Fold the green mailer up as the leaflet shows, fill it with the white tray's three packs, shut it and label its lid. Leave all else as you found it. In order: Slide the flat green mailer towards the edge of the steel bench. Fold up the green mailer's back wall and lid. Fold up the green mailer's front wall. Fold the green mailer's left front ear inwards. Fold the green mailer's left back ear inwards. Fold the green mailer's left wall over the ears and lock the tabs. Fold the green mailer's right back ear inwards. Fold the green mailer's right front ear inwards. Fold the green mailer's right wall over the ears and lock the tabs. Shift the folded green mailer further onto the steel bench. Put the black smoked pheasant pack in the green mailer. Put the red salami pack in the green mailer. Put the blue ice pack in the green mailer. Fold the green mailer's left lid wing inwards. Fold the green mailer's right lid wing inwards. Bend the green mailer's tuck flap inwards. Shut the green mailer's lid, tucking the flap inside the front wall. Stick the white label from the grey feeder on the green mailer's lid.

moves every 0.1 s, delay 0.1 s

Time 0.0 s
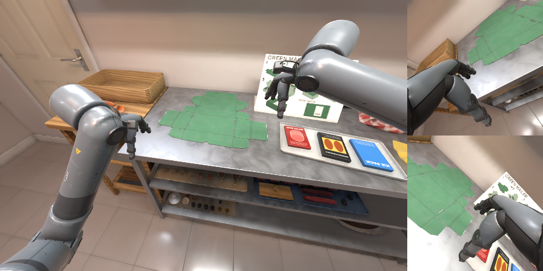C542 R560567367500600499508501600096t517487622i529606624m506607625r482607621e616545276 L445587345500600501493501400096t517513622i529394623m506393625r482393621e408610278

hold
R500498500 L500498500
R500493500e500493500 L500493500e500493500
R500486500e500485500 L500486500e500486499
R500480499e500480500 L500480499e500480500
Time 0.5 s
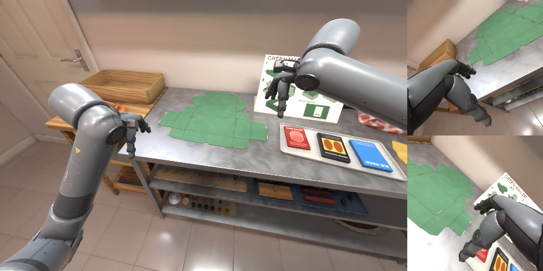C542 R560567367500600499508501600096t517487622i529606624m506607625r482607621e616545275 L445587345500600501493501400096t517513622i529394623m506393625r482393621e408611278

R500475499e499479501 L500475499e500478503
R500473500e499478501 L500473500e501477505
R500477500e500478501 L500477500e501478502
R500480500e500479500 L500480500e500479499
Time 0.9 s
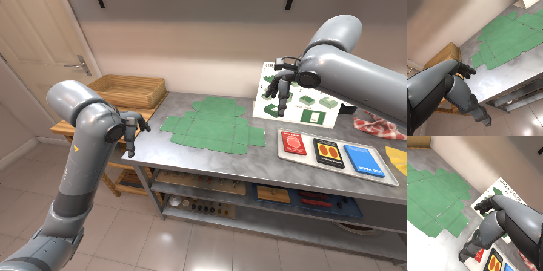C542 R560566367500600499508501600096t517487622i529606624m506607625r482607621e615545276 L445585345500600501493501400096t517513622i529394623m506393625r482393621e408611280

R500479500e500479500 L500479500e500479500
R500478500e500479500 L500478500e500479500
R500480500e500479500 L500480500e500479499
R500480500e500479500 L500480500e499479499
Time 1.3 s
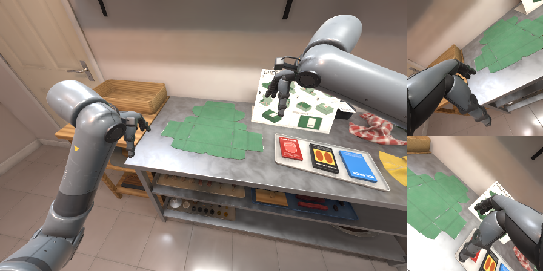C542 R560566367500600499508501600096t517487622i529606624m506607625r482607621e615545276 L446585345500600501493501400096t517513622i529394623m506393625r482393621e409611280

R500479500e500479500 L499480500e499479499
R500479500e500479500 L499479500e500480499
R500480499e500479499 L500480499e500480499
R500483499e501480499 L500482499e500481497
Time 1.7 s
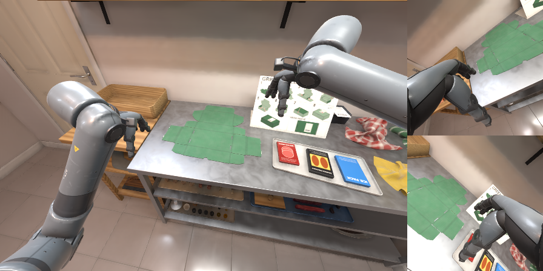C542 R560566367500600499508501600096t517487622i529606624m506607625r482607621e615545276 L445586345500600501493501400096t517513622i529394623m506393625r482393621e408611279

R500488500e501484499 L500488500e499485495
Le499492497
hold
hold
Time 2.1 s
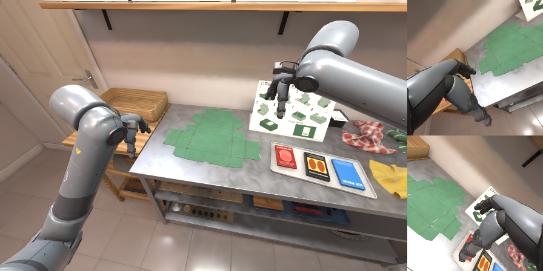C542 R560568367500600499508501600096t517487622i529606624m506607625r482607621e616545276 L445587345500600501493501400096t517513622i529394623m506393625r482393621e408610278

hold
hold
hold
B500500506
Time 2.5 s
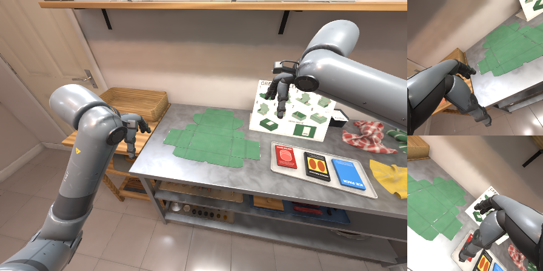C542 R560568367500600499508501600096t517487622i529606623m506607625r482607621e616545276 L445587345500600501493501400096t517513622i529394623m506393625r482393621e408610278

B500500517
B500500531
L498500500 B500500542
R497499500 B500500552
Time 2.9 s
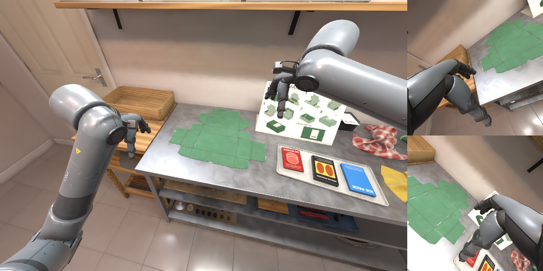C542 R560568367500600499508501600096t517487622i529606623m506607625r482607621e616545274 L445587345500600501493501400096t517513622i529394623m506393625r482393621e408610279

R497499500 L498500499 B500500561
B500500567
B500500572
B500500577
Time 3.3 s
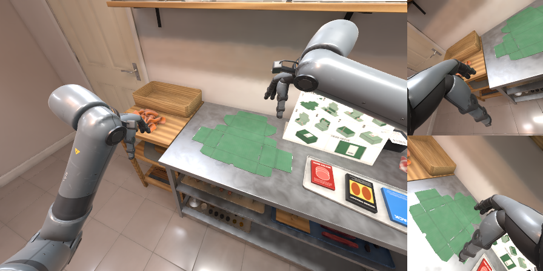C542 R559567367500600499508501600096t517487622i529606623m506607625r482607621e617545273 L445587345500600501493501400096t517513622i529394623m506393625r482393621e409610280

R499500500 L499499499 B500500579
B500500579
B500500577
L500500500 B500500573
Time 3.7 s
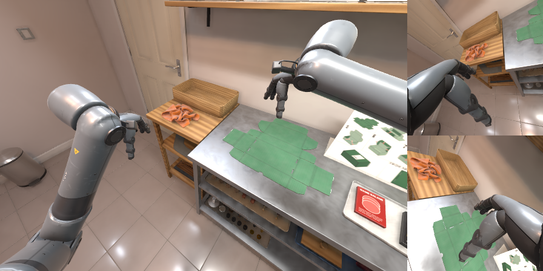C542 R559568367500600499508501600096t517487622i529606623m506607625r482607621e617545272 L445587345500600501493501400096t517513622i529394623m506393625r482393621e410610280

R501499499 B500500566
B500500558
B500500549
B500500539
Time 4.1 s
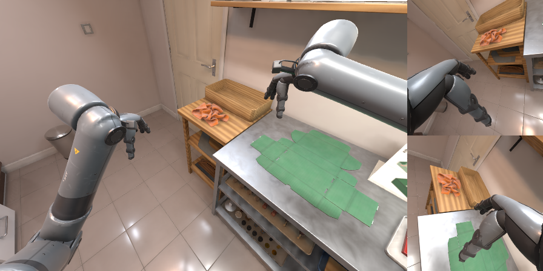C542 R559567367500600499508501600096t517487622i529606623m506607625r482607621e617545274 L445587345500600501493501400096t517513622i529394623m506393625r482393621e409610279

R502500499 L502500500 B500500527
B500500516
R503500499 L502499500 B503500505
B513500500
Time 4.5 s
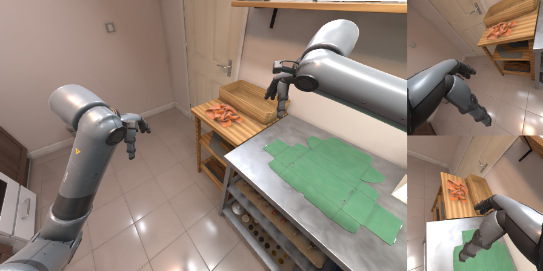C542 R560567367500600499508501600096t517487622i529606623m506607625r482607621e616545275 L445587345500600501493501400096t517513622i529394623m506393625r482393621e408610278

B529500499
B542500500
B549500500
B547500501
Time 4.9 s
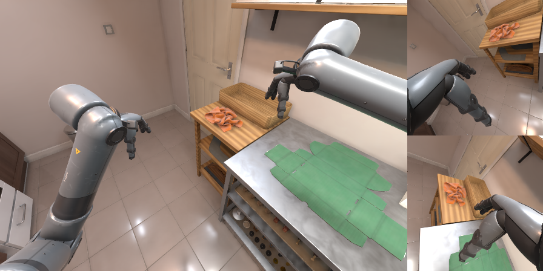C542 R560567367500600500508500600096t517487622i529606623m506607625r482607621e616545274 L445587346500600501493501400096t517513622i529394623m506393625r482393621e408610276

B538500501
B522500500
B508500497
B500500491
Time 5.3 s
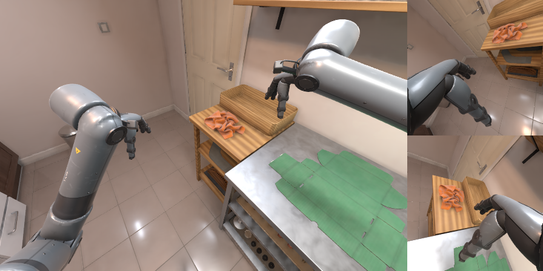C542 R560568366500600498508502600096t517487622i529606623m506607625r482607621e615544273 L445588345500600500493500400096t517513622i529394623m506393625r482393621e408610275

B499500481
L501500500 B499500468
L503502505 B500500457
R503502503 B500500449
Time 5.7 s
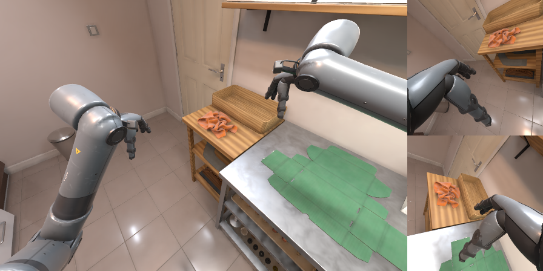C542 R560567367500600499508501600096t517487622i529606623m506607625r482607621e615545278 L446587345500600501493501400096t517513622i529394623m506393625r482393621e408610277

B500500442
R501498496 B500500435
B500500429
B500500424
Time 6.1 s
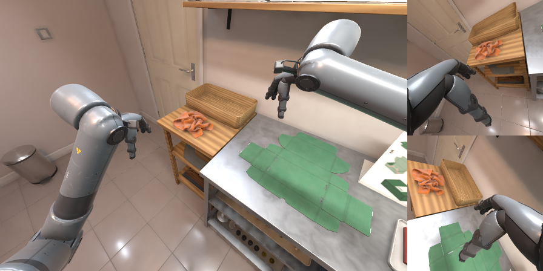C542 R560567366500600499508501600096t517487622i529606623m506607625r482607621e614544279 L446587346500600501493501400096t517513622i529394623m506393625r482393621e407610276

R501501501 L501500502 B500500421
L501500501 B500500419
B500500420
B500500421
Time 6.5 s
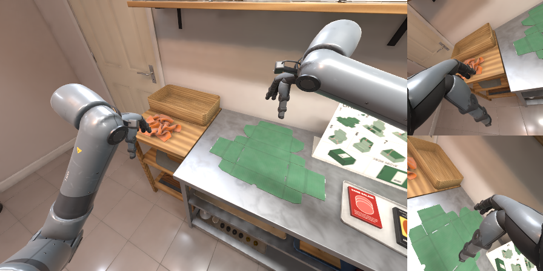C542 R560568366500600499508501600096t517487622i529606623m506607625r482607621e614544278 L446587346500600501493501400096t517513622i529394623m506393625r482393621e407610275

B500500425
B500500430
B500500436
R499500500 B500500444
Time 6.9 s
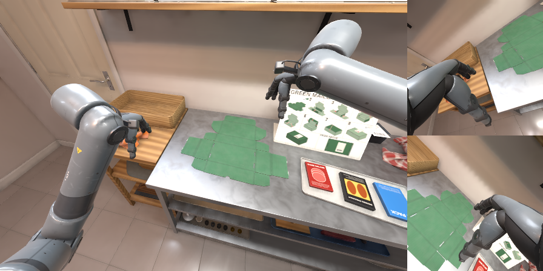C542 R560567366500600499508501600096t517487622i529606623m506607625r482607621e615544278 L446587346500600501493501400096t517513622i529394623m506393625r482393621e407610276

B500500452
R499499500 L499500499 B500500462
B500500473
R498500500 L498500500 B500500483
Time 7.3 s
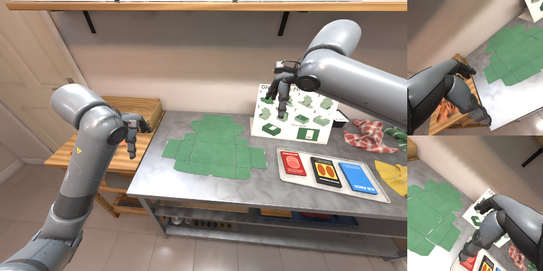C542 R560567366500600499508501600096t517487622i529606623m506607625r482607621e615544276 L446587346500600501493501400096t517513622i529394623m506393625r482393621e407610277

R497500501 L497500500
L498500499
hold
hold
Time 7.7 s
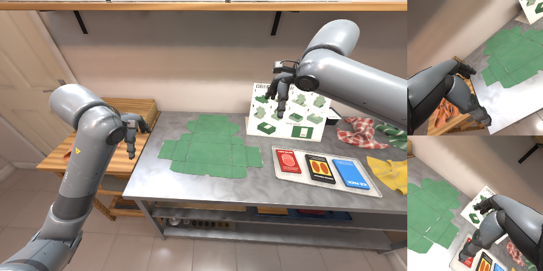C542 R560567367500600499508501600096t517487622i529606623m506607625r482607621e616545275 L445587345500600501493501400096t517513622i529394623m506393625r482393621e408610278

hold
hold
R500500501
R499502506
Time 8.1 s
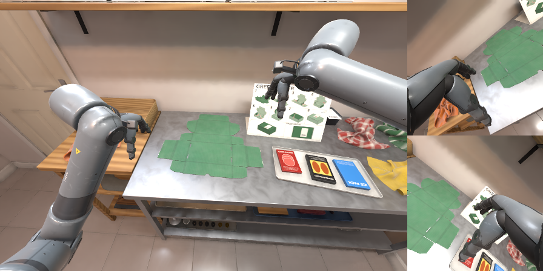C542 R560567367500600499508501600096t517487622i529606623m506607625r482607621e616545276 L445587345500600501493501400096t517513622i529394623m506393625r482393621e408610278

R499506515501499501500e496512509
R500511524503498501500e493522514
R501519532503497501500e488530519
R503528538502498501500e484536520
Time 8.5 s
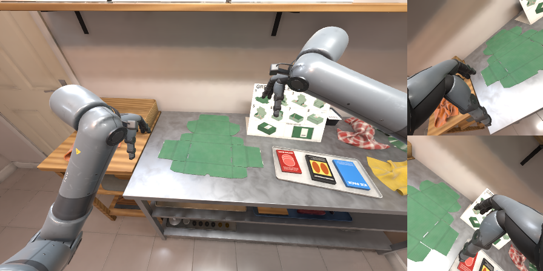C542 R560571374499600502506498600096t517487622i529606623m506607625r482607621e614550280 L445587345500600501493501400096t517513622i529394623m506393625r482393621e408610278

R505539540501499502500e480544519
R506550538e476548517
R508562532499501500500e472553512
R508569524497502499500e470551507
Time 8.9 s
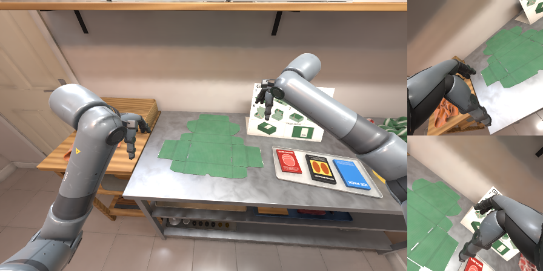C542 R562589391496600502504499600096t517487622i529606623m506607625r482607621e605567288 L445587345500600501493501400096t517513622i529394623m506393625r482393621e408610278

R507574515495502499500e471546502
R506573507495501498500e473541498
R504563500495501498500e476534496
R502550496495501498500e481526495
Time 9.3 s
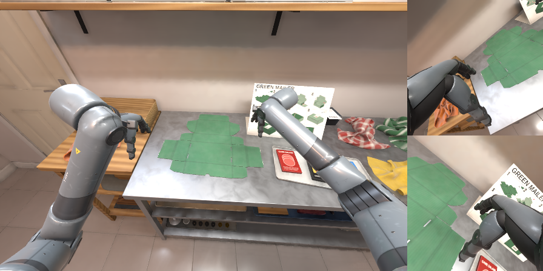C542 R565620396498600494506507600096t517487622i529606623m506607625r482607621e592587290 L445587345500600501493501400096t517513622i529394623m506393625r482393621e408610278

R500531496497500498500e488515497
R500514498499500499500e494507498
hold
hold
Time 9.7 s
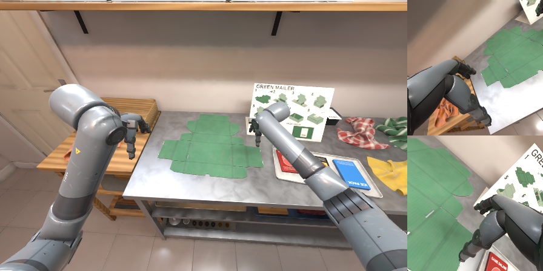C542 R565632395499599489507511599096t517487622i529606623m506607625r482607621e587594289 L445587345500600501493501400096t517513622i529394623m506393625r482393621e408610278

hold
hold
R500514500 L501514517499501500500
R500525500 L502529535498502500500
R500521500 L503536542498502500500
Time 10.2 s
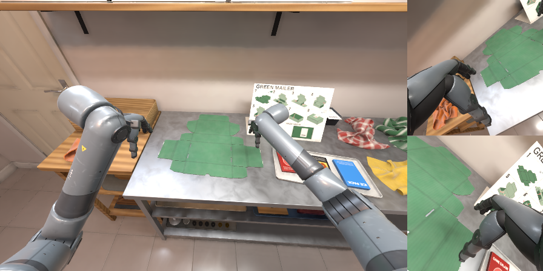C542 R565636395499599489507511599096t517487622i529606623m506607625r482607621e586595289 L446591350500600500492500400096t517513622i529394623m506393625r482393621e408610278

L503536543499502500500
L503534542499501500500
L504534541499501500500
L504535541499502500500
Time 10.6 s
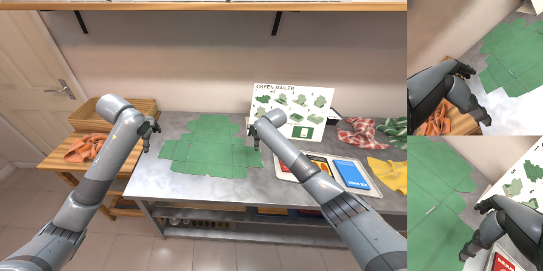C542 R565639394499599490507510599096t517487622i529606623m506607625r482607621e585596288 L447606368500600496489496401096t517513622i529394623m506393625r482393621e409610280

L503535542499502500500
L503535543499502500500
L503535542499502500500
L504534541499502501500
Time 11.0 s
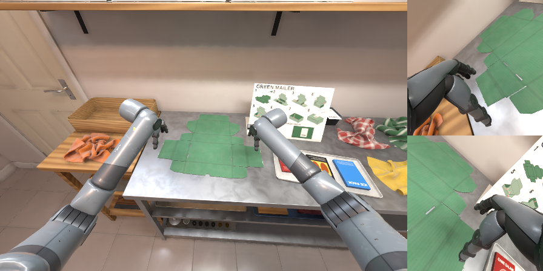C542 R565639394499599490507510599096t517487622i529606623m506607625r482607621e585596288 L449621386499600492486492401096t517513622i529394623m506393625r482393621e414607288

L504534542499502501500
L504535542499502500500
L503533539
L502520524
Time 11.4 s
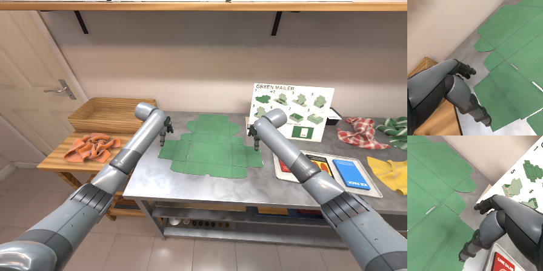C542 R565639394499599490507510599096t517487622i529606623m506607625r482607621e585596288 L451636404498599489483489402096t517513622i529394623m506393625r482393621e422601299

L501506509501500500500
hold
hold
hold
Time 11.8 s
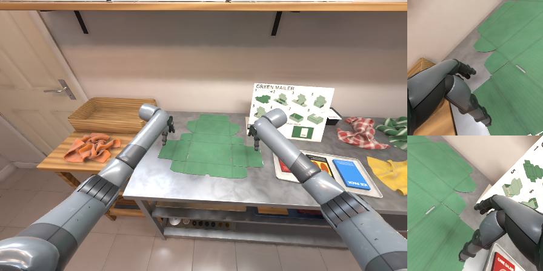C542 R565639395499599490507510599096t517487622i529606623m506607625r482607621e585596288 L451639409498599489483489402096t517513622i529394623m506393625r482393621e426598303

hold
R500501501
L500500501
hold
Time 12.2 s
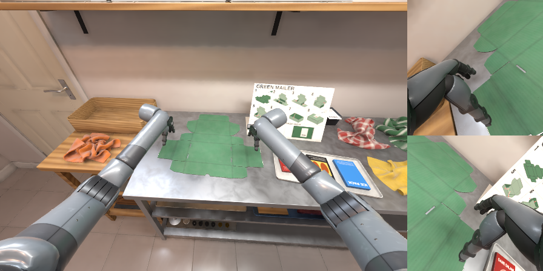C542 R565639395499599489507511599096t517487622i529606623m506607625r482607621e585596288 L451639409498599490483490402096t517513622i529394623m506393625r482393621e426598303

hold
hold
R502514495 L502514496
R502527490500501500500 L502527492500501500500
R501526491 L501526491
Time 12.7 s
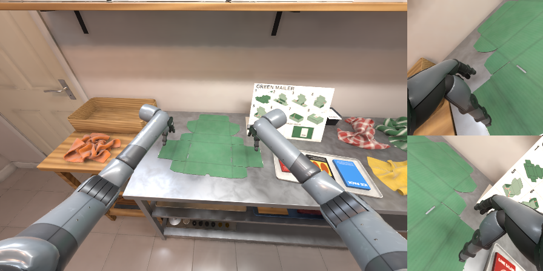C542 R566641394499599490507511599096t517487622i529606623m506607625r482607621e585597287 L452641408498599490483490402096t517513622i529394623m506393625r482393621e427599302

R500516494 L501516495
R500511496 L500511496
R500509497 L499509497
R500505499 L499509497
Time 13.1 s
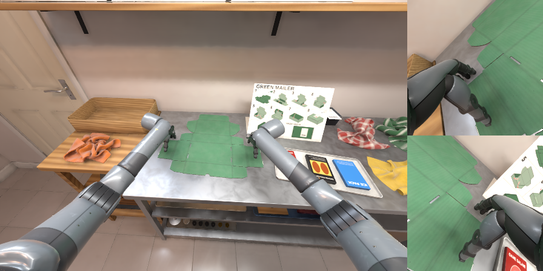C542 R566650391499599490508511599096t517487622i529606623m506607625r482607621e585601284 L452649406498600491482491402096t517513622i529394623m506393624r482393621e426602300

hold
hold
Lm500502501
R500501501 Lm500502502
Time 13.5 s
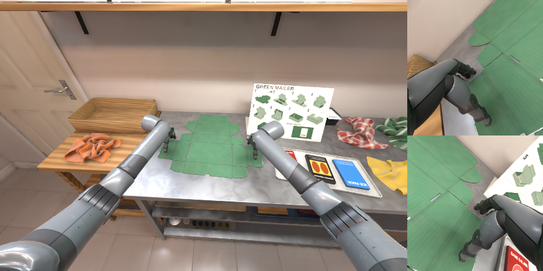C542 R566651391499599490508510599096t517487622i529606623m506607625r482607621e585601284 L452649406498600493482492402096t517513622i529394623m506392624r482393621e426603299

R500502501
R500504501
R500504501 Lm500503502
hold
hold
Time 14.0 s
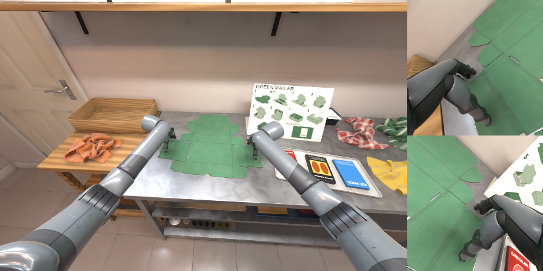C542 R566651391499600490508510599096t517487622i529606623m506607624r482607621e585601284 L452649406498600493482493402096t517513622i529394623m506392624r482393621e426603299

R499502496 L499504493m500503501
R499502489 L499500486
R499501480 L498500476m500505501
R499501472499499500500 L497500468497499500500m500505501
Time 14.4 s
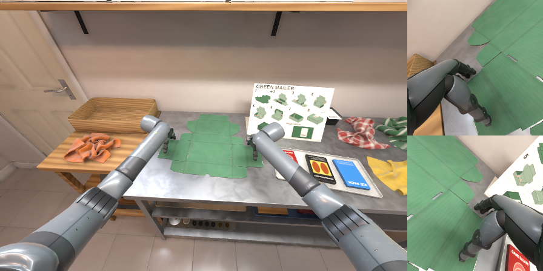C542 R565651388499600490508510599096t517487622i529606623m506609624r482607621e586602281 L452649403498600492482492402096t517513622i529394623m506391625r482393621e424604296

R498501469499498500500m500497501 L497500464498498500500
R498502469 L497500464
R498502470499499500500m500497501e514505476 L497500465498499500500m500502500
R499502469499499500500 L497501465
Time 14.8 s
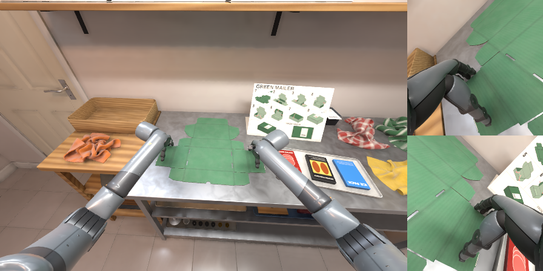C542 R565651377500600491506509599096t517487622i529607623m506608624r482607621e591606271 L450648389498600491484491402096t517513622i529394623m506395626r482393621e418611285

R499502469499498500500m500497501 L498501465499499500500
R498502468 L498500464499498500500m500500499
R498502469498499500500i500499500m500497501 L498500464e489506471
R498502469498499500500 L498501465499499500500e489505471
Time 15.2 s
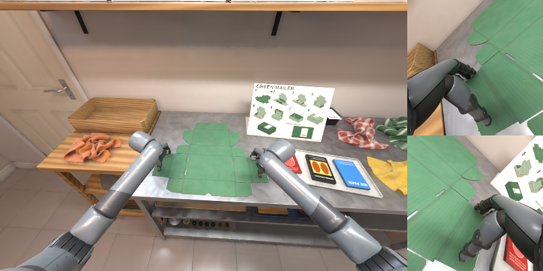C542 R564651363500600491504509600096t517487622i529606623m506608625r482607621e597608260 L449648374499600491486491401096t517513622i529394623m506395625r482393621e414616272

R498502469498499500500 L498501466499499500500
R498502469498499500500m500497500 L498500465499499500500m500499500
R499502468 L498500466
R499503467499499500500 L498500467499499500500
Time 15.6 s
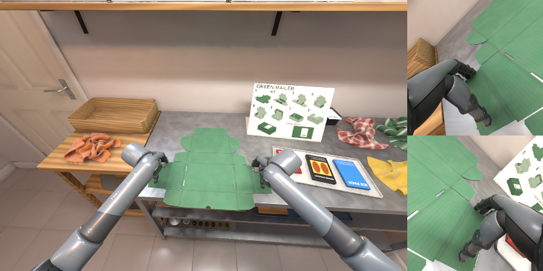C542 R563651351500600491503509600096t517487622i529605623m506608625r482607621e600609249 L448649359499600490487490401096t517513622i529394623m506394624r482393621e409618258

R498503467 L498500467m500500501
R498502469 L499500470
R499502480 L500500482
L500501494m500501500
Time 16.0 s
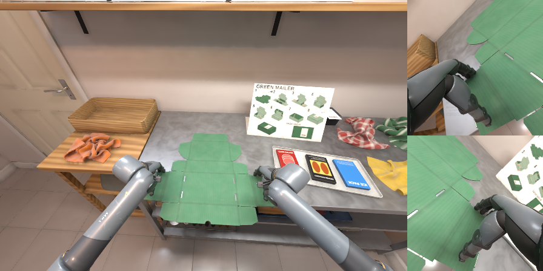C542 R562651337500600491502509600096t517487622i529606623m506607624r482607621e602608237 L447649345499600490488490401096t517513622i529394623m506392625r482393621e407619246

hold
Rm500498501
R500500500 L500498501
R498487502m500500501 L500487506
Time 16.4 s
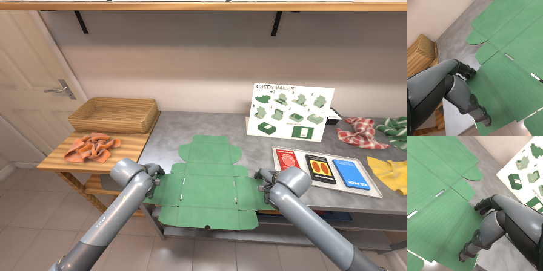C542 R562651335500600491502509600096t517487622i529605623m506605624r482607621e603608235 L447649343499599490488490401096t517513622i529394623m506393625r482393621e407619244

R494475505499499500500i500499500 L499477512500501500500
R478479503500496501500i500501500m500501500 L495479513502508499500
R461491498501493501500i500501500m500502499 L491487511504515497500
R450498494501492500500e489508516 L488492510505518497500
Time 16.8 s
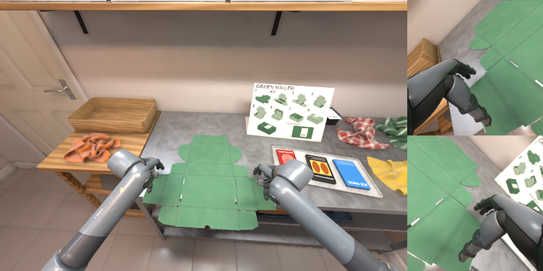C542 R557644336500600490499510600096t517487622i529605623m506605625r482607621e602608239 L446642347499600491483491402096t517513622i529394623m506393625r482393621e405618249

R447500492501492500500 L487495511505519497500
R447501492501491501500 L488495513505519496500
R448502493501491501500 L489495513504518496500
R448503493502491501500 L489495514504518497500
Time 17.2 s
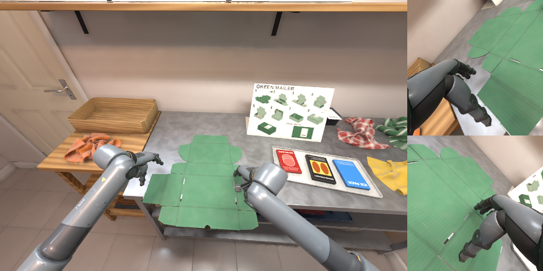C542 R536644334501600492487508599096t517487622i529606623m506607624r482607621e597612247 L442639352502600498456499410096t517513622i529394623m506393625r482393621e399613251

R448503492502492501500 L488496514505518497500
R448502491501492501500 L489496515505518496500
R449502492501491501500 L490496515504518496500
R451502493501491502500 L490495517505518497500
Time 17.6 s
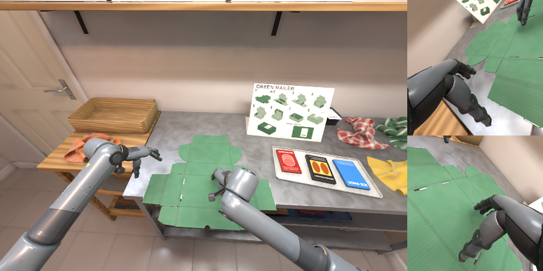C542 R513645331501600495475505597096t517487622i529606623m506607624r482607621e586617254 L437637358507600503433507426096t517513622i529394623m506393625r482393621e394608256

R455504493502492502500 L490496517505518497500
R471510495501495501500 L491496517505518497500
R488516498e496501502 L492496516504517497500
R497519499 L496497510502511498500
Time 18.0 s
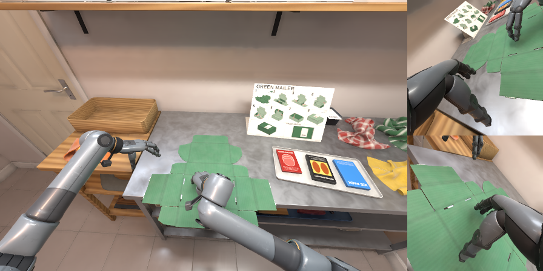C542 R495647328500600497464503593096t517487622i529606623m506607624r482607621e577620259 L433635366513599507416515448096t517513622i529394623m506393625r482393621e393604265

R500517499 L500498504
R501511499
hold
Rm500499502 L499502501
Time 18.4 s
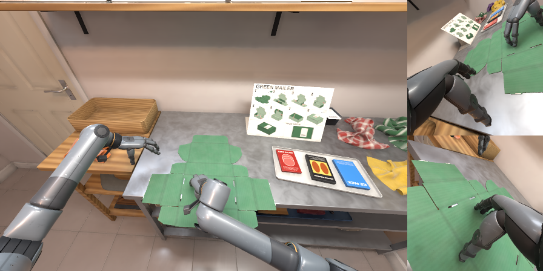C542 R493652329499600499464501593096t517487622i529606623m506608623r482607621e577620259 L432634369515599508411517457096t517513622i529394623m506393625r482393621e393603270

hold
hold
Rm500500502
L499501502
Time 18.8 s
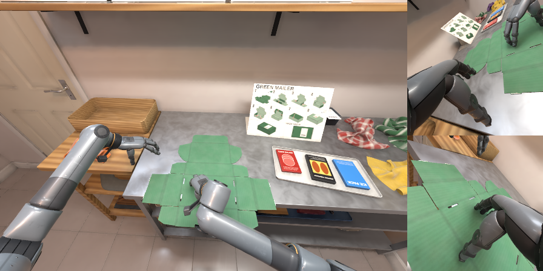C542 R493652329499600500464499593096t517487622i529606623m506607624r482607621e577620258 L432634369515599508412517457096t517513622i529394623m506393625r482393621e393603270

hold
hold
hold
Lt505497501i500498499m500499500
Lt533477502i501491496m500492499r500497499
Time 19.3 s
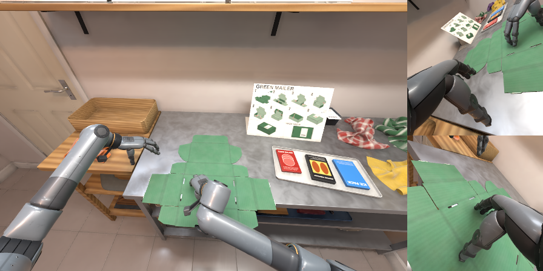C542 R493652329499600500464499593096t517487622i529606623m506607625r482607621e577620258 L432634369515599508412517457096t517513622i529394623m506393625r482393621e393603270

Lt557447490i503475485m500480496r499488495
Lt555420470i504466476m500463483r498476488
Lt520409454i503471477m500464480r497473484
Lt486428459i502483484m500479486r497475482
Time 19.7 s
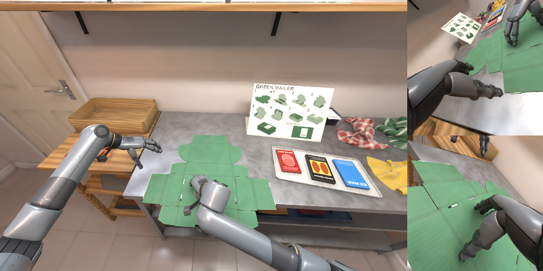C542 R493652329499600500464499593096t517487622i529606623m506607625r482607621e577620258 L432634369515599508412517457078t572469615i531375613m506373620r481382617e393603270

Lm500491492
Lt487487492i500498497m500496495r499492492
Lt492496498i500499498
R501508499499500498500 L500511507500502499500m500497497
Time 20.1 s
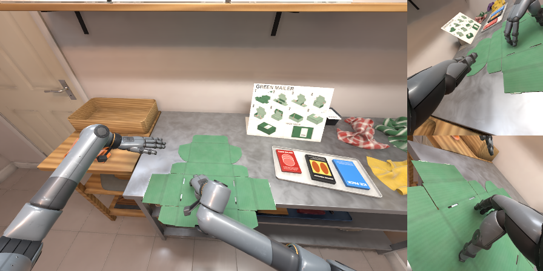C542 R493652329499600500464499593096t517487622i529606623m506607625r482607621e577620258 L432634369515599508412517457028t561398574i533358597m506350604r478357599e393603270

R501505498506500498500 L501527516501505498500
R500502497511500498500 L502539523501508497500t499499500
R500499495513500499500 L503541525502508496500
R500499495514500499500 L503540524502508496500
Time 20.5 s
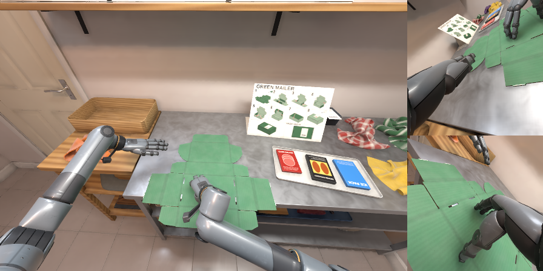C542 R493652328501599511464491593096t517486622i529606623m506607626r482607621e578621255 L433644374519598507409520463029t558397574i533357596m506347601r478356597e398604276

R500500495513500499500m500500499 L503537522502508497500
R500501496512500500500 L503530518502507498500
R500502497512500500500 L501517509
R501502497511500499500t501501500 L505505502500501500500
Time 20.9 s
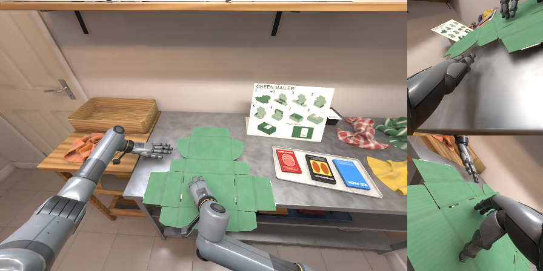C542 R493651327502596529464473589096t516487622i529606623m506607625r482607621e580621249 L434659384525597507407526475028t558397574i533357596m506347601r478356597e409600293

R501502497507500500500 L520500500500502500500
Rt501501500 L533500501500504500500
L538501502500504501500
R501501501t502501501 L539500502500504501500
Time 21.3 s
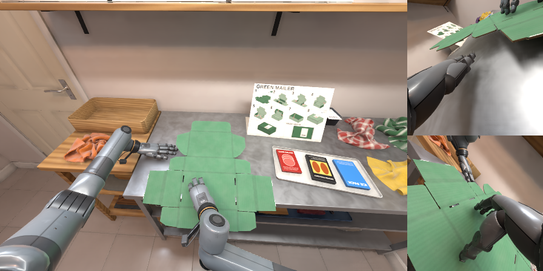C542 R493651326503592539464464586096t516487622i529606623m506607625r482607621e581621247 L442661385526596506406526478028t558397574i533357596m506347601r478356597e413601295

L538500501500504500500
R500500501498500500500e501499505 L531500501500504499500
R500501502493500500500t501501500 L517500500
R501501504489500500500
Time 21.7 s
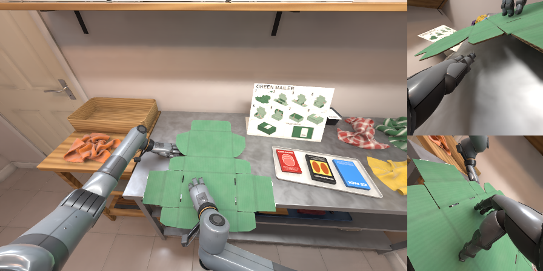C542 R493651326503593538464466587096t517488622i529606623m506607625r482607621e581621247 L458661385526597504405526484028t558397574i533357596m506347601r478356597e419602296

R500501505488500501500 L500500500500500500500
R499501504488500501500
R500502503489500501500t500501500
R500502503489500501500
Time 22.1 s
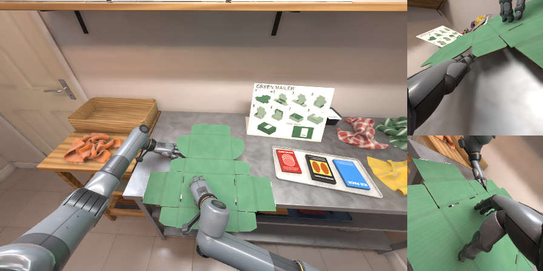C542 R493652327502598521464481591096t518487621i529606623m506607624r482607621e579621252 L459661385526597504405526485028t558397574i533357596m506347601r478356597e419602296

R500502503489500500500t499500500
R500503503488500500500
R501505504484500500500
R501506504484500500500
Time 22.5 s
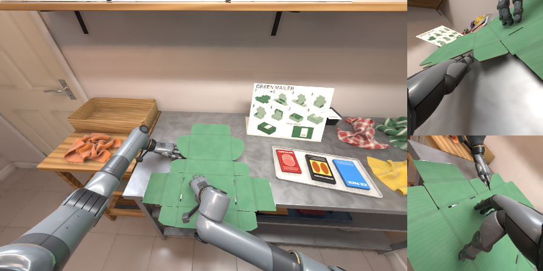C542 R493651328500600506464494593096t517487622i529606623m506607624r482607621e577621256 L459661385525597504405526485028t558397574i533358597m506347601r478356597e419602297

R500506502490500500500 Li500499499
R500507500
hold
Rm500501502 Li500498498
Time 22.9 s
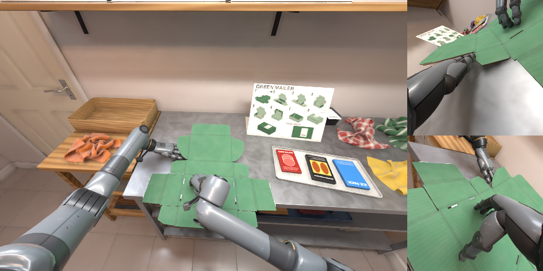C542 R493651329499600494464505593096t517487622i529606623m506607624r482607621e575621259 L459661385525597504405526485028t558397574i533358597m506347601r478356597e419602297

L500500501
hold
Li500498498
hold
Rm500502501 Li500498497
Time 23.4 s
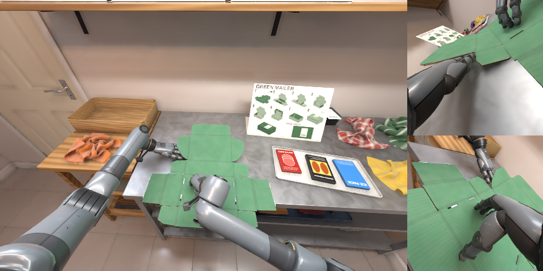C542 R493651329499600495464504593096t517487622i529606623m506606625r482607621e575621259 L459661385525597504405526485028t558397574i533357596m506347601r478356597e419602297

Li500499499
hold
Rm500503501 Li500500499
Li500500499
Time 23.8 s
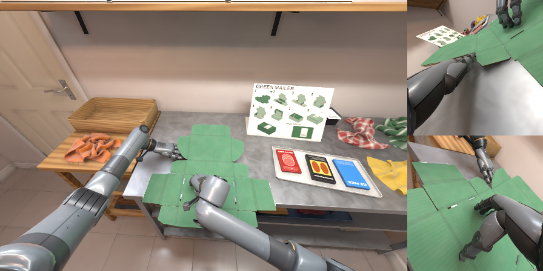C542 R493651329499600495464504593096t517487622i529606623m506606625r482607621e575621259 L459661385525597504405526485029t558397574i533356596m506347601r478356597e419602297

Li500499499
Rm500503500 Li500499498
Li500499498
hold
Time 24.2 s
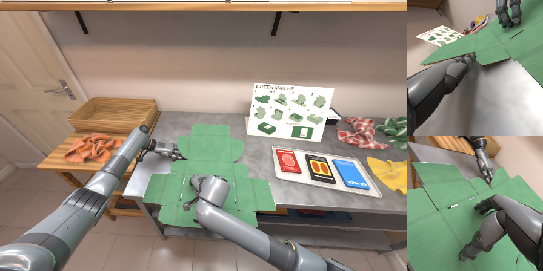C542 R493651329499600495465504593096t517487622i529606623m506606625r482607621e575621259 L459661385525597504405526485028t558397574i533357596m506347601r478356597e419602297

Rm500503500
hold
Rm500504500
hold
hold
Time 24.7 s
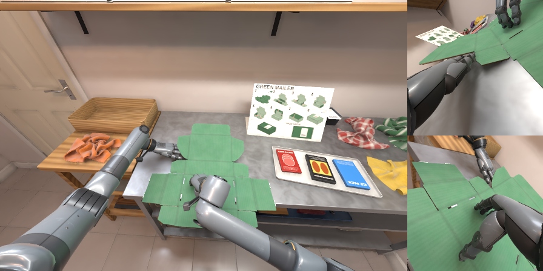C542 R493651329499600495465504593096t517487622i529606623m506607624r482607621e575621259 L459661385525597504405526485028t558397574i533358597m506347601r478356597e419602297

Li500498498
hold
L500498501500501500500
L500486502499505504500
L501472502499509508500
L500465491499507507500
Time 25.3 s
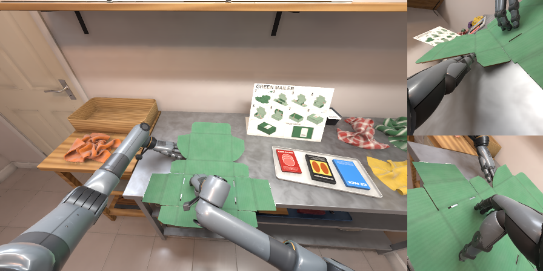C542 R493651329499600495465504593096t517487622i529606623m506608624r482607621e575621259 L459657385521598503403522489028t558397574i533358597m506347601r478356597e419601298

L499466476
Rm500500501 L498471466
L498477463
Rm500499501 L498488460499501499500
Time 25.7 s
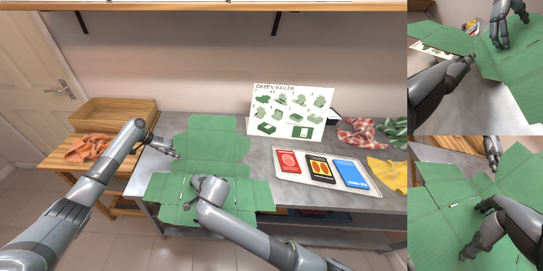C542 R493651329499600495465504593096t517487622i529606623m506610624r482607621e575621259 L458644374517599502402517493028t559397574i533358597m506347601r478356597e411603290

L499499458i500498498
Rm500498502 L500509460
Rm500497502 L501514466
L501505496
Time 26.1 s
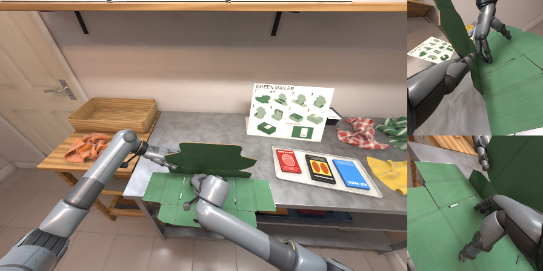C542 R493651329499600495465504593096t517487622i529606623m506610624r482607621e575621259 L457643357518598502402518493030t559397574i534355593m506347601r478356597e402609275

Rm500496502 L500493529i500502502
R500508500m500495502 L501496549i500502503
Rm500494502 L502508553
L502523551i500501502
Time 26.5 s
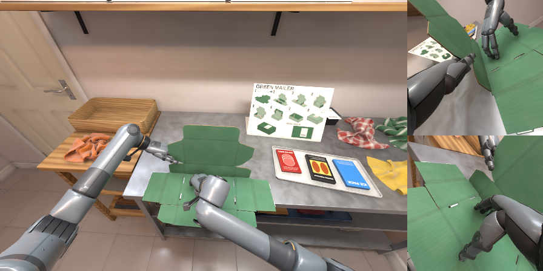C542 R493651329499600495464504593096t517487622i529606623m506609625r482607621e575621259 L458643369518598501402518494029t559397574i533356595m506347601r478356597e405607281

R502508497496499499500m500494501 L502532544i500501500
R509505488500494501500e518496491 L501524527i500501500
R517500476505488503500m500492501 L501510511i500501500
R521495469508486504500m500492502
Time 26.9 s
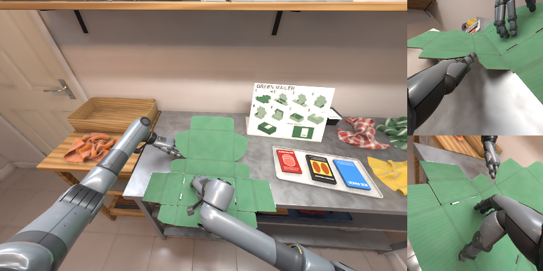C542 R495651325498600498459501591096t517487622i529606623m506608625r482607621e579620256 L459653383518598500402518494028t559397574i533359599m506347601r478356597e418600297

R520491469509485504500m500497500 Li500500499
R519490472510485504500m500503499 L499499499i500498497
R517491476510486505500m500504499
R511494485506491503500
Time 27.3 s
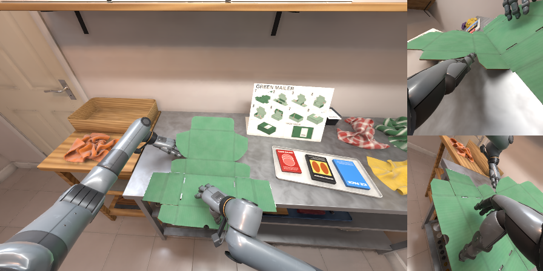C542 R503647314490599512440485579096t517487622i529606623m506604625r482607621e596613243 L459652384517598501402517494026t559397574i533361602m506347601r478356597e417600298

R504498494502496501500m500502500
hold
Li500496496
hold
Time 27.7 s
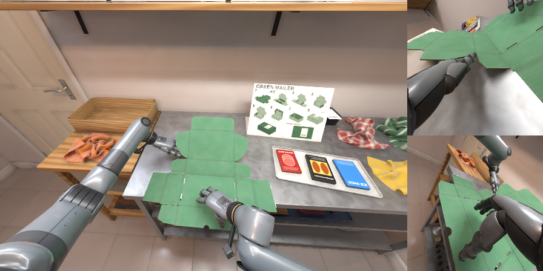C542 R505646311488598515436481574096t517487622i529606623m506607625r482607621e602609237 L459652384517598501402517494026t559397574i533361601m506347601r478356597e417600298

hold
hold
L501499499i500499497
hold
L500500499i500498497
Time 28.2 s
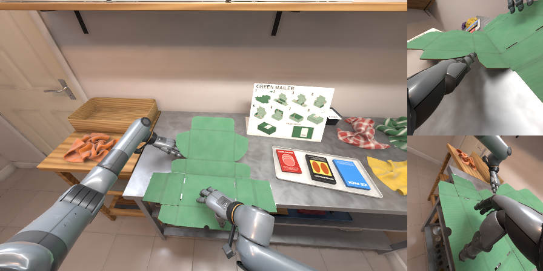C542 R505647311488598515436481574096t517487622i529606623m506607625r482607621e602609238 L459652383517598501402517494028t559397574i533359599m506347601r478356597e417600298

hold
hold
Rt503502501i500502499 Li500498497
Rt529520503i501511495m500507499r500502499
Rt555550492i502521488m500519495r499512495
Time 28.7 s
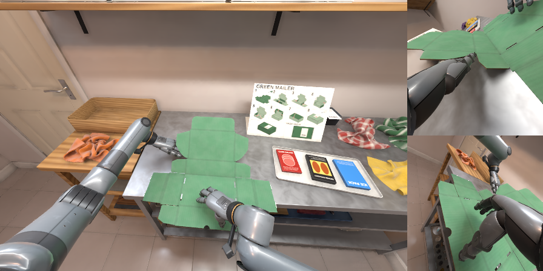C542 R505647311488598515436481574096t519488622i529607623m506607625r482607621e602609238 L459652383517598501402517494027t558397574i533360600m506347601r478356597e417600297

Rt557578473i503528481m500534487r498520491
Rt525590455i503524481m500532484r497532480
Rt492573458m500522486r498522485
Rm500511491
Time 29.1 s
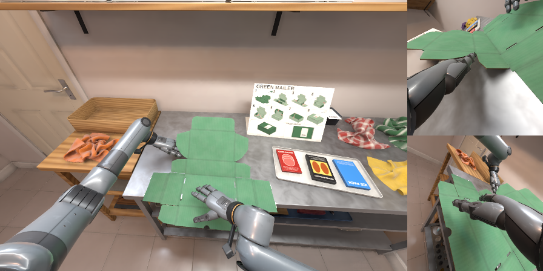C542 R505647311488598515436481574049t582573591i533637604m506642612r479633608e602609238 L459652383517598501402517494027t558397574i533360600m506347601r478356597e417600297

Ri501504495m500507493r499507493
Rt490507498m500505495
R500506501t494503499m500504496
R501519503500501500500r500501498
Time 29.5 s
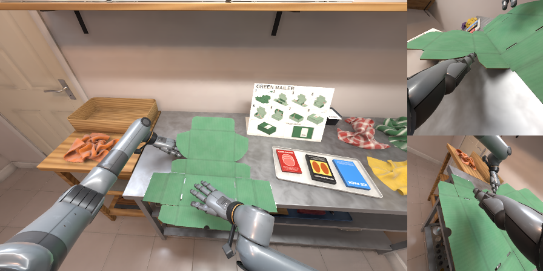C542 R505647311488598515436481574028t560602575i533642597m506651603r478644598e602609238 L459652383517598501402517494027t558397574i533360600m506347601r478356597e417600297

R501529504500502500500
R501532505500502500500
R501530504
R500523502
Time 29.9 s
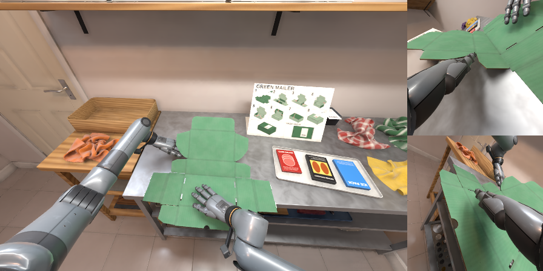C542 R506659313488598515438481576028t558603574i533642597m506653601r478644597e599611235 L459652383517598501402517494027t558397574i533360600m506347601r478356597e417600297

R500518500
R500517500
R501516499r500499501 L501494496
R501513499r500499502 L505482490500502500500i500497496
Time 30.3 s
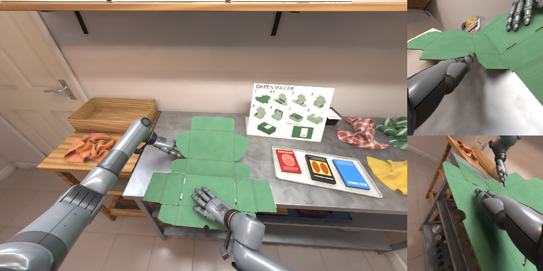C542 R505665314486598517438478575031t558603574i534645594m506656597r478646595e596613234 L459652383517598501402517494027t558397574i533360600m506347601r478356597e417600298

Rr500499502 L504476481i500496495
L500476472
Ri499496505m500495506r500496505 L497482463i501496494
Rm500494507 L496493459i500497494
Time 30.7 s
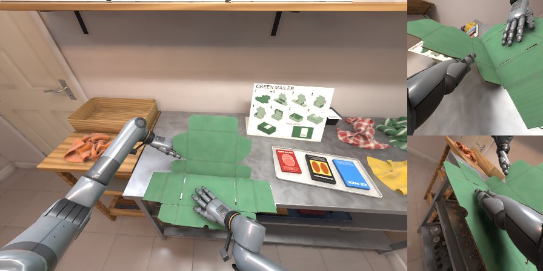C542 R505666314485597519439476575032t558603574i534646592m506657596r478647593e596613231 L460642373517599501402517496027t559397574i533359599m506347601r478356597e410604290

Ri499495506m500494508 L498503459
Ri499494507m500494508r501495506 L501513462i500498495
Ri499494507m500493509 L502520465i500499497
Ri499494507m500491510r501494507 L502524470i500499498
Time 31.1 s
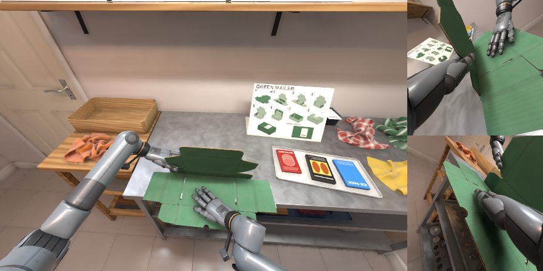C542 R505666314485597519439476575031t558603574i534645593m506657597r478646594e596614231 L459645356517598501402518495029t559397574i534356593m506347601r478356597e403609274

Ri499494508m500491510 L502526476
Ri499493508m500490511r501494507 L501528482
Ri499493508m500490511 L500523489t498499500
R502510498i499495506m500489512r501494506 L502516493i499503506
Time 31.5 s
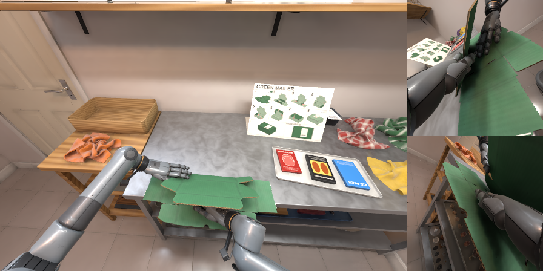C542 R505666314485597520439475575030t558603574i533644596m506655599r478645596e596614231 L459654347520598501402520494032t559397574i534351586m506347601r478356597e402612264

Ri499495506
Ri499494506m500489511 Lt501500500i499507512
Ri499492508m500489511 L503507497501504505500t499500500i499508513
Ri499493507m500489511 Lt501501500i499509513
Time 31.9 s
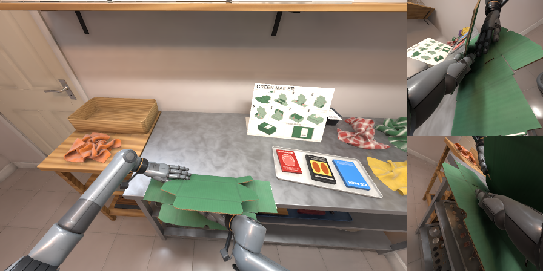C542 R505665314484597520439475575028t558603574i533643597m506654600r478644597e596614231 L459655346522598500403522493033t559397574i535349583m506347601r478356597e402613262

Ri499495505m500489511r501495505 Lt499500500i499510514
Lt497499500i499510515
Rm500489511 L502508497i498512516
Rr500497504 Lt498499500i498513517
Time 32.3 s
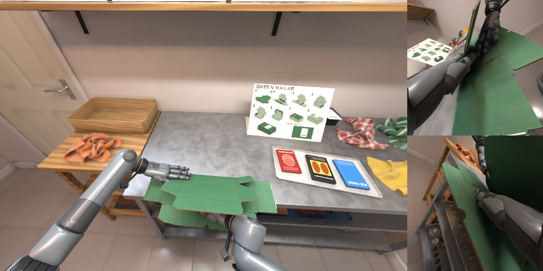C542 R505665314484597520439475575028t558603574i533642597m506653601r478643598e596614231 L459655346522597501403522493033t560398574i534349585m506347601r478356597e402613262

Li498515519
Rr501496505 Lt499499500i498515519
Ri499495505m500489512r500496504 L501509497i498517519
Li498519521
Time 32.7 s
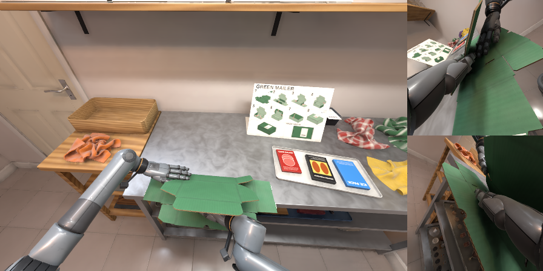C542 R505665314485597520439475575028t558603574i533642597m506653601r478644598e596614231 L459655346523597501403523493032t559397574i534351587m506347601r478356597e402613262

Rm500488512 Li497521522
Rm500489511r500497504 Li497520520
Rm500490511r500497503 Li497521521
Rm500489511 Lt500500501
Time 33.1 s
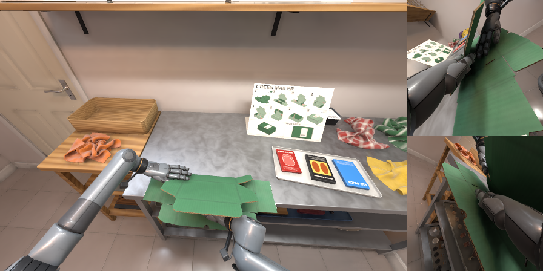C542 R505665314485597520439475575028t558603574i533642597m506654601r478644598e596614231 L459654346523597501403523494030t559397574i534353591m506347601r478356597e402613262

Rr501496504 Li497521520
Ri499495505r500497503 Li497521521
Lt500501500i497522521
Rm500488512 Lt499500500i497523522
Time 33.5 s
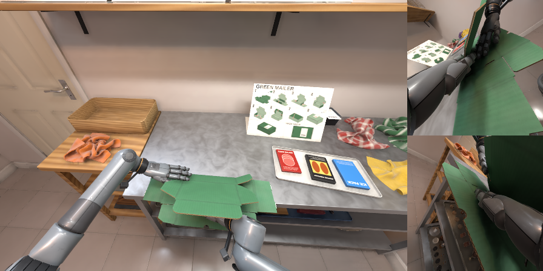C542 R505665314485597520439475575028t558603574i533642596m506654600r478644597e596614231 L459654346523597501403523494031t559397575i534354592m506347601r478356597e402613262

Ri499495506m500487512 Lt499500499i497525523
Ri499496505 Li497526523
Ri499495506 Lt499499499
Ri499495505m500487513r500498503 Lt499499500
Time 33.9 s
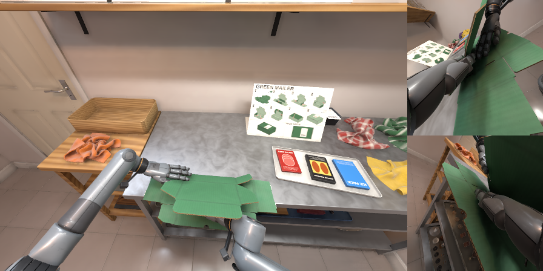C542 R505665315485597520439475575028t558603574i533643597m506654600r478644597e596614232 L460654346524597501403524494030t558397574i534355594m506347601r478356597e402613262

Li497526522
Rm500486513 Lt497499500i497527522
Lt498499500
Rm500486514r500496504 Li497528522
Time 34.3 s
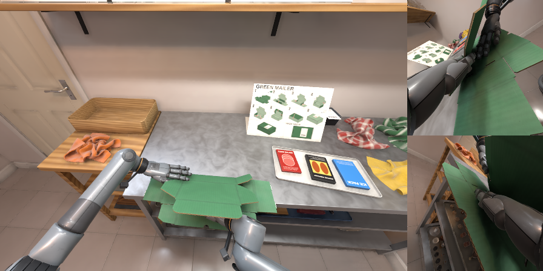C542 R505665315485597520439475575028t558603574i533642597m506654600r478644598e596614232 L460654346524597501403524494029t558397574i534356595m506347601r478356597e402613262

Lt498499500i497529522
Rm500486514 Lt498499500
Rr500498502
hold
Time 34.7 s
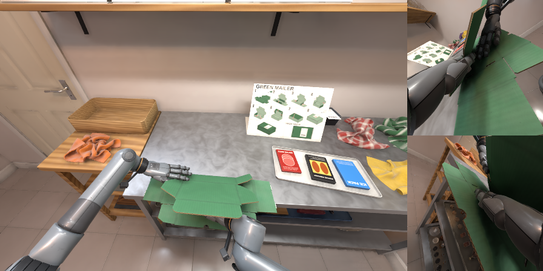C542 R505665315485597520439475575028t558603574i533642597m506653601r478644598e596614232 L460654346524597501403524494029t559397574i533357596m506347601r478356597e402613262

Rr500498501 Lt498499500
Rm500485514 Lt499500500
Lt497499500
Rr500499502
Rr500499501
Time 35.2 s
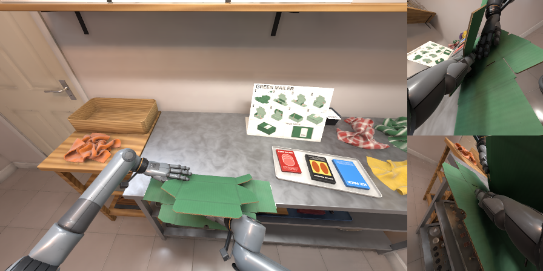C542 R505665315485597520439475575028t558603574i533642597m506653601r478644597e596614232 L460654346524597501403525494028t558397574i533357596m506347601r478356597e402613262

Rr500499502
hold
Rm500484514r500498503
Rr500498502
Ri499496506m500484515 Li497527521
R502512498
Ri499496505m500484515r500499501
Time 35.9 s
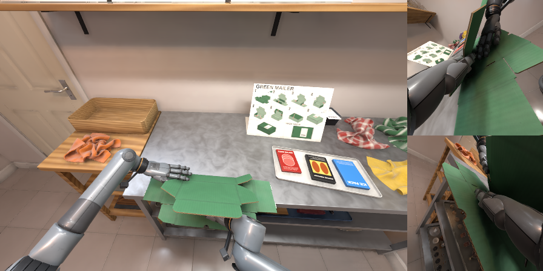C542 R505665315485597520439475575028t558603574i533642597m506653601r478644598e596614232 L460654346524597501403524494028t558397574i533357596m506347601r478356597e402613262

Ri499496504
Ri500497504 Lt497499500
hold
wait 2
Ri500497503r500499501
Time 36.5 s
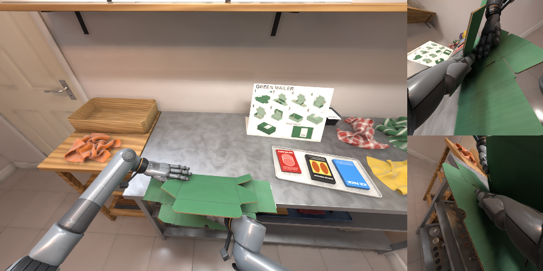C542 R505665315484597520439475575028t558603574i533643597m506653601r478644597e596614232 L460654346524597501403524494028t558397574i533357596m506347601r478356597e402613262

Rm500483516
Lt498499500
hold
Rr500499502
hold
Lt499500500
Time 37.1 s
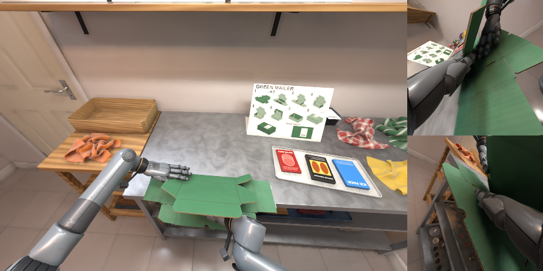C542 R505665315485597520439475575028t558603574i533643597m506654601r478644597e596614232 L460654346524597501403524494028t558397574i533357596m506347601r478356597e402613262

Rr500500501
Rm500482516r500498502 Lt498499500i497526521
Rr500497503
Rr501495505
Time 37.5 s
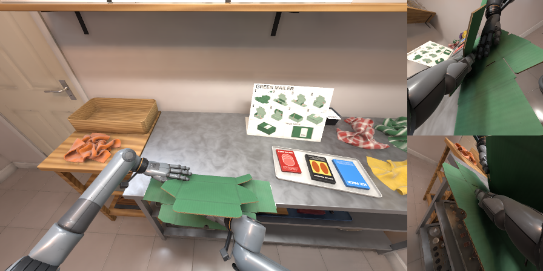C542 R505665315485597520439475575028t558603574i533643597m506654601r478644598e596614232 L460654346524597501403524494029t558397574i533357596m506347601r478356597e402613262

Rr500500499
Lt499500500i497527522
Ri500498502r500501498
Rr500501498 Lt498499500i497528522
Ri500498501r500501497 Lt498499500i497527521
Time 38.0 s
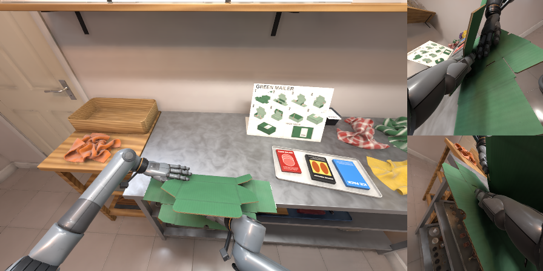C542 R505665315485597520439474575028t558603574i533642597m506652602r478643599e596614232 L460654346524597501403524494029t558397574i533356595m506347601r478356597e402613262

Rr500501497
Rr500501497 Li497528521
Rr500501497 Lt499500500
Ri500499502m500483516r500501496
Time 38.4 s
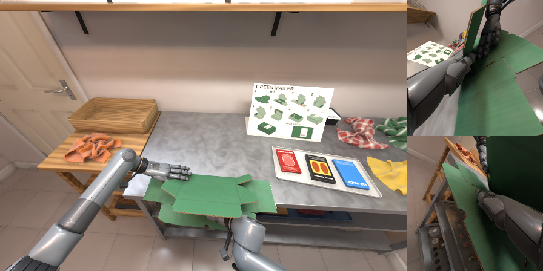C542 R505665315485597520439475575028t558603574i533642596m506653601r478644598e596614232 L460654346524597501403524494029t559397574i533357596m506347601r478356597e402613262

Lt498499500i497528521
Rm500483516r500501496 Lt497499500
Ri499497503
Rr500501501
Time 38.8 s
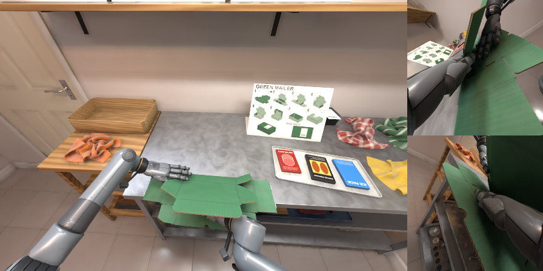C542 R505665314485597520439475575029t558603574i533643596m506654600r478644595e596614232 L460654346524597501403524494029t559397574i533357596m506347601r478356597e402613263

Rr500501501
Ri499497504r500499503
Ri499496504m500481517
Rr500498502
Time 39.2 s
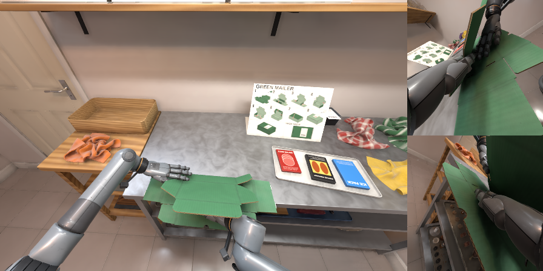C542 R505665314485597520439475575029t558603574i533643596m506654600r478646595e596614232 L460654346524597501403524494028t558397574i533357596m506347601r478356597e402613262

Ri499497504 Lt497499500i497527521
Ri499496505m500481517
hold
Ri499497503m500481517
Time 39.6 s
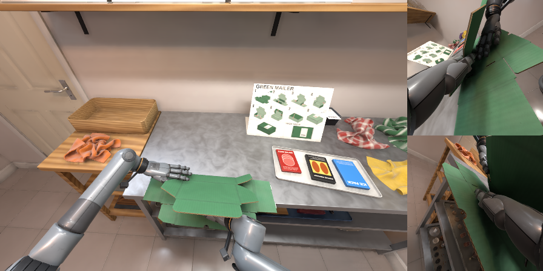C542 R505665315484597520439475575028t558603574i533642597m506653601r478644597e596614232 L460654346524597501403524494028t557397574i533357596m506347601r478356597e402613262

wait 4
Rm500480517
hold
Li497526521
hold
Ri500498503
hold
Li497527521
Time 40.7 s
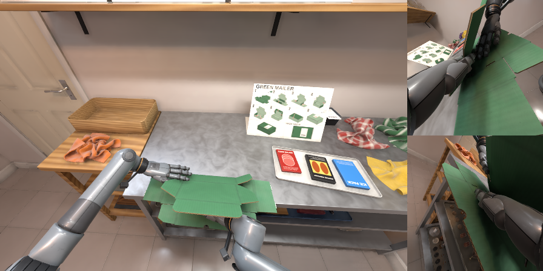C542 R505665315484597520439475575028t558603574i533642597m506653601r478644597e596614232 L460654346524597501403524494029t557397574i533356595m506347601r478356597e402613262

Ri500499502
hold
Li496527521
hold
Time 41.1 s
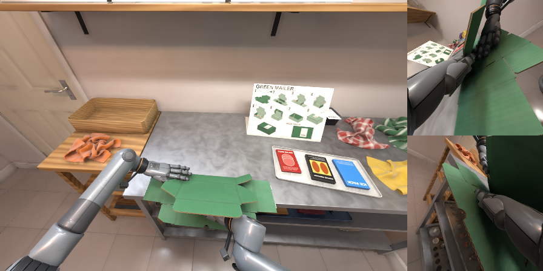C542 R505665315484597520439475575028t558603574i533642597m506653601r478644597e596614232 L460654346524597501403524494028t557397574i533357596m506347601r478356597e402613262

Ri500498502
Ri500499501
Ri500498502m500480518 Li496528521
Ri500499500
hold
Rm500481517 Lt497499500
Ri500499499
Ri500499499 Li497527521
Ri500499499
Ri500500498 Lt496499500
Ri500501497
Ri500502495 Lt496499500
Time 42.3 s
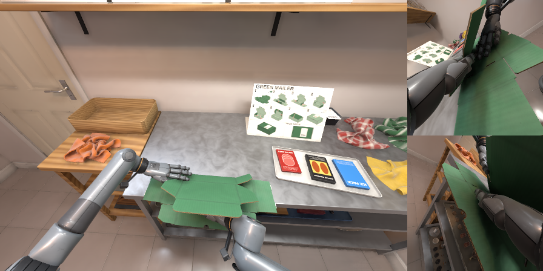C542 R505665315484597520439475575028t558603574i533642598m506653602r478644597e596614232 L460654346524597501403524494028t557397574i533357596m506347601r478356597e402613262

Ri500502495 Lt495498500
Ri500502494
Ri500501499m500480517 L497507504t494498500
Ri500499503 L498492514500503508500t496499500
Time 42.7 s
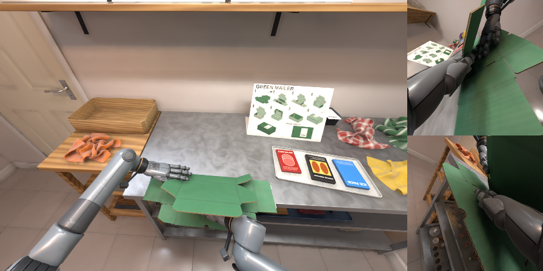C542 R505665315485597520439475575029t558603574i534644592m506654601r478644597e596614232 L460653346524597501403524494028t556396574i533357596m506347601r478356597e402613262

Ri500497506r500499501 L497481526500503508500t497499499i497525520
Ri500498503m500479518 L496477536i497520514
L497480543t495498499i498512508
Ri500499501r500499502 L501487548t497499500i499507503
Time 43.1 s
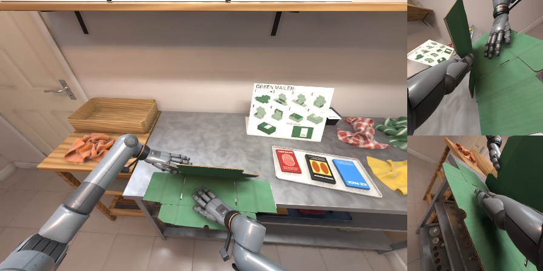C542 R505665314485597520439475575029t558603574i533643596m506653601r478644597e596614231 L459644357519598500402519496017t555396573i531378614m506347601r478356597e402610272

L499496548i500497499
L490508541t500500501i502483488
Rr500499501 L474512529i502481486
Rm500479518r500501500 L457507515t500500501i502483486
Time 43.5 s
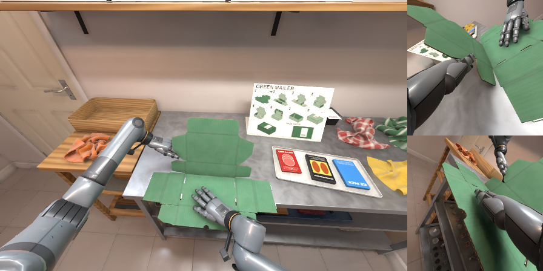C542 R505665314485597520438475575028t558603574i533643596m506653601r478644597e595614231 L456644375517599500402517497020t554396574i532371610m506347601r478356597e409603290

R501503498i500499502e504497514 L447501506t503501500i501491491
R500486497e508494517 L446500502i501495494
R505474499494498495500i500499501r500499501e516487524 L454499493501498499500i500499498
R517474503494492494500i500501499m500483512e529474533 L469496476501495497500t501500500i500501500
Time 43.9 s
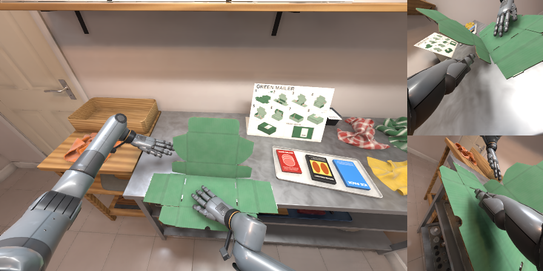C542 R505661313486598517438478575022t558603574i533643597m506641612r478644598e598613233 L435645378518598501402518497026t557396574i533360600m506347601r478356597e406598292

R526477507494487494500m500495504 L480493461501492495500i500497496
R527477507495486494500i500501499m500512491r500499500 L484491454500491494500
R525476508495486494500i500500499m500517487 L485491453500490494500t501500500
R523476509495486495500i500501499m500515488r500499500 L487493454501490494500
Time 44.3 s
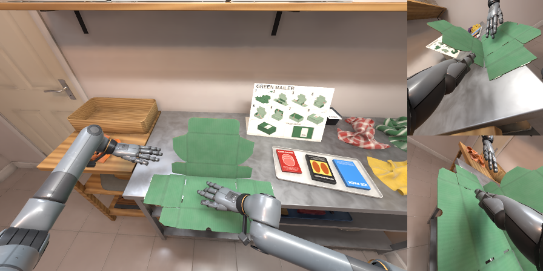C542 R515650316493599509424489564021t558603574i533643596m506638615r479641602e611598246 L426642361525597505404525486027t558397574i533360601m506347601r478356597e395602274

R523477511495486495500i500500499m500510491r500504495 L490495462500493495500i500501500
R523477511495486494500i500499501m500507493 L495497480500497497500t497499500i500497496
R518481509496489496500 Lt497499500
R509490506498494498500 L501501501499500499500t499500500
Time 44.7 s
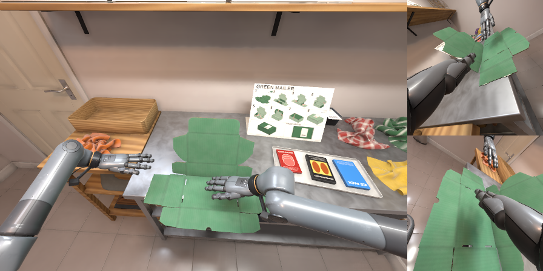C542 R526640320500600502412499547028t558603574i533643596m506652603r479640602e619577258 L422640349529595508407530478026t558397574i533361602m506347601r478356597e390605255

hold
hold
Li500501500
Li500497496
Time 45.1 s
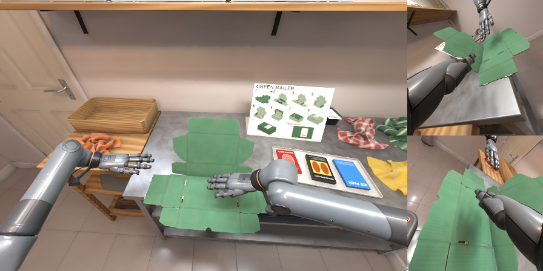C542 R527639320500600500410500544028t558603574i533642597m506653601r479641601e620572260 L422640349530595507408531477027t558397574i533360600m506347601r478356597e390605255

Rr500501498 Li500501500
Rt509494503i500496504m500498502 Li501496494
Rt522470518i499491510m500489510
Rt516440537i497476521m500473519r501490507
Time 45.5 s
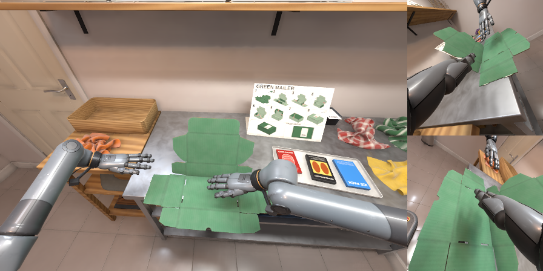C542 R527639320500600500410500544029t562601575i533641599m506652603r479639603e620572260 L422640349530595507408531477026t558397574i533362602m506347601r478356597e390605255

Rt486415546i496469523m500469518r503476515
Rt443413534i497475516m500471512r503474515
Rt444436515i498485508m500481506r502482510
Rt465467502i499494503m500486503r501488505 Li500501500
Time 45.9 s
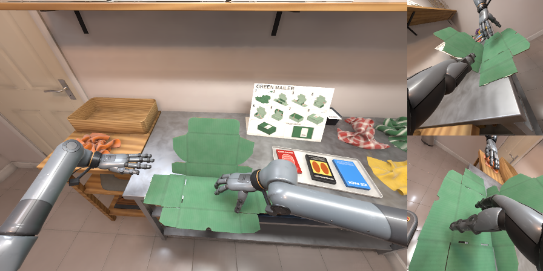C542 R527639320500600500410500544086t544511625i530611622m506617623r481616618e620572260 L422640349530595507408531477027t558397574i533360600m506347601r478356597e390605255

Rt487484496 Li500497496
Rt493494498
Rm500499500 B495500500
B483500500
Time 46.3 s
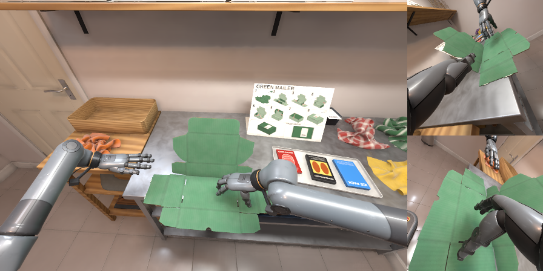C542 R527639320500600500410500544096t519488622i529606623m506607625r482608621e620572260 L422640349530595507408531477027t558397574i533360601m506347601r478356597e390605255

B468500500
Li500501500 B459500500
Li500497496 B459500500
Li500501500 B470500500
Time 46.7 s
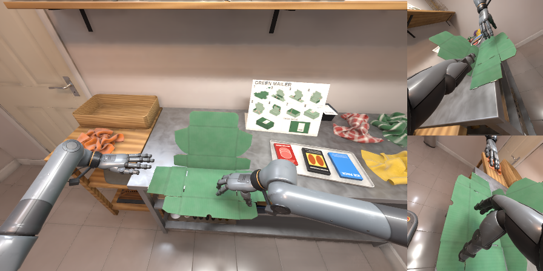C542 R527639321500600500410500544096t517487622i529606623m506607625r482607621e620572263 L422640349530595507408531477026t558397574i533361602m506347601r478356597e391605258

Li501496494 B485500500
L501504507
hold
hold
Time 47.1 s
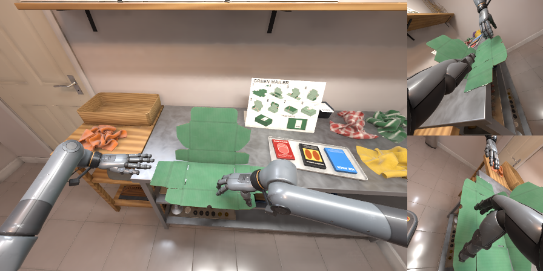C542 R527639320500600500410500544096t517487622i529606623m506607625r482607621e620572259 L422640349530595507408531477027t558397574i533361601m506347601r478356597e390605254

hold
hold
Li500501500
Li500497496
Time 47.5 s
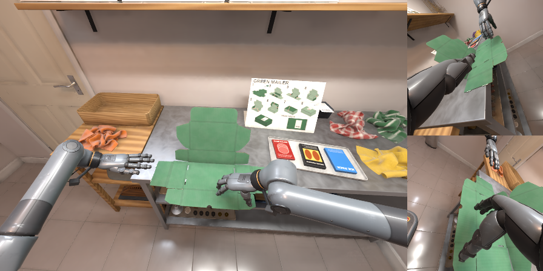C542 R527639321500600501410500544096t517487622i529606623m506607625r482607621e620572261 L422640349530595507408531477027t558397574i533360600m506347601r478356597e391605256

hold
hold
R494498521503494499500 L504497518500498502500
R489496545506488498500 L508495539499496504500i500501500
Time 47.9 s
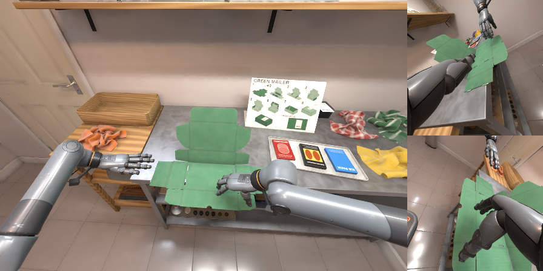C542 R527639322501600501410500543096t517487622i529606623m506607625r482607621e620572260 L422640350530595507408530477027t558397574i533360600m506347601r478356597e390605255

R487497557507485498500 L509496549498495504500i500497496
R487498557507485498500 L509496549498494504500
R487497551508486498500 L510494546499494505500
R489498545508487498500 L510492544500495505500
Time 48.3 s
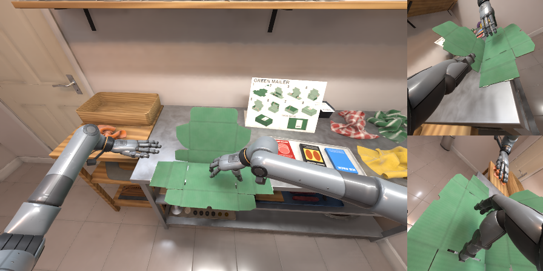C542 R521638345502599511403500522096t517487622i529606623m506607625r482607621e612575275 L427638369523597507408524469027t558397574i533360600m506347601r478356597e394603270

R494509530505492499500 L511493543500495505500
R498520518502497500500 L513495544499495504500i500501500
R501528510 L519499537499497503500i500497496
R501528507 L526501529i500501500
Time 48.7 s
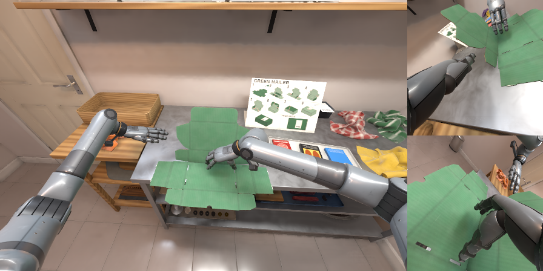C542 R519643358502599517401500512096t517487622i529606623m506607625r482607621e603578286 L432635389517598506409518462026t558397574i533361602m506347601r478356597e402597289

R500520502 L530502523i501496494
R500512499 L531502519
R500510499 L533502511501499500500
R501510500 L535501503
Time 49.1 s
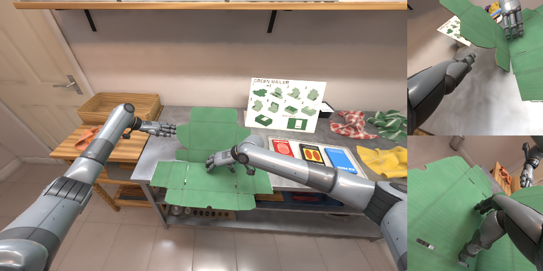C542 R519651359502598517401500512096t517487622i529606623m506607625r482607621e600582286 L445636398516599506409517462027t558397574i533361601m506347601r478356597e411593300

R501506499 L536501498
L534500494i500501500
L521495478i500497496
L508490460
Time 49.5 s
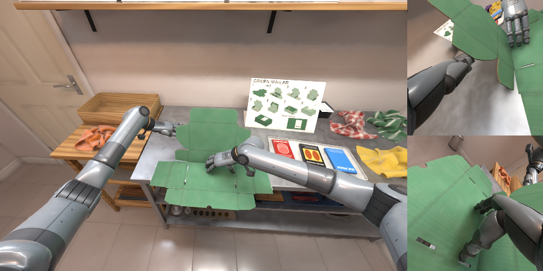C542 R519652359501598518401499512096t517487622i529607623m506608624r482607621e600583286 L460636396516599507409517461026t558397574i533361602m506347601r478356597e415597300

R500505499 L499492448t499499500
L498497453
Ri500499500m500499500 L498501492
L495503531t501500500i500501500
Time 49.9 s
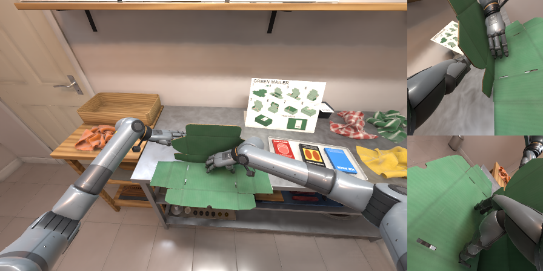C542 R519652360501598518401499512096t517487622i529606623m506607624r482607621e600583287 L460633378516598508410518461026t557396574i533360600m506347601r478356597e406606284

L479504535i500497496
L461504519t501501500i500501500
Ri500498501m500499501 L453503508t498500500i501496494
Rt500501500 L456502503t499500500
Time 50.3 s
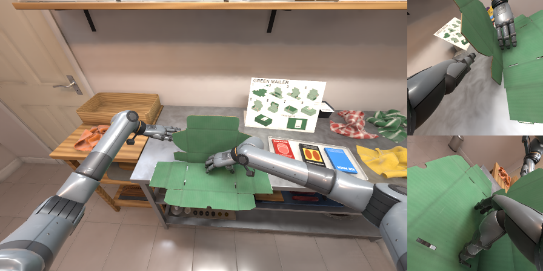C542 R519652359501598518401498512096t517487622i529607623m506608624r482607621e600583286 L448634388516598507409517461026t558397574i533362602m506347601r478356597e407601291

L462504488501500499500
Rm500499501 L467506471501500497500t501500500
L468507461501500497500
R501505500i500498500 L468507458501500497500i500501500
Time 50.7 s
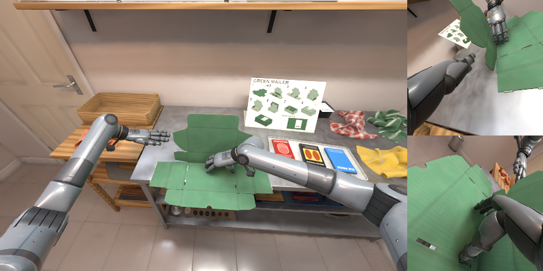C542 R519652359500598518401498512096t517487622i529606623m506608625r482607621e600583286 L432636381519598508410521462027t558397574i533360600m506347601r478356597e400601284

L468507457501500496500i500497496
L471507460501500496500
Ri500497501 L483505475
Ri499495501 L495502492
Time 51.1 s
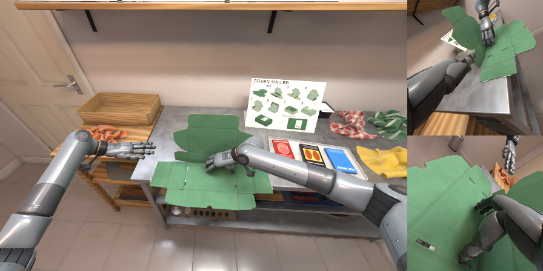C542 R519652360500598518401498512096t517487621i529606623m506607625r482607621e600583287 L420639364524597511411526462027t558397574i533360600m506347601r478356597e393604266

Rt500501500i499494502
Rt500502500i499492502 Li500501500
Ri499491503 Li500497496
Rt500503501i499489503 Li500501500
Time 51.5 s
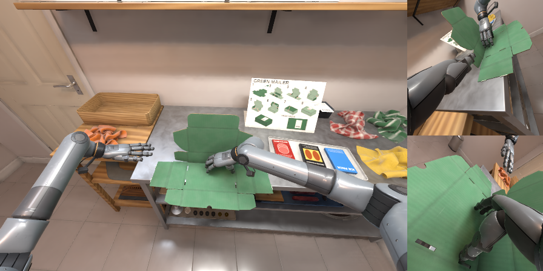C542 R519652359500598518401498512096t517487621i529605623m506606625r482607621e600583286 L419639363524597511411526462026t558397574i533361602m506347601r478356597e392604264

Rt501504501i499488503 L500501502i501496494
Rt501505501i499487503m500501499 L500501502
Rt501505501i499487503
Rt501505501 L500501501
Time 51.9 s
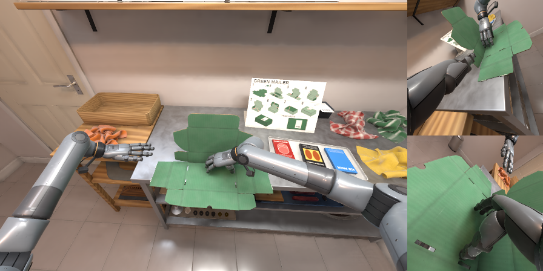C542 R519652359500598518401498512096t517490622i529604624m506606625r482607621e600583286 L419639363524597510411526462027t558397574i533361601m506347601r478356597e392604264

Rt501503501
Rt501502501
Li500501500
Li500497496
Rt501502500
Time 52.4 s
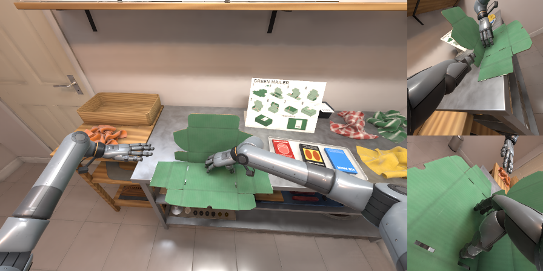C542 R518652359500598518401498512096t517491622i529603624m506607624r482607621e600583287 L419639363524597510411526462026t558397574i533362602m506347601r478356597e392604264

hold
Rt501501500
Li500501500
Li500497496
Rt501501500
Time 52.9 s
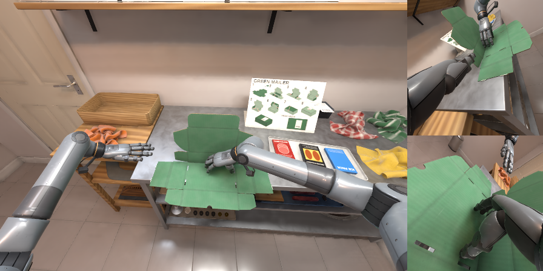C542 R518652359500598518401498512096t517491622i529602624m506607624r482607621e600583287 L419639363524597510411526462027t558397574i533361601m506347601r478356597e392604264

hold
hold
hold
Li500501500
Li500497496
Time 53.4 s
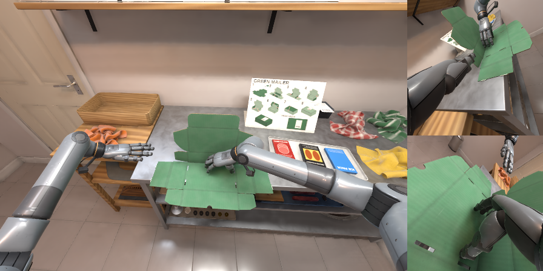C542 R518652359500598518401498512096t517491622i529602624m506607624r482607621e600583287 L419639363524597510411526462027t558397574i533360600m506347601r478356597e392604264

Li500501500
Li501496494
hold
hold
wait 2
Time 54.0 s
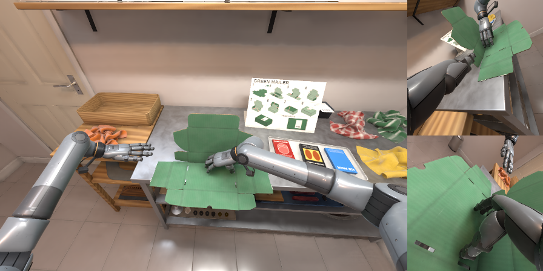C542 R518652359500598518401498512096t517491622i529602624m506607624r482607621e600583287 L419639363524597510411526462027t558397574i533360600m506347601r478356597e392604264

hold
L511504483500500499500i500501500
L522508465501500499500i500497496
L527509457501500498500
L527508457501500498500
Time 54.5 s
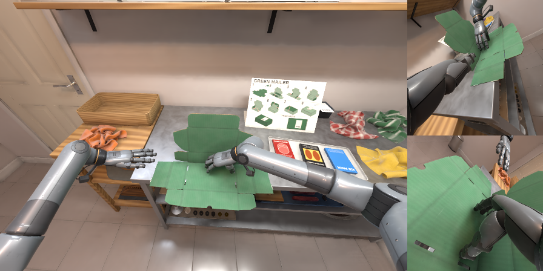C542 R519652359500598518401498512096t517491622i529602624m506607624r482607621e600583287 L425641353525596511411527463026t558397574i533361602m506347601r478356597e392607256

L527509458501500498500
L527510458500500497500i500501500
L527510458500500497500i500497496
L527509458
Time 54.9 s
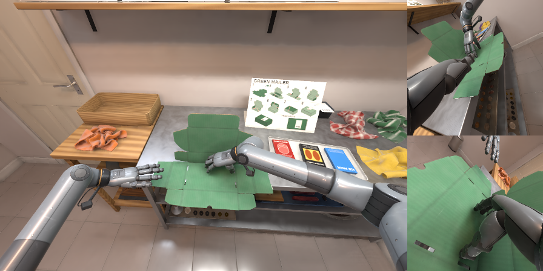C542 R518652359500598518401498512096t517491622i529602624m506607624r482607621e600583287 L436645334528595513413531462026t558397574i533362602m506347601r478356597e395609236

L527509457501500498500
L526509458501500497500
L526510458
L527510458500500498500i500501500
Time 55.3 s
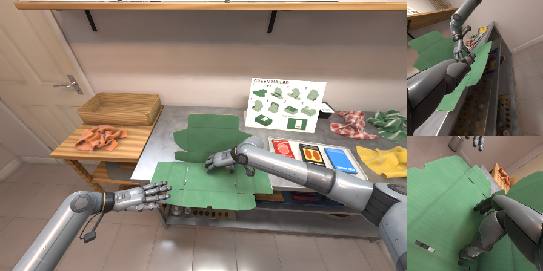C542 R518652359500598518401498512096t517491622i529602624m506607624r482607621e600583287 L447649315531594515414535463027t558397574i533360600m506347601r478356597e400608217

L528510459501500498500i500497496
L528512463501500498500i500501500
L532521474500500498500i501496494
L536530485500499498500
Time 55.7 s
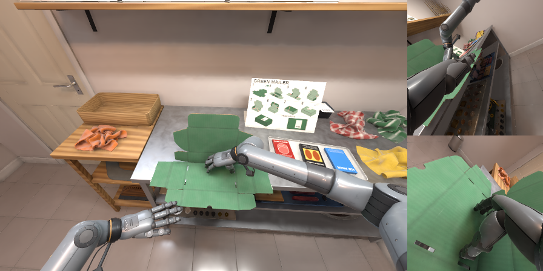C542 R518652360500598518401498512096t517491622i529602624m506607624r482607621e600583287 L459654298534593516415538463026t558397574i533362602m506347601r478356597e407602200

L539535491500498498500
L538535493501498498500
L529532500
L517526509
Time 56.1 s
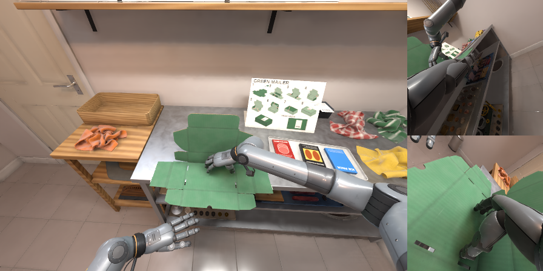C542 R518652359500598518401498512096t517491622i529602624m506607624r482607621e600583287 L476669294537591517417541461027t558397574i533360600m506347601r478356597e415605197

L510512525i500501500e509519521
L507498535i500497496e507521526
L504485527499501500500
L499475512499503501500r500499499
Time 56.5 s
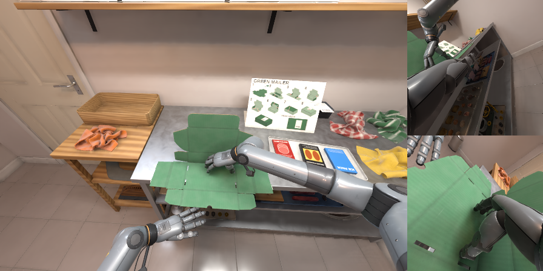C542 R518652359500598518401498512096t518491622i529602624m506607624r482607621e600583287 L480672304537591517417540461026t558397574i533361602m506347601r478356598e419613206

L496468510499505503500r500499498
L495464515499507504500i500501500r500497496
L495466524499507504500i500497496e488509530
L496472531498507504500r500497496e491512539
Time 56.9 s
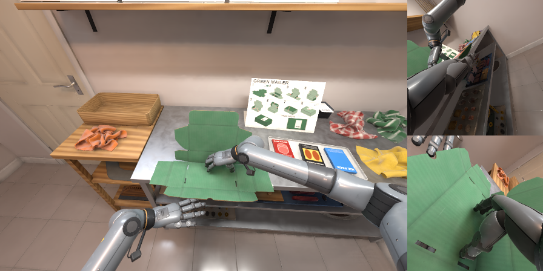C542 R519651360500598519401497513096t517491622i529601625m506607624r482607621e600583287 L478659309533594513412535468026t558397574i533362602m506347601r478358600e414615213

L498478535497504506500r500497496
L500483534496499508500
Ri499490502 L503489529496494510500
L504494523496492511500i500501500
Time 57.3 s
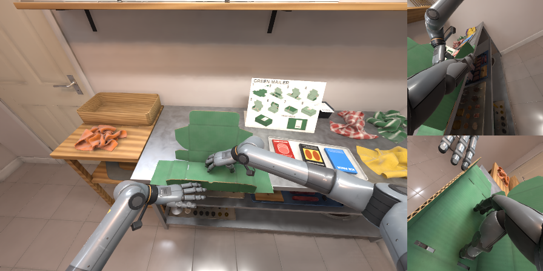C542 R519652360500598518401498513096t518491622i528600625m506607624r482607621e600583286 L477651321523597507408524470027t558397574i533360600m506347601r478359600e412619229

Rt499498500 L504500519496492509500i500497496r499495494
Rt499497500 L503506516497494507500i500501500
Rt499497500 L501516509i501496494r500497496
Rt500498500 L500524502r500498497
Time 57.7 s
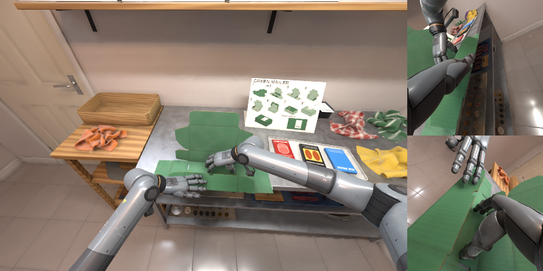C542 R519652360500598518401497513096t517489622i528600625m506607624r482607621e600583286 L478651329510599505408511462026t558397574i533362602m506347601r478354595e414622240

Rt500499500 L500519499r500498497
Lr500501502
Lr501504506
Lr501505508
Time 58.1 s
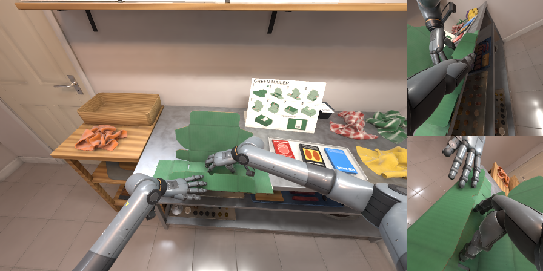C542 R519652360500598518401498513096t517487622i528599625m506607624r482607621e600583287 L478656329512599507409514461027t558397574i533360600m506347601r477347585e414622238

Li500501500r501506510
Li500497496r501507511
Lr501508511
Lr501511514
Lr501510513
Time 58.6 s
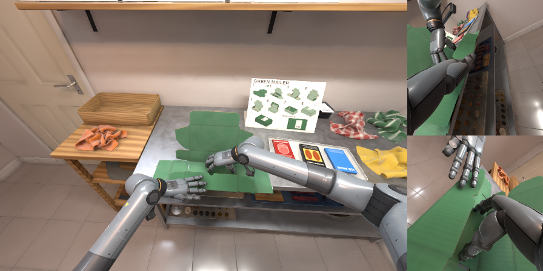C542 R519652360500598518401497513096t517487622i528599625m506607624r482607621e600583287 L478656329512599508409514461027t558397574i533361601m506347601r477349588e414622238

Lr501512515
Li500501500
Li500497496r502514516
Li500501500
Li501496494r502514516
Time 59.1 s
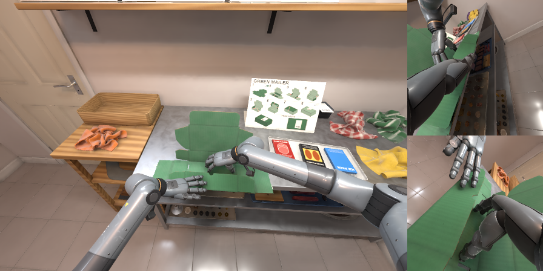C542 R519652360500598518401497513096t517487622i528599625m506607624r482607621e600583287 L479655329513599508409515461026t558397574i533361602m506347601r478351591e414622238

Lr502514516
L499509499
Lr502516517
Lr502517517
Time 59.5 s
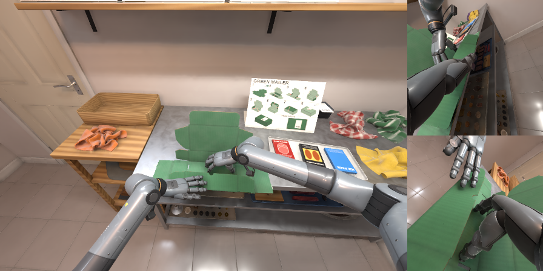C542 R519652360500598518401497513096t517487622i528599625m506607624r482607621e600583287 L479655329513599509409516461027t558397574i533360600m506347601r478352592e414622238

hold
Li500501500r502517517
Li500497496r502516515
Lr502516515
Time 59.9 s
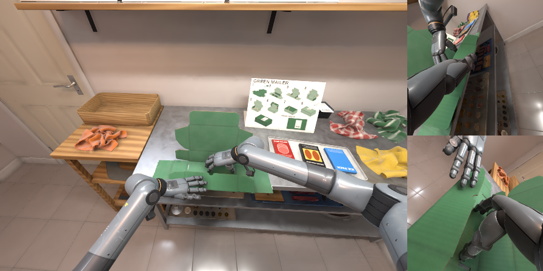C542 R519652360500598518401497513096t517487622i528599625m506607624r482607621e600583287 L479655329514599509409516462026t558397574i533362602m506347601r478354595e414622238

Lr502517516
Lr502517516
Lr502518516
Li500501500
Li500497496
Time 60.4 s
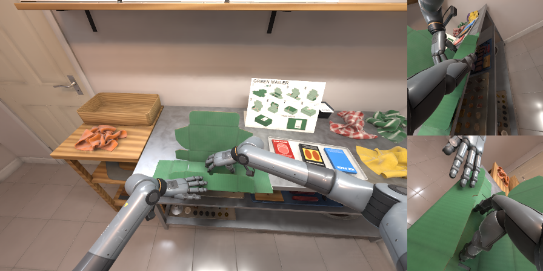C542 R519652360500598518401497513096t517487622i528599625m506607624r482607621e600583287 L479655329514599509409516462027t558397574i533360600m506347601r478355595e414622238

Li500501500r502518516
Li501496494
hold
hold
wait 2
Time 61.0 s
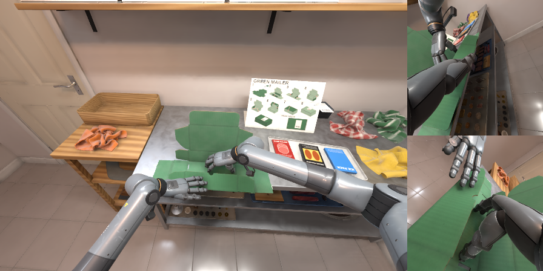C542 R519652360500598518401497513096t517487622i528599625m506607624r482607621e600583287 L479655329514599509409516462027t558397574i533360600m506347601r478356597e414622238

hold
Li500501500
Li500497496
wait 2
Lr502518516
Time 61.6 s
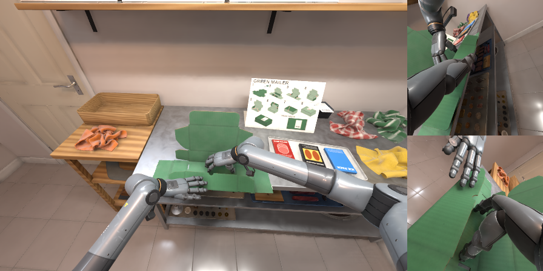C542 R519652360500598518401497513096t517487622i528599625m506607624r482607621e600583287 L479655329514599509409516462027t558397574i533360600m506347601r478356597e414622238

Li500501500
Li500497496
hold
hold
hold
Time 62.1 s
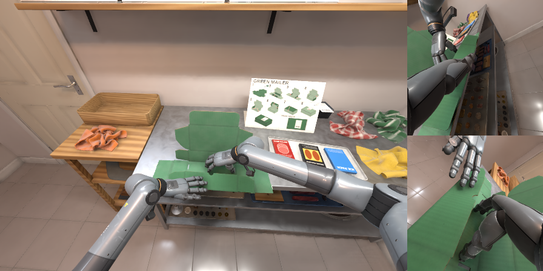C542 R519652360500598518401497513096t517487622i528599625m506607624r482607621e600583287 L479655329514599509409516462027t558397574i533360600m506347601r478356597e414622238

hold
Li500501500
Li500497496r502517516
Li500501500
Li501496494
Lr502516515
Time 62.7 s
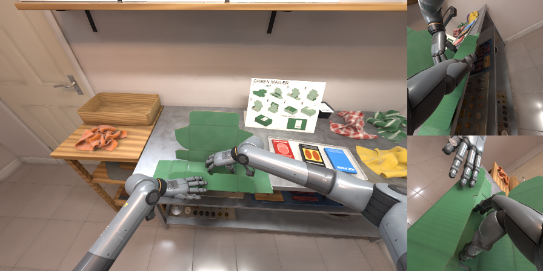C542 R519652360500598518401498513096t517487622i528599625m506607624r482607621e600583287 L479655329514599509409516463026t558397574i533361601m506347601r478356598e414622238

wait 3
Lr502517515
Li500501500
Li500497496
Lr502516514
hold
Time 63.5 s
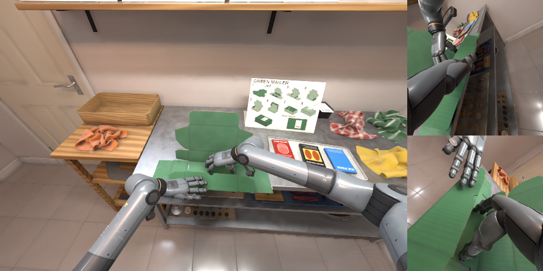C542 R519652360500598518401498513096t517487622i528599625m506607624r482607621e600583287 L479655329514599509409516463026t558397574i533361602m506347601r478356598e414622238

hold
Li500501500r502516513
Li500497496
hold
hold
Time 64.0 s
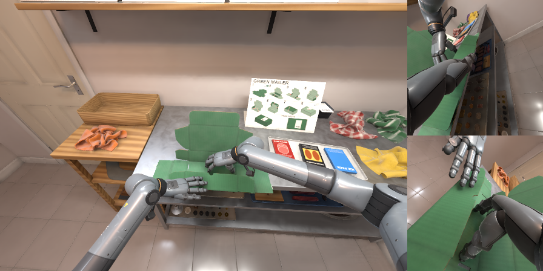C542 R519652360500598518401498513096t517487622i528599625m506607624r482607621e600583287 L479655329514599509409516463026t558397574i533362602m506347601r478356597e414622238

hold
Lr502517514
Li500501500
Li500497496
Li500501500r502516514
Li501496494
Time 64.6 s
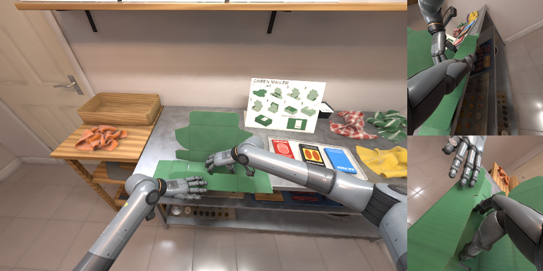C542 R519652360500598518401498513096t517487622i528599625m506607624r482607621e600583287 L479655329514599509409516463026t558397574i533362602m506347601r478357597e414622238

hold
hold
Lr502516515
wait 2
Li500501500
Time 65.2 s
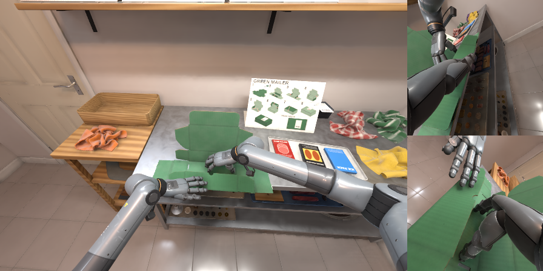C542 R519652360500598518401498513096t517487622i528599625m506607624r482607621e600583287 L479655329514599509409516463027t558397574i533360600m506347601r478356597e414622238

Li500497496
hold
Lr502516514
hold
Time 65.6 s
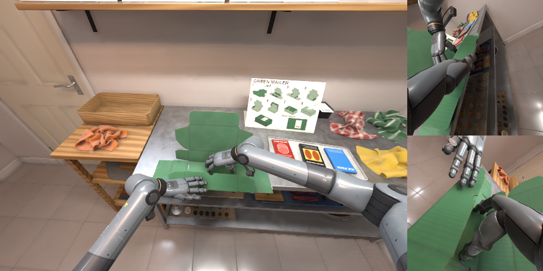C542 R519652360500598518401498513096t517487622i528599625m506607624r482607621e600583287 L479655329514599509409516463027t558397574i533360600m506347601r478356598e414622238

Li500501500
Li500497496r502515514
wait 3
Lr502515513
Li500501500
Li500497496
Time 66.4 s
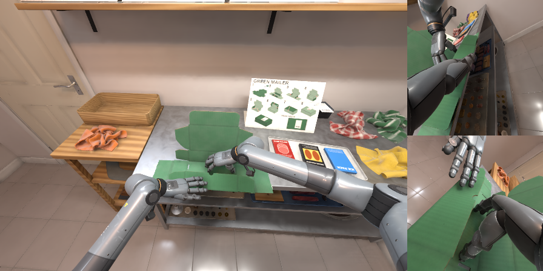C542 R519652360500598518401498513096t517487622i528599625m506607624r482607621e600583287 L479655329514599509409516463027t558397574i533360600m506347601r478356598e414622238

Li500501500
L498503500i501496494
L498488499e502502507
L497482497496499503500
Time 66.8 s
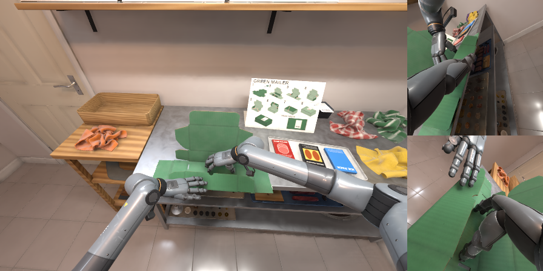C542 R519652360500598518401497513096t517487622i528599625m506607624r482607621e600583287 L479653328513599508408515463026t558397574i533362602m506347601r479360602e414622238

L496490493498502498500r501509506
L496499490500504494500r501504503
L495501491501505493500i500501500r500498499
L498503485502505492500i500497496r500495497
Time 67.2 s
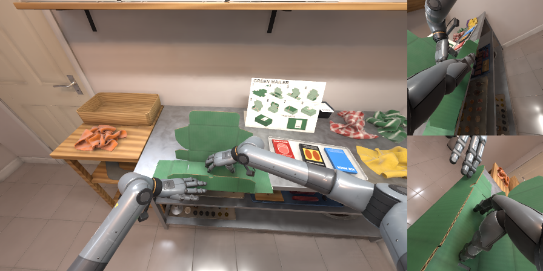C542 R519652360500598518401497513096t517487622i528599625m506607624r482607621e600583286 L478649325518598508408520466027t558397574i533360600m506347601r480372611e413621235

L501512469503503490500r499493495
L493513464502504493500r499490491
L472501478500508501500r499491492e483486484
L457491492498513507500r499492492e474487506
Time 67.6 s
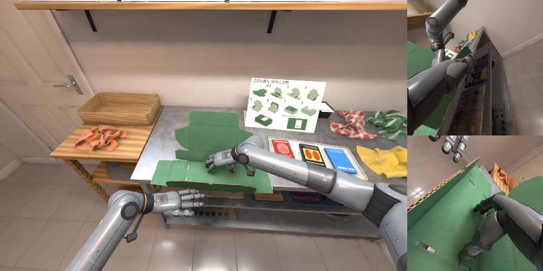C542 R519652360500598518401497513096t517487622i528599625m506607624r482607621e600583287 L475652313529595509408530474027t558397574i533360600m506347601r479362604e410617223

L453489496497514510500i500501500
L463490497497512509500i500497496r500498497
L482494499i500501500
L495499501499502502500i501496494r500499499
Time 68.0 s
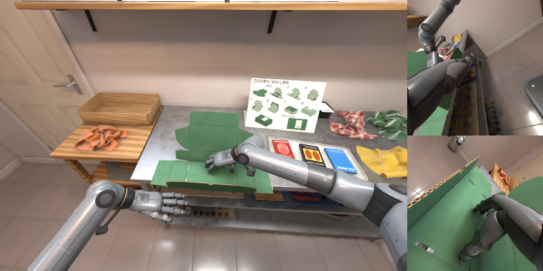C542 R519652360500598518401497513096t517487622i528598625m506607624r482607621e600583286 L458648311518598503402519491026t558397574i533361602m506347601r478357598e399611225

hold
hold
Lt502501501i500498498
Lt516516510i499506506m500506506r500502502
Lt522544527i498518515m500517514r501510510
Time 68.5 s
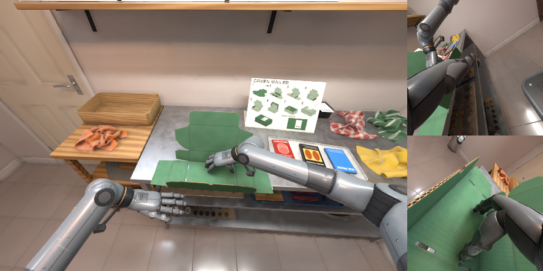C542 R519652360499598518401497513096t517487622i528598625m506607624r482607621e600583286 L457648311518598502402518491027t559397574i533360600m506347601r478355597e398611226

Lt504573543i497529521m500532520r502523518
Lt464591542i497522515m500536517r503528519
Lt440579525m500527510r503527515
Lt452545509i499509504m500517504r502517508
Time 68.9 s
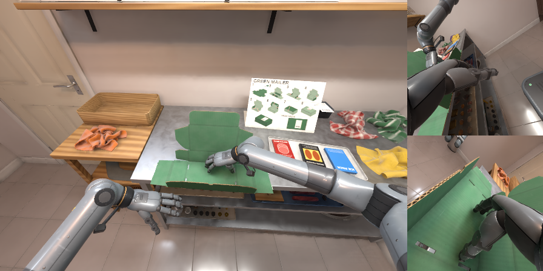C542 R519652360499598518401497513096t517487622i528598625m506607624r482607621e600583286 L457648311518598502402518491065t570462615i530384619m506376621r480376613e398611226

Lt472524497
Lt489510497
Lm500501500
Li500499500r500501500
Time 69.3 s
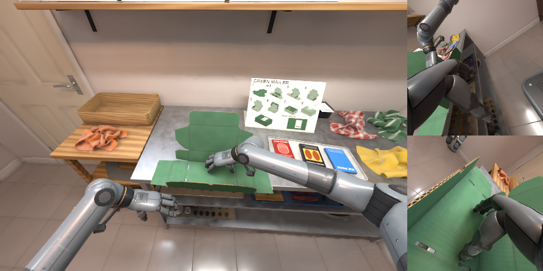C542 R519652360499598518401497513096t517487622i528598625m506607624r482607621e600583286 L457648311518598502402518491096t520511623i529395624m506393625r482392621e398611226

hold
hold
hold
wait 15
L490498515499503504500
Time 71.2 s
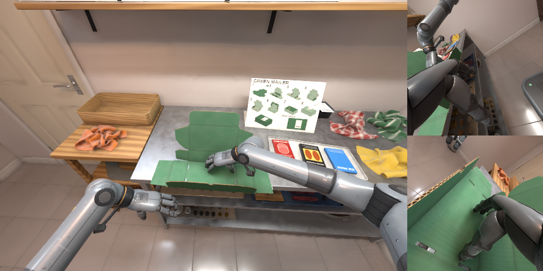C542 R519652360499598518401497513096t517487622i528598625m506607624r482607621e600583286 L457648311518598502402518491096t517513622i529394623m506393625r482393621e398611226

L480496529499505508500
L474495535499506509500
L476496534499507508500
L488502528500504506500
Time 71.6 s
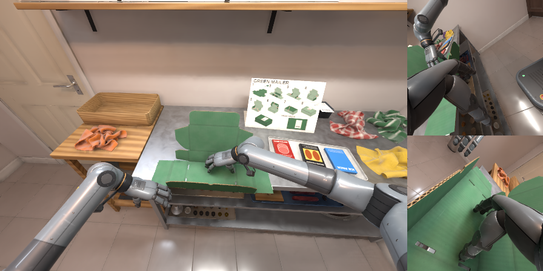C542 R519652360499598518401497512096t517487622i528598625m506607624r482607621e600583286 L448646322507600500400507498096t517513622i529394623m506393625r482393621e394610239

L500508523
L505506526
L506500532
L511498531
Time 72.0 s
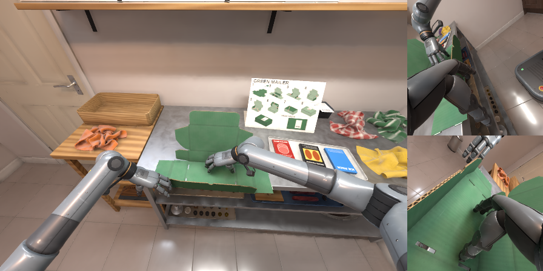C542 R519652360500598518401497513096t517487622i528598625m506607624r482607621e600583287 L448648333503600500400503501096t517513622i529394623m506393625r482393621e394610252

L516498526
L520497521500500500500
L523496521499500500500e515504525
L526497531496500499500r500499499
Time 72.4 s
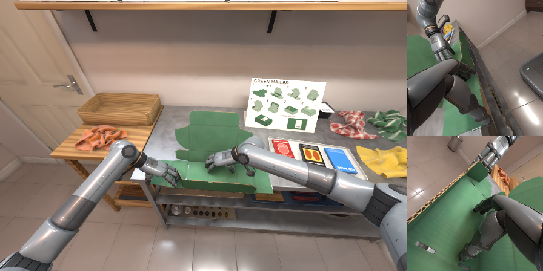C542 R519652360500598518401497513096t517487622i528598625m506607624r482607621e600583286 L455646344503600500400503501096t517513622i529394623m506393625r482394621e399610264

L528498540494500500500r500498499
L528499527493500500500r500499500
L527501504493500500500
L526502485
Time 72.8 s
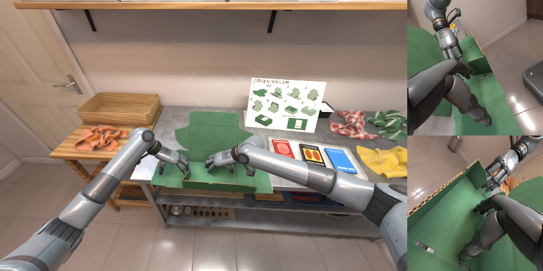C542 R518652359499598518401497512096t517487622i528598625m506607624r482607621e600583286 L467645354503599490400503501096t517513622i529395624m506393625r482392621e408609280

L522503477r500501500
L514503478
L507503484i500498499
hold
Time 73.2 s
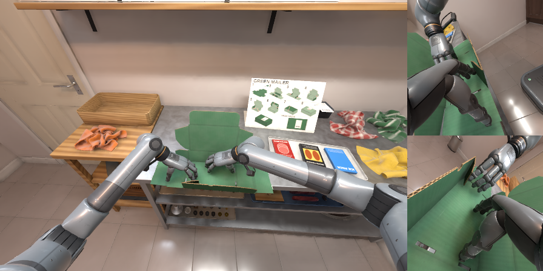C542 R519652360500598518401497513096t517487622i528598625m506607624r482607621e600583287 L475646346503599489400503501096t517513622i529395624m506393625r482393621e410612277

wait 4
Li500501500
hold
hold
L500501499i500501500
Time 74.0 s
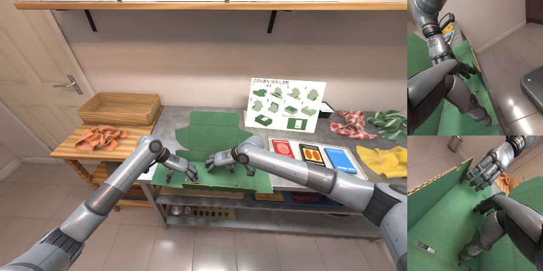C542 R519652360499598518401497512096t517487622i528598625m506607624r482607621e600583286 L475646345503599488400503501096t517513622i529394623m506393625r482393621e409613276

L500501500i500503501
L496497512i500504501
L492492525i499506502
L490490530i499506502
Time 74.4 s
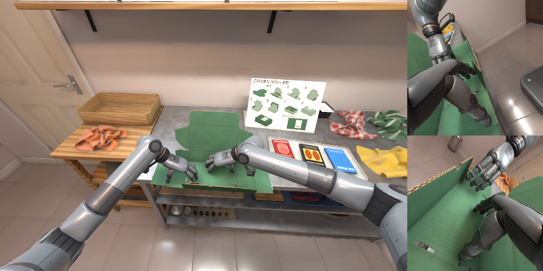C542 R519652360500598518401497513096t517487622i528598625m506607624r482607621e600583287 L474646346503599489400503501096t517513622i529396624m506393625r482393621e409612277

L489491528i500499500
L485494524i501494499
L479497520
L475500517
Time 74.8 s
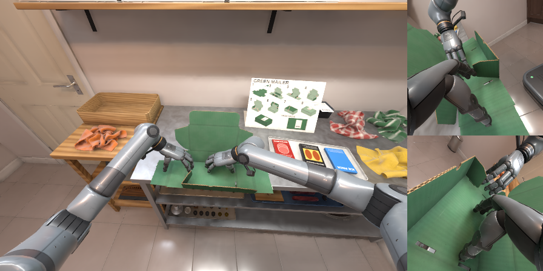C542 R518652360499598518401497512096t517487622i528598625m506607624r482607621e600583286 L469642358503599488400503501096t517513622i529398624m506393625r482393621e411607286

L472501515
L464501512503496500500
L457502508506492500500
L454502507508490500500
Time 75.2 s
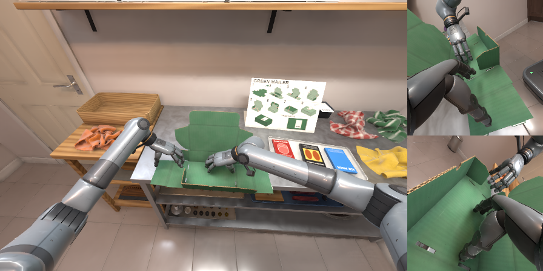C542 R518652359499598518401497512096t517487622i528598625m506607624r482607621e600583286 L456642364504599490400504499096t517513622i529394624m506393625r482393621e408604287

L458502508508490500500
L475502506505494500500
L492501503
L500501502
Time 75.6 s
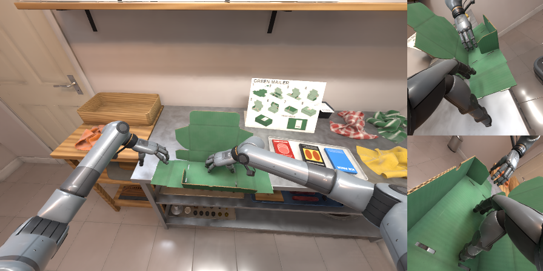C542 R519652360500598518401497513096t517487622i528598626m506607624r482607621e601583287 L441642368505600501401505486096t517513622i529394624m506393625r482393621e402604280

L501501501500500500500
L500501504500499500500
L500503517500496500500
L501505532500492500500
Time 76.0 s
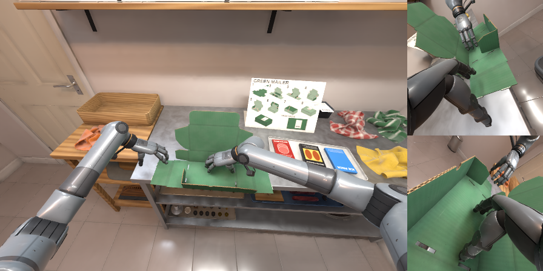C542 R519652360499598518401497513096t517487622i528598625m506607624r482607621e600583286 L440642368505600501401505486096t517513622i529394624m506393625r482393621e401604280

L505505540500490500500
L511506537500491500500
L528508522500494500500
L541509506
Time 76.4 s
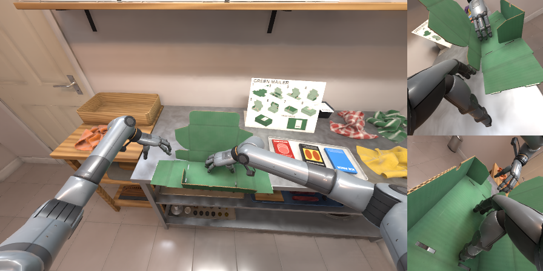C542 R518652360499598518401497512096t517487622i528598625m506607624r482607621e600583286 L442644382506600501404506474096t517513622i529394624m506393625r482393621e408601291

L527507492500500502500
L504504483500501502500
L494500476500503501500i500499500
L496498472500507500500
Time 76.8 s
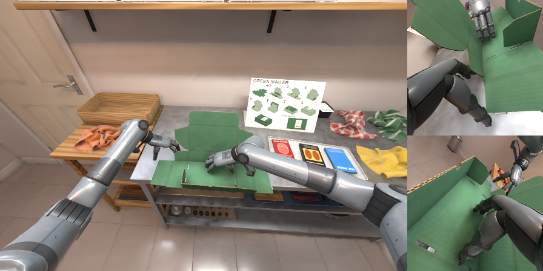C542 R518652360499598518401497512096t517487622i528599625m506607624r482607621e600583286 L452647380503600501404504472096t517513622i529394624m506393625r482393621e410604289

L504498474500508500500
L512498479500508500500
L519498484500507500500i500498499
L522498488500507500500
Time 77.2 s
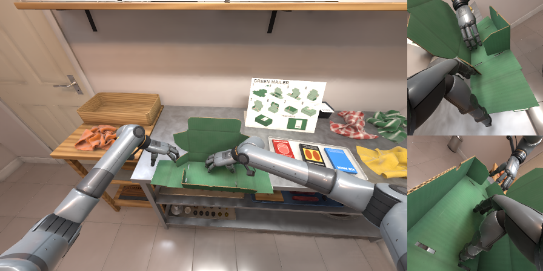C542 R519652360499598518401497513096t517487622i528598625m506607624r482607621e600583286 L453646369503600502402504482096t517513622i529396624m506393625r482393621e406607282

L520499486501505500500i500496499
L516500481503504500500
L513501478503503500500i501494498
L514501478503503500500i500499500e500509481
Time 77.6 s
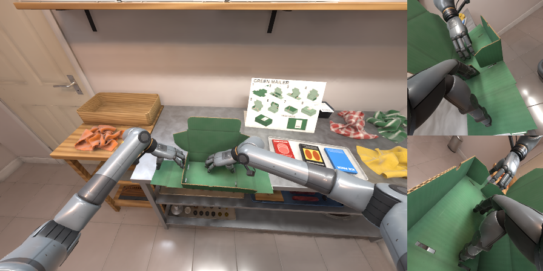C542 R518652359499598518401497512096t517487622i528598625m506607624r482607621e600583286 L461645362503600504401503490096t517513622i529394623m506394625r482393621e406609278

L521504483505502501500
L528508489506501501500i500503501m500498499
L530508504i499506502
L527506519i499505502m500499500r500499500
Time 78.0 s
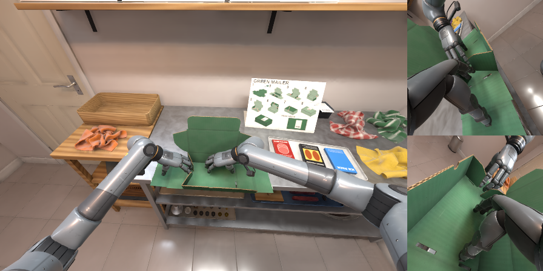C542 R518652359499598518401497512096t517487622i528598625m506607624r482607621e600583287 L470646355503599512400504492096t517513622i529391622m506393625r482394621e407614271

L518504522i500501501
L510503517m500501500
L503502509i500499500m500501500r500498500
hold
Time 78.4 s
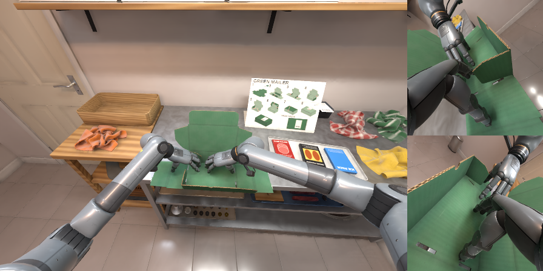C542 R518652359499598518401497512096t517487622i528598625m506607624r482607621e600583286 L478648362502599512400503492096t517513622i529396624m506392624r482394621e413613279

hold
Lr500499499
Lr500500499
hold
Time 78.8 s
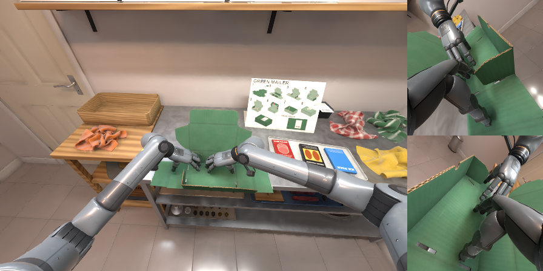C542 R519652359499598518401497512096t517487622i528598625m506607624r482607621e600583287 L478648362503599513400504492096t517513622i529394623m506393624r482392621e414613279

hold
hold
L501502502
L500502502
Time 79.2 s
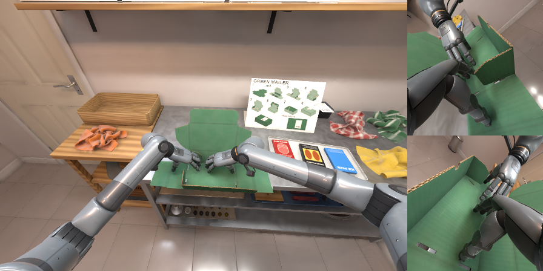C542 R519652359499598518401497512096t517487622i528598625m506607624r482607621e600583287 L478648362503599513400504492096t517513622i529394623m506393624r482393621e413613279

L496492495
L492480488
L490475485r500500501
L490476486
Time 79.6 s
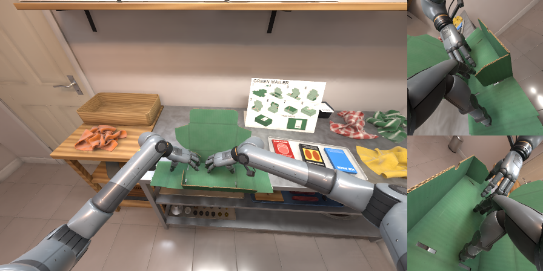C542 R518652359499598518401497512096t517487622i528598625m506607624r482607621e600583286 L477644360503599513400504492096t517513622i529394623m506393624r482393620e411613277

L490475492496501499500
L491474496493502498500
L491472499492503497500
L491475500492503497500
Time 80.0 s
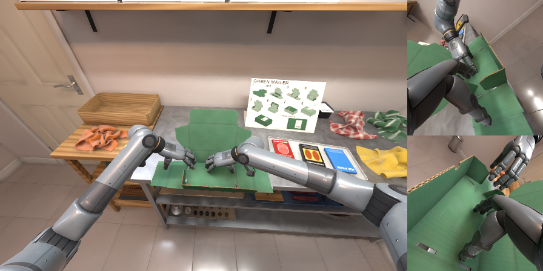C542 R518652359499598518401497512096t517487622i528598625m506607624r482607621e600583287 L472633355504600508400505494096t517513622i529394623m506393624r482393621e407611277

L494485501
L498495501
L500500501499500500500
hold
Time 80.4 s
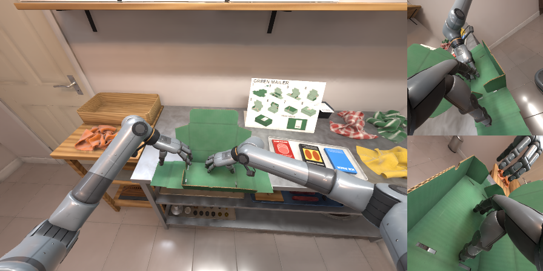C542 R519652359499598518401497512096t517487622i528598625m506607624r482607621e600583287 L470625354507600502400507496096t517513622i529394623m506393624r482393621e406608280

hold
hold
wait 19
L482500513e499497505
L464500524499501500500e496491510
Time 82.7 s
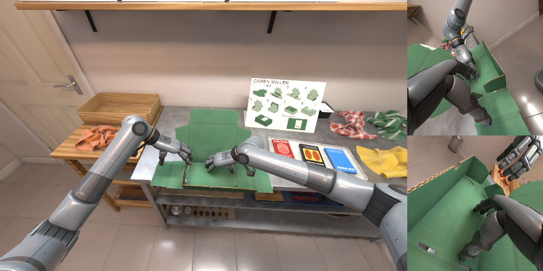C542 R518652359499598518401497512096t517487622i528598625m506607624r482607621e600583287 L470625354507600501400507496096t517513622i529394623m506393624r482393621e406608280

L457499528499502501500
L457499528500502501500
L458499529
L464499531500501501500
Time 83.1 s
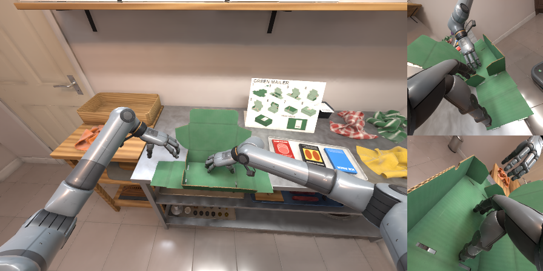C542 R519652359499598518401497512096t517487622i528598625m506607624r482607621e600583286 L453625365506600500400506498096t517513622i529394623m506393624r482393621e404603285

L477499538
L491500546
L500501550
L505502547501500501500
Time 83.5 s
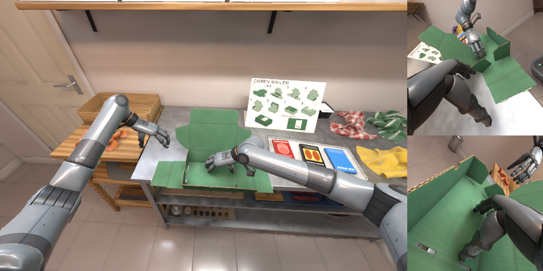C542 R519652360500598518401497512096t517487622i528598625m506607624r482607621e600583287 L442624381506600500400506499096t517513622i529394623m506393624r482393621e408593298

L514501532
L523501515
L528501508
L529501503
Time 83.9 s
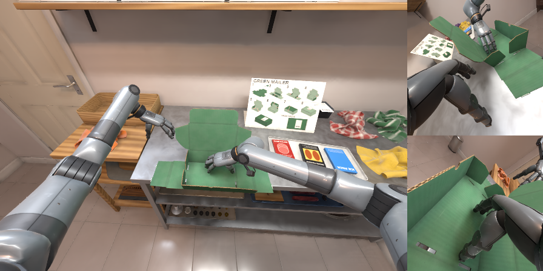C542 R518652359499598518401497512096t517487622i528598625m506607624r482607621e600583286 L448624394505600500400505499096t517513622i529394623m506393624r482393621e418584310

L517501484
L503501463
L497500450
L497500447
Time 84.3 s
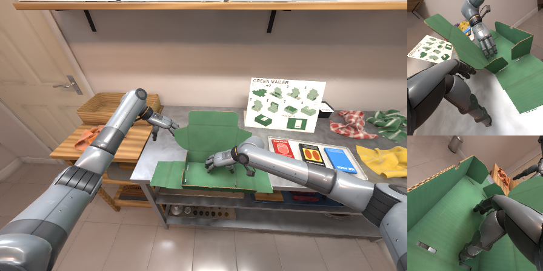C542 R518652359499598518401497512096t517487622i528599625m506607624r482607621e600583286 L455624387505600501400505499096t517513622i529394623m506393624r482393621e415592303

L484502459
L467503473
L471505475
L487508467
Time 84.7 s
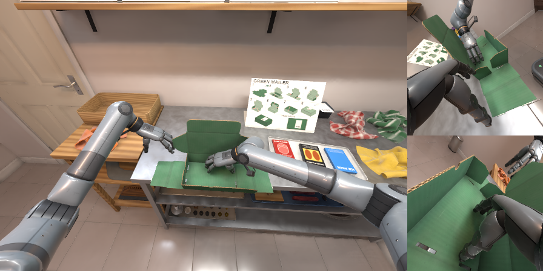C542 R518652359499598518401497512096t517487622i528598625m506607624r482607621e600583287 L447624369505600502400505499096t517513622i529394623m506393624r482393621e404601288

L500509460
L505509457
L507510457
L506511457
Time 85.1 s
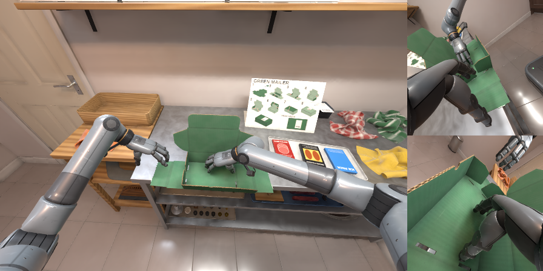C542 R518652359499598518401497512096t517487622i528598625m506607624r482607621e600583287 L445627352505600501400505499096t517513622i529394623m506393624r482393621e398606273

L506511457
L506511457
L507511458
L509511461
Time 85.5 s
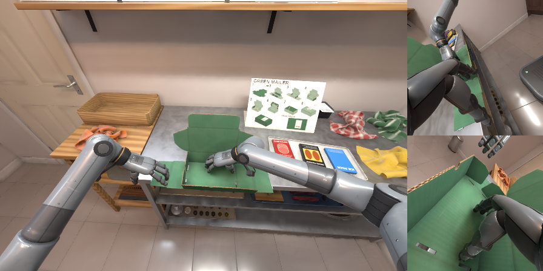C542 R519652359499598518401497512096t517487622i528598625m506607624r482607621e600583287 L447632333505600501400505499096t517513622i529394623m506393624r482393621e395609254

L516513472e505505474
L525516485e509508489
L532518492e510508497
L535519494e511508500
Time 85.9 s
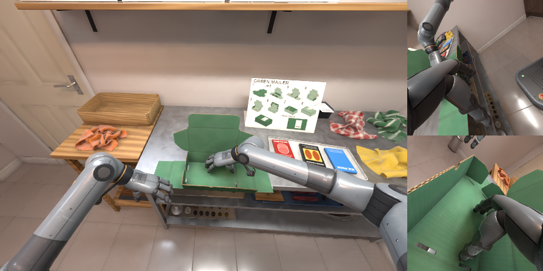C542 R519652360500598518401497512096t517487622i528598625m506607624r482607621e600583287 L454637320505600501400505499096t517513622i529394623m506393624r482393621e396611243

L527513513
L515504535
L496499528
L478499504
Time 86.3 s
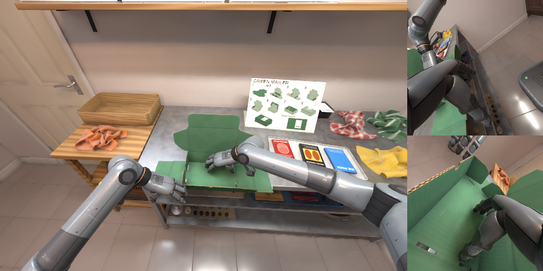C542 R518652360500598518401497512096t517487622i528598625m506607624r482607621e600583287 L465642325505600500400505499096t517513622i529394623m506393624r482393621e400614250

L470500489r500501499
L471500489
L481501495
Lr500499500
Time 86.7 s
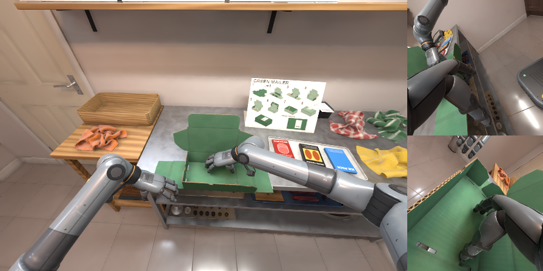C542 R519652360500598518401497512096t517487622i528598625m506607624r482607621e600583287 L455642323506600501400506499096t517513622i529394623m506393624r482394621e397612245

L500501501
hold
hold
hold
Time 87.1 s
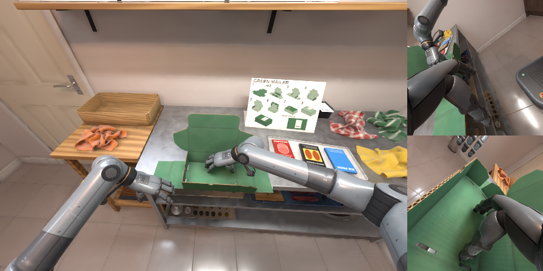C542 R518652359499598518401497512096t517487622i528598625m506607624r482607621e600583287 L453642323505600501400505499096t517513622i529394623m506393624r482393621e396611244

hold
hold
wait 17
L489506502502499493500
L478511501505497487500
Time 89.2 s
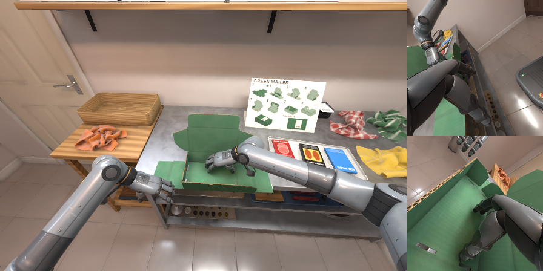C542 R518652359499598518401497512096t517487622i528598625m506607624r482607621e600583287 L453642323505600501400505499096t517513622i529394623m506393624r482393621e396611244

L473514500506496485500e510504473
L474514501506497484500
L476514502506497484500
L477513502506497485500
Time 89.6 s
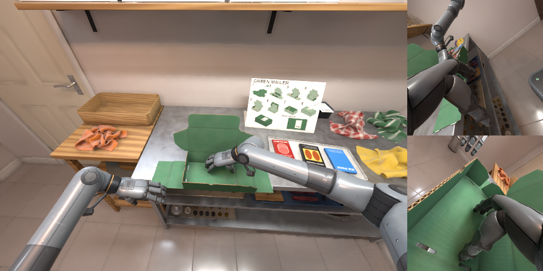C542 R519652360500598518401497512096t517487622i528598625m506607624r482607621e600583287 L444647323527596509404528497096t517513622i529394623m506393624r482393621e399613234

L477513502506497485500
L477514502506496485500
L479514502505496485500
L482516502505497485500
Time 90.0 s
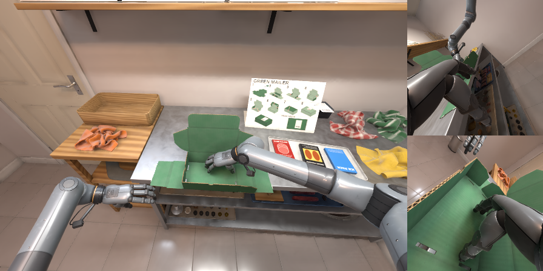C542 R519652359499598518401497512096t517487622i528598625m506607624r482607621e600583287 L434652324548586519413550496096t517513622i529394623m506393624r482393621e403615231

L489523504504499489500
L497531504502500494500
L502537501501500496500
L503537502500501497500
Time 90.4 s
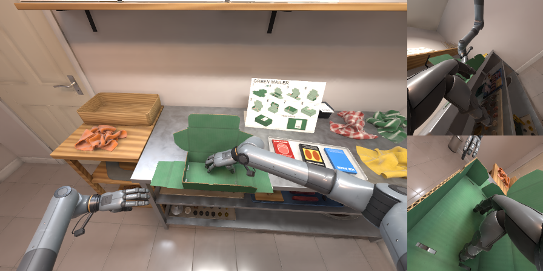C542 R519652359499598518401497512096t517487622i528598625m506607624r482607621e600583287 L430662325562575525423564497096t517513622i529394623m506393624r482393621e406618236

L503521522
L502503541500500500500
L502492533500502501500
L501487514500504502500
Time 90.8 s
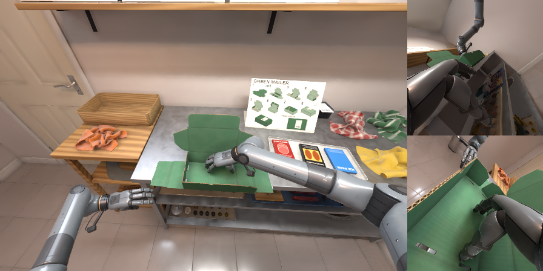C542 R519652360500598518401497512096t517487622i528598625m506607624r482607621e600583287 L431670334565572525426567498096t517513622i529394623m506393624r482393621e408619248

L500470506505506504500
L501455508510508505500
L504459508511509505500
L508470507509508505500
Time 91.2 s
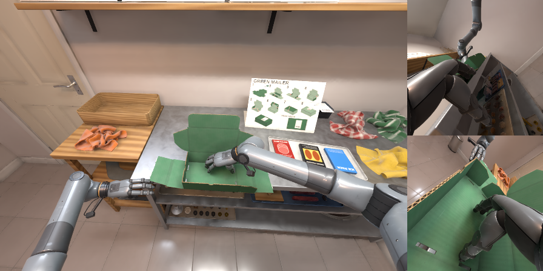C542 R519652360499598518401497512096t517487622i528598625m506607624r482607621e600583287 L431658338563574525423563510096t517513622i529394623m506393624r482393621e406618251

L509476507508507505500
L510475509508507506500t500497501i500502501m500503500r500502500
L516470519507509508500t500496501i500504501m500502500
L523467529506510510500t500492503i499508503m500503501r500503500
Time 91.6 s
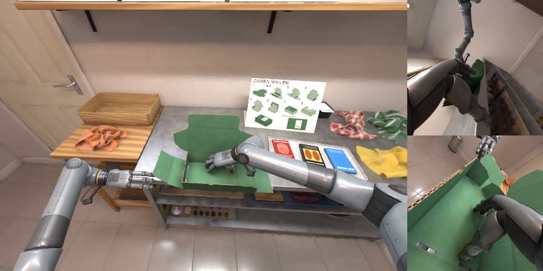C542 R519652359499598518401497512096t517487622i528598625m506607624r482607621e600583287 L435646341560575528420554527096t517513622i529394623m506393624r482394621e403616252

L525472528503507507500t500485503i499512503m500504501
L524481521500503503500t500498500i500500499m500503500r500502500
L522485517499501501500t500498500i500496499m500500499r500502500
L522486516498500500500t500495501i500498500m500501500
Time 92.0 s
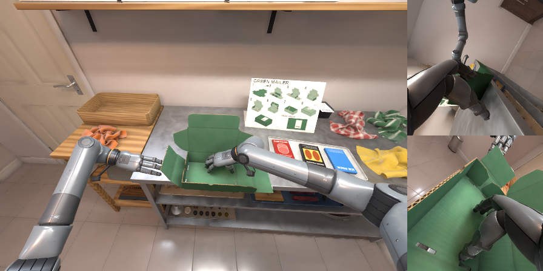C542 R518652359499598518401497512096t517487622i528598625m506607624r482607621e600583286 L444634351555580526418544538084t517502625i528405626m506398625r482398621e403614264

L520490512496495498500t500487503i500505502m500502501
L518494506495490496500t500485503i500508502m500503501
L517495504495487495500t500489501
L517494504495486495500t500494500i500503501
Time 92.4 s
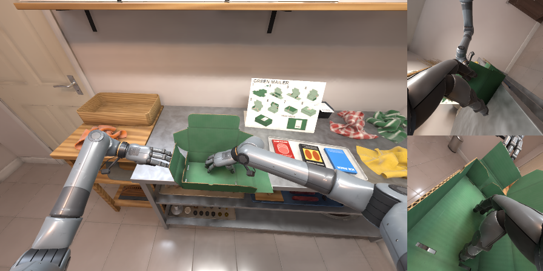C542 R518652359499598518401497512096t517487622i528598625m506607624r482607621e600583286 L453629355555580525417547530074t517494626i528405627m506400625r483399621e406614267

L517493504494487495500t500499500i500501500
L519494503495488495500t499519497i501493498m500497499
L527496505498491497500i501490497
L536499509502495499500t500516497
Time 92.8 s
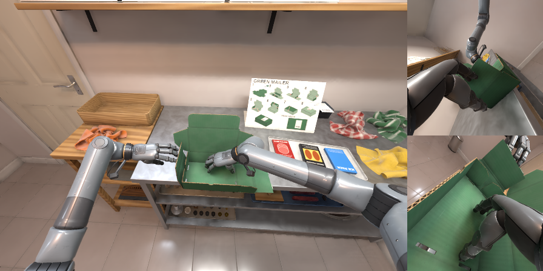C542 R519652359499598518401497512096t517487622i528598625m506607624r482607621e600583287 L461626356555578530417555509069t517491627i527409628m506402625r483399621e410618261

L537505515505497503500i501490497
L532513518506497506500t500501500i501494498m500502500r500502500
L523519510506496507500t500498501m500501500
L515521501506496508500t500491502i501500500m500502500r500504500
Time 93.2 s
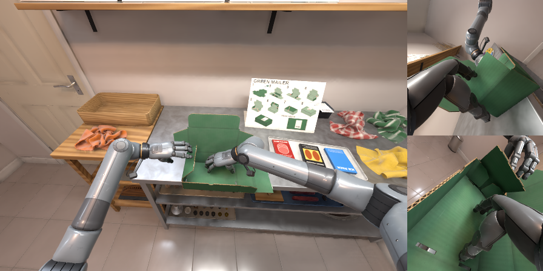C542 R519652360500598518401497512096t517487622i528598625m506607624r482607621e600583287 L475628362551578537415552507090t517507624i528402626m506399625r483399621e415620263

L509514498505498507500t500483502i500506501m500504500
L505505499503499505500t500481502i500508501m500505500r500503500
L503502500502500504500t501478501i499511502m500507501
L503502501501500504500t501485499i500507500m500506500r500502500
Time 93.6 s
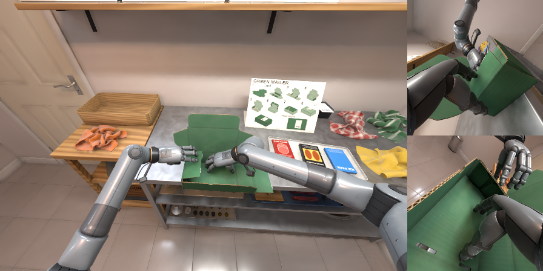C542 R518652360499598518401497512096t517487622i528598625m506607624r482607621e600583287 L480633362542579545410544507070t517492626i528407627m506403625r483403621e417621261

L504502501501499504500t501489498i500505499m500505500r500502500
L505502501501499504500t500490498i500505499m500504500r500502500
L505503500501500503500t500492499
L504502501501500503500t501487495i499515496m500515499r500505500
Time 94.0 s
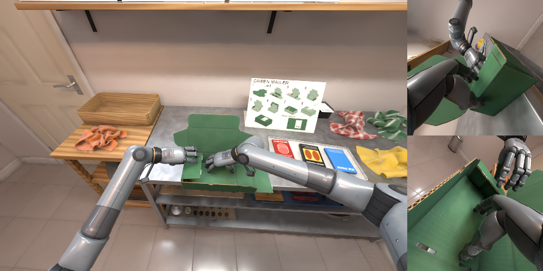C542 R519652360499598518401497512096t517487622i528598625m506607624r482607621e600583287 L481633361537580547408539507049t517478625i527415628m506409625r483405621e417621260

L504502501t501493497i499511497m500513499r501511500
L503501501500500501500t501497497i499508497r501515500
Lt500500499i500501499r501515500
Lt500501500i500499500
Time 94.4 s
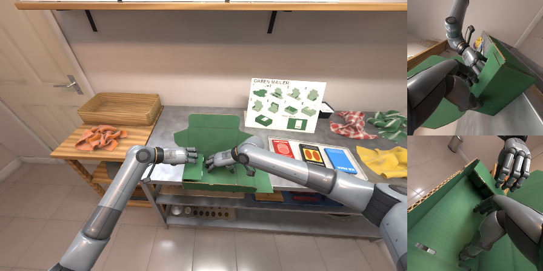C542 R519652359499598518401497512096t517487622i528598626m506607624r482607621e600583286 L482634361535581548407536507038t517477623i526424625m506423624r484415621e417621260

Lt500499500i500501500m500502500r501507500
Lr500505500
Lt500499500i500501500r500504500
Lr500503500
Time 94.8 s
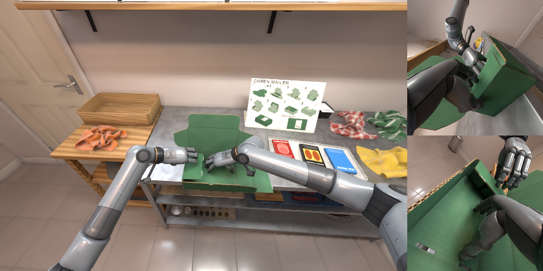C542 R519652360499598518401497512096t517487622i528598625m506607624r482607621e600583287 L482633361535580548407536507039t517479623i526424624m506424624r485427621e417621261

Lt501500500
Li500500501
hold
Li500499500
hold
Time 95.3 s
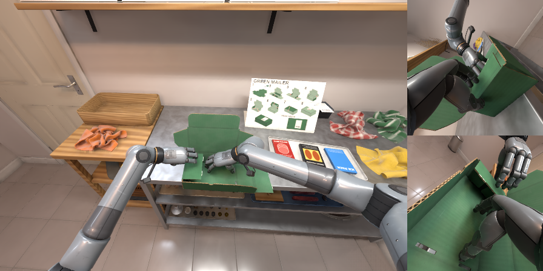C542 R519652360499598518401497512096t517487622i528598625m506607624r482607621e600583287 L482633361535581548407536507039t517480623i526424625m506425624r485430621e417621261

Lt500501500
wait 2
Lt500513500i501488500m500489500r499489500
Lm500487500r498482500
Lt500502500i500500501m500499500r499494500
Lt500501500i500501500m500499500r500495499
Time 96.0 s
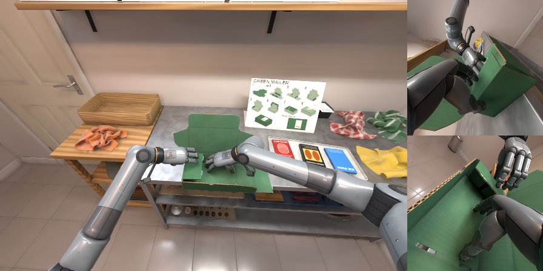C542 R518652360499598518401497512096t517487622i528598625m506607624r482607621e600583287 L482633361535581548407536508056t517489624i527416625m506417624r485421622e417621261

Lt500504500i500498500m500497500r500495499
Li501494500
Lt500505500m500495500
Li500496500
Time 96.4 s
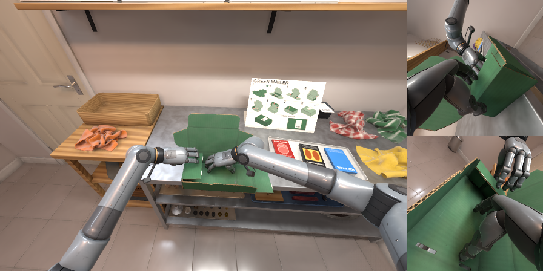C542 R518652360499598518401497512096t517487622i528598625m506607624r482607621e600583287 L482634361535581548407536507063t517493624i527413625m506414624r484413621e417621261

hold
hold
hold
Li500501500
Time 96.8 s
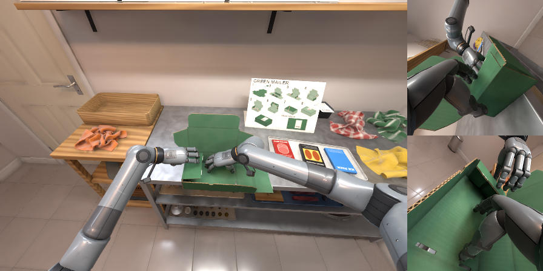C542 R519652360499598518401497512096t517487622i528598625m506607624r482607621e600583287 L482634361535581548407536507068t517495624i528410625m506412624r484411621e417621261

hold
hold
Li500502499
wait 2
Li500502500
hold
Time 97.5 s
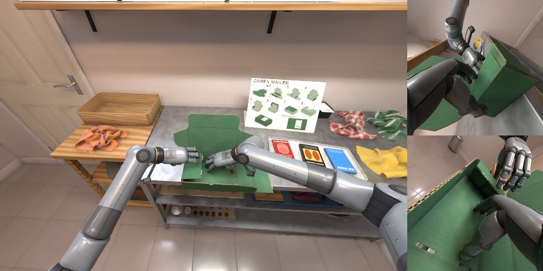C542 R518652360499598518401497512096t517487622i528598625m506607624r482607621e600583287 L482633361535581548407536507067t517495624i527411624m506412624r484411621e417621261

Li500502501
Li500502501
Li500503501
hold
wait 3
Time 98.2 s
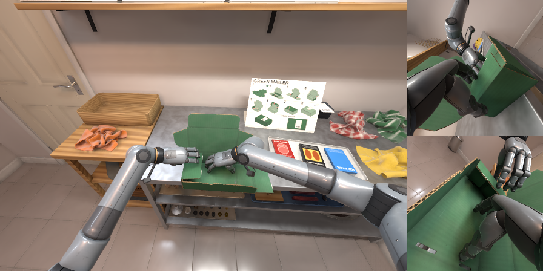C542 R518652360499598518401497512096t517487622i528598625m506607624r482607621e600583287 L482633361535581548407536508067t517495624i527412625m506412624r484411621e417621261

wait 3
L500502502500500501500m500501500r500501500
L501505501501500504500t500498500i500501500r500502500
L502508501501500507500t500492500i500504500m500502500r500504500
L502510501501500508500t501482499i499509500m500505500
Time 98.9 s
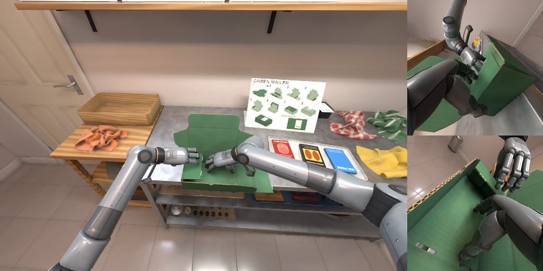C542 R519652360499598518401497512096t517487622i528598625m506607624r482607621e600583287 L482635361532581549406533508065t517494624i527412625m506413624r484413621e417621261

L502510501501500508500t501481499i499512500m500506500r500505500
L501510501502499507500t502476496i499517499m500510499
L500510500503499506500t501485497r501507500
L500511500504500506500i499512498m500508499r501508500
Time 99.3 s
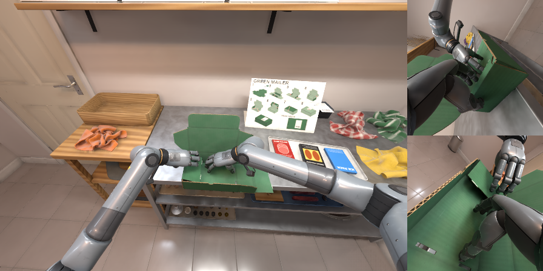C542 R519652360500598518401497512096t517487622i528598625m506607624r482607621e600583287 L482638361523583551403522508039t516477623i526422625m506421624r484418621e416621261

L501511500503500506500t502495499i500506499m500504500
L501511500502500505500t501500500i500500501m500499500r500499500
L500510500501500504500t501507502i500498500m500500501r500502500
L499510501500500505500t501503501i500500501m500499501r501506500
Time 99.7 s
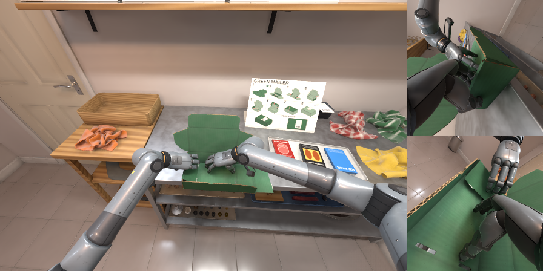C542 R519652360499598518401497512096t517487622i528598625m506607624r482607621e600583287 L482641361516582556401514508034t516475622i526425625m506425623r485423621e416621260

L498509501499500505500t501496500i500505499m500502500
L497507501499500504500t502485497i499511498m500504499
L497506501499500504500t502483496i499511498m500505499
L497505501499500504500t502480494i499513497m500506499
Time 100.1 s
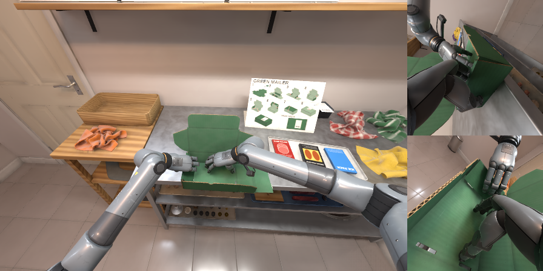C542 R518652359499598518401497512096t517487622i528598625m506607624r482607621e600583287 L480644361510583555401507508027t517471622i526428624m506427623r485430621e415621260

L498504501t502483494i499512497
L499504502502500497500t503482494i499514496m500506499r500502500
L498505504506500492500i499515496m500505499r500504500
L497506505507499490500m500505499r500505500
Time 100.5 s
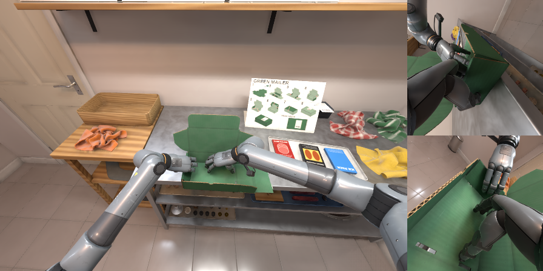C542 R519652360499598518401497512096t517487622i528598625m506607624r482607621e600583287 L479645361511582557401508508016t516465620i525432624m506433623r485431621e415621260

L496506507507499490500t504484495i499516496m500506499
L497506507504499494500i499516496r500503500
L498505506502499498500m500507498r500504499
L499504505
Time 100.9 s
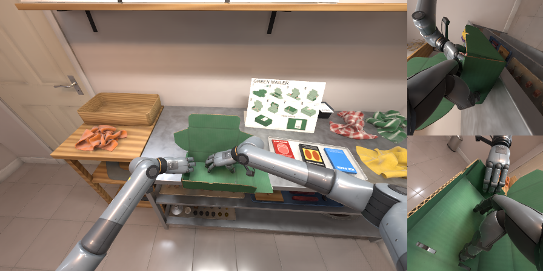C542 R519652360500598518401497513096t517487622i528598625m506607624r482607621e600583287 L479646362520575563402519508011t516461620i525435623m506434623r486433621e414622255

L499502505t504485495i499514496m500507498r500506498
L499501505
L500500505
L501498504t504486495i499509497m500506498
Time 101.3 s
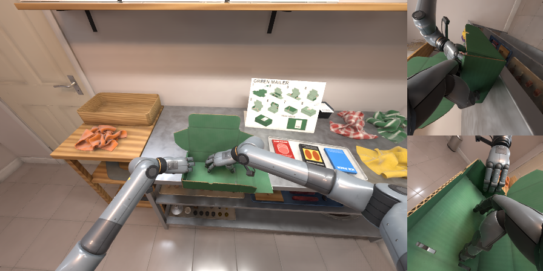C542 R519652360500598518401497513096t517487622i528598625m506607624r482607621e600583287 L478645362520575563402519508005t516459620i525440623m506437623r486434621e414622254

L501497503
Lm500506498
Lt503485494i499510497m500507498
hold
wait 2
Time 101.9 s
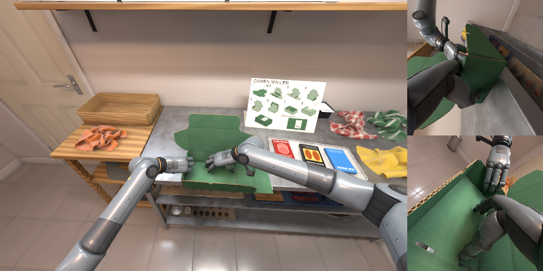C542 R519652360500598518401497513096t517487622i528598625m506607624r482607621e600583286 L478645362519575563402518508005t517460621i525441624m506438624r486435621e414621254

L500498503t503488496i499508498m500506498r500504499
Lt501496499i500503499m500502499r500501500
Lt500501500i500499500m500499500r500499500
L500498503t500501500i500498500m500498500r500498500
Lt500502500i500498500m500498500r500498500
Lt500502500i500498500m500498500r500498500
Lt500502500i500498500m500498500r500498500
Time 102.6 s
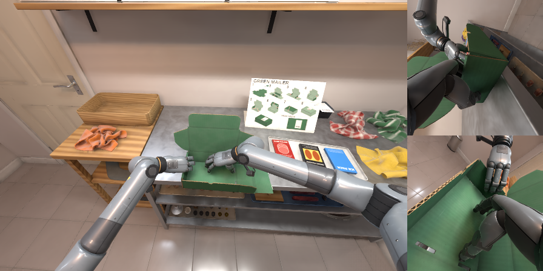C542 R519652360500598518401497513096t517487622i528598625m506607624r482607621e600583286 L478644363519575563402519508010t517462621i525438624m506435624r486432621e414621254

hold
Lt500505501r500501500
Lt500507502i500498501
Lt500508502i500497500m500499500r500501500
L500503501t500506502i500497501m500499501
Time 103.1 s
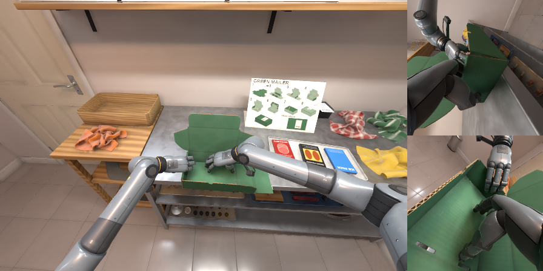C542 R519652360500598518401497513096t517487622i528598625m506607624r482607621e600583286 L478644363520575563402519508016t517467622i525436624m506433624r486432621e414621254

L500505501t500504501
L500507501
L500507500
Lt500501500
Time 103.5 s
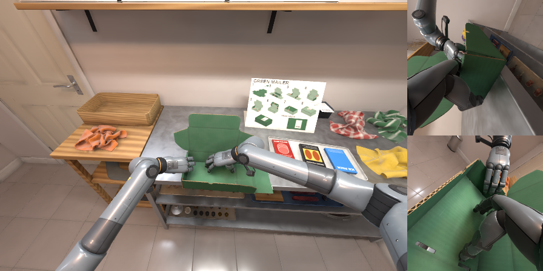C542 R519652360500598518401497513096t517487622i528598625m506607624r482607621e600583286 L478646363520575563402519508024t517473623i525433625m506432625r486432621e414622254

hold
Lt500497500i500504500m500503500r500503500
Lt500496500i499506500m500505500r500505500
Lt500496500i499506500m500506500
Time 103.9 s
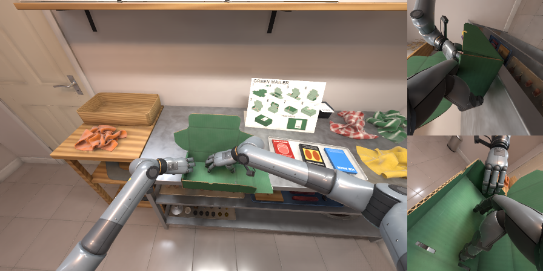C542 R519652360500598518401497513096t517487622i528598625m506607624r482607621e600583286 L478647363520575563402519508024t517473623i525433625m506433625r486432621e414622254

Lt500496501i499506500m500506500r500500499
Lt500497500i499506499m500501499r500499499
Lt500496500i499507499m500500499
Lt500494499i500502499r500499500
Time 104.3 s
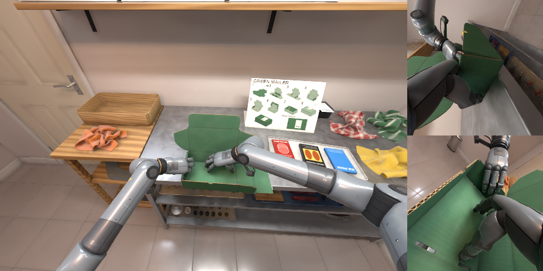C542 R519652360500598518401497513096t517487622i528598625m506607624r482607621e600583286 L478647363520575563402519508013t517468624i525440625m506438625r486434621e414622254

Lt500495500
Lt500496500
Lt500497500i500501500
hold
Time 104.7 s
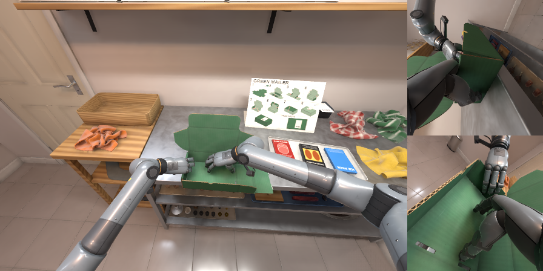C542 R519652360500598518401497513096t517487622i528598625m506607624r482607621e600583286 L478647363520575563402519508008t517462624i525440625m506436625r486433621e414622254

Lt501491497i499507498m500503499r500501500
Lt502481493i499513495m500506498r500502500
Lt504474488i499517493m500509497r500503499
L500500501i499517493r500504499
L500498501i499517493m500509497
L500497501
L500495501
L500494501
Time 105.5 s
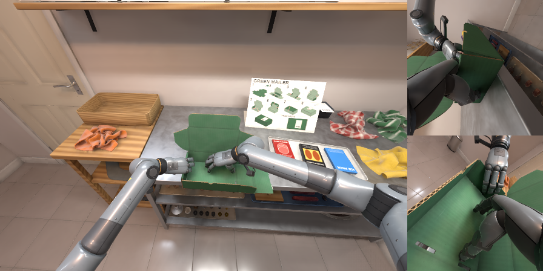C542 R519652360499598518401497513096t517487622i528598625m506607624r482607621e600583286 L478647363519575563402519508004t516460623i525441625m506438625r486434620e414622254

L500493501
L500493501
hold
hold
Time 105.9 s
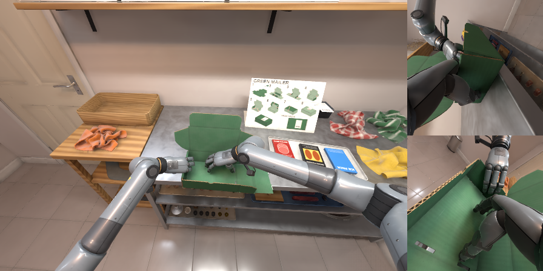C542 R518651360499598518401497513096t517487622i528598625m506607624r482607621e600583286 L478646363519575563402518508004t517460623i525441625m506438625r486434621e414621254

hold
hold
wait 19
L501501503500501499500
L502505506500502499500t503481492i499513495m500507497
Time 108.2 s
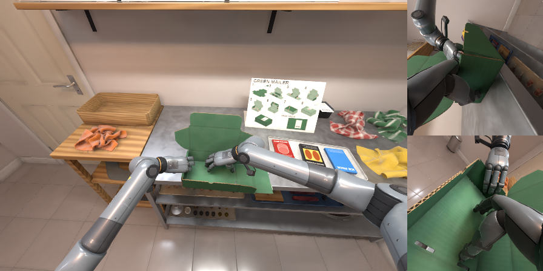C542 R518651360498598518401496513096t517487622i528598625m506607624r482607621e600583286 L478645363519575563402518508004t517460623i525441625m506438625r486434621e414621255

L501507505t503484494i499511496m500506497r500502500
Ri499493501 L500506501t502487495i499510496m500505497
L500505499499500500500t502488496i499508497m500504498r500501500
Lt502490496
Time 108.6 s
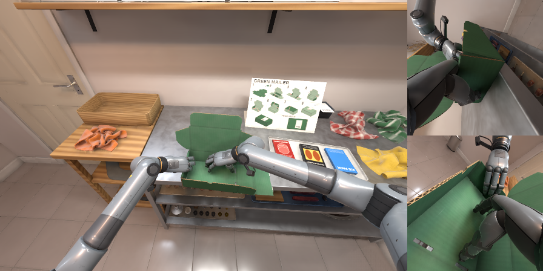C542 R519652360499598518401497513096t517487622i528597626m506607624r482607621e600583286 L479647364521574563402519510005t516461623i525442625m506438624r486434621e414621256

Lt503490497i499507498
Lt503491497m500503499
Lt503492498i500505498
L499507500t502494498
L499509500t502495499i500504499
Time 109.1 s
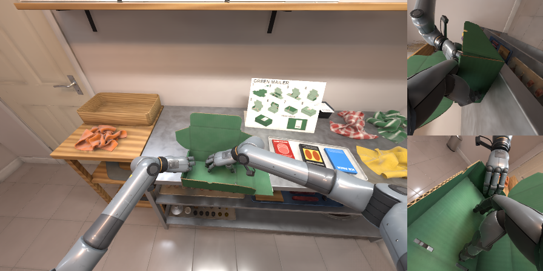C542 R519652360500598518401497513096t517487622i528597625m506607624r482607621e600583286 L479647365521575563402519510006t516462623i525442625m506438624r486434621e414621257

L499511500t502496499m500502499
L500513500i500503499
Lt502496499m500501500
Lt502496499
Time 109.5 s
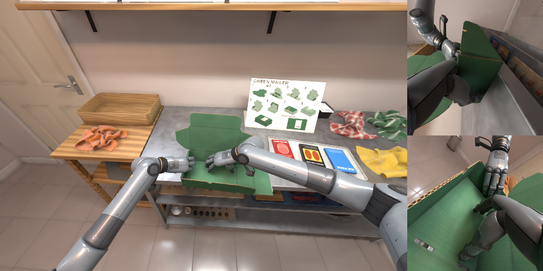C542 R519652360500598519401497513096t517487622i528597625m506607624r482607621e600583287 L479648365522574563402520510006t516463623i524442625m506438624r486434621e414621257

hold
Li500502500r499500500
L499511500t502496499
L499512500
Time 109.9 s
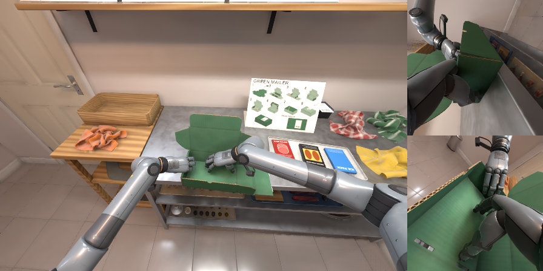C542 R519652360500598518401497513096t517487622i528597625m506607624r482607621e600583287 L479648365521575563402519510007t516463623i525442625m506438624r486434621e414621257

L499513500
hold
L499513500
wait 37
L499492502t502496499e501501501
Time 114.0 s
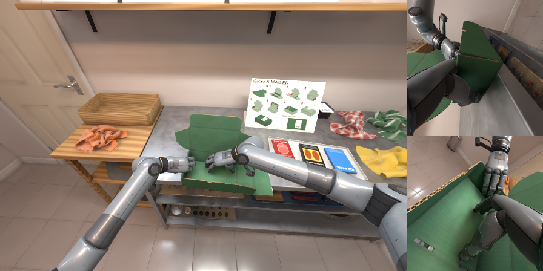C542 R519652360500598518401497513096t517487622i528597625m506607624r482607621e600583287 L479648365521575562402519509007t516463624i524442625m506438624r486434621e414621258

L500476504t501499500i500501500m500501500e500499505
L501479505t499500500i500500499m500499500
L500496501t499501500i500499500r500498500
Lt499502500i500498500m500498500r500497500
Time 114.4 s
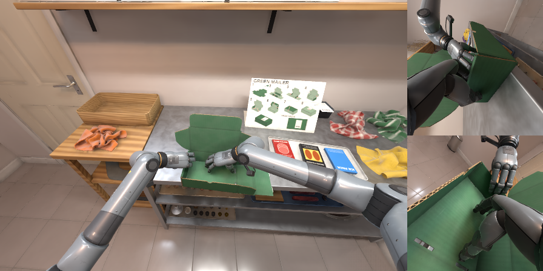C542 R519652360499598518401497513096t517487622i528597625m506607624r482607621e600583286 L479641365521575562402519510009t517464624i525441625m506437625r486434621e415621259

Lt499503500i500497500m500497500r500496500
Lt500506500i501494500m500495500r500495500
Lt500511500i501490500m500490500r499491500
Lm500493500r499493500
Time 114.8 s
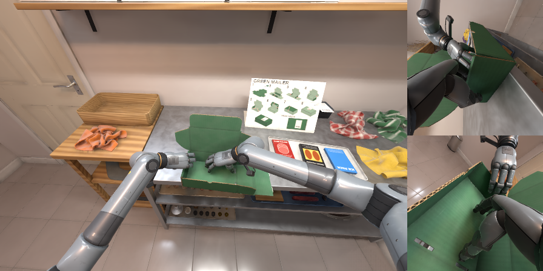C542 R519652360500598518401497513096t517487622i528597625m506607624r482607621e600583286 L479642365521575563402519510017t516469624i525437625m506433625r485429621e414621258

Lt501507500m500497500r500497500
Lm500501500r500502500
Lr500504500
Lr500505500
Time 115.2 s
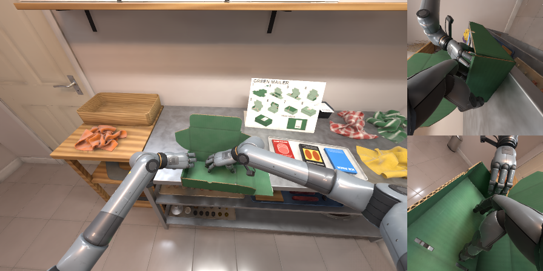C542 R519652360500598518401497513096t517487622i528597625m506607624r482607621e600583286 L479642365521575563402519510031t517477624i526430625m506429625r485425621e414621258

hold
hold
hold
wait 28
L501485495495502504500
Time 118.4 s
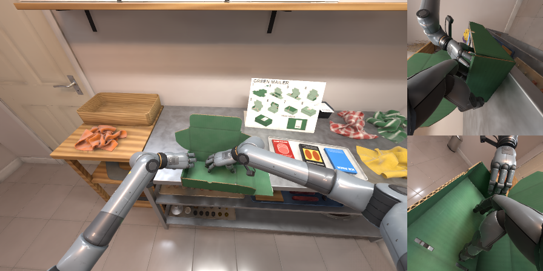C542 R519652360500598518401497513096t517487622i528597625m506607624r482607621e600583286 L479642365521575563402519510031t517477624i526430625m506429625r485429621e414621258

L502469489489505509500
Ri499494501 L502462486487505511500
R503506498i499494501 L503466487487504510500
R510494495i499494501 L509482492485503508500
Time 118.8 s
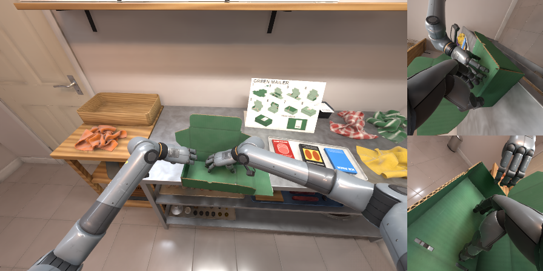C542 R519652360500598518401497513096t517487622i528597625m506607624r482607621e600583286 L480630360514585550401508514031t517477624i526430625m506429625r485429621e411618265

R519483491 L516499497484501505500t500499500i500501500m500501500r500501500e512494529
R531481491497502500500i500503500 L519507500484499504500
R542489489494504502500i501512498 L520508499484499504500m500501500
R548496488492504503500i501513497e522484479 L519508499484500503500m500501500r500501500
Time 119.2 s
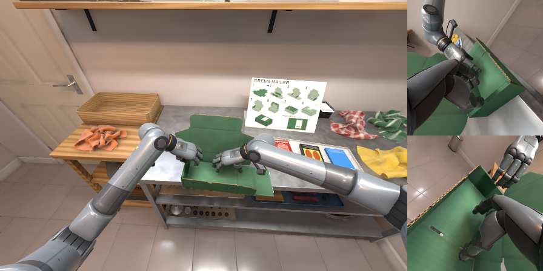C542 R529646355501599515401499515096t517487622i528594626m506607624r482607621e606579282 L486630357507595529401503513030t517476624i526430625m506430625r485430621e415614277

R549498489492504503500i501509497e520484479 L519509499484500503500t500499500i500501500
R551499490492505503500e517487479 L518511500484499503500m500501500
R552500490493505503500e515488479 L517516500485499503500i500501500r500501500
R551500495495507502500 L511531500491500502500t500499500m500501500
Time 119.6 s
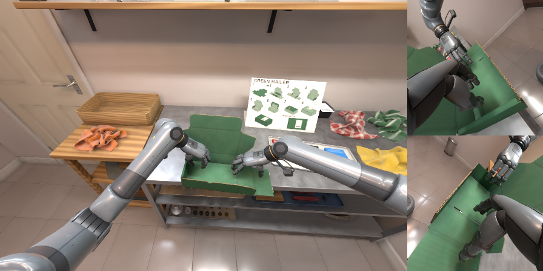C542 R550645350496600504403495522096t517487622i529602625m506607624r482607621e615572272 L493634356501600505401501512028t517476624i525431625m506431624r485431621e422611287

R550501500498509501500 L504544500
R547501503499510500500 L500535499
R543501507500510499500 L499517499
R530502519500509500500 L500509499
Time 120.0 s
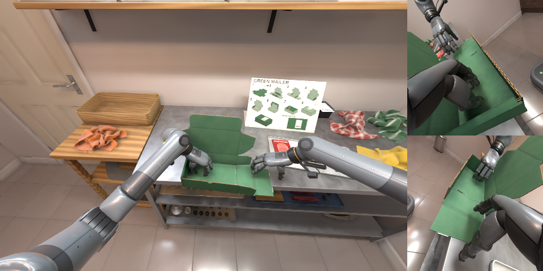C542 R572645350495600502406495535096t517487622i529602625m506607624r482607621e620568264 L495649356500600500401500512027t517475624i525432625m506432624r485432621e426612287

R516504530500509500500 L500509500
R507505537500510500500e488509522 L500508501
R503505537500510499500
R501503524500506499500 Lt499498500
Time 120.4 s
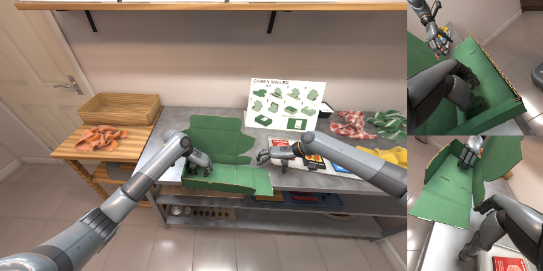C542 R579647363495600503412494548096t517487622i529602625m506607624r482607621e617571269 L496650357500600501401500512028t518476624i525432625m506432624r485432621e426613288

R500502509 L499508500t499498499
hold
Lt498498499
Li500501500
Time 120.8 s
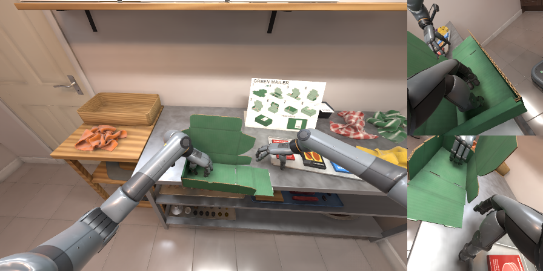C542 R579647367496600503414495551096t517487622i529602625m506607624r482607621e615573273 L496650357500600501401500512028t518476623i525432625m506432624r485432621e426613288

Lt499498500
Lt499495499i500503499m500501499
Lt500491499i500505499m500502500
Lt500490498m500502499
Lt500490498i500504499m500502500
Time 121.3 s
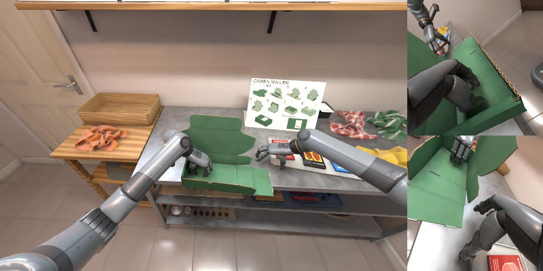C542 R579647367496600503414495551096t517487622i529602625m506607624r482607621e615573273 L496650357500600501401499512024t517475623i525435624m506433624r485432621e426613288

Lt499500501i500496501m500499501
L501507500m500498501
hold
Lt499501501
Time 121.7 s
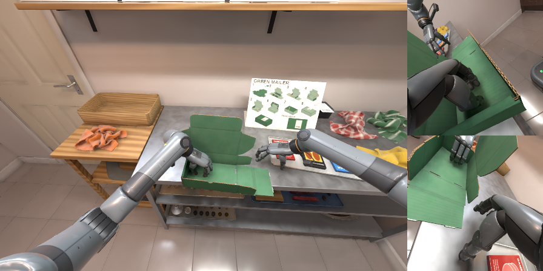C542 R579647367496600503414495551096t517487622i529602625m506607624r482607621e615573273 L496650357499600501401499512025t517475624i525434624m506433625r485432621e426613288

Lt499500500i500498500
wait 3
Lt498499500
hold
hold
Lt498498500
Li500500501
hold
R500501502
R492502502
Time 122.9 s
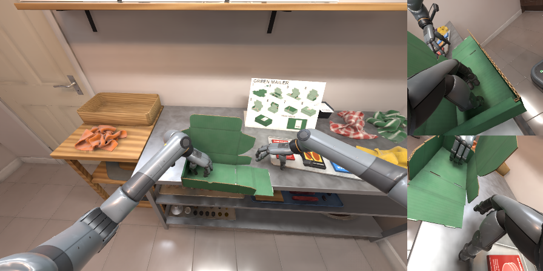C542 R579647367496600503414495551096t517487622i529602625m506607624r482607621e615573273 L496650356499600501401499512027t517475624i525432625m506432625r485432621e426613288

R471506503 Lt498497500
R461508501 Li500499500
R477505496499500499500
R495503489499498499500 Lt498497499i500499499
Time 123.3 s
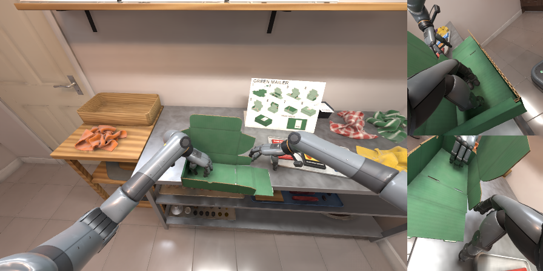C542 R569649367496600503414495551096t517487622i529602625m506607624r482607621e613574275 L496650356500600501401500512027t517475624i525432625m506432625r485432621e426613288

R500502479500495499500i501505498 Li500500499
R495502473500493500500i501506498e510491487
R488502476500493500500
R482502484499493500500i501506498
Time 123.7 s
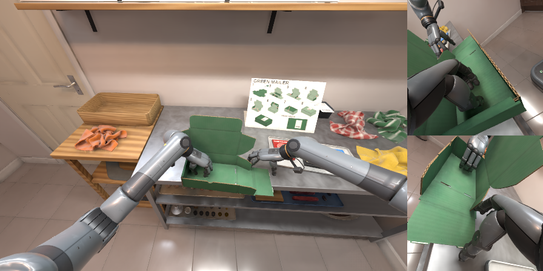C542 R567650358497600502411496546096t517487622i529603624m506607624r482607621e616572270 L495650357499600501401499512027t517475623i525432624m506432625r485432621e426613288

R477501491500493500500
R476500493501493500500 Lt498497500
R479500489502495499500
R481502483503497499500
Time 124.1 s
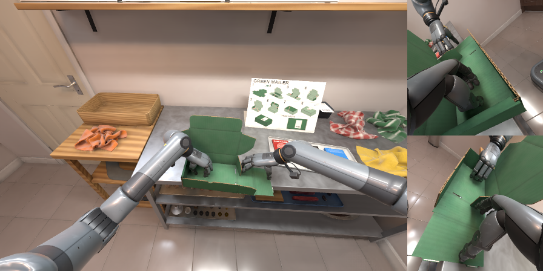C542 R558650353497600503407496536096t517487622i529608623m506607624r482607621e617572270 L496650356499600501401499512027t517475623i525432624m506432625r485432621e426613288

R483503480503497499500i500501500
R481503484503497499500i500498501m500501500
R474504492505499498500
R470505502505500498500i500498501
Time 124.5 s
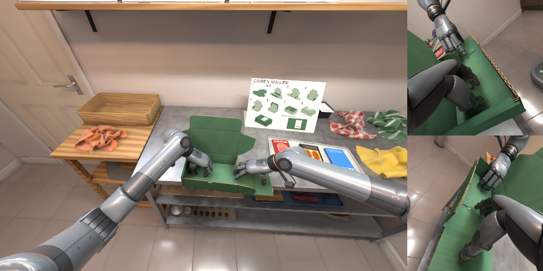C542 R550650345499600508405497532096t517487622i529608623m506606624r482607621e618571267 L496650357499600501401499512027t517475624i525432624m506432625r485432621e426613288

R474503515503500499500
R482501524 Lt498496500
R490501523r500501499
R495502517 Lt498497499
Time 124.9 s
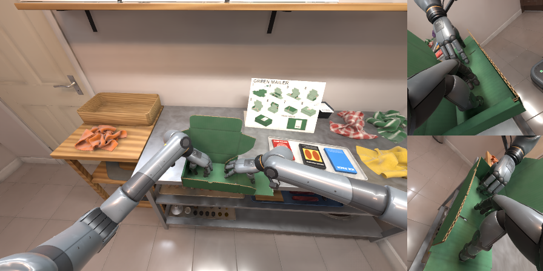C542 R539651350501599513405497532096t517487622i529607623m506607624r482606622e614576272 L496650357499600501401499512026t517475624i525432624m506432625r485432621e426613288

R497504510
R502500500
R515488486r500501500
R524481475r500501500e522474475
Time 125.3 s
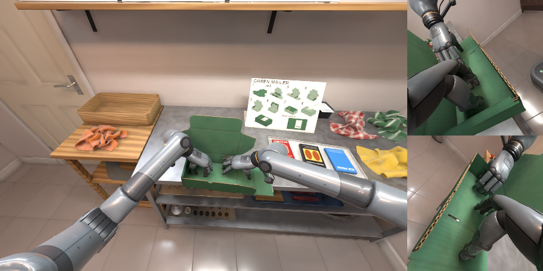C542 R538651353501599512405497532096t517487622i529606623m506607624r482607621e612577275 L496650356499600501401499512026t517474623i525432624m506432625r485432621e426613288

R525487473 Lt498497500i500501501
R524496477
R525500479 Lt499497500
R529501481r500499500
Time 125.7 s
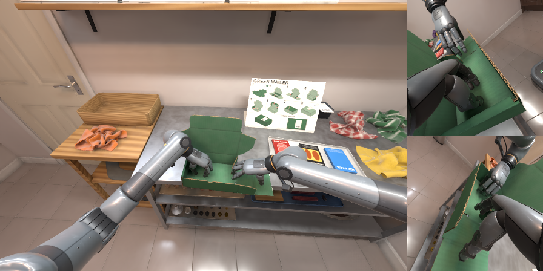C542 R548645342501599513405497532096t517487622i529606623m506607624r482608621e620567264 L496650357500600501401499512026t516475624i525433625m506432625r485432621e426613288

R536501484 Li500499500
R542502486
R545502486
R537502481498499501500 Li500499500
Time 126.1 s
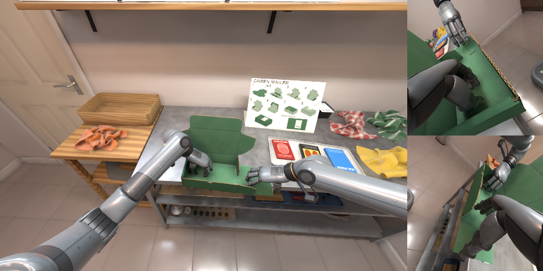C542 R563645334501599513405497532096t517487622i529606623m506607624r482607621e624558254 L496650356500600501401500512026t516475624i525433625m506432625r485432621e426613288

R521502471495496502500
R506503464493494502500
R497504462492494503500 Lt500496500
R486506468492495502500 Li500499500
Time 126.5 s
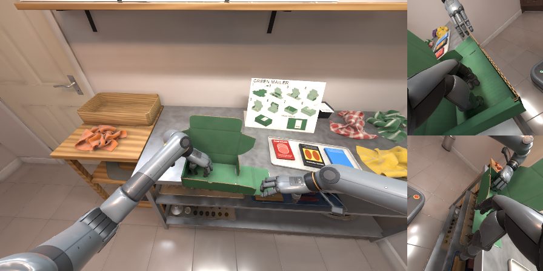C542 R572646321498600508404496527096t517487622i529606623m506607624r482607621e625550246 L496650356499600501401499512026t516475624i525432625m506432625r485432621e426613288

R467508485495497500500 Li500499500
R461509500498499499500 Li500499500
R477509509e500516513
R496508517 Li500501500
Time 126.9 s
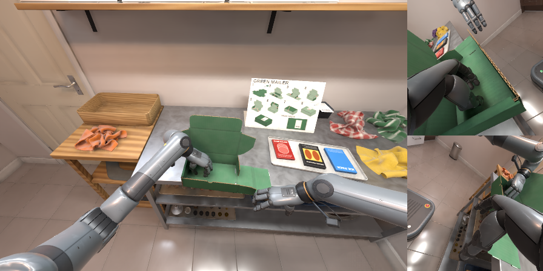C542 R561649313497600501403497523096t517487622i529606623m506607624r482607621e625553247 L496650357499600501401499512026t517474624i525432625m506432625r485432621e426613288

R505505528 Lt499497499i500501500
R503502534
R495501532
R488500528r500501500 Lt500498499
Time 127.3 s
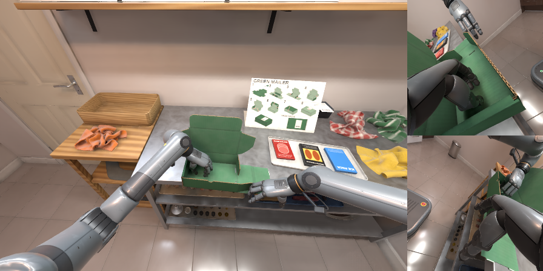C542 R561651323497600501403497523096t517487622i529606623m506607624r482606621e624560253 L496650357499600501401499512025t516474623i525432625m506432625r485432621e426613288

R483499525499500500500
R482498529498500500500 Lt500498500
R483498541496501501500
R481498543494501501500
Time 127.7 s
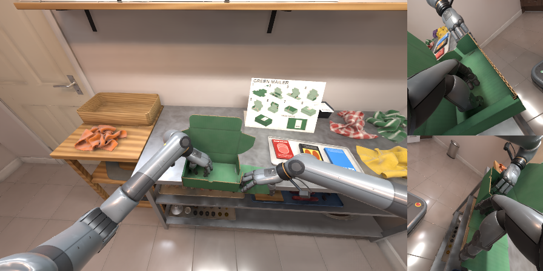C542 R554650334497600499403497523096t517487622i529606623m506606625r482607621e621567262 L496650357500600501401500512026t516474623i525432625m506432625r485432621e426613288

R476499526493500502500e481512531 Li500499500
R472500505494500502500
R473501490i500504499 Lt502497500
R478501483499500500500
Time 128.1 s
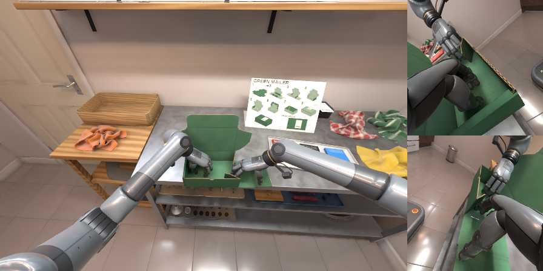C542 R545650345494599490403496523096t517487622i529604624m506607624r482607621e613574274 L496650356500600501401500512026t515474623i525432624m506432625r485432621e426613287

R485501483 Lt503498500
R491502487i500503499
Lt502499500
R502494504i500504498 Li500500501
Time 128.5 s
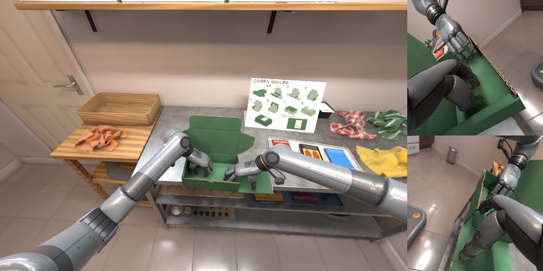C542 R537650339494599489403496524096t517487622i529604624m506607624r482607621e614574274 L496650357500600501401500512025t517473623i525432624m506432625r485432621e426613288

R508475515
R513458520503501500500i500503499 Lt500500501
R515450514509504500500
R514457506511505500500i500502499e516471480 Li500499500
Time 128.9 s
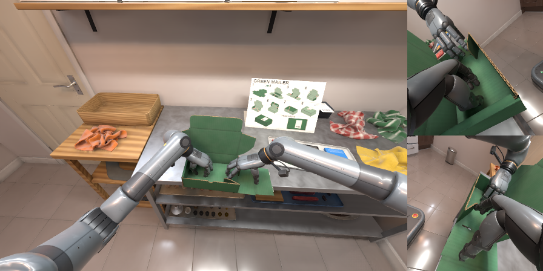C542 R541640343494599491403496524096t517487622i529605624m506607624r482607621e615570273 L496650356500600501401500512025t518473623i525432625m506432625r485432621e426613287

R508476502507503500500i500499500 Lt500501500
hold
Lt500501500
Lt500501500
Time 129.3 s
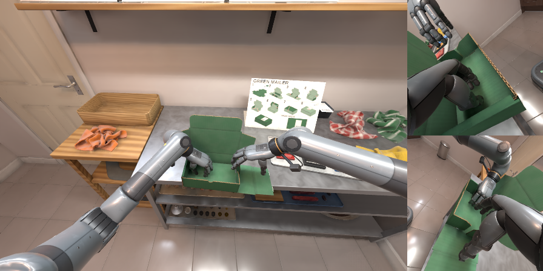C542 R544628345494600502404493528096t517487622i529606623m506607624r482607621e619562268 L496650357500600501401500512025t517474624i525432625m506432625r485432621e426613288

hold
Lt500502500
Li500499500
R500501502 Lt499502501
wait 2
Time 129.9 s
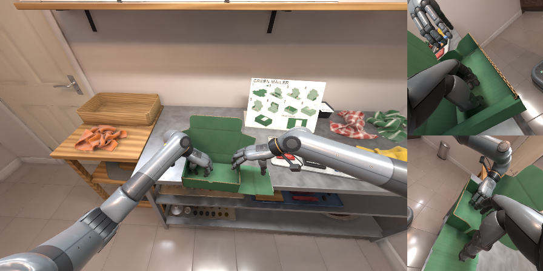C542 R544628345494600502404493528096t517487622i529606623m506607624r482607621e619562268 L496650356500600501401500512025t517474623i525432625m506432625r485432621e426613288

hold
hold
hold
hold
Lt499503500
Li500501500
hold
hold
hold
hold
Lt498503501i500499500
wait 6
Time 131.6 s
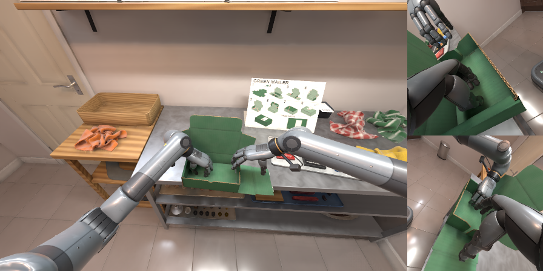C542 R544628345494600502404493528096t517487622i529606623m506607624r482607621e619562268 L496650356500600501401500512026t517474623i525432625m506432625r485432621e426613288

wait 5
Re500503499
Re500514495
Re498522495 Lt498504501i500500501
Re498524493
Re496525494
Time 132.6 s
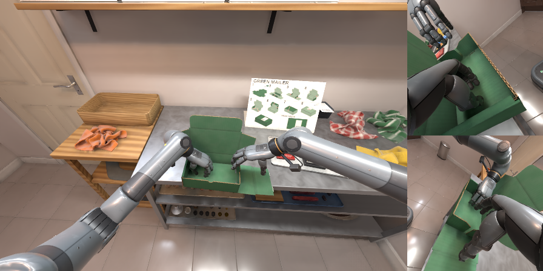C542 R544628345494600502404493528096t517487622i529606623m506607624r482607621e619567267 L496650356500600501401500512026t517474623i525432625m506432625r485432621e426613288

Re497520494
R500501502
Li500499500
hold
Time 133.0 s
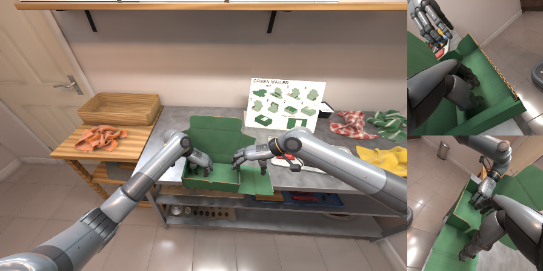C542 R544628345494600502404493528096t517487622i529606623m506607624r482607621e618575265 L496650356500600501401500512026t517474624i525433625m506432625r485432621e426613288

hold
hold
R513501495506502505500 Li500499500
R526501488511503511500
R532503483513503513500 Li500499499
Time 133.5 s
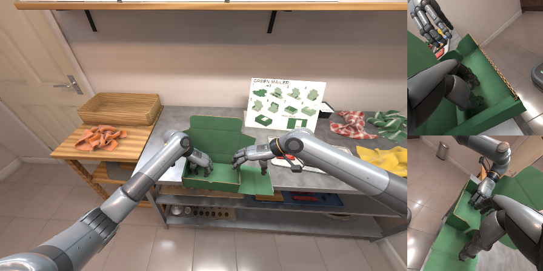C542 R546628344491599506405490529096t517487622i529606623m506607624r482607621e620574261 L496650356500600501401500512025t517474624i525432625m506432625r485432621e427613287

R531507482513503513500 Lt498505501
R529518477510502512500
R528528472506501511500 Lt499504500i500501500
R527534470505500511500
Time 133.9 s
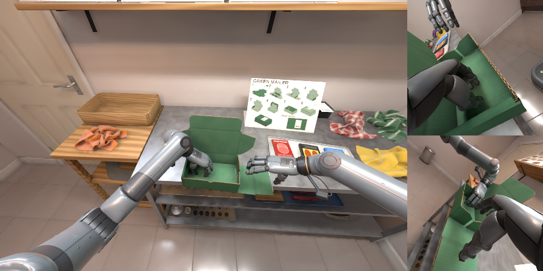C542 R558631335473593524410467529096t517487622i529606623m506607624r482607621e624571240 L496650356500600501401500512027t517475624i526431624m506432625r485432621e426613288

R528536468505500510500
R527537467504499510500
R526537467504499510500
R524536470505500511500
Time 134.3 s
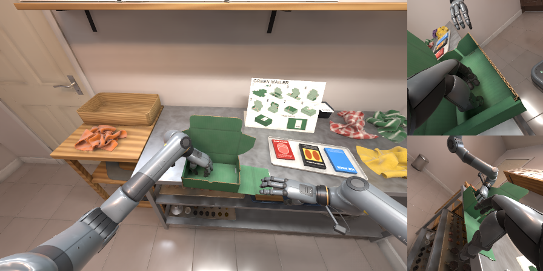C542 R569645321459586532417451525096t517487622i529606623m506607624r482607621e619582223 L496650356500600501401500512026t517475623i525433624m506432625r485432621e426613288

R522537473504500510500e482526485
R513537483503499508500e485524500
R504537495502499505500
R499538501501499504500 Lt499504501
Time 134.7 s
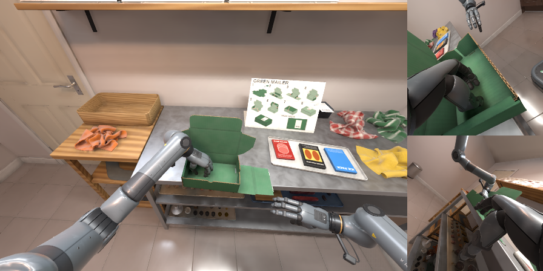C542 R578660310447576538425437521096t517487622i529606623m506607624r482607621e611594217 L496650357500600501401500512026t517475623i525433624m506432625r485432621e426613288

R498536505501499503500 Li500499501
R501521524500499502500
R505504541e498510540
R504493533499498499500 Lt499504501
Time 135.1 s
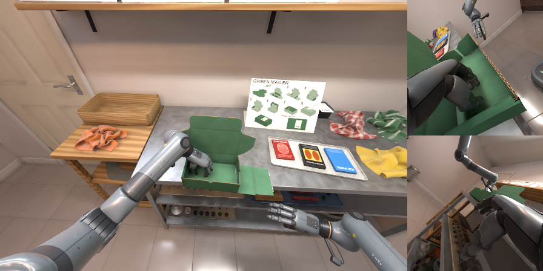C542 R578674314443572539428433518096t517487622i529606623m506607624r482607621e605605226 L496650357500600501401500512026t517475623i525433625m506432625r485432621e426613288

R502487514500496498500
R500470506505493495500 Li500498500
R499455507509491492500
R497459508509492492500e515480494 Lt498504501
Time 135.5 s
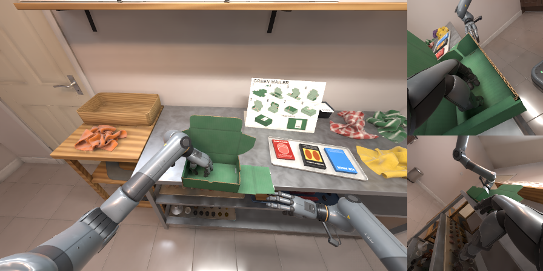C542 R579666322443573537425435512096t517487622i529606623m506607624r482607621e608602233 L496650356500600501401500512026t517475624i525433625m506432625r485432621e426613288

R494469508508493493500e512484499
R492475508507493494500
R491476510507493493500t500502501i500498501m500497500r500498500 Li500499500
R488470521506491491500r500497500
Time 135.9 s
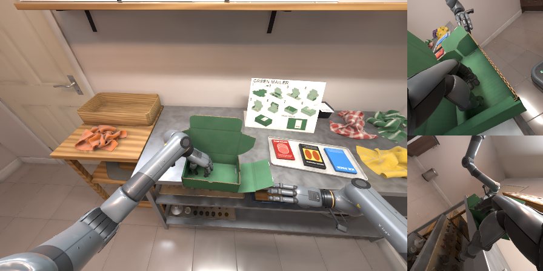C542 R577652325447575540417444496096t517487622i529606623m506607624r482606621e613595231 L496650356500600501401500512026t517474624i525432625m506432625r485432621e426613288

R483466531504490489500t500504501i500496501m500496500r500495500
R480471531501493492500i500497501r500497499 Li500501500
R480481524499497497500t500501500i500496500m500497500e502494523
R481485521t500502500i500498500m500497500r500499500
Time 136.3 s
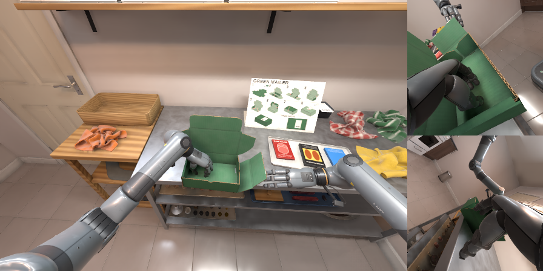C542 R571639336452579538412456482095t517491623i529602624m506603624r483601621e616591241 L496650356500600501401499512027t517475624i526431625m506432625r485432621e426613288

R482485520498500501500
R482489515497505503500t500502501 Lt499504501
R482494509496510504500
R482495506495513506500r500501500
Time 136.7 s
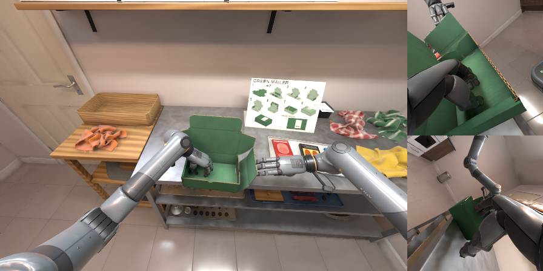C542 R563632343452580536412454484091t517493623i528600624m506600624r483600621e615591248 L496650356499600501401499512026t517475624i525432625m506432625r485432621e426613288

R483494507495513506500
R484494507496513506500
R482494508496513506500
R474495511499509503500i500501500e500500502
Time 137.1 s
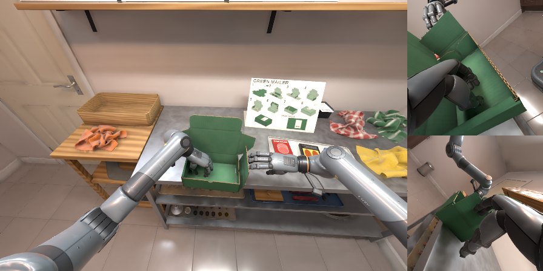C542 R556630346453578540416447505090t517493624i528600625m506600624r483601621e615592244 L496650357499600501401499512026t517474624i525432625m506432625r485432621e426613288

R466498515503504500500e497502512
R467505521505503497500e494504519 Lt499504500
R471513524505504494500i500500501m500499500r500498500
R478519516505504491500t499504501i500497501m500498501
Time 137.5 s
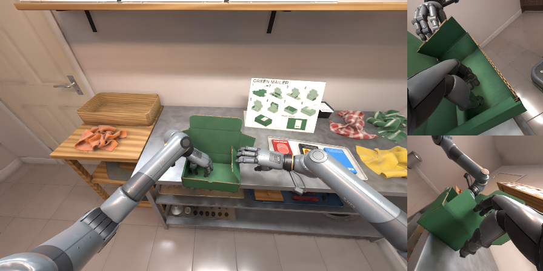C542 R544629353456577546417445512090t517493624i528599625m506600624r483601621e614593248 L496650357499600501401499512026t517475624i525432625m506432625r485432621e426613288

R485520504504503490500t500509502i500493501m500497500r500496500
R491513499503502492500t500518502i499488501m500494500
R496505500502502495500t500519502i499488501r500495500
R497502501501501496500t500522500i499487501m500493500
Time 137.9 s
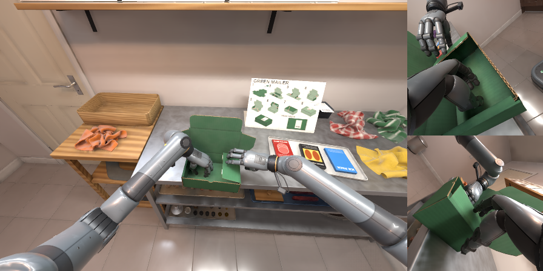C542 R537636356467579552411455512078t517501626i528596626m506597625r483597621e614592253 L496650356500600501401500512026t517475623i525432625m506432625r485432621e426613288

R497503502501500496500i499489500m500494500r500495500
R496503502500500496500t501511498i499490500m500495500
R495502502500501496500t501510497i499491499m500495500r500496500
R495502501501501496500
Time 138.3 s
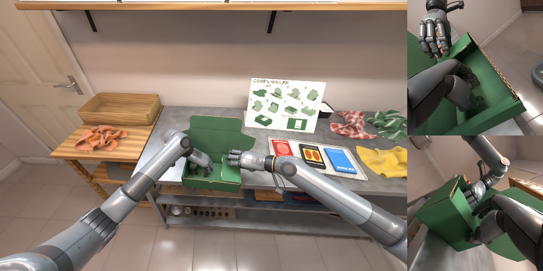C542 R536636356472580553409460513049t517521626i527584626m506589624r483592621e614590254 L496650356500600501401500512026t517475623i525432625m506432625r485432621e426613288

R495502501501500497500t501516495i499483497m500484499r501494500e501496504
R495501501500500498500t501510497i499487498r501489500
Rt501506498i499491499r501485500 Lt499503501
Rt501501499i500500499m500498500r501485500 Lt499501501i500499500
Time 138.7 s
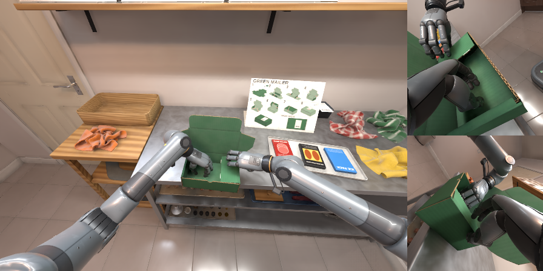C542 R535637356477581554408464513034t516523624i526572624m506577624r484586621e614589256 L496650356500600501401499512028t517477624i525433625m506432625r485432621e426613288

Rt501500499i500503500
Rt500499500m500502501 Lt499500500
Rt500502500i500501501m500499501r500498500
Rt500502500r500497500
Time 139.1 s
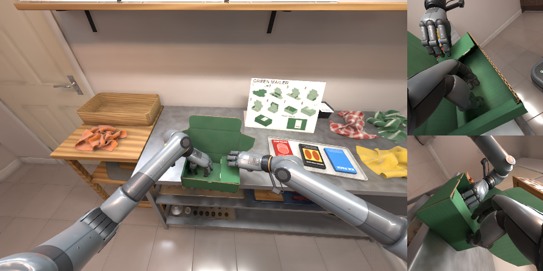C542 R534637356477581554408464513037t517520623i526573624m506574624r485571621e615589256 L496650357499600501401499512028t517476624i525432625m506432625r485432621e426613288

Rt501501500m500499500 Lt499500500
R499503502500500498500t501500500i500501500m500501500r500499500
R498506502500500495500t501496500i501505500m500506500r499507500 Lt499499500
R496508501499500493500m500505500r499509500
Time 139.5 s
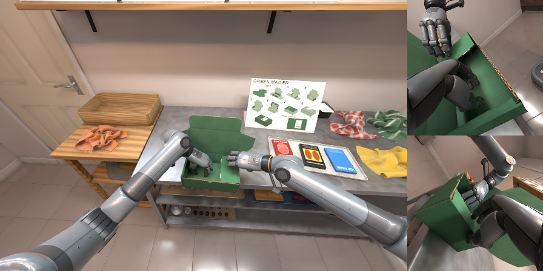C542 R534637356477581554407465513038t516519623i526573625m506573625r485569621e615589256 L496650357499600501401499512028t517476624i525432625m506432625r485432621e426613288

R495509501499501492500t500491500i501509500m500509500r499514500
R496509502501501492500t500496500i500503500m500503500r499506500 Li500501500
R499510501502501492500t500496500i500504500m500503500r500504500 Lt499499500
R501510501502501493500t500502500i500499500m500498500r500499500
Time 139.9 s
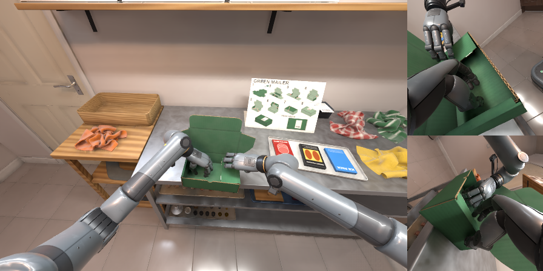C542 R533640356487583554404476514053t517512624i527582625m506582625r484581621e613592257 L496650357500600501401499512027t517475623i525431625m506432625r485432621e426613288

R501511501503501494500i500498500 Lt499498500
R502511501502501494500t500502500i500499500m500499500r500495500
R503509501500500494500t500507500i500497500m500499500
R503509501499500495500
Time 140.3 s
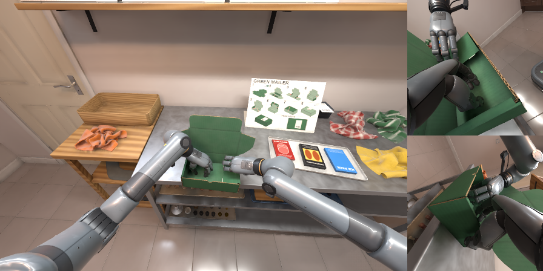C542 R534644356495582557402484514050t517513624i527581625m506580625r484580621e611595256 L496650357500600501401500512027t516475624i525432625m506432625r485432621e426613288

R503509501499500495500t500507499i500496500m500498499r500497500
R503508501499500495500t500505499i500496500m500497499r500497500
R503506501499500496500t500504500i500495500m500497500r500497500
R503505501498500497500t500503500m500497500r500497500 Lt500498500i500502500
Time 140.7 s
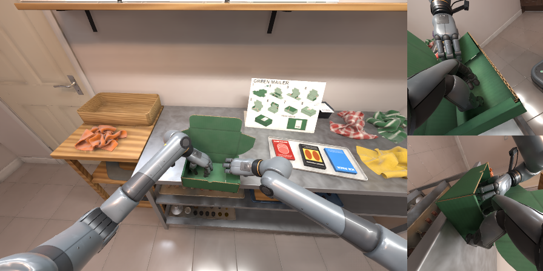C542 R535646356501583556401492514041t517521623i526579624m506578624r485575621e610596256 L496650357500600501401500512027t516475624i525432625m506432625r485432621e426613288

R503505501498500497500t500503500i500496500m500497500r500497500
R503505502498500497500t500503500i500496500m500497500r500497500 Lt500497500
R503503502498500497500t500504500i500495500m500497500r500497500
R503502503499500497500t500505499i500495499m500497500
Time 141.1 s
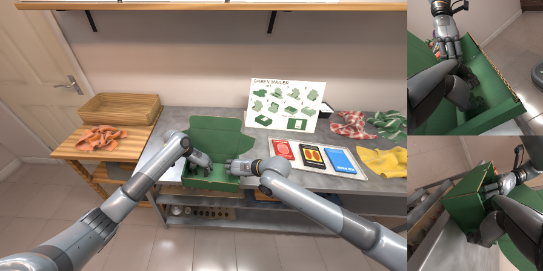C542 R536648355505584554401496515034t517524623i526576625m506575624r485572621e610596258 L496650357500600501401500512027t516475624i525432625m506432625r485432621e426613288

R504502504499500497500t500506499i499493499m500496500r500497500
Rt501507499i499493499m500496500r500497500
R503501503499500499500t501506499i499493500 Li500501500
Rt501506498i499492499m500496499r500497500
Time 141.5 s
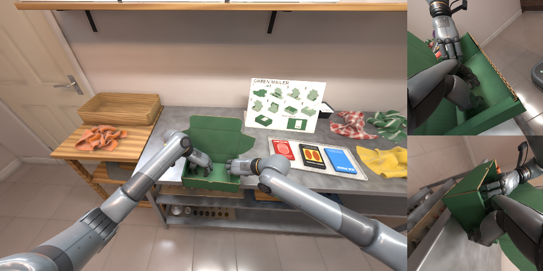C542 R537648356508584553401500514025t517530622i526573624m506571624r486568621e610595259 L496650357500600501401500512025t516474624i525433625m506432625r485432621e427613288

Rt500507498i499491499m500496499
R501501502t500508498i499490498m500495499r500498500 Lt501500501i500499500
Rt501509498i499489498
Rt501511497i499489498r500498500
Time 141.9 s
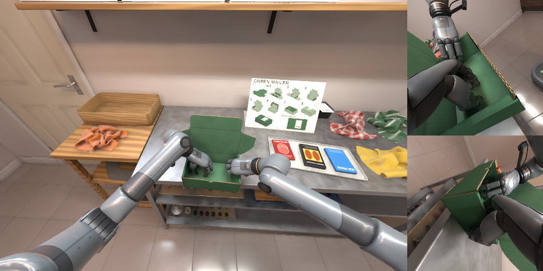C542 R537648356508585552401500514021t517532622i526571625m506569624r486565621e610595259 L496650357500600501401500512024t516473623i525433625m506432625r485432621e426613288

R501500502t501513497i499489498m500496499 Lt501501500
R501499501t501514496i499488498m500495499 Lt501502500
R501498502t501515495i499487497r500499500
R500497502t502516494i499485496m500493498r500498500
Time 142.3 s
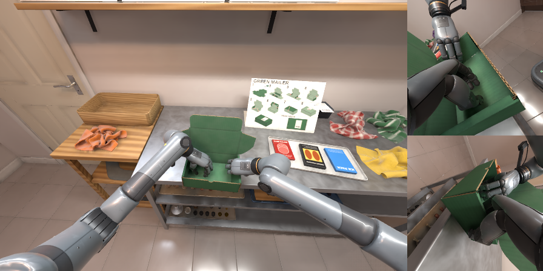C542 R537648356508585552401500514020t517533622i526570625m506568624r486564621e610595259 L496650357500600501401499512024t517473624i525432625m506432625r485432621e426613288

Rt502517494r500497499 Lt501502501
R500496501t502518494i499484496m500493498r500495498 Li500499500
R501496501t502519493m500493498
Rt502520493i499484496m500492498 Lt501503500
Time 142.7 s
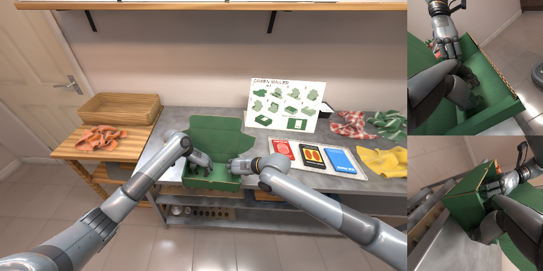C542 R537647356508585552401500514018t517533622i526569625m506567625r486563621e610595259 L496650357500600501401500512024t517473624i525433624m506432625r485432621e426613288

Rt502521492i499484496r500497499
Rt502522491i499484495m500492497
R499499501t503523490i499485495r500497499 Li500498501
hold
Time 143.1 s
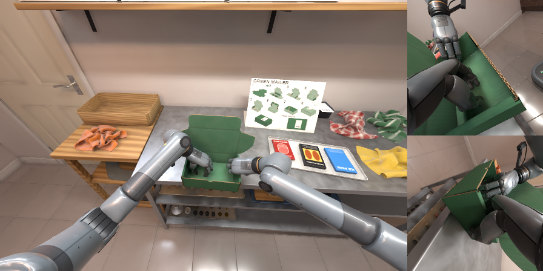C542 R538647356508585552401501514011t517536622i525564624m506564624r486562620e610594259 L496650356500600501401500512025t517474623i525433624m506433624r485432621e426613287

Rt503521491i499488496m500494498r500497499 Li500497501
Ri499492498m500495499r500497499
R497499501501500501500t502517493i500493498 Lt501501501i500495502
R498501502504500505500t501513495i500496499m500497499r500498500 Lm500498501
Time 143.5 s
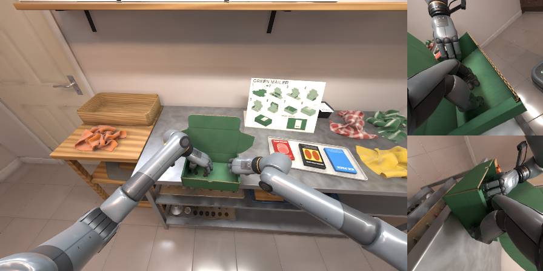C542 R538647356508585552401501515004t517539621i525559623m506560623r486561620e610594259 L496650357500600501401500512025t517475623i525434624m506433624r485432621e426613287

R499504503508500510500t501510497i500498500m500498500 Li500494502
R500505504511500512500t501508498i500499500m500499500 Lm500499500
R501506504511500511500t501507498i500501500 Lm500501499
R501507503507500507500t501506498r500496499 Li501494500
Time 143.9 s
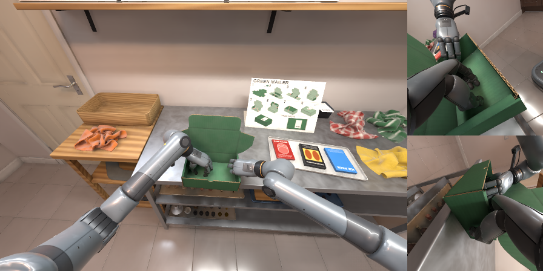C542 R538648357499579561402488514006t517538622i525559623m506561624r486562621e611596254 L496650357500600501401500512027t517475624i525433625m506431625r485432621e426613287

R500509502t501505499i500502501
Rt501504499i500499500m500499499r500495498 Lt502501500
hold
Rr500496499 Li500499500
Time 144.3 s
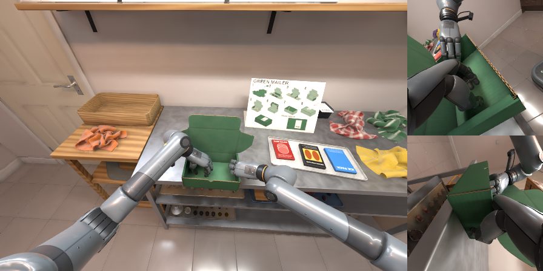C542 R538649358494575566403481512007t516537622i525561624m506561624r486563622e611596253 L496650357500600501401500512028t516475624i526429625m506432624r485432621e426613288

Rt502504499r500497499 Li500499500
Rt502503499m500501500r500498500 Li500501500
R500508501t502502500i500501500
R500510501t502501500i500502500r500498499 Li500502500
R500512501t501501500 Lt503500501
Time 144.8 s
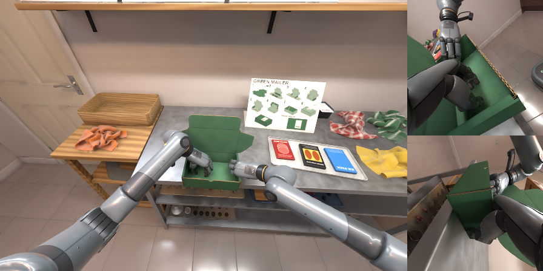C542 R538649358494575566403481513008t516536622i525559623m506562623r486563622e611596253 L496650357500600501401500512028t516475623i526429625m506432624r485432621e426613288

R501513501t501501500 Li500503500
Ri500501501m500500501 Lt504500501
Rr500499500
Rt501502500
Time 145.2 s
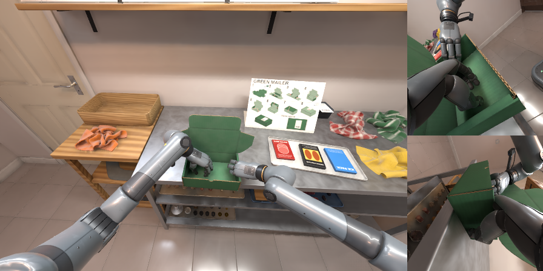C542 R538650359494575566403481513011t516534623i525561624m506562624r486562621e611596254 L496650357500600501401500512026t516474624i525432625m506432624r485432621e427613288

Rm500499500
Ri500499500
R502512501 Lt505501500
R502514501m500499500
Rt501503500
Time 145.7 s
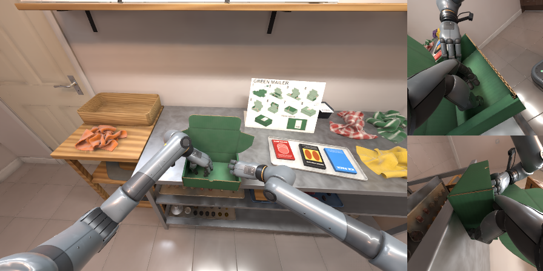C542 R538650358494575566403481513011t516534623i525561624m506561624r486562621e611596254 L496650357500600501401500512026t516474624i525432625m506432624r485432621e427613288

hold
Rt501503499
Lt503500500
Rt501505499i500499500 L499505500t503503500i500497499m500497500r500497500
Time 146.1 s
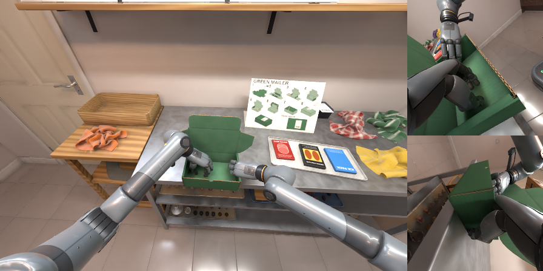C542 R538651359494576565403481513010t516534624i525561624m506560624r486562621e611596254 L496650357500600501401500512026t518475623i525432625m506432624r485432621e427613288

R502510502500499497500t501509497i500496498m500498499r500498499 L499490500t502504500
R501506504498498495500t502515496i499493498m500497499 L499471501t502505501i500496500
R501502505498498494500t502514495 L499460502t498504500i500496500m500496500r500496500
R501499506499498495500m500497499 L498461501499499500500t497503500
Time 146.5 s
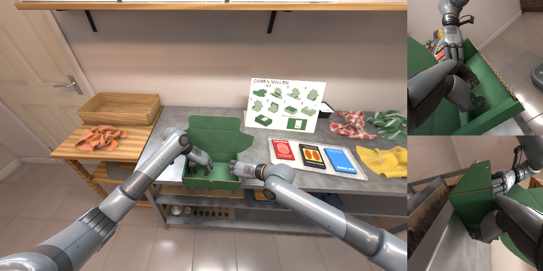C542 R538650358496577563402485512006t516536623i524558623m506560624r486562621e611596255 L495644356500600501401500512032t520478624i526429624m506429624r485429621e425612289

R500498503500498497500i500495498m500495498 L492469500500495499500t497504499i500495500m500494500r500495500
R500499500500499499500t502512496 L486478498500491499500t498502500i500497501m500497501r500498500
L482483497500488499500t499505500i501495500m500494500r500495500e491506488
Rt501508498i500497499m500497499r500499500 L481485498500488498500t500503500i500498500m500498500r500497500
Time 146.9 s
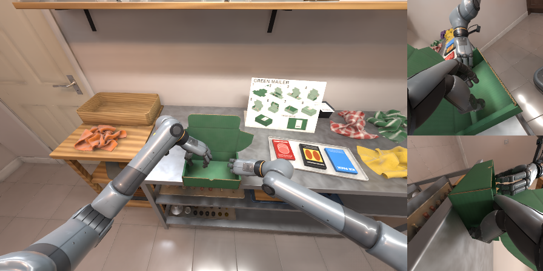C542 R538650359498578562401490510005t516537623i524558623m506559624r486562620e611594257 L492630355501600501400501505041t517482623i526424624m506424624r485424621e422610288

L480487498500488498500t500506500i501494500m500494500r499494500
L481487499500489499500t500502500i500498500m500499500r500498500
Rt501509497 L482486498500489499500t500507500i501493500m500493500r499494500
L481486498500488499500t500502500i500499500m500498500r500498500
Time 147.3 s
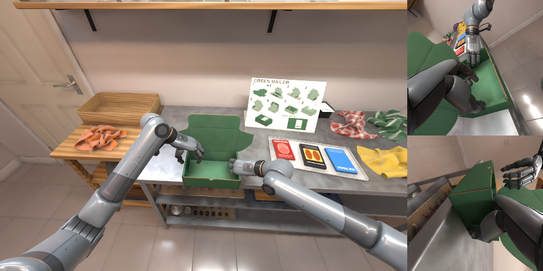C542 R538650359498578562401490510005t516536623i524558623m506559624r486561621e611594257 L484624355503600502401504487051t517487623i527419625m506419625r484419621e418612283

L481486498500488498500t500507500i501493500m500493500r499493500
L481486498500489498500t500502500i500499500m500499500r500498500
L481486498500489499500t500507500i501493500m500494500r499493500
L481486498500488499500t500502500i500499500m500499500r500499500
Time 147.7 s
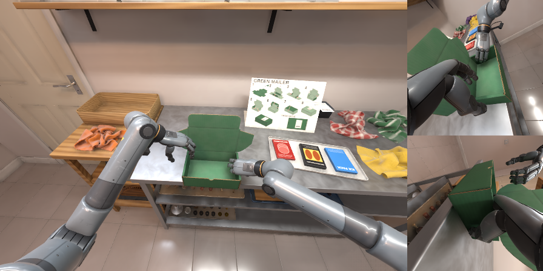C542 R538650359498578562401490510005t516536623i525558623m506559624r486562621e611594257 L476617354506600503405507469061t517492624i527414625m506414625r484414621e414614278

L481486497500488499500t500507500i501493500m500493500r499493500
L483487498501490499500t500506500i501494500m500494500r499494500
L490492499500494499500
Lr500498500
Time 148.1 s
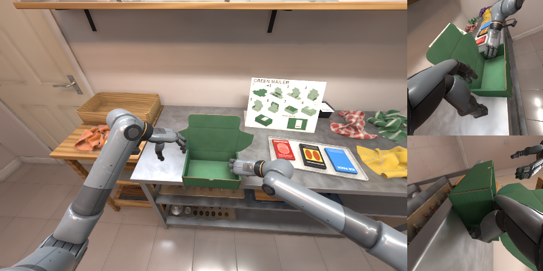C542 R538650359498578562401490510005t516536623i525558623m506559624r486562621e611594257 L468611353507600505412509454073t517498624i528409625m506409625r483408621e411614274

R500500500 L500500500
hold
hold
hold
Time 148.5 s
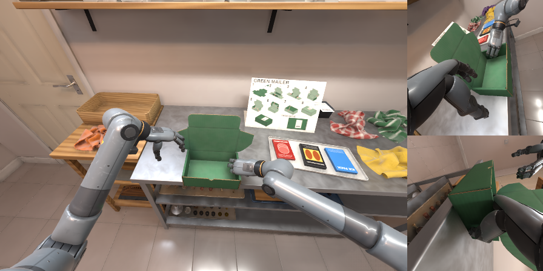C542 R538650359498578562401490510005t516536623i525558623m506559624r486562621e611594257 L467611353508600504413509452078t516501624i528406625m506406625r483406621e411614274

R499499499 L500500499
R499499498 L500500499
hold
hold
hold
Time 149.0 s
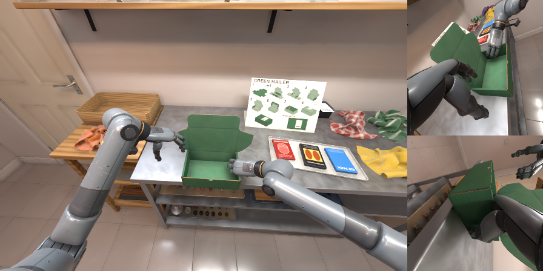C542 R538650359498578562401490510005t516536623i525558623m506559624r486562621e611594256 L467611353508600504413509452078t516501624i528406625m506406625r483406621e411614274

B503500500
B514500500
B530500500
Rt501510497i500496499 B544500499
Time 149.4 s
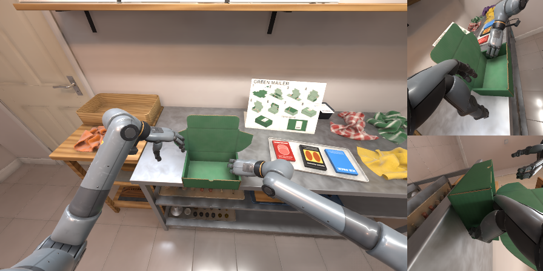C542 R538649360498578563401490510005t516536623i524558623m506559624r486562621e611594257 L467610354508600505413509452078t517501624i528406625m506406625r483406621e411614274

Rt501511497i500495499m500496499 B552500499
R501502504t501513495i500494498 B554500499
Rm500495498 B549500499
Rt501514495i499493498 B539500499
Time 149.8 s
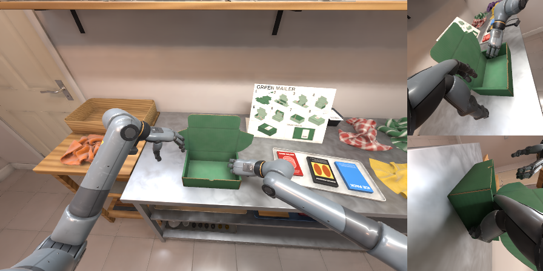C542 R538650358498579562401490510005t516537623i524558624m506559624r486562621e611594252 L467611353508600504413509452078t517501624i528406625m506406625r483406621e411614269

Rt501509498i500496499m500496499 B525500500
Rt501511497i500495499 B510500500
Ri500495498
Rt501510497i500496499
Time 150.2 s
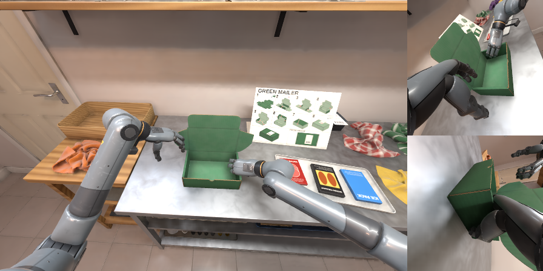C542 R538650358498579562401490510005t516537623i524557624m506559625r486562621e611594255 L467611353508600504413509452078t517501624i528406625m506406625r483406621e411614273

Rm500496498
hold
Ri500496498
hold
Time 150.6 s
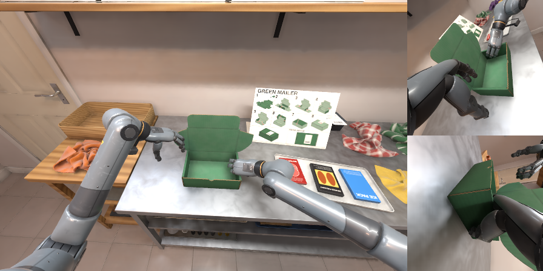C542 R538650359498579562401490510005t516536623i524557624m506559625r486562621e611594256 L467611353508600504413509452078t517501624i528406625m506406625r483406621e411614274

hold
hold
hold
R500502500t501506498i500497499m500498499
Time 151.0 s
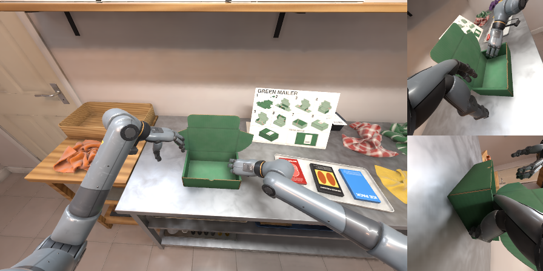C542 R538649359498578562401490510005t516536623i524557624m506559624r486562621e611594257 L467610353508600504413509452078t517501624i528406625m506406625r483406621e411614274

R500501500t500501500i500499500m500499500r500499500
R499492505t500499500i500501500m500501500r500501500
R498481508499500500500
R497470500495499499500t500499500i500501500m500501500r500502500
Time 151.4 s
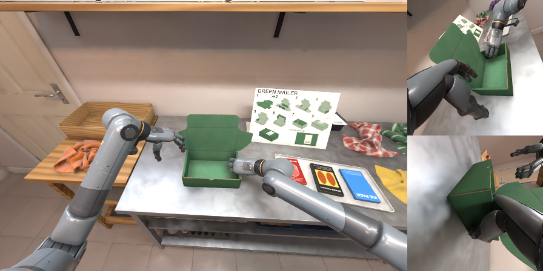C542 R538647360498578562401490510008t516535624i525558624m506560625r486562621e611594257 L467611353508600504413509452078t517501624i528406625m506406625r483406621e411614274

R497464488491498498500t500501500r500499500
R497463483489497497500t500497499i500504500m500504499r500504500
R498466484488497498500i500503500m500503499r500502500
R503474486486500500500t501491499i501510500m500507500r499508499
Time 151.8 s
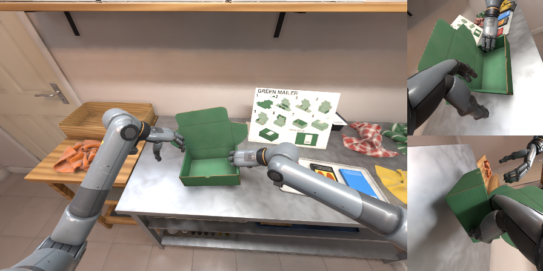C542 R537633355499586551400494508012t515532624i525560624m506562624r486565621e615585261 L467611353508600504413509452078t517501624i528406625m506406625r483406621e411614274

R509483488484503502500t501496500i500505500m500502500r500503500
R513488489483504504500t501492501i501509501m500507501r499507500
R514490488483505504500t501497501i500505501m500504500r500503500
R514490488484505504500t500492500i501509500m500509500r499508500
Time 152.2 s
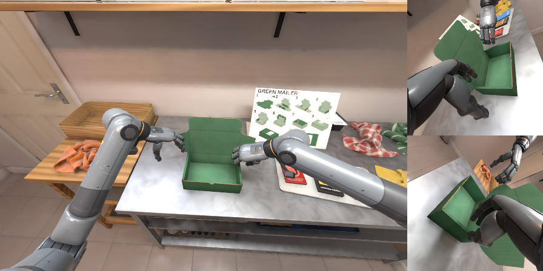C542 R540626349497595530401493514026t516525623i526569624m506568625r485571621e618576262 L467611353508600504413509452078t517501624i528406625m506406625r483406621e411614274

R513490489484505503500t500498500i500503500m500502500r500502500
R513491489484504503500t500493500i501507500m500506500r499506500
R513491490485504503500t500491500i501508500m500508500r499508500
R508495494490503502500i501506500r499507500
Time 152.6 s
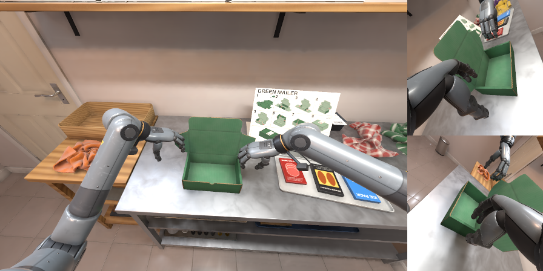C542 R546622343493599508403492522039t517520624i526576625m506574625r485577621e620572262 L467611353508600504413509452078t517501624i528406625m506406625r483406621e411614274

Rr500503500
R500500499
hold
R500500500 L500501500t500497500i500503500m500502500r500503500
L503504500503504501500t500494501
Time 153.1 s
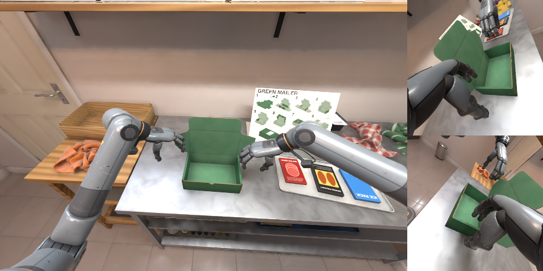C542 R547621342492600502403492525052t516513624i527581624m506581625r484582621e620571261 L467611353508600504413509452078t517501624i528406625m506406625r483406621e411614274

L507508499507507502500t500498500i500502500r500502500
L508509499508509503500t500499500i500501500r500504500
L508509499508509503500t500493500i500505500m500502500r500505500
L508509499508509503500t500499500i500502500r500502500
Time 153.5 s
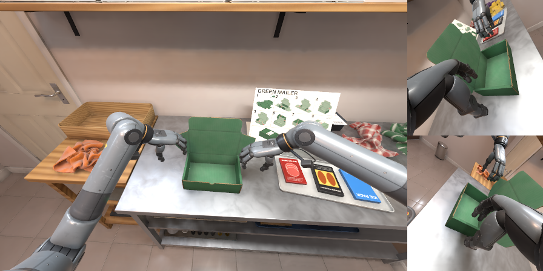C542 R547621342492600502403492525052t516512624i527581624m506581625r484582621e620571262 L469613353506599511409510461072t517497624i528409625m506408625r483409621e411615272

L508510499508509503500t500496500i500505500m500505500r500505500
L507510500508509503500t500497500i500505500m500505500r500505500
L507510499508508503500t500494500m500507500
L507510499508508502500t500497500i500505500r500505500
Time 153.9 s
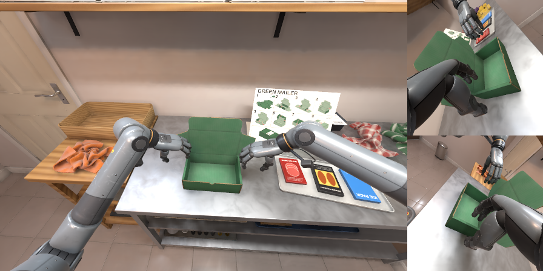C542 R547621342492600502403492525052t516512624i527581624m506581625r484582621e620571262 L473618353504597523404510475064t517493624i527414625m506412625r484415621e410615270

L508509499508509502500t500495500i500505500m500505500r500505500
L508510499508509503500t500497500i500505500m500505500r500505500
L508510500508509503500t500495500i500505500m500505500r500505500
L507511500508509503500t500492500i500505500m500505500r500505500
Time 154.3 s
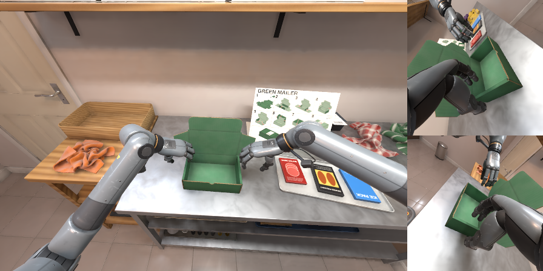C542 R547621342492600502403492525052t516512624i527581624m506581625r484582621e620571262 L476622353504594534401508489052t517488624i527420625m506419625r485421621e409615268

L507514501508508502500t500494500i500505500m500505500r500505500
L504521507510507499500i500505500m500505500r500505500
L502530512512505495500t500496500i500505500m500505500r500505500
L501537516513504494500t500496500i500505500m500505500r500505500e506509480
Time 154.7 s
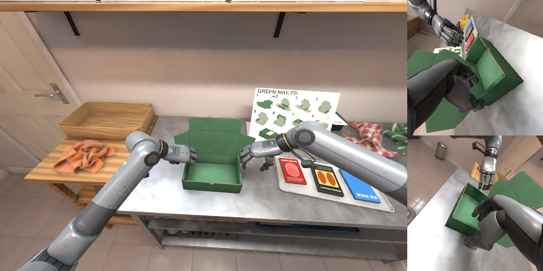C542 R547621342492600502403492525052t516512624i527581624m506581625r484582621e620571262 L479628355507589545400506502040t517481624i526426625m506425625r485426621e408616266

L500538516513504494500t500495500i500505500m500505500r500505500e507508484
L500525510510502495500t500495500i500505500m500505500r500505500
L499510503505500496500t500495500i500505500m500505500r500505500
L499505499503500497500t500494500i500505500m500505500r500505500
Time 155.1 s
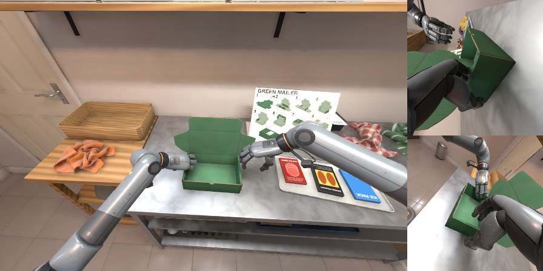C542 R547621342492600502403492525052t516512624i527581624m506581625r484582621e620571261 L480642362517579559401514509029t517477624i525432625m506431625r486433621e410619259

L499506499502500498500t500495500i500505500m500505500r500505500
L499507501502499498500t500494500i500505500m500505500r500505500
L499507502502499498500t500494500i500505500m500505500r500500499
L499506501t500494498i500503499m500502499r500501499
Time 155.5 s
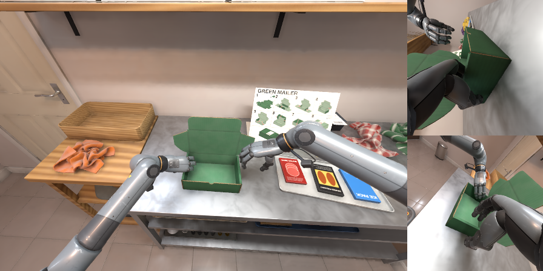C542 R547621342492600502403492525052t516512624i527581624m506581625r484582621e620571262 L480644362519576562402518509017t517470624i525438625m506437625r486438621e410619256

L500505500500500499500t501486496i499508498m500504499r500502499
L501504499m500504499r500501500
L500505499t502488496i499506498m500504499
L500508499t503488496i500506498m500504498r500502499
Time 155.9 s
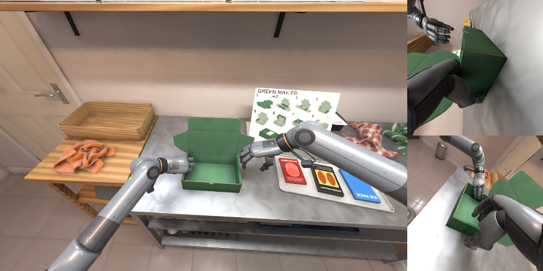C542 R547621342492600502403492525052t516512624i527581624m506581625r484582621e620571262 L479646362521575563402519509006t516464623i524443624m506440624r486438621e411620256

L500511500t503490497i500504499m500503499
Lt503492498
Lt504493498r500502500
L500509500i500504499
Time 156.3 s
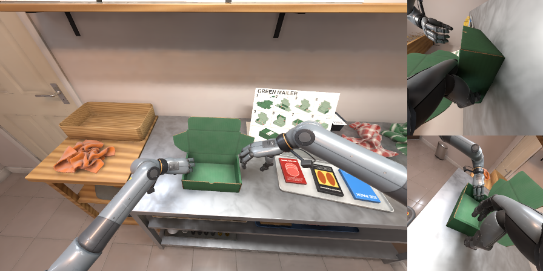C542 R547621342492600502403492525052t516512624i527581624m506581625r484582621e620571262 L479647363521575563402519509005t515463622i524443624m506440624r486437621e411620256

Lt504494499i500503499r500501500
L500509500t504495499i500502499m500502499r500502499
L500512500t505496499
L500514500t504496499i500501499r500501500
Lt502495499m500501500r500499500
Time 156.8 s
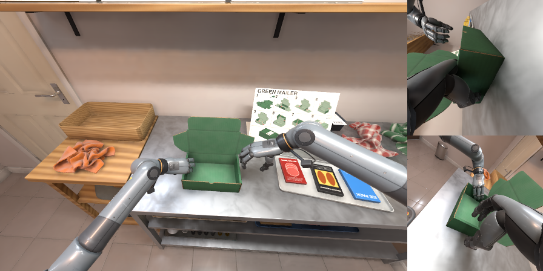C542 R547621342492600502403492525052t516512624i527581624m506581625r484582621e620571262 L480648363521575563402520509006t516465623i524443624m506441624r486438620e411620256

L499513500t501493499i500501500
Lt502492498i500503500m500502500r500501500
Li500503499m500502499r500501500
Lt502494498i500502499m500501499r500501500
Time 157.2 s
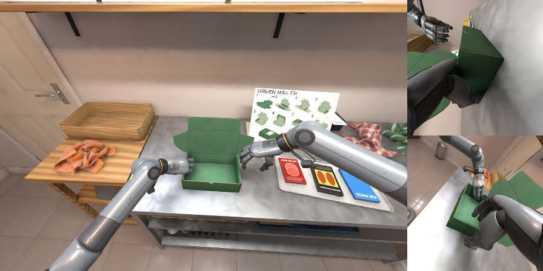C542 R547621342492600502403492525052t516512624i527581624m506581625r484582621e620571262 L479648363520576562402520508006t515465623i524443624m506441625r486437621e411620257

L500514500t502496499i500500499
L499515500t502497499
L499515500t502495499i500501500
Lt503492498i500503500m500502500
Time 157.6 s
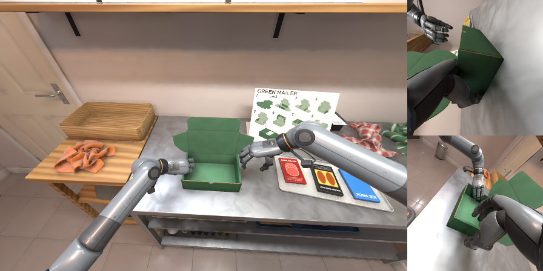C542 R547621342492600502403492525052t516512624i527581624m506581625r484582621e620571263 L479648363520576561402520508007t515465623i524443623m506441624r486438621e411620257

Lt503490497i500504499r500501500
L499514501i500503499
L499513501t502493498i500502499
L498508500t501498500i500501500m500500499r500500499
L497502500t500501500i500499500m500499500r500499500
L496497501503500500500t500502500i500499500m500498500r500498500
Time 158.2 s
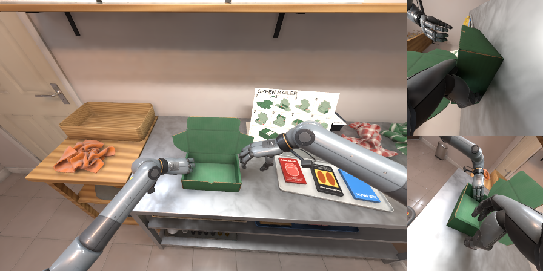C542 R547621342492600502403492525052t516512624i527581624m506581625r484582621e620571262 L479648363520577561402519508006t515465623i524443624m506441624r486438621e411620257

L496491500503499500500t500500499i500501500m500501500r500499500
L498487499t500501500i500499500m500499500r500499500
L500487499t500502500i500498500m500498500r500497500
L501490501t501509501i501489500m500492500r499492500
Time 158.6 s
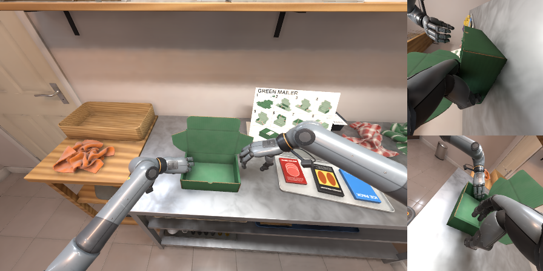C542 R547621342492600502403492525052t516512624i527581624m506581625r484582621e620571262 L478645362519576562402519508009t515467623i524442624m506440624r486436621e410619255

L502489501500500500500t501504500i500495500m500497500r500497500e502500502
L502479495495500504500t501507500i501492500m500493500r499494500e500498508
L502468489489500508500t501502500i500498500m500498500r500499500e497495517
L501463487487499510500t501506500i501493500m500493500r499494500
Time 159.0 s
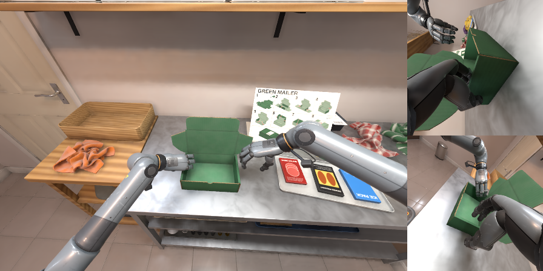C542 R547621342492600502403492525052t516512624i527581624m506581625r484582621e620571261 L479639361518577561402517507021t516473623i525435624m506434624r485431621e409619257

L497466488486498509500t501502500i500497500m500497500r500499500
L487476488486494504500t500504500i500495500m500496500r500497500
L476484488487489498500m500498500r500500501
L470488487487487496500t500503500i500497500m500498500r500499500
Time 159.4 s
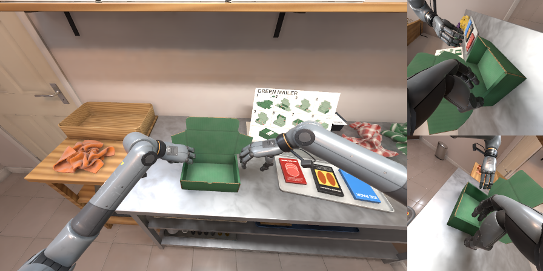C542 R547621342492600502403492525052t516512624i527581624m506581625r484582621e620571261 L476626355506589545400506500031t517477623i526430624m506429624r485427621e407615265

L468489486487486496500t500503500i500498500m500498500r500499500
L468490487487486496500m500498500
L468491488487486496500t500502500i500498500m500498500r500498500e496500488
L468491489487486496500
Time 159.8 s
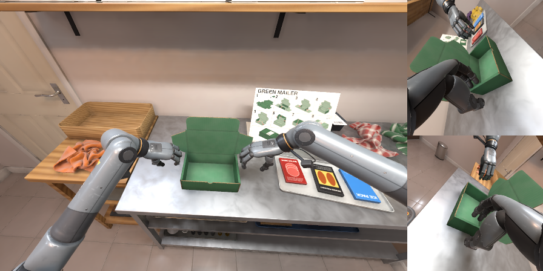C542 R547621342492600502403492525052t516512624i527581624m506581625r484582621e620571262 L462621349504596528403511478037t517480623i526427624m506426625r485426621e403615260

L468491488487486496500t500502500m500498500r500498500
L467491487487486496500m500499500
L470492489489487496500i500499500
L481495493493492498500
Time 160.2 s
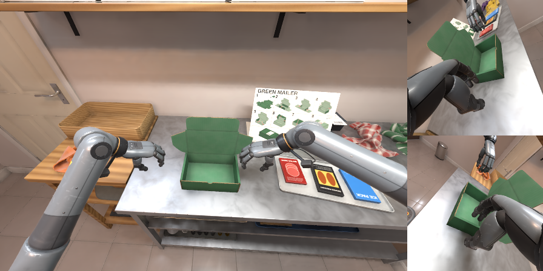C542 R547621342492600502403492525052t516512624i527581624m506581625r484582621e620571262 L448617343506599510411510456041t517482623i526425624m506424625r485424621e401614255

hold
hold
hold
hold
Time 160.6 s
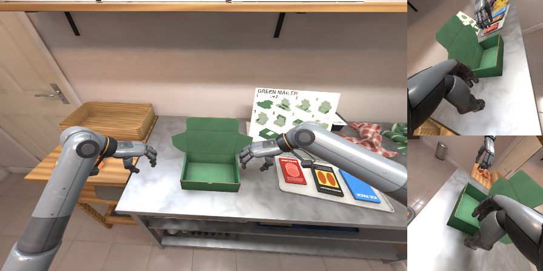C542 R547621342492600502403492525052t516512624i527581624m506581625r484582621e620571262 L444616341508600505414509449042t517482623i526424624m506424625r485424621e400614253

hold
R519503501t500497500i500503500m500503500r500502500
R539507502500500499500t500498500m500502500
R547508502t500495500i501506500m500505500r500505500
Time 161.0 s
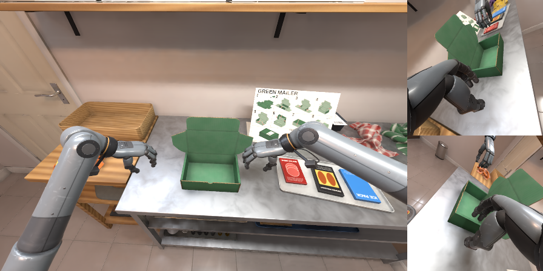C542 R553622342492600502403492525054t516511624i527582624m506582625r484582621e621570260 L444616341508600505414509449042t517482623i526424624m506424625r485424621e400614254

R548508503499500499500t500498500i500502500m500502500r500502500
R546508503499501498500t500494500i501506500m500506500r499506500
R545508503t500498500i500501500m500502500r500502500
R546508503t500493500i501507500m500507500r499507500
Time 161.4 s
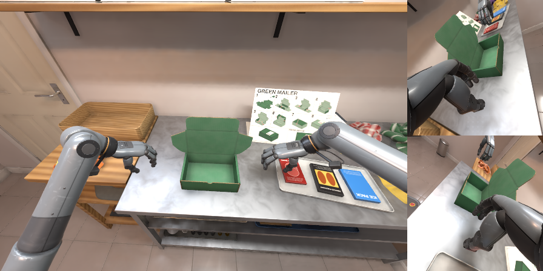C542 R573626343494600502403494525063t516507624i527587625m506587625r484587621e622568255 L444616341507600505414509449042t517482623i526424624m506424625r485424621e400614254

R546508503500500498500t501498500i500502500m500502500r500502500
R547509503t501493500i501507500m500507500r499507500e500499502
R546508503499501498500t500497500i500502500m500502500r500502500e500498502
R546507503t500492500i501507500m500507500r499507500
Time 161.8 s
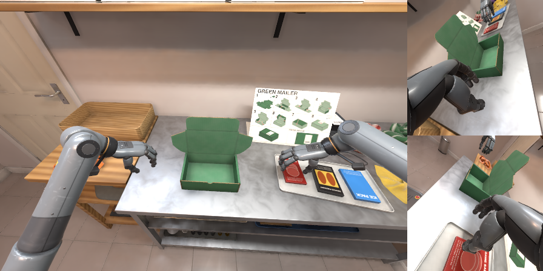C542 R594629344495600502403495526074t517502624i528592625m506592625r483593621e623568254 L444616341507600505414509449042t517482623i526424624m506424625r485424621e400614254

R546508503499500498500t500497500i500502500m500502500r500502500
R545508503500500498500t500493500i501506500m500507500r499507500
R545508503500500498500t500498500i500503500m500503500r500503500
R546508503499501498500t500493499i500504501m500508500r499507500
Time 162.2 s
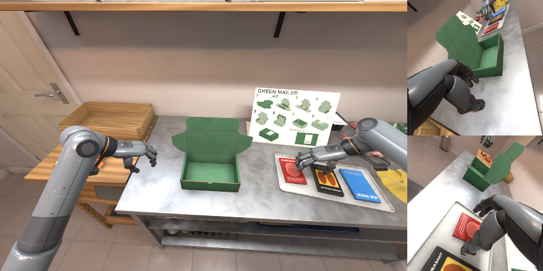C542 R614632345497600501404497526086t517495624i528598625m506598625r483598621e622569257 L444615341507600505414509449042t517482623i526424624m506424625r485424621e400614254

R547508503499501498500t500498500i500503500m500503500r500503500
R546508503t500493498i501506499m500507500r499506500
R543507503500500498500r500505500
R526505502
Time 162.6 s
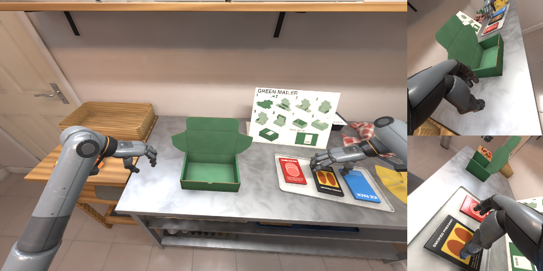C542 R634636346498600500404498527096t517490623i529604624m506604625r482604621e618572266 L444615341507600505414509449042t517482623i526424624m506424625r485424621e400614254

R509501501
hold
hold
hold
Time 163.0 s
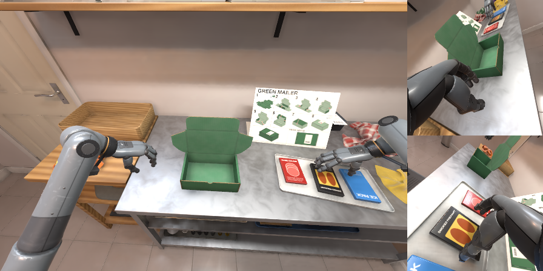C542 R638636346500600500404500527096t516487622i529606624m506607625r482607621e615572272 L444616341507600505414509449042t517482623i526424624m506424625r485424621e400614254

hold
hold
hold
hold
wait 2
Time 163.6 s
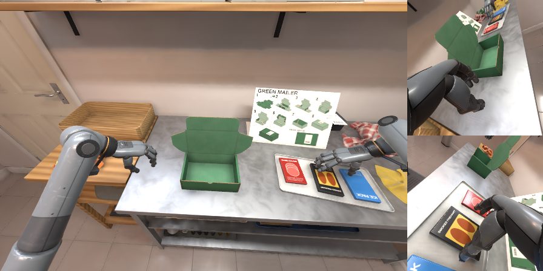C542 R638636346500600500404500527096t516487622i529606624m506607625r482607621e615572272 L444616341507600505414509449042t517482623i526424624m506424625r485424621e400614254

hold
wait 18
R498517499t500502501i500499501m500499500r500498500
R496533498500499500500t500501500i500499500r500499500
R497533498
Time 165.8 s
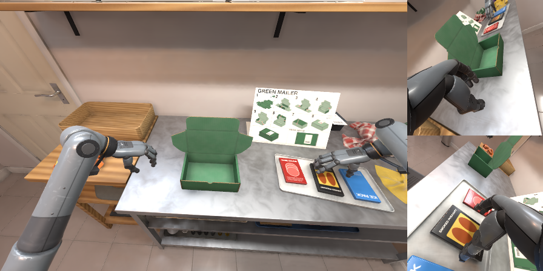C542 R638641346500600500404500527096t516488622i529605624m506606625r482606621e615573273 L444615341507600505414509449042t517482623i526424624m506424625r485424621e400614254

R499524499t500499500i500502499m500501500r500501500
R500518500
R500515500i501505498
R500509500i501505498
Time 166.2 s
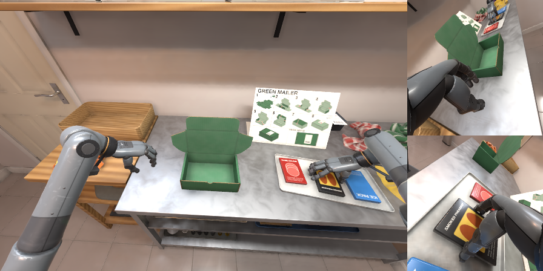C542 R637651346500600500403499526096t516487622i529602625m506607625r482607621e610577277 L444616341507600505414509449042t517482623i526424624m506424625r485424621e400614254

R500508499499500499500i501506498
Rt501501501
hold
R500506500t501503501i500497501m500496501r500497500
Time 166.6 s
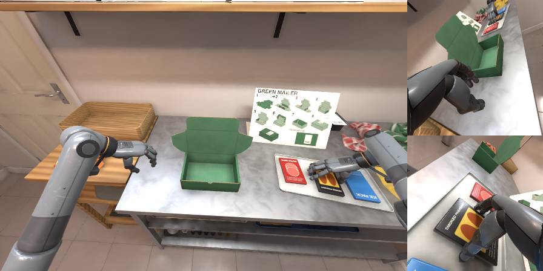C542 R637651346499600501404498526096t517487622i529607623m506607624r482607621e609577279 L444616341507600505414509449042t517482623i526424624m506424625r485424621e400614254

R500504500t500501500i499489502m500493501r501492500
R500501500i499487502m500491501r501489500
Ri499493501m500487501r501490500
Rt500512503i500499501m500497501r500497500
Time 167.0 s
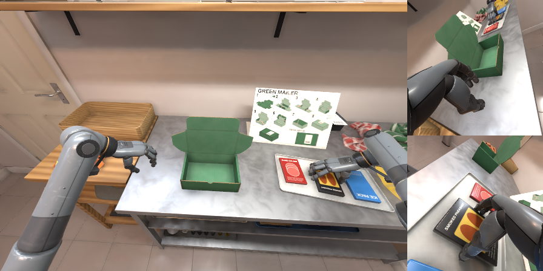C542 R637651345499600501403499526096t517487622i528598625m506604624r483598621e610577278 L444616341508600505414509449042t517482623i526424624m506424625r485424621e400614254

Rt500525505i500495502m500497501r500499500
Rt501536504i499488502m500496501r500497500
Rt501536502i499481502m500493501
Rt501533502i499479502m500492501r501492501
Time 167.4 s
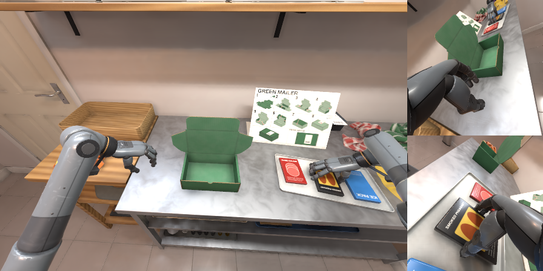C542 R637651346500600500403499526091t517493623i529601625m506602624r483600621e610577278 L444615341507600505414509449042t517482623i526424624m506424625r485424621e400614254

hold
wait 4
R502502499
R502499499e502496499
R501492499
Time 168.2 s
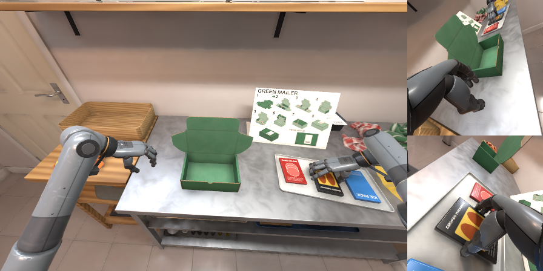C542 R637651346500600500403500526090t517494623i528600624m506601624r483600621e610577278 L444616341507600505414509449042t517482623i526424624m506424625r485424621e400614254

R500481500
R497466499
R493456498500501500500
R479465496500506500500
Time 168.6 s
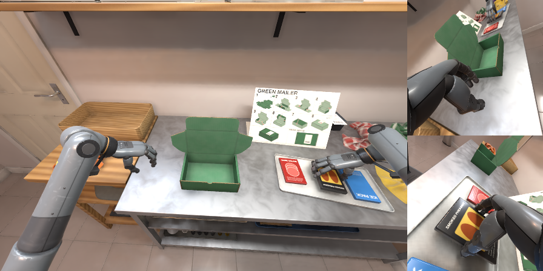C542 R637644345500600500403500526090t517493623i528600625m506601625r483600621e614574272 L443616341507600505414509449042t517482623i526424624m506424625r485424621e400614253

R465479495500511500500e520485455
R455489493500514501500t502531502r501491501e517482456
R450492492501514501500e513480462
R448493492501514501500e510476469
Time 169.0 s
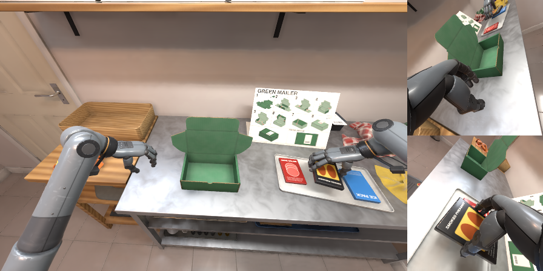C542 R624633344501600500408501539090t517493623i528600625m506601625r483600621e622568255 L443616341507600505414509449042t517482623i526424624m506424625r485424621e400614254

R449492492500515501500e506476478
R449492492500515501500e504475482 Le502500500
R449492493501514501500e502475487
R450494492501514501500e501479490
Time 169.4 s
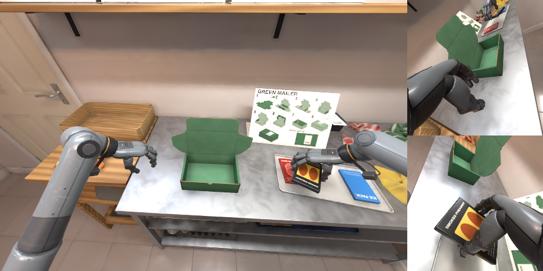C542 R602630341501600500419501559090t517493623i528600625m506600625r483600621e625557244 L444616341507600505414509449042t517482623i526424624m506424625r485424621e400614253

R450492493501514501500e500481495 Le500499501
R449493492500515501500
R449493492500515501500
R448491493501514501500
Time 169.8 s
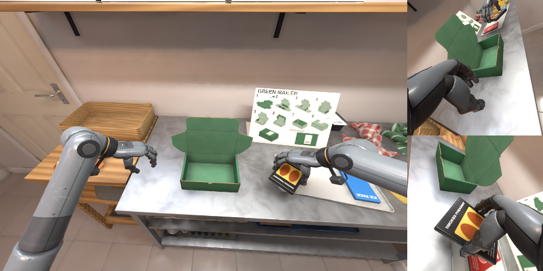C542 R580627337501600499434501575090t517493623i528600625m506600625r483600621e625549242 L444616341507600505414509449042t517482623i526424624m506424625r485424621e400614254

R449492492501514501500
R450492492500514501500
R451492493500515501500
R451493495501515500500
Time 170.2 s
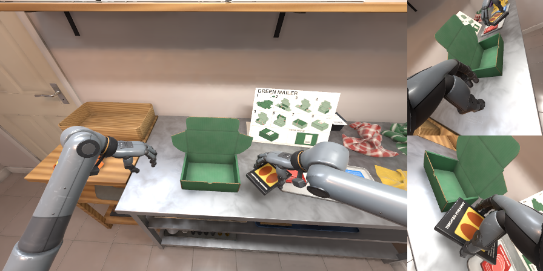C542 R558624334500600499451501587090t517493623i528600625m506600625r483600621e625559244 L444616341507600505414509449042t517482623i526424624m506424625r485424621e400614254

R451493497501515500500
R455498505501514500500
R457502515500513500500
R460505521500512500500
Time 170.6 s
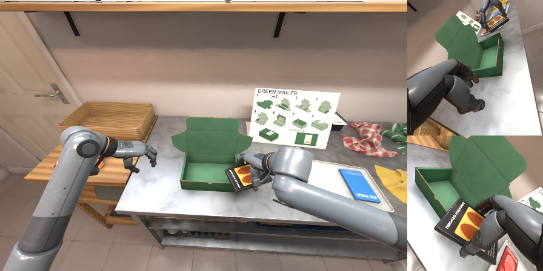C542 R537622334500600500472500596090t517493623i528600625m506600625r483600621e618581257 L444616341507600505414509449042t517482623i526424624m506424625r485424621e400614254

R461506522500512500500
R461507522500512500500t501530502i498479503r501490502
R461507522501513501500
R462507522501513501500
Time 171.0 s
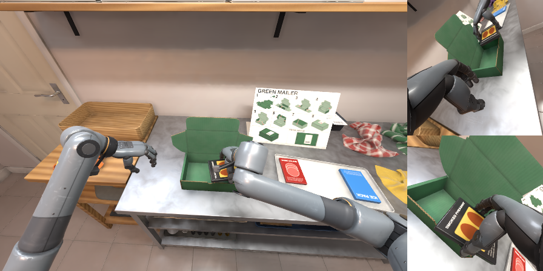C542 R520625343501600499491501600090t517493623i528600625m506600625r483599621e600594276 L444616341507600505414509449042t517482623i526424624m506424625r485424621e400614254

R464506521500512500500m500495500r501492501e458506529
R476503514500507500500
R491501505
R501500500501500500500
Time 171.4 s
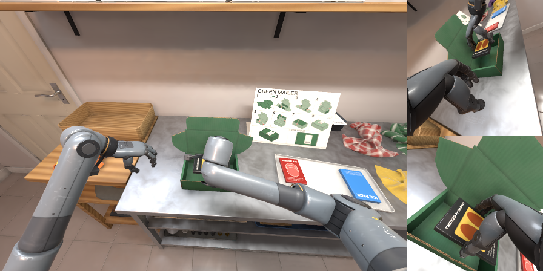C542 R506627352501600499507501600090t517492623i528599625m506600625r483599621e584598288 L444616341507600505414509449042t517482623i526424624m506424625r485424621e401614253

hold
R501501499
R500511502
R500524505
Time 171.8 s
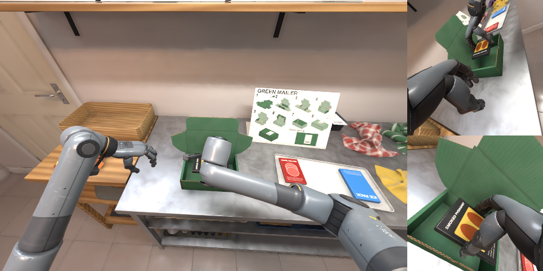C542 R505628352501600500507500600090t517492623i528599625m506600625r483599621e583598288 L443616341507600505414509449042t517482623i526424624m506424625r485424621e400614254

R500531504
R501532501t501528502i499483502m500497500r500495501
R501533500t500521503i499486502m500499500r500496501
R501534500t500515503i499490502r500497501e500506493
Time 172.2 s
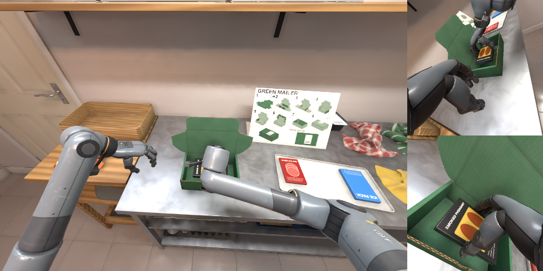C542 R506640354501600500507500600090t517492623i528599625m506600625r483599621e583601285 L444616341507600505414509449042t517482623i526424624m506424625r485424621e400614254

R500528500t500506501i500496501m500499500r500498500e500504495
R500520500t501500500i500501500m500499500r500499500
R500509499t501499500m500501500r500501500
R500503498i500502500m500503500r500502500
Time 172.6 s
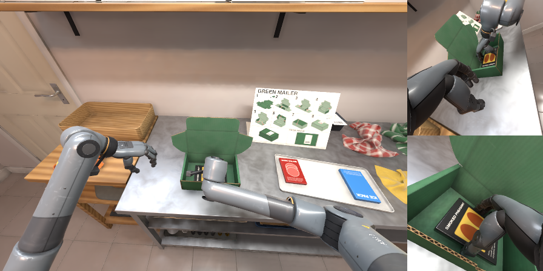C542 R506652354501600500507500600093t517490623i528600625m506600624r483599621e582604283 L444616341507600505414509449042t517482623i526424624m506424625r485424621e401614254

Rt500499500m500503500r500503500
Rt500499500i500502500m500504501r500503500
R501502500t500499500m500504501
Rt500499500m500505501
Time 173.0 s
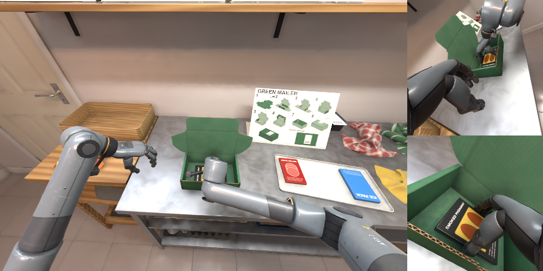C542 R506652354501600501507499600096t517488622i529604624m506603625r482603622e583604283 L444616341507600505414509449042t517482623i526424624m506424625r485424621e401614254

R501500500
R500482499m500504500
R500460499t500501500m500502499r500501500
R502449496t500505501i500499500m500498499e505487510
R505451492t500501500i500502499m500499499e509487508
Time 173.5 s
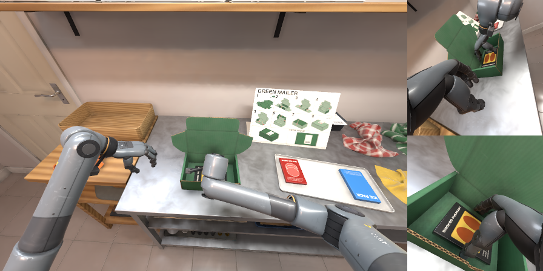C542 R506644353500600500507499600096t517488622i529603625m506606625r482604622e583602284 L444616341507600505414509449042t517482623i526424624m506424625r485424621e401614253

R518466485499493500500m500499500
R533481479499485500500
R542490475500481500500
R545493473500480500500t500501501i500503499m500499500r500499500
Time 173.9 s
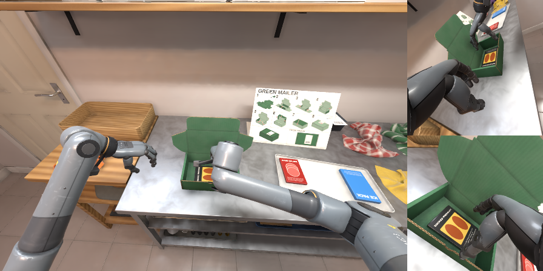C542 R514629347500600500496500600096t517489622i528600625m506605624r482605621e594597281 L444616341508600505414509449042t517482623i526424624m506424625r485424621e401614254

R545494472499480500500t500499500i500505498m500501500r500501500e552467455
R544495472499480499500e548456453
R543495474499481499500m500501500
R544496478499481500500t500501500i500503499m500499500r500499500
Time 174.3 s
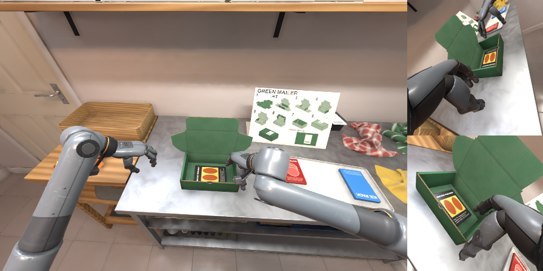C542 R532626336500600500467500594096t517489622i528601625m506606625r482605621e615583261 L444616341507600505414509449042t517482623i526424624m506424625r485424621e400614254

R543501492499481500500t500499500i500505499m500501500r500500499
R541505507500482500500m500501500
R541507518500483500500t500499500m500501500r500501500
R541508522499484500500t500501501i500501500m500498500r500499500
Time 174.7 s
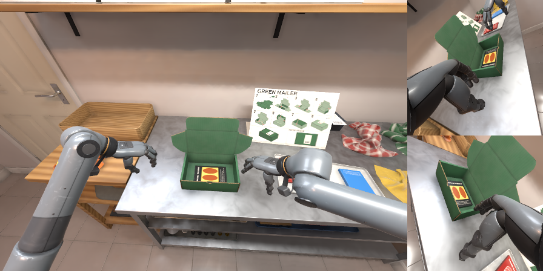C542 R550626331501600500441500581096t517488622i529604624m506606625r482605621e625561247 L444616342507600505414509449042t517482623i526424624m506424625r485424621e400614254

R541508522499484500500t501500500i500501500m500499500r500501500
R541508521500483500500t500499500m500501500
R541508520500483500500t500499500m500501500
R540507520500483500500t500501500i500499500m500499500r500499500
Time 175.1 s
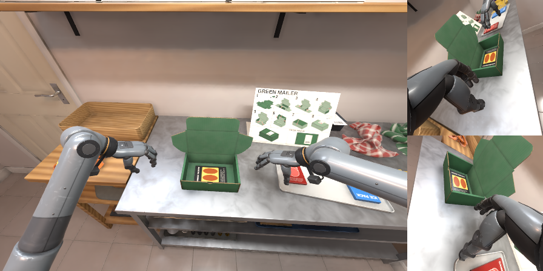C542 R569630340500600500423500564096t517488622i529606624m506606625r482606621e625555249 L444616341507600505414509449042t517482623i526424624m506424625r485424621e401614254

R540508521500483499500t500501500i500501500m500501500r500501500
R539508521500483499500t500499500i500501500m500501500
R540508520500483499500m500501500r500501500
R541508520500482499500t500501501i500497501m500498500r500497500
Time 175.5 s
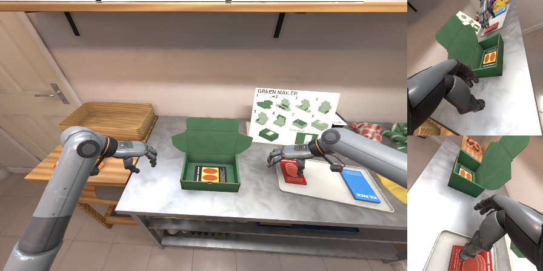C542 R586633349500600500410500543096t517488622i529606623m506607625r482607621e623564256 L444616341507600505414509449042t517482623i526424624m506424625r485424621e401614254

R540509520500483499500t500499500i500501500m500501500r500500501
R538508520500484499500i500502499m500501500r500501500
R525505513499489499500t500499500
hold
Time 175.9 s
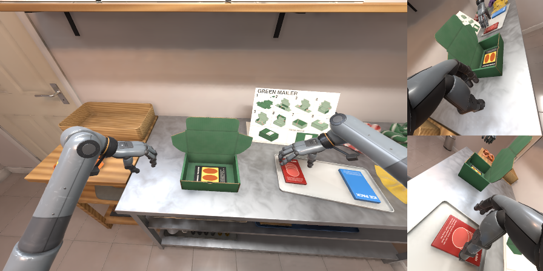C542 R603636357500600501402499518096t517487622i529605624m506607625r482607621e616571271 L444616341507600505414509449042t517482623i526424624m506424625r485424621e400614254

R502500500
hold
R501501499t500502501i500498501m500498500r500498500
R501512499500501500500
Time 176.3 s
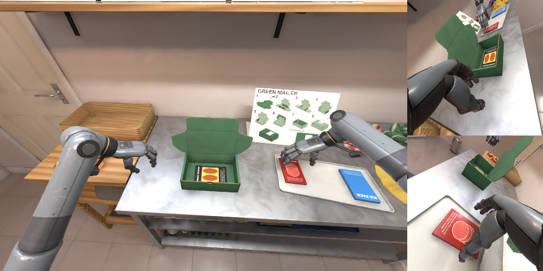C542 R605637358500600500401500514096t517487622i529606623m506607625r482607621e614572274 L444616341507600505414509449042t517482623i526424624m506424625r485424621e401614254

R502523498500502500500t500501500i500499501m500499500r500499500
R502524497
R501519498
R500516499t500498500i500502500m500501500r500501500
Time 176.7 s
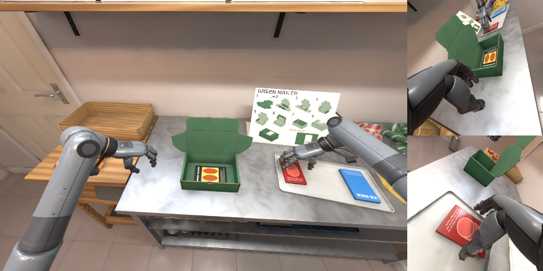C542 R606644357500600499401500516096t517489622i529604624m506606625r482606621e613575274 L444616341507600505414509449042t517482623i526424624m506424625r485424621e401614253

R500515500
R501509500m500501500r500501500
R502503500
R503500499
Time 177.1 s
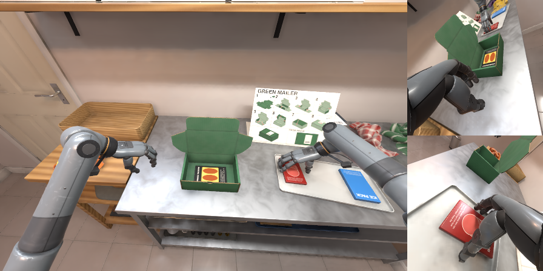C542 R606650357500600500401500516096t517487622i529606623m506607625r482607621e611578275 L444616341507600505414509449042t517482623i526424624m506424625r485424621e401614254

R503500499
R503500499
R503500500
R501504500
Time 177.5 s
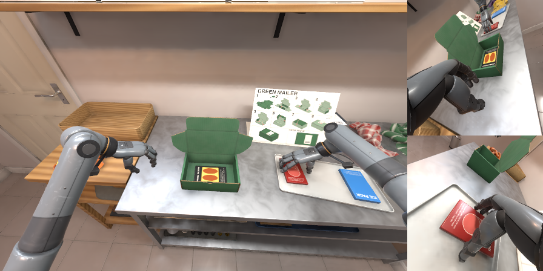C542 R607650357500600500401500516096t517487622i529606623m506607625r482607621e611578275 L444616341507600505414509449042t517482623i526424624m506424625r485424621e401614254

R499507500
R498506500
hold
hold
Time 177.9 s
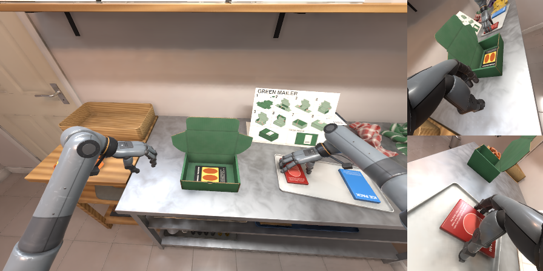C542 R608652357500600500401500516096t517487622i529606623m506607624r482607621e611578276 L444616341507600505414509449042t517482623i526424624m506424625r485424621e401614254

hold
R500503500t500509502i499490502m500494501r501494500
R500502500m500491501r501492500
Ri499495501m500487500r501488500
Rt500501500m500494500r501494500
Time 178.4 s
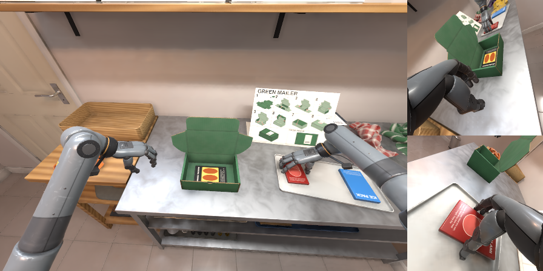C542 R607652357499600500401499516093t517492623i528599625m506605624r482602621e611578276 L444616341507600505414509449042t517482623i526424624m506424625r485424621e401614254

Rt500509503i500494501m500500501r500498500
Rt500521504i499487502m500498501r500496501
Rt500530504i499482502m500495502r500494501
Ri499483502m500493501
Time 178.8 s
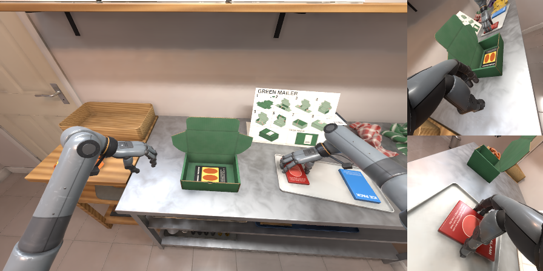C542 R608651357500600500401500516088t517495624i528598625m506600624r483599621e611578276 L444616341507600505414509449042t517482623i526424624m506424625r485424621e401614254

Rt501528502i499480501m500491501
hold
hold
hold
R501501499
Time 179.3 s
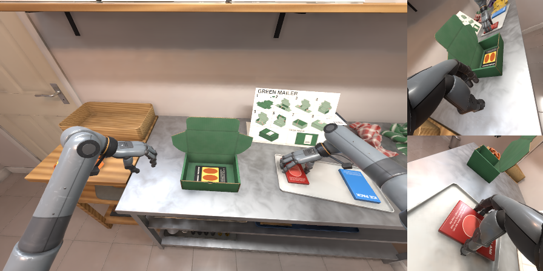C542 R607651357499600500401499516085t517496624i528597625m506599625r483599621e611578276 L444616341507600505414509449042t517482623i526424624m506424625r485424621e401614254

R501499499
R500491500e505492497
R500481500
R498465499
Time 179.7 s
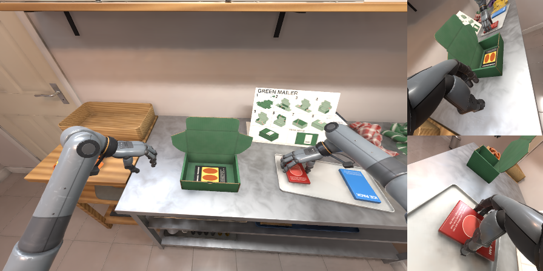C542 R607649357500600500401500516085t517496624i528596625m506598625r483599621e611577275 L444616341507600505414509449042t517482623i526424624m506424625r485424621e400614254

R494457497500501500500
R482465491500507500500
R470480484500514500500
R462488480500517501500e518480465
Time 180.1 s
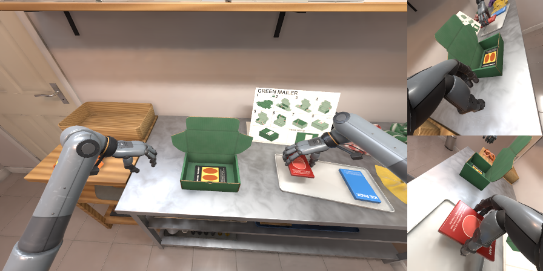C542 R602634354501600500403501523085t517496624i528596625m506598625r483599621e617570268 L444616341507600505414509449042t517482623i526424624m506424625r485424621e400614254

R459490480500517501500
R458492480500516501500
R458493479500516501500
R459492479501517501500
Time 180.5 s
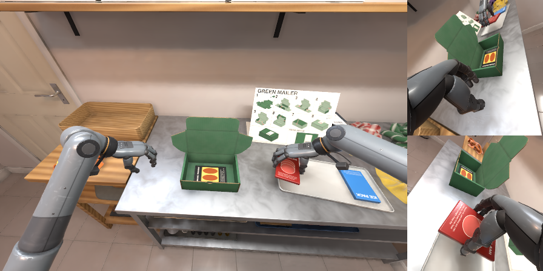C542 R584630346501600499412501547085t517496624i528596625m506598625r483599621e623561255 L444616341507600505414509449042t517482623i526424624m506424625r485424621e400614254

R460492480501517501500
R459491479500516501500
R458491479500516501500
R458492480500517501500
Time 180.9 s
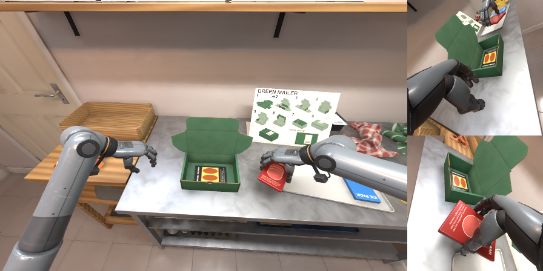C542 R567627338501600500426501567085t517496624i528596625m506598625r483599621e625553248 L444616341507600505414509449042t517482623i526424624m506424625r485424621e400614254

R460492481500516501500t503528502m500494500
R471493487500512501500
R484496493500507500500
R489498496500505500500
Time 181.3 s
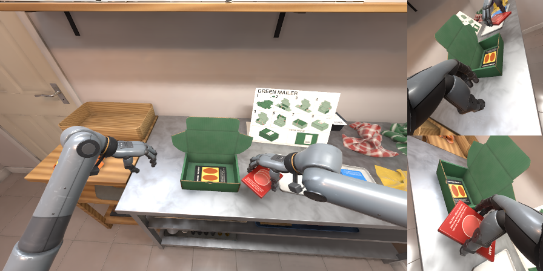C542 R553624331500600500441500581085t518496624i528596625m506598625r483598621e625554246 L444616341507600505414509449042t517482623i526424624m506424625r485424621e401614254

R490499497500504500500
R490498497500504500500
R487498496e498516504
R482498496501501500500e492554497
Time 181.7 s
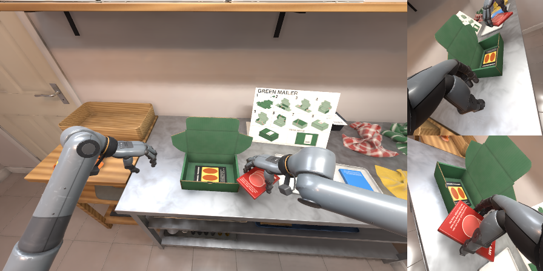C542 R548623330501600500447501585085t518496624i528596625m506598625r483598621e625559247 L444616341507600505414509449042t517482623i526424624m506424625r485424621e400614254

R486499499501506500500e479591488
R482501508500514501500t500528502r500494501e466587504
R467503519499518500500e461561534
R455504526500519499500
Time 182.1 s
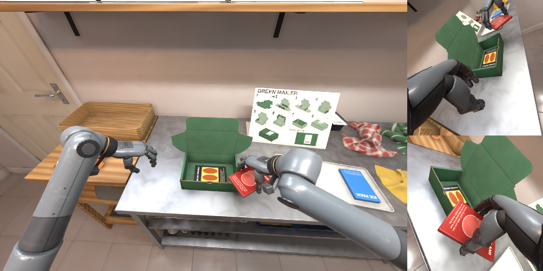C542 R539623332499600500459500591085t518495624i528596625m506598625r483598621e616588247 L443616341507600505414509449042t517482623i526424624m506424625r485424621e400614254

R451505529500520499500
R452505528500520500500
R454505527501519500500
R454505527501519500500
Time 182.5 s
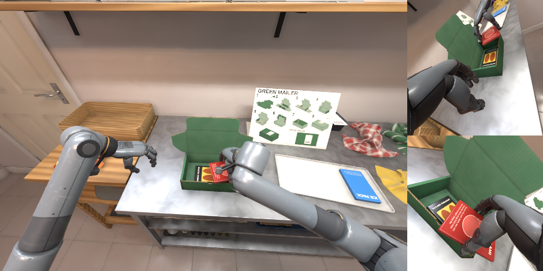C542 R520626343500600499488501599085t517496624i528596625m506598625r483598621e598603268 L444616341507600505414509449042t517482623i526424624m506424625r485424621e401614253

R458504524501517500500
R474502515501510500500
R491500505
hold
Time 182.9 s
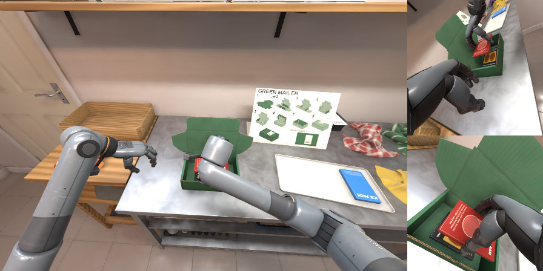C542 R506627352500600499507501600085t517496624i528596625m506598625r483598621e579607282 L444616341507600505414509449042t517482623i526424624m506424625r485424621e401614253

hold
hold
hold
R499501501
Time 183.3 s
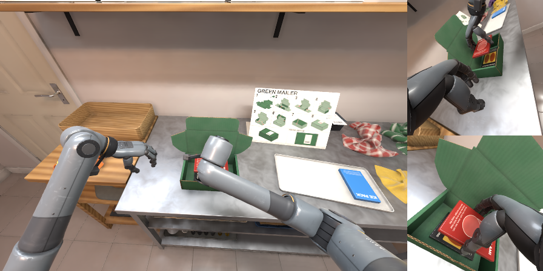C542 R505627352500600500507500600085t517496624i528596625m506598625r483598621e577607282 L443616341507600505414509449042t517482623i526424624m506424625r485424621e400614254

R500501501
R501500501
hold
hold
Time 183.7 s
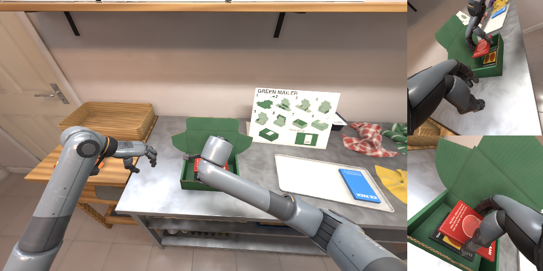C542 R506628353500600500507500600085t517496624i528596625m506598625r483598621e578607282 L444616341507600505414509449042t517482623i526424624m506424625r485424621e400614254

R500502500
R500513502
R500527505t500525502i499482501m500495500r500495501
R500540504t500521502i499484501m500496500r500495501e502505492
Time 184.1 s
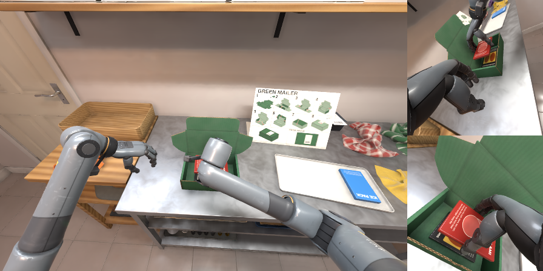C542 R506631353500600500507500600085t517495624i528596625m506598625r483598621e578607282 L444616341507600505414509449042t517482623i526424624m506424625r485424621e401614254

R500548501t500515502i500489501m500498500r500496501e503507490
R501537500t500505501i500497501m500499500r500499500
R501521500t501501500i500501500m500501500r500501500
Rt501500500i500502500m500501500
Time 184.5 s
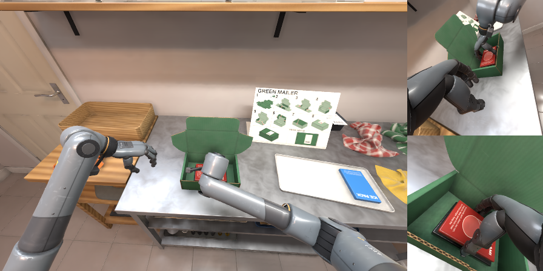C542 R506648354500600500507500600087t517494624i528597625m506598625r483598621e578610278 L444616341507600505414509449042t517482623i526424624m506424625r485424621e401614254

R500503499t501500500i500502500m500502500r500502500
Rt501500500i500502500m500503500r500503500
Rt501498500i500502501m500504500r500504500
Ri500502500
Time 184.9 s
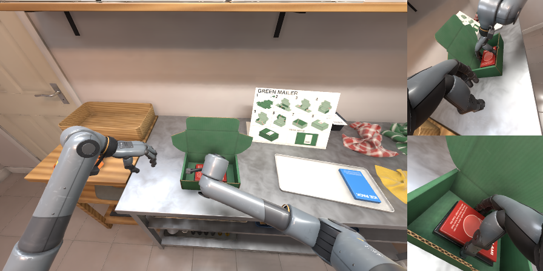C542 R506649354500600500507500600092t517491623i528599625m506600625r483601621e578610278 L444616341507600505414509449042t517482623i526424624m506424625r485424621e401614254

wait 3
R501499500
Rt500501500
hold
hold
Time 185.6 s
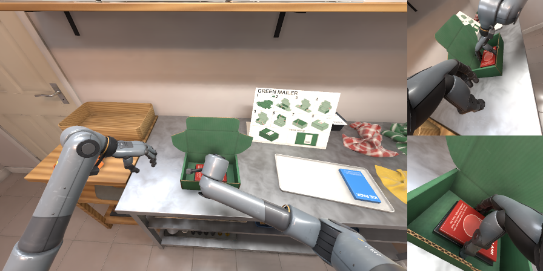C542 R506649354500600500507500600095t518490623i529601625m506603625r482603621e578610277 L444616341507600505414509449042t517482623i526424624m506424625r485424621e401614254

R500483499
R500466499
R502457496i500503500m500501500r500501500
R506457492500501500500t499500500i500502500e504492508
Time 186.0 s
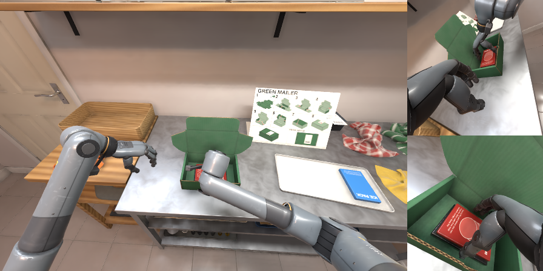C542 R506641354500600500507500600094t518491623i529601625m506603625r482603621e578609279 L444616341507600505414509449042t517482623i526424624m506424625r485424621e400614254

R520469487500506500500t499499500i500502500m500501500e511495498
R535483483500512500500e517500486
R544492481499514500500e521503479
R546494480499515500500t500499500i500501500m500501500r500501500e522503476
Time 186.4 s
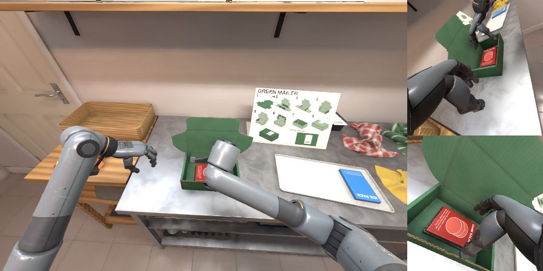C542 R514628349500600501516499599096t517490623i529603624m506604625r482604621e583608277 L444616341508600505414509449042t517482623i526424624m506424625r485424621e401614254

R547495479499515499500
R546495480500515499500
R547495480500515499500
R547495480499515500500i500501500
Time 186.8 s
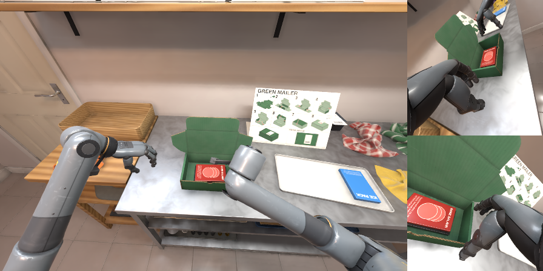C542 R534625340500600501537500593096t517489622i529604624m506605625r482605621e593609265 L444616341507600505414509449042t517482623i526424624m506424625r485424621e401614254

R548495480499515500500e521495470
R548497483500515499500
R550501491500515499500
R552504499499515499500m500501500
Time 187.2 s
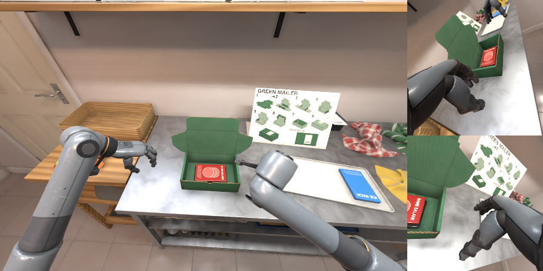C542 R554623331500600501557500582096t517489622i529604624m506605625r482605621e601607252 L444616341508600505414509449042t517482623i526424624m506424625r485424621e400614254

R553506504499515500500
R553507506500516500500e509493484
R553507506500516499500
R553506506500515499500t500499500r500501500
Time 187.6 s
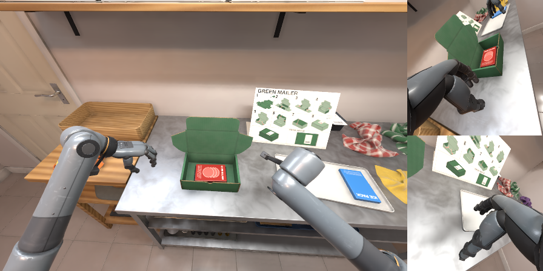C542 R577625332499600500574501567096t517489622i529603624m506605625r482605621e605605242 L444616341508600505414509449042t517482623i526424624m506424625r485424621e401614254

R553506505500515499500
R553506505501515499500
R553506506501515499500e504495498
R552507506500515499500i500502499m500501500e505494502
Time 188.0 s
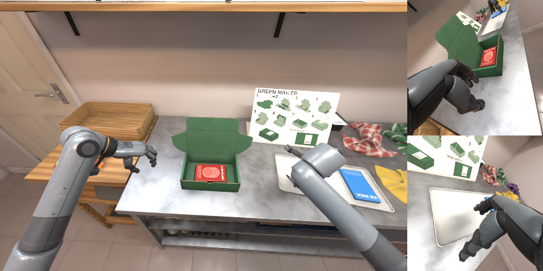C542 R600628334500600500587500549096t517488622i529603624m506605625r482606621e607604239 L444616341507600505414509449042t517482623i526424624m506424625r485424621e401614254

R553506506500516499500e504495506
R553506506500516500500e503497508
R552506506500515500500e502496510
R552506506501515499500t500499500e502495513
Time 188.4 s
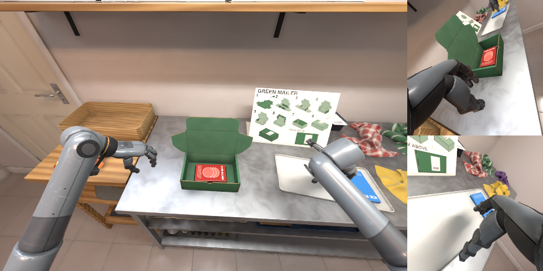C542 R623631336500600500596501527096t517488622i529602625m506606625r482606621e609601241 L444616341507600505414509449042t517482623i526424624m506424625r485424621e400614254

R552506506501515499500e503494515
R553506506500515499500e503493519
R553506506500515499500e502491523
R552506506500515499500i500505499m500501500r500501500
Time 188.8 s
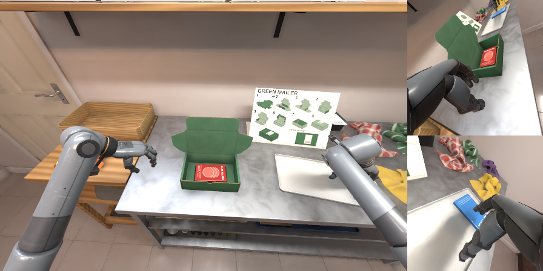C542 R646633338500600500600500505096t517487622i529601625m506606625r482606621e610599248 L444616341507600505414509449042t517482623i526424624m506424625r485424621e401614254

R552506506501515499500
R548505506501514499500
R530503504500509499500
hold
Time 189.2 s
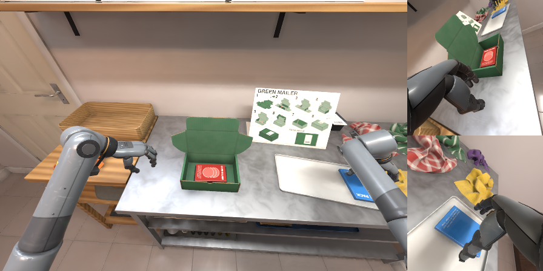C542 R668636340499600500598501482096t517487622i529605623m506607625r482607621e610594260 L444616341507600505414509449042t517482623i526424624m506424625r485424621e400614254

R500499500
hold
hold
hold
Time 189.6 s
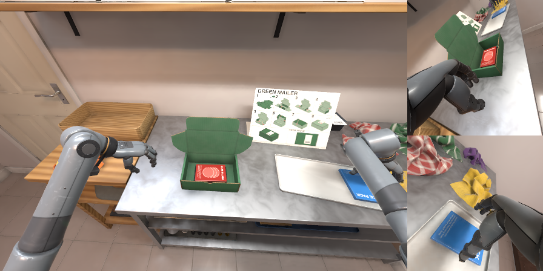C542 R671636340500600500598500480096t517487622i529606623m506607625r482607621e610593262 L444616341507600505414509449042t517482623i526424624m506424625r485424621e401614254

R500501501
R500501501
hold
R499500500
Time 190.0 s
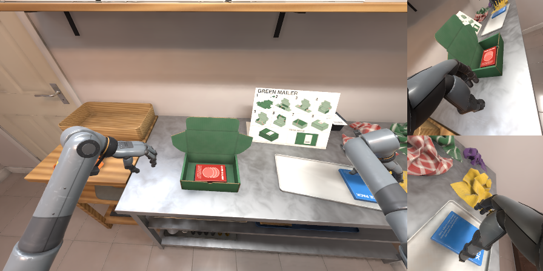C542 R671637341500600500598500480096t517487622i529606623m506607625r482607621e609593262 L444616341507600505414509449042t517482623i526424624m506424625r485424621e400614254

hold
hold
hold
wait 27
R498517498t500502501i500499501m500498500r500498500
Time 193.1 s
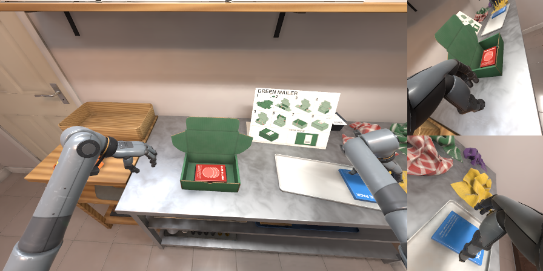C542 R671637341500600500598500480096t517487622i529606623m506607625r482607621e609593262 L444616341507600505414509449042t517482623i526424624m506424625r485424621e400614254

R496533496500501500500
R497533497t500501500m500499499r500499500
R499523499t500499500i500501500m500501500r500501500
R500518500r500502500
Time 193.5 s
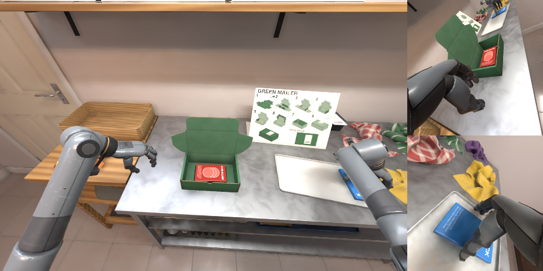C542 R670648340500600500598500479096t517488622i529604624m506605625r482605621e607596262 L444616341507600505414509449042t517482623i526424624m506424625r485424621e400614254

R499515500
R499509500
hold
hold
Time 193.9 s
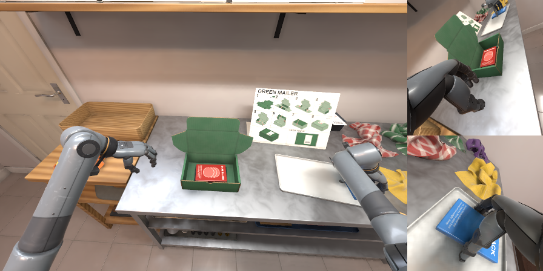C542 R670652340502600500598498479096t517487622i529606623m506609624r482607621e606598263 L444616341508600505414509449042t517482623i526424624m506424625r485424621e401614254

hold
R501504499t500505502i499493502m500496501r500497500
R501502499t500508502i499491502m500490501r501491500
Rt500510502i499492501m500487501r501488500
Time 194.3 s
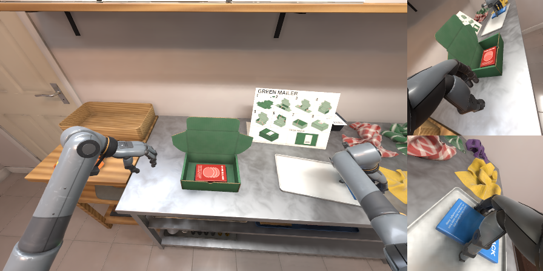C542 R670652340502600500598498479096t517488622i529603624m506608624r482606621e606598263 L444616341508600505414509449042t517482623i526424624m506424625r485424621e401614254

Rt500508501i500495500m500487501r501490500
Rt500503501i500501500m500499501r500497500
R499503500t500513503i500495502m500499501
Rt500525503i499488502m500496501r500498500
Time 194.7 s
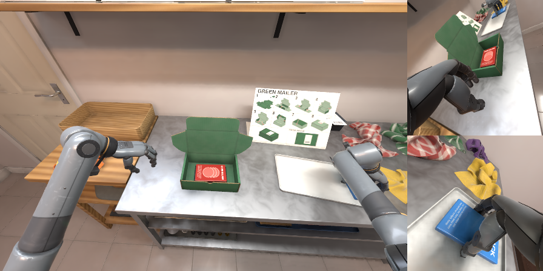C542 R670652340502600500598498479090t517493623i528599625m506602624r483597621e606598263 L444616341507600505414509449042t517482623i526424624m506424625r485424621e401614254

Rt501533502i499483502m500491501r500496500
Rt501531501i499483502r500495501
Ri499482502r500493501
hold
Rt502528501
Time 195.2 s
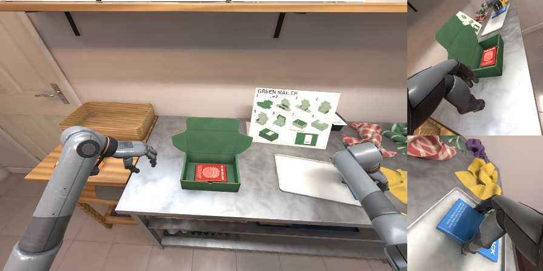C542 R670652340501600500598499479085t516498624i528599625m506600625r483599621e606598263 L444616341507600505414509449042t517482623i526424624m506424625r485424621e401614254

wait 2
R500503500
R500500500
R500492500e505496496
R500482499
R498466499
R492455498500499500500
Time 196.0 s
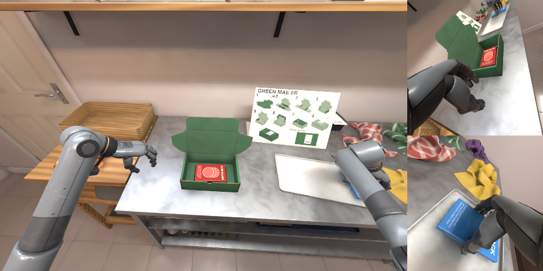C542 R669648339501600500598499479085t516497624i528599625m506599625r483599621e607596261 L443616341507600505414509449042t517482623i526424624m506424625r485424621e400614254

R476464497500494500500
R460479496500488500500
R451490495500485501500e502509472
R448493494500484501500
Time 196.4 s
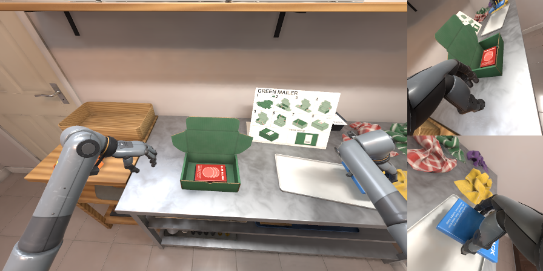C542 R660634339501600500599499488085t516497624i528599625m506599625r483599621e610597254 L444616341507600505414509449042t517482623i526424624m506424625r485424621e400614254

R447493494499484500500
R447493494499485500500
R447493494500485501500e498505484
R446493494500484501500e498504486
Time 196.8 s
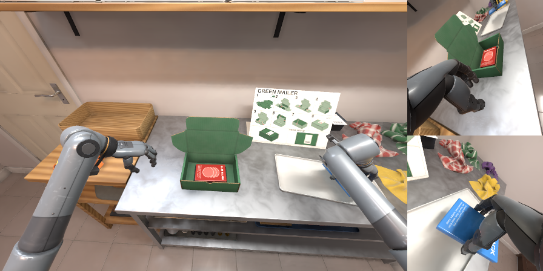C542 R638631337501600500599499511085t516497624i528599625m506599625r483599621e609600244 L444616341507600505414509449042t517482623i526424624m506424625r485424621e400614254

R446493494499484501500e498504490
R446493494499484501500e497504493
R447494495500485500500e497504496
R446494495500485500500e497504498
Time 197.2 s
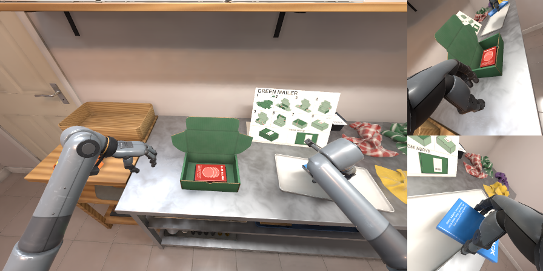C542 R615628335501600500594499534085t516497624i528599625m506599625r483599621e608602239 L444616341507600505414509449042t517482623i526424624m506424625r485424621e400614254

R447493494499484501500e497504501
R446492494499484501500e497503504
R447493494500485500500e496503508
R447493495500485500500e495504511
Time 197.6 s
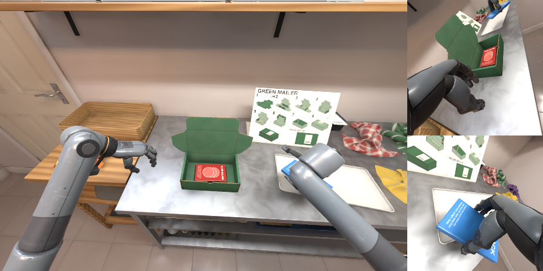C542 R592626332501600500584499554085t516497624i528599625m506599625r483599621e607604240 L444616341507600505414509449042t517482623i526424624m506424625r485424621e400614254

R447493495499484501500t503528501i498481502e494505514
R447493495499484501500e493505517
R447494495500484501500e490505520
R448494498500485501500e489506523
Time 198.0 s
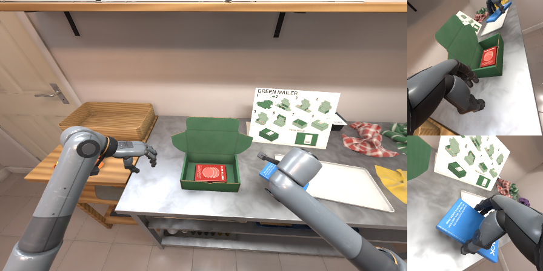C542 R569623331501600500569499572085t517497624i528598625m506599625r483599621e604605246 L444616341507600505414509449042t517482623i526424624m506424625r485424621e400614254

R450498506500485501500
R453502514500485500500
R454505519500485500500
R454505521500486501500
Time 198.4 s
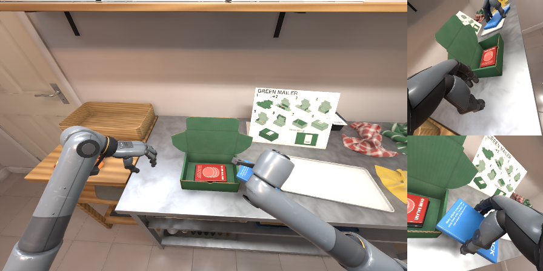C542 R547622333501600500551499586085t518497624i528598625m506599625r483598621e599608257 L444616341507600505414509449042t517482623i526424624m506424625r485424621e400614254

R454505521500486501500t500528501m500495500r501493501
R454505521500485501500e480497530
R455504520500485501500
R455504521500486501500
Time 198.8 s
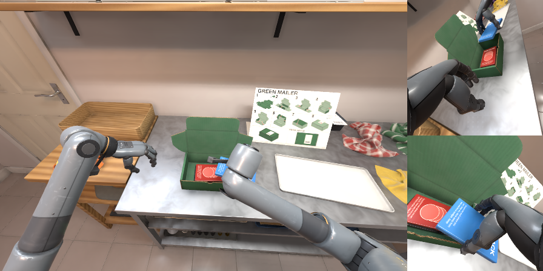C542 R527625342501600500531500595085t517497624i528598625m506599625r483598621e590608271 L444616341507600505414509449042t517482623i526424624m506424625r485424621e401614254

R454505521500486500500
R457505520500486500500
R473503512500491501500
R492500504
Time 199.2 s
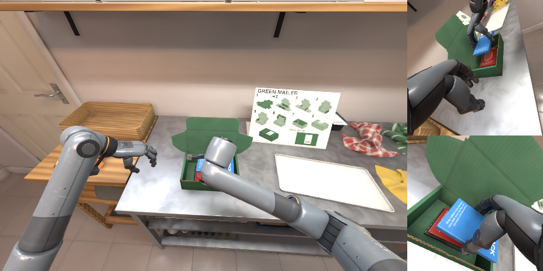C542 R508627351501600499510501600085t517497624i528598625m506599625r483598621e579606282 L444616341507600505414509449042t517482623i526424624m506424625r485424621e401614254

hold
hold
hold
hold
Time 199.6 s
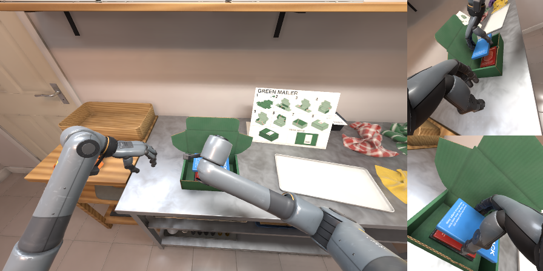C542 R505627353500600500507500600085t517497624i528598625m506599625r483598621e578606283 L443616341507600505414509449042t517482623i526424624m506424625r485424621e400614254

R500513503
R501526505t500525501i499484502e503502495
R501533503t500522501i499485502m500496500r501494501e503504493
R501534501t500516501i499490501m500497500r501495501e502505492
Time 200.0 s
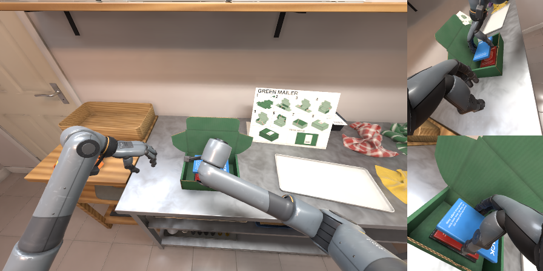C542 R506633354500600499507501600085t517497624i528598625m506599625r483598621e579607282 L444616341507600505414509449042t517482623i526424624m506424625r485424621e401614254

R500528500t500506501i500497501m500499500r500499500
R500518500t501501500i500501500m500501500r500501500
R499508499t501500500i500502500
R500501499t500499500i500501500m500502500r500502500
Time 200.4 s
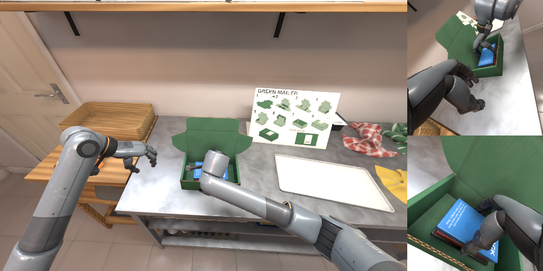C542 R506645354500600500507500600087t516495624i528599625m506599625r483599621e579609279 L444616341507600505414509449042t517482623i526424624m506424625r485424621e401614254

R500500500500500500500t500499500i500501500m500503500r500502500
Rt500498500i500502500m500504500r500504500
Rt500498500m500503500
Rr500502500
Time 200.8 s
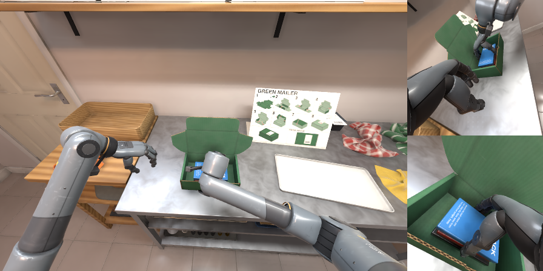C542 R506645354500600500507500600092t517493623i529602625m506602625r483602621e579609279 L444616341507600505414509449042t517482623i526424624m506424625r485424621e401614254

hold
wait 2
R501499499m500502500
hold
R500500500m500501500
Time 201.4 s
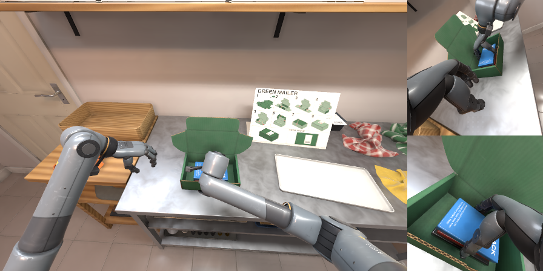C542 R506645354500600500507500600095t516492623i529604624m506604625r482604621e579609279 L444616341507600505414509449042t517482623i526424624m506424625r485424621e401614254

Ri500499500
hold
R500494500 L498499506498498497500
R500484499m500499500 L494498515494493492500
R500473498t500501500i500498500m500501499r500498500 L492498522491490489500
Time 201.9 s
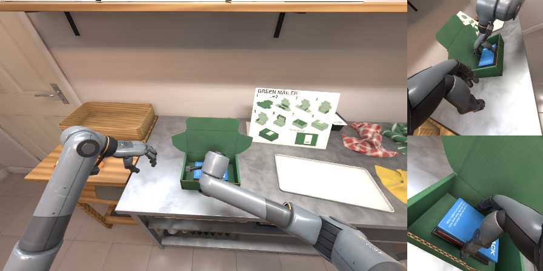C542 R506644354500600500507500600095t516492623i529603624m506604625r482604621e579609279 L443616342509600504415510448042t517482623i526424624m506424625r485424621e401614255

R500464496t501500500i500499500m500498499 L491498523490489488500
R500466496500498500500t500502500i500497500m500496499r500496500 L491498523490488487500
R501480496500494500500i500499500m500499500 L492498523491488487500
R503492496500491500500t500509502i500494501m500498501r500495500e511494501 L496498523491489488500
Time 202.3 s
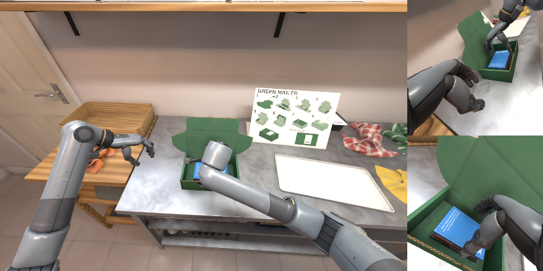C542 R506631353500600500506500600092t517493623i529601624m506603624r483601621e579607281 L440615351527596492427515434042t517482623i526424624m506424625r485424621e403614262

R504498497500491500500t500502500i500497500m500497500r500499500 L502499522491489488500
R504499498500491500500t500504500i499495500m500495500r500496500 L506499522491488488500
R503500498499491500500i500497500m500495500r500496500 L508500522491488488500
R502499497500490500500t500503499i500495500m500495500 L508500521491488488500
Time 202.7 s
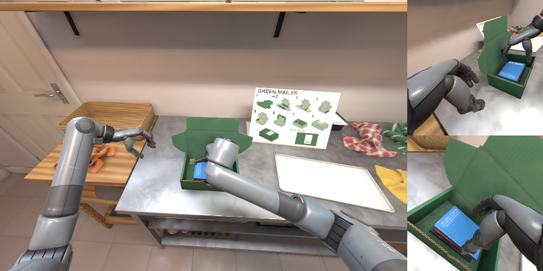C542 R507629351500600500493500600083t517498624i528596625m506599624r483598621e584605280 L441613361546587485442517420042t517482623i526424624m506424625r485424621e407614269

R503499497500491500500t500503500m500495500r500496500 L508500521491489487500
R503500497500491500500t500504500i500496500m500495500r500495500 L508500521491489487500
R503500498500491500500t500505500i500496500m500495500 L509500521491488488500
R503499498500491500500i500495500m500495500r500495500 L509500521491488488500
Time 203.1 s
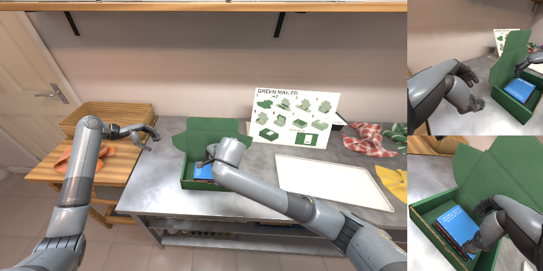C542 R508628350500600500479500598074t517501624i528591625m506593624r483592621e588603279 L446613371565574482459513410042t517482623i526424624m506424625r485424621e412614275

R503499497500491500500t500504500i500495500m500495500r500495500 L509501521491489488500
R503499497500490500500t500504500i500495500m500495500r500495500 L509500521491488488500
R503499498500490500500t500504500i500495500m500495500r500495500 L509500520491488488500
R503499498500491500500t500504500i500495500m500495500r500495500 L507500515493491490500
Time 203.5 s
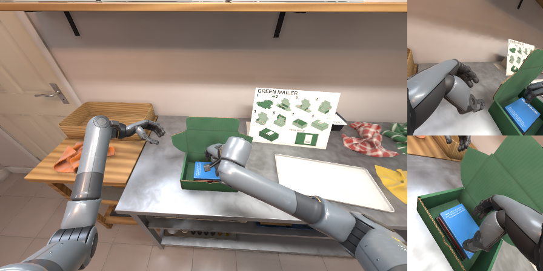C542 R509628349500600500465500594063t517506624i527585625m506587624r484586621e592602277 L450613380580558485478505403042t517482623i526424624m506424625r485424621e417615279

R503500497500491500500t500504500i500495500m500495500r500495500 L504501507
R503500497500491500500t500504500i500495500m500495500r500495500
R503499497499491500500t500504500i500496500m500495500r500495500
R503499497499491500500t500504500i500495500m500495500r500495500
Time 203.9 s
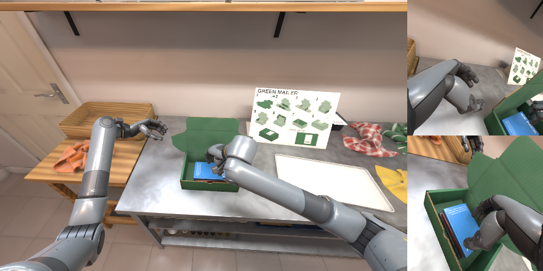C542 R511628348500600501452500588053t517511624i526579625m506581625r484580621e595600276 L453612384586550487485500401042t517482623i526424624m506424625r485424621e420615280

R503499498500490500500t500504500i500496500m500495500r500495500 L500500500
R503500498500490500500t500509500i500495500m500495500r500495500
R503499497500491500500t500504500i500495500m500495500r500495500
R503499498500493500500t500504500m500496500
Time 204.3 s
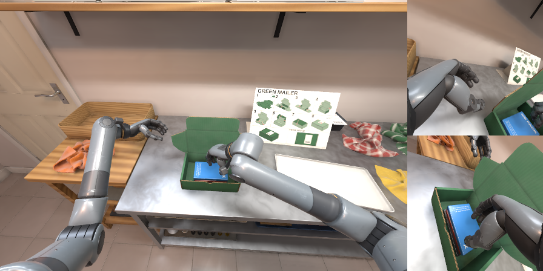C542 R512628347500600500440500580042t517516624i526574625m506575625r485574621e598597276 L453612384586550488485500401042t517482623i526424624m506424625r485424621e420615280

Rt500504500i500498500m500497500
R500500500t500507499i500496499
Rt500501500i500501500
Rt500503500i500498500m500499500
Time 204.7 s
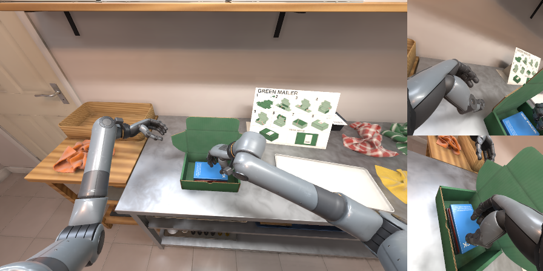C542 R513628346500600500435500576032t517522624i526570625m506571624r485571621e600596275 L453612384586550488485500401042t517482623i526424624m506424625r485424621e420615280

R500506504t499499500i500502500m500500501 L505500507500503500500
R500516513i500501500m500500501 L514500519500508500500
R500524520m500501500 L528500521500513500500
R500527522m500500499 L542500512500517500500
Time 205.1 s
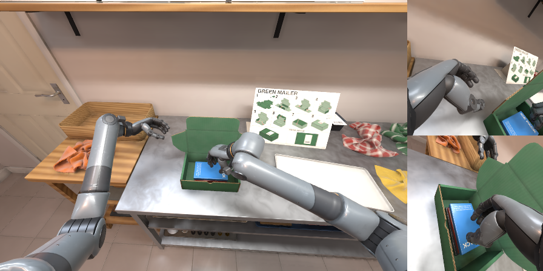C542 R513631349501600500435500576030t517523623i526570624m506571625r485571621e599596277 L455612388585550483480501402042t517482623i526424624m506424625r485424621e421612286

R501526518 L540500499500515500500
R501523511 L524498488500509500500
R500516505 L510498479500504500500t500502500i500498500m500498500r500498500
R500513501 L502500474
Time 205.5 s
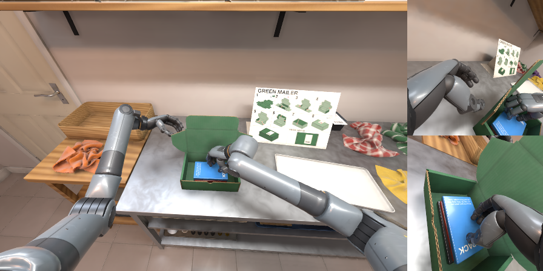C542 R512641357500600500435500576032t516522623i526570624m506571624r485570621e594599278 L469612387580550466460500408042t517482623i526424624m506424625r485424621e425607293

R501513501t501502500i500499500 L503503476500498500500t500505500i500496500m500496500r500496500e502520474
Rt502506500i500497500m500499500 L510503479500493500500
Rt502510498i500495499m500497499 L518502484499491500500t500507501r500498500
Rt502511498 L522501490499491500500t501507501
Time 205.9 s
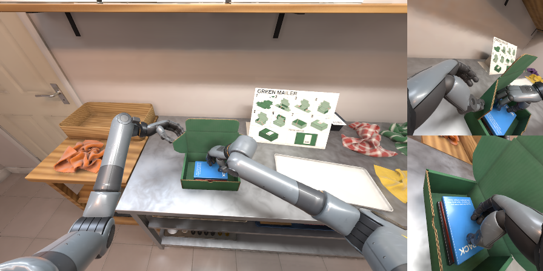C542 R512641358500600501435500576032t516522623i526570624m506571624r486568621e594599279 L472612377581551470464501407045t516482623i526421624m506421625r484420621e426615283

Rt502510499 L523500495499493500500t501500501r500504500
R501513502t502508499 L522500498500496499500t501492499i500503500m500502499
Rt501505500i500500501 L517502500500498499500t502483498i499507500m500504499r500505500e502503494
Rt501501501i500501501m500501501 L510502502499498500500t502476495i499512499m500507499
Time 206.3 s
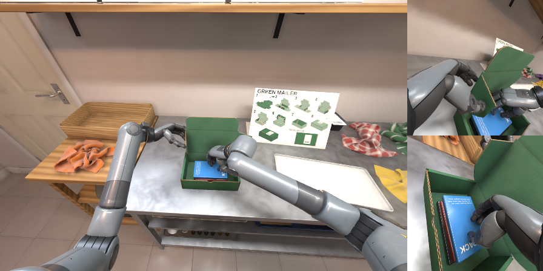C542 R513641358501600501435500576023t516527622i525566623m506568623r485570621e594599280 L481612373583550478474501404047t516484624i527420624m506420624r485423621e430620276

Rt501499501i500503501 L505502503499497500500t501486497i499508499m500504499r500503500
Rt501499501m500502501 L504502503t501492499i499508499m500504500r500504500
Rt501498501 L505502502500498500500t501496500i499509499m500504500r501506500
Ri500504501 L506501502500498500500t501495499m500504500e497501496
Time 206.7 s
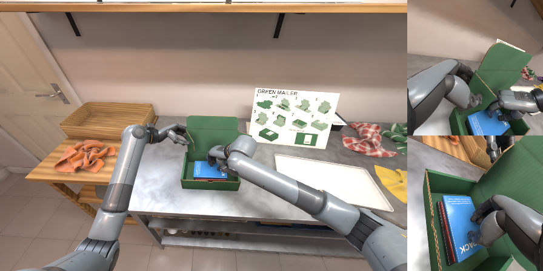C542 R513641358500600501435500576023t516528622i525565624m506569624r485570621e594599279 L484612373584550480477501403026t517469621i526427624m506426623r485426621e430621275

Rt501497501 L507501502500496500500t501492498i499508499m500504500r500504500e496501495
Ri500504501 L506502502500494500500t501490498i499508499m500504500r500503500
L506502501499493500500t501489498m500504500r500503500
Rt501497501 L506501502499492500500t501489497i499508498m500504499r500503500e502504490
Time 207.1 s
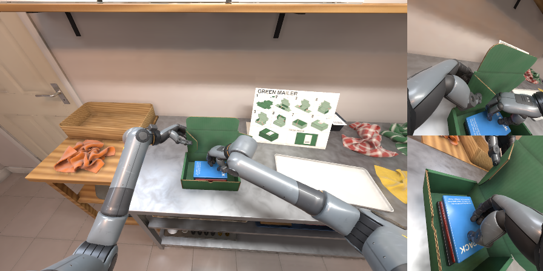C542 R513641358500600501435500576023t516527622i525566624m506569624r485569621e594599279 L486612373585550486483501401018t517466621i525432624m506431623r486432621e430622272

Rm500501500 L506501502500493500500t502489497i499510498m500505499r500503500e497503491
Rt501496501 L504501502500495500500t502490497i499511498m500506499r500504500e495501493
L503501502500496500500t502490497i499510498r500504499e497501494
L502501502500496500500t502490496i499510497m500505499r500504499e501502494
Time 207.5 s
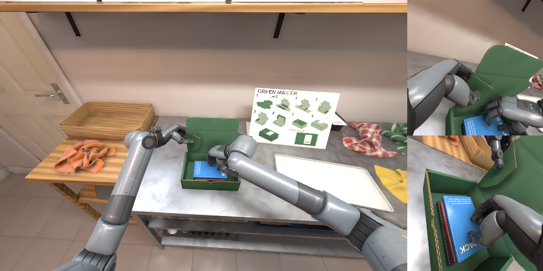C542 R512641358500600501434499576024t516527622i525566624m506570624r486568621e594599279 L487612373586550495494500400006t517459620i525438623m506436623r486435621e429623268

L503501501500496500500t502489496i499510497m500505499r500505499e501502495
L503501502500496500500t502488496m500506499r500504499e499501495
L503501502500497500500t502487495i499510497e497501497
L503502501499499500500t502485494i499511496m500506498r500505498
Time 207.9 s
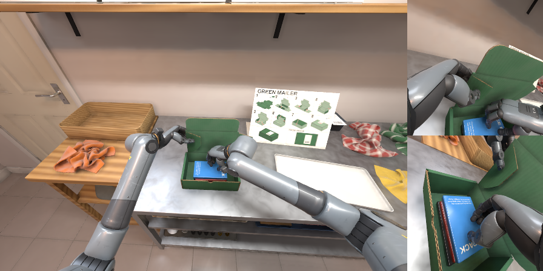C542 R512641358500600501434499576024t516527622i525566624m506570624r486568621e595599279 L487612374587550501500501400002t517458620i525440623m506438623r486437621e429623266

L503502502499501500500t503484494i499512496m500507498
L503502502499502500500
Lt503484493m500507497
L504502502500502500500
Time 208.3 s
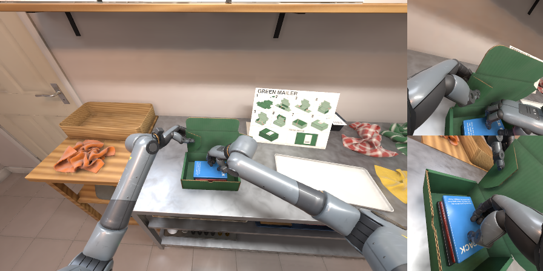C542 R513641358500600501435499576024t516527622i525566624m506570624r486568621e595599279 L487612374587550501501501400002t516458621i525441623m506439624r486437621e428623267

Lt503483493i499513495m500508497
L505502502499502500500
L503502502499501500500t502488496i499509497m500506498r500503499
L499502501499498500500t502493497i500506498m500505498
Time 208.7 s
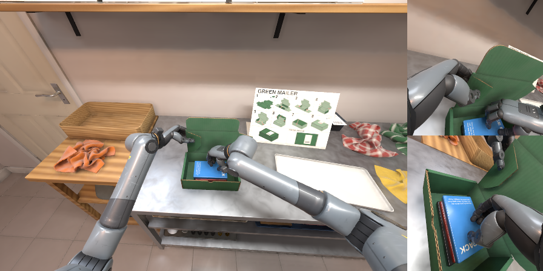C542 R513641358500600501435499576024t516527622i525566624m506570624r486568621e595599279 L487612374587550499499501400002t516458621i525441623m506439624r486438621e427623267

L493502501499496500500t501496499i500503499m500503499r500501500
L485502500t500499500i500501500m500501500r500501500
L479502500t499500500i500499500m500500499r500500499
L477502500t500501500i500499500m500499500r500499499
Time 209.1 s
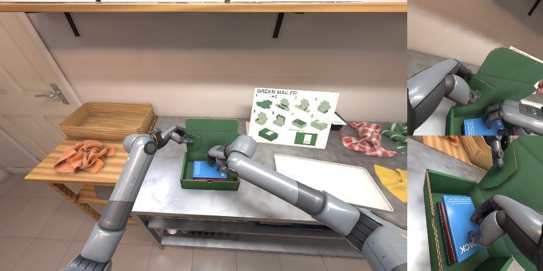C542 R512641358500600501434499575024t516528622i525566624m506570624r486568621e594599279 L484611373587549502502501400004t517459622i525440624m506438624r486437621e426623265

R502513501 L476502500t500499499i500501499m500501499r500501499
L473502500t500499499i500502499m500502499r500499500
R502504497i500504501 L473502500t500505500i500498499m500496499r500495500
R503489489 L474501501t500515501i501490500m500490500r499490501
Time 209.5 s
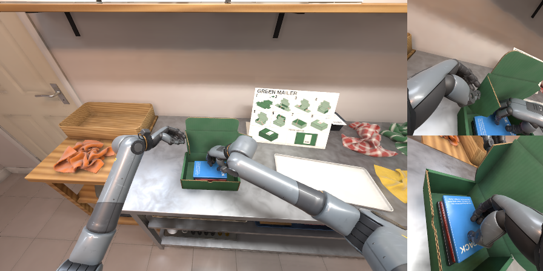C542 R512641358500600501434499575024t516527622i525566624m506570624r485569621e594599279 L475612372587550502502500400005t516459621i525438624m506438624r486437620e422623263

R504474482t500496501i500504500m500501500r500501500e514490495 L472500501t500512502i501493501m500494501r500495501
R506465480i500502500 L465499499t500515502i501490501m500492501r499493501
R511468483498502503500t500498500i500502500r500501500 L470500492501503503500t500508501i500495501m500496501r500497500
R520479488495505508500m500501500 L487502485502507508500t501508500i500495500m500496500r500496500
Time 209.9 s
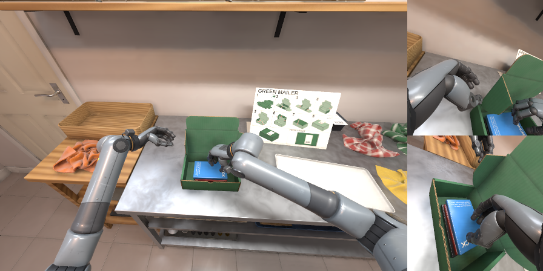C542 R514632351500600500435500576031t517523623i526571624m506571624r485571621e599596276 L462612372587550502502500400026t516472623i526430624m506430624r485429621e416621261

R528487493492508511500t500499500r500501500 L501503481503510511500t501504500i500499500m500499500r500499500
R532492495491509512500 L507503479503512512500
R532492495492508513500t500499500i500501500m500501500r500501500 L506502477502512513500i500501500r500501500
R531492494492508513500 L504502477502512513500
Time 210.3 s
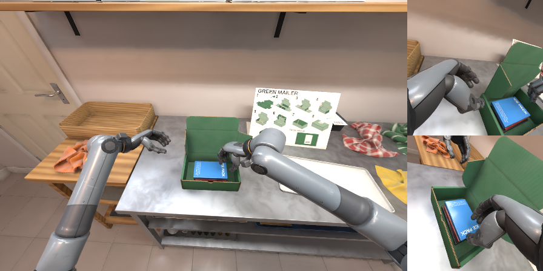C542 R524625347485599492443498582033t517522623i526572625m506572624r485572621e607592267 L459613364578562493488504401037t517480623i526426624m506426625r485426621e410619258

R531492494492508513500t500499500i500501500m500501500r500501500 L504502478503512512500m500501500
R532492494492509512500 L505503478503512511500
R532493495492509512500t500499500i500501500m500501500r500501500 L505503478502511512500t500498500
R531493496492508512500 L505503477502511512500t500494500i500503500m500501500
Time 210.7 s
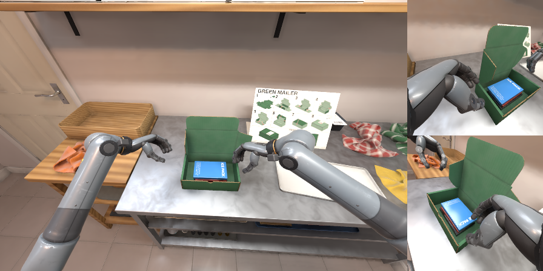C542 R537621344465592484455498589035t517521623i526573625m506573624r485573621e615589255 L461615354564575484471504404037t517480623i526427624m506427625r485426621e405616257

R527494503493508513500t500499500i500501500m500501500r500501500 L506503478503512512500t500499500i500500501r500501500
R523495512495509513500 L507503479503512512500t500496500i500502500m500502500
R519497520496510512500t500499500i500501500m500501500r500501500 L514504486503511512500t500502500i500500501m500501500
R518498524497510512500 L524506495505510511500i500501500
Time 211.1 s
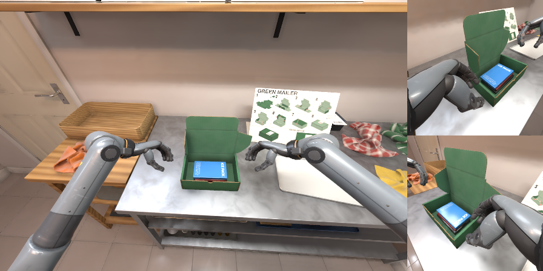C542 R548618345445582482467499594037t517520623i526574625m506574624r485574621e617587248 L462617344545587479455502411033t517477623i526427625m506428625r485427621e400613256

R517498524498510513500t500499500m500501500r500501500 L531506502507509510500r500501500e506500519
R518498524498510513500 L535507505508509510500e510501522
R517498523498510512500t500498500i500501500m500501500r500501500 L536507505508509510500
R517498522498510512500 L536507505508509510500
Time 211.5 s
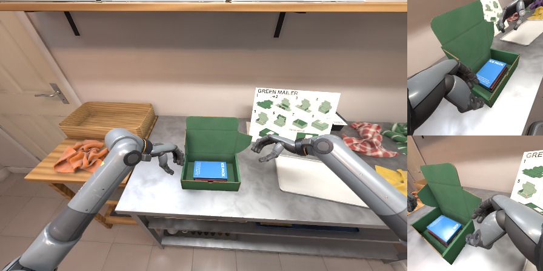C542 R555616355428569488482498598038t517519623i526575625m506575624r485575621e614592249 L474620343527594482442501418033t517478623i526428625m506429625r485428621e401612263

R516499522497510513500m500501500r500501500 L535507505509509509500t500499500i500501500r500501500
R517499523497510513500 L536507505509510509500
R513499517498508510500 L536507505508510510500i500502500
R506500508 L535507505508509510500i500501500m500501500
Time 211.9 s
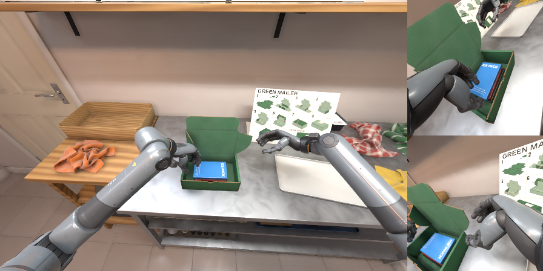C542 R563615365416554498497499600041t517518623i526575625m506576624r485576621e611596253 L489623346511599492431502428033t517478623i526429625m506429625r485429621e407611275

L528505503506507508500
L513502501i500499500
hold
L499500499501500499500
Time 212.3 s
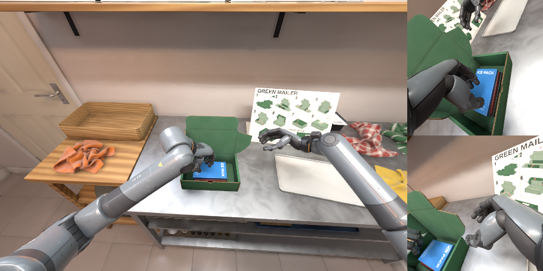C542 R564615367413550500500500600041t517518623i526575625m506576624r485576621e610597253 L499625347499600499424499435032t517478623i526430625m506429624r485429621e413610283

hold
hold
R498500518499497500500 L501511509
R494501536498494500500 L501522519500499500500
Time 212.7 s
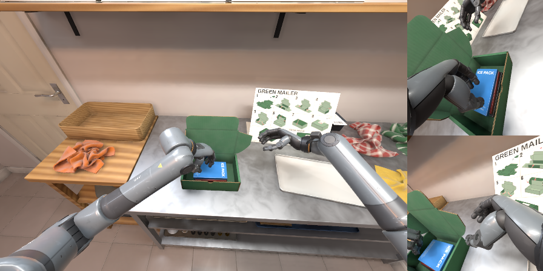C542 R564615367414550500500500600041t517518623i526575625m506576624r485576621e610597253 L500625347500600500424500435032t517478623i526429625m506429624r485429621e413610283

R489501543498492500500 L501527523
R484502540498491500500 L501527522500499500500
R471500525499488500500 L501524515
R460498509500486500500 L500521508
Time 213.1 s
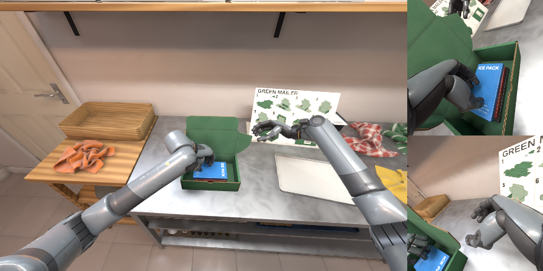C542 R560616383414549489488503599041t517518623i526575625m506576624r485576621e601594274 L500636355499600500425499434032t517478623i526429625m506429624r485429621e416611283

R467498495500489500500 L500513503
R483500486500494499500t500498500i500502500m500502500r500502500
R493502480500497500500 Li500499500
R496502476500500500500t500497500i500503500m500502500r500503500
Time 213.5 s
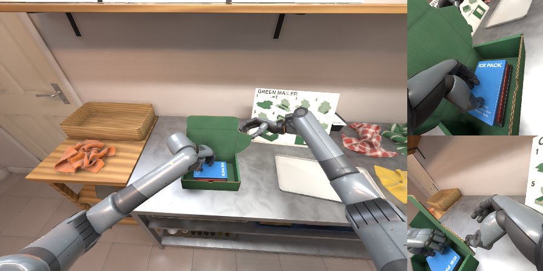C542 R547615383417550475472503596041t517518623i526576625m506576624r485576621e596594283 L501639359500600501425501434031t517478623i526430625m506429624r485429621e417611286

R491501477500505500500t500495501i500503500m500503500r500503500e518509469 Lt499499501
R483500480500509500500t501494501m500502500r500502500 L498510501i500498500
R478500488499510500500t502493501 Lr500497500
R476500495499509501500t502499500i500497500m500497500r500497500 Lr500496500
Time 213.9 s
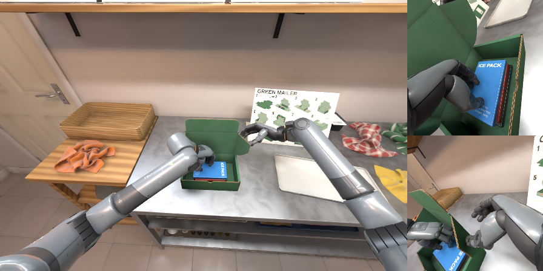C542 R543615373416550480479502598046t515516623i526579625m506579625r484580621e602597271 L501639359500600501425500434031t517477624i526430624m506429624r485431621e417611285

R476500499500506501500t502505500i500497500m500499500 Lt500499500
R478500500t502513498i500494499m500497499r500495500 Li500501500
R485501501500502500500t502521496i499491498m500496499 Lr500497500
R493501503500502500500t502521496i499489498m500494499r500496500
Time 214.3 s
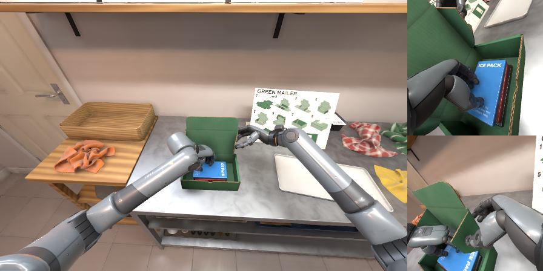C542 R533614371414550488487502599041t516519623i526576625m506578624r485577621e603599267 L501639359499600501425500434032t517477624i526429624m506429624r485429621e417611286

R496502503499503500500t502509499i500496500m500497500
R495501503t501504500i500495500m500497500r500495500
R495501502500502500500t501504500i500494500m500496500r501494500 Lt500498500
R494501503500503501500t501505499i499493499 Lr500500499
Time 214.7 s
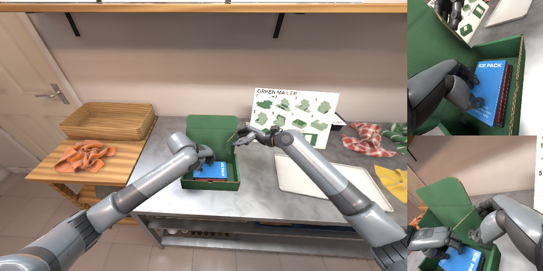C542 R531614371414550490490503599023t517532621i526570624m506573624r485572621e602600267 L501639359499600500425500434032t517478624i526429624m506429624r485428621e417611286

R494502503500505500500t501507499i500493499m500496500r500496500 Lr500500499
R494501502500507500500t501509498i500493499m500496500r500497500 Lr500500501
R494501502500508500500t501509498i500493499m500496500r500497500 Lt500497500r500499501
R493501502500508500500t501509497i499493498m500496499r500497500e500504494
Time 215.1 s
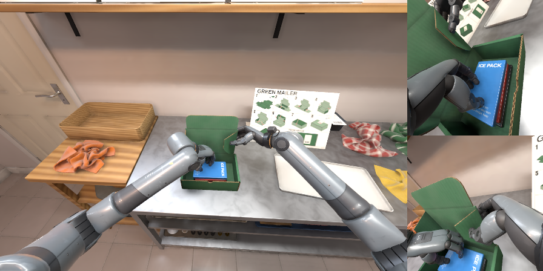C542 R529615372414550497498503600014t517536621i525565623m506568624r486567621e602601265 L501639359499600501425500434032t517478624i526429624m506429624r485429620e417611286

R494501502500507500500t502509497i499492498m500495499r500496500
R496501502500505500500t502509497i499492498 Li500501501
R497501503500504500500i499492498m500497500
R497500503500504500500t502509497i499491497m500497499r500497500
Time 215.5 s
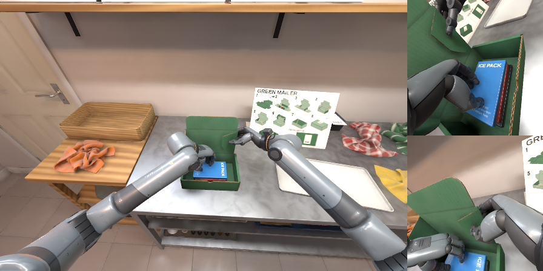C542 R528614372414550506508503600003t516542620i525561623m506563623r486563621e602603262 L501639359499600501425500434032t517478624i526429625m506429624r485429621e417611286

R497500502500505500500t502511496i499491497m500496499 Lt500496500
R496500502500504500500t502512496i499490497r500495498 Li500499500
Rt503513495m500496499r500494498
R497501503t503514495i499489497m500495499 Lt501496499
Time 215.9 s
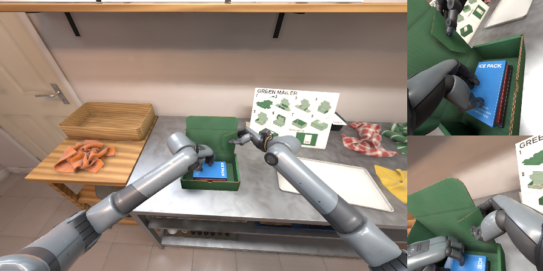C542 R528614372415551511515503599002t516542620i525560623m506562623r486562622e600605261 L501639359500600501425501434032t517478624i526430625m506429624r485429621e417611285

R497501503500499500500t504516494i499488496 Lt501496499
R497501503500498500500m500494498
Rt504517493i499487496 Lt501495499i500499500
R496501503499498500500
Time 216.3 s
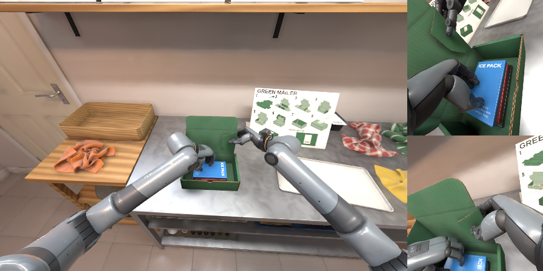C542 R528614372414551511513502599001t516542621i525559623m506561623r486561622e600605261 L501639359500600501425501434032t517478624i526430625m506429624r485429621e417611285

hold
R495501502500499500500t504515494i499490496 Li500499500
R499501501500501500500t503509497i500493497m500497499r500496498 Lt501495500r500500499
R503501501500503500500t502505499i500495498m500498499
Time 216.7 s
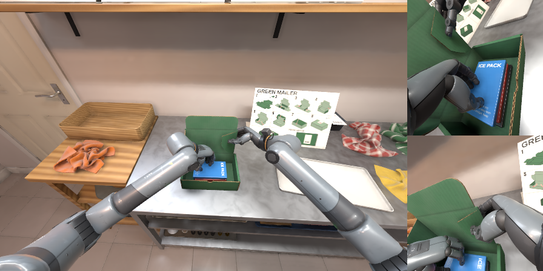C542 R528614372414550509512502599001t516542621i525559624m506560623r486561621e601604262 L501639359500600501425501434032t517478623i526429625m506429624r485429621e416611285

R503501502500503500500t502503500i500497499r500497499 Lt501495500
Rt502501500i500498499m500499499 Lr500499500
Rt502500500r500498499 L499510501499499500500t500496500i500501500
R502501502t501500500i500499500m499500500 Lr500499501
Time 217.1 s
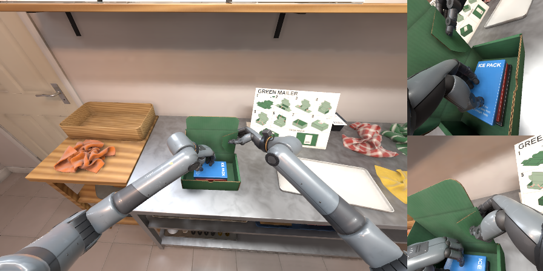C542 R529614372414550512515502599004t516540622i525559624m506561623r486561621e601605260 L501639359500600501425500434031t517476624i526428625m506429624r485430620e417611286

R503501502 Li500502500
R509502500t500501500r500499500
R516502498t500501500i500501500m500501500r500501500
R520502497t500500499m500501500r500501500
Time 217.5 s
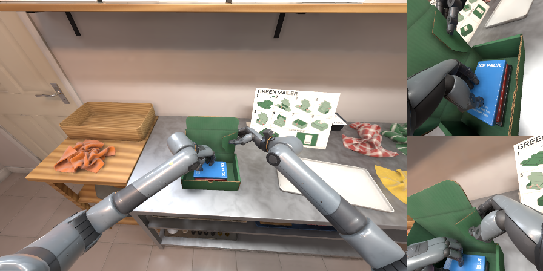C542 R530614372414550512515502599006t517537623i525560624m506561624r486562621e602605259 L501639359500600500425500434031t517476624i526429625m506429624r485429621e417611285

R521502497t500502499i500499499m500499499r500499500 Lt500497499
R522501498t500501499i500499499m500499499r500501500
R524501498t500498500i500501499m500502500r500503500 L498508499t501499499i500500499m500498500r500497500
R525501498t500488501i501509500m500509501r499509500 L498495489
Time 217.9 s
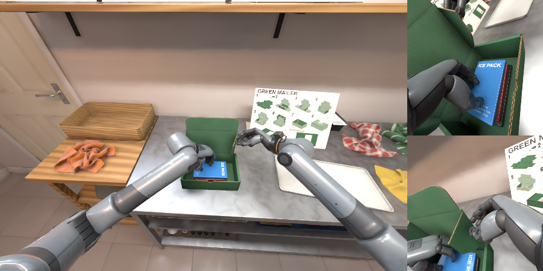C542 R539614370414550512515502599007t517538622i525561624m506562623r486562622e606601255 L501639359500600501425501434031t517477623i526429625m506429624r485429621e417611285

R525501498t500492501i500505501m500504501r500503500 L497480476t501501500i500498500m500497500r500497500
R531500496t500488501i501508501m500508501r499506500 L496466471t500503501r500499500
R535496494500500498500t500489501i501508501m500507501r499507499 L494466469t499505501i500496501m500497500r500498500
R524485498500497493500i501507500m500506500e514478501 L487474469497500498500t499504500m500498500
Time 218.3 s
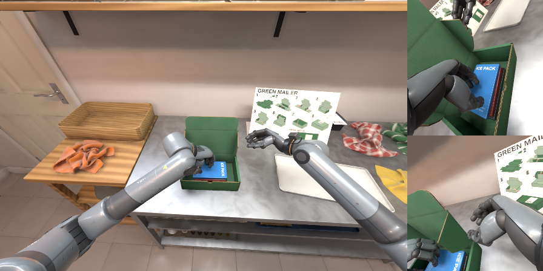C542 R551614368414550512515502599022t517529623i525568624m506568624r486568621e611597250 L500632350500600500425500433033t517477623i526428624m506427625r485426621e413611281

R509472504500494487500m500503500 L478484470494500495500t500503500
R500467507500492484500i500501500r500501500 L472490473492501494500t500503500i500498500m500498500r500498500
R497466506500492484500 L469492476492500493500t500503500
R499465505500492483500 L465494485492498493500t500503500i500497500m500498500r500497500
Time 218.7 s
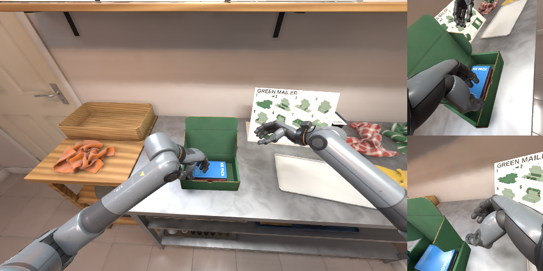C542 R557605368423563506508501600038t517520624i526575624m506574625r485575621e616587254 L491624337506600494425500434040t517481623i526425625m506425625r485425621e405611273

R500466505501492483500 L463498496492497493500r500498500
R501466506501493484500 L461500503492497493500t500503500i500497500m500497500r500497500e488498478
R500469506500493485500 L460501507492496493500m500498500
R499480503500495491500 L461501509492496493500t500503500i500497500m500497500r500497500
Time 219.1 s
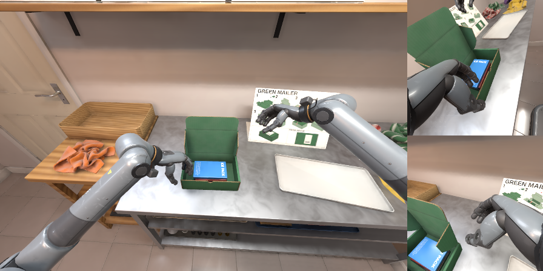C542 R558591370440580498496499600038t517519624i526575625m506574625r485575621e617576264 L476622334517597483428501431045t517484623i526422625m506422625r485422621e398610262

L462501512492496492500i500498500
R500500499500500500500 L465501525492493490500t500503500i500497500m500497500r500497500
L470503539491490489500
R501501501 L473505548490489489500t500503500i500497500m500497500r500497500
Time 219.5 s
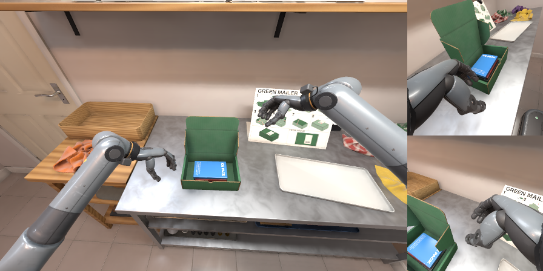C542 R558585371447585496492500600038t517519624i526575625m506574625r485575621e617572268 L461622341531591473433501425051t517487623i527419625m506419625r484419621e396609259

L476506550491488489500
L488507546492490488500t500503500i500497500m500497500r500497500
L501508542493492488500
L509510540494492488500t500503500i500497500m500497500r500497500
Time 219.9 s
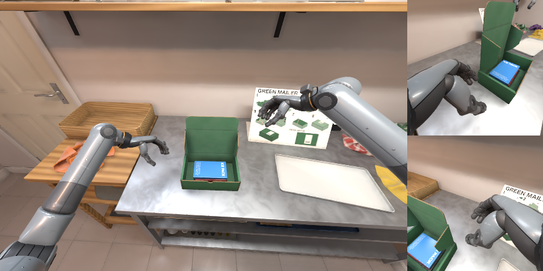C542 R558586371447585496492500600038t517519624i526575625m506574625r485575621e617572267 L453624361551579467446500416057t517490624i527416625m506416625r484416621e400608271

R498499500500500499500t500501500i500499500m500499500r500499500 L512511540495492488500
R483493500502502493500 L512511540495493488500t500503500i500497500m500497500r500497500
R466485499504503488500t500502500i500498500m500498500r500498500 L512511541494493488500
R458481498505503485500t500505500i500498500 L512512538494492488500t500503500i500497500m500497500r500497500
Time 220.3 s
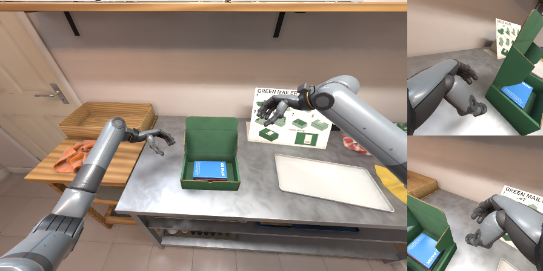C542 R555585371451587497493499600037t517520624i526574625m506574625r485574621e616572269 L457627379568565466455501411062t516492624i527413625m506414625r484413621e409607285

R457481498505504485500t500502500i500498500m500498500r500498500 L515512534495492488500t500503500
R459483499505504485500t500504500i500498500 L525512521497496493500t500504500i500497500m500497500r500497500
R458486500505503485500t501500500i500498500m500498500r500498500 L535511509
R452493502505503486500t501500500m500499500 L540512502500501501500t500503500i500497500m500497500r500497500
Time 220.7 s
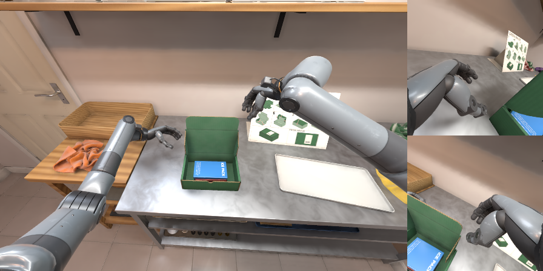C542 R539577371472596505498494600032t517523624i526572625m506572625r485572621e611567281 L466632392581549468463500407069t516496624i527411625m506411625r484410621e420602296

R446501504504502486500t500501500i500498500m500498500r500498500 L540511499t500503500m500497500
R442506507504501486500t500504499m500499500 L540511499500501500500i500498500m500497500r500497500
R445507507504501487500t499500500i500500501 L539512499500501500500t501503500i500497500m500497500r500497500
R467505504503501492500i500499500e471491519 L537509498
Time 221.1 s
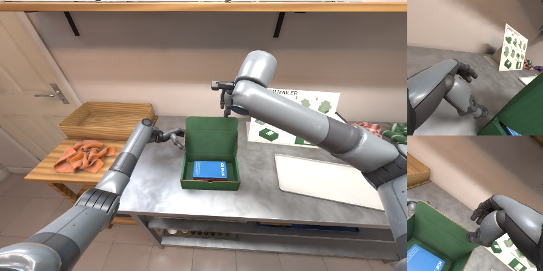C542 R516577374493599512499488599028t517525624i526570625m506570625r485570621e593564299 L483637392580550466461500408075t516499624i528408625m506407625r483407621e428604298

R489502500t500498500 L538507497t500503500i500497500m500497500r500497500
Ri500499499 L538505497t500502500
L536504497
Ri500501500 L520503498
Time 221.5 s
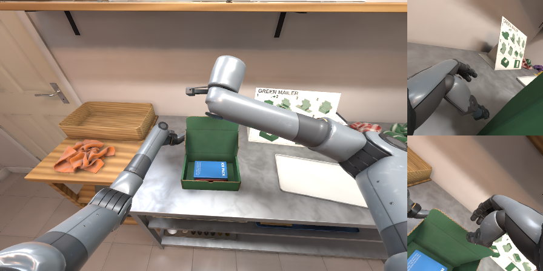C542 R508578375501599514499486599028t517524623i525569625m506570625r485570621e586562304 L499640391580550466461500408082t517503624i528404625m506404625r483404621e436605298

L505502500
hold
hold
R500509498t500502500i500498500m500497500r500498500 L504500496
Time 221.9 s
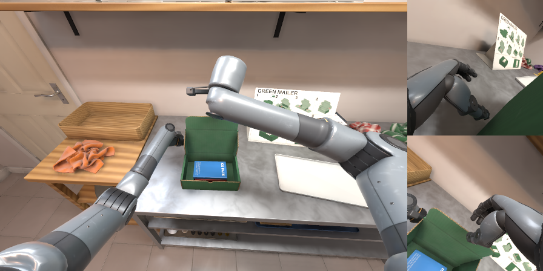C542 R508578375501599514499486599029t517524623i526569625m506570625r485570621e587562304 L504641391580550466461500408083t517503624i528404625m506404625r483403621e438606298

R499520496499499500500t500503500m500499500r501494500 L507500492
R499527497t501512498i499494499m500497499 L505500494
R499527499t500503500i500496500m500496500r500497500
R499517500501500501500t500503500i500496500m500495500r500496500
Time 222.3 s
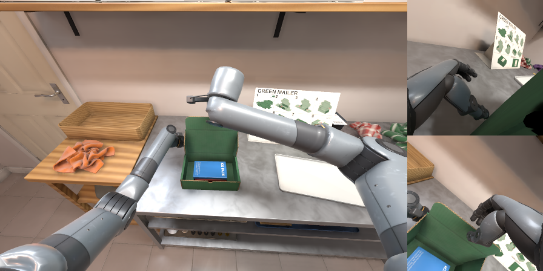C542 R508585374500599513498487599023t517528623i525567624m506568624r486565621e587565303 L506641389580550466461500408082t516502624i528404625m506404625r483403621e438607296

R500503501502500501500t499500501i500497500r500496500 Lt500502500
R500497500503500500500i500496500m500495500r500496500
R500498500504500500500t500503500i500496500m500495500r500496500
R500500498508500500500t500504500i500496500m500495500r500496500
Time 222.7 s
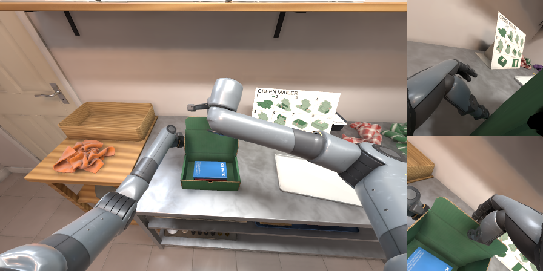C542 R508589374500599516498484599015t517531623i525562624m506563624r486561621e588568302 L506641389580550466461500408082t517502624i528404625m506404625r483403621e438607296

R500501495513500500500t500504500i500496500m500495500r500496500
R500501494516500501500t500504500i500496500m500495500r500495500
R500502494517500501500t500504500i500496500m500495500r500495500 Lt500503499
R500503495517500501500t500504500i500496500m500495500r500495500e509509491
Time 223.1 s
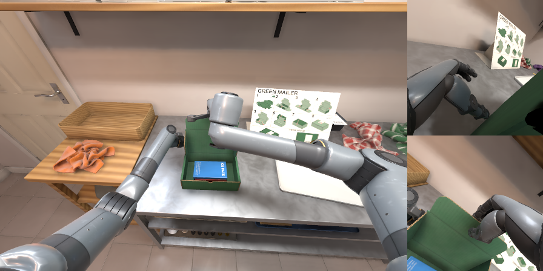C542 R508589373500594533498467594005t517535623i524557624m506556625r487556621e591571299 L506641389580550466461500408082t517502624i528404625m506404625r483403621e438607296

R500504496518500501500t500504500i500496500e508509491
R500506496518500500500t500504499i500498499m500499499r500499500
R500507496518500500500t502515494i499492496m500497497r500498499
R500509498515500501500t503525489i499486493m500494496r500496498
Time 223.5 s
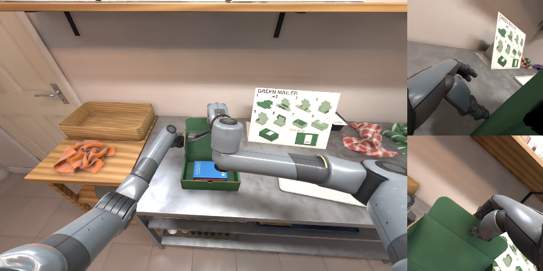C542 R508589372499582557498443582002t516536624i524556625m506553625r487553621e594575295 L506641389580550466461500408082t517502624i528404625m506404625r483403621e438607296

R500510499513500501500t504527488i499483493m500492496r500495498 L501500500t501504500
R500510500512500500500
R501511500512500500500i499485494e501508495
R501515500514500500500e500510495 Lt501505499
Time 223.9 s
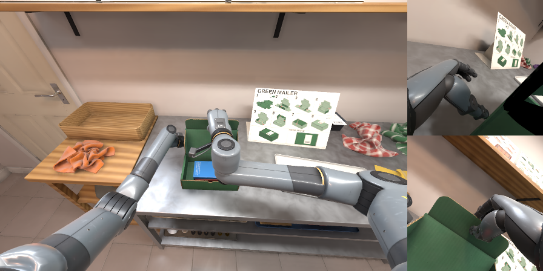C542 R507591372499569573499427569000t516539623i524555624m506553624r487554621e595580293 L506641389580550466461500408081t516502624i528404625m506404625r483403621e438607297

R500520498515500500500t503518492i499489495m500494497r500496498e498513494
R500525494512500500500t501506498i500496499m500498499r500498499e497514494 Lt502506498
R500528491507500500500t500498501i500500499m500499500r500499500e498513494
R500524493t500496501i500501500m500500499r500501500
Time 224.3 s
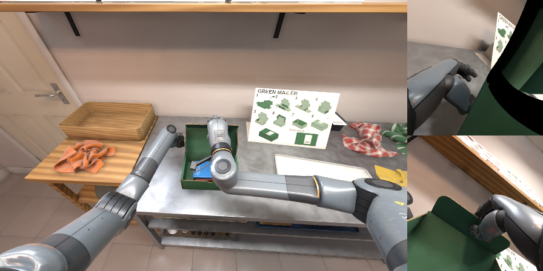C542 R507595370499552586498414552000t516542622i524556624m506555625r487555622e595584290 L506641389580550466461500408081t516502624i528404625m506404625r483403621e438607297

R500518495t500498500i500499499m500499499r500499500 Lt502506499
R501515496t500499500i500501500m500499499r500501500
R501515496t500497500i500502500m500500499r500502500
R501515496497501501500t500491500i501508500m500508499r499510499
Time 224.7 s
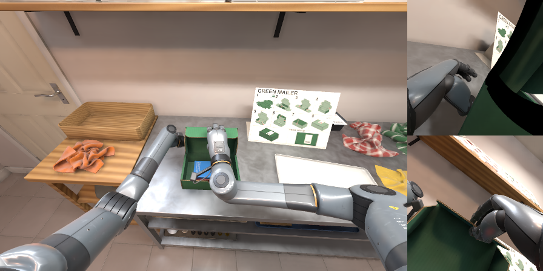C542 R507601366498549587498413549005t516536623i525558624m506558625r487556622e594588288 L506641389580550466461500408083t517503623i528404625m506404625r483403621e438607296

R500515496t501495500i500503500m500502499r499507498 Lt502506499
R501516496496500500500t501490500i501508500m500506499r499508499
R501513496495500500500t501496500r499506499
R501498491491499499500t500492500i501511499m500505498r499508500e506494499
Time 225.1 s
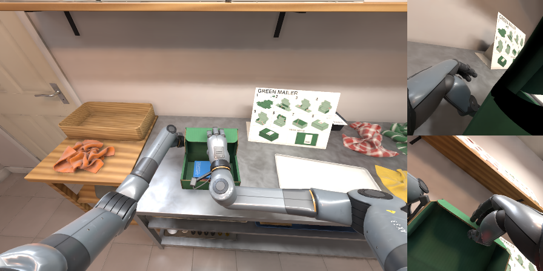C542 R507606363498551586499414551021t517529623i525566625m506569626r486565621e594590287 L506641389580550466461500408083t517503623i528404625m506404625r483403621e438607296

R501480486487499499500t500497500i501506499m500500497r500503500e510487500
R501472485486498499500t500492501i501510499m500504498r499506500e510485501
R501472487486498499500t500496501i501506500m500503500e508486502
R501475494485498499500t500494500i500503500m500504501r499506500e505485505
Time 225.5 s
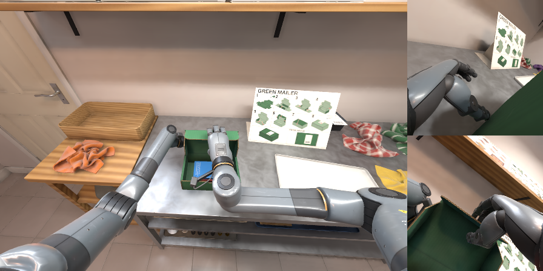C542 R507600358497564577497423564035t517522623i526575624m506574623r485572621e598586286 L506641389580550466461500408085t518505623i528404625m506404625r483403621e438607296

R501478501483498499500i500499501e503482508 Lt501503500
R501480504483498499500t500495500i500500501m500503501r500504500
R501481505484498498500 Lt500502500
R501482506483498498500t500496500i500502500m500503500r500504500
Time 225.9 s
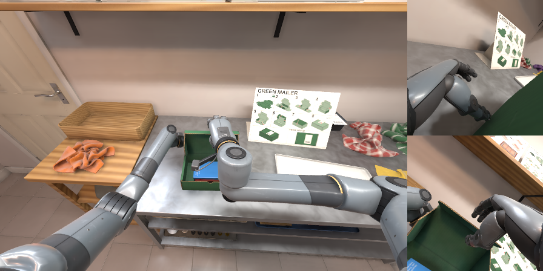C542 R508591357496581559494441580045t517516624i526578625m506578624r485577621e600579289 L506641389580550466461500408085t518505623i528404625m506404625r483403621e438607296

R501484509483498498500t500498500m500502500r500502500 Lt499501500
R501491516484498498500t500497500i500503500m500503500r500504500 Lt499501500
R501498524484498498500r500502500e492484512 Lt499501500
R501502529484498498500t500496500i500504500m500504500r500504500e488483514
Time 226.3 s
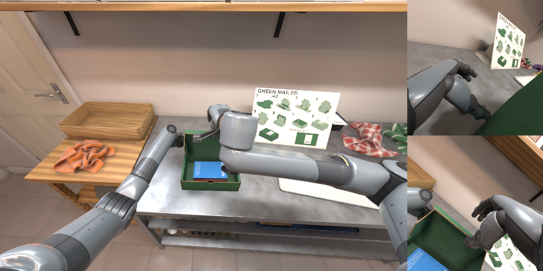C542 R508586361497593537490463592051t517513624i527580625m506581624r484581621e598571294 L506641389580550466461500408084t518505624i528404625m506404625r483403621e438607296

R501503530484498498500t500498500i500502500m500502500r500502500 Lt499501499
R500504530484498498500t500496500i500504500m500504500r500504500 Lt499500499
R501504528486498498500t500497500
R501503517492498499500t500497500
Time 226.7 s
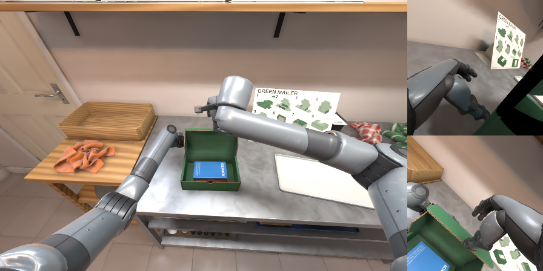C542 R509587373498599513486487598059t517509624i527584625m506584624r484584621e591565300 L506641389580550466461500408084t517504624i528404625m506404625r483403621e438607296

L500500500t499500500
R501501500500500500500
Rt499501500
Rt499502500
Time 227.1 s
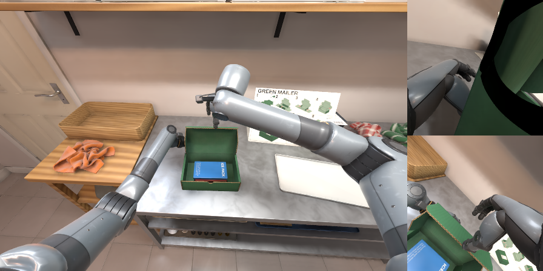C542 R509588376499600505484495599064t518505624i527586625m506586624r484586621e588564302 L506641389580550466461500408083t516503623i528404625m506404625r483403621e438608296

R500502502 Lt501501500
R501508510t499503499 L500500499500499500500
R502515513 L501500498
R501518493t499504500 L501500498
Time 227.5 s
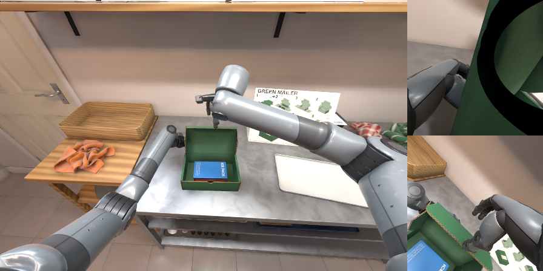C542 R509589378499600505484495599064t517505624i527586625m506586624r484586621e588564303 L506641389580550466461500408082t516502624i528404625m506404625r483403621e438608296

R501517470 Lt502503500
R501515459501499500500t499504500e519509486
R500515459t499504500
R499526463 Lt501504499
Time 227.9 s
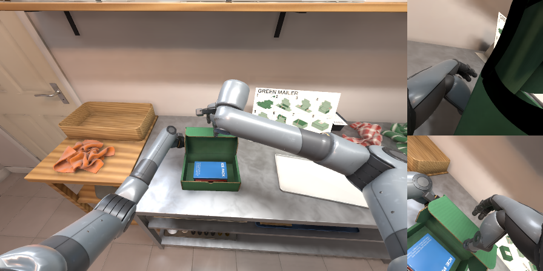C542 R509596369499600505484495599062t517507623i527586625m506586624r484586621e592568299 L506641388580550466461500408081t516502624i528404625m506404625r483403621e438608295

R499536467500500500500i500498500m500497500r500497500
R500532475502500500500t500504500i500499500m500499500r501494500
R501521482505500501500t501509500i500495500m500498500
R501517485506500501500t501510500m500499500
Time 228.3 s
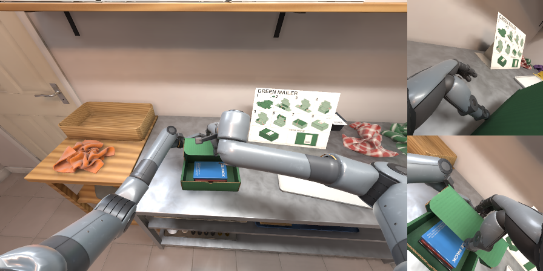C542 R509607356499600507484493598059t516510623i527586625m506585624r484584621e597575293 L506641388580550467461500408083t517504623i528404625m506404625r483403621e438608295

R501518484507500501500t501510500i499493500m500498500
R501524483510500502500t500506500i500494500r500499500
R501529484513499502500t500504500e510519479
R501526487513499502500e508517481
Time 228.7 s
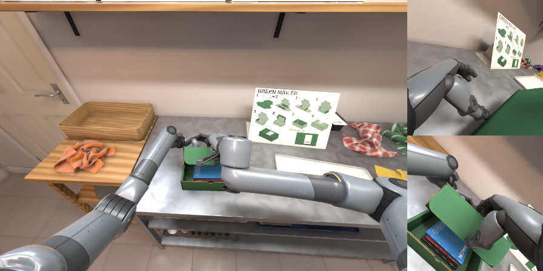C542 R509614350497598520485480597054t517514624i527586625m506584625r484580621e600581287 L506641388580550467461500408083t517503623i528404625m506404625r483403621e438608295

R501520492513500502500e505516483
R501519495513500502500e504515483
R501519495511500502500e504514484
R501517492507500502500t499507499i500495500m500498500r500498500e503510488
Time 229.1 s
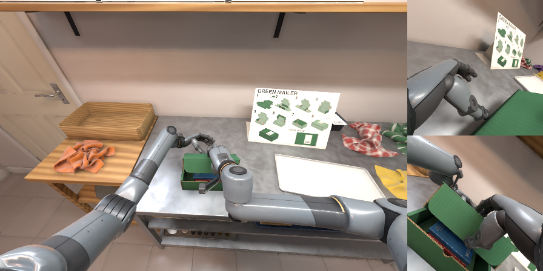C542 R509622346494592540485460590053t517514624i527584625m506583625r484580621e603588279 L506641388580550467461500408083t517503623i528404625m506404625r483403621e438608295

R501514492e502506492
R501512493497500499500
R501511494494500498500
R497508494493500499500 Lt500502500
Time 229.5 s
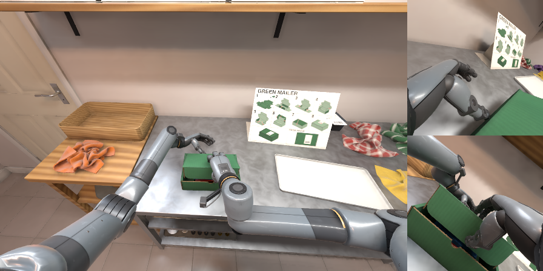C542 R509628343493589544486455588051t517515623i527584625m506583625r485578621e603591276 L506641388580550467461500408083t517503623i528404625m506404625r483403621e438608295

R493505493494500499500
R489503493495499499500
R488503492494499499500t501503500i500495500m500495499r500498500 Lt500501500
R493506489494500499500t501494501i500497500m500497500r500502500
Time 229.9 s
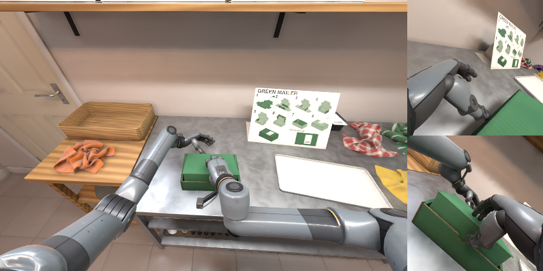C542 R506630340494593537485463592046t516519623i527582625m506583625r485578621e601593277 L506641388580550466461500408084t517504624i528404625m506404625r483403621e437608295

R499509488494500499500m500497500
R502508492496500499500
R501503497t500498500m500497500 Lt499501500
hold
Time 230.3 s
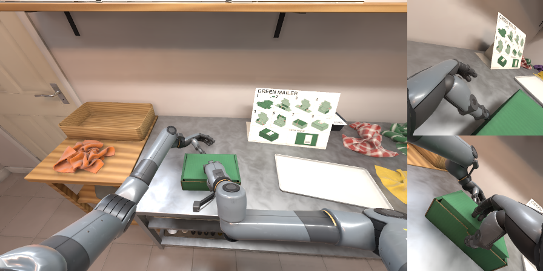C542 R505633336495595529484470594049t517514624i527580625m506581625r484580621e600594277 L506641388580550467461500408083t517504624i528404625m506404625r483403621e438608295

Rm500496500
Rt500499500i500501500m500497500
R500504499499500500500 Lt500500499
R500508498498500500500i500502500r500501500
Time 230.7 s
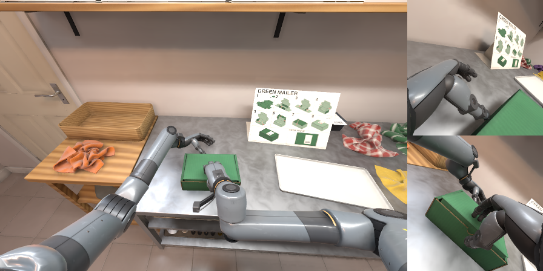C542 R505633335495595529484470594049t517514624i526579625m506580625r484580621e600594277 L506641388580550467461500408083t517504624i528404625m506404625r483403621e438608295

R500510497497500499500t500499500i500501500m500499500
R500510497497500499500 L500500500
R500507498m500499499
hold
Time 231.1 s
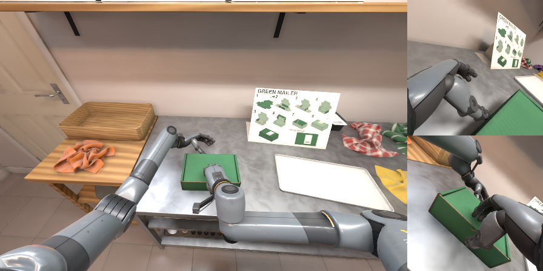C542 R505637335496596526484473595051t517513624i527581625m506580625r484581621e599595277 L506641388580550467461500408083t517503623i528404625m506404625r483403621e438608295

Rm500498500 Lt500500501
hold
R500502500t500501500i500499500r500499500 L499500501t500497501m500502500r500501500
R502487500t500503500m500499501e503492505 L485496506m500501500r500503500
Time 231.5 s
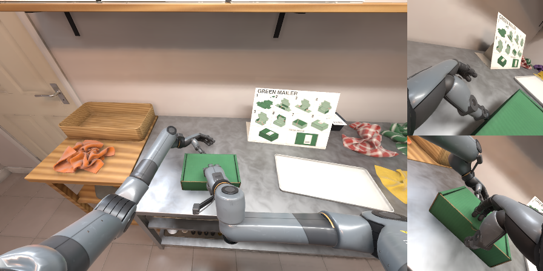C542 R505637334496596527484473595052t517513624i527581625m506582624r484581621e599595277 L506641388580550467461500408083t517503624i528404625m506404625r483403621e438608295

R505467502t500507499i500496500r500498500e507484508 L469492513t500490501i500504501m500503500r500505500
R517461507502501500500t500512499i499494500m500498500r500499500e517479500 L466489512t500483501i499509501m500504500
R533469510506502500500t499500500i500499500m500499500e528476486 L474489505t500500499i500502499
R546476512509503501500t500497501m500497500r500499500e534471475 L482488499t500503499i500500499m500505500r500504500
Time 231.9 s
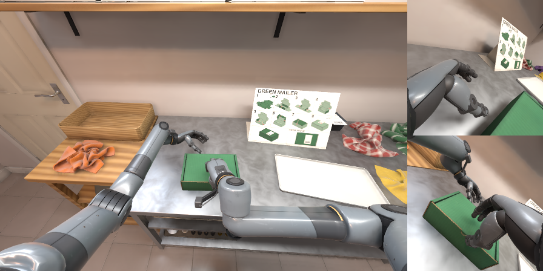C542 R509626335496596527485473595043t517519623i526577625m506581625r485579621e603590277 L496638392580550467462500408071t517494625i528408626m506406625r483408621e434605297

R551478514509504501500t500495501i500501500m500497500r500498500 L485488497t500504499i500500499m500505500r500504500
R550479515509503501500 L486489497t500499499i500504500m500505500r500504500
R549480515509503500500t500501500 L484490499t500496500i499506500m500505500r500505500
R548480515508504500500t500504499i500498500r500498500 L483490499500500500500t500497500m500505500r500505500
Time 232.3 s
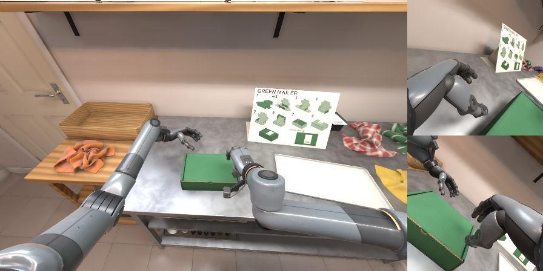C542 R529616342497592540489460591044t517516624i526577625m506577625r485578621e617576265 L488633392580550467462500408068t517495624i528410625m506412625r484412621e429606297

R548480515508504500500t500502500m500498500e517461469 L484489498t500496500i500505500m500505500r500505500
R550480515509503500500t500503500m500499500r500498500e512459470 L485489498i500505500m500505500r500505500
R550481514509503501500t500501500m500499500r500499500e508458471 L485489498t500495500i500505500m500505500r500505500
R549481514509503501500t500502500i500499500m500499500r500498500 L484490498i500505500m500505500r500505500
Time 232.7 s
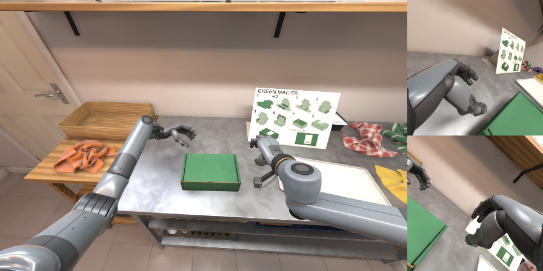C542 R551607348499586551494449586040t517519624i526576625m506576625r485576621e624559251 L482628391580550467462500408058t517491624i527416625m506418625r484417621e425606295

R549480515509504500500t500506499i500496500m500498500r500497500 L484490498t500495500i500505500m500505500r500505500
R549481516509504500500t500501500i500497500m500497500 L485490498t500491500i500505500m500505500r500505500
R549481516509503501500t500505500m500498500r500497500 L485489498t500496500i500505500m500504500r500505500
R550480516509503501500t500499500i500499500r500499500 L475484498t500496500i500505500
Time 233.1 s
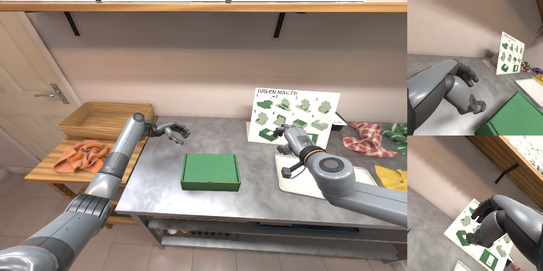C542 R572598355502578562498438578034t517523623i526573625m506574625r485573621e625544241 L475624390580550467462500408046t517485624i526422625m506424625r485423621e422605294

R550480515508504501500t500502500i500498500m500499500r500498500 L460477497500499500500t500498500i500502500
R549480515508504501500t500499500i500499500r500499500 L452473496t500490498i500505499m500503499
R547480514509503500500t500502500 L452472496500499500500t500498500i500501500m500501500
R532487510506502500500t500499500i500499500m500498500 L454472497500498500500
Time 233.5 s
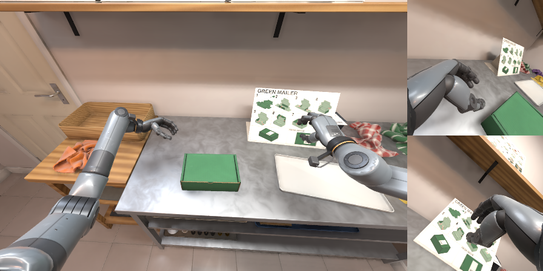C542 R594589362504570571503428570031t517524623i526571625m506572625r485571621e623534237 L460615389580550468463500407037t517480624i526427625m506427624r485427621e414603293

R514495504 L454473497
L454473497500499500500m500499500
L453473497
L453473496500499500500
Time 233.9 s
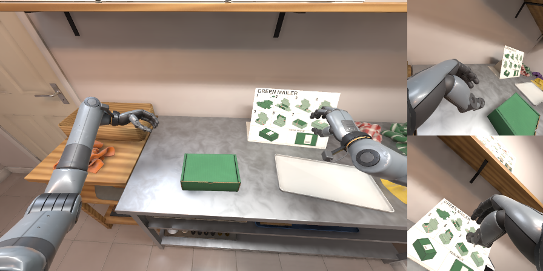C542 R603586364505566575504425566031t517523623i526570625m506571625r485571621e622533237 L440603388581550470465500406036t517480624i526427625m506427625r485427621e406597293

L454473497500499500500
L454473497500499500500
L456473497500499500500
L470482498
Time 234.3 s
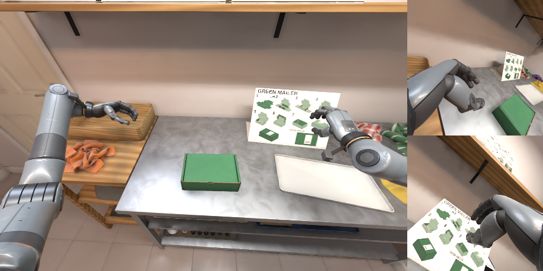C542 R603586364505566575504425566031t517523623i526570625m506571625r485571621e622533237 L419592387582550472467500406036t517480624i526427625m506427624r485427621e399587295

L488493499
hold
hold
hold
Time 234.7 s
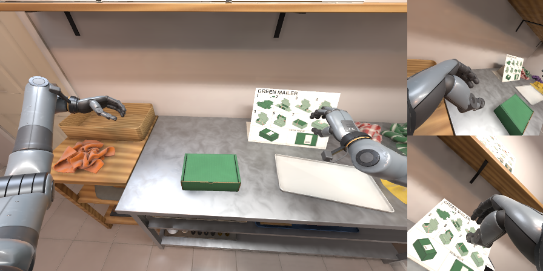C542 R603586364505566575504425566031t517523623i526570625m506571625r485571621e623533237 L411587387582550472468500405036t517480624i526427625m506427624r485427621e397582297

R500500500
B500500501
B500500505
B500500512
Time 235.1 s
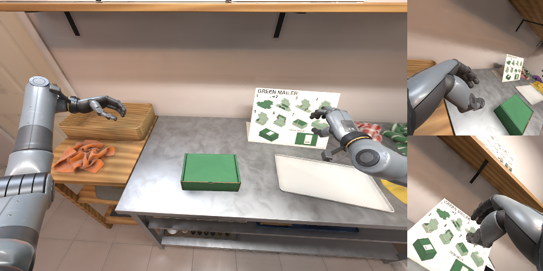C542 R603586364505566575504425566031t517523623i526570625m506571625r485571621e623533237 L411587387582550472468500405036t517480624i526427625m506427624r485427621e397582297

B500500521
L498500499500499500500 B500500529
R498499501 B500500535
B500500541
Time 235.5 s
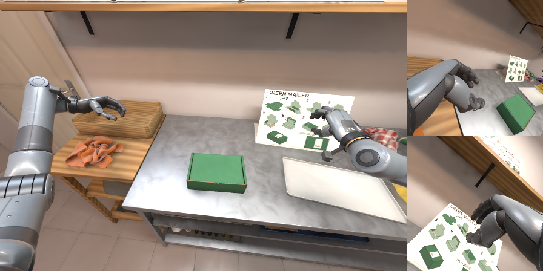C542 R603586364505566575504425566031t517523623i526570625m506570625r485571621e622533235 L411587387582550473468500405036t517480624i526427625m506427624r485427621e398582298

B500500547
B500500553
R499500500 L499500499 B500500559
B500500563
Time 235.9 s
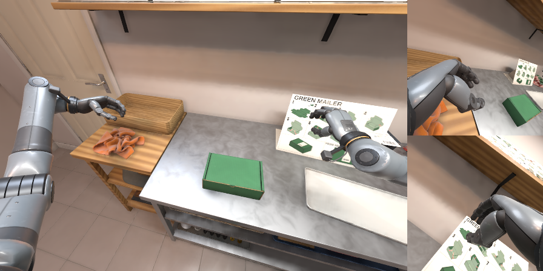C542 R603586365505566575504425566031t517523623i526570625m506571625r485571621e623534235 L411587387582550473468500405036t517480624i526427625m506427624r485427621e398582298

B500500569
B500500573
B500500576
B500500579
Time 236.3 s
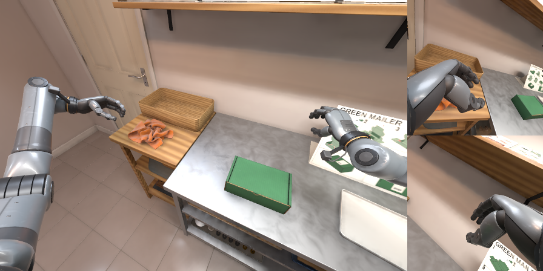C542 R602586365505566575504425566031t517523623i526570625m506570625r485571621e623534234 L411587387582550473468500405036t517480624i526427625m506427624r485427621e399582299

L499500499 B500500581
R499500500 B500500583
B500500584
B500500586
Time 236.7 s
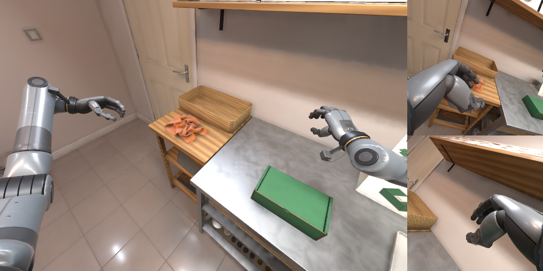C542 R602586365505566575504425566031t517523623i526570625m506571625r485571621e623534233 L411587386582550473468500405036t517480624i526427625m506427624r485427621e399582299

B500500585
B500500585
B500500583
B500500581
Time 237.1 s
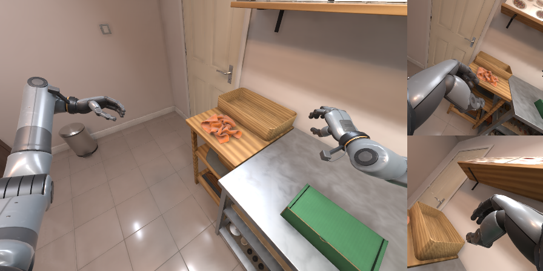C542 R602586365505566575504425566031t517523623i526570625m506571625r485571621e623534233 L411587386582550473468500405036t517480624i526427625m506427624r485427621e399582299

B500500578
B500500575
L501499500 B500500572
B500500566
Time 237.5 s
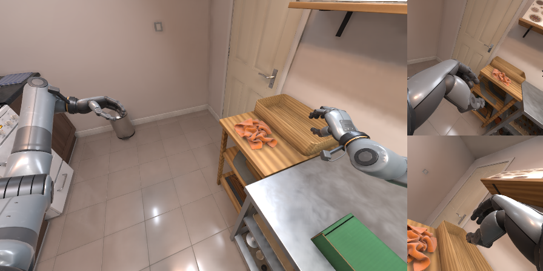C542 R602586365505566575504425566031t517523623i526570625m506571625r485571621e623534234 L411587386582550473468500405036t517480624i526427625m506427624r485427621e399582299

R501499499 B500500560
B500500556
R501500499 B500500550
L501500500 B500500544
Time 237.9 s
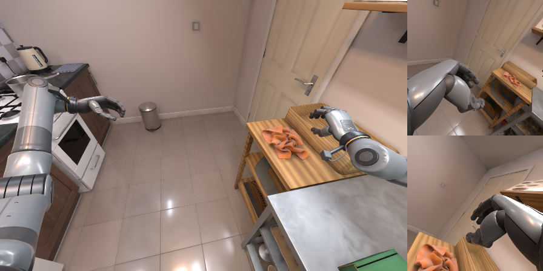C542 R602586365505566575504425566031t517523623i526570625m506571625r485571621e623534235 L411587387582550473468500405036t517480624i526427625m506427624r485427621e398582298

L501500500 B500500537
B500500531
R501500499 L501499500 B500500524
B500500517
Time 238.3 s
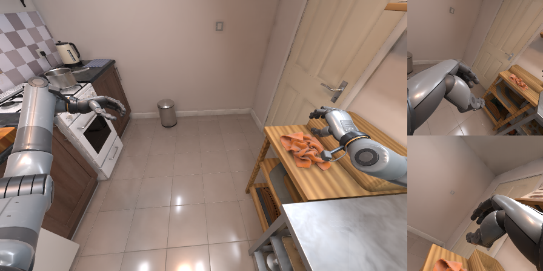C542 R603586364505566575504425566031t517523623i526570625m506571625r485571621e623534236 L411587387582550473468500405036t517480624i526427625m506427624r485427621e398583297

R502500499 L502500500 B500500509
B498499503
B490500499
B476500499
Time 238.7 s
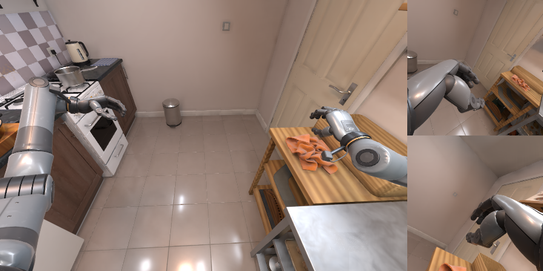C542 R603586364505566575504425566031t517523623i526570625m506571625r485571621e623533237 L411587387582550473468500405036t517480624i526427625m506427624r485427621e397583296

B462500499
L499495493 B451500500
L499495493 B444500499
B439500499
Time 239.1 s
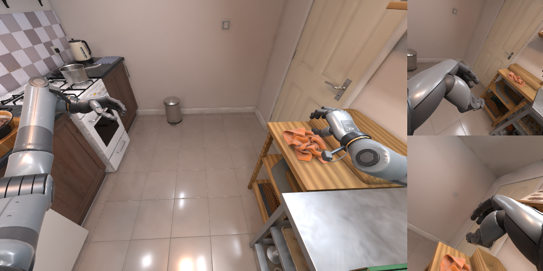C542 R603586364505566575504425566031t517523623i526570625m506571625r485571621e623533240 L411587387582550473468500405037t517480624i526427625m506427624r485427621e397582299

B439500499
B444500499
B452500499
B462500500
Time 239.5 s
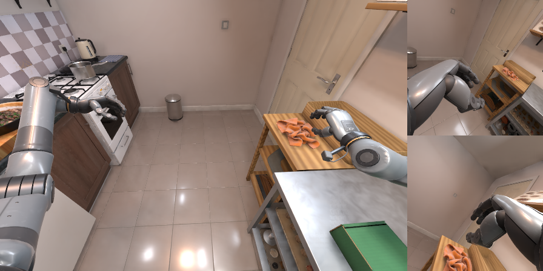C542 R603586364505566575504425566031t517523623i526570625m506571625r485571621e623533241 L411587387582550473468500405037t517480624i526427625m506427624r485427621e397583300

B476500500
hold
R500503505 B499500497
B501500491
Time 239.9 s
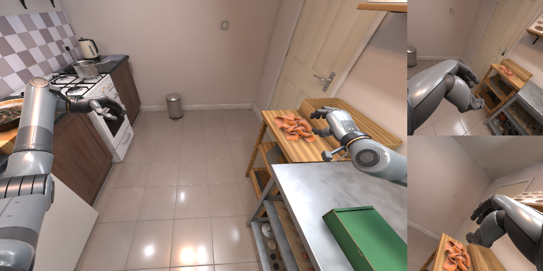C542 R603585365505566575504425565031t517523623i526570625m506570625r485571621e623533238 L412586387582550473468501405037t517480624i526427625m506427624r485427621e397583297

B500500483
B500500475
R502498496 L502497497 B500500468
B500500462
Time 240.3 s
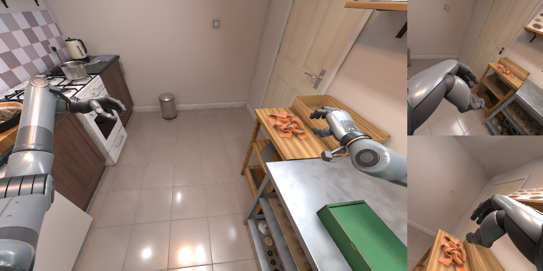C542 R603586364505566575504425566031t517523623i526570625m506570625r485571621e623533239 L412587387582550473468500405037t517480624i526427625m506427624r485427621e396583295

B500500456
R500501501 B500500450
L501500500 B500500445
R501499498 L501499499500501500500 B500500440
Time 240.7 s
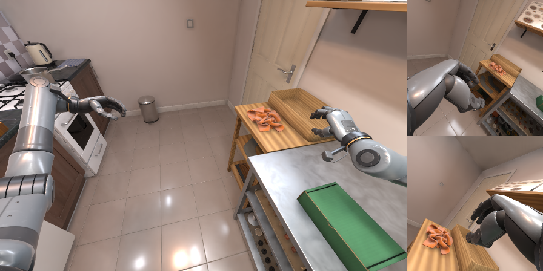C542 R603586364505566575504425566031t517523623i526570625m506570625r485571621e622533239 L412587387582550473468500405037t517480624i526427625m506427624r485427621e396583294

L501499499 B500500434
R501500499500501500500 B500500430
B500500426
B500500422
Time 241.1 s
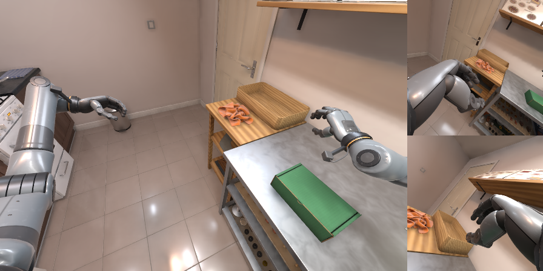C542 R603586364506566575504425566031t517523623i526570625m506570625r485571621e622533240 L412587387582550472468500405037t517480624i526427625m506427624r485427621e395582294

R501500499 L501499500 B500500420
B500500418
B500500417
B500500415
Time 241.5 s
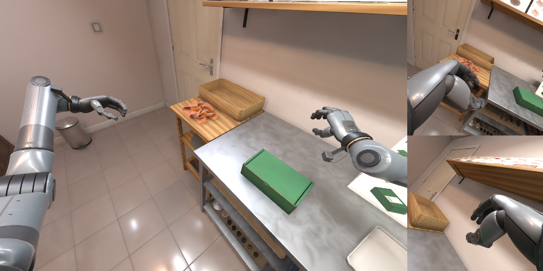C542 R604586364506566575504425566031t517523623i526570625m506570625r485571621e622533241 L412587387582550472467500405037t517480624i526427625m506427624r485427621e395582294

B500500414
B500500415
B500500416
B500500416
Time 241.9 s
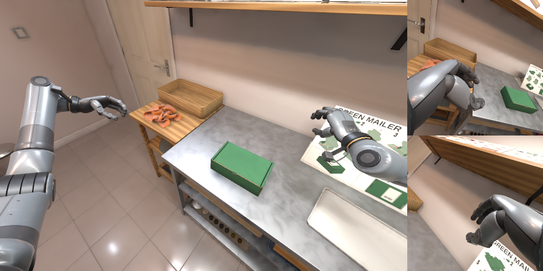C542 R604586364506566575504425566031t517523623i526570625m506570625r485571621e622533241 L412587387582550472467500405037t517480624i526427625m506427624r485427621e395582294

B500500418
B500500421
B500500425
B500500429
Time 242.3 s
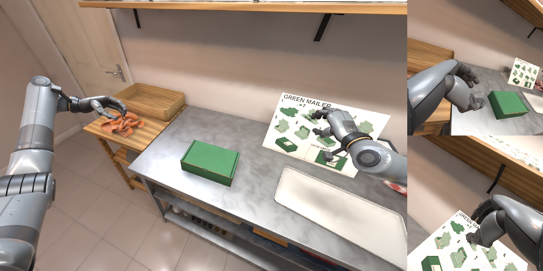C542 R603586364506566575504425566031t517523623i526570625m506570625r485571621e622533240 L412587387582550472467500405037t517480624i526427625m506427624r485427621e395582294

R499499500 L499500499 B500500433
B500500438
B500500444
B500500449
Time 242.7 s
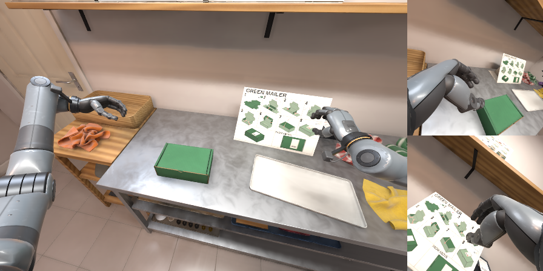C542 R603586364506566575504425566031t517523623i526570625m506570625r485571621e622533240 L412587387582550472467500405037t517480624i526427625m506427624r485427621e396582295

R499500500 L499500499 B500500455
B500500461
B500500467
R499499500 L499499500 B500500474
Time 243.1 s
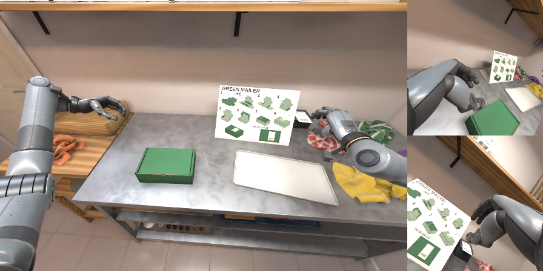C542 R603586364506566575504425566031t517523623i526570625m506570625r485571621e622533239 L412587387582550472468500405037t517480624i526427625m506427624r485427621e396582296

B500500481
L498500500 B500500488
R498500501500499500500 L498501499
B508500500
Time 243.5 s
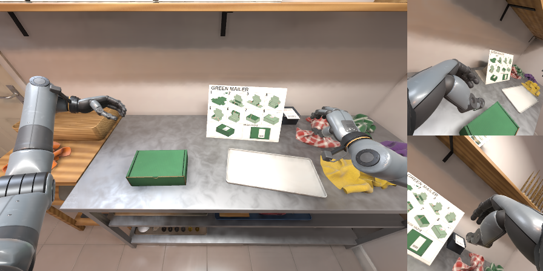C542 R603586364506566575504425566031t517523623i526570625m506570625r485571621e622533237 L412587387582550472467500405037t517480624i526427625m506427624r485427621e397582297

B523500501
B537500501
B545500501
B546500501
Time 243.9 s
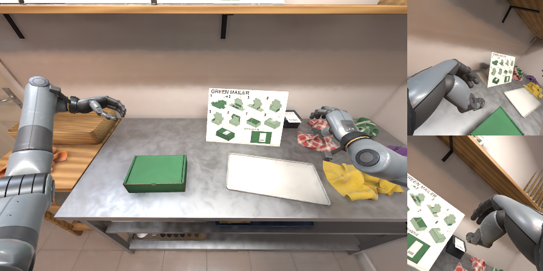C542 R603585365505566575504425566031t517523623i526570625m506570625r485571621e623533236 L411587387582550472468500405037t517480624i526427625m506427624r485427621e397582296

B539500501
B524500501
hold
L499495492501499500500
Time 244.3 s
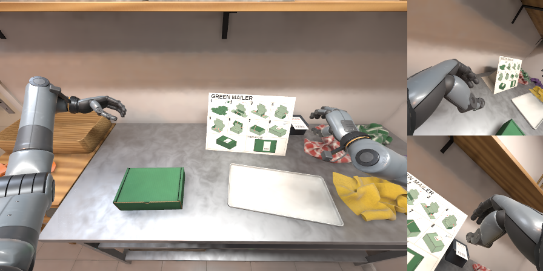C542 R603587364505567574504425566031t517523623i526570625m506570625r485571621e622533234 L411588386582550471467499405037t517480624i526427625m506427624r485427621e397582294

hold
hold
hold
hold
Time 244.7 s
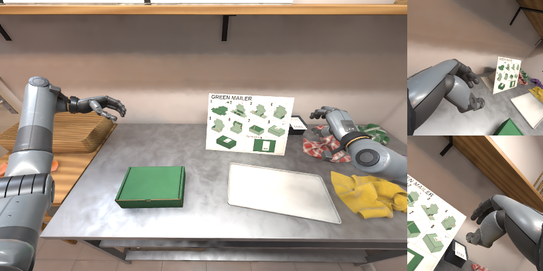C542 R603586364505566575504425566031t517523623i526570625m506570625r485571621e623533238 L411587387582550473468500405037t517480624i526427625m506427624r485427621e397582297

hold
R500498497
L500498497
hold
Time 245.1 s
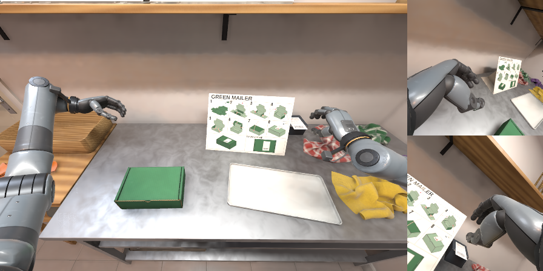C542 R603586364505566575504425566031t517523623i526570625m506570625r485571621e623533238 L411587387582550473468500405037t517480624i526427625m506427624r485427621e397582297

R500502502 L500502502
R500506501e500505500 L500506501e500505501
R500512499e500512500 L500512500e500512500
R500518499e500518500 L500518499e500518500
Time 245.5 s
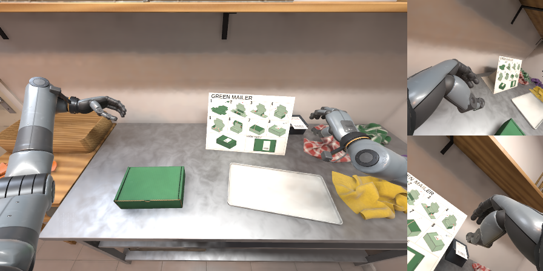C542 R603586364505566575504425566031t517523623i526570625m506570625r485571621e623533237 L411587387582550473468500405037t517480624i526427625m506427624r485427621e397582296

R500524500e501523501 L500523500e501521500
R500525501e501525501 L500526500e501522500
R500522500e500521500 L500522500e500521500
R500520499e500520500 L500520500e500520500
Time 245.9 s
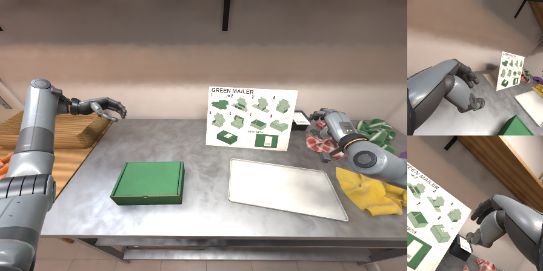C542 R603588364505566575504425566031t517523623i526570625m506570625r485571621e623534237 L411589387582550473468500405037t517480624i526427625m506427624r485427621e397582296

R500517499e500519500 L500518500e500519500
R500520499e500520500 L500519500e500520500
R500520501e500520500 L500520500e500521500
R500521501e500521500 L500522500e500521500
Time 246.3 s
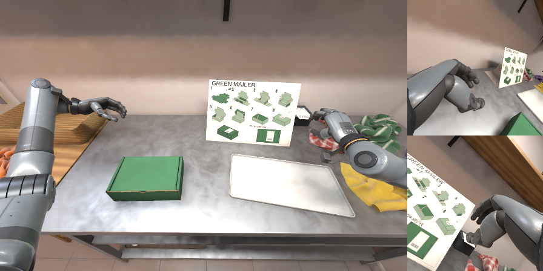C542 R603588364505566575504425566031t517523623i526570625m506570625r485571621e623534238 L411589387582550473468500405037t517480624i526427625m506427624r485427621e397582297

R500520500e500521500 L500521500e500521500
R500521499e500521500 L500520499e500521500
R500519499e500519500 L500519499e500520500
R500515500e499516499 L500515500e499518500
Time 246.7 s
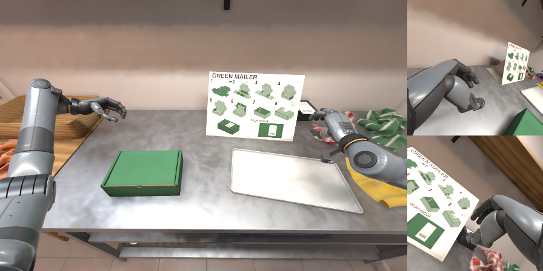C542 R603588364505566575504425566031t517523623i526570625m506570625r485571621e623534238 L411589387582550473468500405037t517480624i526427625m506427624r485427621e397582296

R500509500e498510499 L500509500e499513501
R500502500 L500502500
hold
hold
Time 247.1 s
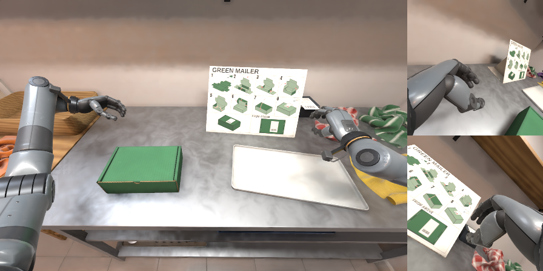C542 R603586364505566575504425566031t517523623i526570625m506570625r485571621e623533237 L412587387582550473468500405037t517480624i526427625m506427624r485427621e397582296

hold
hold
R510499515499501500500 L507497491503503506500t500499500m500501500
R521497529 L515493482507507512500m500499500r500501500
R526497534499502501500 L520491479508508514500i500501500m500501500
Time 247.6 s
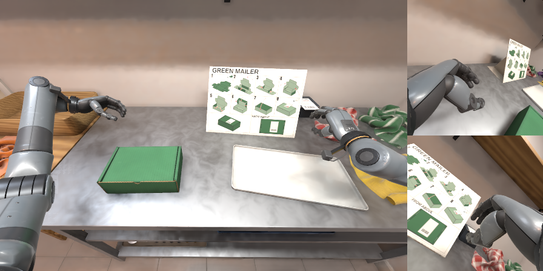C542 R605586367506566575504425566031t517523623i526570625m506570625r485571621e624536238 L413587385580553472467501406036t517480624i526427625m506427624r485427621e397584295

R527500534498502501500 L520490479507508514500t500499500m500499500
R528508533498502500500 L519491478507508514500t500495499i500503500m500501500r500501500
R530516532499502499500e499544521 L518492479507508513500t500498500i500501500m500502500r500501500e495503493
R529519529499502500500e495554520 L517493481507507511500t500496500i500502500m500501500e494504490
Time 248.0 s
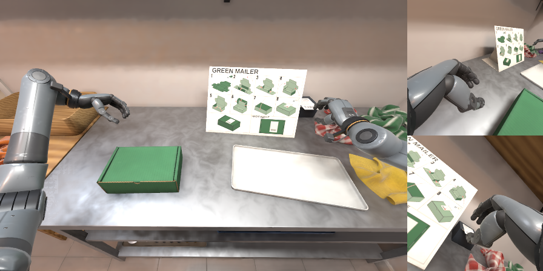C542 R616587381507568573506427568031t517523623i526570625m506570625r485571621e625550246 L420583376563573472456503411034t517478624i526428625m506427624r485428621e393588289

R527520525499502500500e489563517 L516493483506506510500t500501500i500499500m500502500
R527520524499503500500e478574521 L515494483506507510500i500501500r500501500
R533522525498504500500e466572529 L515493482506507511500t500501500
R530524523e463553534 L517493480506507512500m500499500r500501500
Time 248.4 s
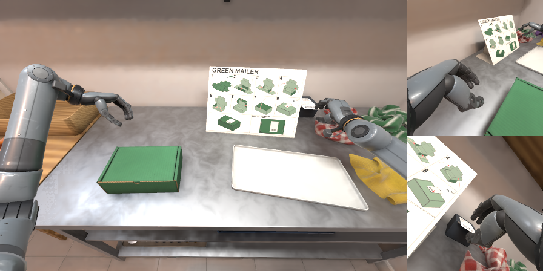C542 R628594393509569571508428569031t517523623i526570625m506570625r485571621e620577255 L426581368547585474446504416031t517476623i526429625m506429624r485429621e391589285

R517516515499501500500e476526523 L518492479507508513500t500496500i500502500m500501500r500501500
R505505505500501500500e492507508 L519492478508508514500t500499500i500501500m500502500r500501500
L519492477508508514500t500497500i500502500m500502500
L519492477507508513500t500501500i500501500m500502500r500501500
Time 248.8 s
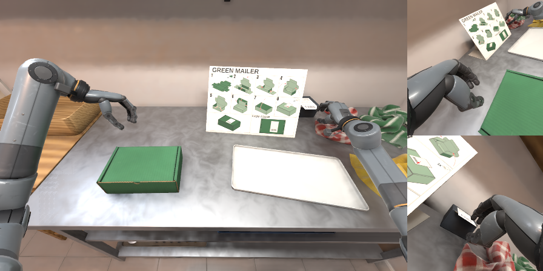C542 R636601399509571570510430570031t517523623i526570625m506570625r485571621e610591264 L434578359526595481437502423028t517475623i526431625m506430624r485430621e388588281

L520492478507508513500
L520493478507508514500t499500500m500499500r500501500e490487496
L519493478508508514500m500501500r500501500e490484497
L518493479507507512500t500499500
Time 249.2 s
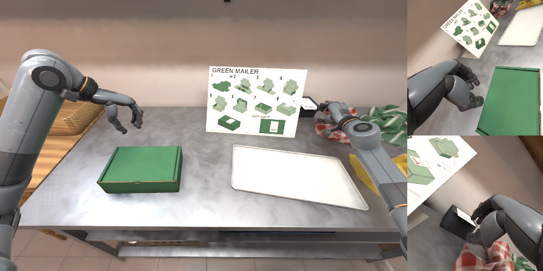C542 R636601399510571570510429570031t517523623i526570625m506570625r485571621e610591264 L441575349504599490428496430027t517475624i525432625m506431624r485431621e385585280

L510495488504504507500
L503499497
hold
hold
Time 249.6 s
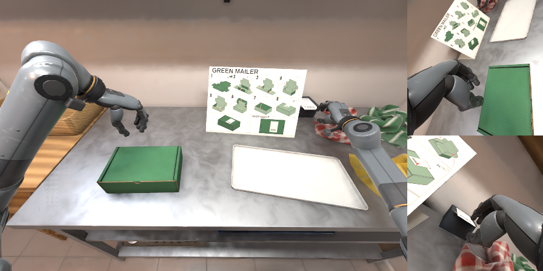C542 R636601399510571570510429570031t517523623i526570625m506570625r485571621e610591265 L445573344491600498425492435026t517474624i525432625m506432624r485432621e384581280

R503505520r500498500 L500500499
R505511539t500504500i500498500m500499500
R500512540500499500500t500502500m500498500
R499507531t500504500m500499500r500498500
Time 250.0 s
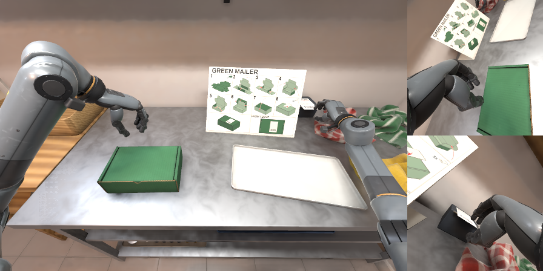C542 R638603408510571570510429570030t517523623i526570625m506570625r485570621e602592276 L445573344492600498425492435026t517474624i525432625m506432624r486432621e383581281

R502501522t501509498i500495499m500497499
R502498518t500502500i500499500m500499500r500496500
R501499511t501509498i500494499m500497499
R499499504t499500501i500498501m500496501r500496500
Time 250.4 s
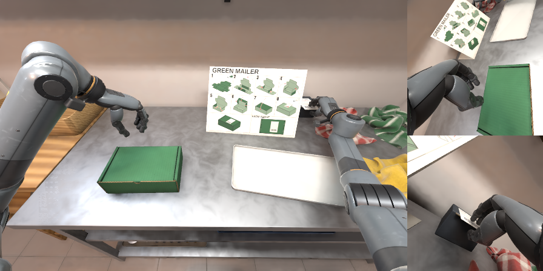C542 R638605418509571570510429570020t517530623i525566624m506568624r486568621e592585292 L445573344492600497425492435026t517474624i525432625m506432624r486432621e384581280

R500499500t499501501i500497501r500497500
R501498500m500496500
Rt500504499i500497499m500499499
Rt500501500i500496500m500497500r500499500
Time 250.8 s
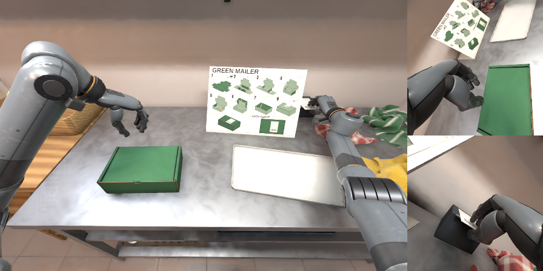C542 R638604419510571570510429570016t517531624i525564625m506564625r486564621e592583293 L445574344492600497425492435026t517474624i525432625m506432624r486432621e384581280

Rt500504500i499494500m500496500r500496500
hold
R500500499t500504500i500499499m500495500r500496500
Rt501504498i500495498m500499499r501494500
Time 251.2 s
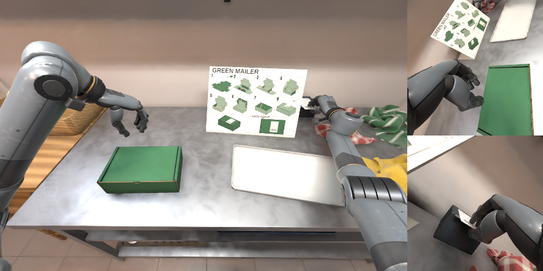C542 R638604419510571570510429570010t517533624i525559625m506560625r486560621e592583293 L445574344492600497425492435026t517474624i525432625m506432624r486432621e384581280

Rt502514495i499489496m500496498r501494500
Rt501510497i499492498m500497498
Ri499492498r500498499
Rt501506498i499492497m500497499r500496498
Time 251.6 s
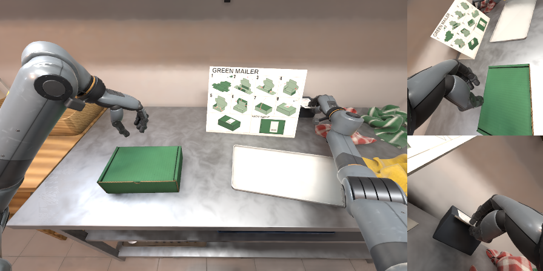C542 R638603419510570570510429570001t517540622i524557624m506559624r487556621e592584293 L445574344492600497425492435026t517474624i525432625m506432624r486432621e384582280

Rt501507498i499490497m500496499
Rt501509497i499489496
Rt501510497
Rt501511496i499488495m500495498
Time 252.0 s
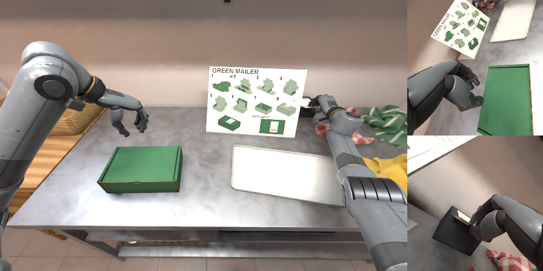C542 R638603419510570571510429569001t517540622i524556625m506558624r487556621e592584293 L445574344492600497425492435026t517474624i525432625m506432624r486432621e384582280

Rt501511496
Rt502512495i499487495
R500503500t502513495i499486495m500494498
R500501500t502514495r500496498
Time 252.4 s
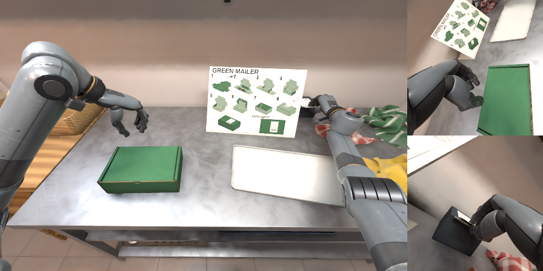C542 R638603419510570571510429569000t517541622i524556625m506558624r487556621e592584293 L445574344492600497425492435026t517474624i525432625m506432624r486432621e384582280

R500499500t502514494i499485494
R500497499t502516494i499485494m500494498r500496498
R500496499t502517493i499484493
Rt503518493i499484493
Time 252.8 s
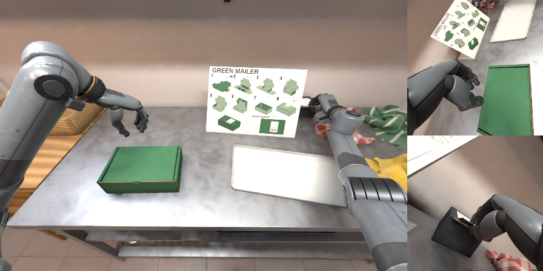C542 R638602419510570570510429570000t517541622i524555625m506556624r487555620e593583292 L445574344492600497425492435026t517474624i525432625m506432624r486432621e384581280

Rt503519492i499483493m500493497
Rt503520491i499482492
hold
R501502500
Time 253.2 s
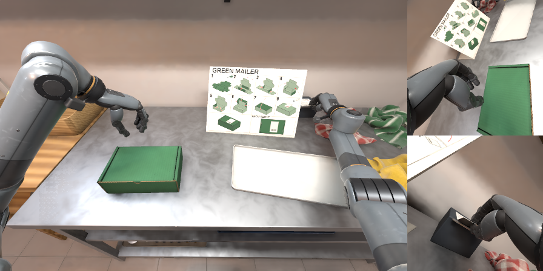C542 R638601419510570570510429570000t516542622i524553625m506556624r487555620e593583292 L445574344492600497425492435026t517474624i525432625m506432624r486432621e384581280

hold
hold
R501495499
R500488498
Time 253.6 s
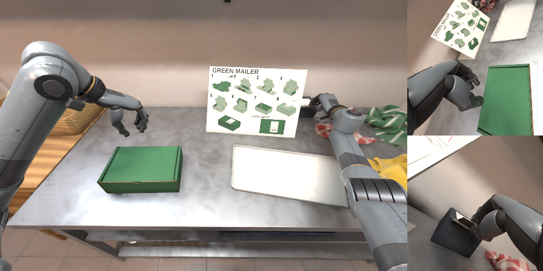C542 R638601419510570570509429570000t516542622i524553625m506556624r487555620e593583292 L445574344492600497425492435026t517474624i525432625m506432624r485432621e384581280

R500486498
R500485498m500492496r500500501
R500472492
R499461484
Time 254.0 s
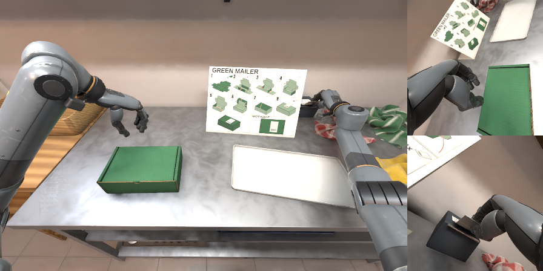C542 R638596419510571570510429570000t516543621i524553624m506556625r487552619e596583289 L445574344492600497425492435026t517474624i525432625m506432624r486432621e384581280

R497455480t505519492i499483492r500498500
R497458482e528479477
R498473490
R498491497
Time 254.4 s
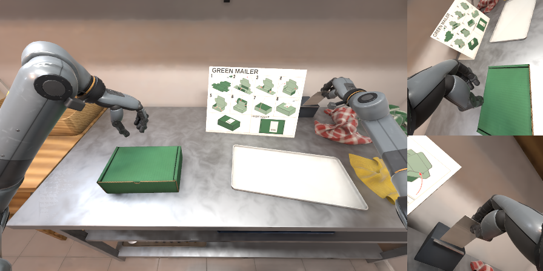C542 R637578412510570570510429570000t516543622i524552624m506556624r487552620e610576278 L445573344492600497425492435026t517474624i525432625m506432624r486432621e384581280

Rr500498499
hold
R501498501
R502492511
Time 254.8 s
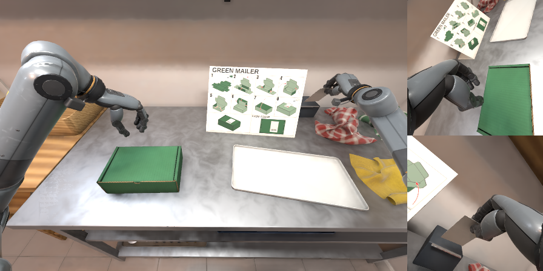C542 R637576411510571570510429570000t516543622i524552624m506556624r487550619e611575277 L445574344492600497425492435026t517474624i525432625m506432624r486432621e384581280

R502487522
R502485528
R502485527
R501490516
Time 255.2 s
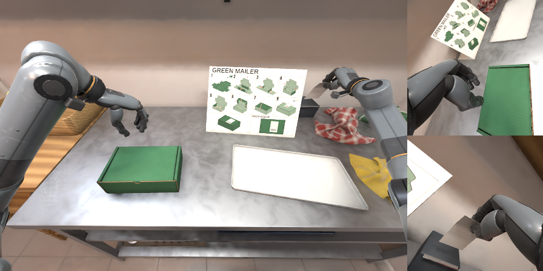C542 R638572419509571570510429570000t516543622i524552624m506556624r487550619e604571287 L445573344492600497425492435026t517474624i525432625m506432624r486432621e384581280

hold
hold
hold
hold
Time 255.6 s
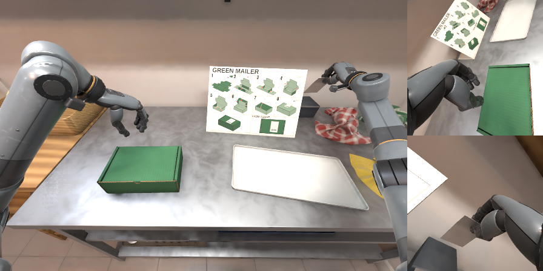C542 R638569423509571570510429570000t516543622i524552624m506556624r487550619e600567293 L445573344492600497425492435026t517474624i525432625m506432624r486432621e384581280

hold
B496500500
B485500500
B470500500
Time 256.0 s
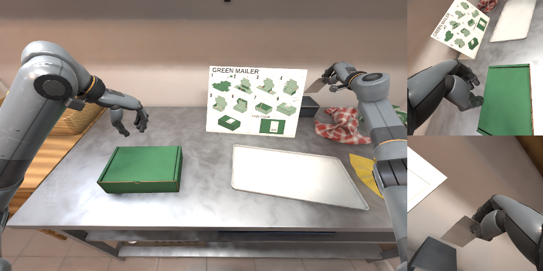C542 R639570423510571570510429570000t516543622i524552624m506556624r487550619e600567293 L445574344492600497425492435026t517474624i525432625m506432624r485432621e384581280

R500495495501500500500 B456500500
B448500500
B445500500
B449500500
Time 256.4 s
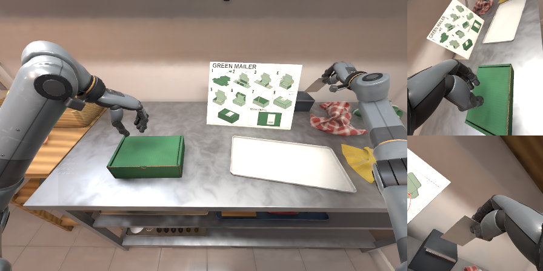C542 R639569423510570570510429570000t516543622i524552624m506556624r487550619e600567293 L445574344492600497425492435026t517474624i525432625m506432624r486432621e384581280

Rt506518492i499482491m500491496 B457500500
B469500500
B485500500
hold
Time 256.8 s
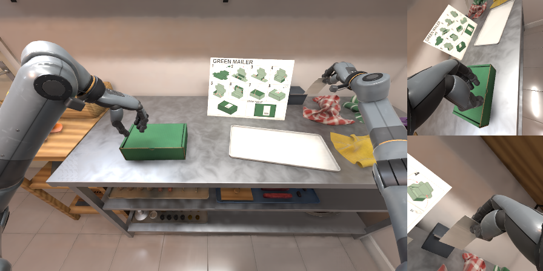C542 R639569423510570571510429569000t516543622i524552624m506556625r487550619e600567294 L445573344492600498425492435026t517474624i525432625m506432624r486432621e384582281

R500504505
hold
hold
hold
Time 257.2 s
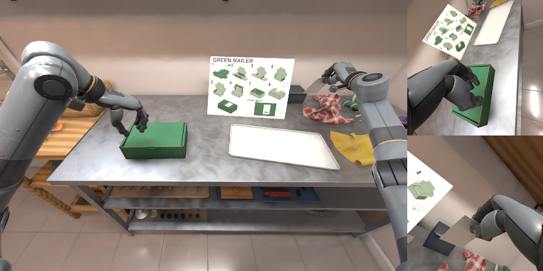C542 R638570423510571570510429570000t516543622i524552624m506556625r487550619e600567292 L445574344492600497425492435026t517474624i525432625m506432624r486432621e384581279

hold
hold
hold
hold
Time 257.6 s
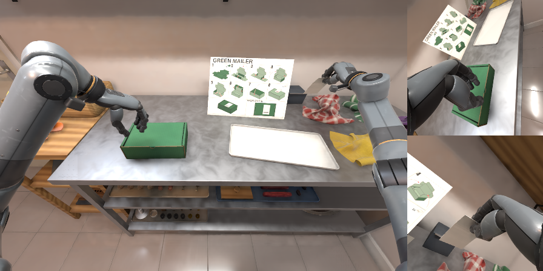C542 R639569423510570570510429570000t516543622i524552624m506556625r487550619e600567293 L445573344492600497425492435026t517474624i525432625m506432624r486432621e384581280

Re504496497
Re507494495
R500500500
Re505495496
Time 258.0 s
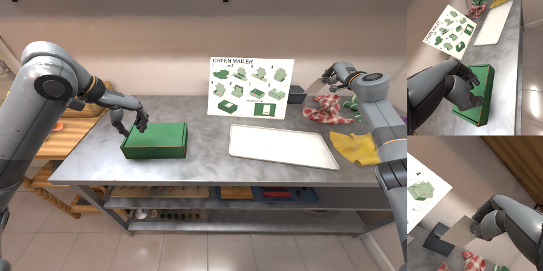C542 R639569423510570570510429570000t516543622i524552624m506556625r487550619e601565292 L445574344492600497425492435026t517474624i525432625m506432624r486432621e384581280

Re507492494
hold
Re505494497
hold
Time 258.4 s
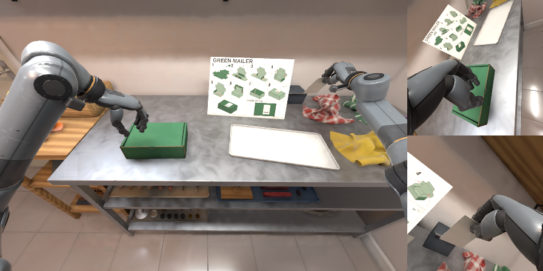C542 R639569423510570570510429570000t516543622i524552624m506556625r487550619e604563291 L445573344492600497425492435026t517474624i525432625m506432624r486432621e384581280

Re505493496
hold
Re505492495
Rt505517493m500491495
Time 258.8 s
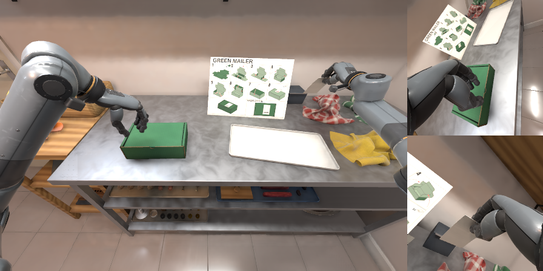C542 R639569423510570570510429570000t516543622i524552624m506556625r487550619e605561289 L445574344492600497425492435026t517474624i525432625m506432624r486432621e384581280

Re504493497
hold
hold
hold
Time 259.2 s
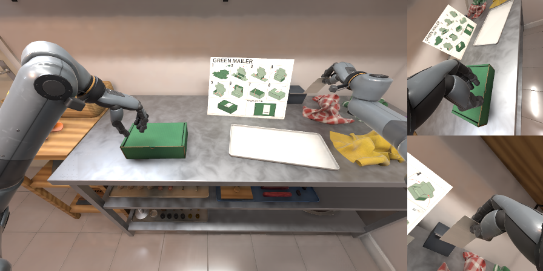C542 R639569423510570570510429570000t516542622i524552624m506555624r487550619e607558288 L445574344492600497425492435026t517474624i525432625m506432624r486432621e384581280

R480497491501500500500 L488504515500506500500
R461493482503500500500 L476509531500512500500
R453489477504500500500 L471511538500514500500
R451489477503500501500 L471512539500514500500
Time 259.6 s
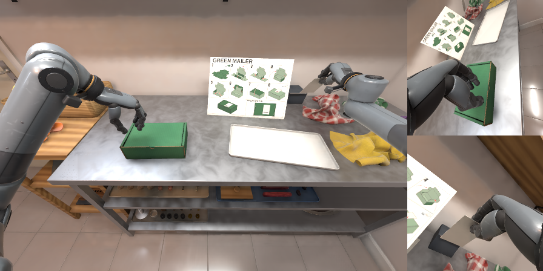C542 R630568419510569572510428568000t516542622i524552624m506555624r487550619e612559281 L440575351492600498419492442026t517474624i525432625m506432624r486432621e384581282

R450490477503500501500 L471512539501515500500
R451491477503500500500 L471512539501515500500
R451491477503499500500e507496486 L470511539501515500500
R451491477503499501500e505495490 L472511536501514500500
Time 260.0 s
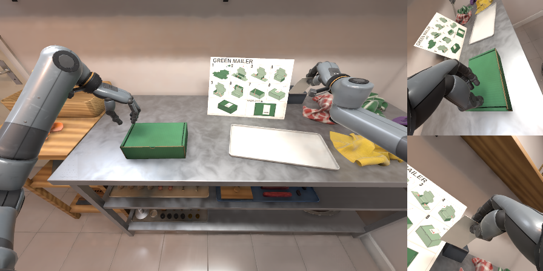C542 R609564409510566575510424565000t516542622i524552624m506555624r487550619e618558270 L428581368492600499408492461026t517474624i525432625m506432624r486432621e388578289

R451491477504500501500e503497494 L482507523501509500500
R451494478503500500500e501500499 L494502508
R449497481503500500500e498502505 L499499501
R447503483503500501500e494509512
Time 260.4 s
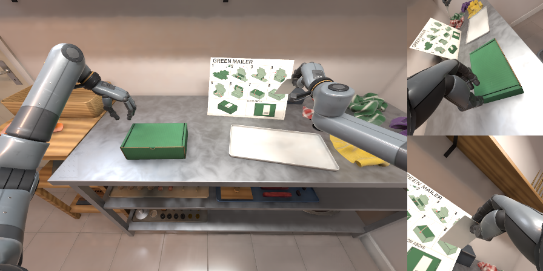C542 R588561400510562578511421561000t516542622i524552624m506555624r487550619e620557267 L420584378492600500404493474026t517474624i525432625m506432624r486432621e393574296

R446507486504500501500e491514516
R446509487503500500500
R446508487503500500500
R445508486504500500500
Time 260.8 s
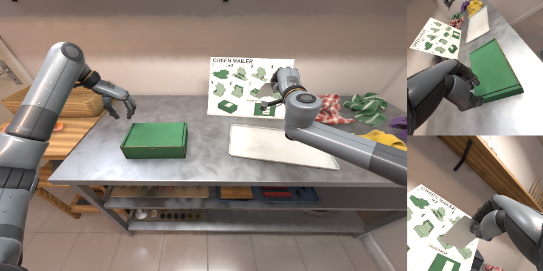C542 R565562394510558581511418557000t516542622i524552624m506555624r487550619e617562273 L420583379492600501404492474026t517474624i525432625m506432624r486432621e393574296

R445508486504500500500e479518525
R446508486503500500500
R445508486503499501500
R445509486503500501500e468519525
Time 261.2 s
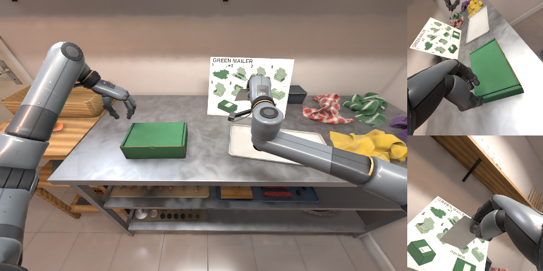C542 R541565388510553584511415552000t516542622i524552624m506555624r487550619e607571284 L420583379492600501404492474026t517474624i525432625m506432624r486432621e393574297

R446508486503500500500e465515525
R446508486503500500500i498481490e461514524
R446509487503500500500e459515521
R446508487504500500500e457512519
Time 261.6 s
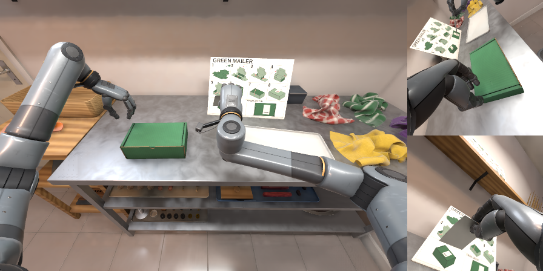C542 R517569383509549586512413548000t516542622i524552624m506555624r487550619e592579295 L420583379492600501404492474026t517474624i525432625m506432624r486432621e393574296

R445508486504499500500e455510517
R446508486503500500500e454508514
R446508486503500501500e451507511
R446508486503500501500e451505507
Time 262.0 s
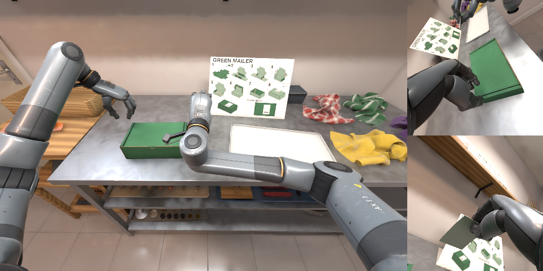C542 R493572377510544589512411543000t516542622i524552624m506555624r487550619e573583303 L420583379492600501404492474026t517474624i525432625m506432624r486432621e393573296

R446508486503499500500e450504504
R446508486503499500500e449502500
R446509485503500500500e447500497
R449508486503500500500
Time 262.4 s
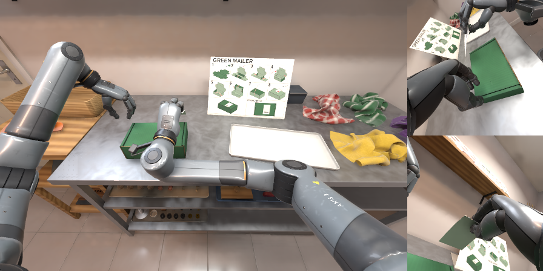C542 R469576372509540591512409539000t516542622i524552624m506555624r487550619e550585305 L420583379492600501404492474026t517474624i525432625m506432624r486432621e393574296

R467505491502499500500
R488501497
hold
hold
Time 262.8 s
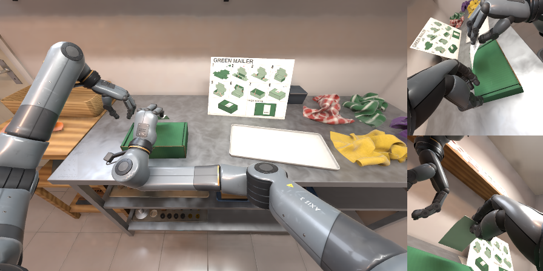C542 R454578368509537592512407536000t516542622i524552624m506555624r487550619e537585303 L420583379492600501404493474026t517474624i525432625m506432624r486432621e393574297

R501500500
hold
hold
L500500500
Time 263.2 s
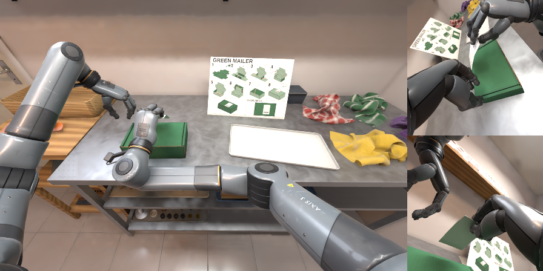C542 R454578368509537592512408536000t516542622i524552624m506555624r487550619e537585303 L420583379492600501404493474026t517474624i525432625m506432624r486432621e393574297

hold
hold
hold
R502513510499501500500
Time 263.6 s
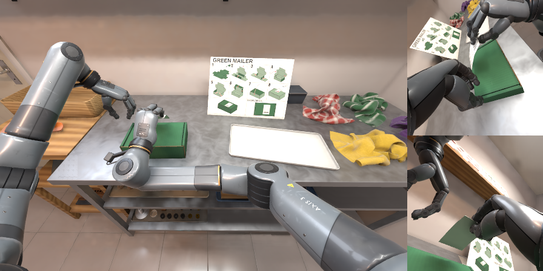C542 R454578368509537592512408536000t516542622i524552624m506555624r487550619e537585303 L420583379492600501404492474026t517474624i525432625m506432624r486432621e393574297

R504527517497501500500 L503500500
R503532505 L517505502499500500500
R501530487e502507496 L532509504
R501525481e502501500 L540510505499500501500
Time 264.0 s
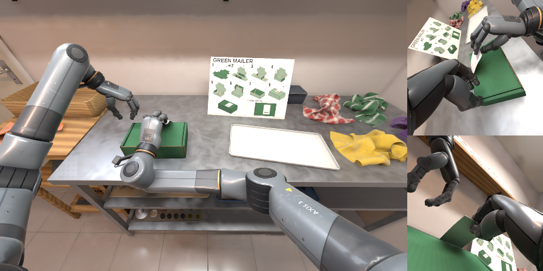C542 R456589370510540591512409538000t516542622i524552624m506555624r487550619e536588301 L425585379492600500404492474026t517474624i525432625m506432624r486432621e394574297

R501518486e501501499 L541510504499500501500
R500509493e500501499 L540512504498500500500
R499503498499500500500e500501499 L537513504
L533517502
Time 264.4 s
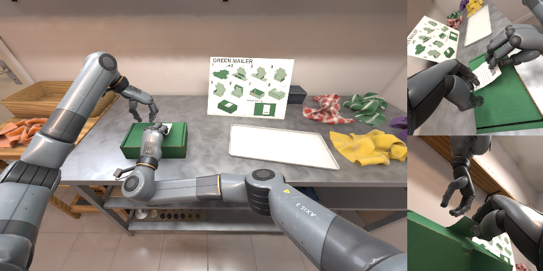C542 R455596366510540591512408538000t516542622i524552624m506555624r487550619e536589301 L442590381491600498404491474026t517474624i525432625m506432624r486432621e399577301

L528521499
L515521498
L503516499
L498509500
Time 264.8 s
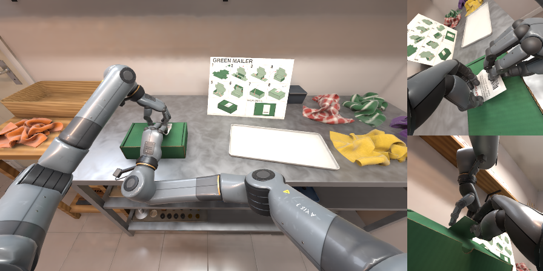C542 R455596366510540591513409539000t516542622i524552624m506555624r487550619e536589301 L452598381491600498404491474026t517474624i525432625m506432624r486432621e403582302

hold
hold
hold
hold
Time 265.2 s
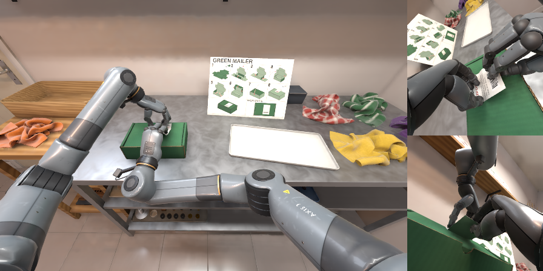C542 R455596366510540591513409539000t516542622i524552624m506555624r487550619e536589301 L452599381492600498404492474025t517474624i525433624m506432624r486432621e403583301

hold
Rt503509497i499490496m500496498 L498504499i500499500
Rt500499500i500499500m500499500 L498505499
R500500501i500501500m500501500r500501500 Li500498501
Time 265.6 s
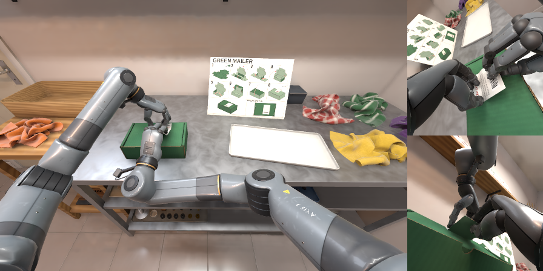C542 R455596366510540591513409539000t516542622i524552624m506556624r487550619e536589301 L452599381492600499404492474026t517474624i525433624m506432624r486432621e403583301

R500500500 Lm500499501
R500499495
R500497488
R500496483t500496500i501507500m500506500r499507501 L499505499499500501500
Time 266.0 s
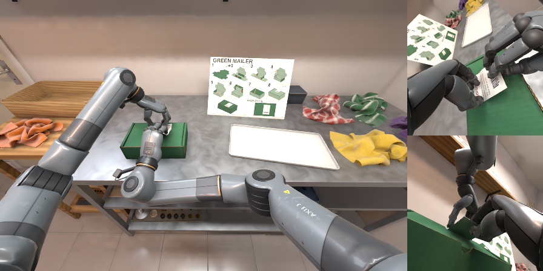C542 R456596364510540591512409539000t516538623i524553624m506556624r487550619e537589301 L452599381492600499404492474025t517474624i525433625m506433624r486432621e403583301

R500495481t500499499i500505500m500503500r499506501
R499493482t501493499i501510500m500508500r499511501 Li500496501
R499490484t501499499i500503500m500502500r500505501 L498505501m500498501
R499488484t501494499i501508501m500507500r499509501
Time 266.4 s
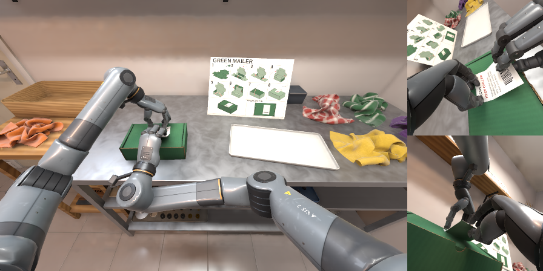C542 R456594358510540591512409539015t516529624i525560624m506562624r486559620e537590301 L452599381492600498404492474024t517474624i525434624m506433625r486432621e403583301

R500489484t501493498i501508500m500506500r499509501 Li500495501
R500493490i501508500m500506500 Lm500499500
Rt500493499e500497502 Li500498500
Rt500496500
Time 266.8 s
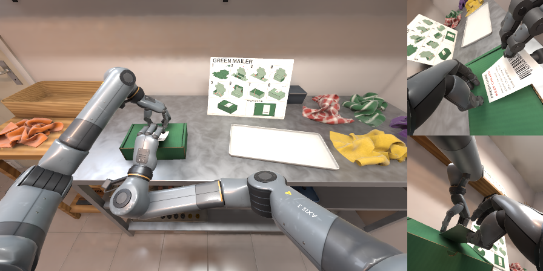C542 R455590353509540591512409539030t517522622i525568624m506569624r486568621e538590301 L451599381492600499404492474026t517474624i525432625m506432625r486432621e403583302

R500501501t500498501
Rt500500501
Rt500502501
Rt500503501
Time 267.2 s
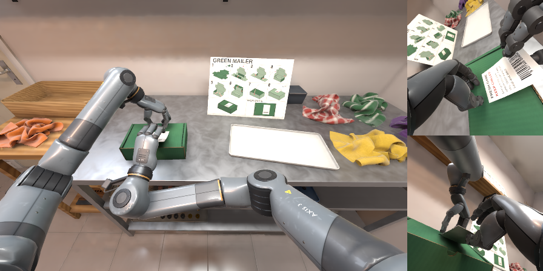C542 R456590353510540591513409539033t517519623i526570624m506569624r485569621e538589301 L451599381492600499404492474026t517474624i525432625m506432624r486432621e403583302

R499501501t499503501
Rt499503500
Rt499503500
hold
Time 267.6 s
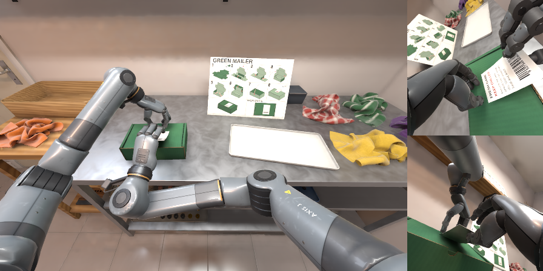C542 R455590353510540591513409539030t517523624i526570624m506569624r485569621e537589301 L451599381492600499404492474026t517474624i525432625m506432624r486432621e403583302

hold
hold
R500486502i500499500m500499500r500499500 L502492500
R500472504t501504500r500496500 L501480500
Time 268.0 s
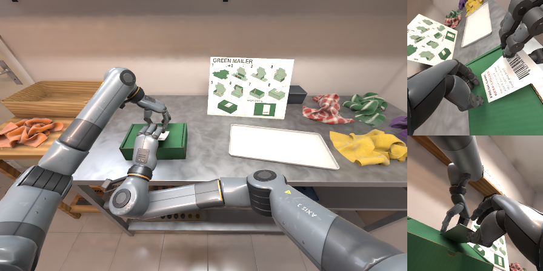C542 R455589353510540591512409539028t516524623i526570624m506569624r485569621e537589301 L451598381492600498404492474026t517474624i525432625m506432624r486432621e403583301

R500467509t501511498i500495499m500497499 L482478501i500501500
R500470513t502516496i499493499m500496499e500485508 L460486501m500501500
R498482519t502521493i499489497m500494498e500486507 L451490501500499500500
R497495524r500499500 L455492501
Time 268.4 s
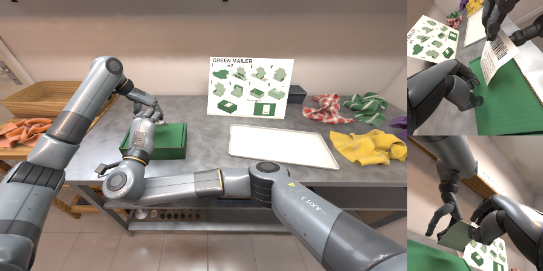C542 R455576358510540591513409539012t518536621i525564623m506566624r486565621e537585304 L441591381491600498404491474026t517474624i525432625m506431625r486432621e401579302

R499502527500499500500 L473494501
R500504524t501506498i500496499 L492497501
R501503515t501504498m500499499
R500501505t501508497i499492498m500494499r500496500
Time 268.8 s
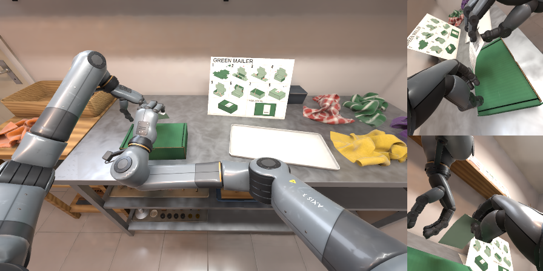C542 R455577368509540591512409539000t519547617i525558622m506563622r486565621e537582305 L431589382492600498404491473026t517474624i525432625m506432625r486432621e397576300

Rr500495500
Rt501507498
Rt500506498r500496500
Rt500503500i500495499m500497500
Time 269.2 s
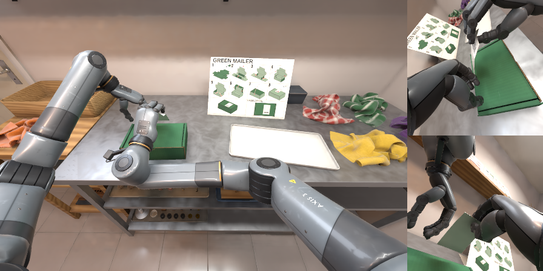C542 R455577369509540591512409539000t519547618i525558622m506560623r486560621e537582305 L431589382491600498404491473026t517474624i525432625m506432625r486432621e398576300

Rt500500501i500497500r500497500 L502500500
R500499499t500498502i500498500m500498500
Rt499496502i500499500m500499500r500498500
Rt499495502i500501500m500500501 L501500499
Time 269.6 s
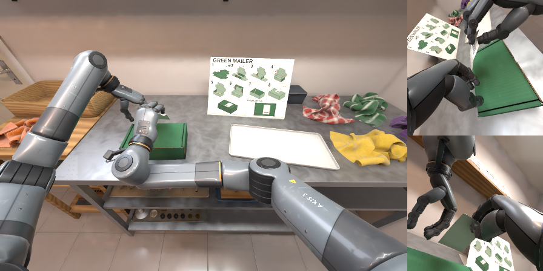C542 R455577368509540591512409539000t518545620i524557623m506559624r487557621e537582305 L432589382491600498404491473026t517474624i525432625m506432625r486432621e398576300

Rt499494502m500501501
Rt499494502i500503501 L500500500
R502509502500498500500t500494502i500503501
R505524508500495498500
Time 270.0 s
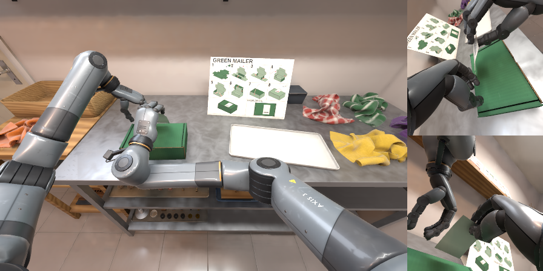C542 R455577368508540591512409539004t517538622i525559624m506560624r487556621e537582305 L432589382491600498404491473026t517474624i525432625m506432625r486432621e398576300

R506533505500495498500t500497501 L508500498
R503532492t500499500m500499500e506510496 L521502496
R501528483500499500500t499496500m500502500r499506500 L529503493
R500521483t499495500 L531503492
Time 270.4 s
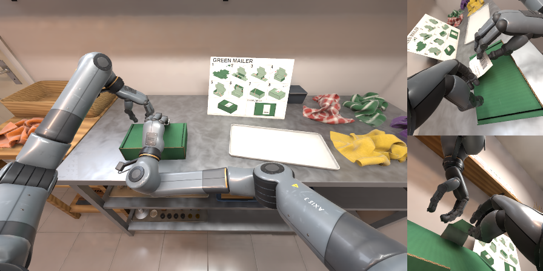C542 R456591367504540591508409540008t517535623i525561624m506560624r487556621e541586303 L438590380491600498404491473026t517474624i525432625m506432625r486432621e398577300

R500514489m500502500 L531509494
L529518497
L521522499
Rt500499501i500501501 L508519499
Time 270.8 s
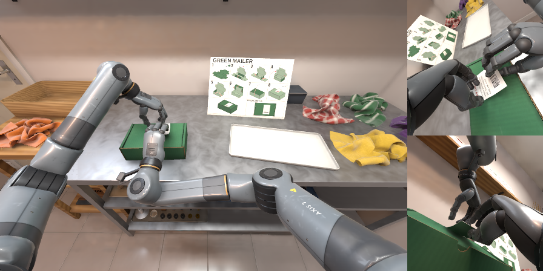C542 R456595364504540592508409540014t516530623i525561624m506562624r486562621e541589302 L450595378491600498404491473026t517474624i525432625m506432625r486432621e401581301

Rt500500501 L500513499
Rt500502500 L497510499
Rt500505499 L498509499
Rt500507498 L498509500
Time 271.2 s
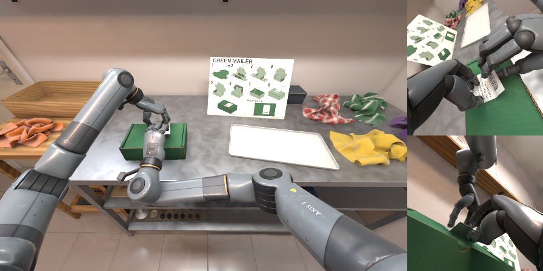C542 R456596364504540591508409540019t517526625i525562625m506562624r486562621e541589302 L451598379492600499404492473025t517474624i525433624m506432625r486432621e401584300

Rt500508498 Lm500499500
Rt500508498 Li500498501
Rt500508498
R499498497t500509498 Li500497501
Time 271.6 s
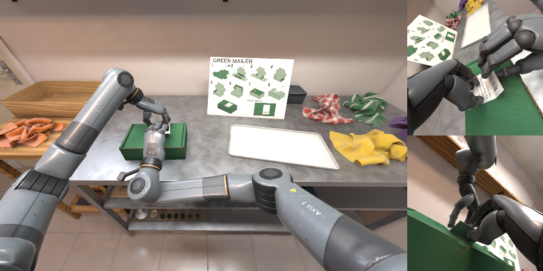C542 R456596364504540591508409540016t517529624i525562625m506562624r486562621e541589302 L452598379493600498404493473025t517474624i525433624m506432624r486432621e401584300

R499498494
R499497491t500509498 Lm500499500
R499496489
R499495489t500510497 Li500496501
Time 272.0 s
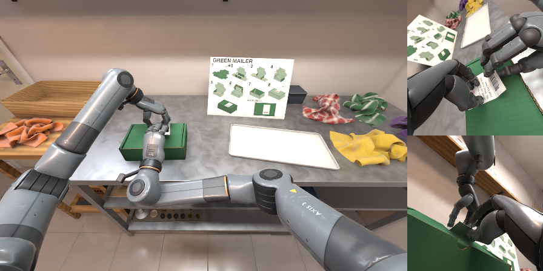C542 R456596362504540591508409540016t517529624i525562625m506562624r486562621e541590302 L452598378493600498404493473024t517474624i525434624m506433624r486432621e402584300

R500495490t501510497 Li500494502m500498501
R500496492t501510497
R499496494 Li501493502
Rt500512496 Li501492502
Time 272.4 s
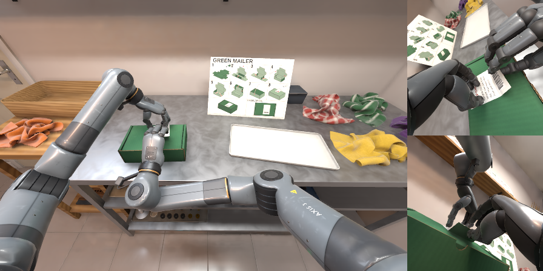C542 R457595360505540591508409540016t517529624i525562625m506562624r486562621e542590301 L451598378493600498404492474024t517474624i525435624m506433624r486432621e402584299

hold
Rt500512496 Li501491502m500498501
L498509500i501491502
L498511500i501490502m500498501
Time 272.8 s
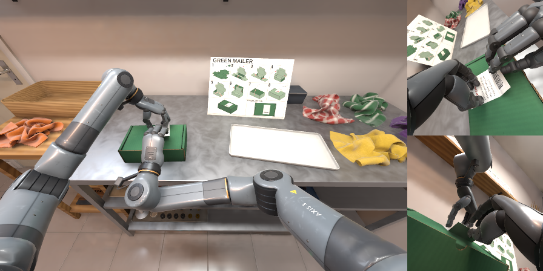C542 R457595359505540591508409540013t517532623i525562625m506562624r486562621e542590301 L451598378493600498404492473024t517474624i525435624m506432624r486432621e402584300

R499497496
R499496494 Li501489502
R499496492
R499495491 Li501488503m500498502
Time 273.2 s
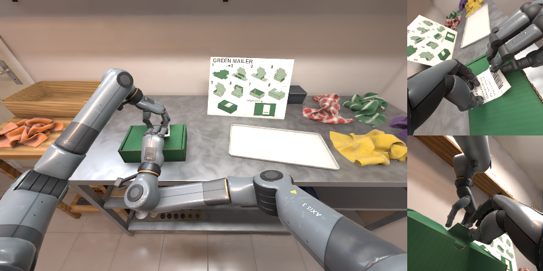C542 R457595359505540591508409540013t517532623i525562625m506562624r486562621e542590301 L451599378493600499404493473025t517474624i525434624m506432624r486432621e401584300

R500497492t500501500
R500499496t500493503 Li501488502
R500500498t500492503 Li501488502
Rt500494502 Li501487502
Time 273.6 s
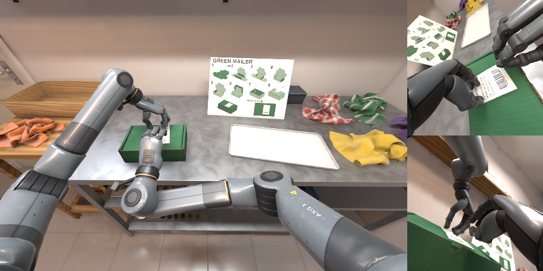C542 R456593355504540592508409540008t517537623i525562625m506562624r486562621e542591302 L451598379493600499404493473025t517474624i525434625m506431625r486432621e401584300

Li501487502
hold
Rt500499500 Li501486501
Lm500499500
hold
R500502504 Li501487502
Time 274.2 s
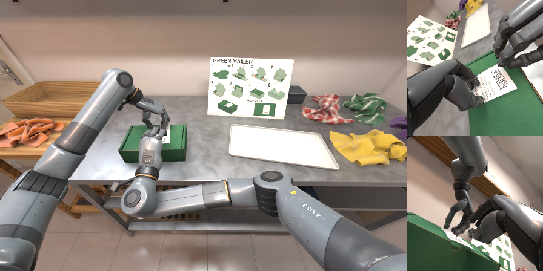C542 R456593355504540592508409540013t517532624i525562625m506562624r486562621e542591302 L451598379493600499404493473026t517474624i525432624m506431625r486432621e401584300

R499502505
Re499496502 Lm500500501
R500501502
L500512501
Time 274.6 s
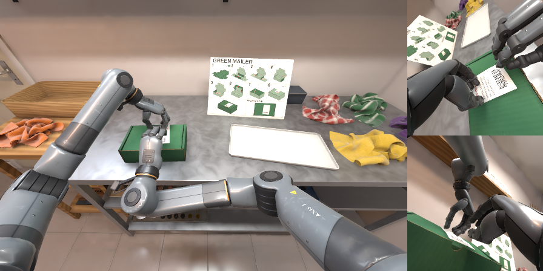C542 R456593356504540592508408540013t517532624i525562625m506562624r486562621e542590302 L451598379493600499404493473026t517474623i525432624m506431625r486432621e401584300

hold
R507493497t500499500i500501500m500501500r500501500 L500507501i501487502
R517480489t500499500i500500499m500501500r500500499 L500498501
R527474487t500497500i500502500m500502500r500502500 L499494501499499501500m500501500
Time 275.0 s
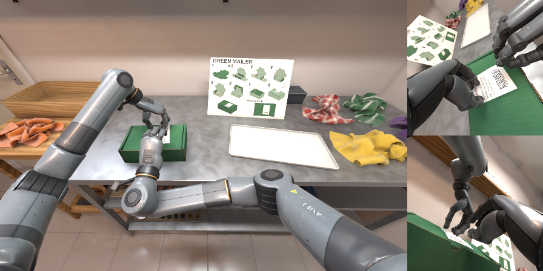C542 R457592354504540592508409540013t517532624i525562625m506562624r486562621e543590302 L451598379493600499404493473026t517474623i525431625m506431625r486432621e402584300

R534477490t500499500i500501500m500501500r500501500 L497492498
R537481492t500497500i500503500m500503500r500503500e535505497 L497493488500499501500i499508499
R538484494t501500500i500501500m500501500r500501500e536511491 L499497477i499511498
R538486496t500497500i500503500m500503500r500503500 L500506480i499511498
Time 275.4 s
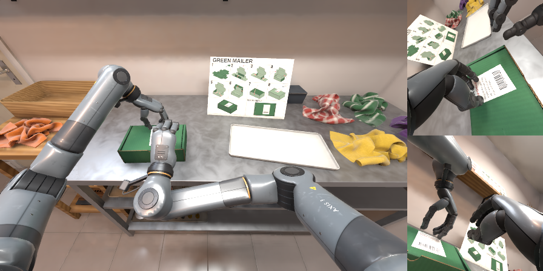C542 R471582349504541591508409540017t517530624i525563625m506564624r486564621e557590302 L450596376492600498404491472031t517474623i526421626m506432625r486432621e400583298

R538486497t500499500i500501500m500501500r500501500 L500515492
R534491500497499499500t500496500i500504500m500503500r500504500 L500516501
R531498504491497498500t500499500i500501500m500500501r500501500
R528502507487495498500t500496500i500504500m500503500r500504500e537492490 L500501502
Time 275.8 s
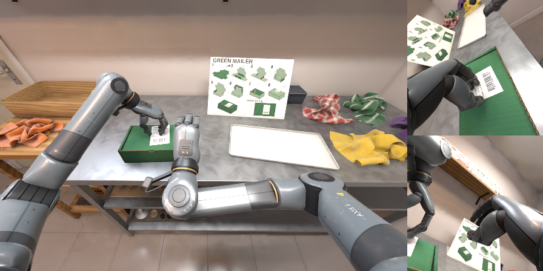C542 R487577348503542591507410542021t517528624i525566625m506566625r486566621e573591299 L450599372492600498404492472025t517474623i525432624m506434624r486432621e398586295

R526503508485494498500t500500499i500499500m500501500r500500499e537489489 L501490503m500497501
R526503508486494498500t500497500i500503500m500504500r500503500 L503487493i500500501
R527503507486494497500t500500501i500500499m500501500r500500501 L502492474m500499500
R527503505486494497500t500496501i500504500m500504500r500504500 L501504473
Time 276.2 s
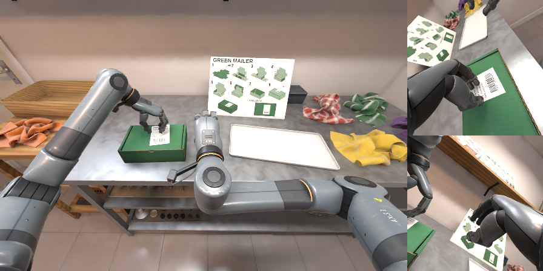C542 R499578350497560580500420560026t517526623i525568625m506568625r486568620e589587292 L451596370492600497404491472026t517474624i525432624m506431625r486432621e398585295

R526503505486493498500t500499500i500501500m500500499r500501500e533482481 L500515489
R525504508486494498500t500496500i500504501m500504500r500504500e532479482 L499517501
R526504509486494498500i500503500r500503500 L500509504
R520503506489495498500t500497500 L500500503
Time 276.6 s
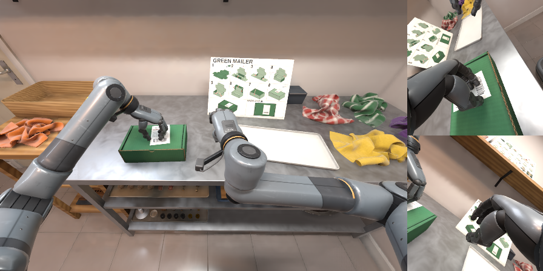C542 R510581353492576565491435575031t517523624i526570625m506571624r485571621e603579285 L451599365492600498404492472025t517474624i525433625m506432624r486432621e395588290

Rm500501500 L501489503i500498500
L502486492i500498500
L502493474
L501505473
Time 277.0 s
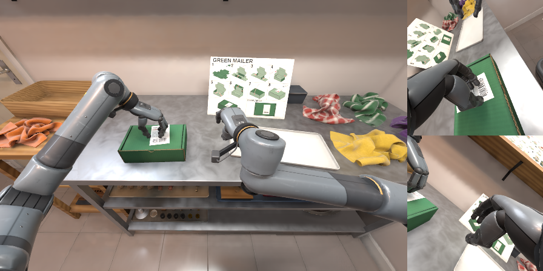C542 R515582353491582556486443581036t517520624i526573625m506573625r485574621e608575280 L452596363491600497404491472026t517474624i525432625m506432625r486432621e395587290

L500515489
L500516501
L501511503
L499495502m500499501
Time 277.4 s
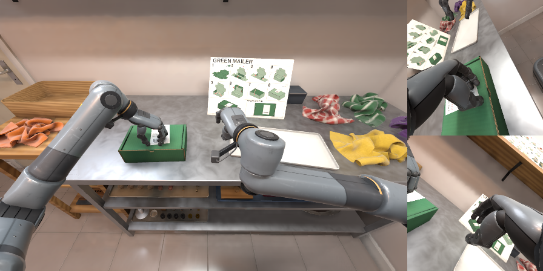C542 R515581353491582557486443581036t517520624i526573625m506573625r485574621e608575281 L452600357492600498404492472025t517474624i525432624m506433624r486432621e392590286

L496475502
L487465501
L473470498
L465478497e485484492
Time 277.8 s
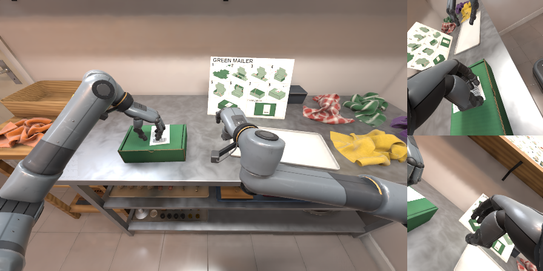C542 R515582353491582556487443581036t517520624i526573625m506573625r485574621e608575281 L450591357491600498404491472026t517474624i525432625m506432625r486432621e392586287

L463480498e482478490
L464479498e484479491
L465480498e484477489
L464483497e484478486
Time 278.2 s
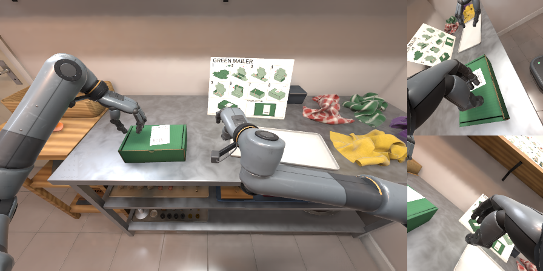C542 R515581353491582557486443581036t517520624i526573625m506573625r485574621e609575281 L434582357492600498404491472026t517474624i525432625m506432625r486432621e385579284

L461487494e486481485
L459491493e485480480
R500500500 L458492493e487481481
L458492493e489481482
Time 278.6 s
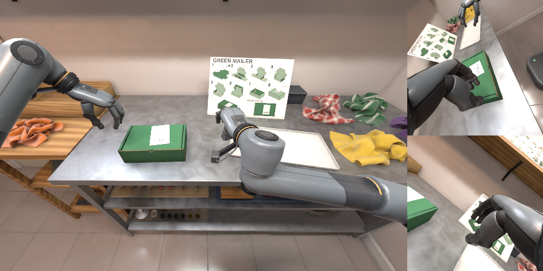C542 R515581353491582557487443581036t517520624i526573625m506573625r485574621e608575281 L418576355492600498404491472026t517474624i525432625m506432625r486432621e378569277

L460492493e491481484
L470494495e494486488
L486498497e498495496
hold
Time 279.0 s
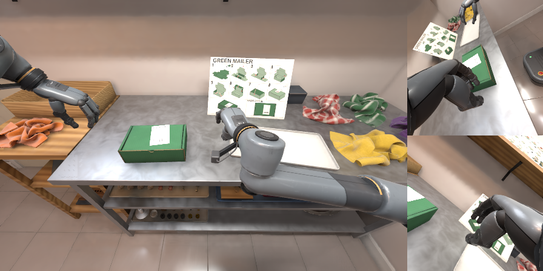C542 R515582353491582557487443581036t517520624i526573625m506573625r485574621e608575281 L401573352492600498404492472026t517474624i525432625m506432625r486432621e374562271

hold
hold
hold
hold
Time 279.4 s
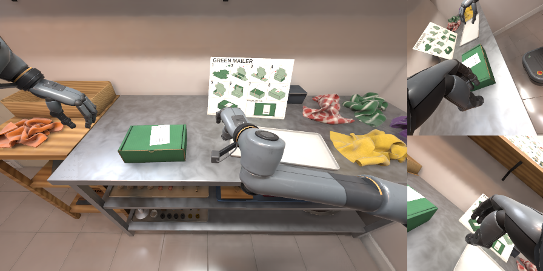C542 R515582353491582557487443581036t517520624i526573625m506573625r485574621e608575281 L400573352491600497404491472026t517474624i525432625m506432625r486432621e374562271

R500499498
R500499497
hold
hold
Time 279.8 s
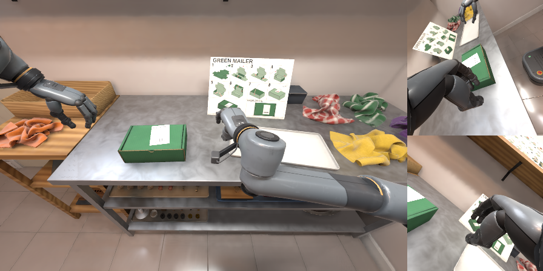C542 R515581353491582557487443581036t517520624i526573625m506573625r485574621e608575281 L400573352491600497404491472026t517474624i525432625m506432625r486432621e374562271

hold
hold
hold
hold
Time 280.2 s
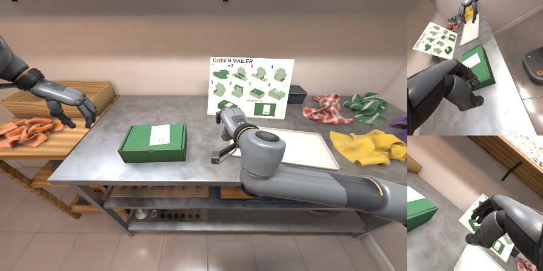C542 R515581352491582557487443581036t517520624i526573625m506573625r485574621e608575281 L400573352491600497404491472026t517474624i525432625m506432625r486432621e374562271

hold
hold
hold
hold
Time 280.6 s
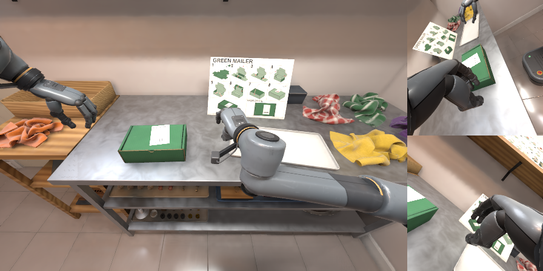C542 R515581352491582557487443581036t517520624i526573625m506573625r485574621e608575281 L400573352491600497404491472026t517474624i525432625m506432625r486432621e374562271

done
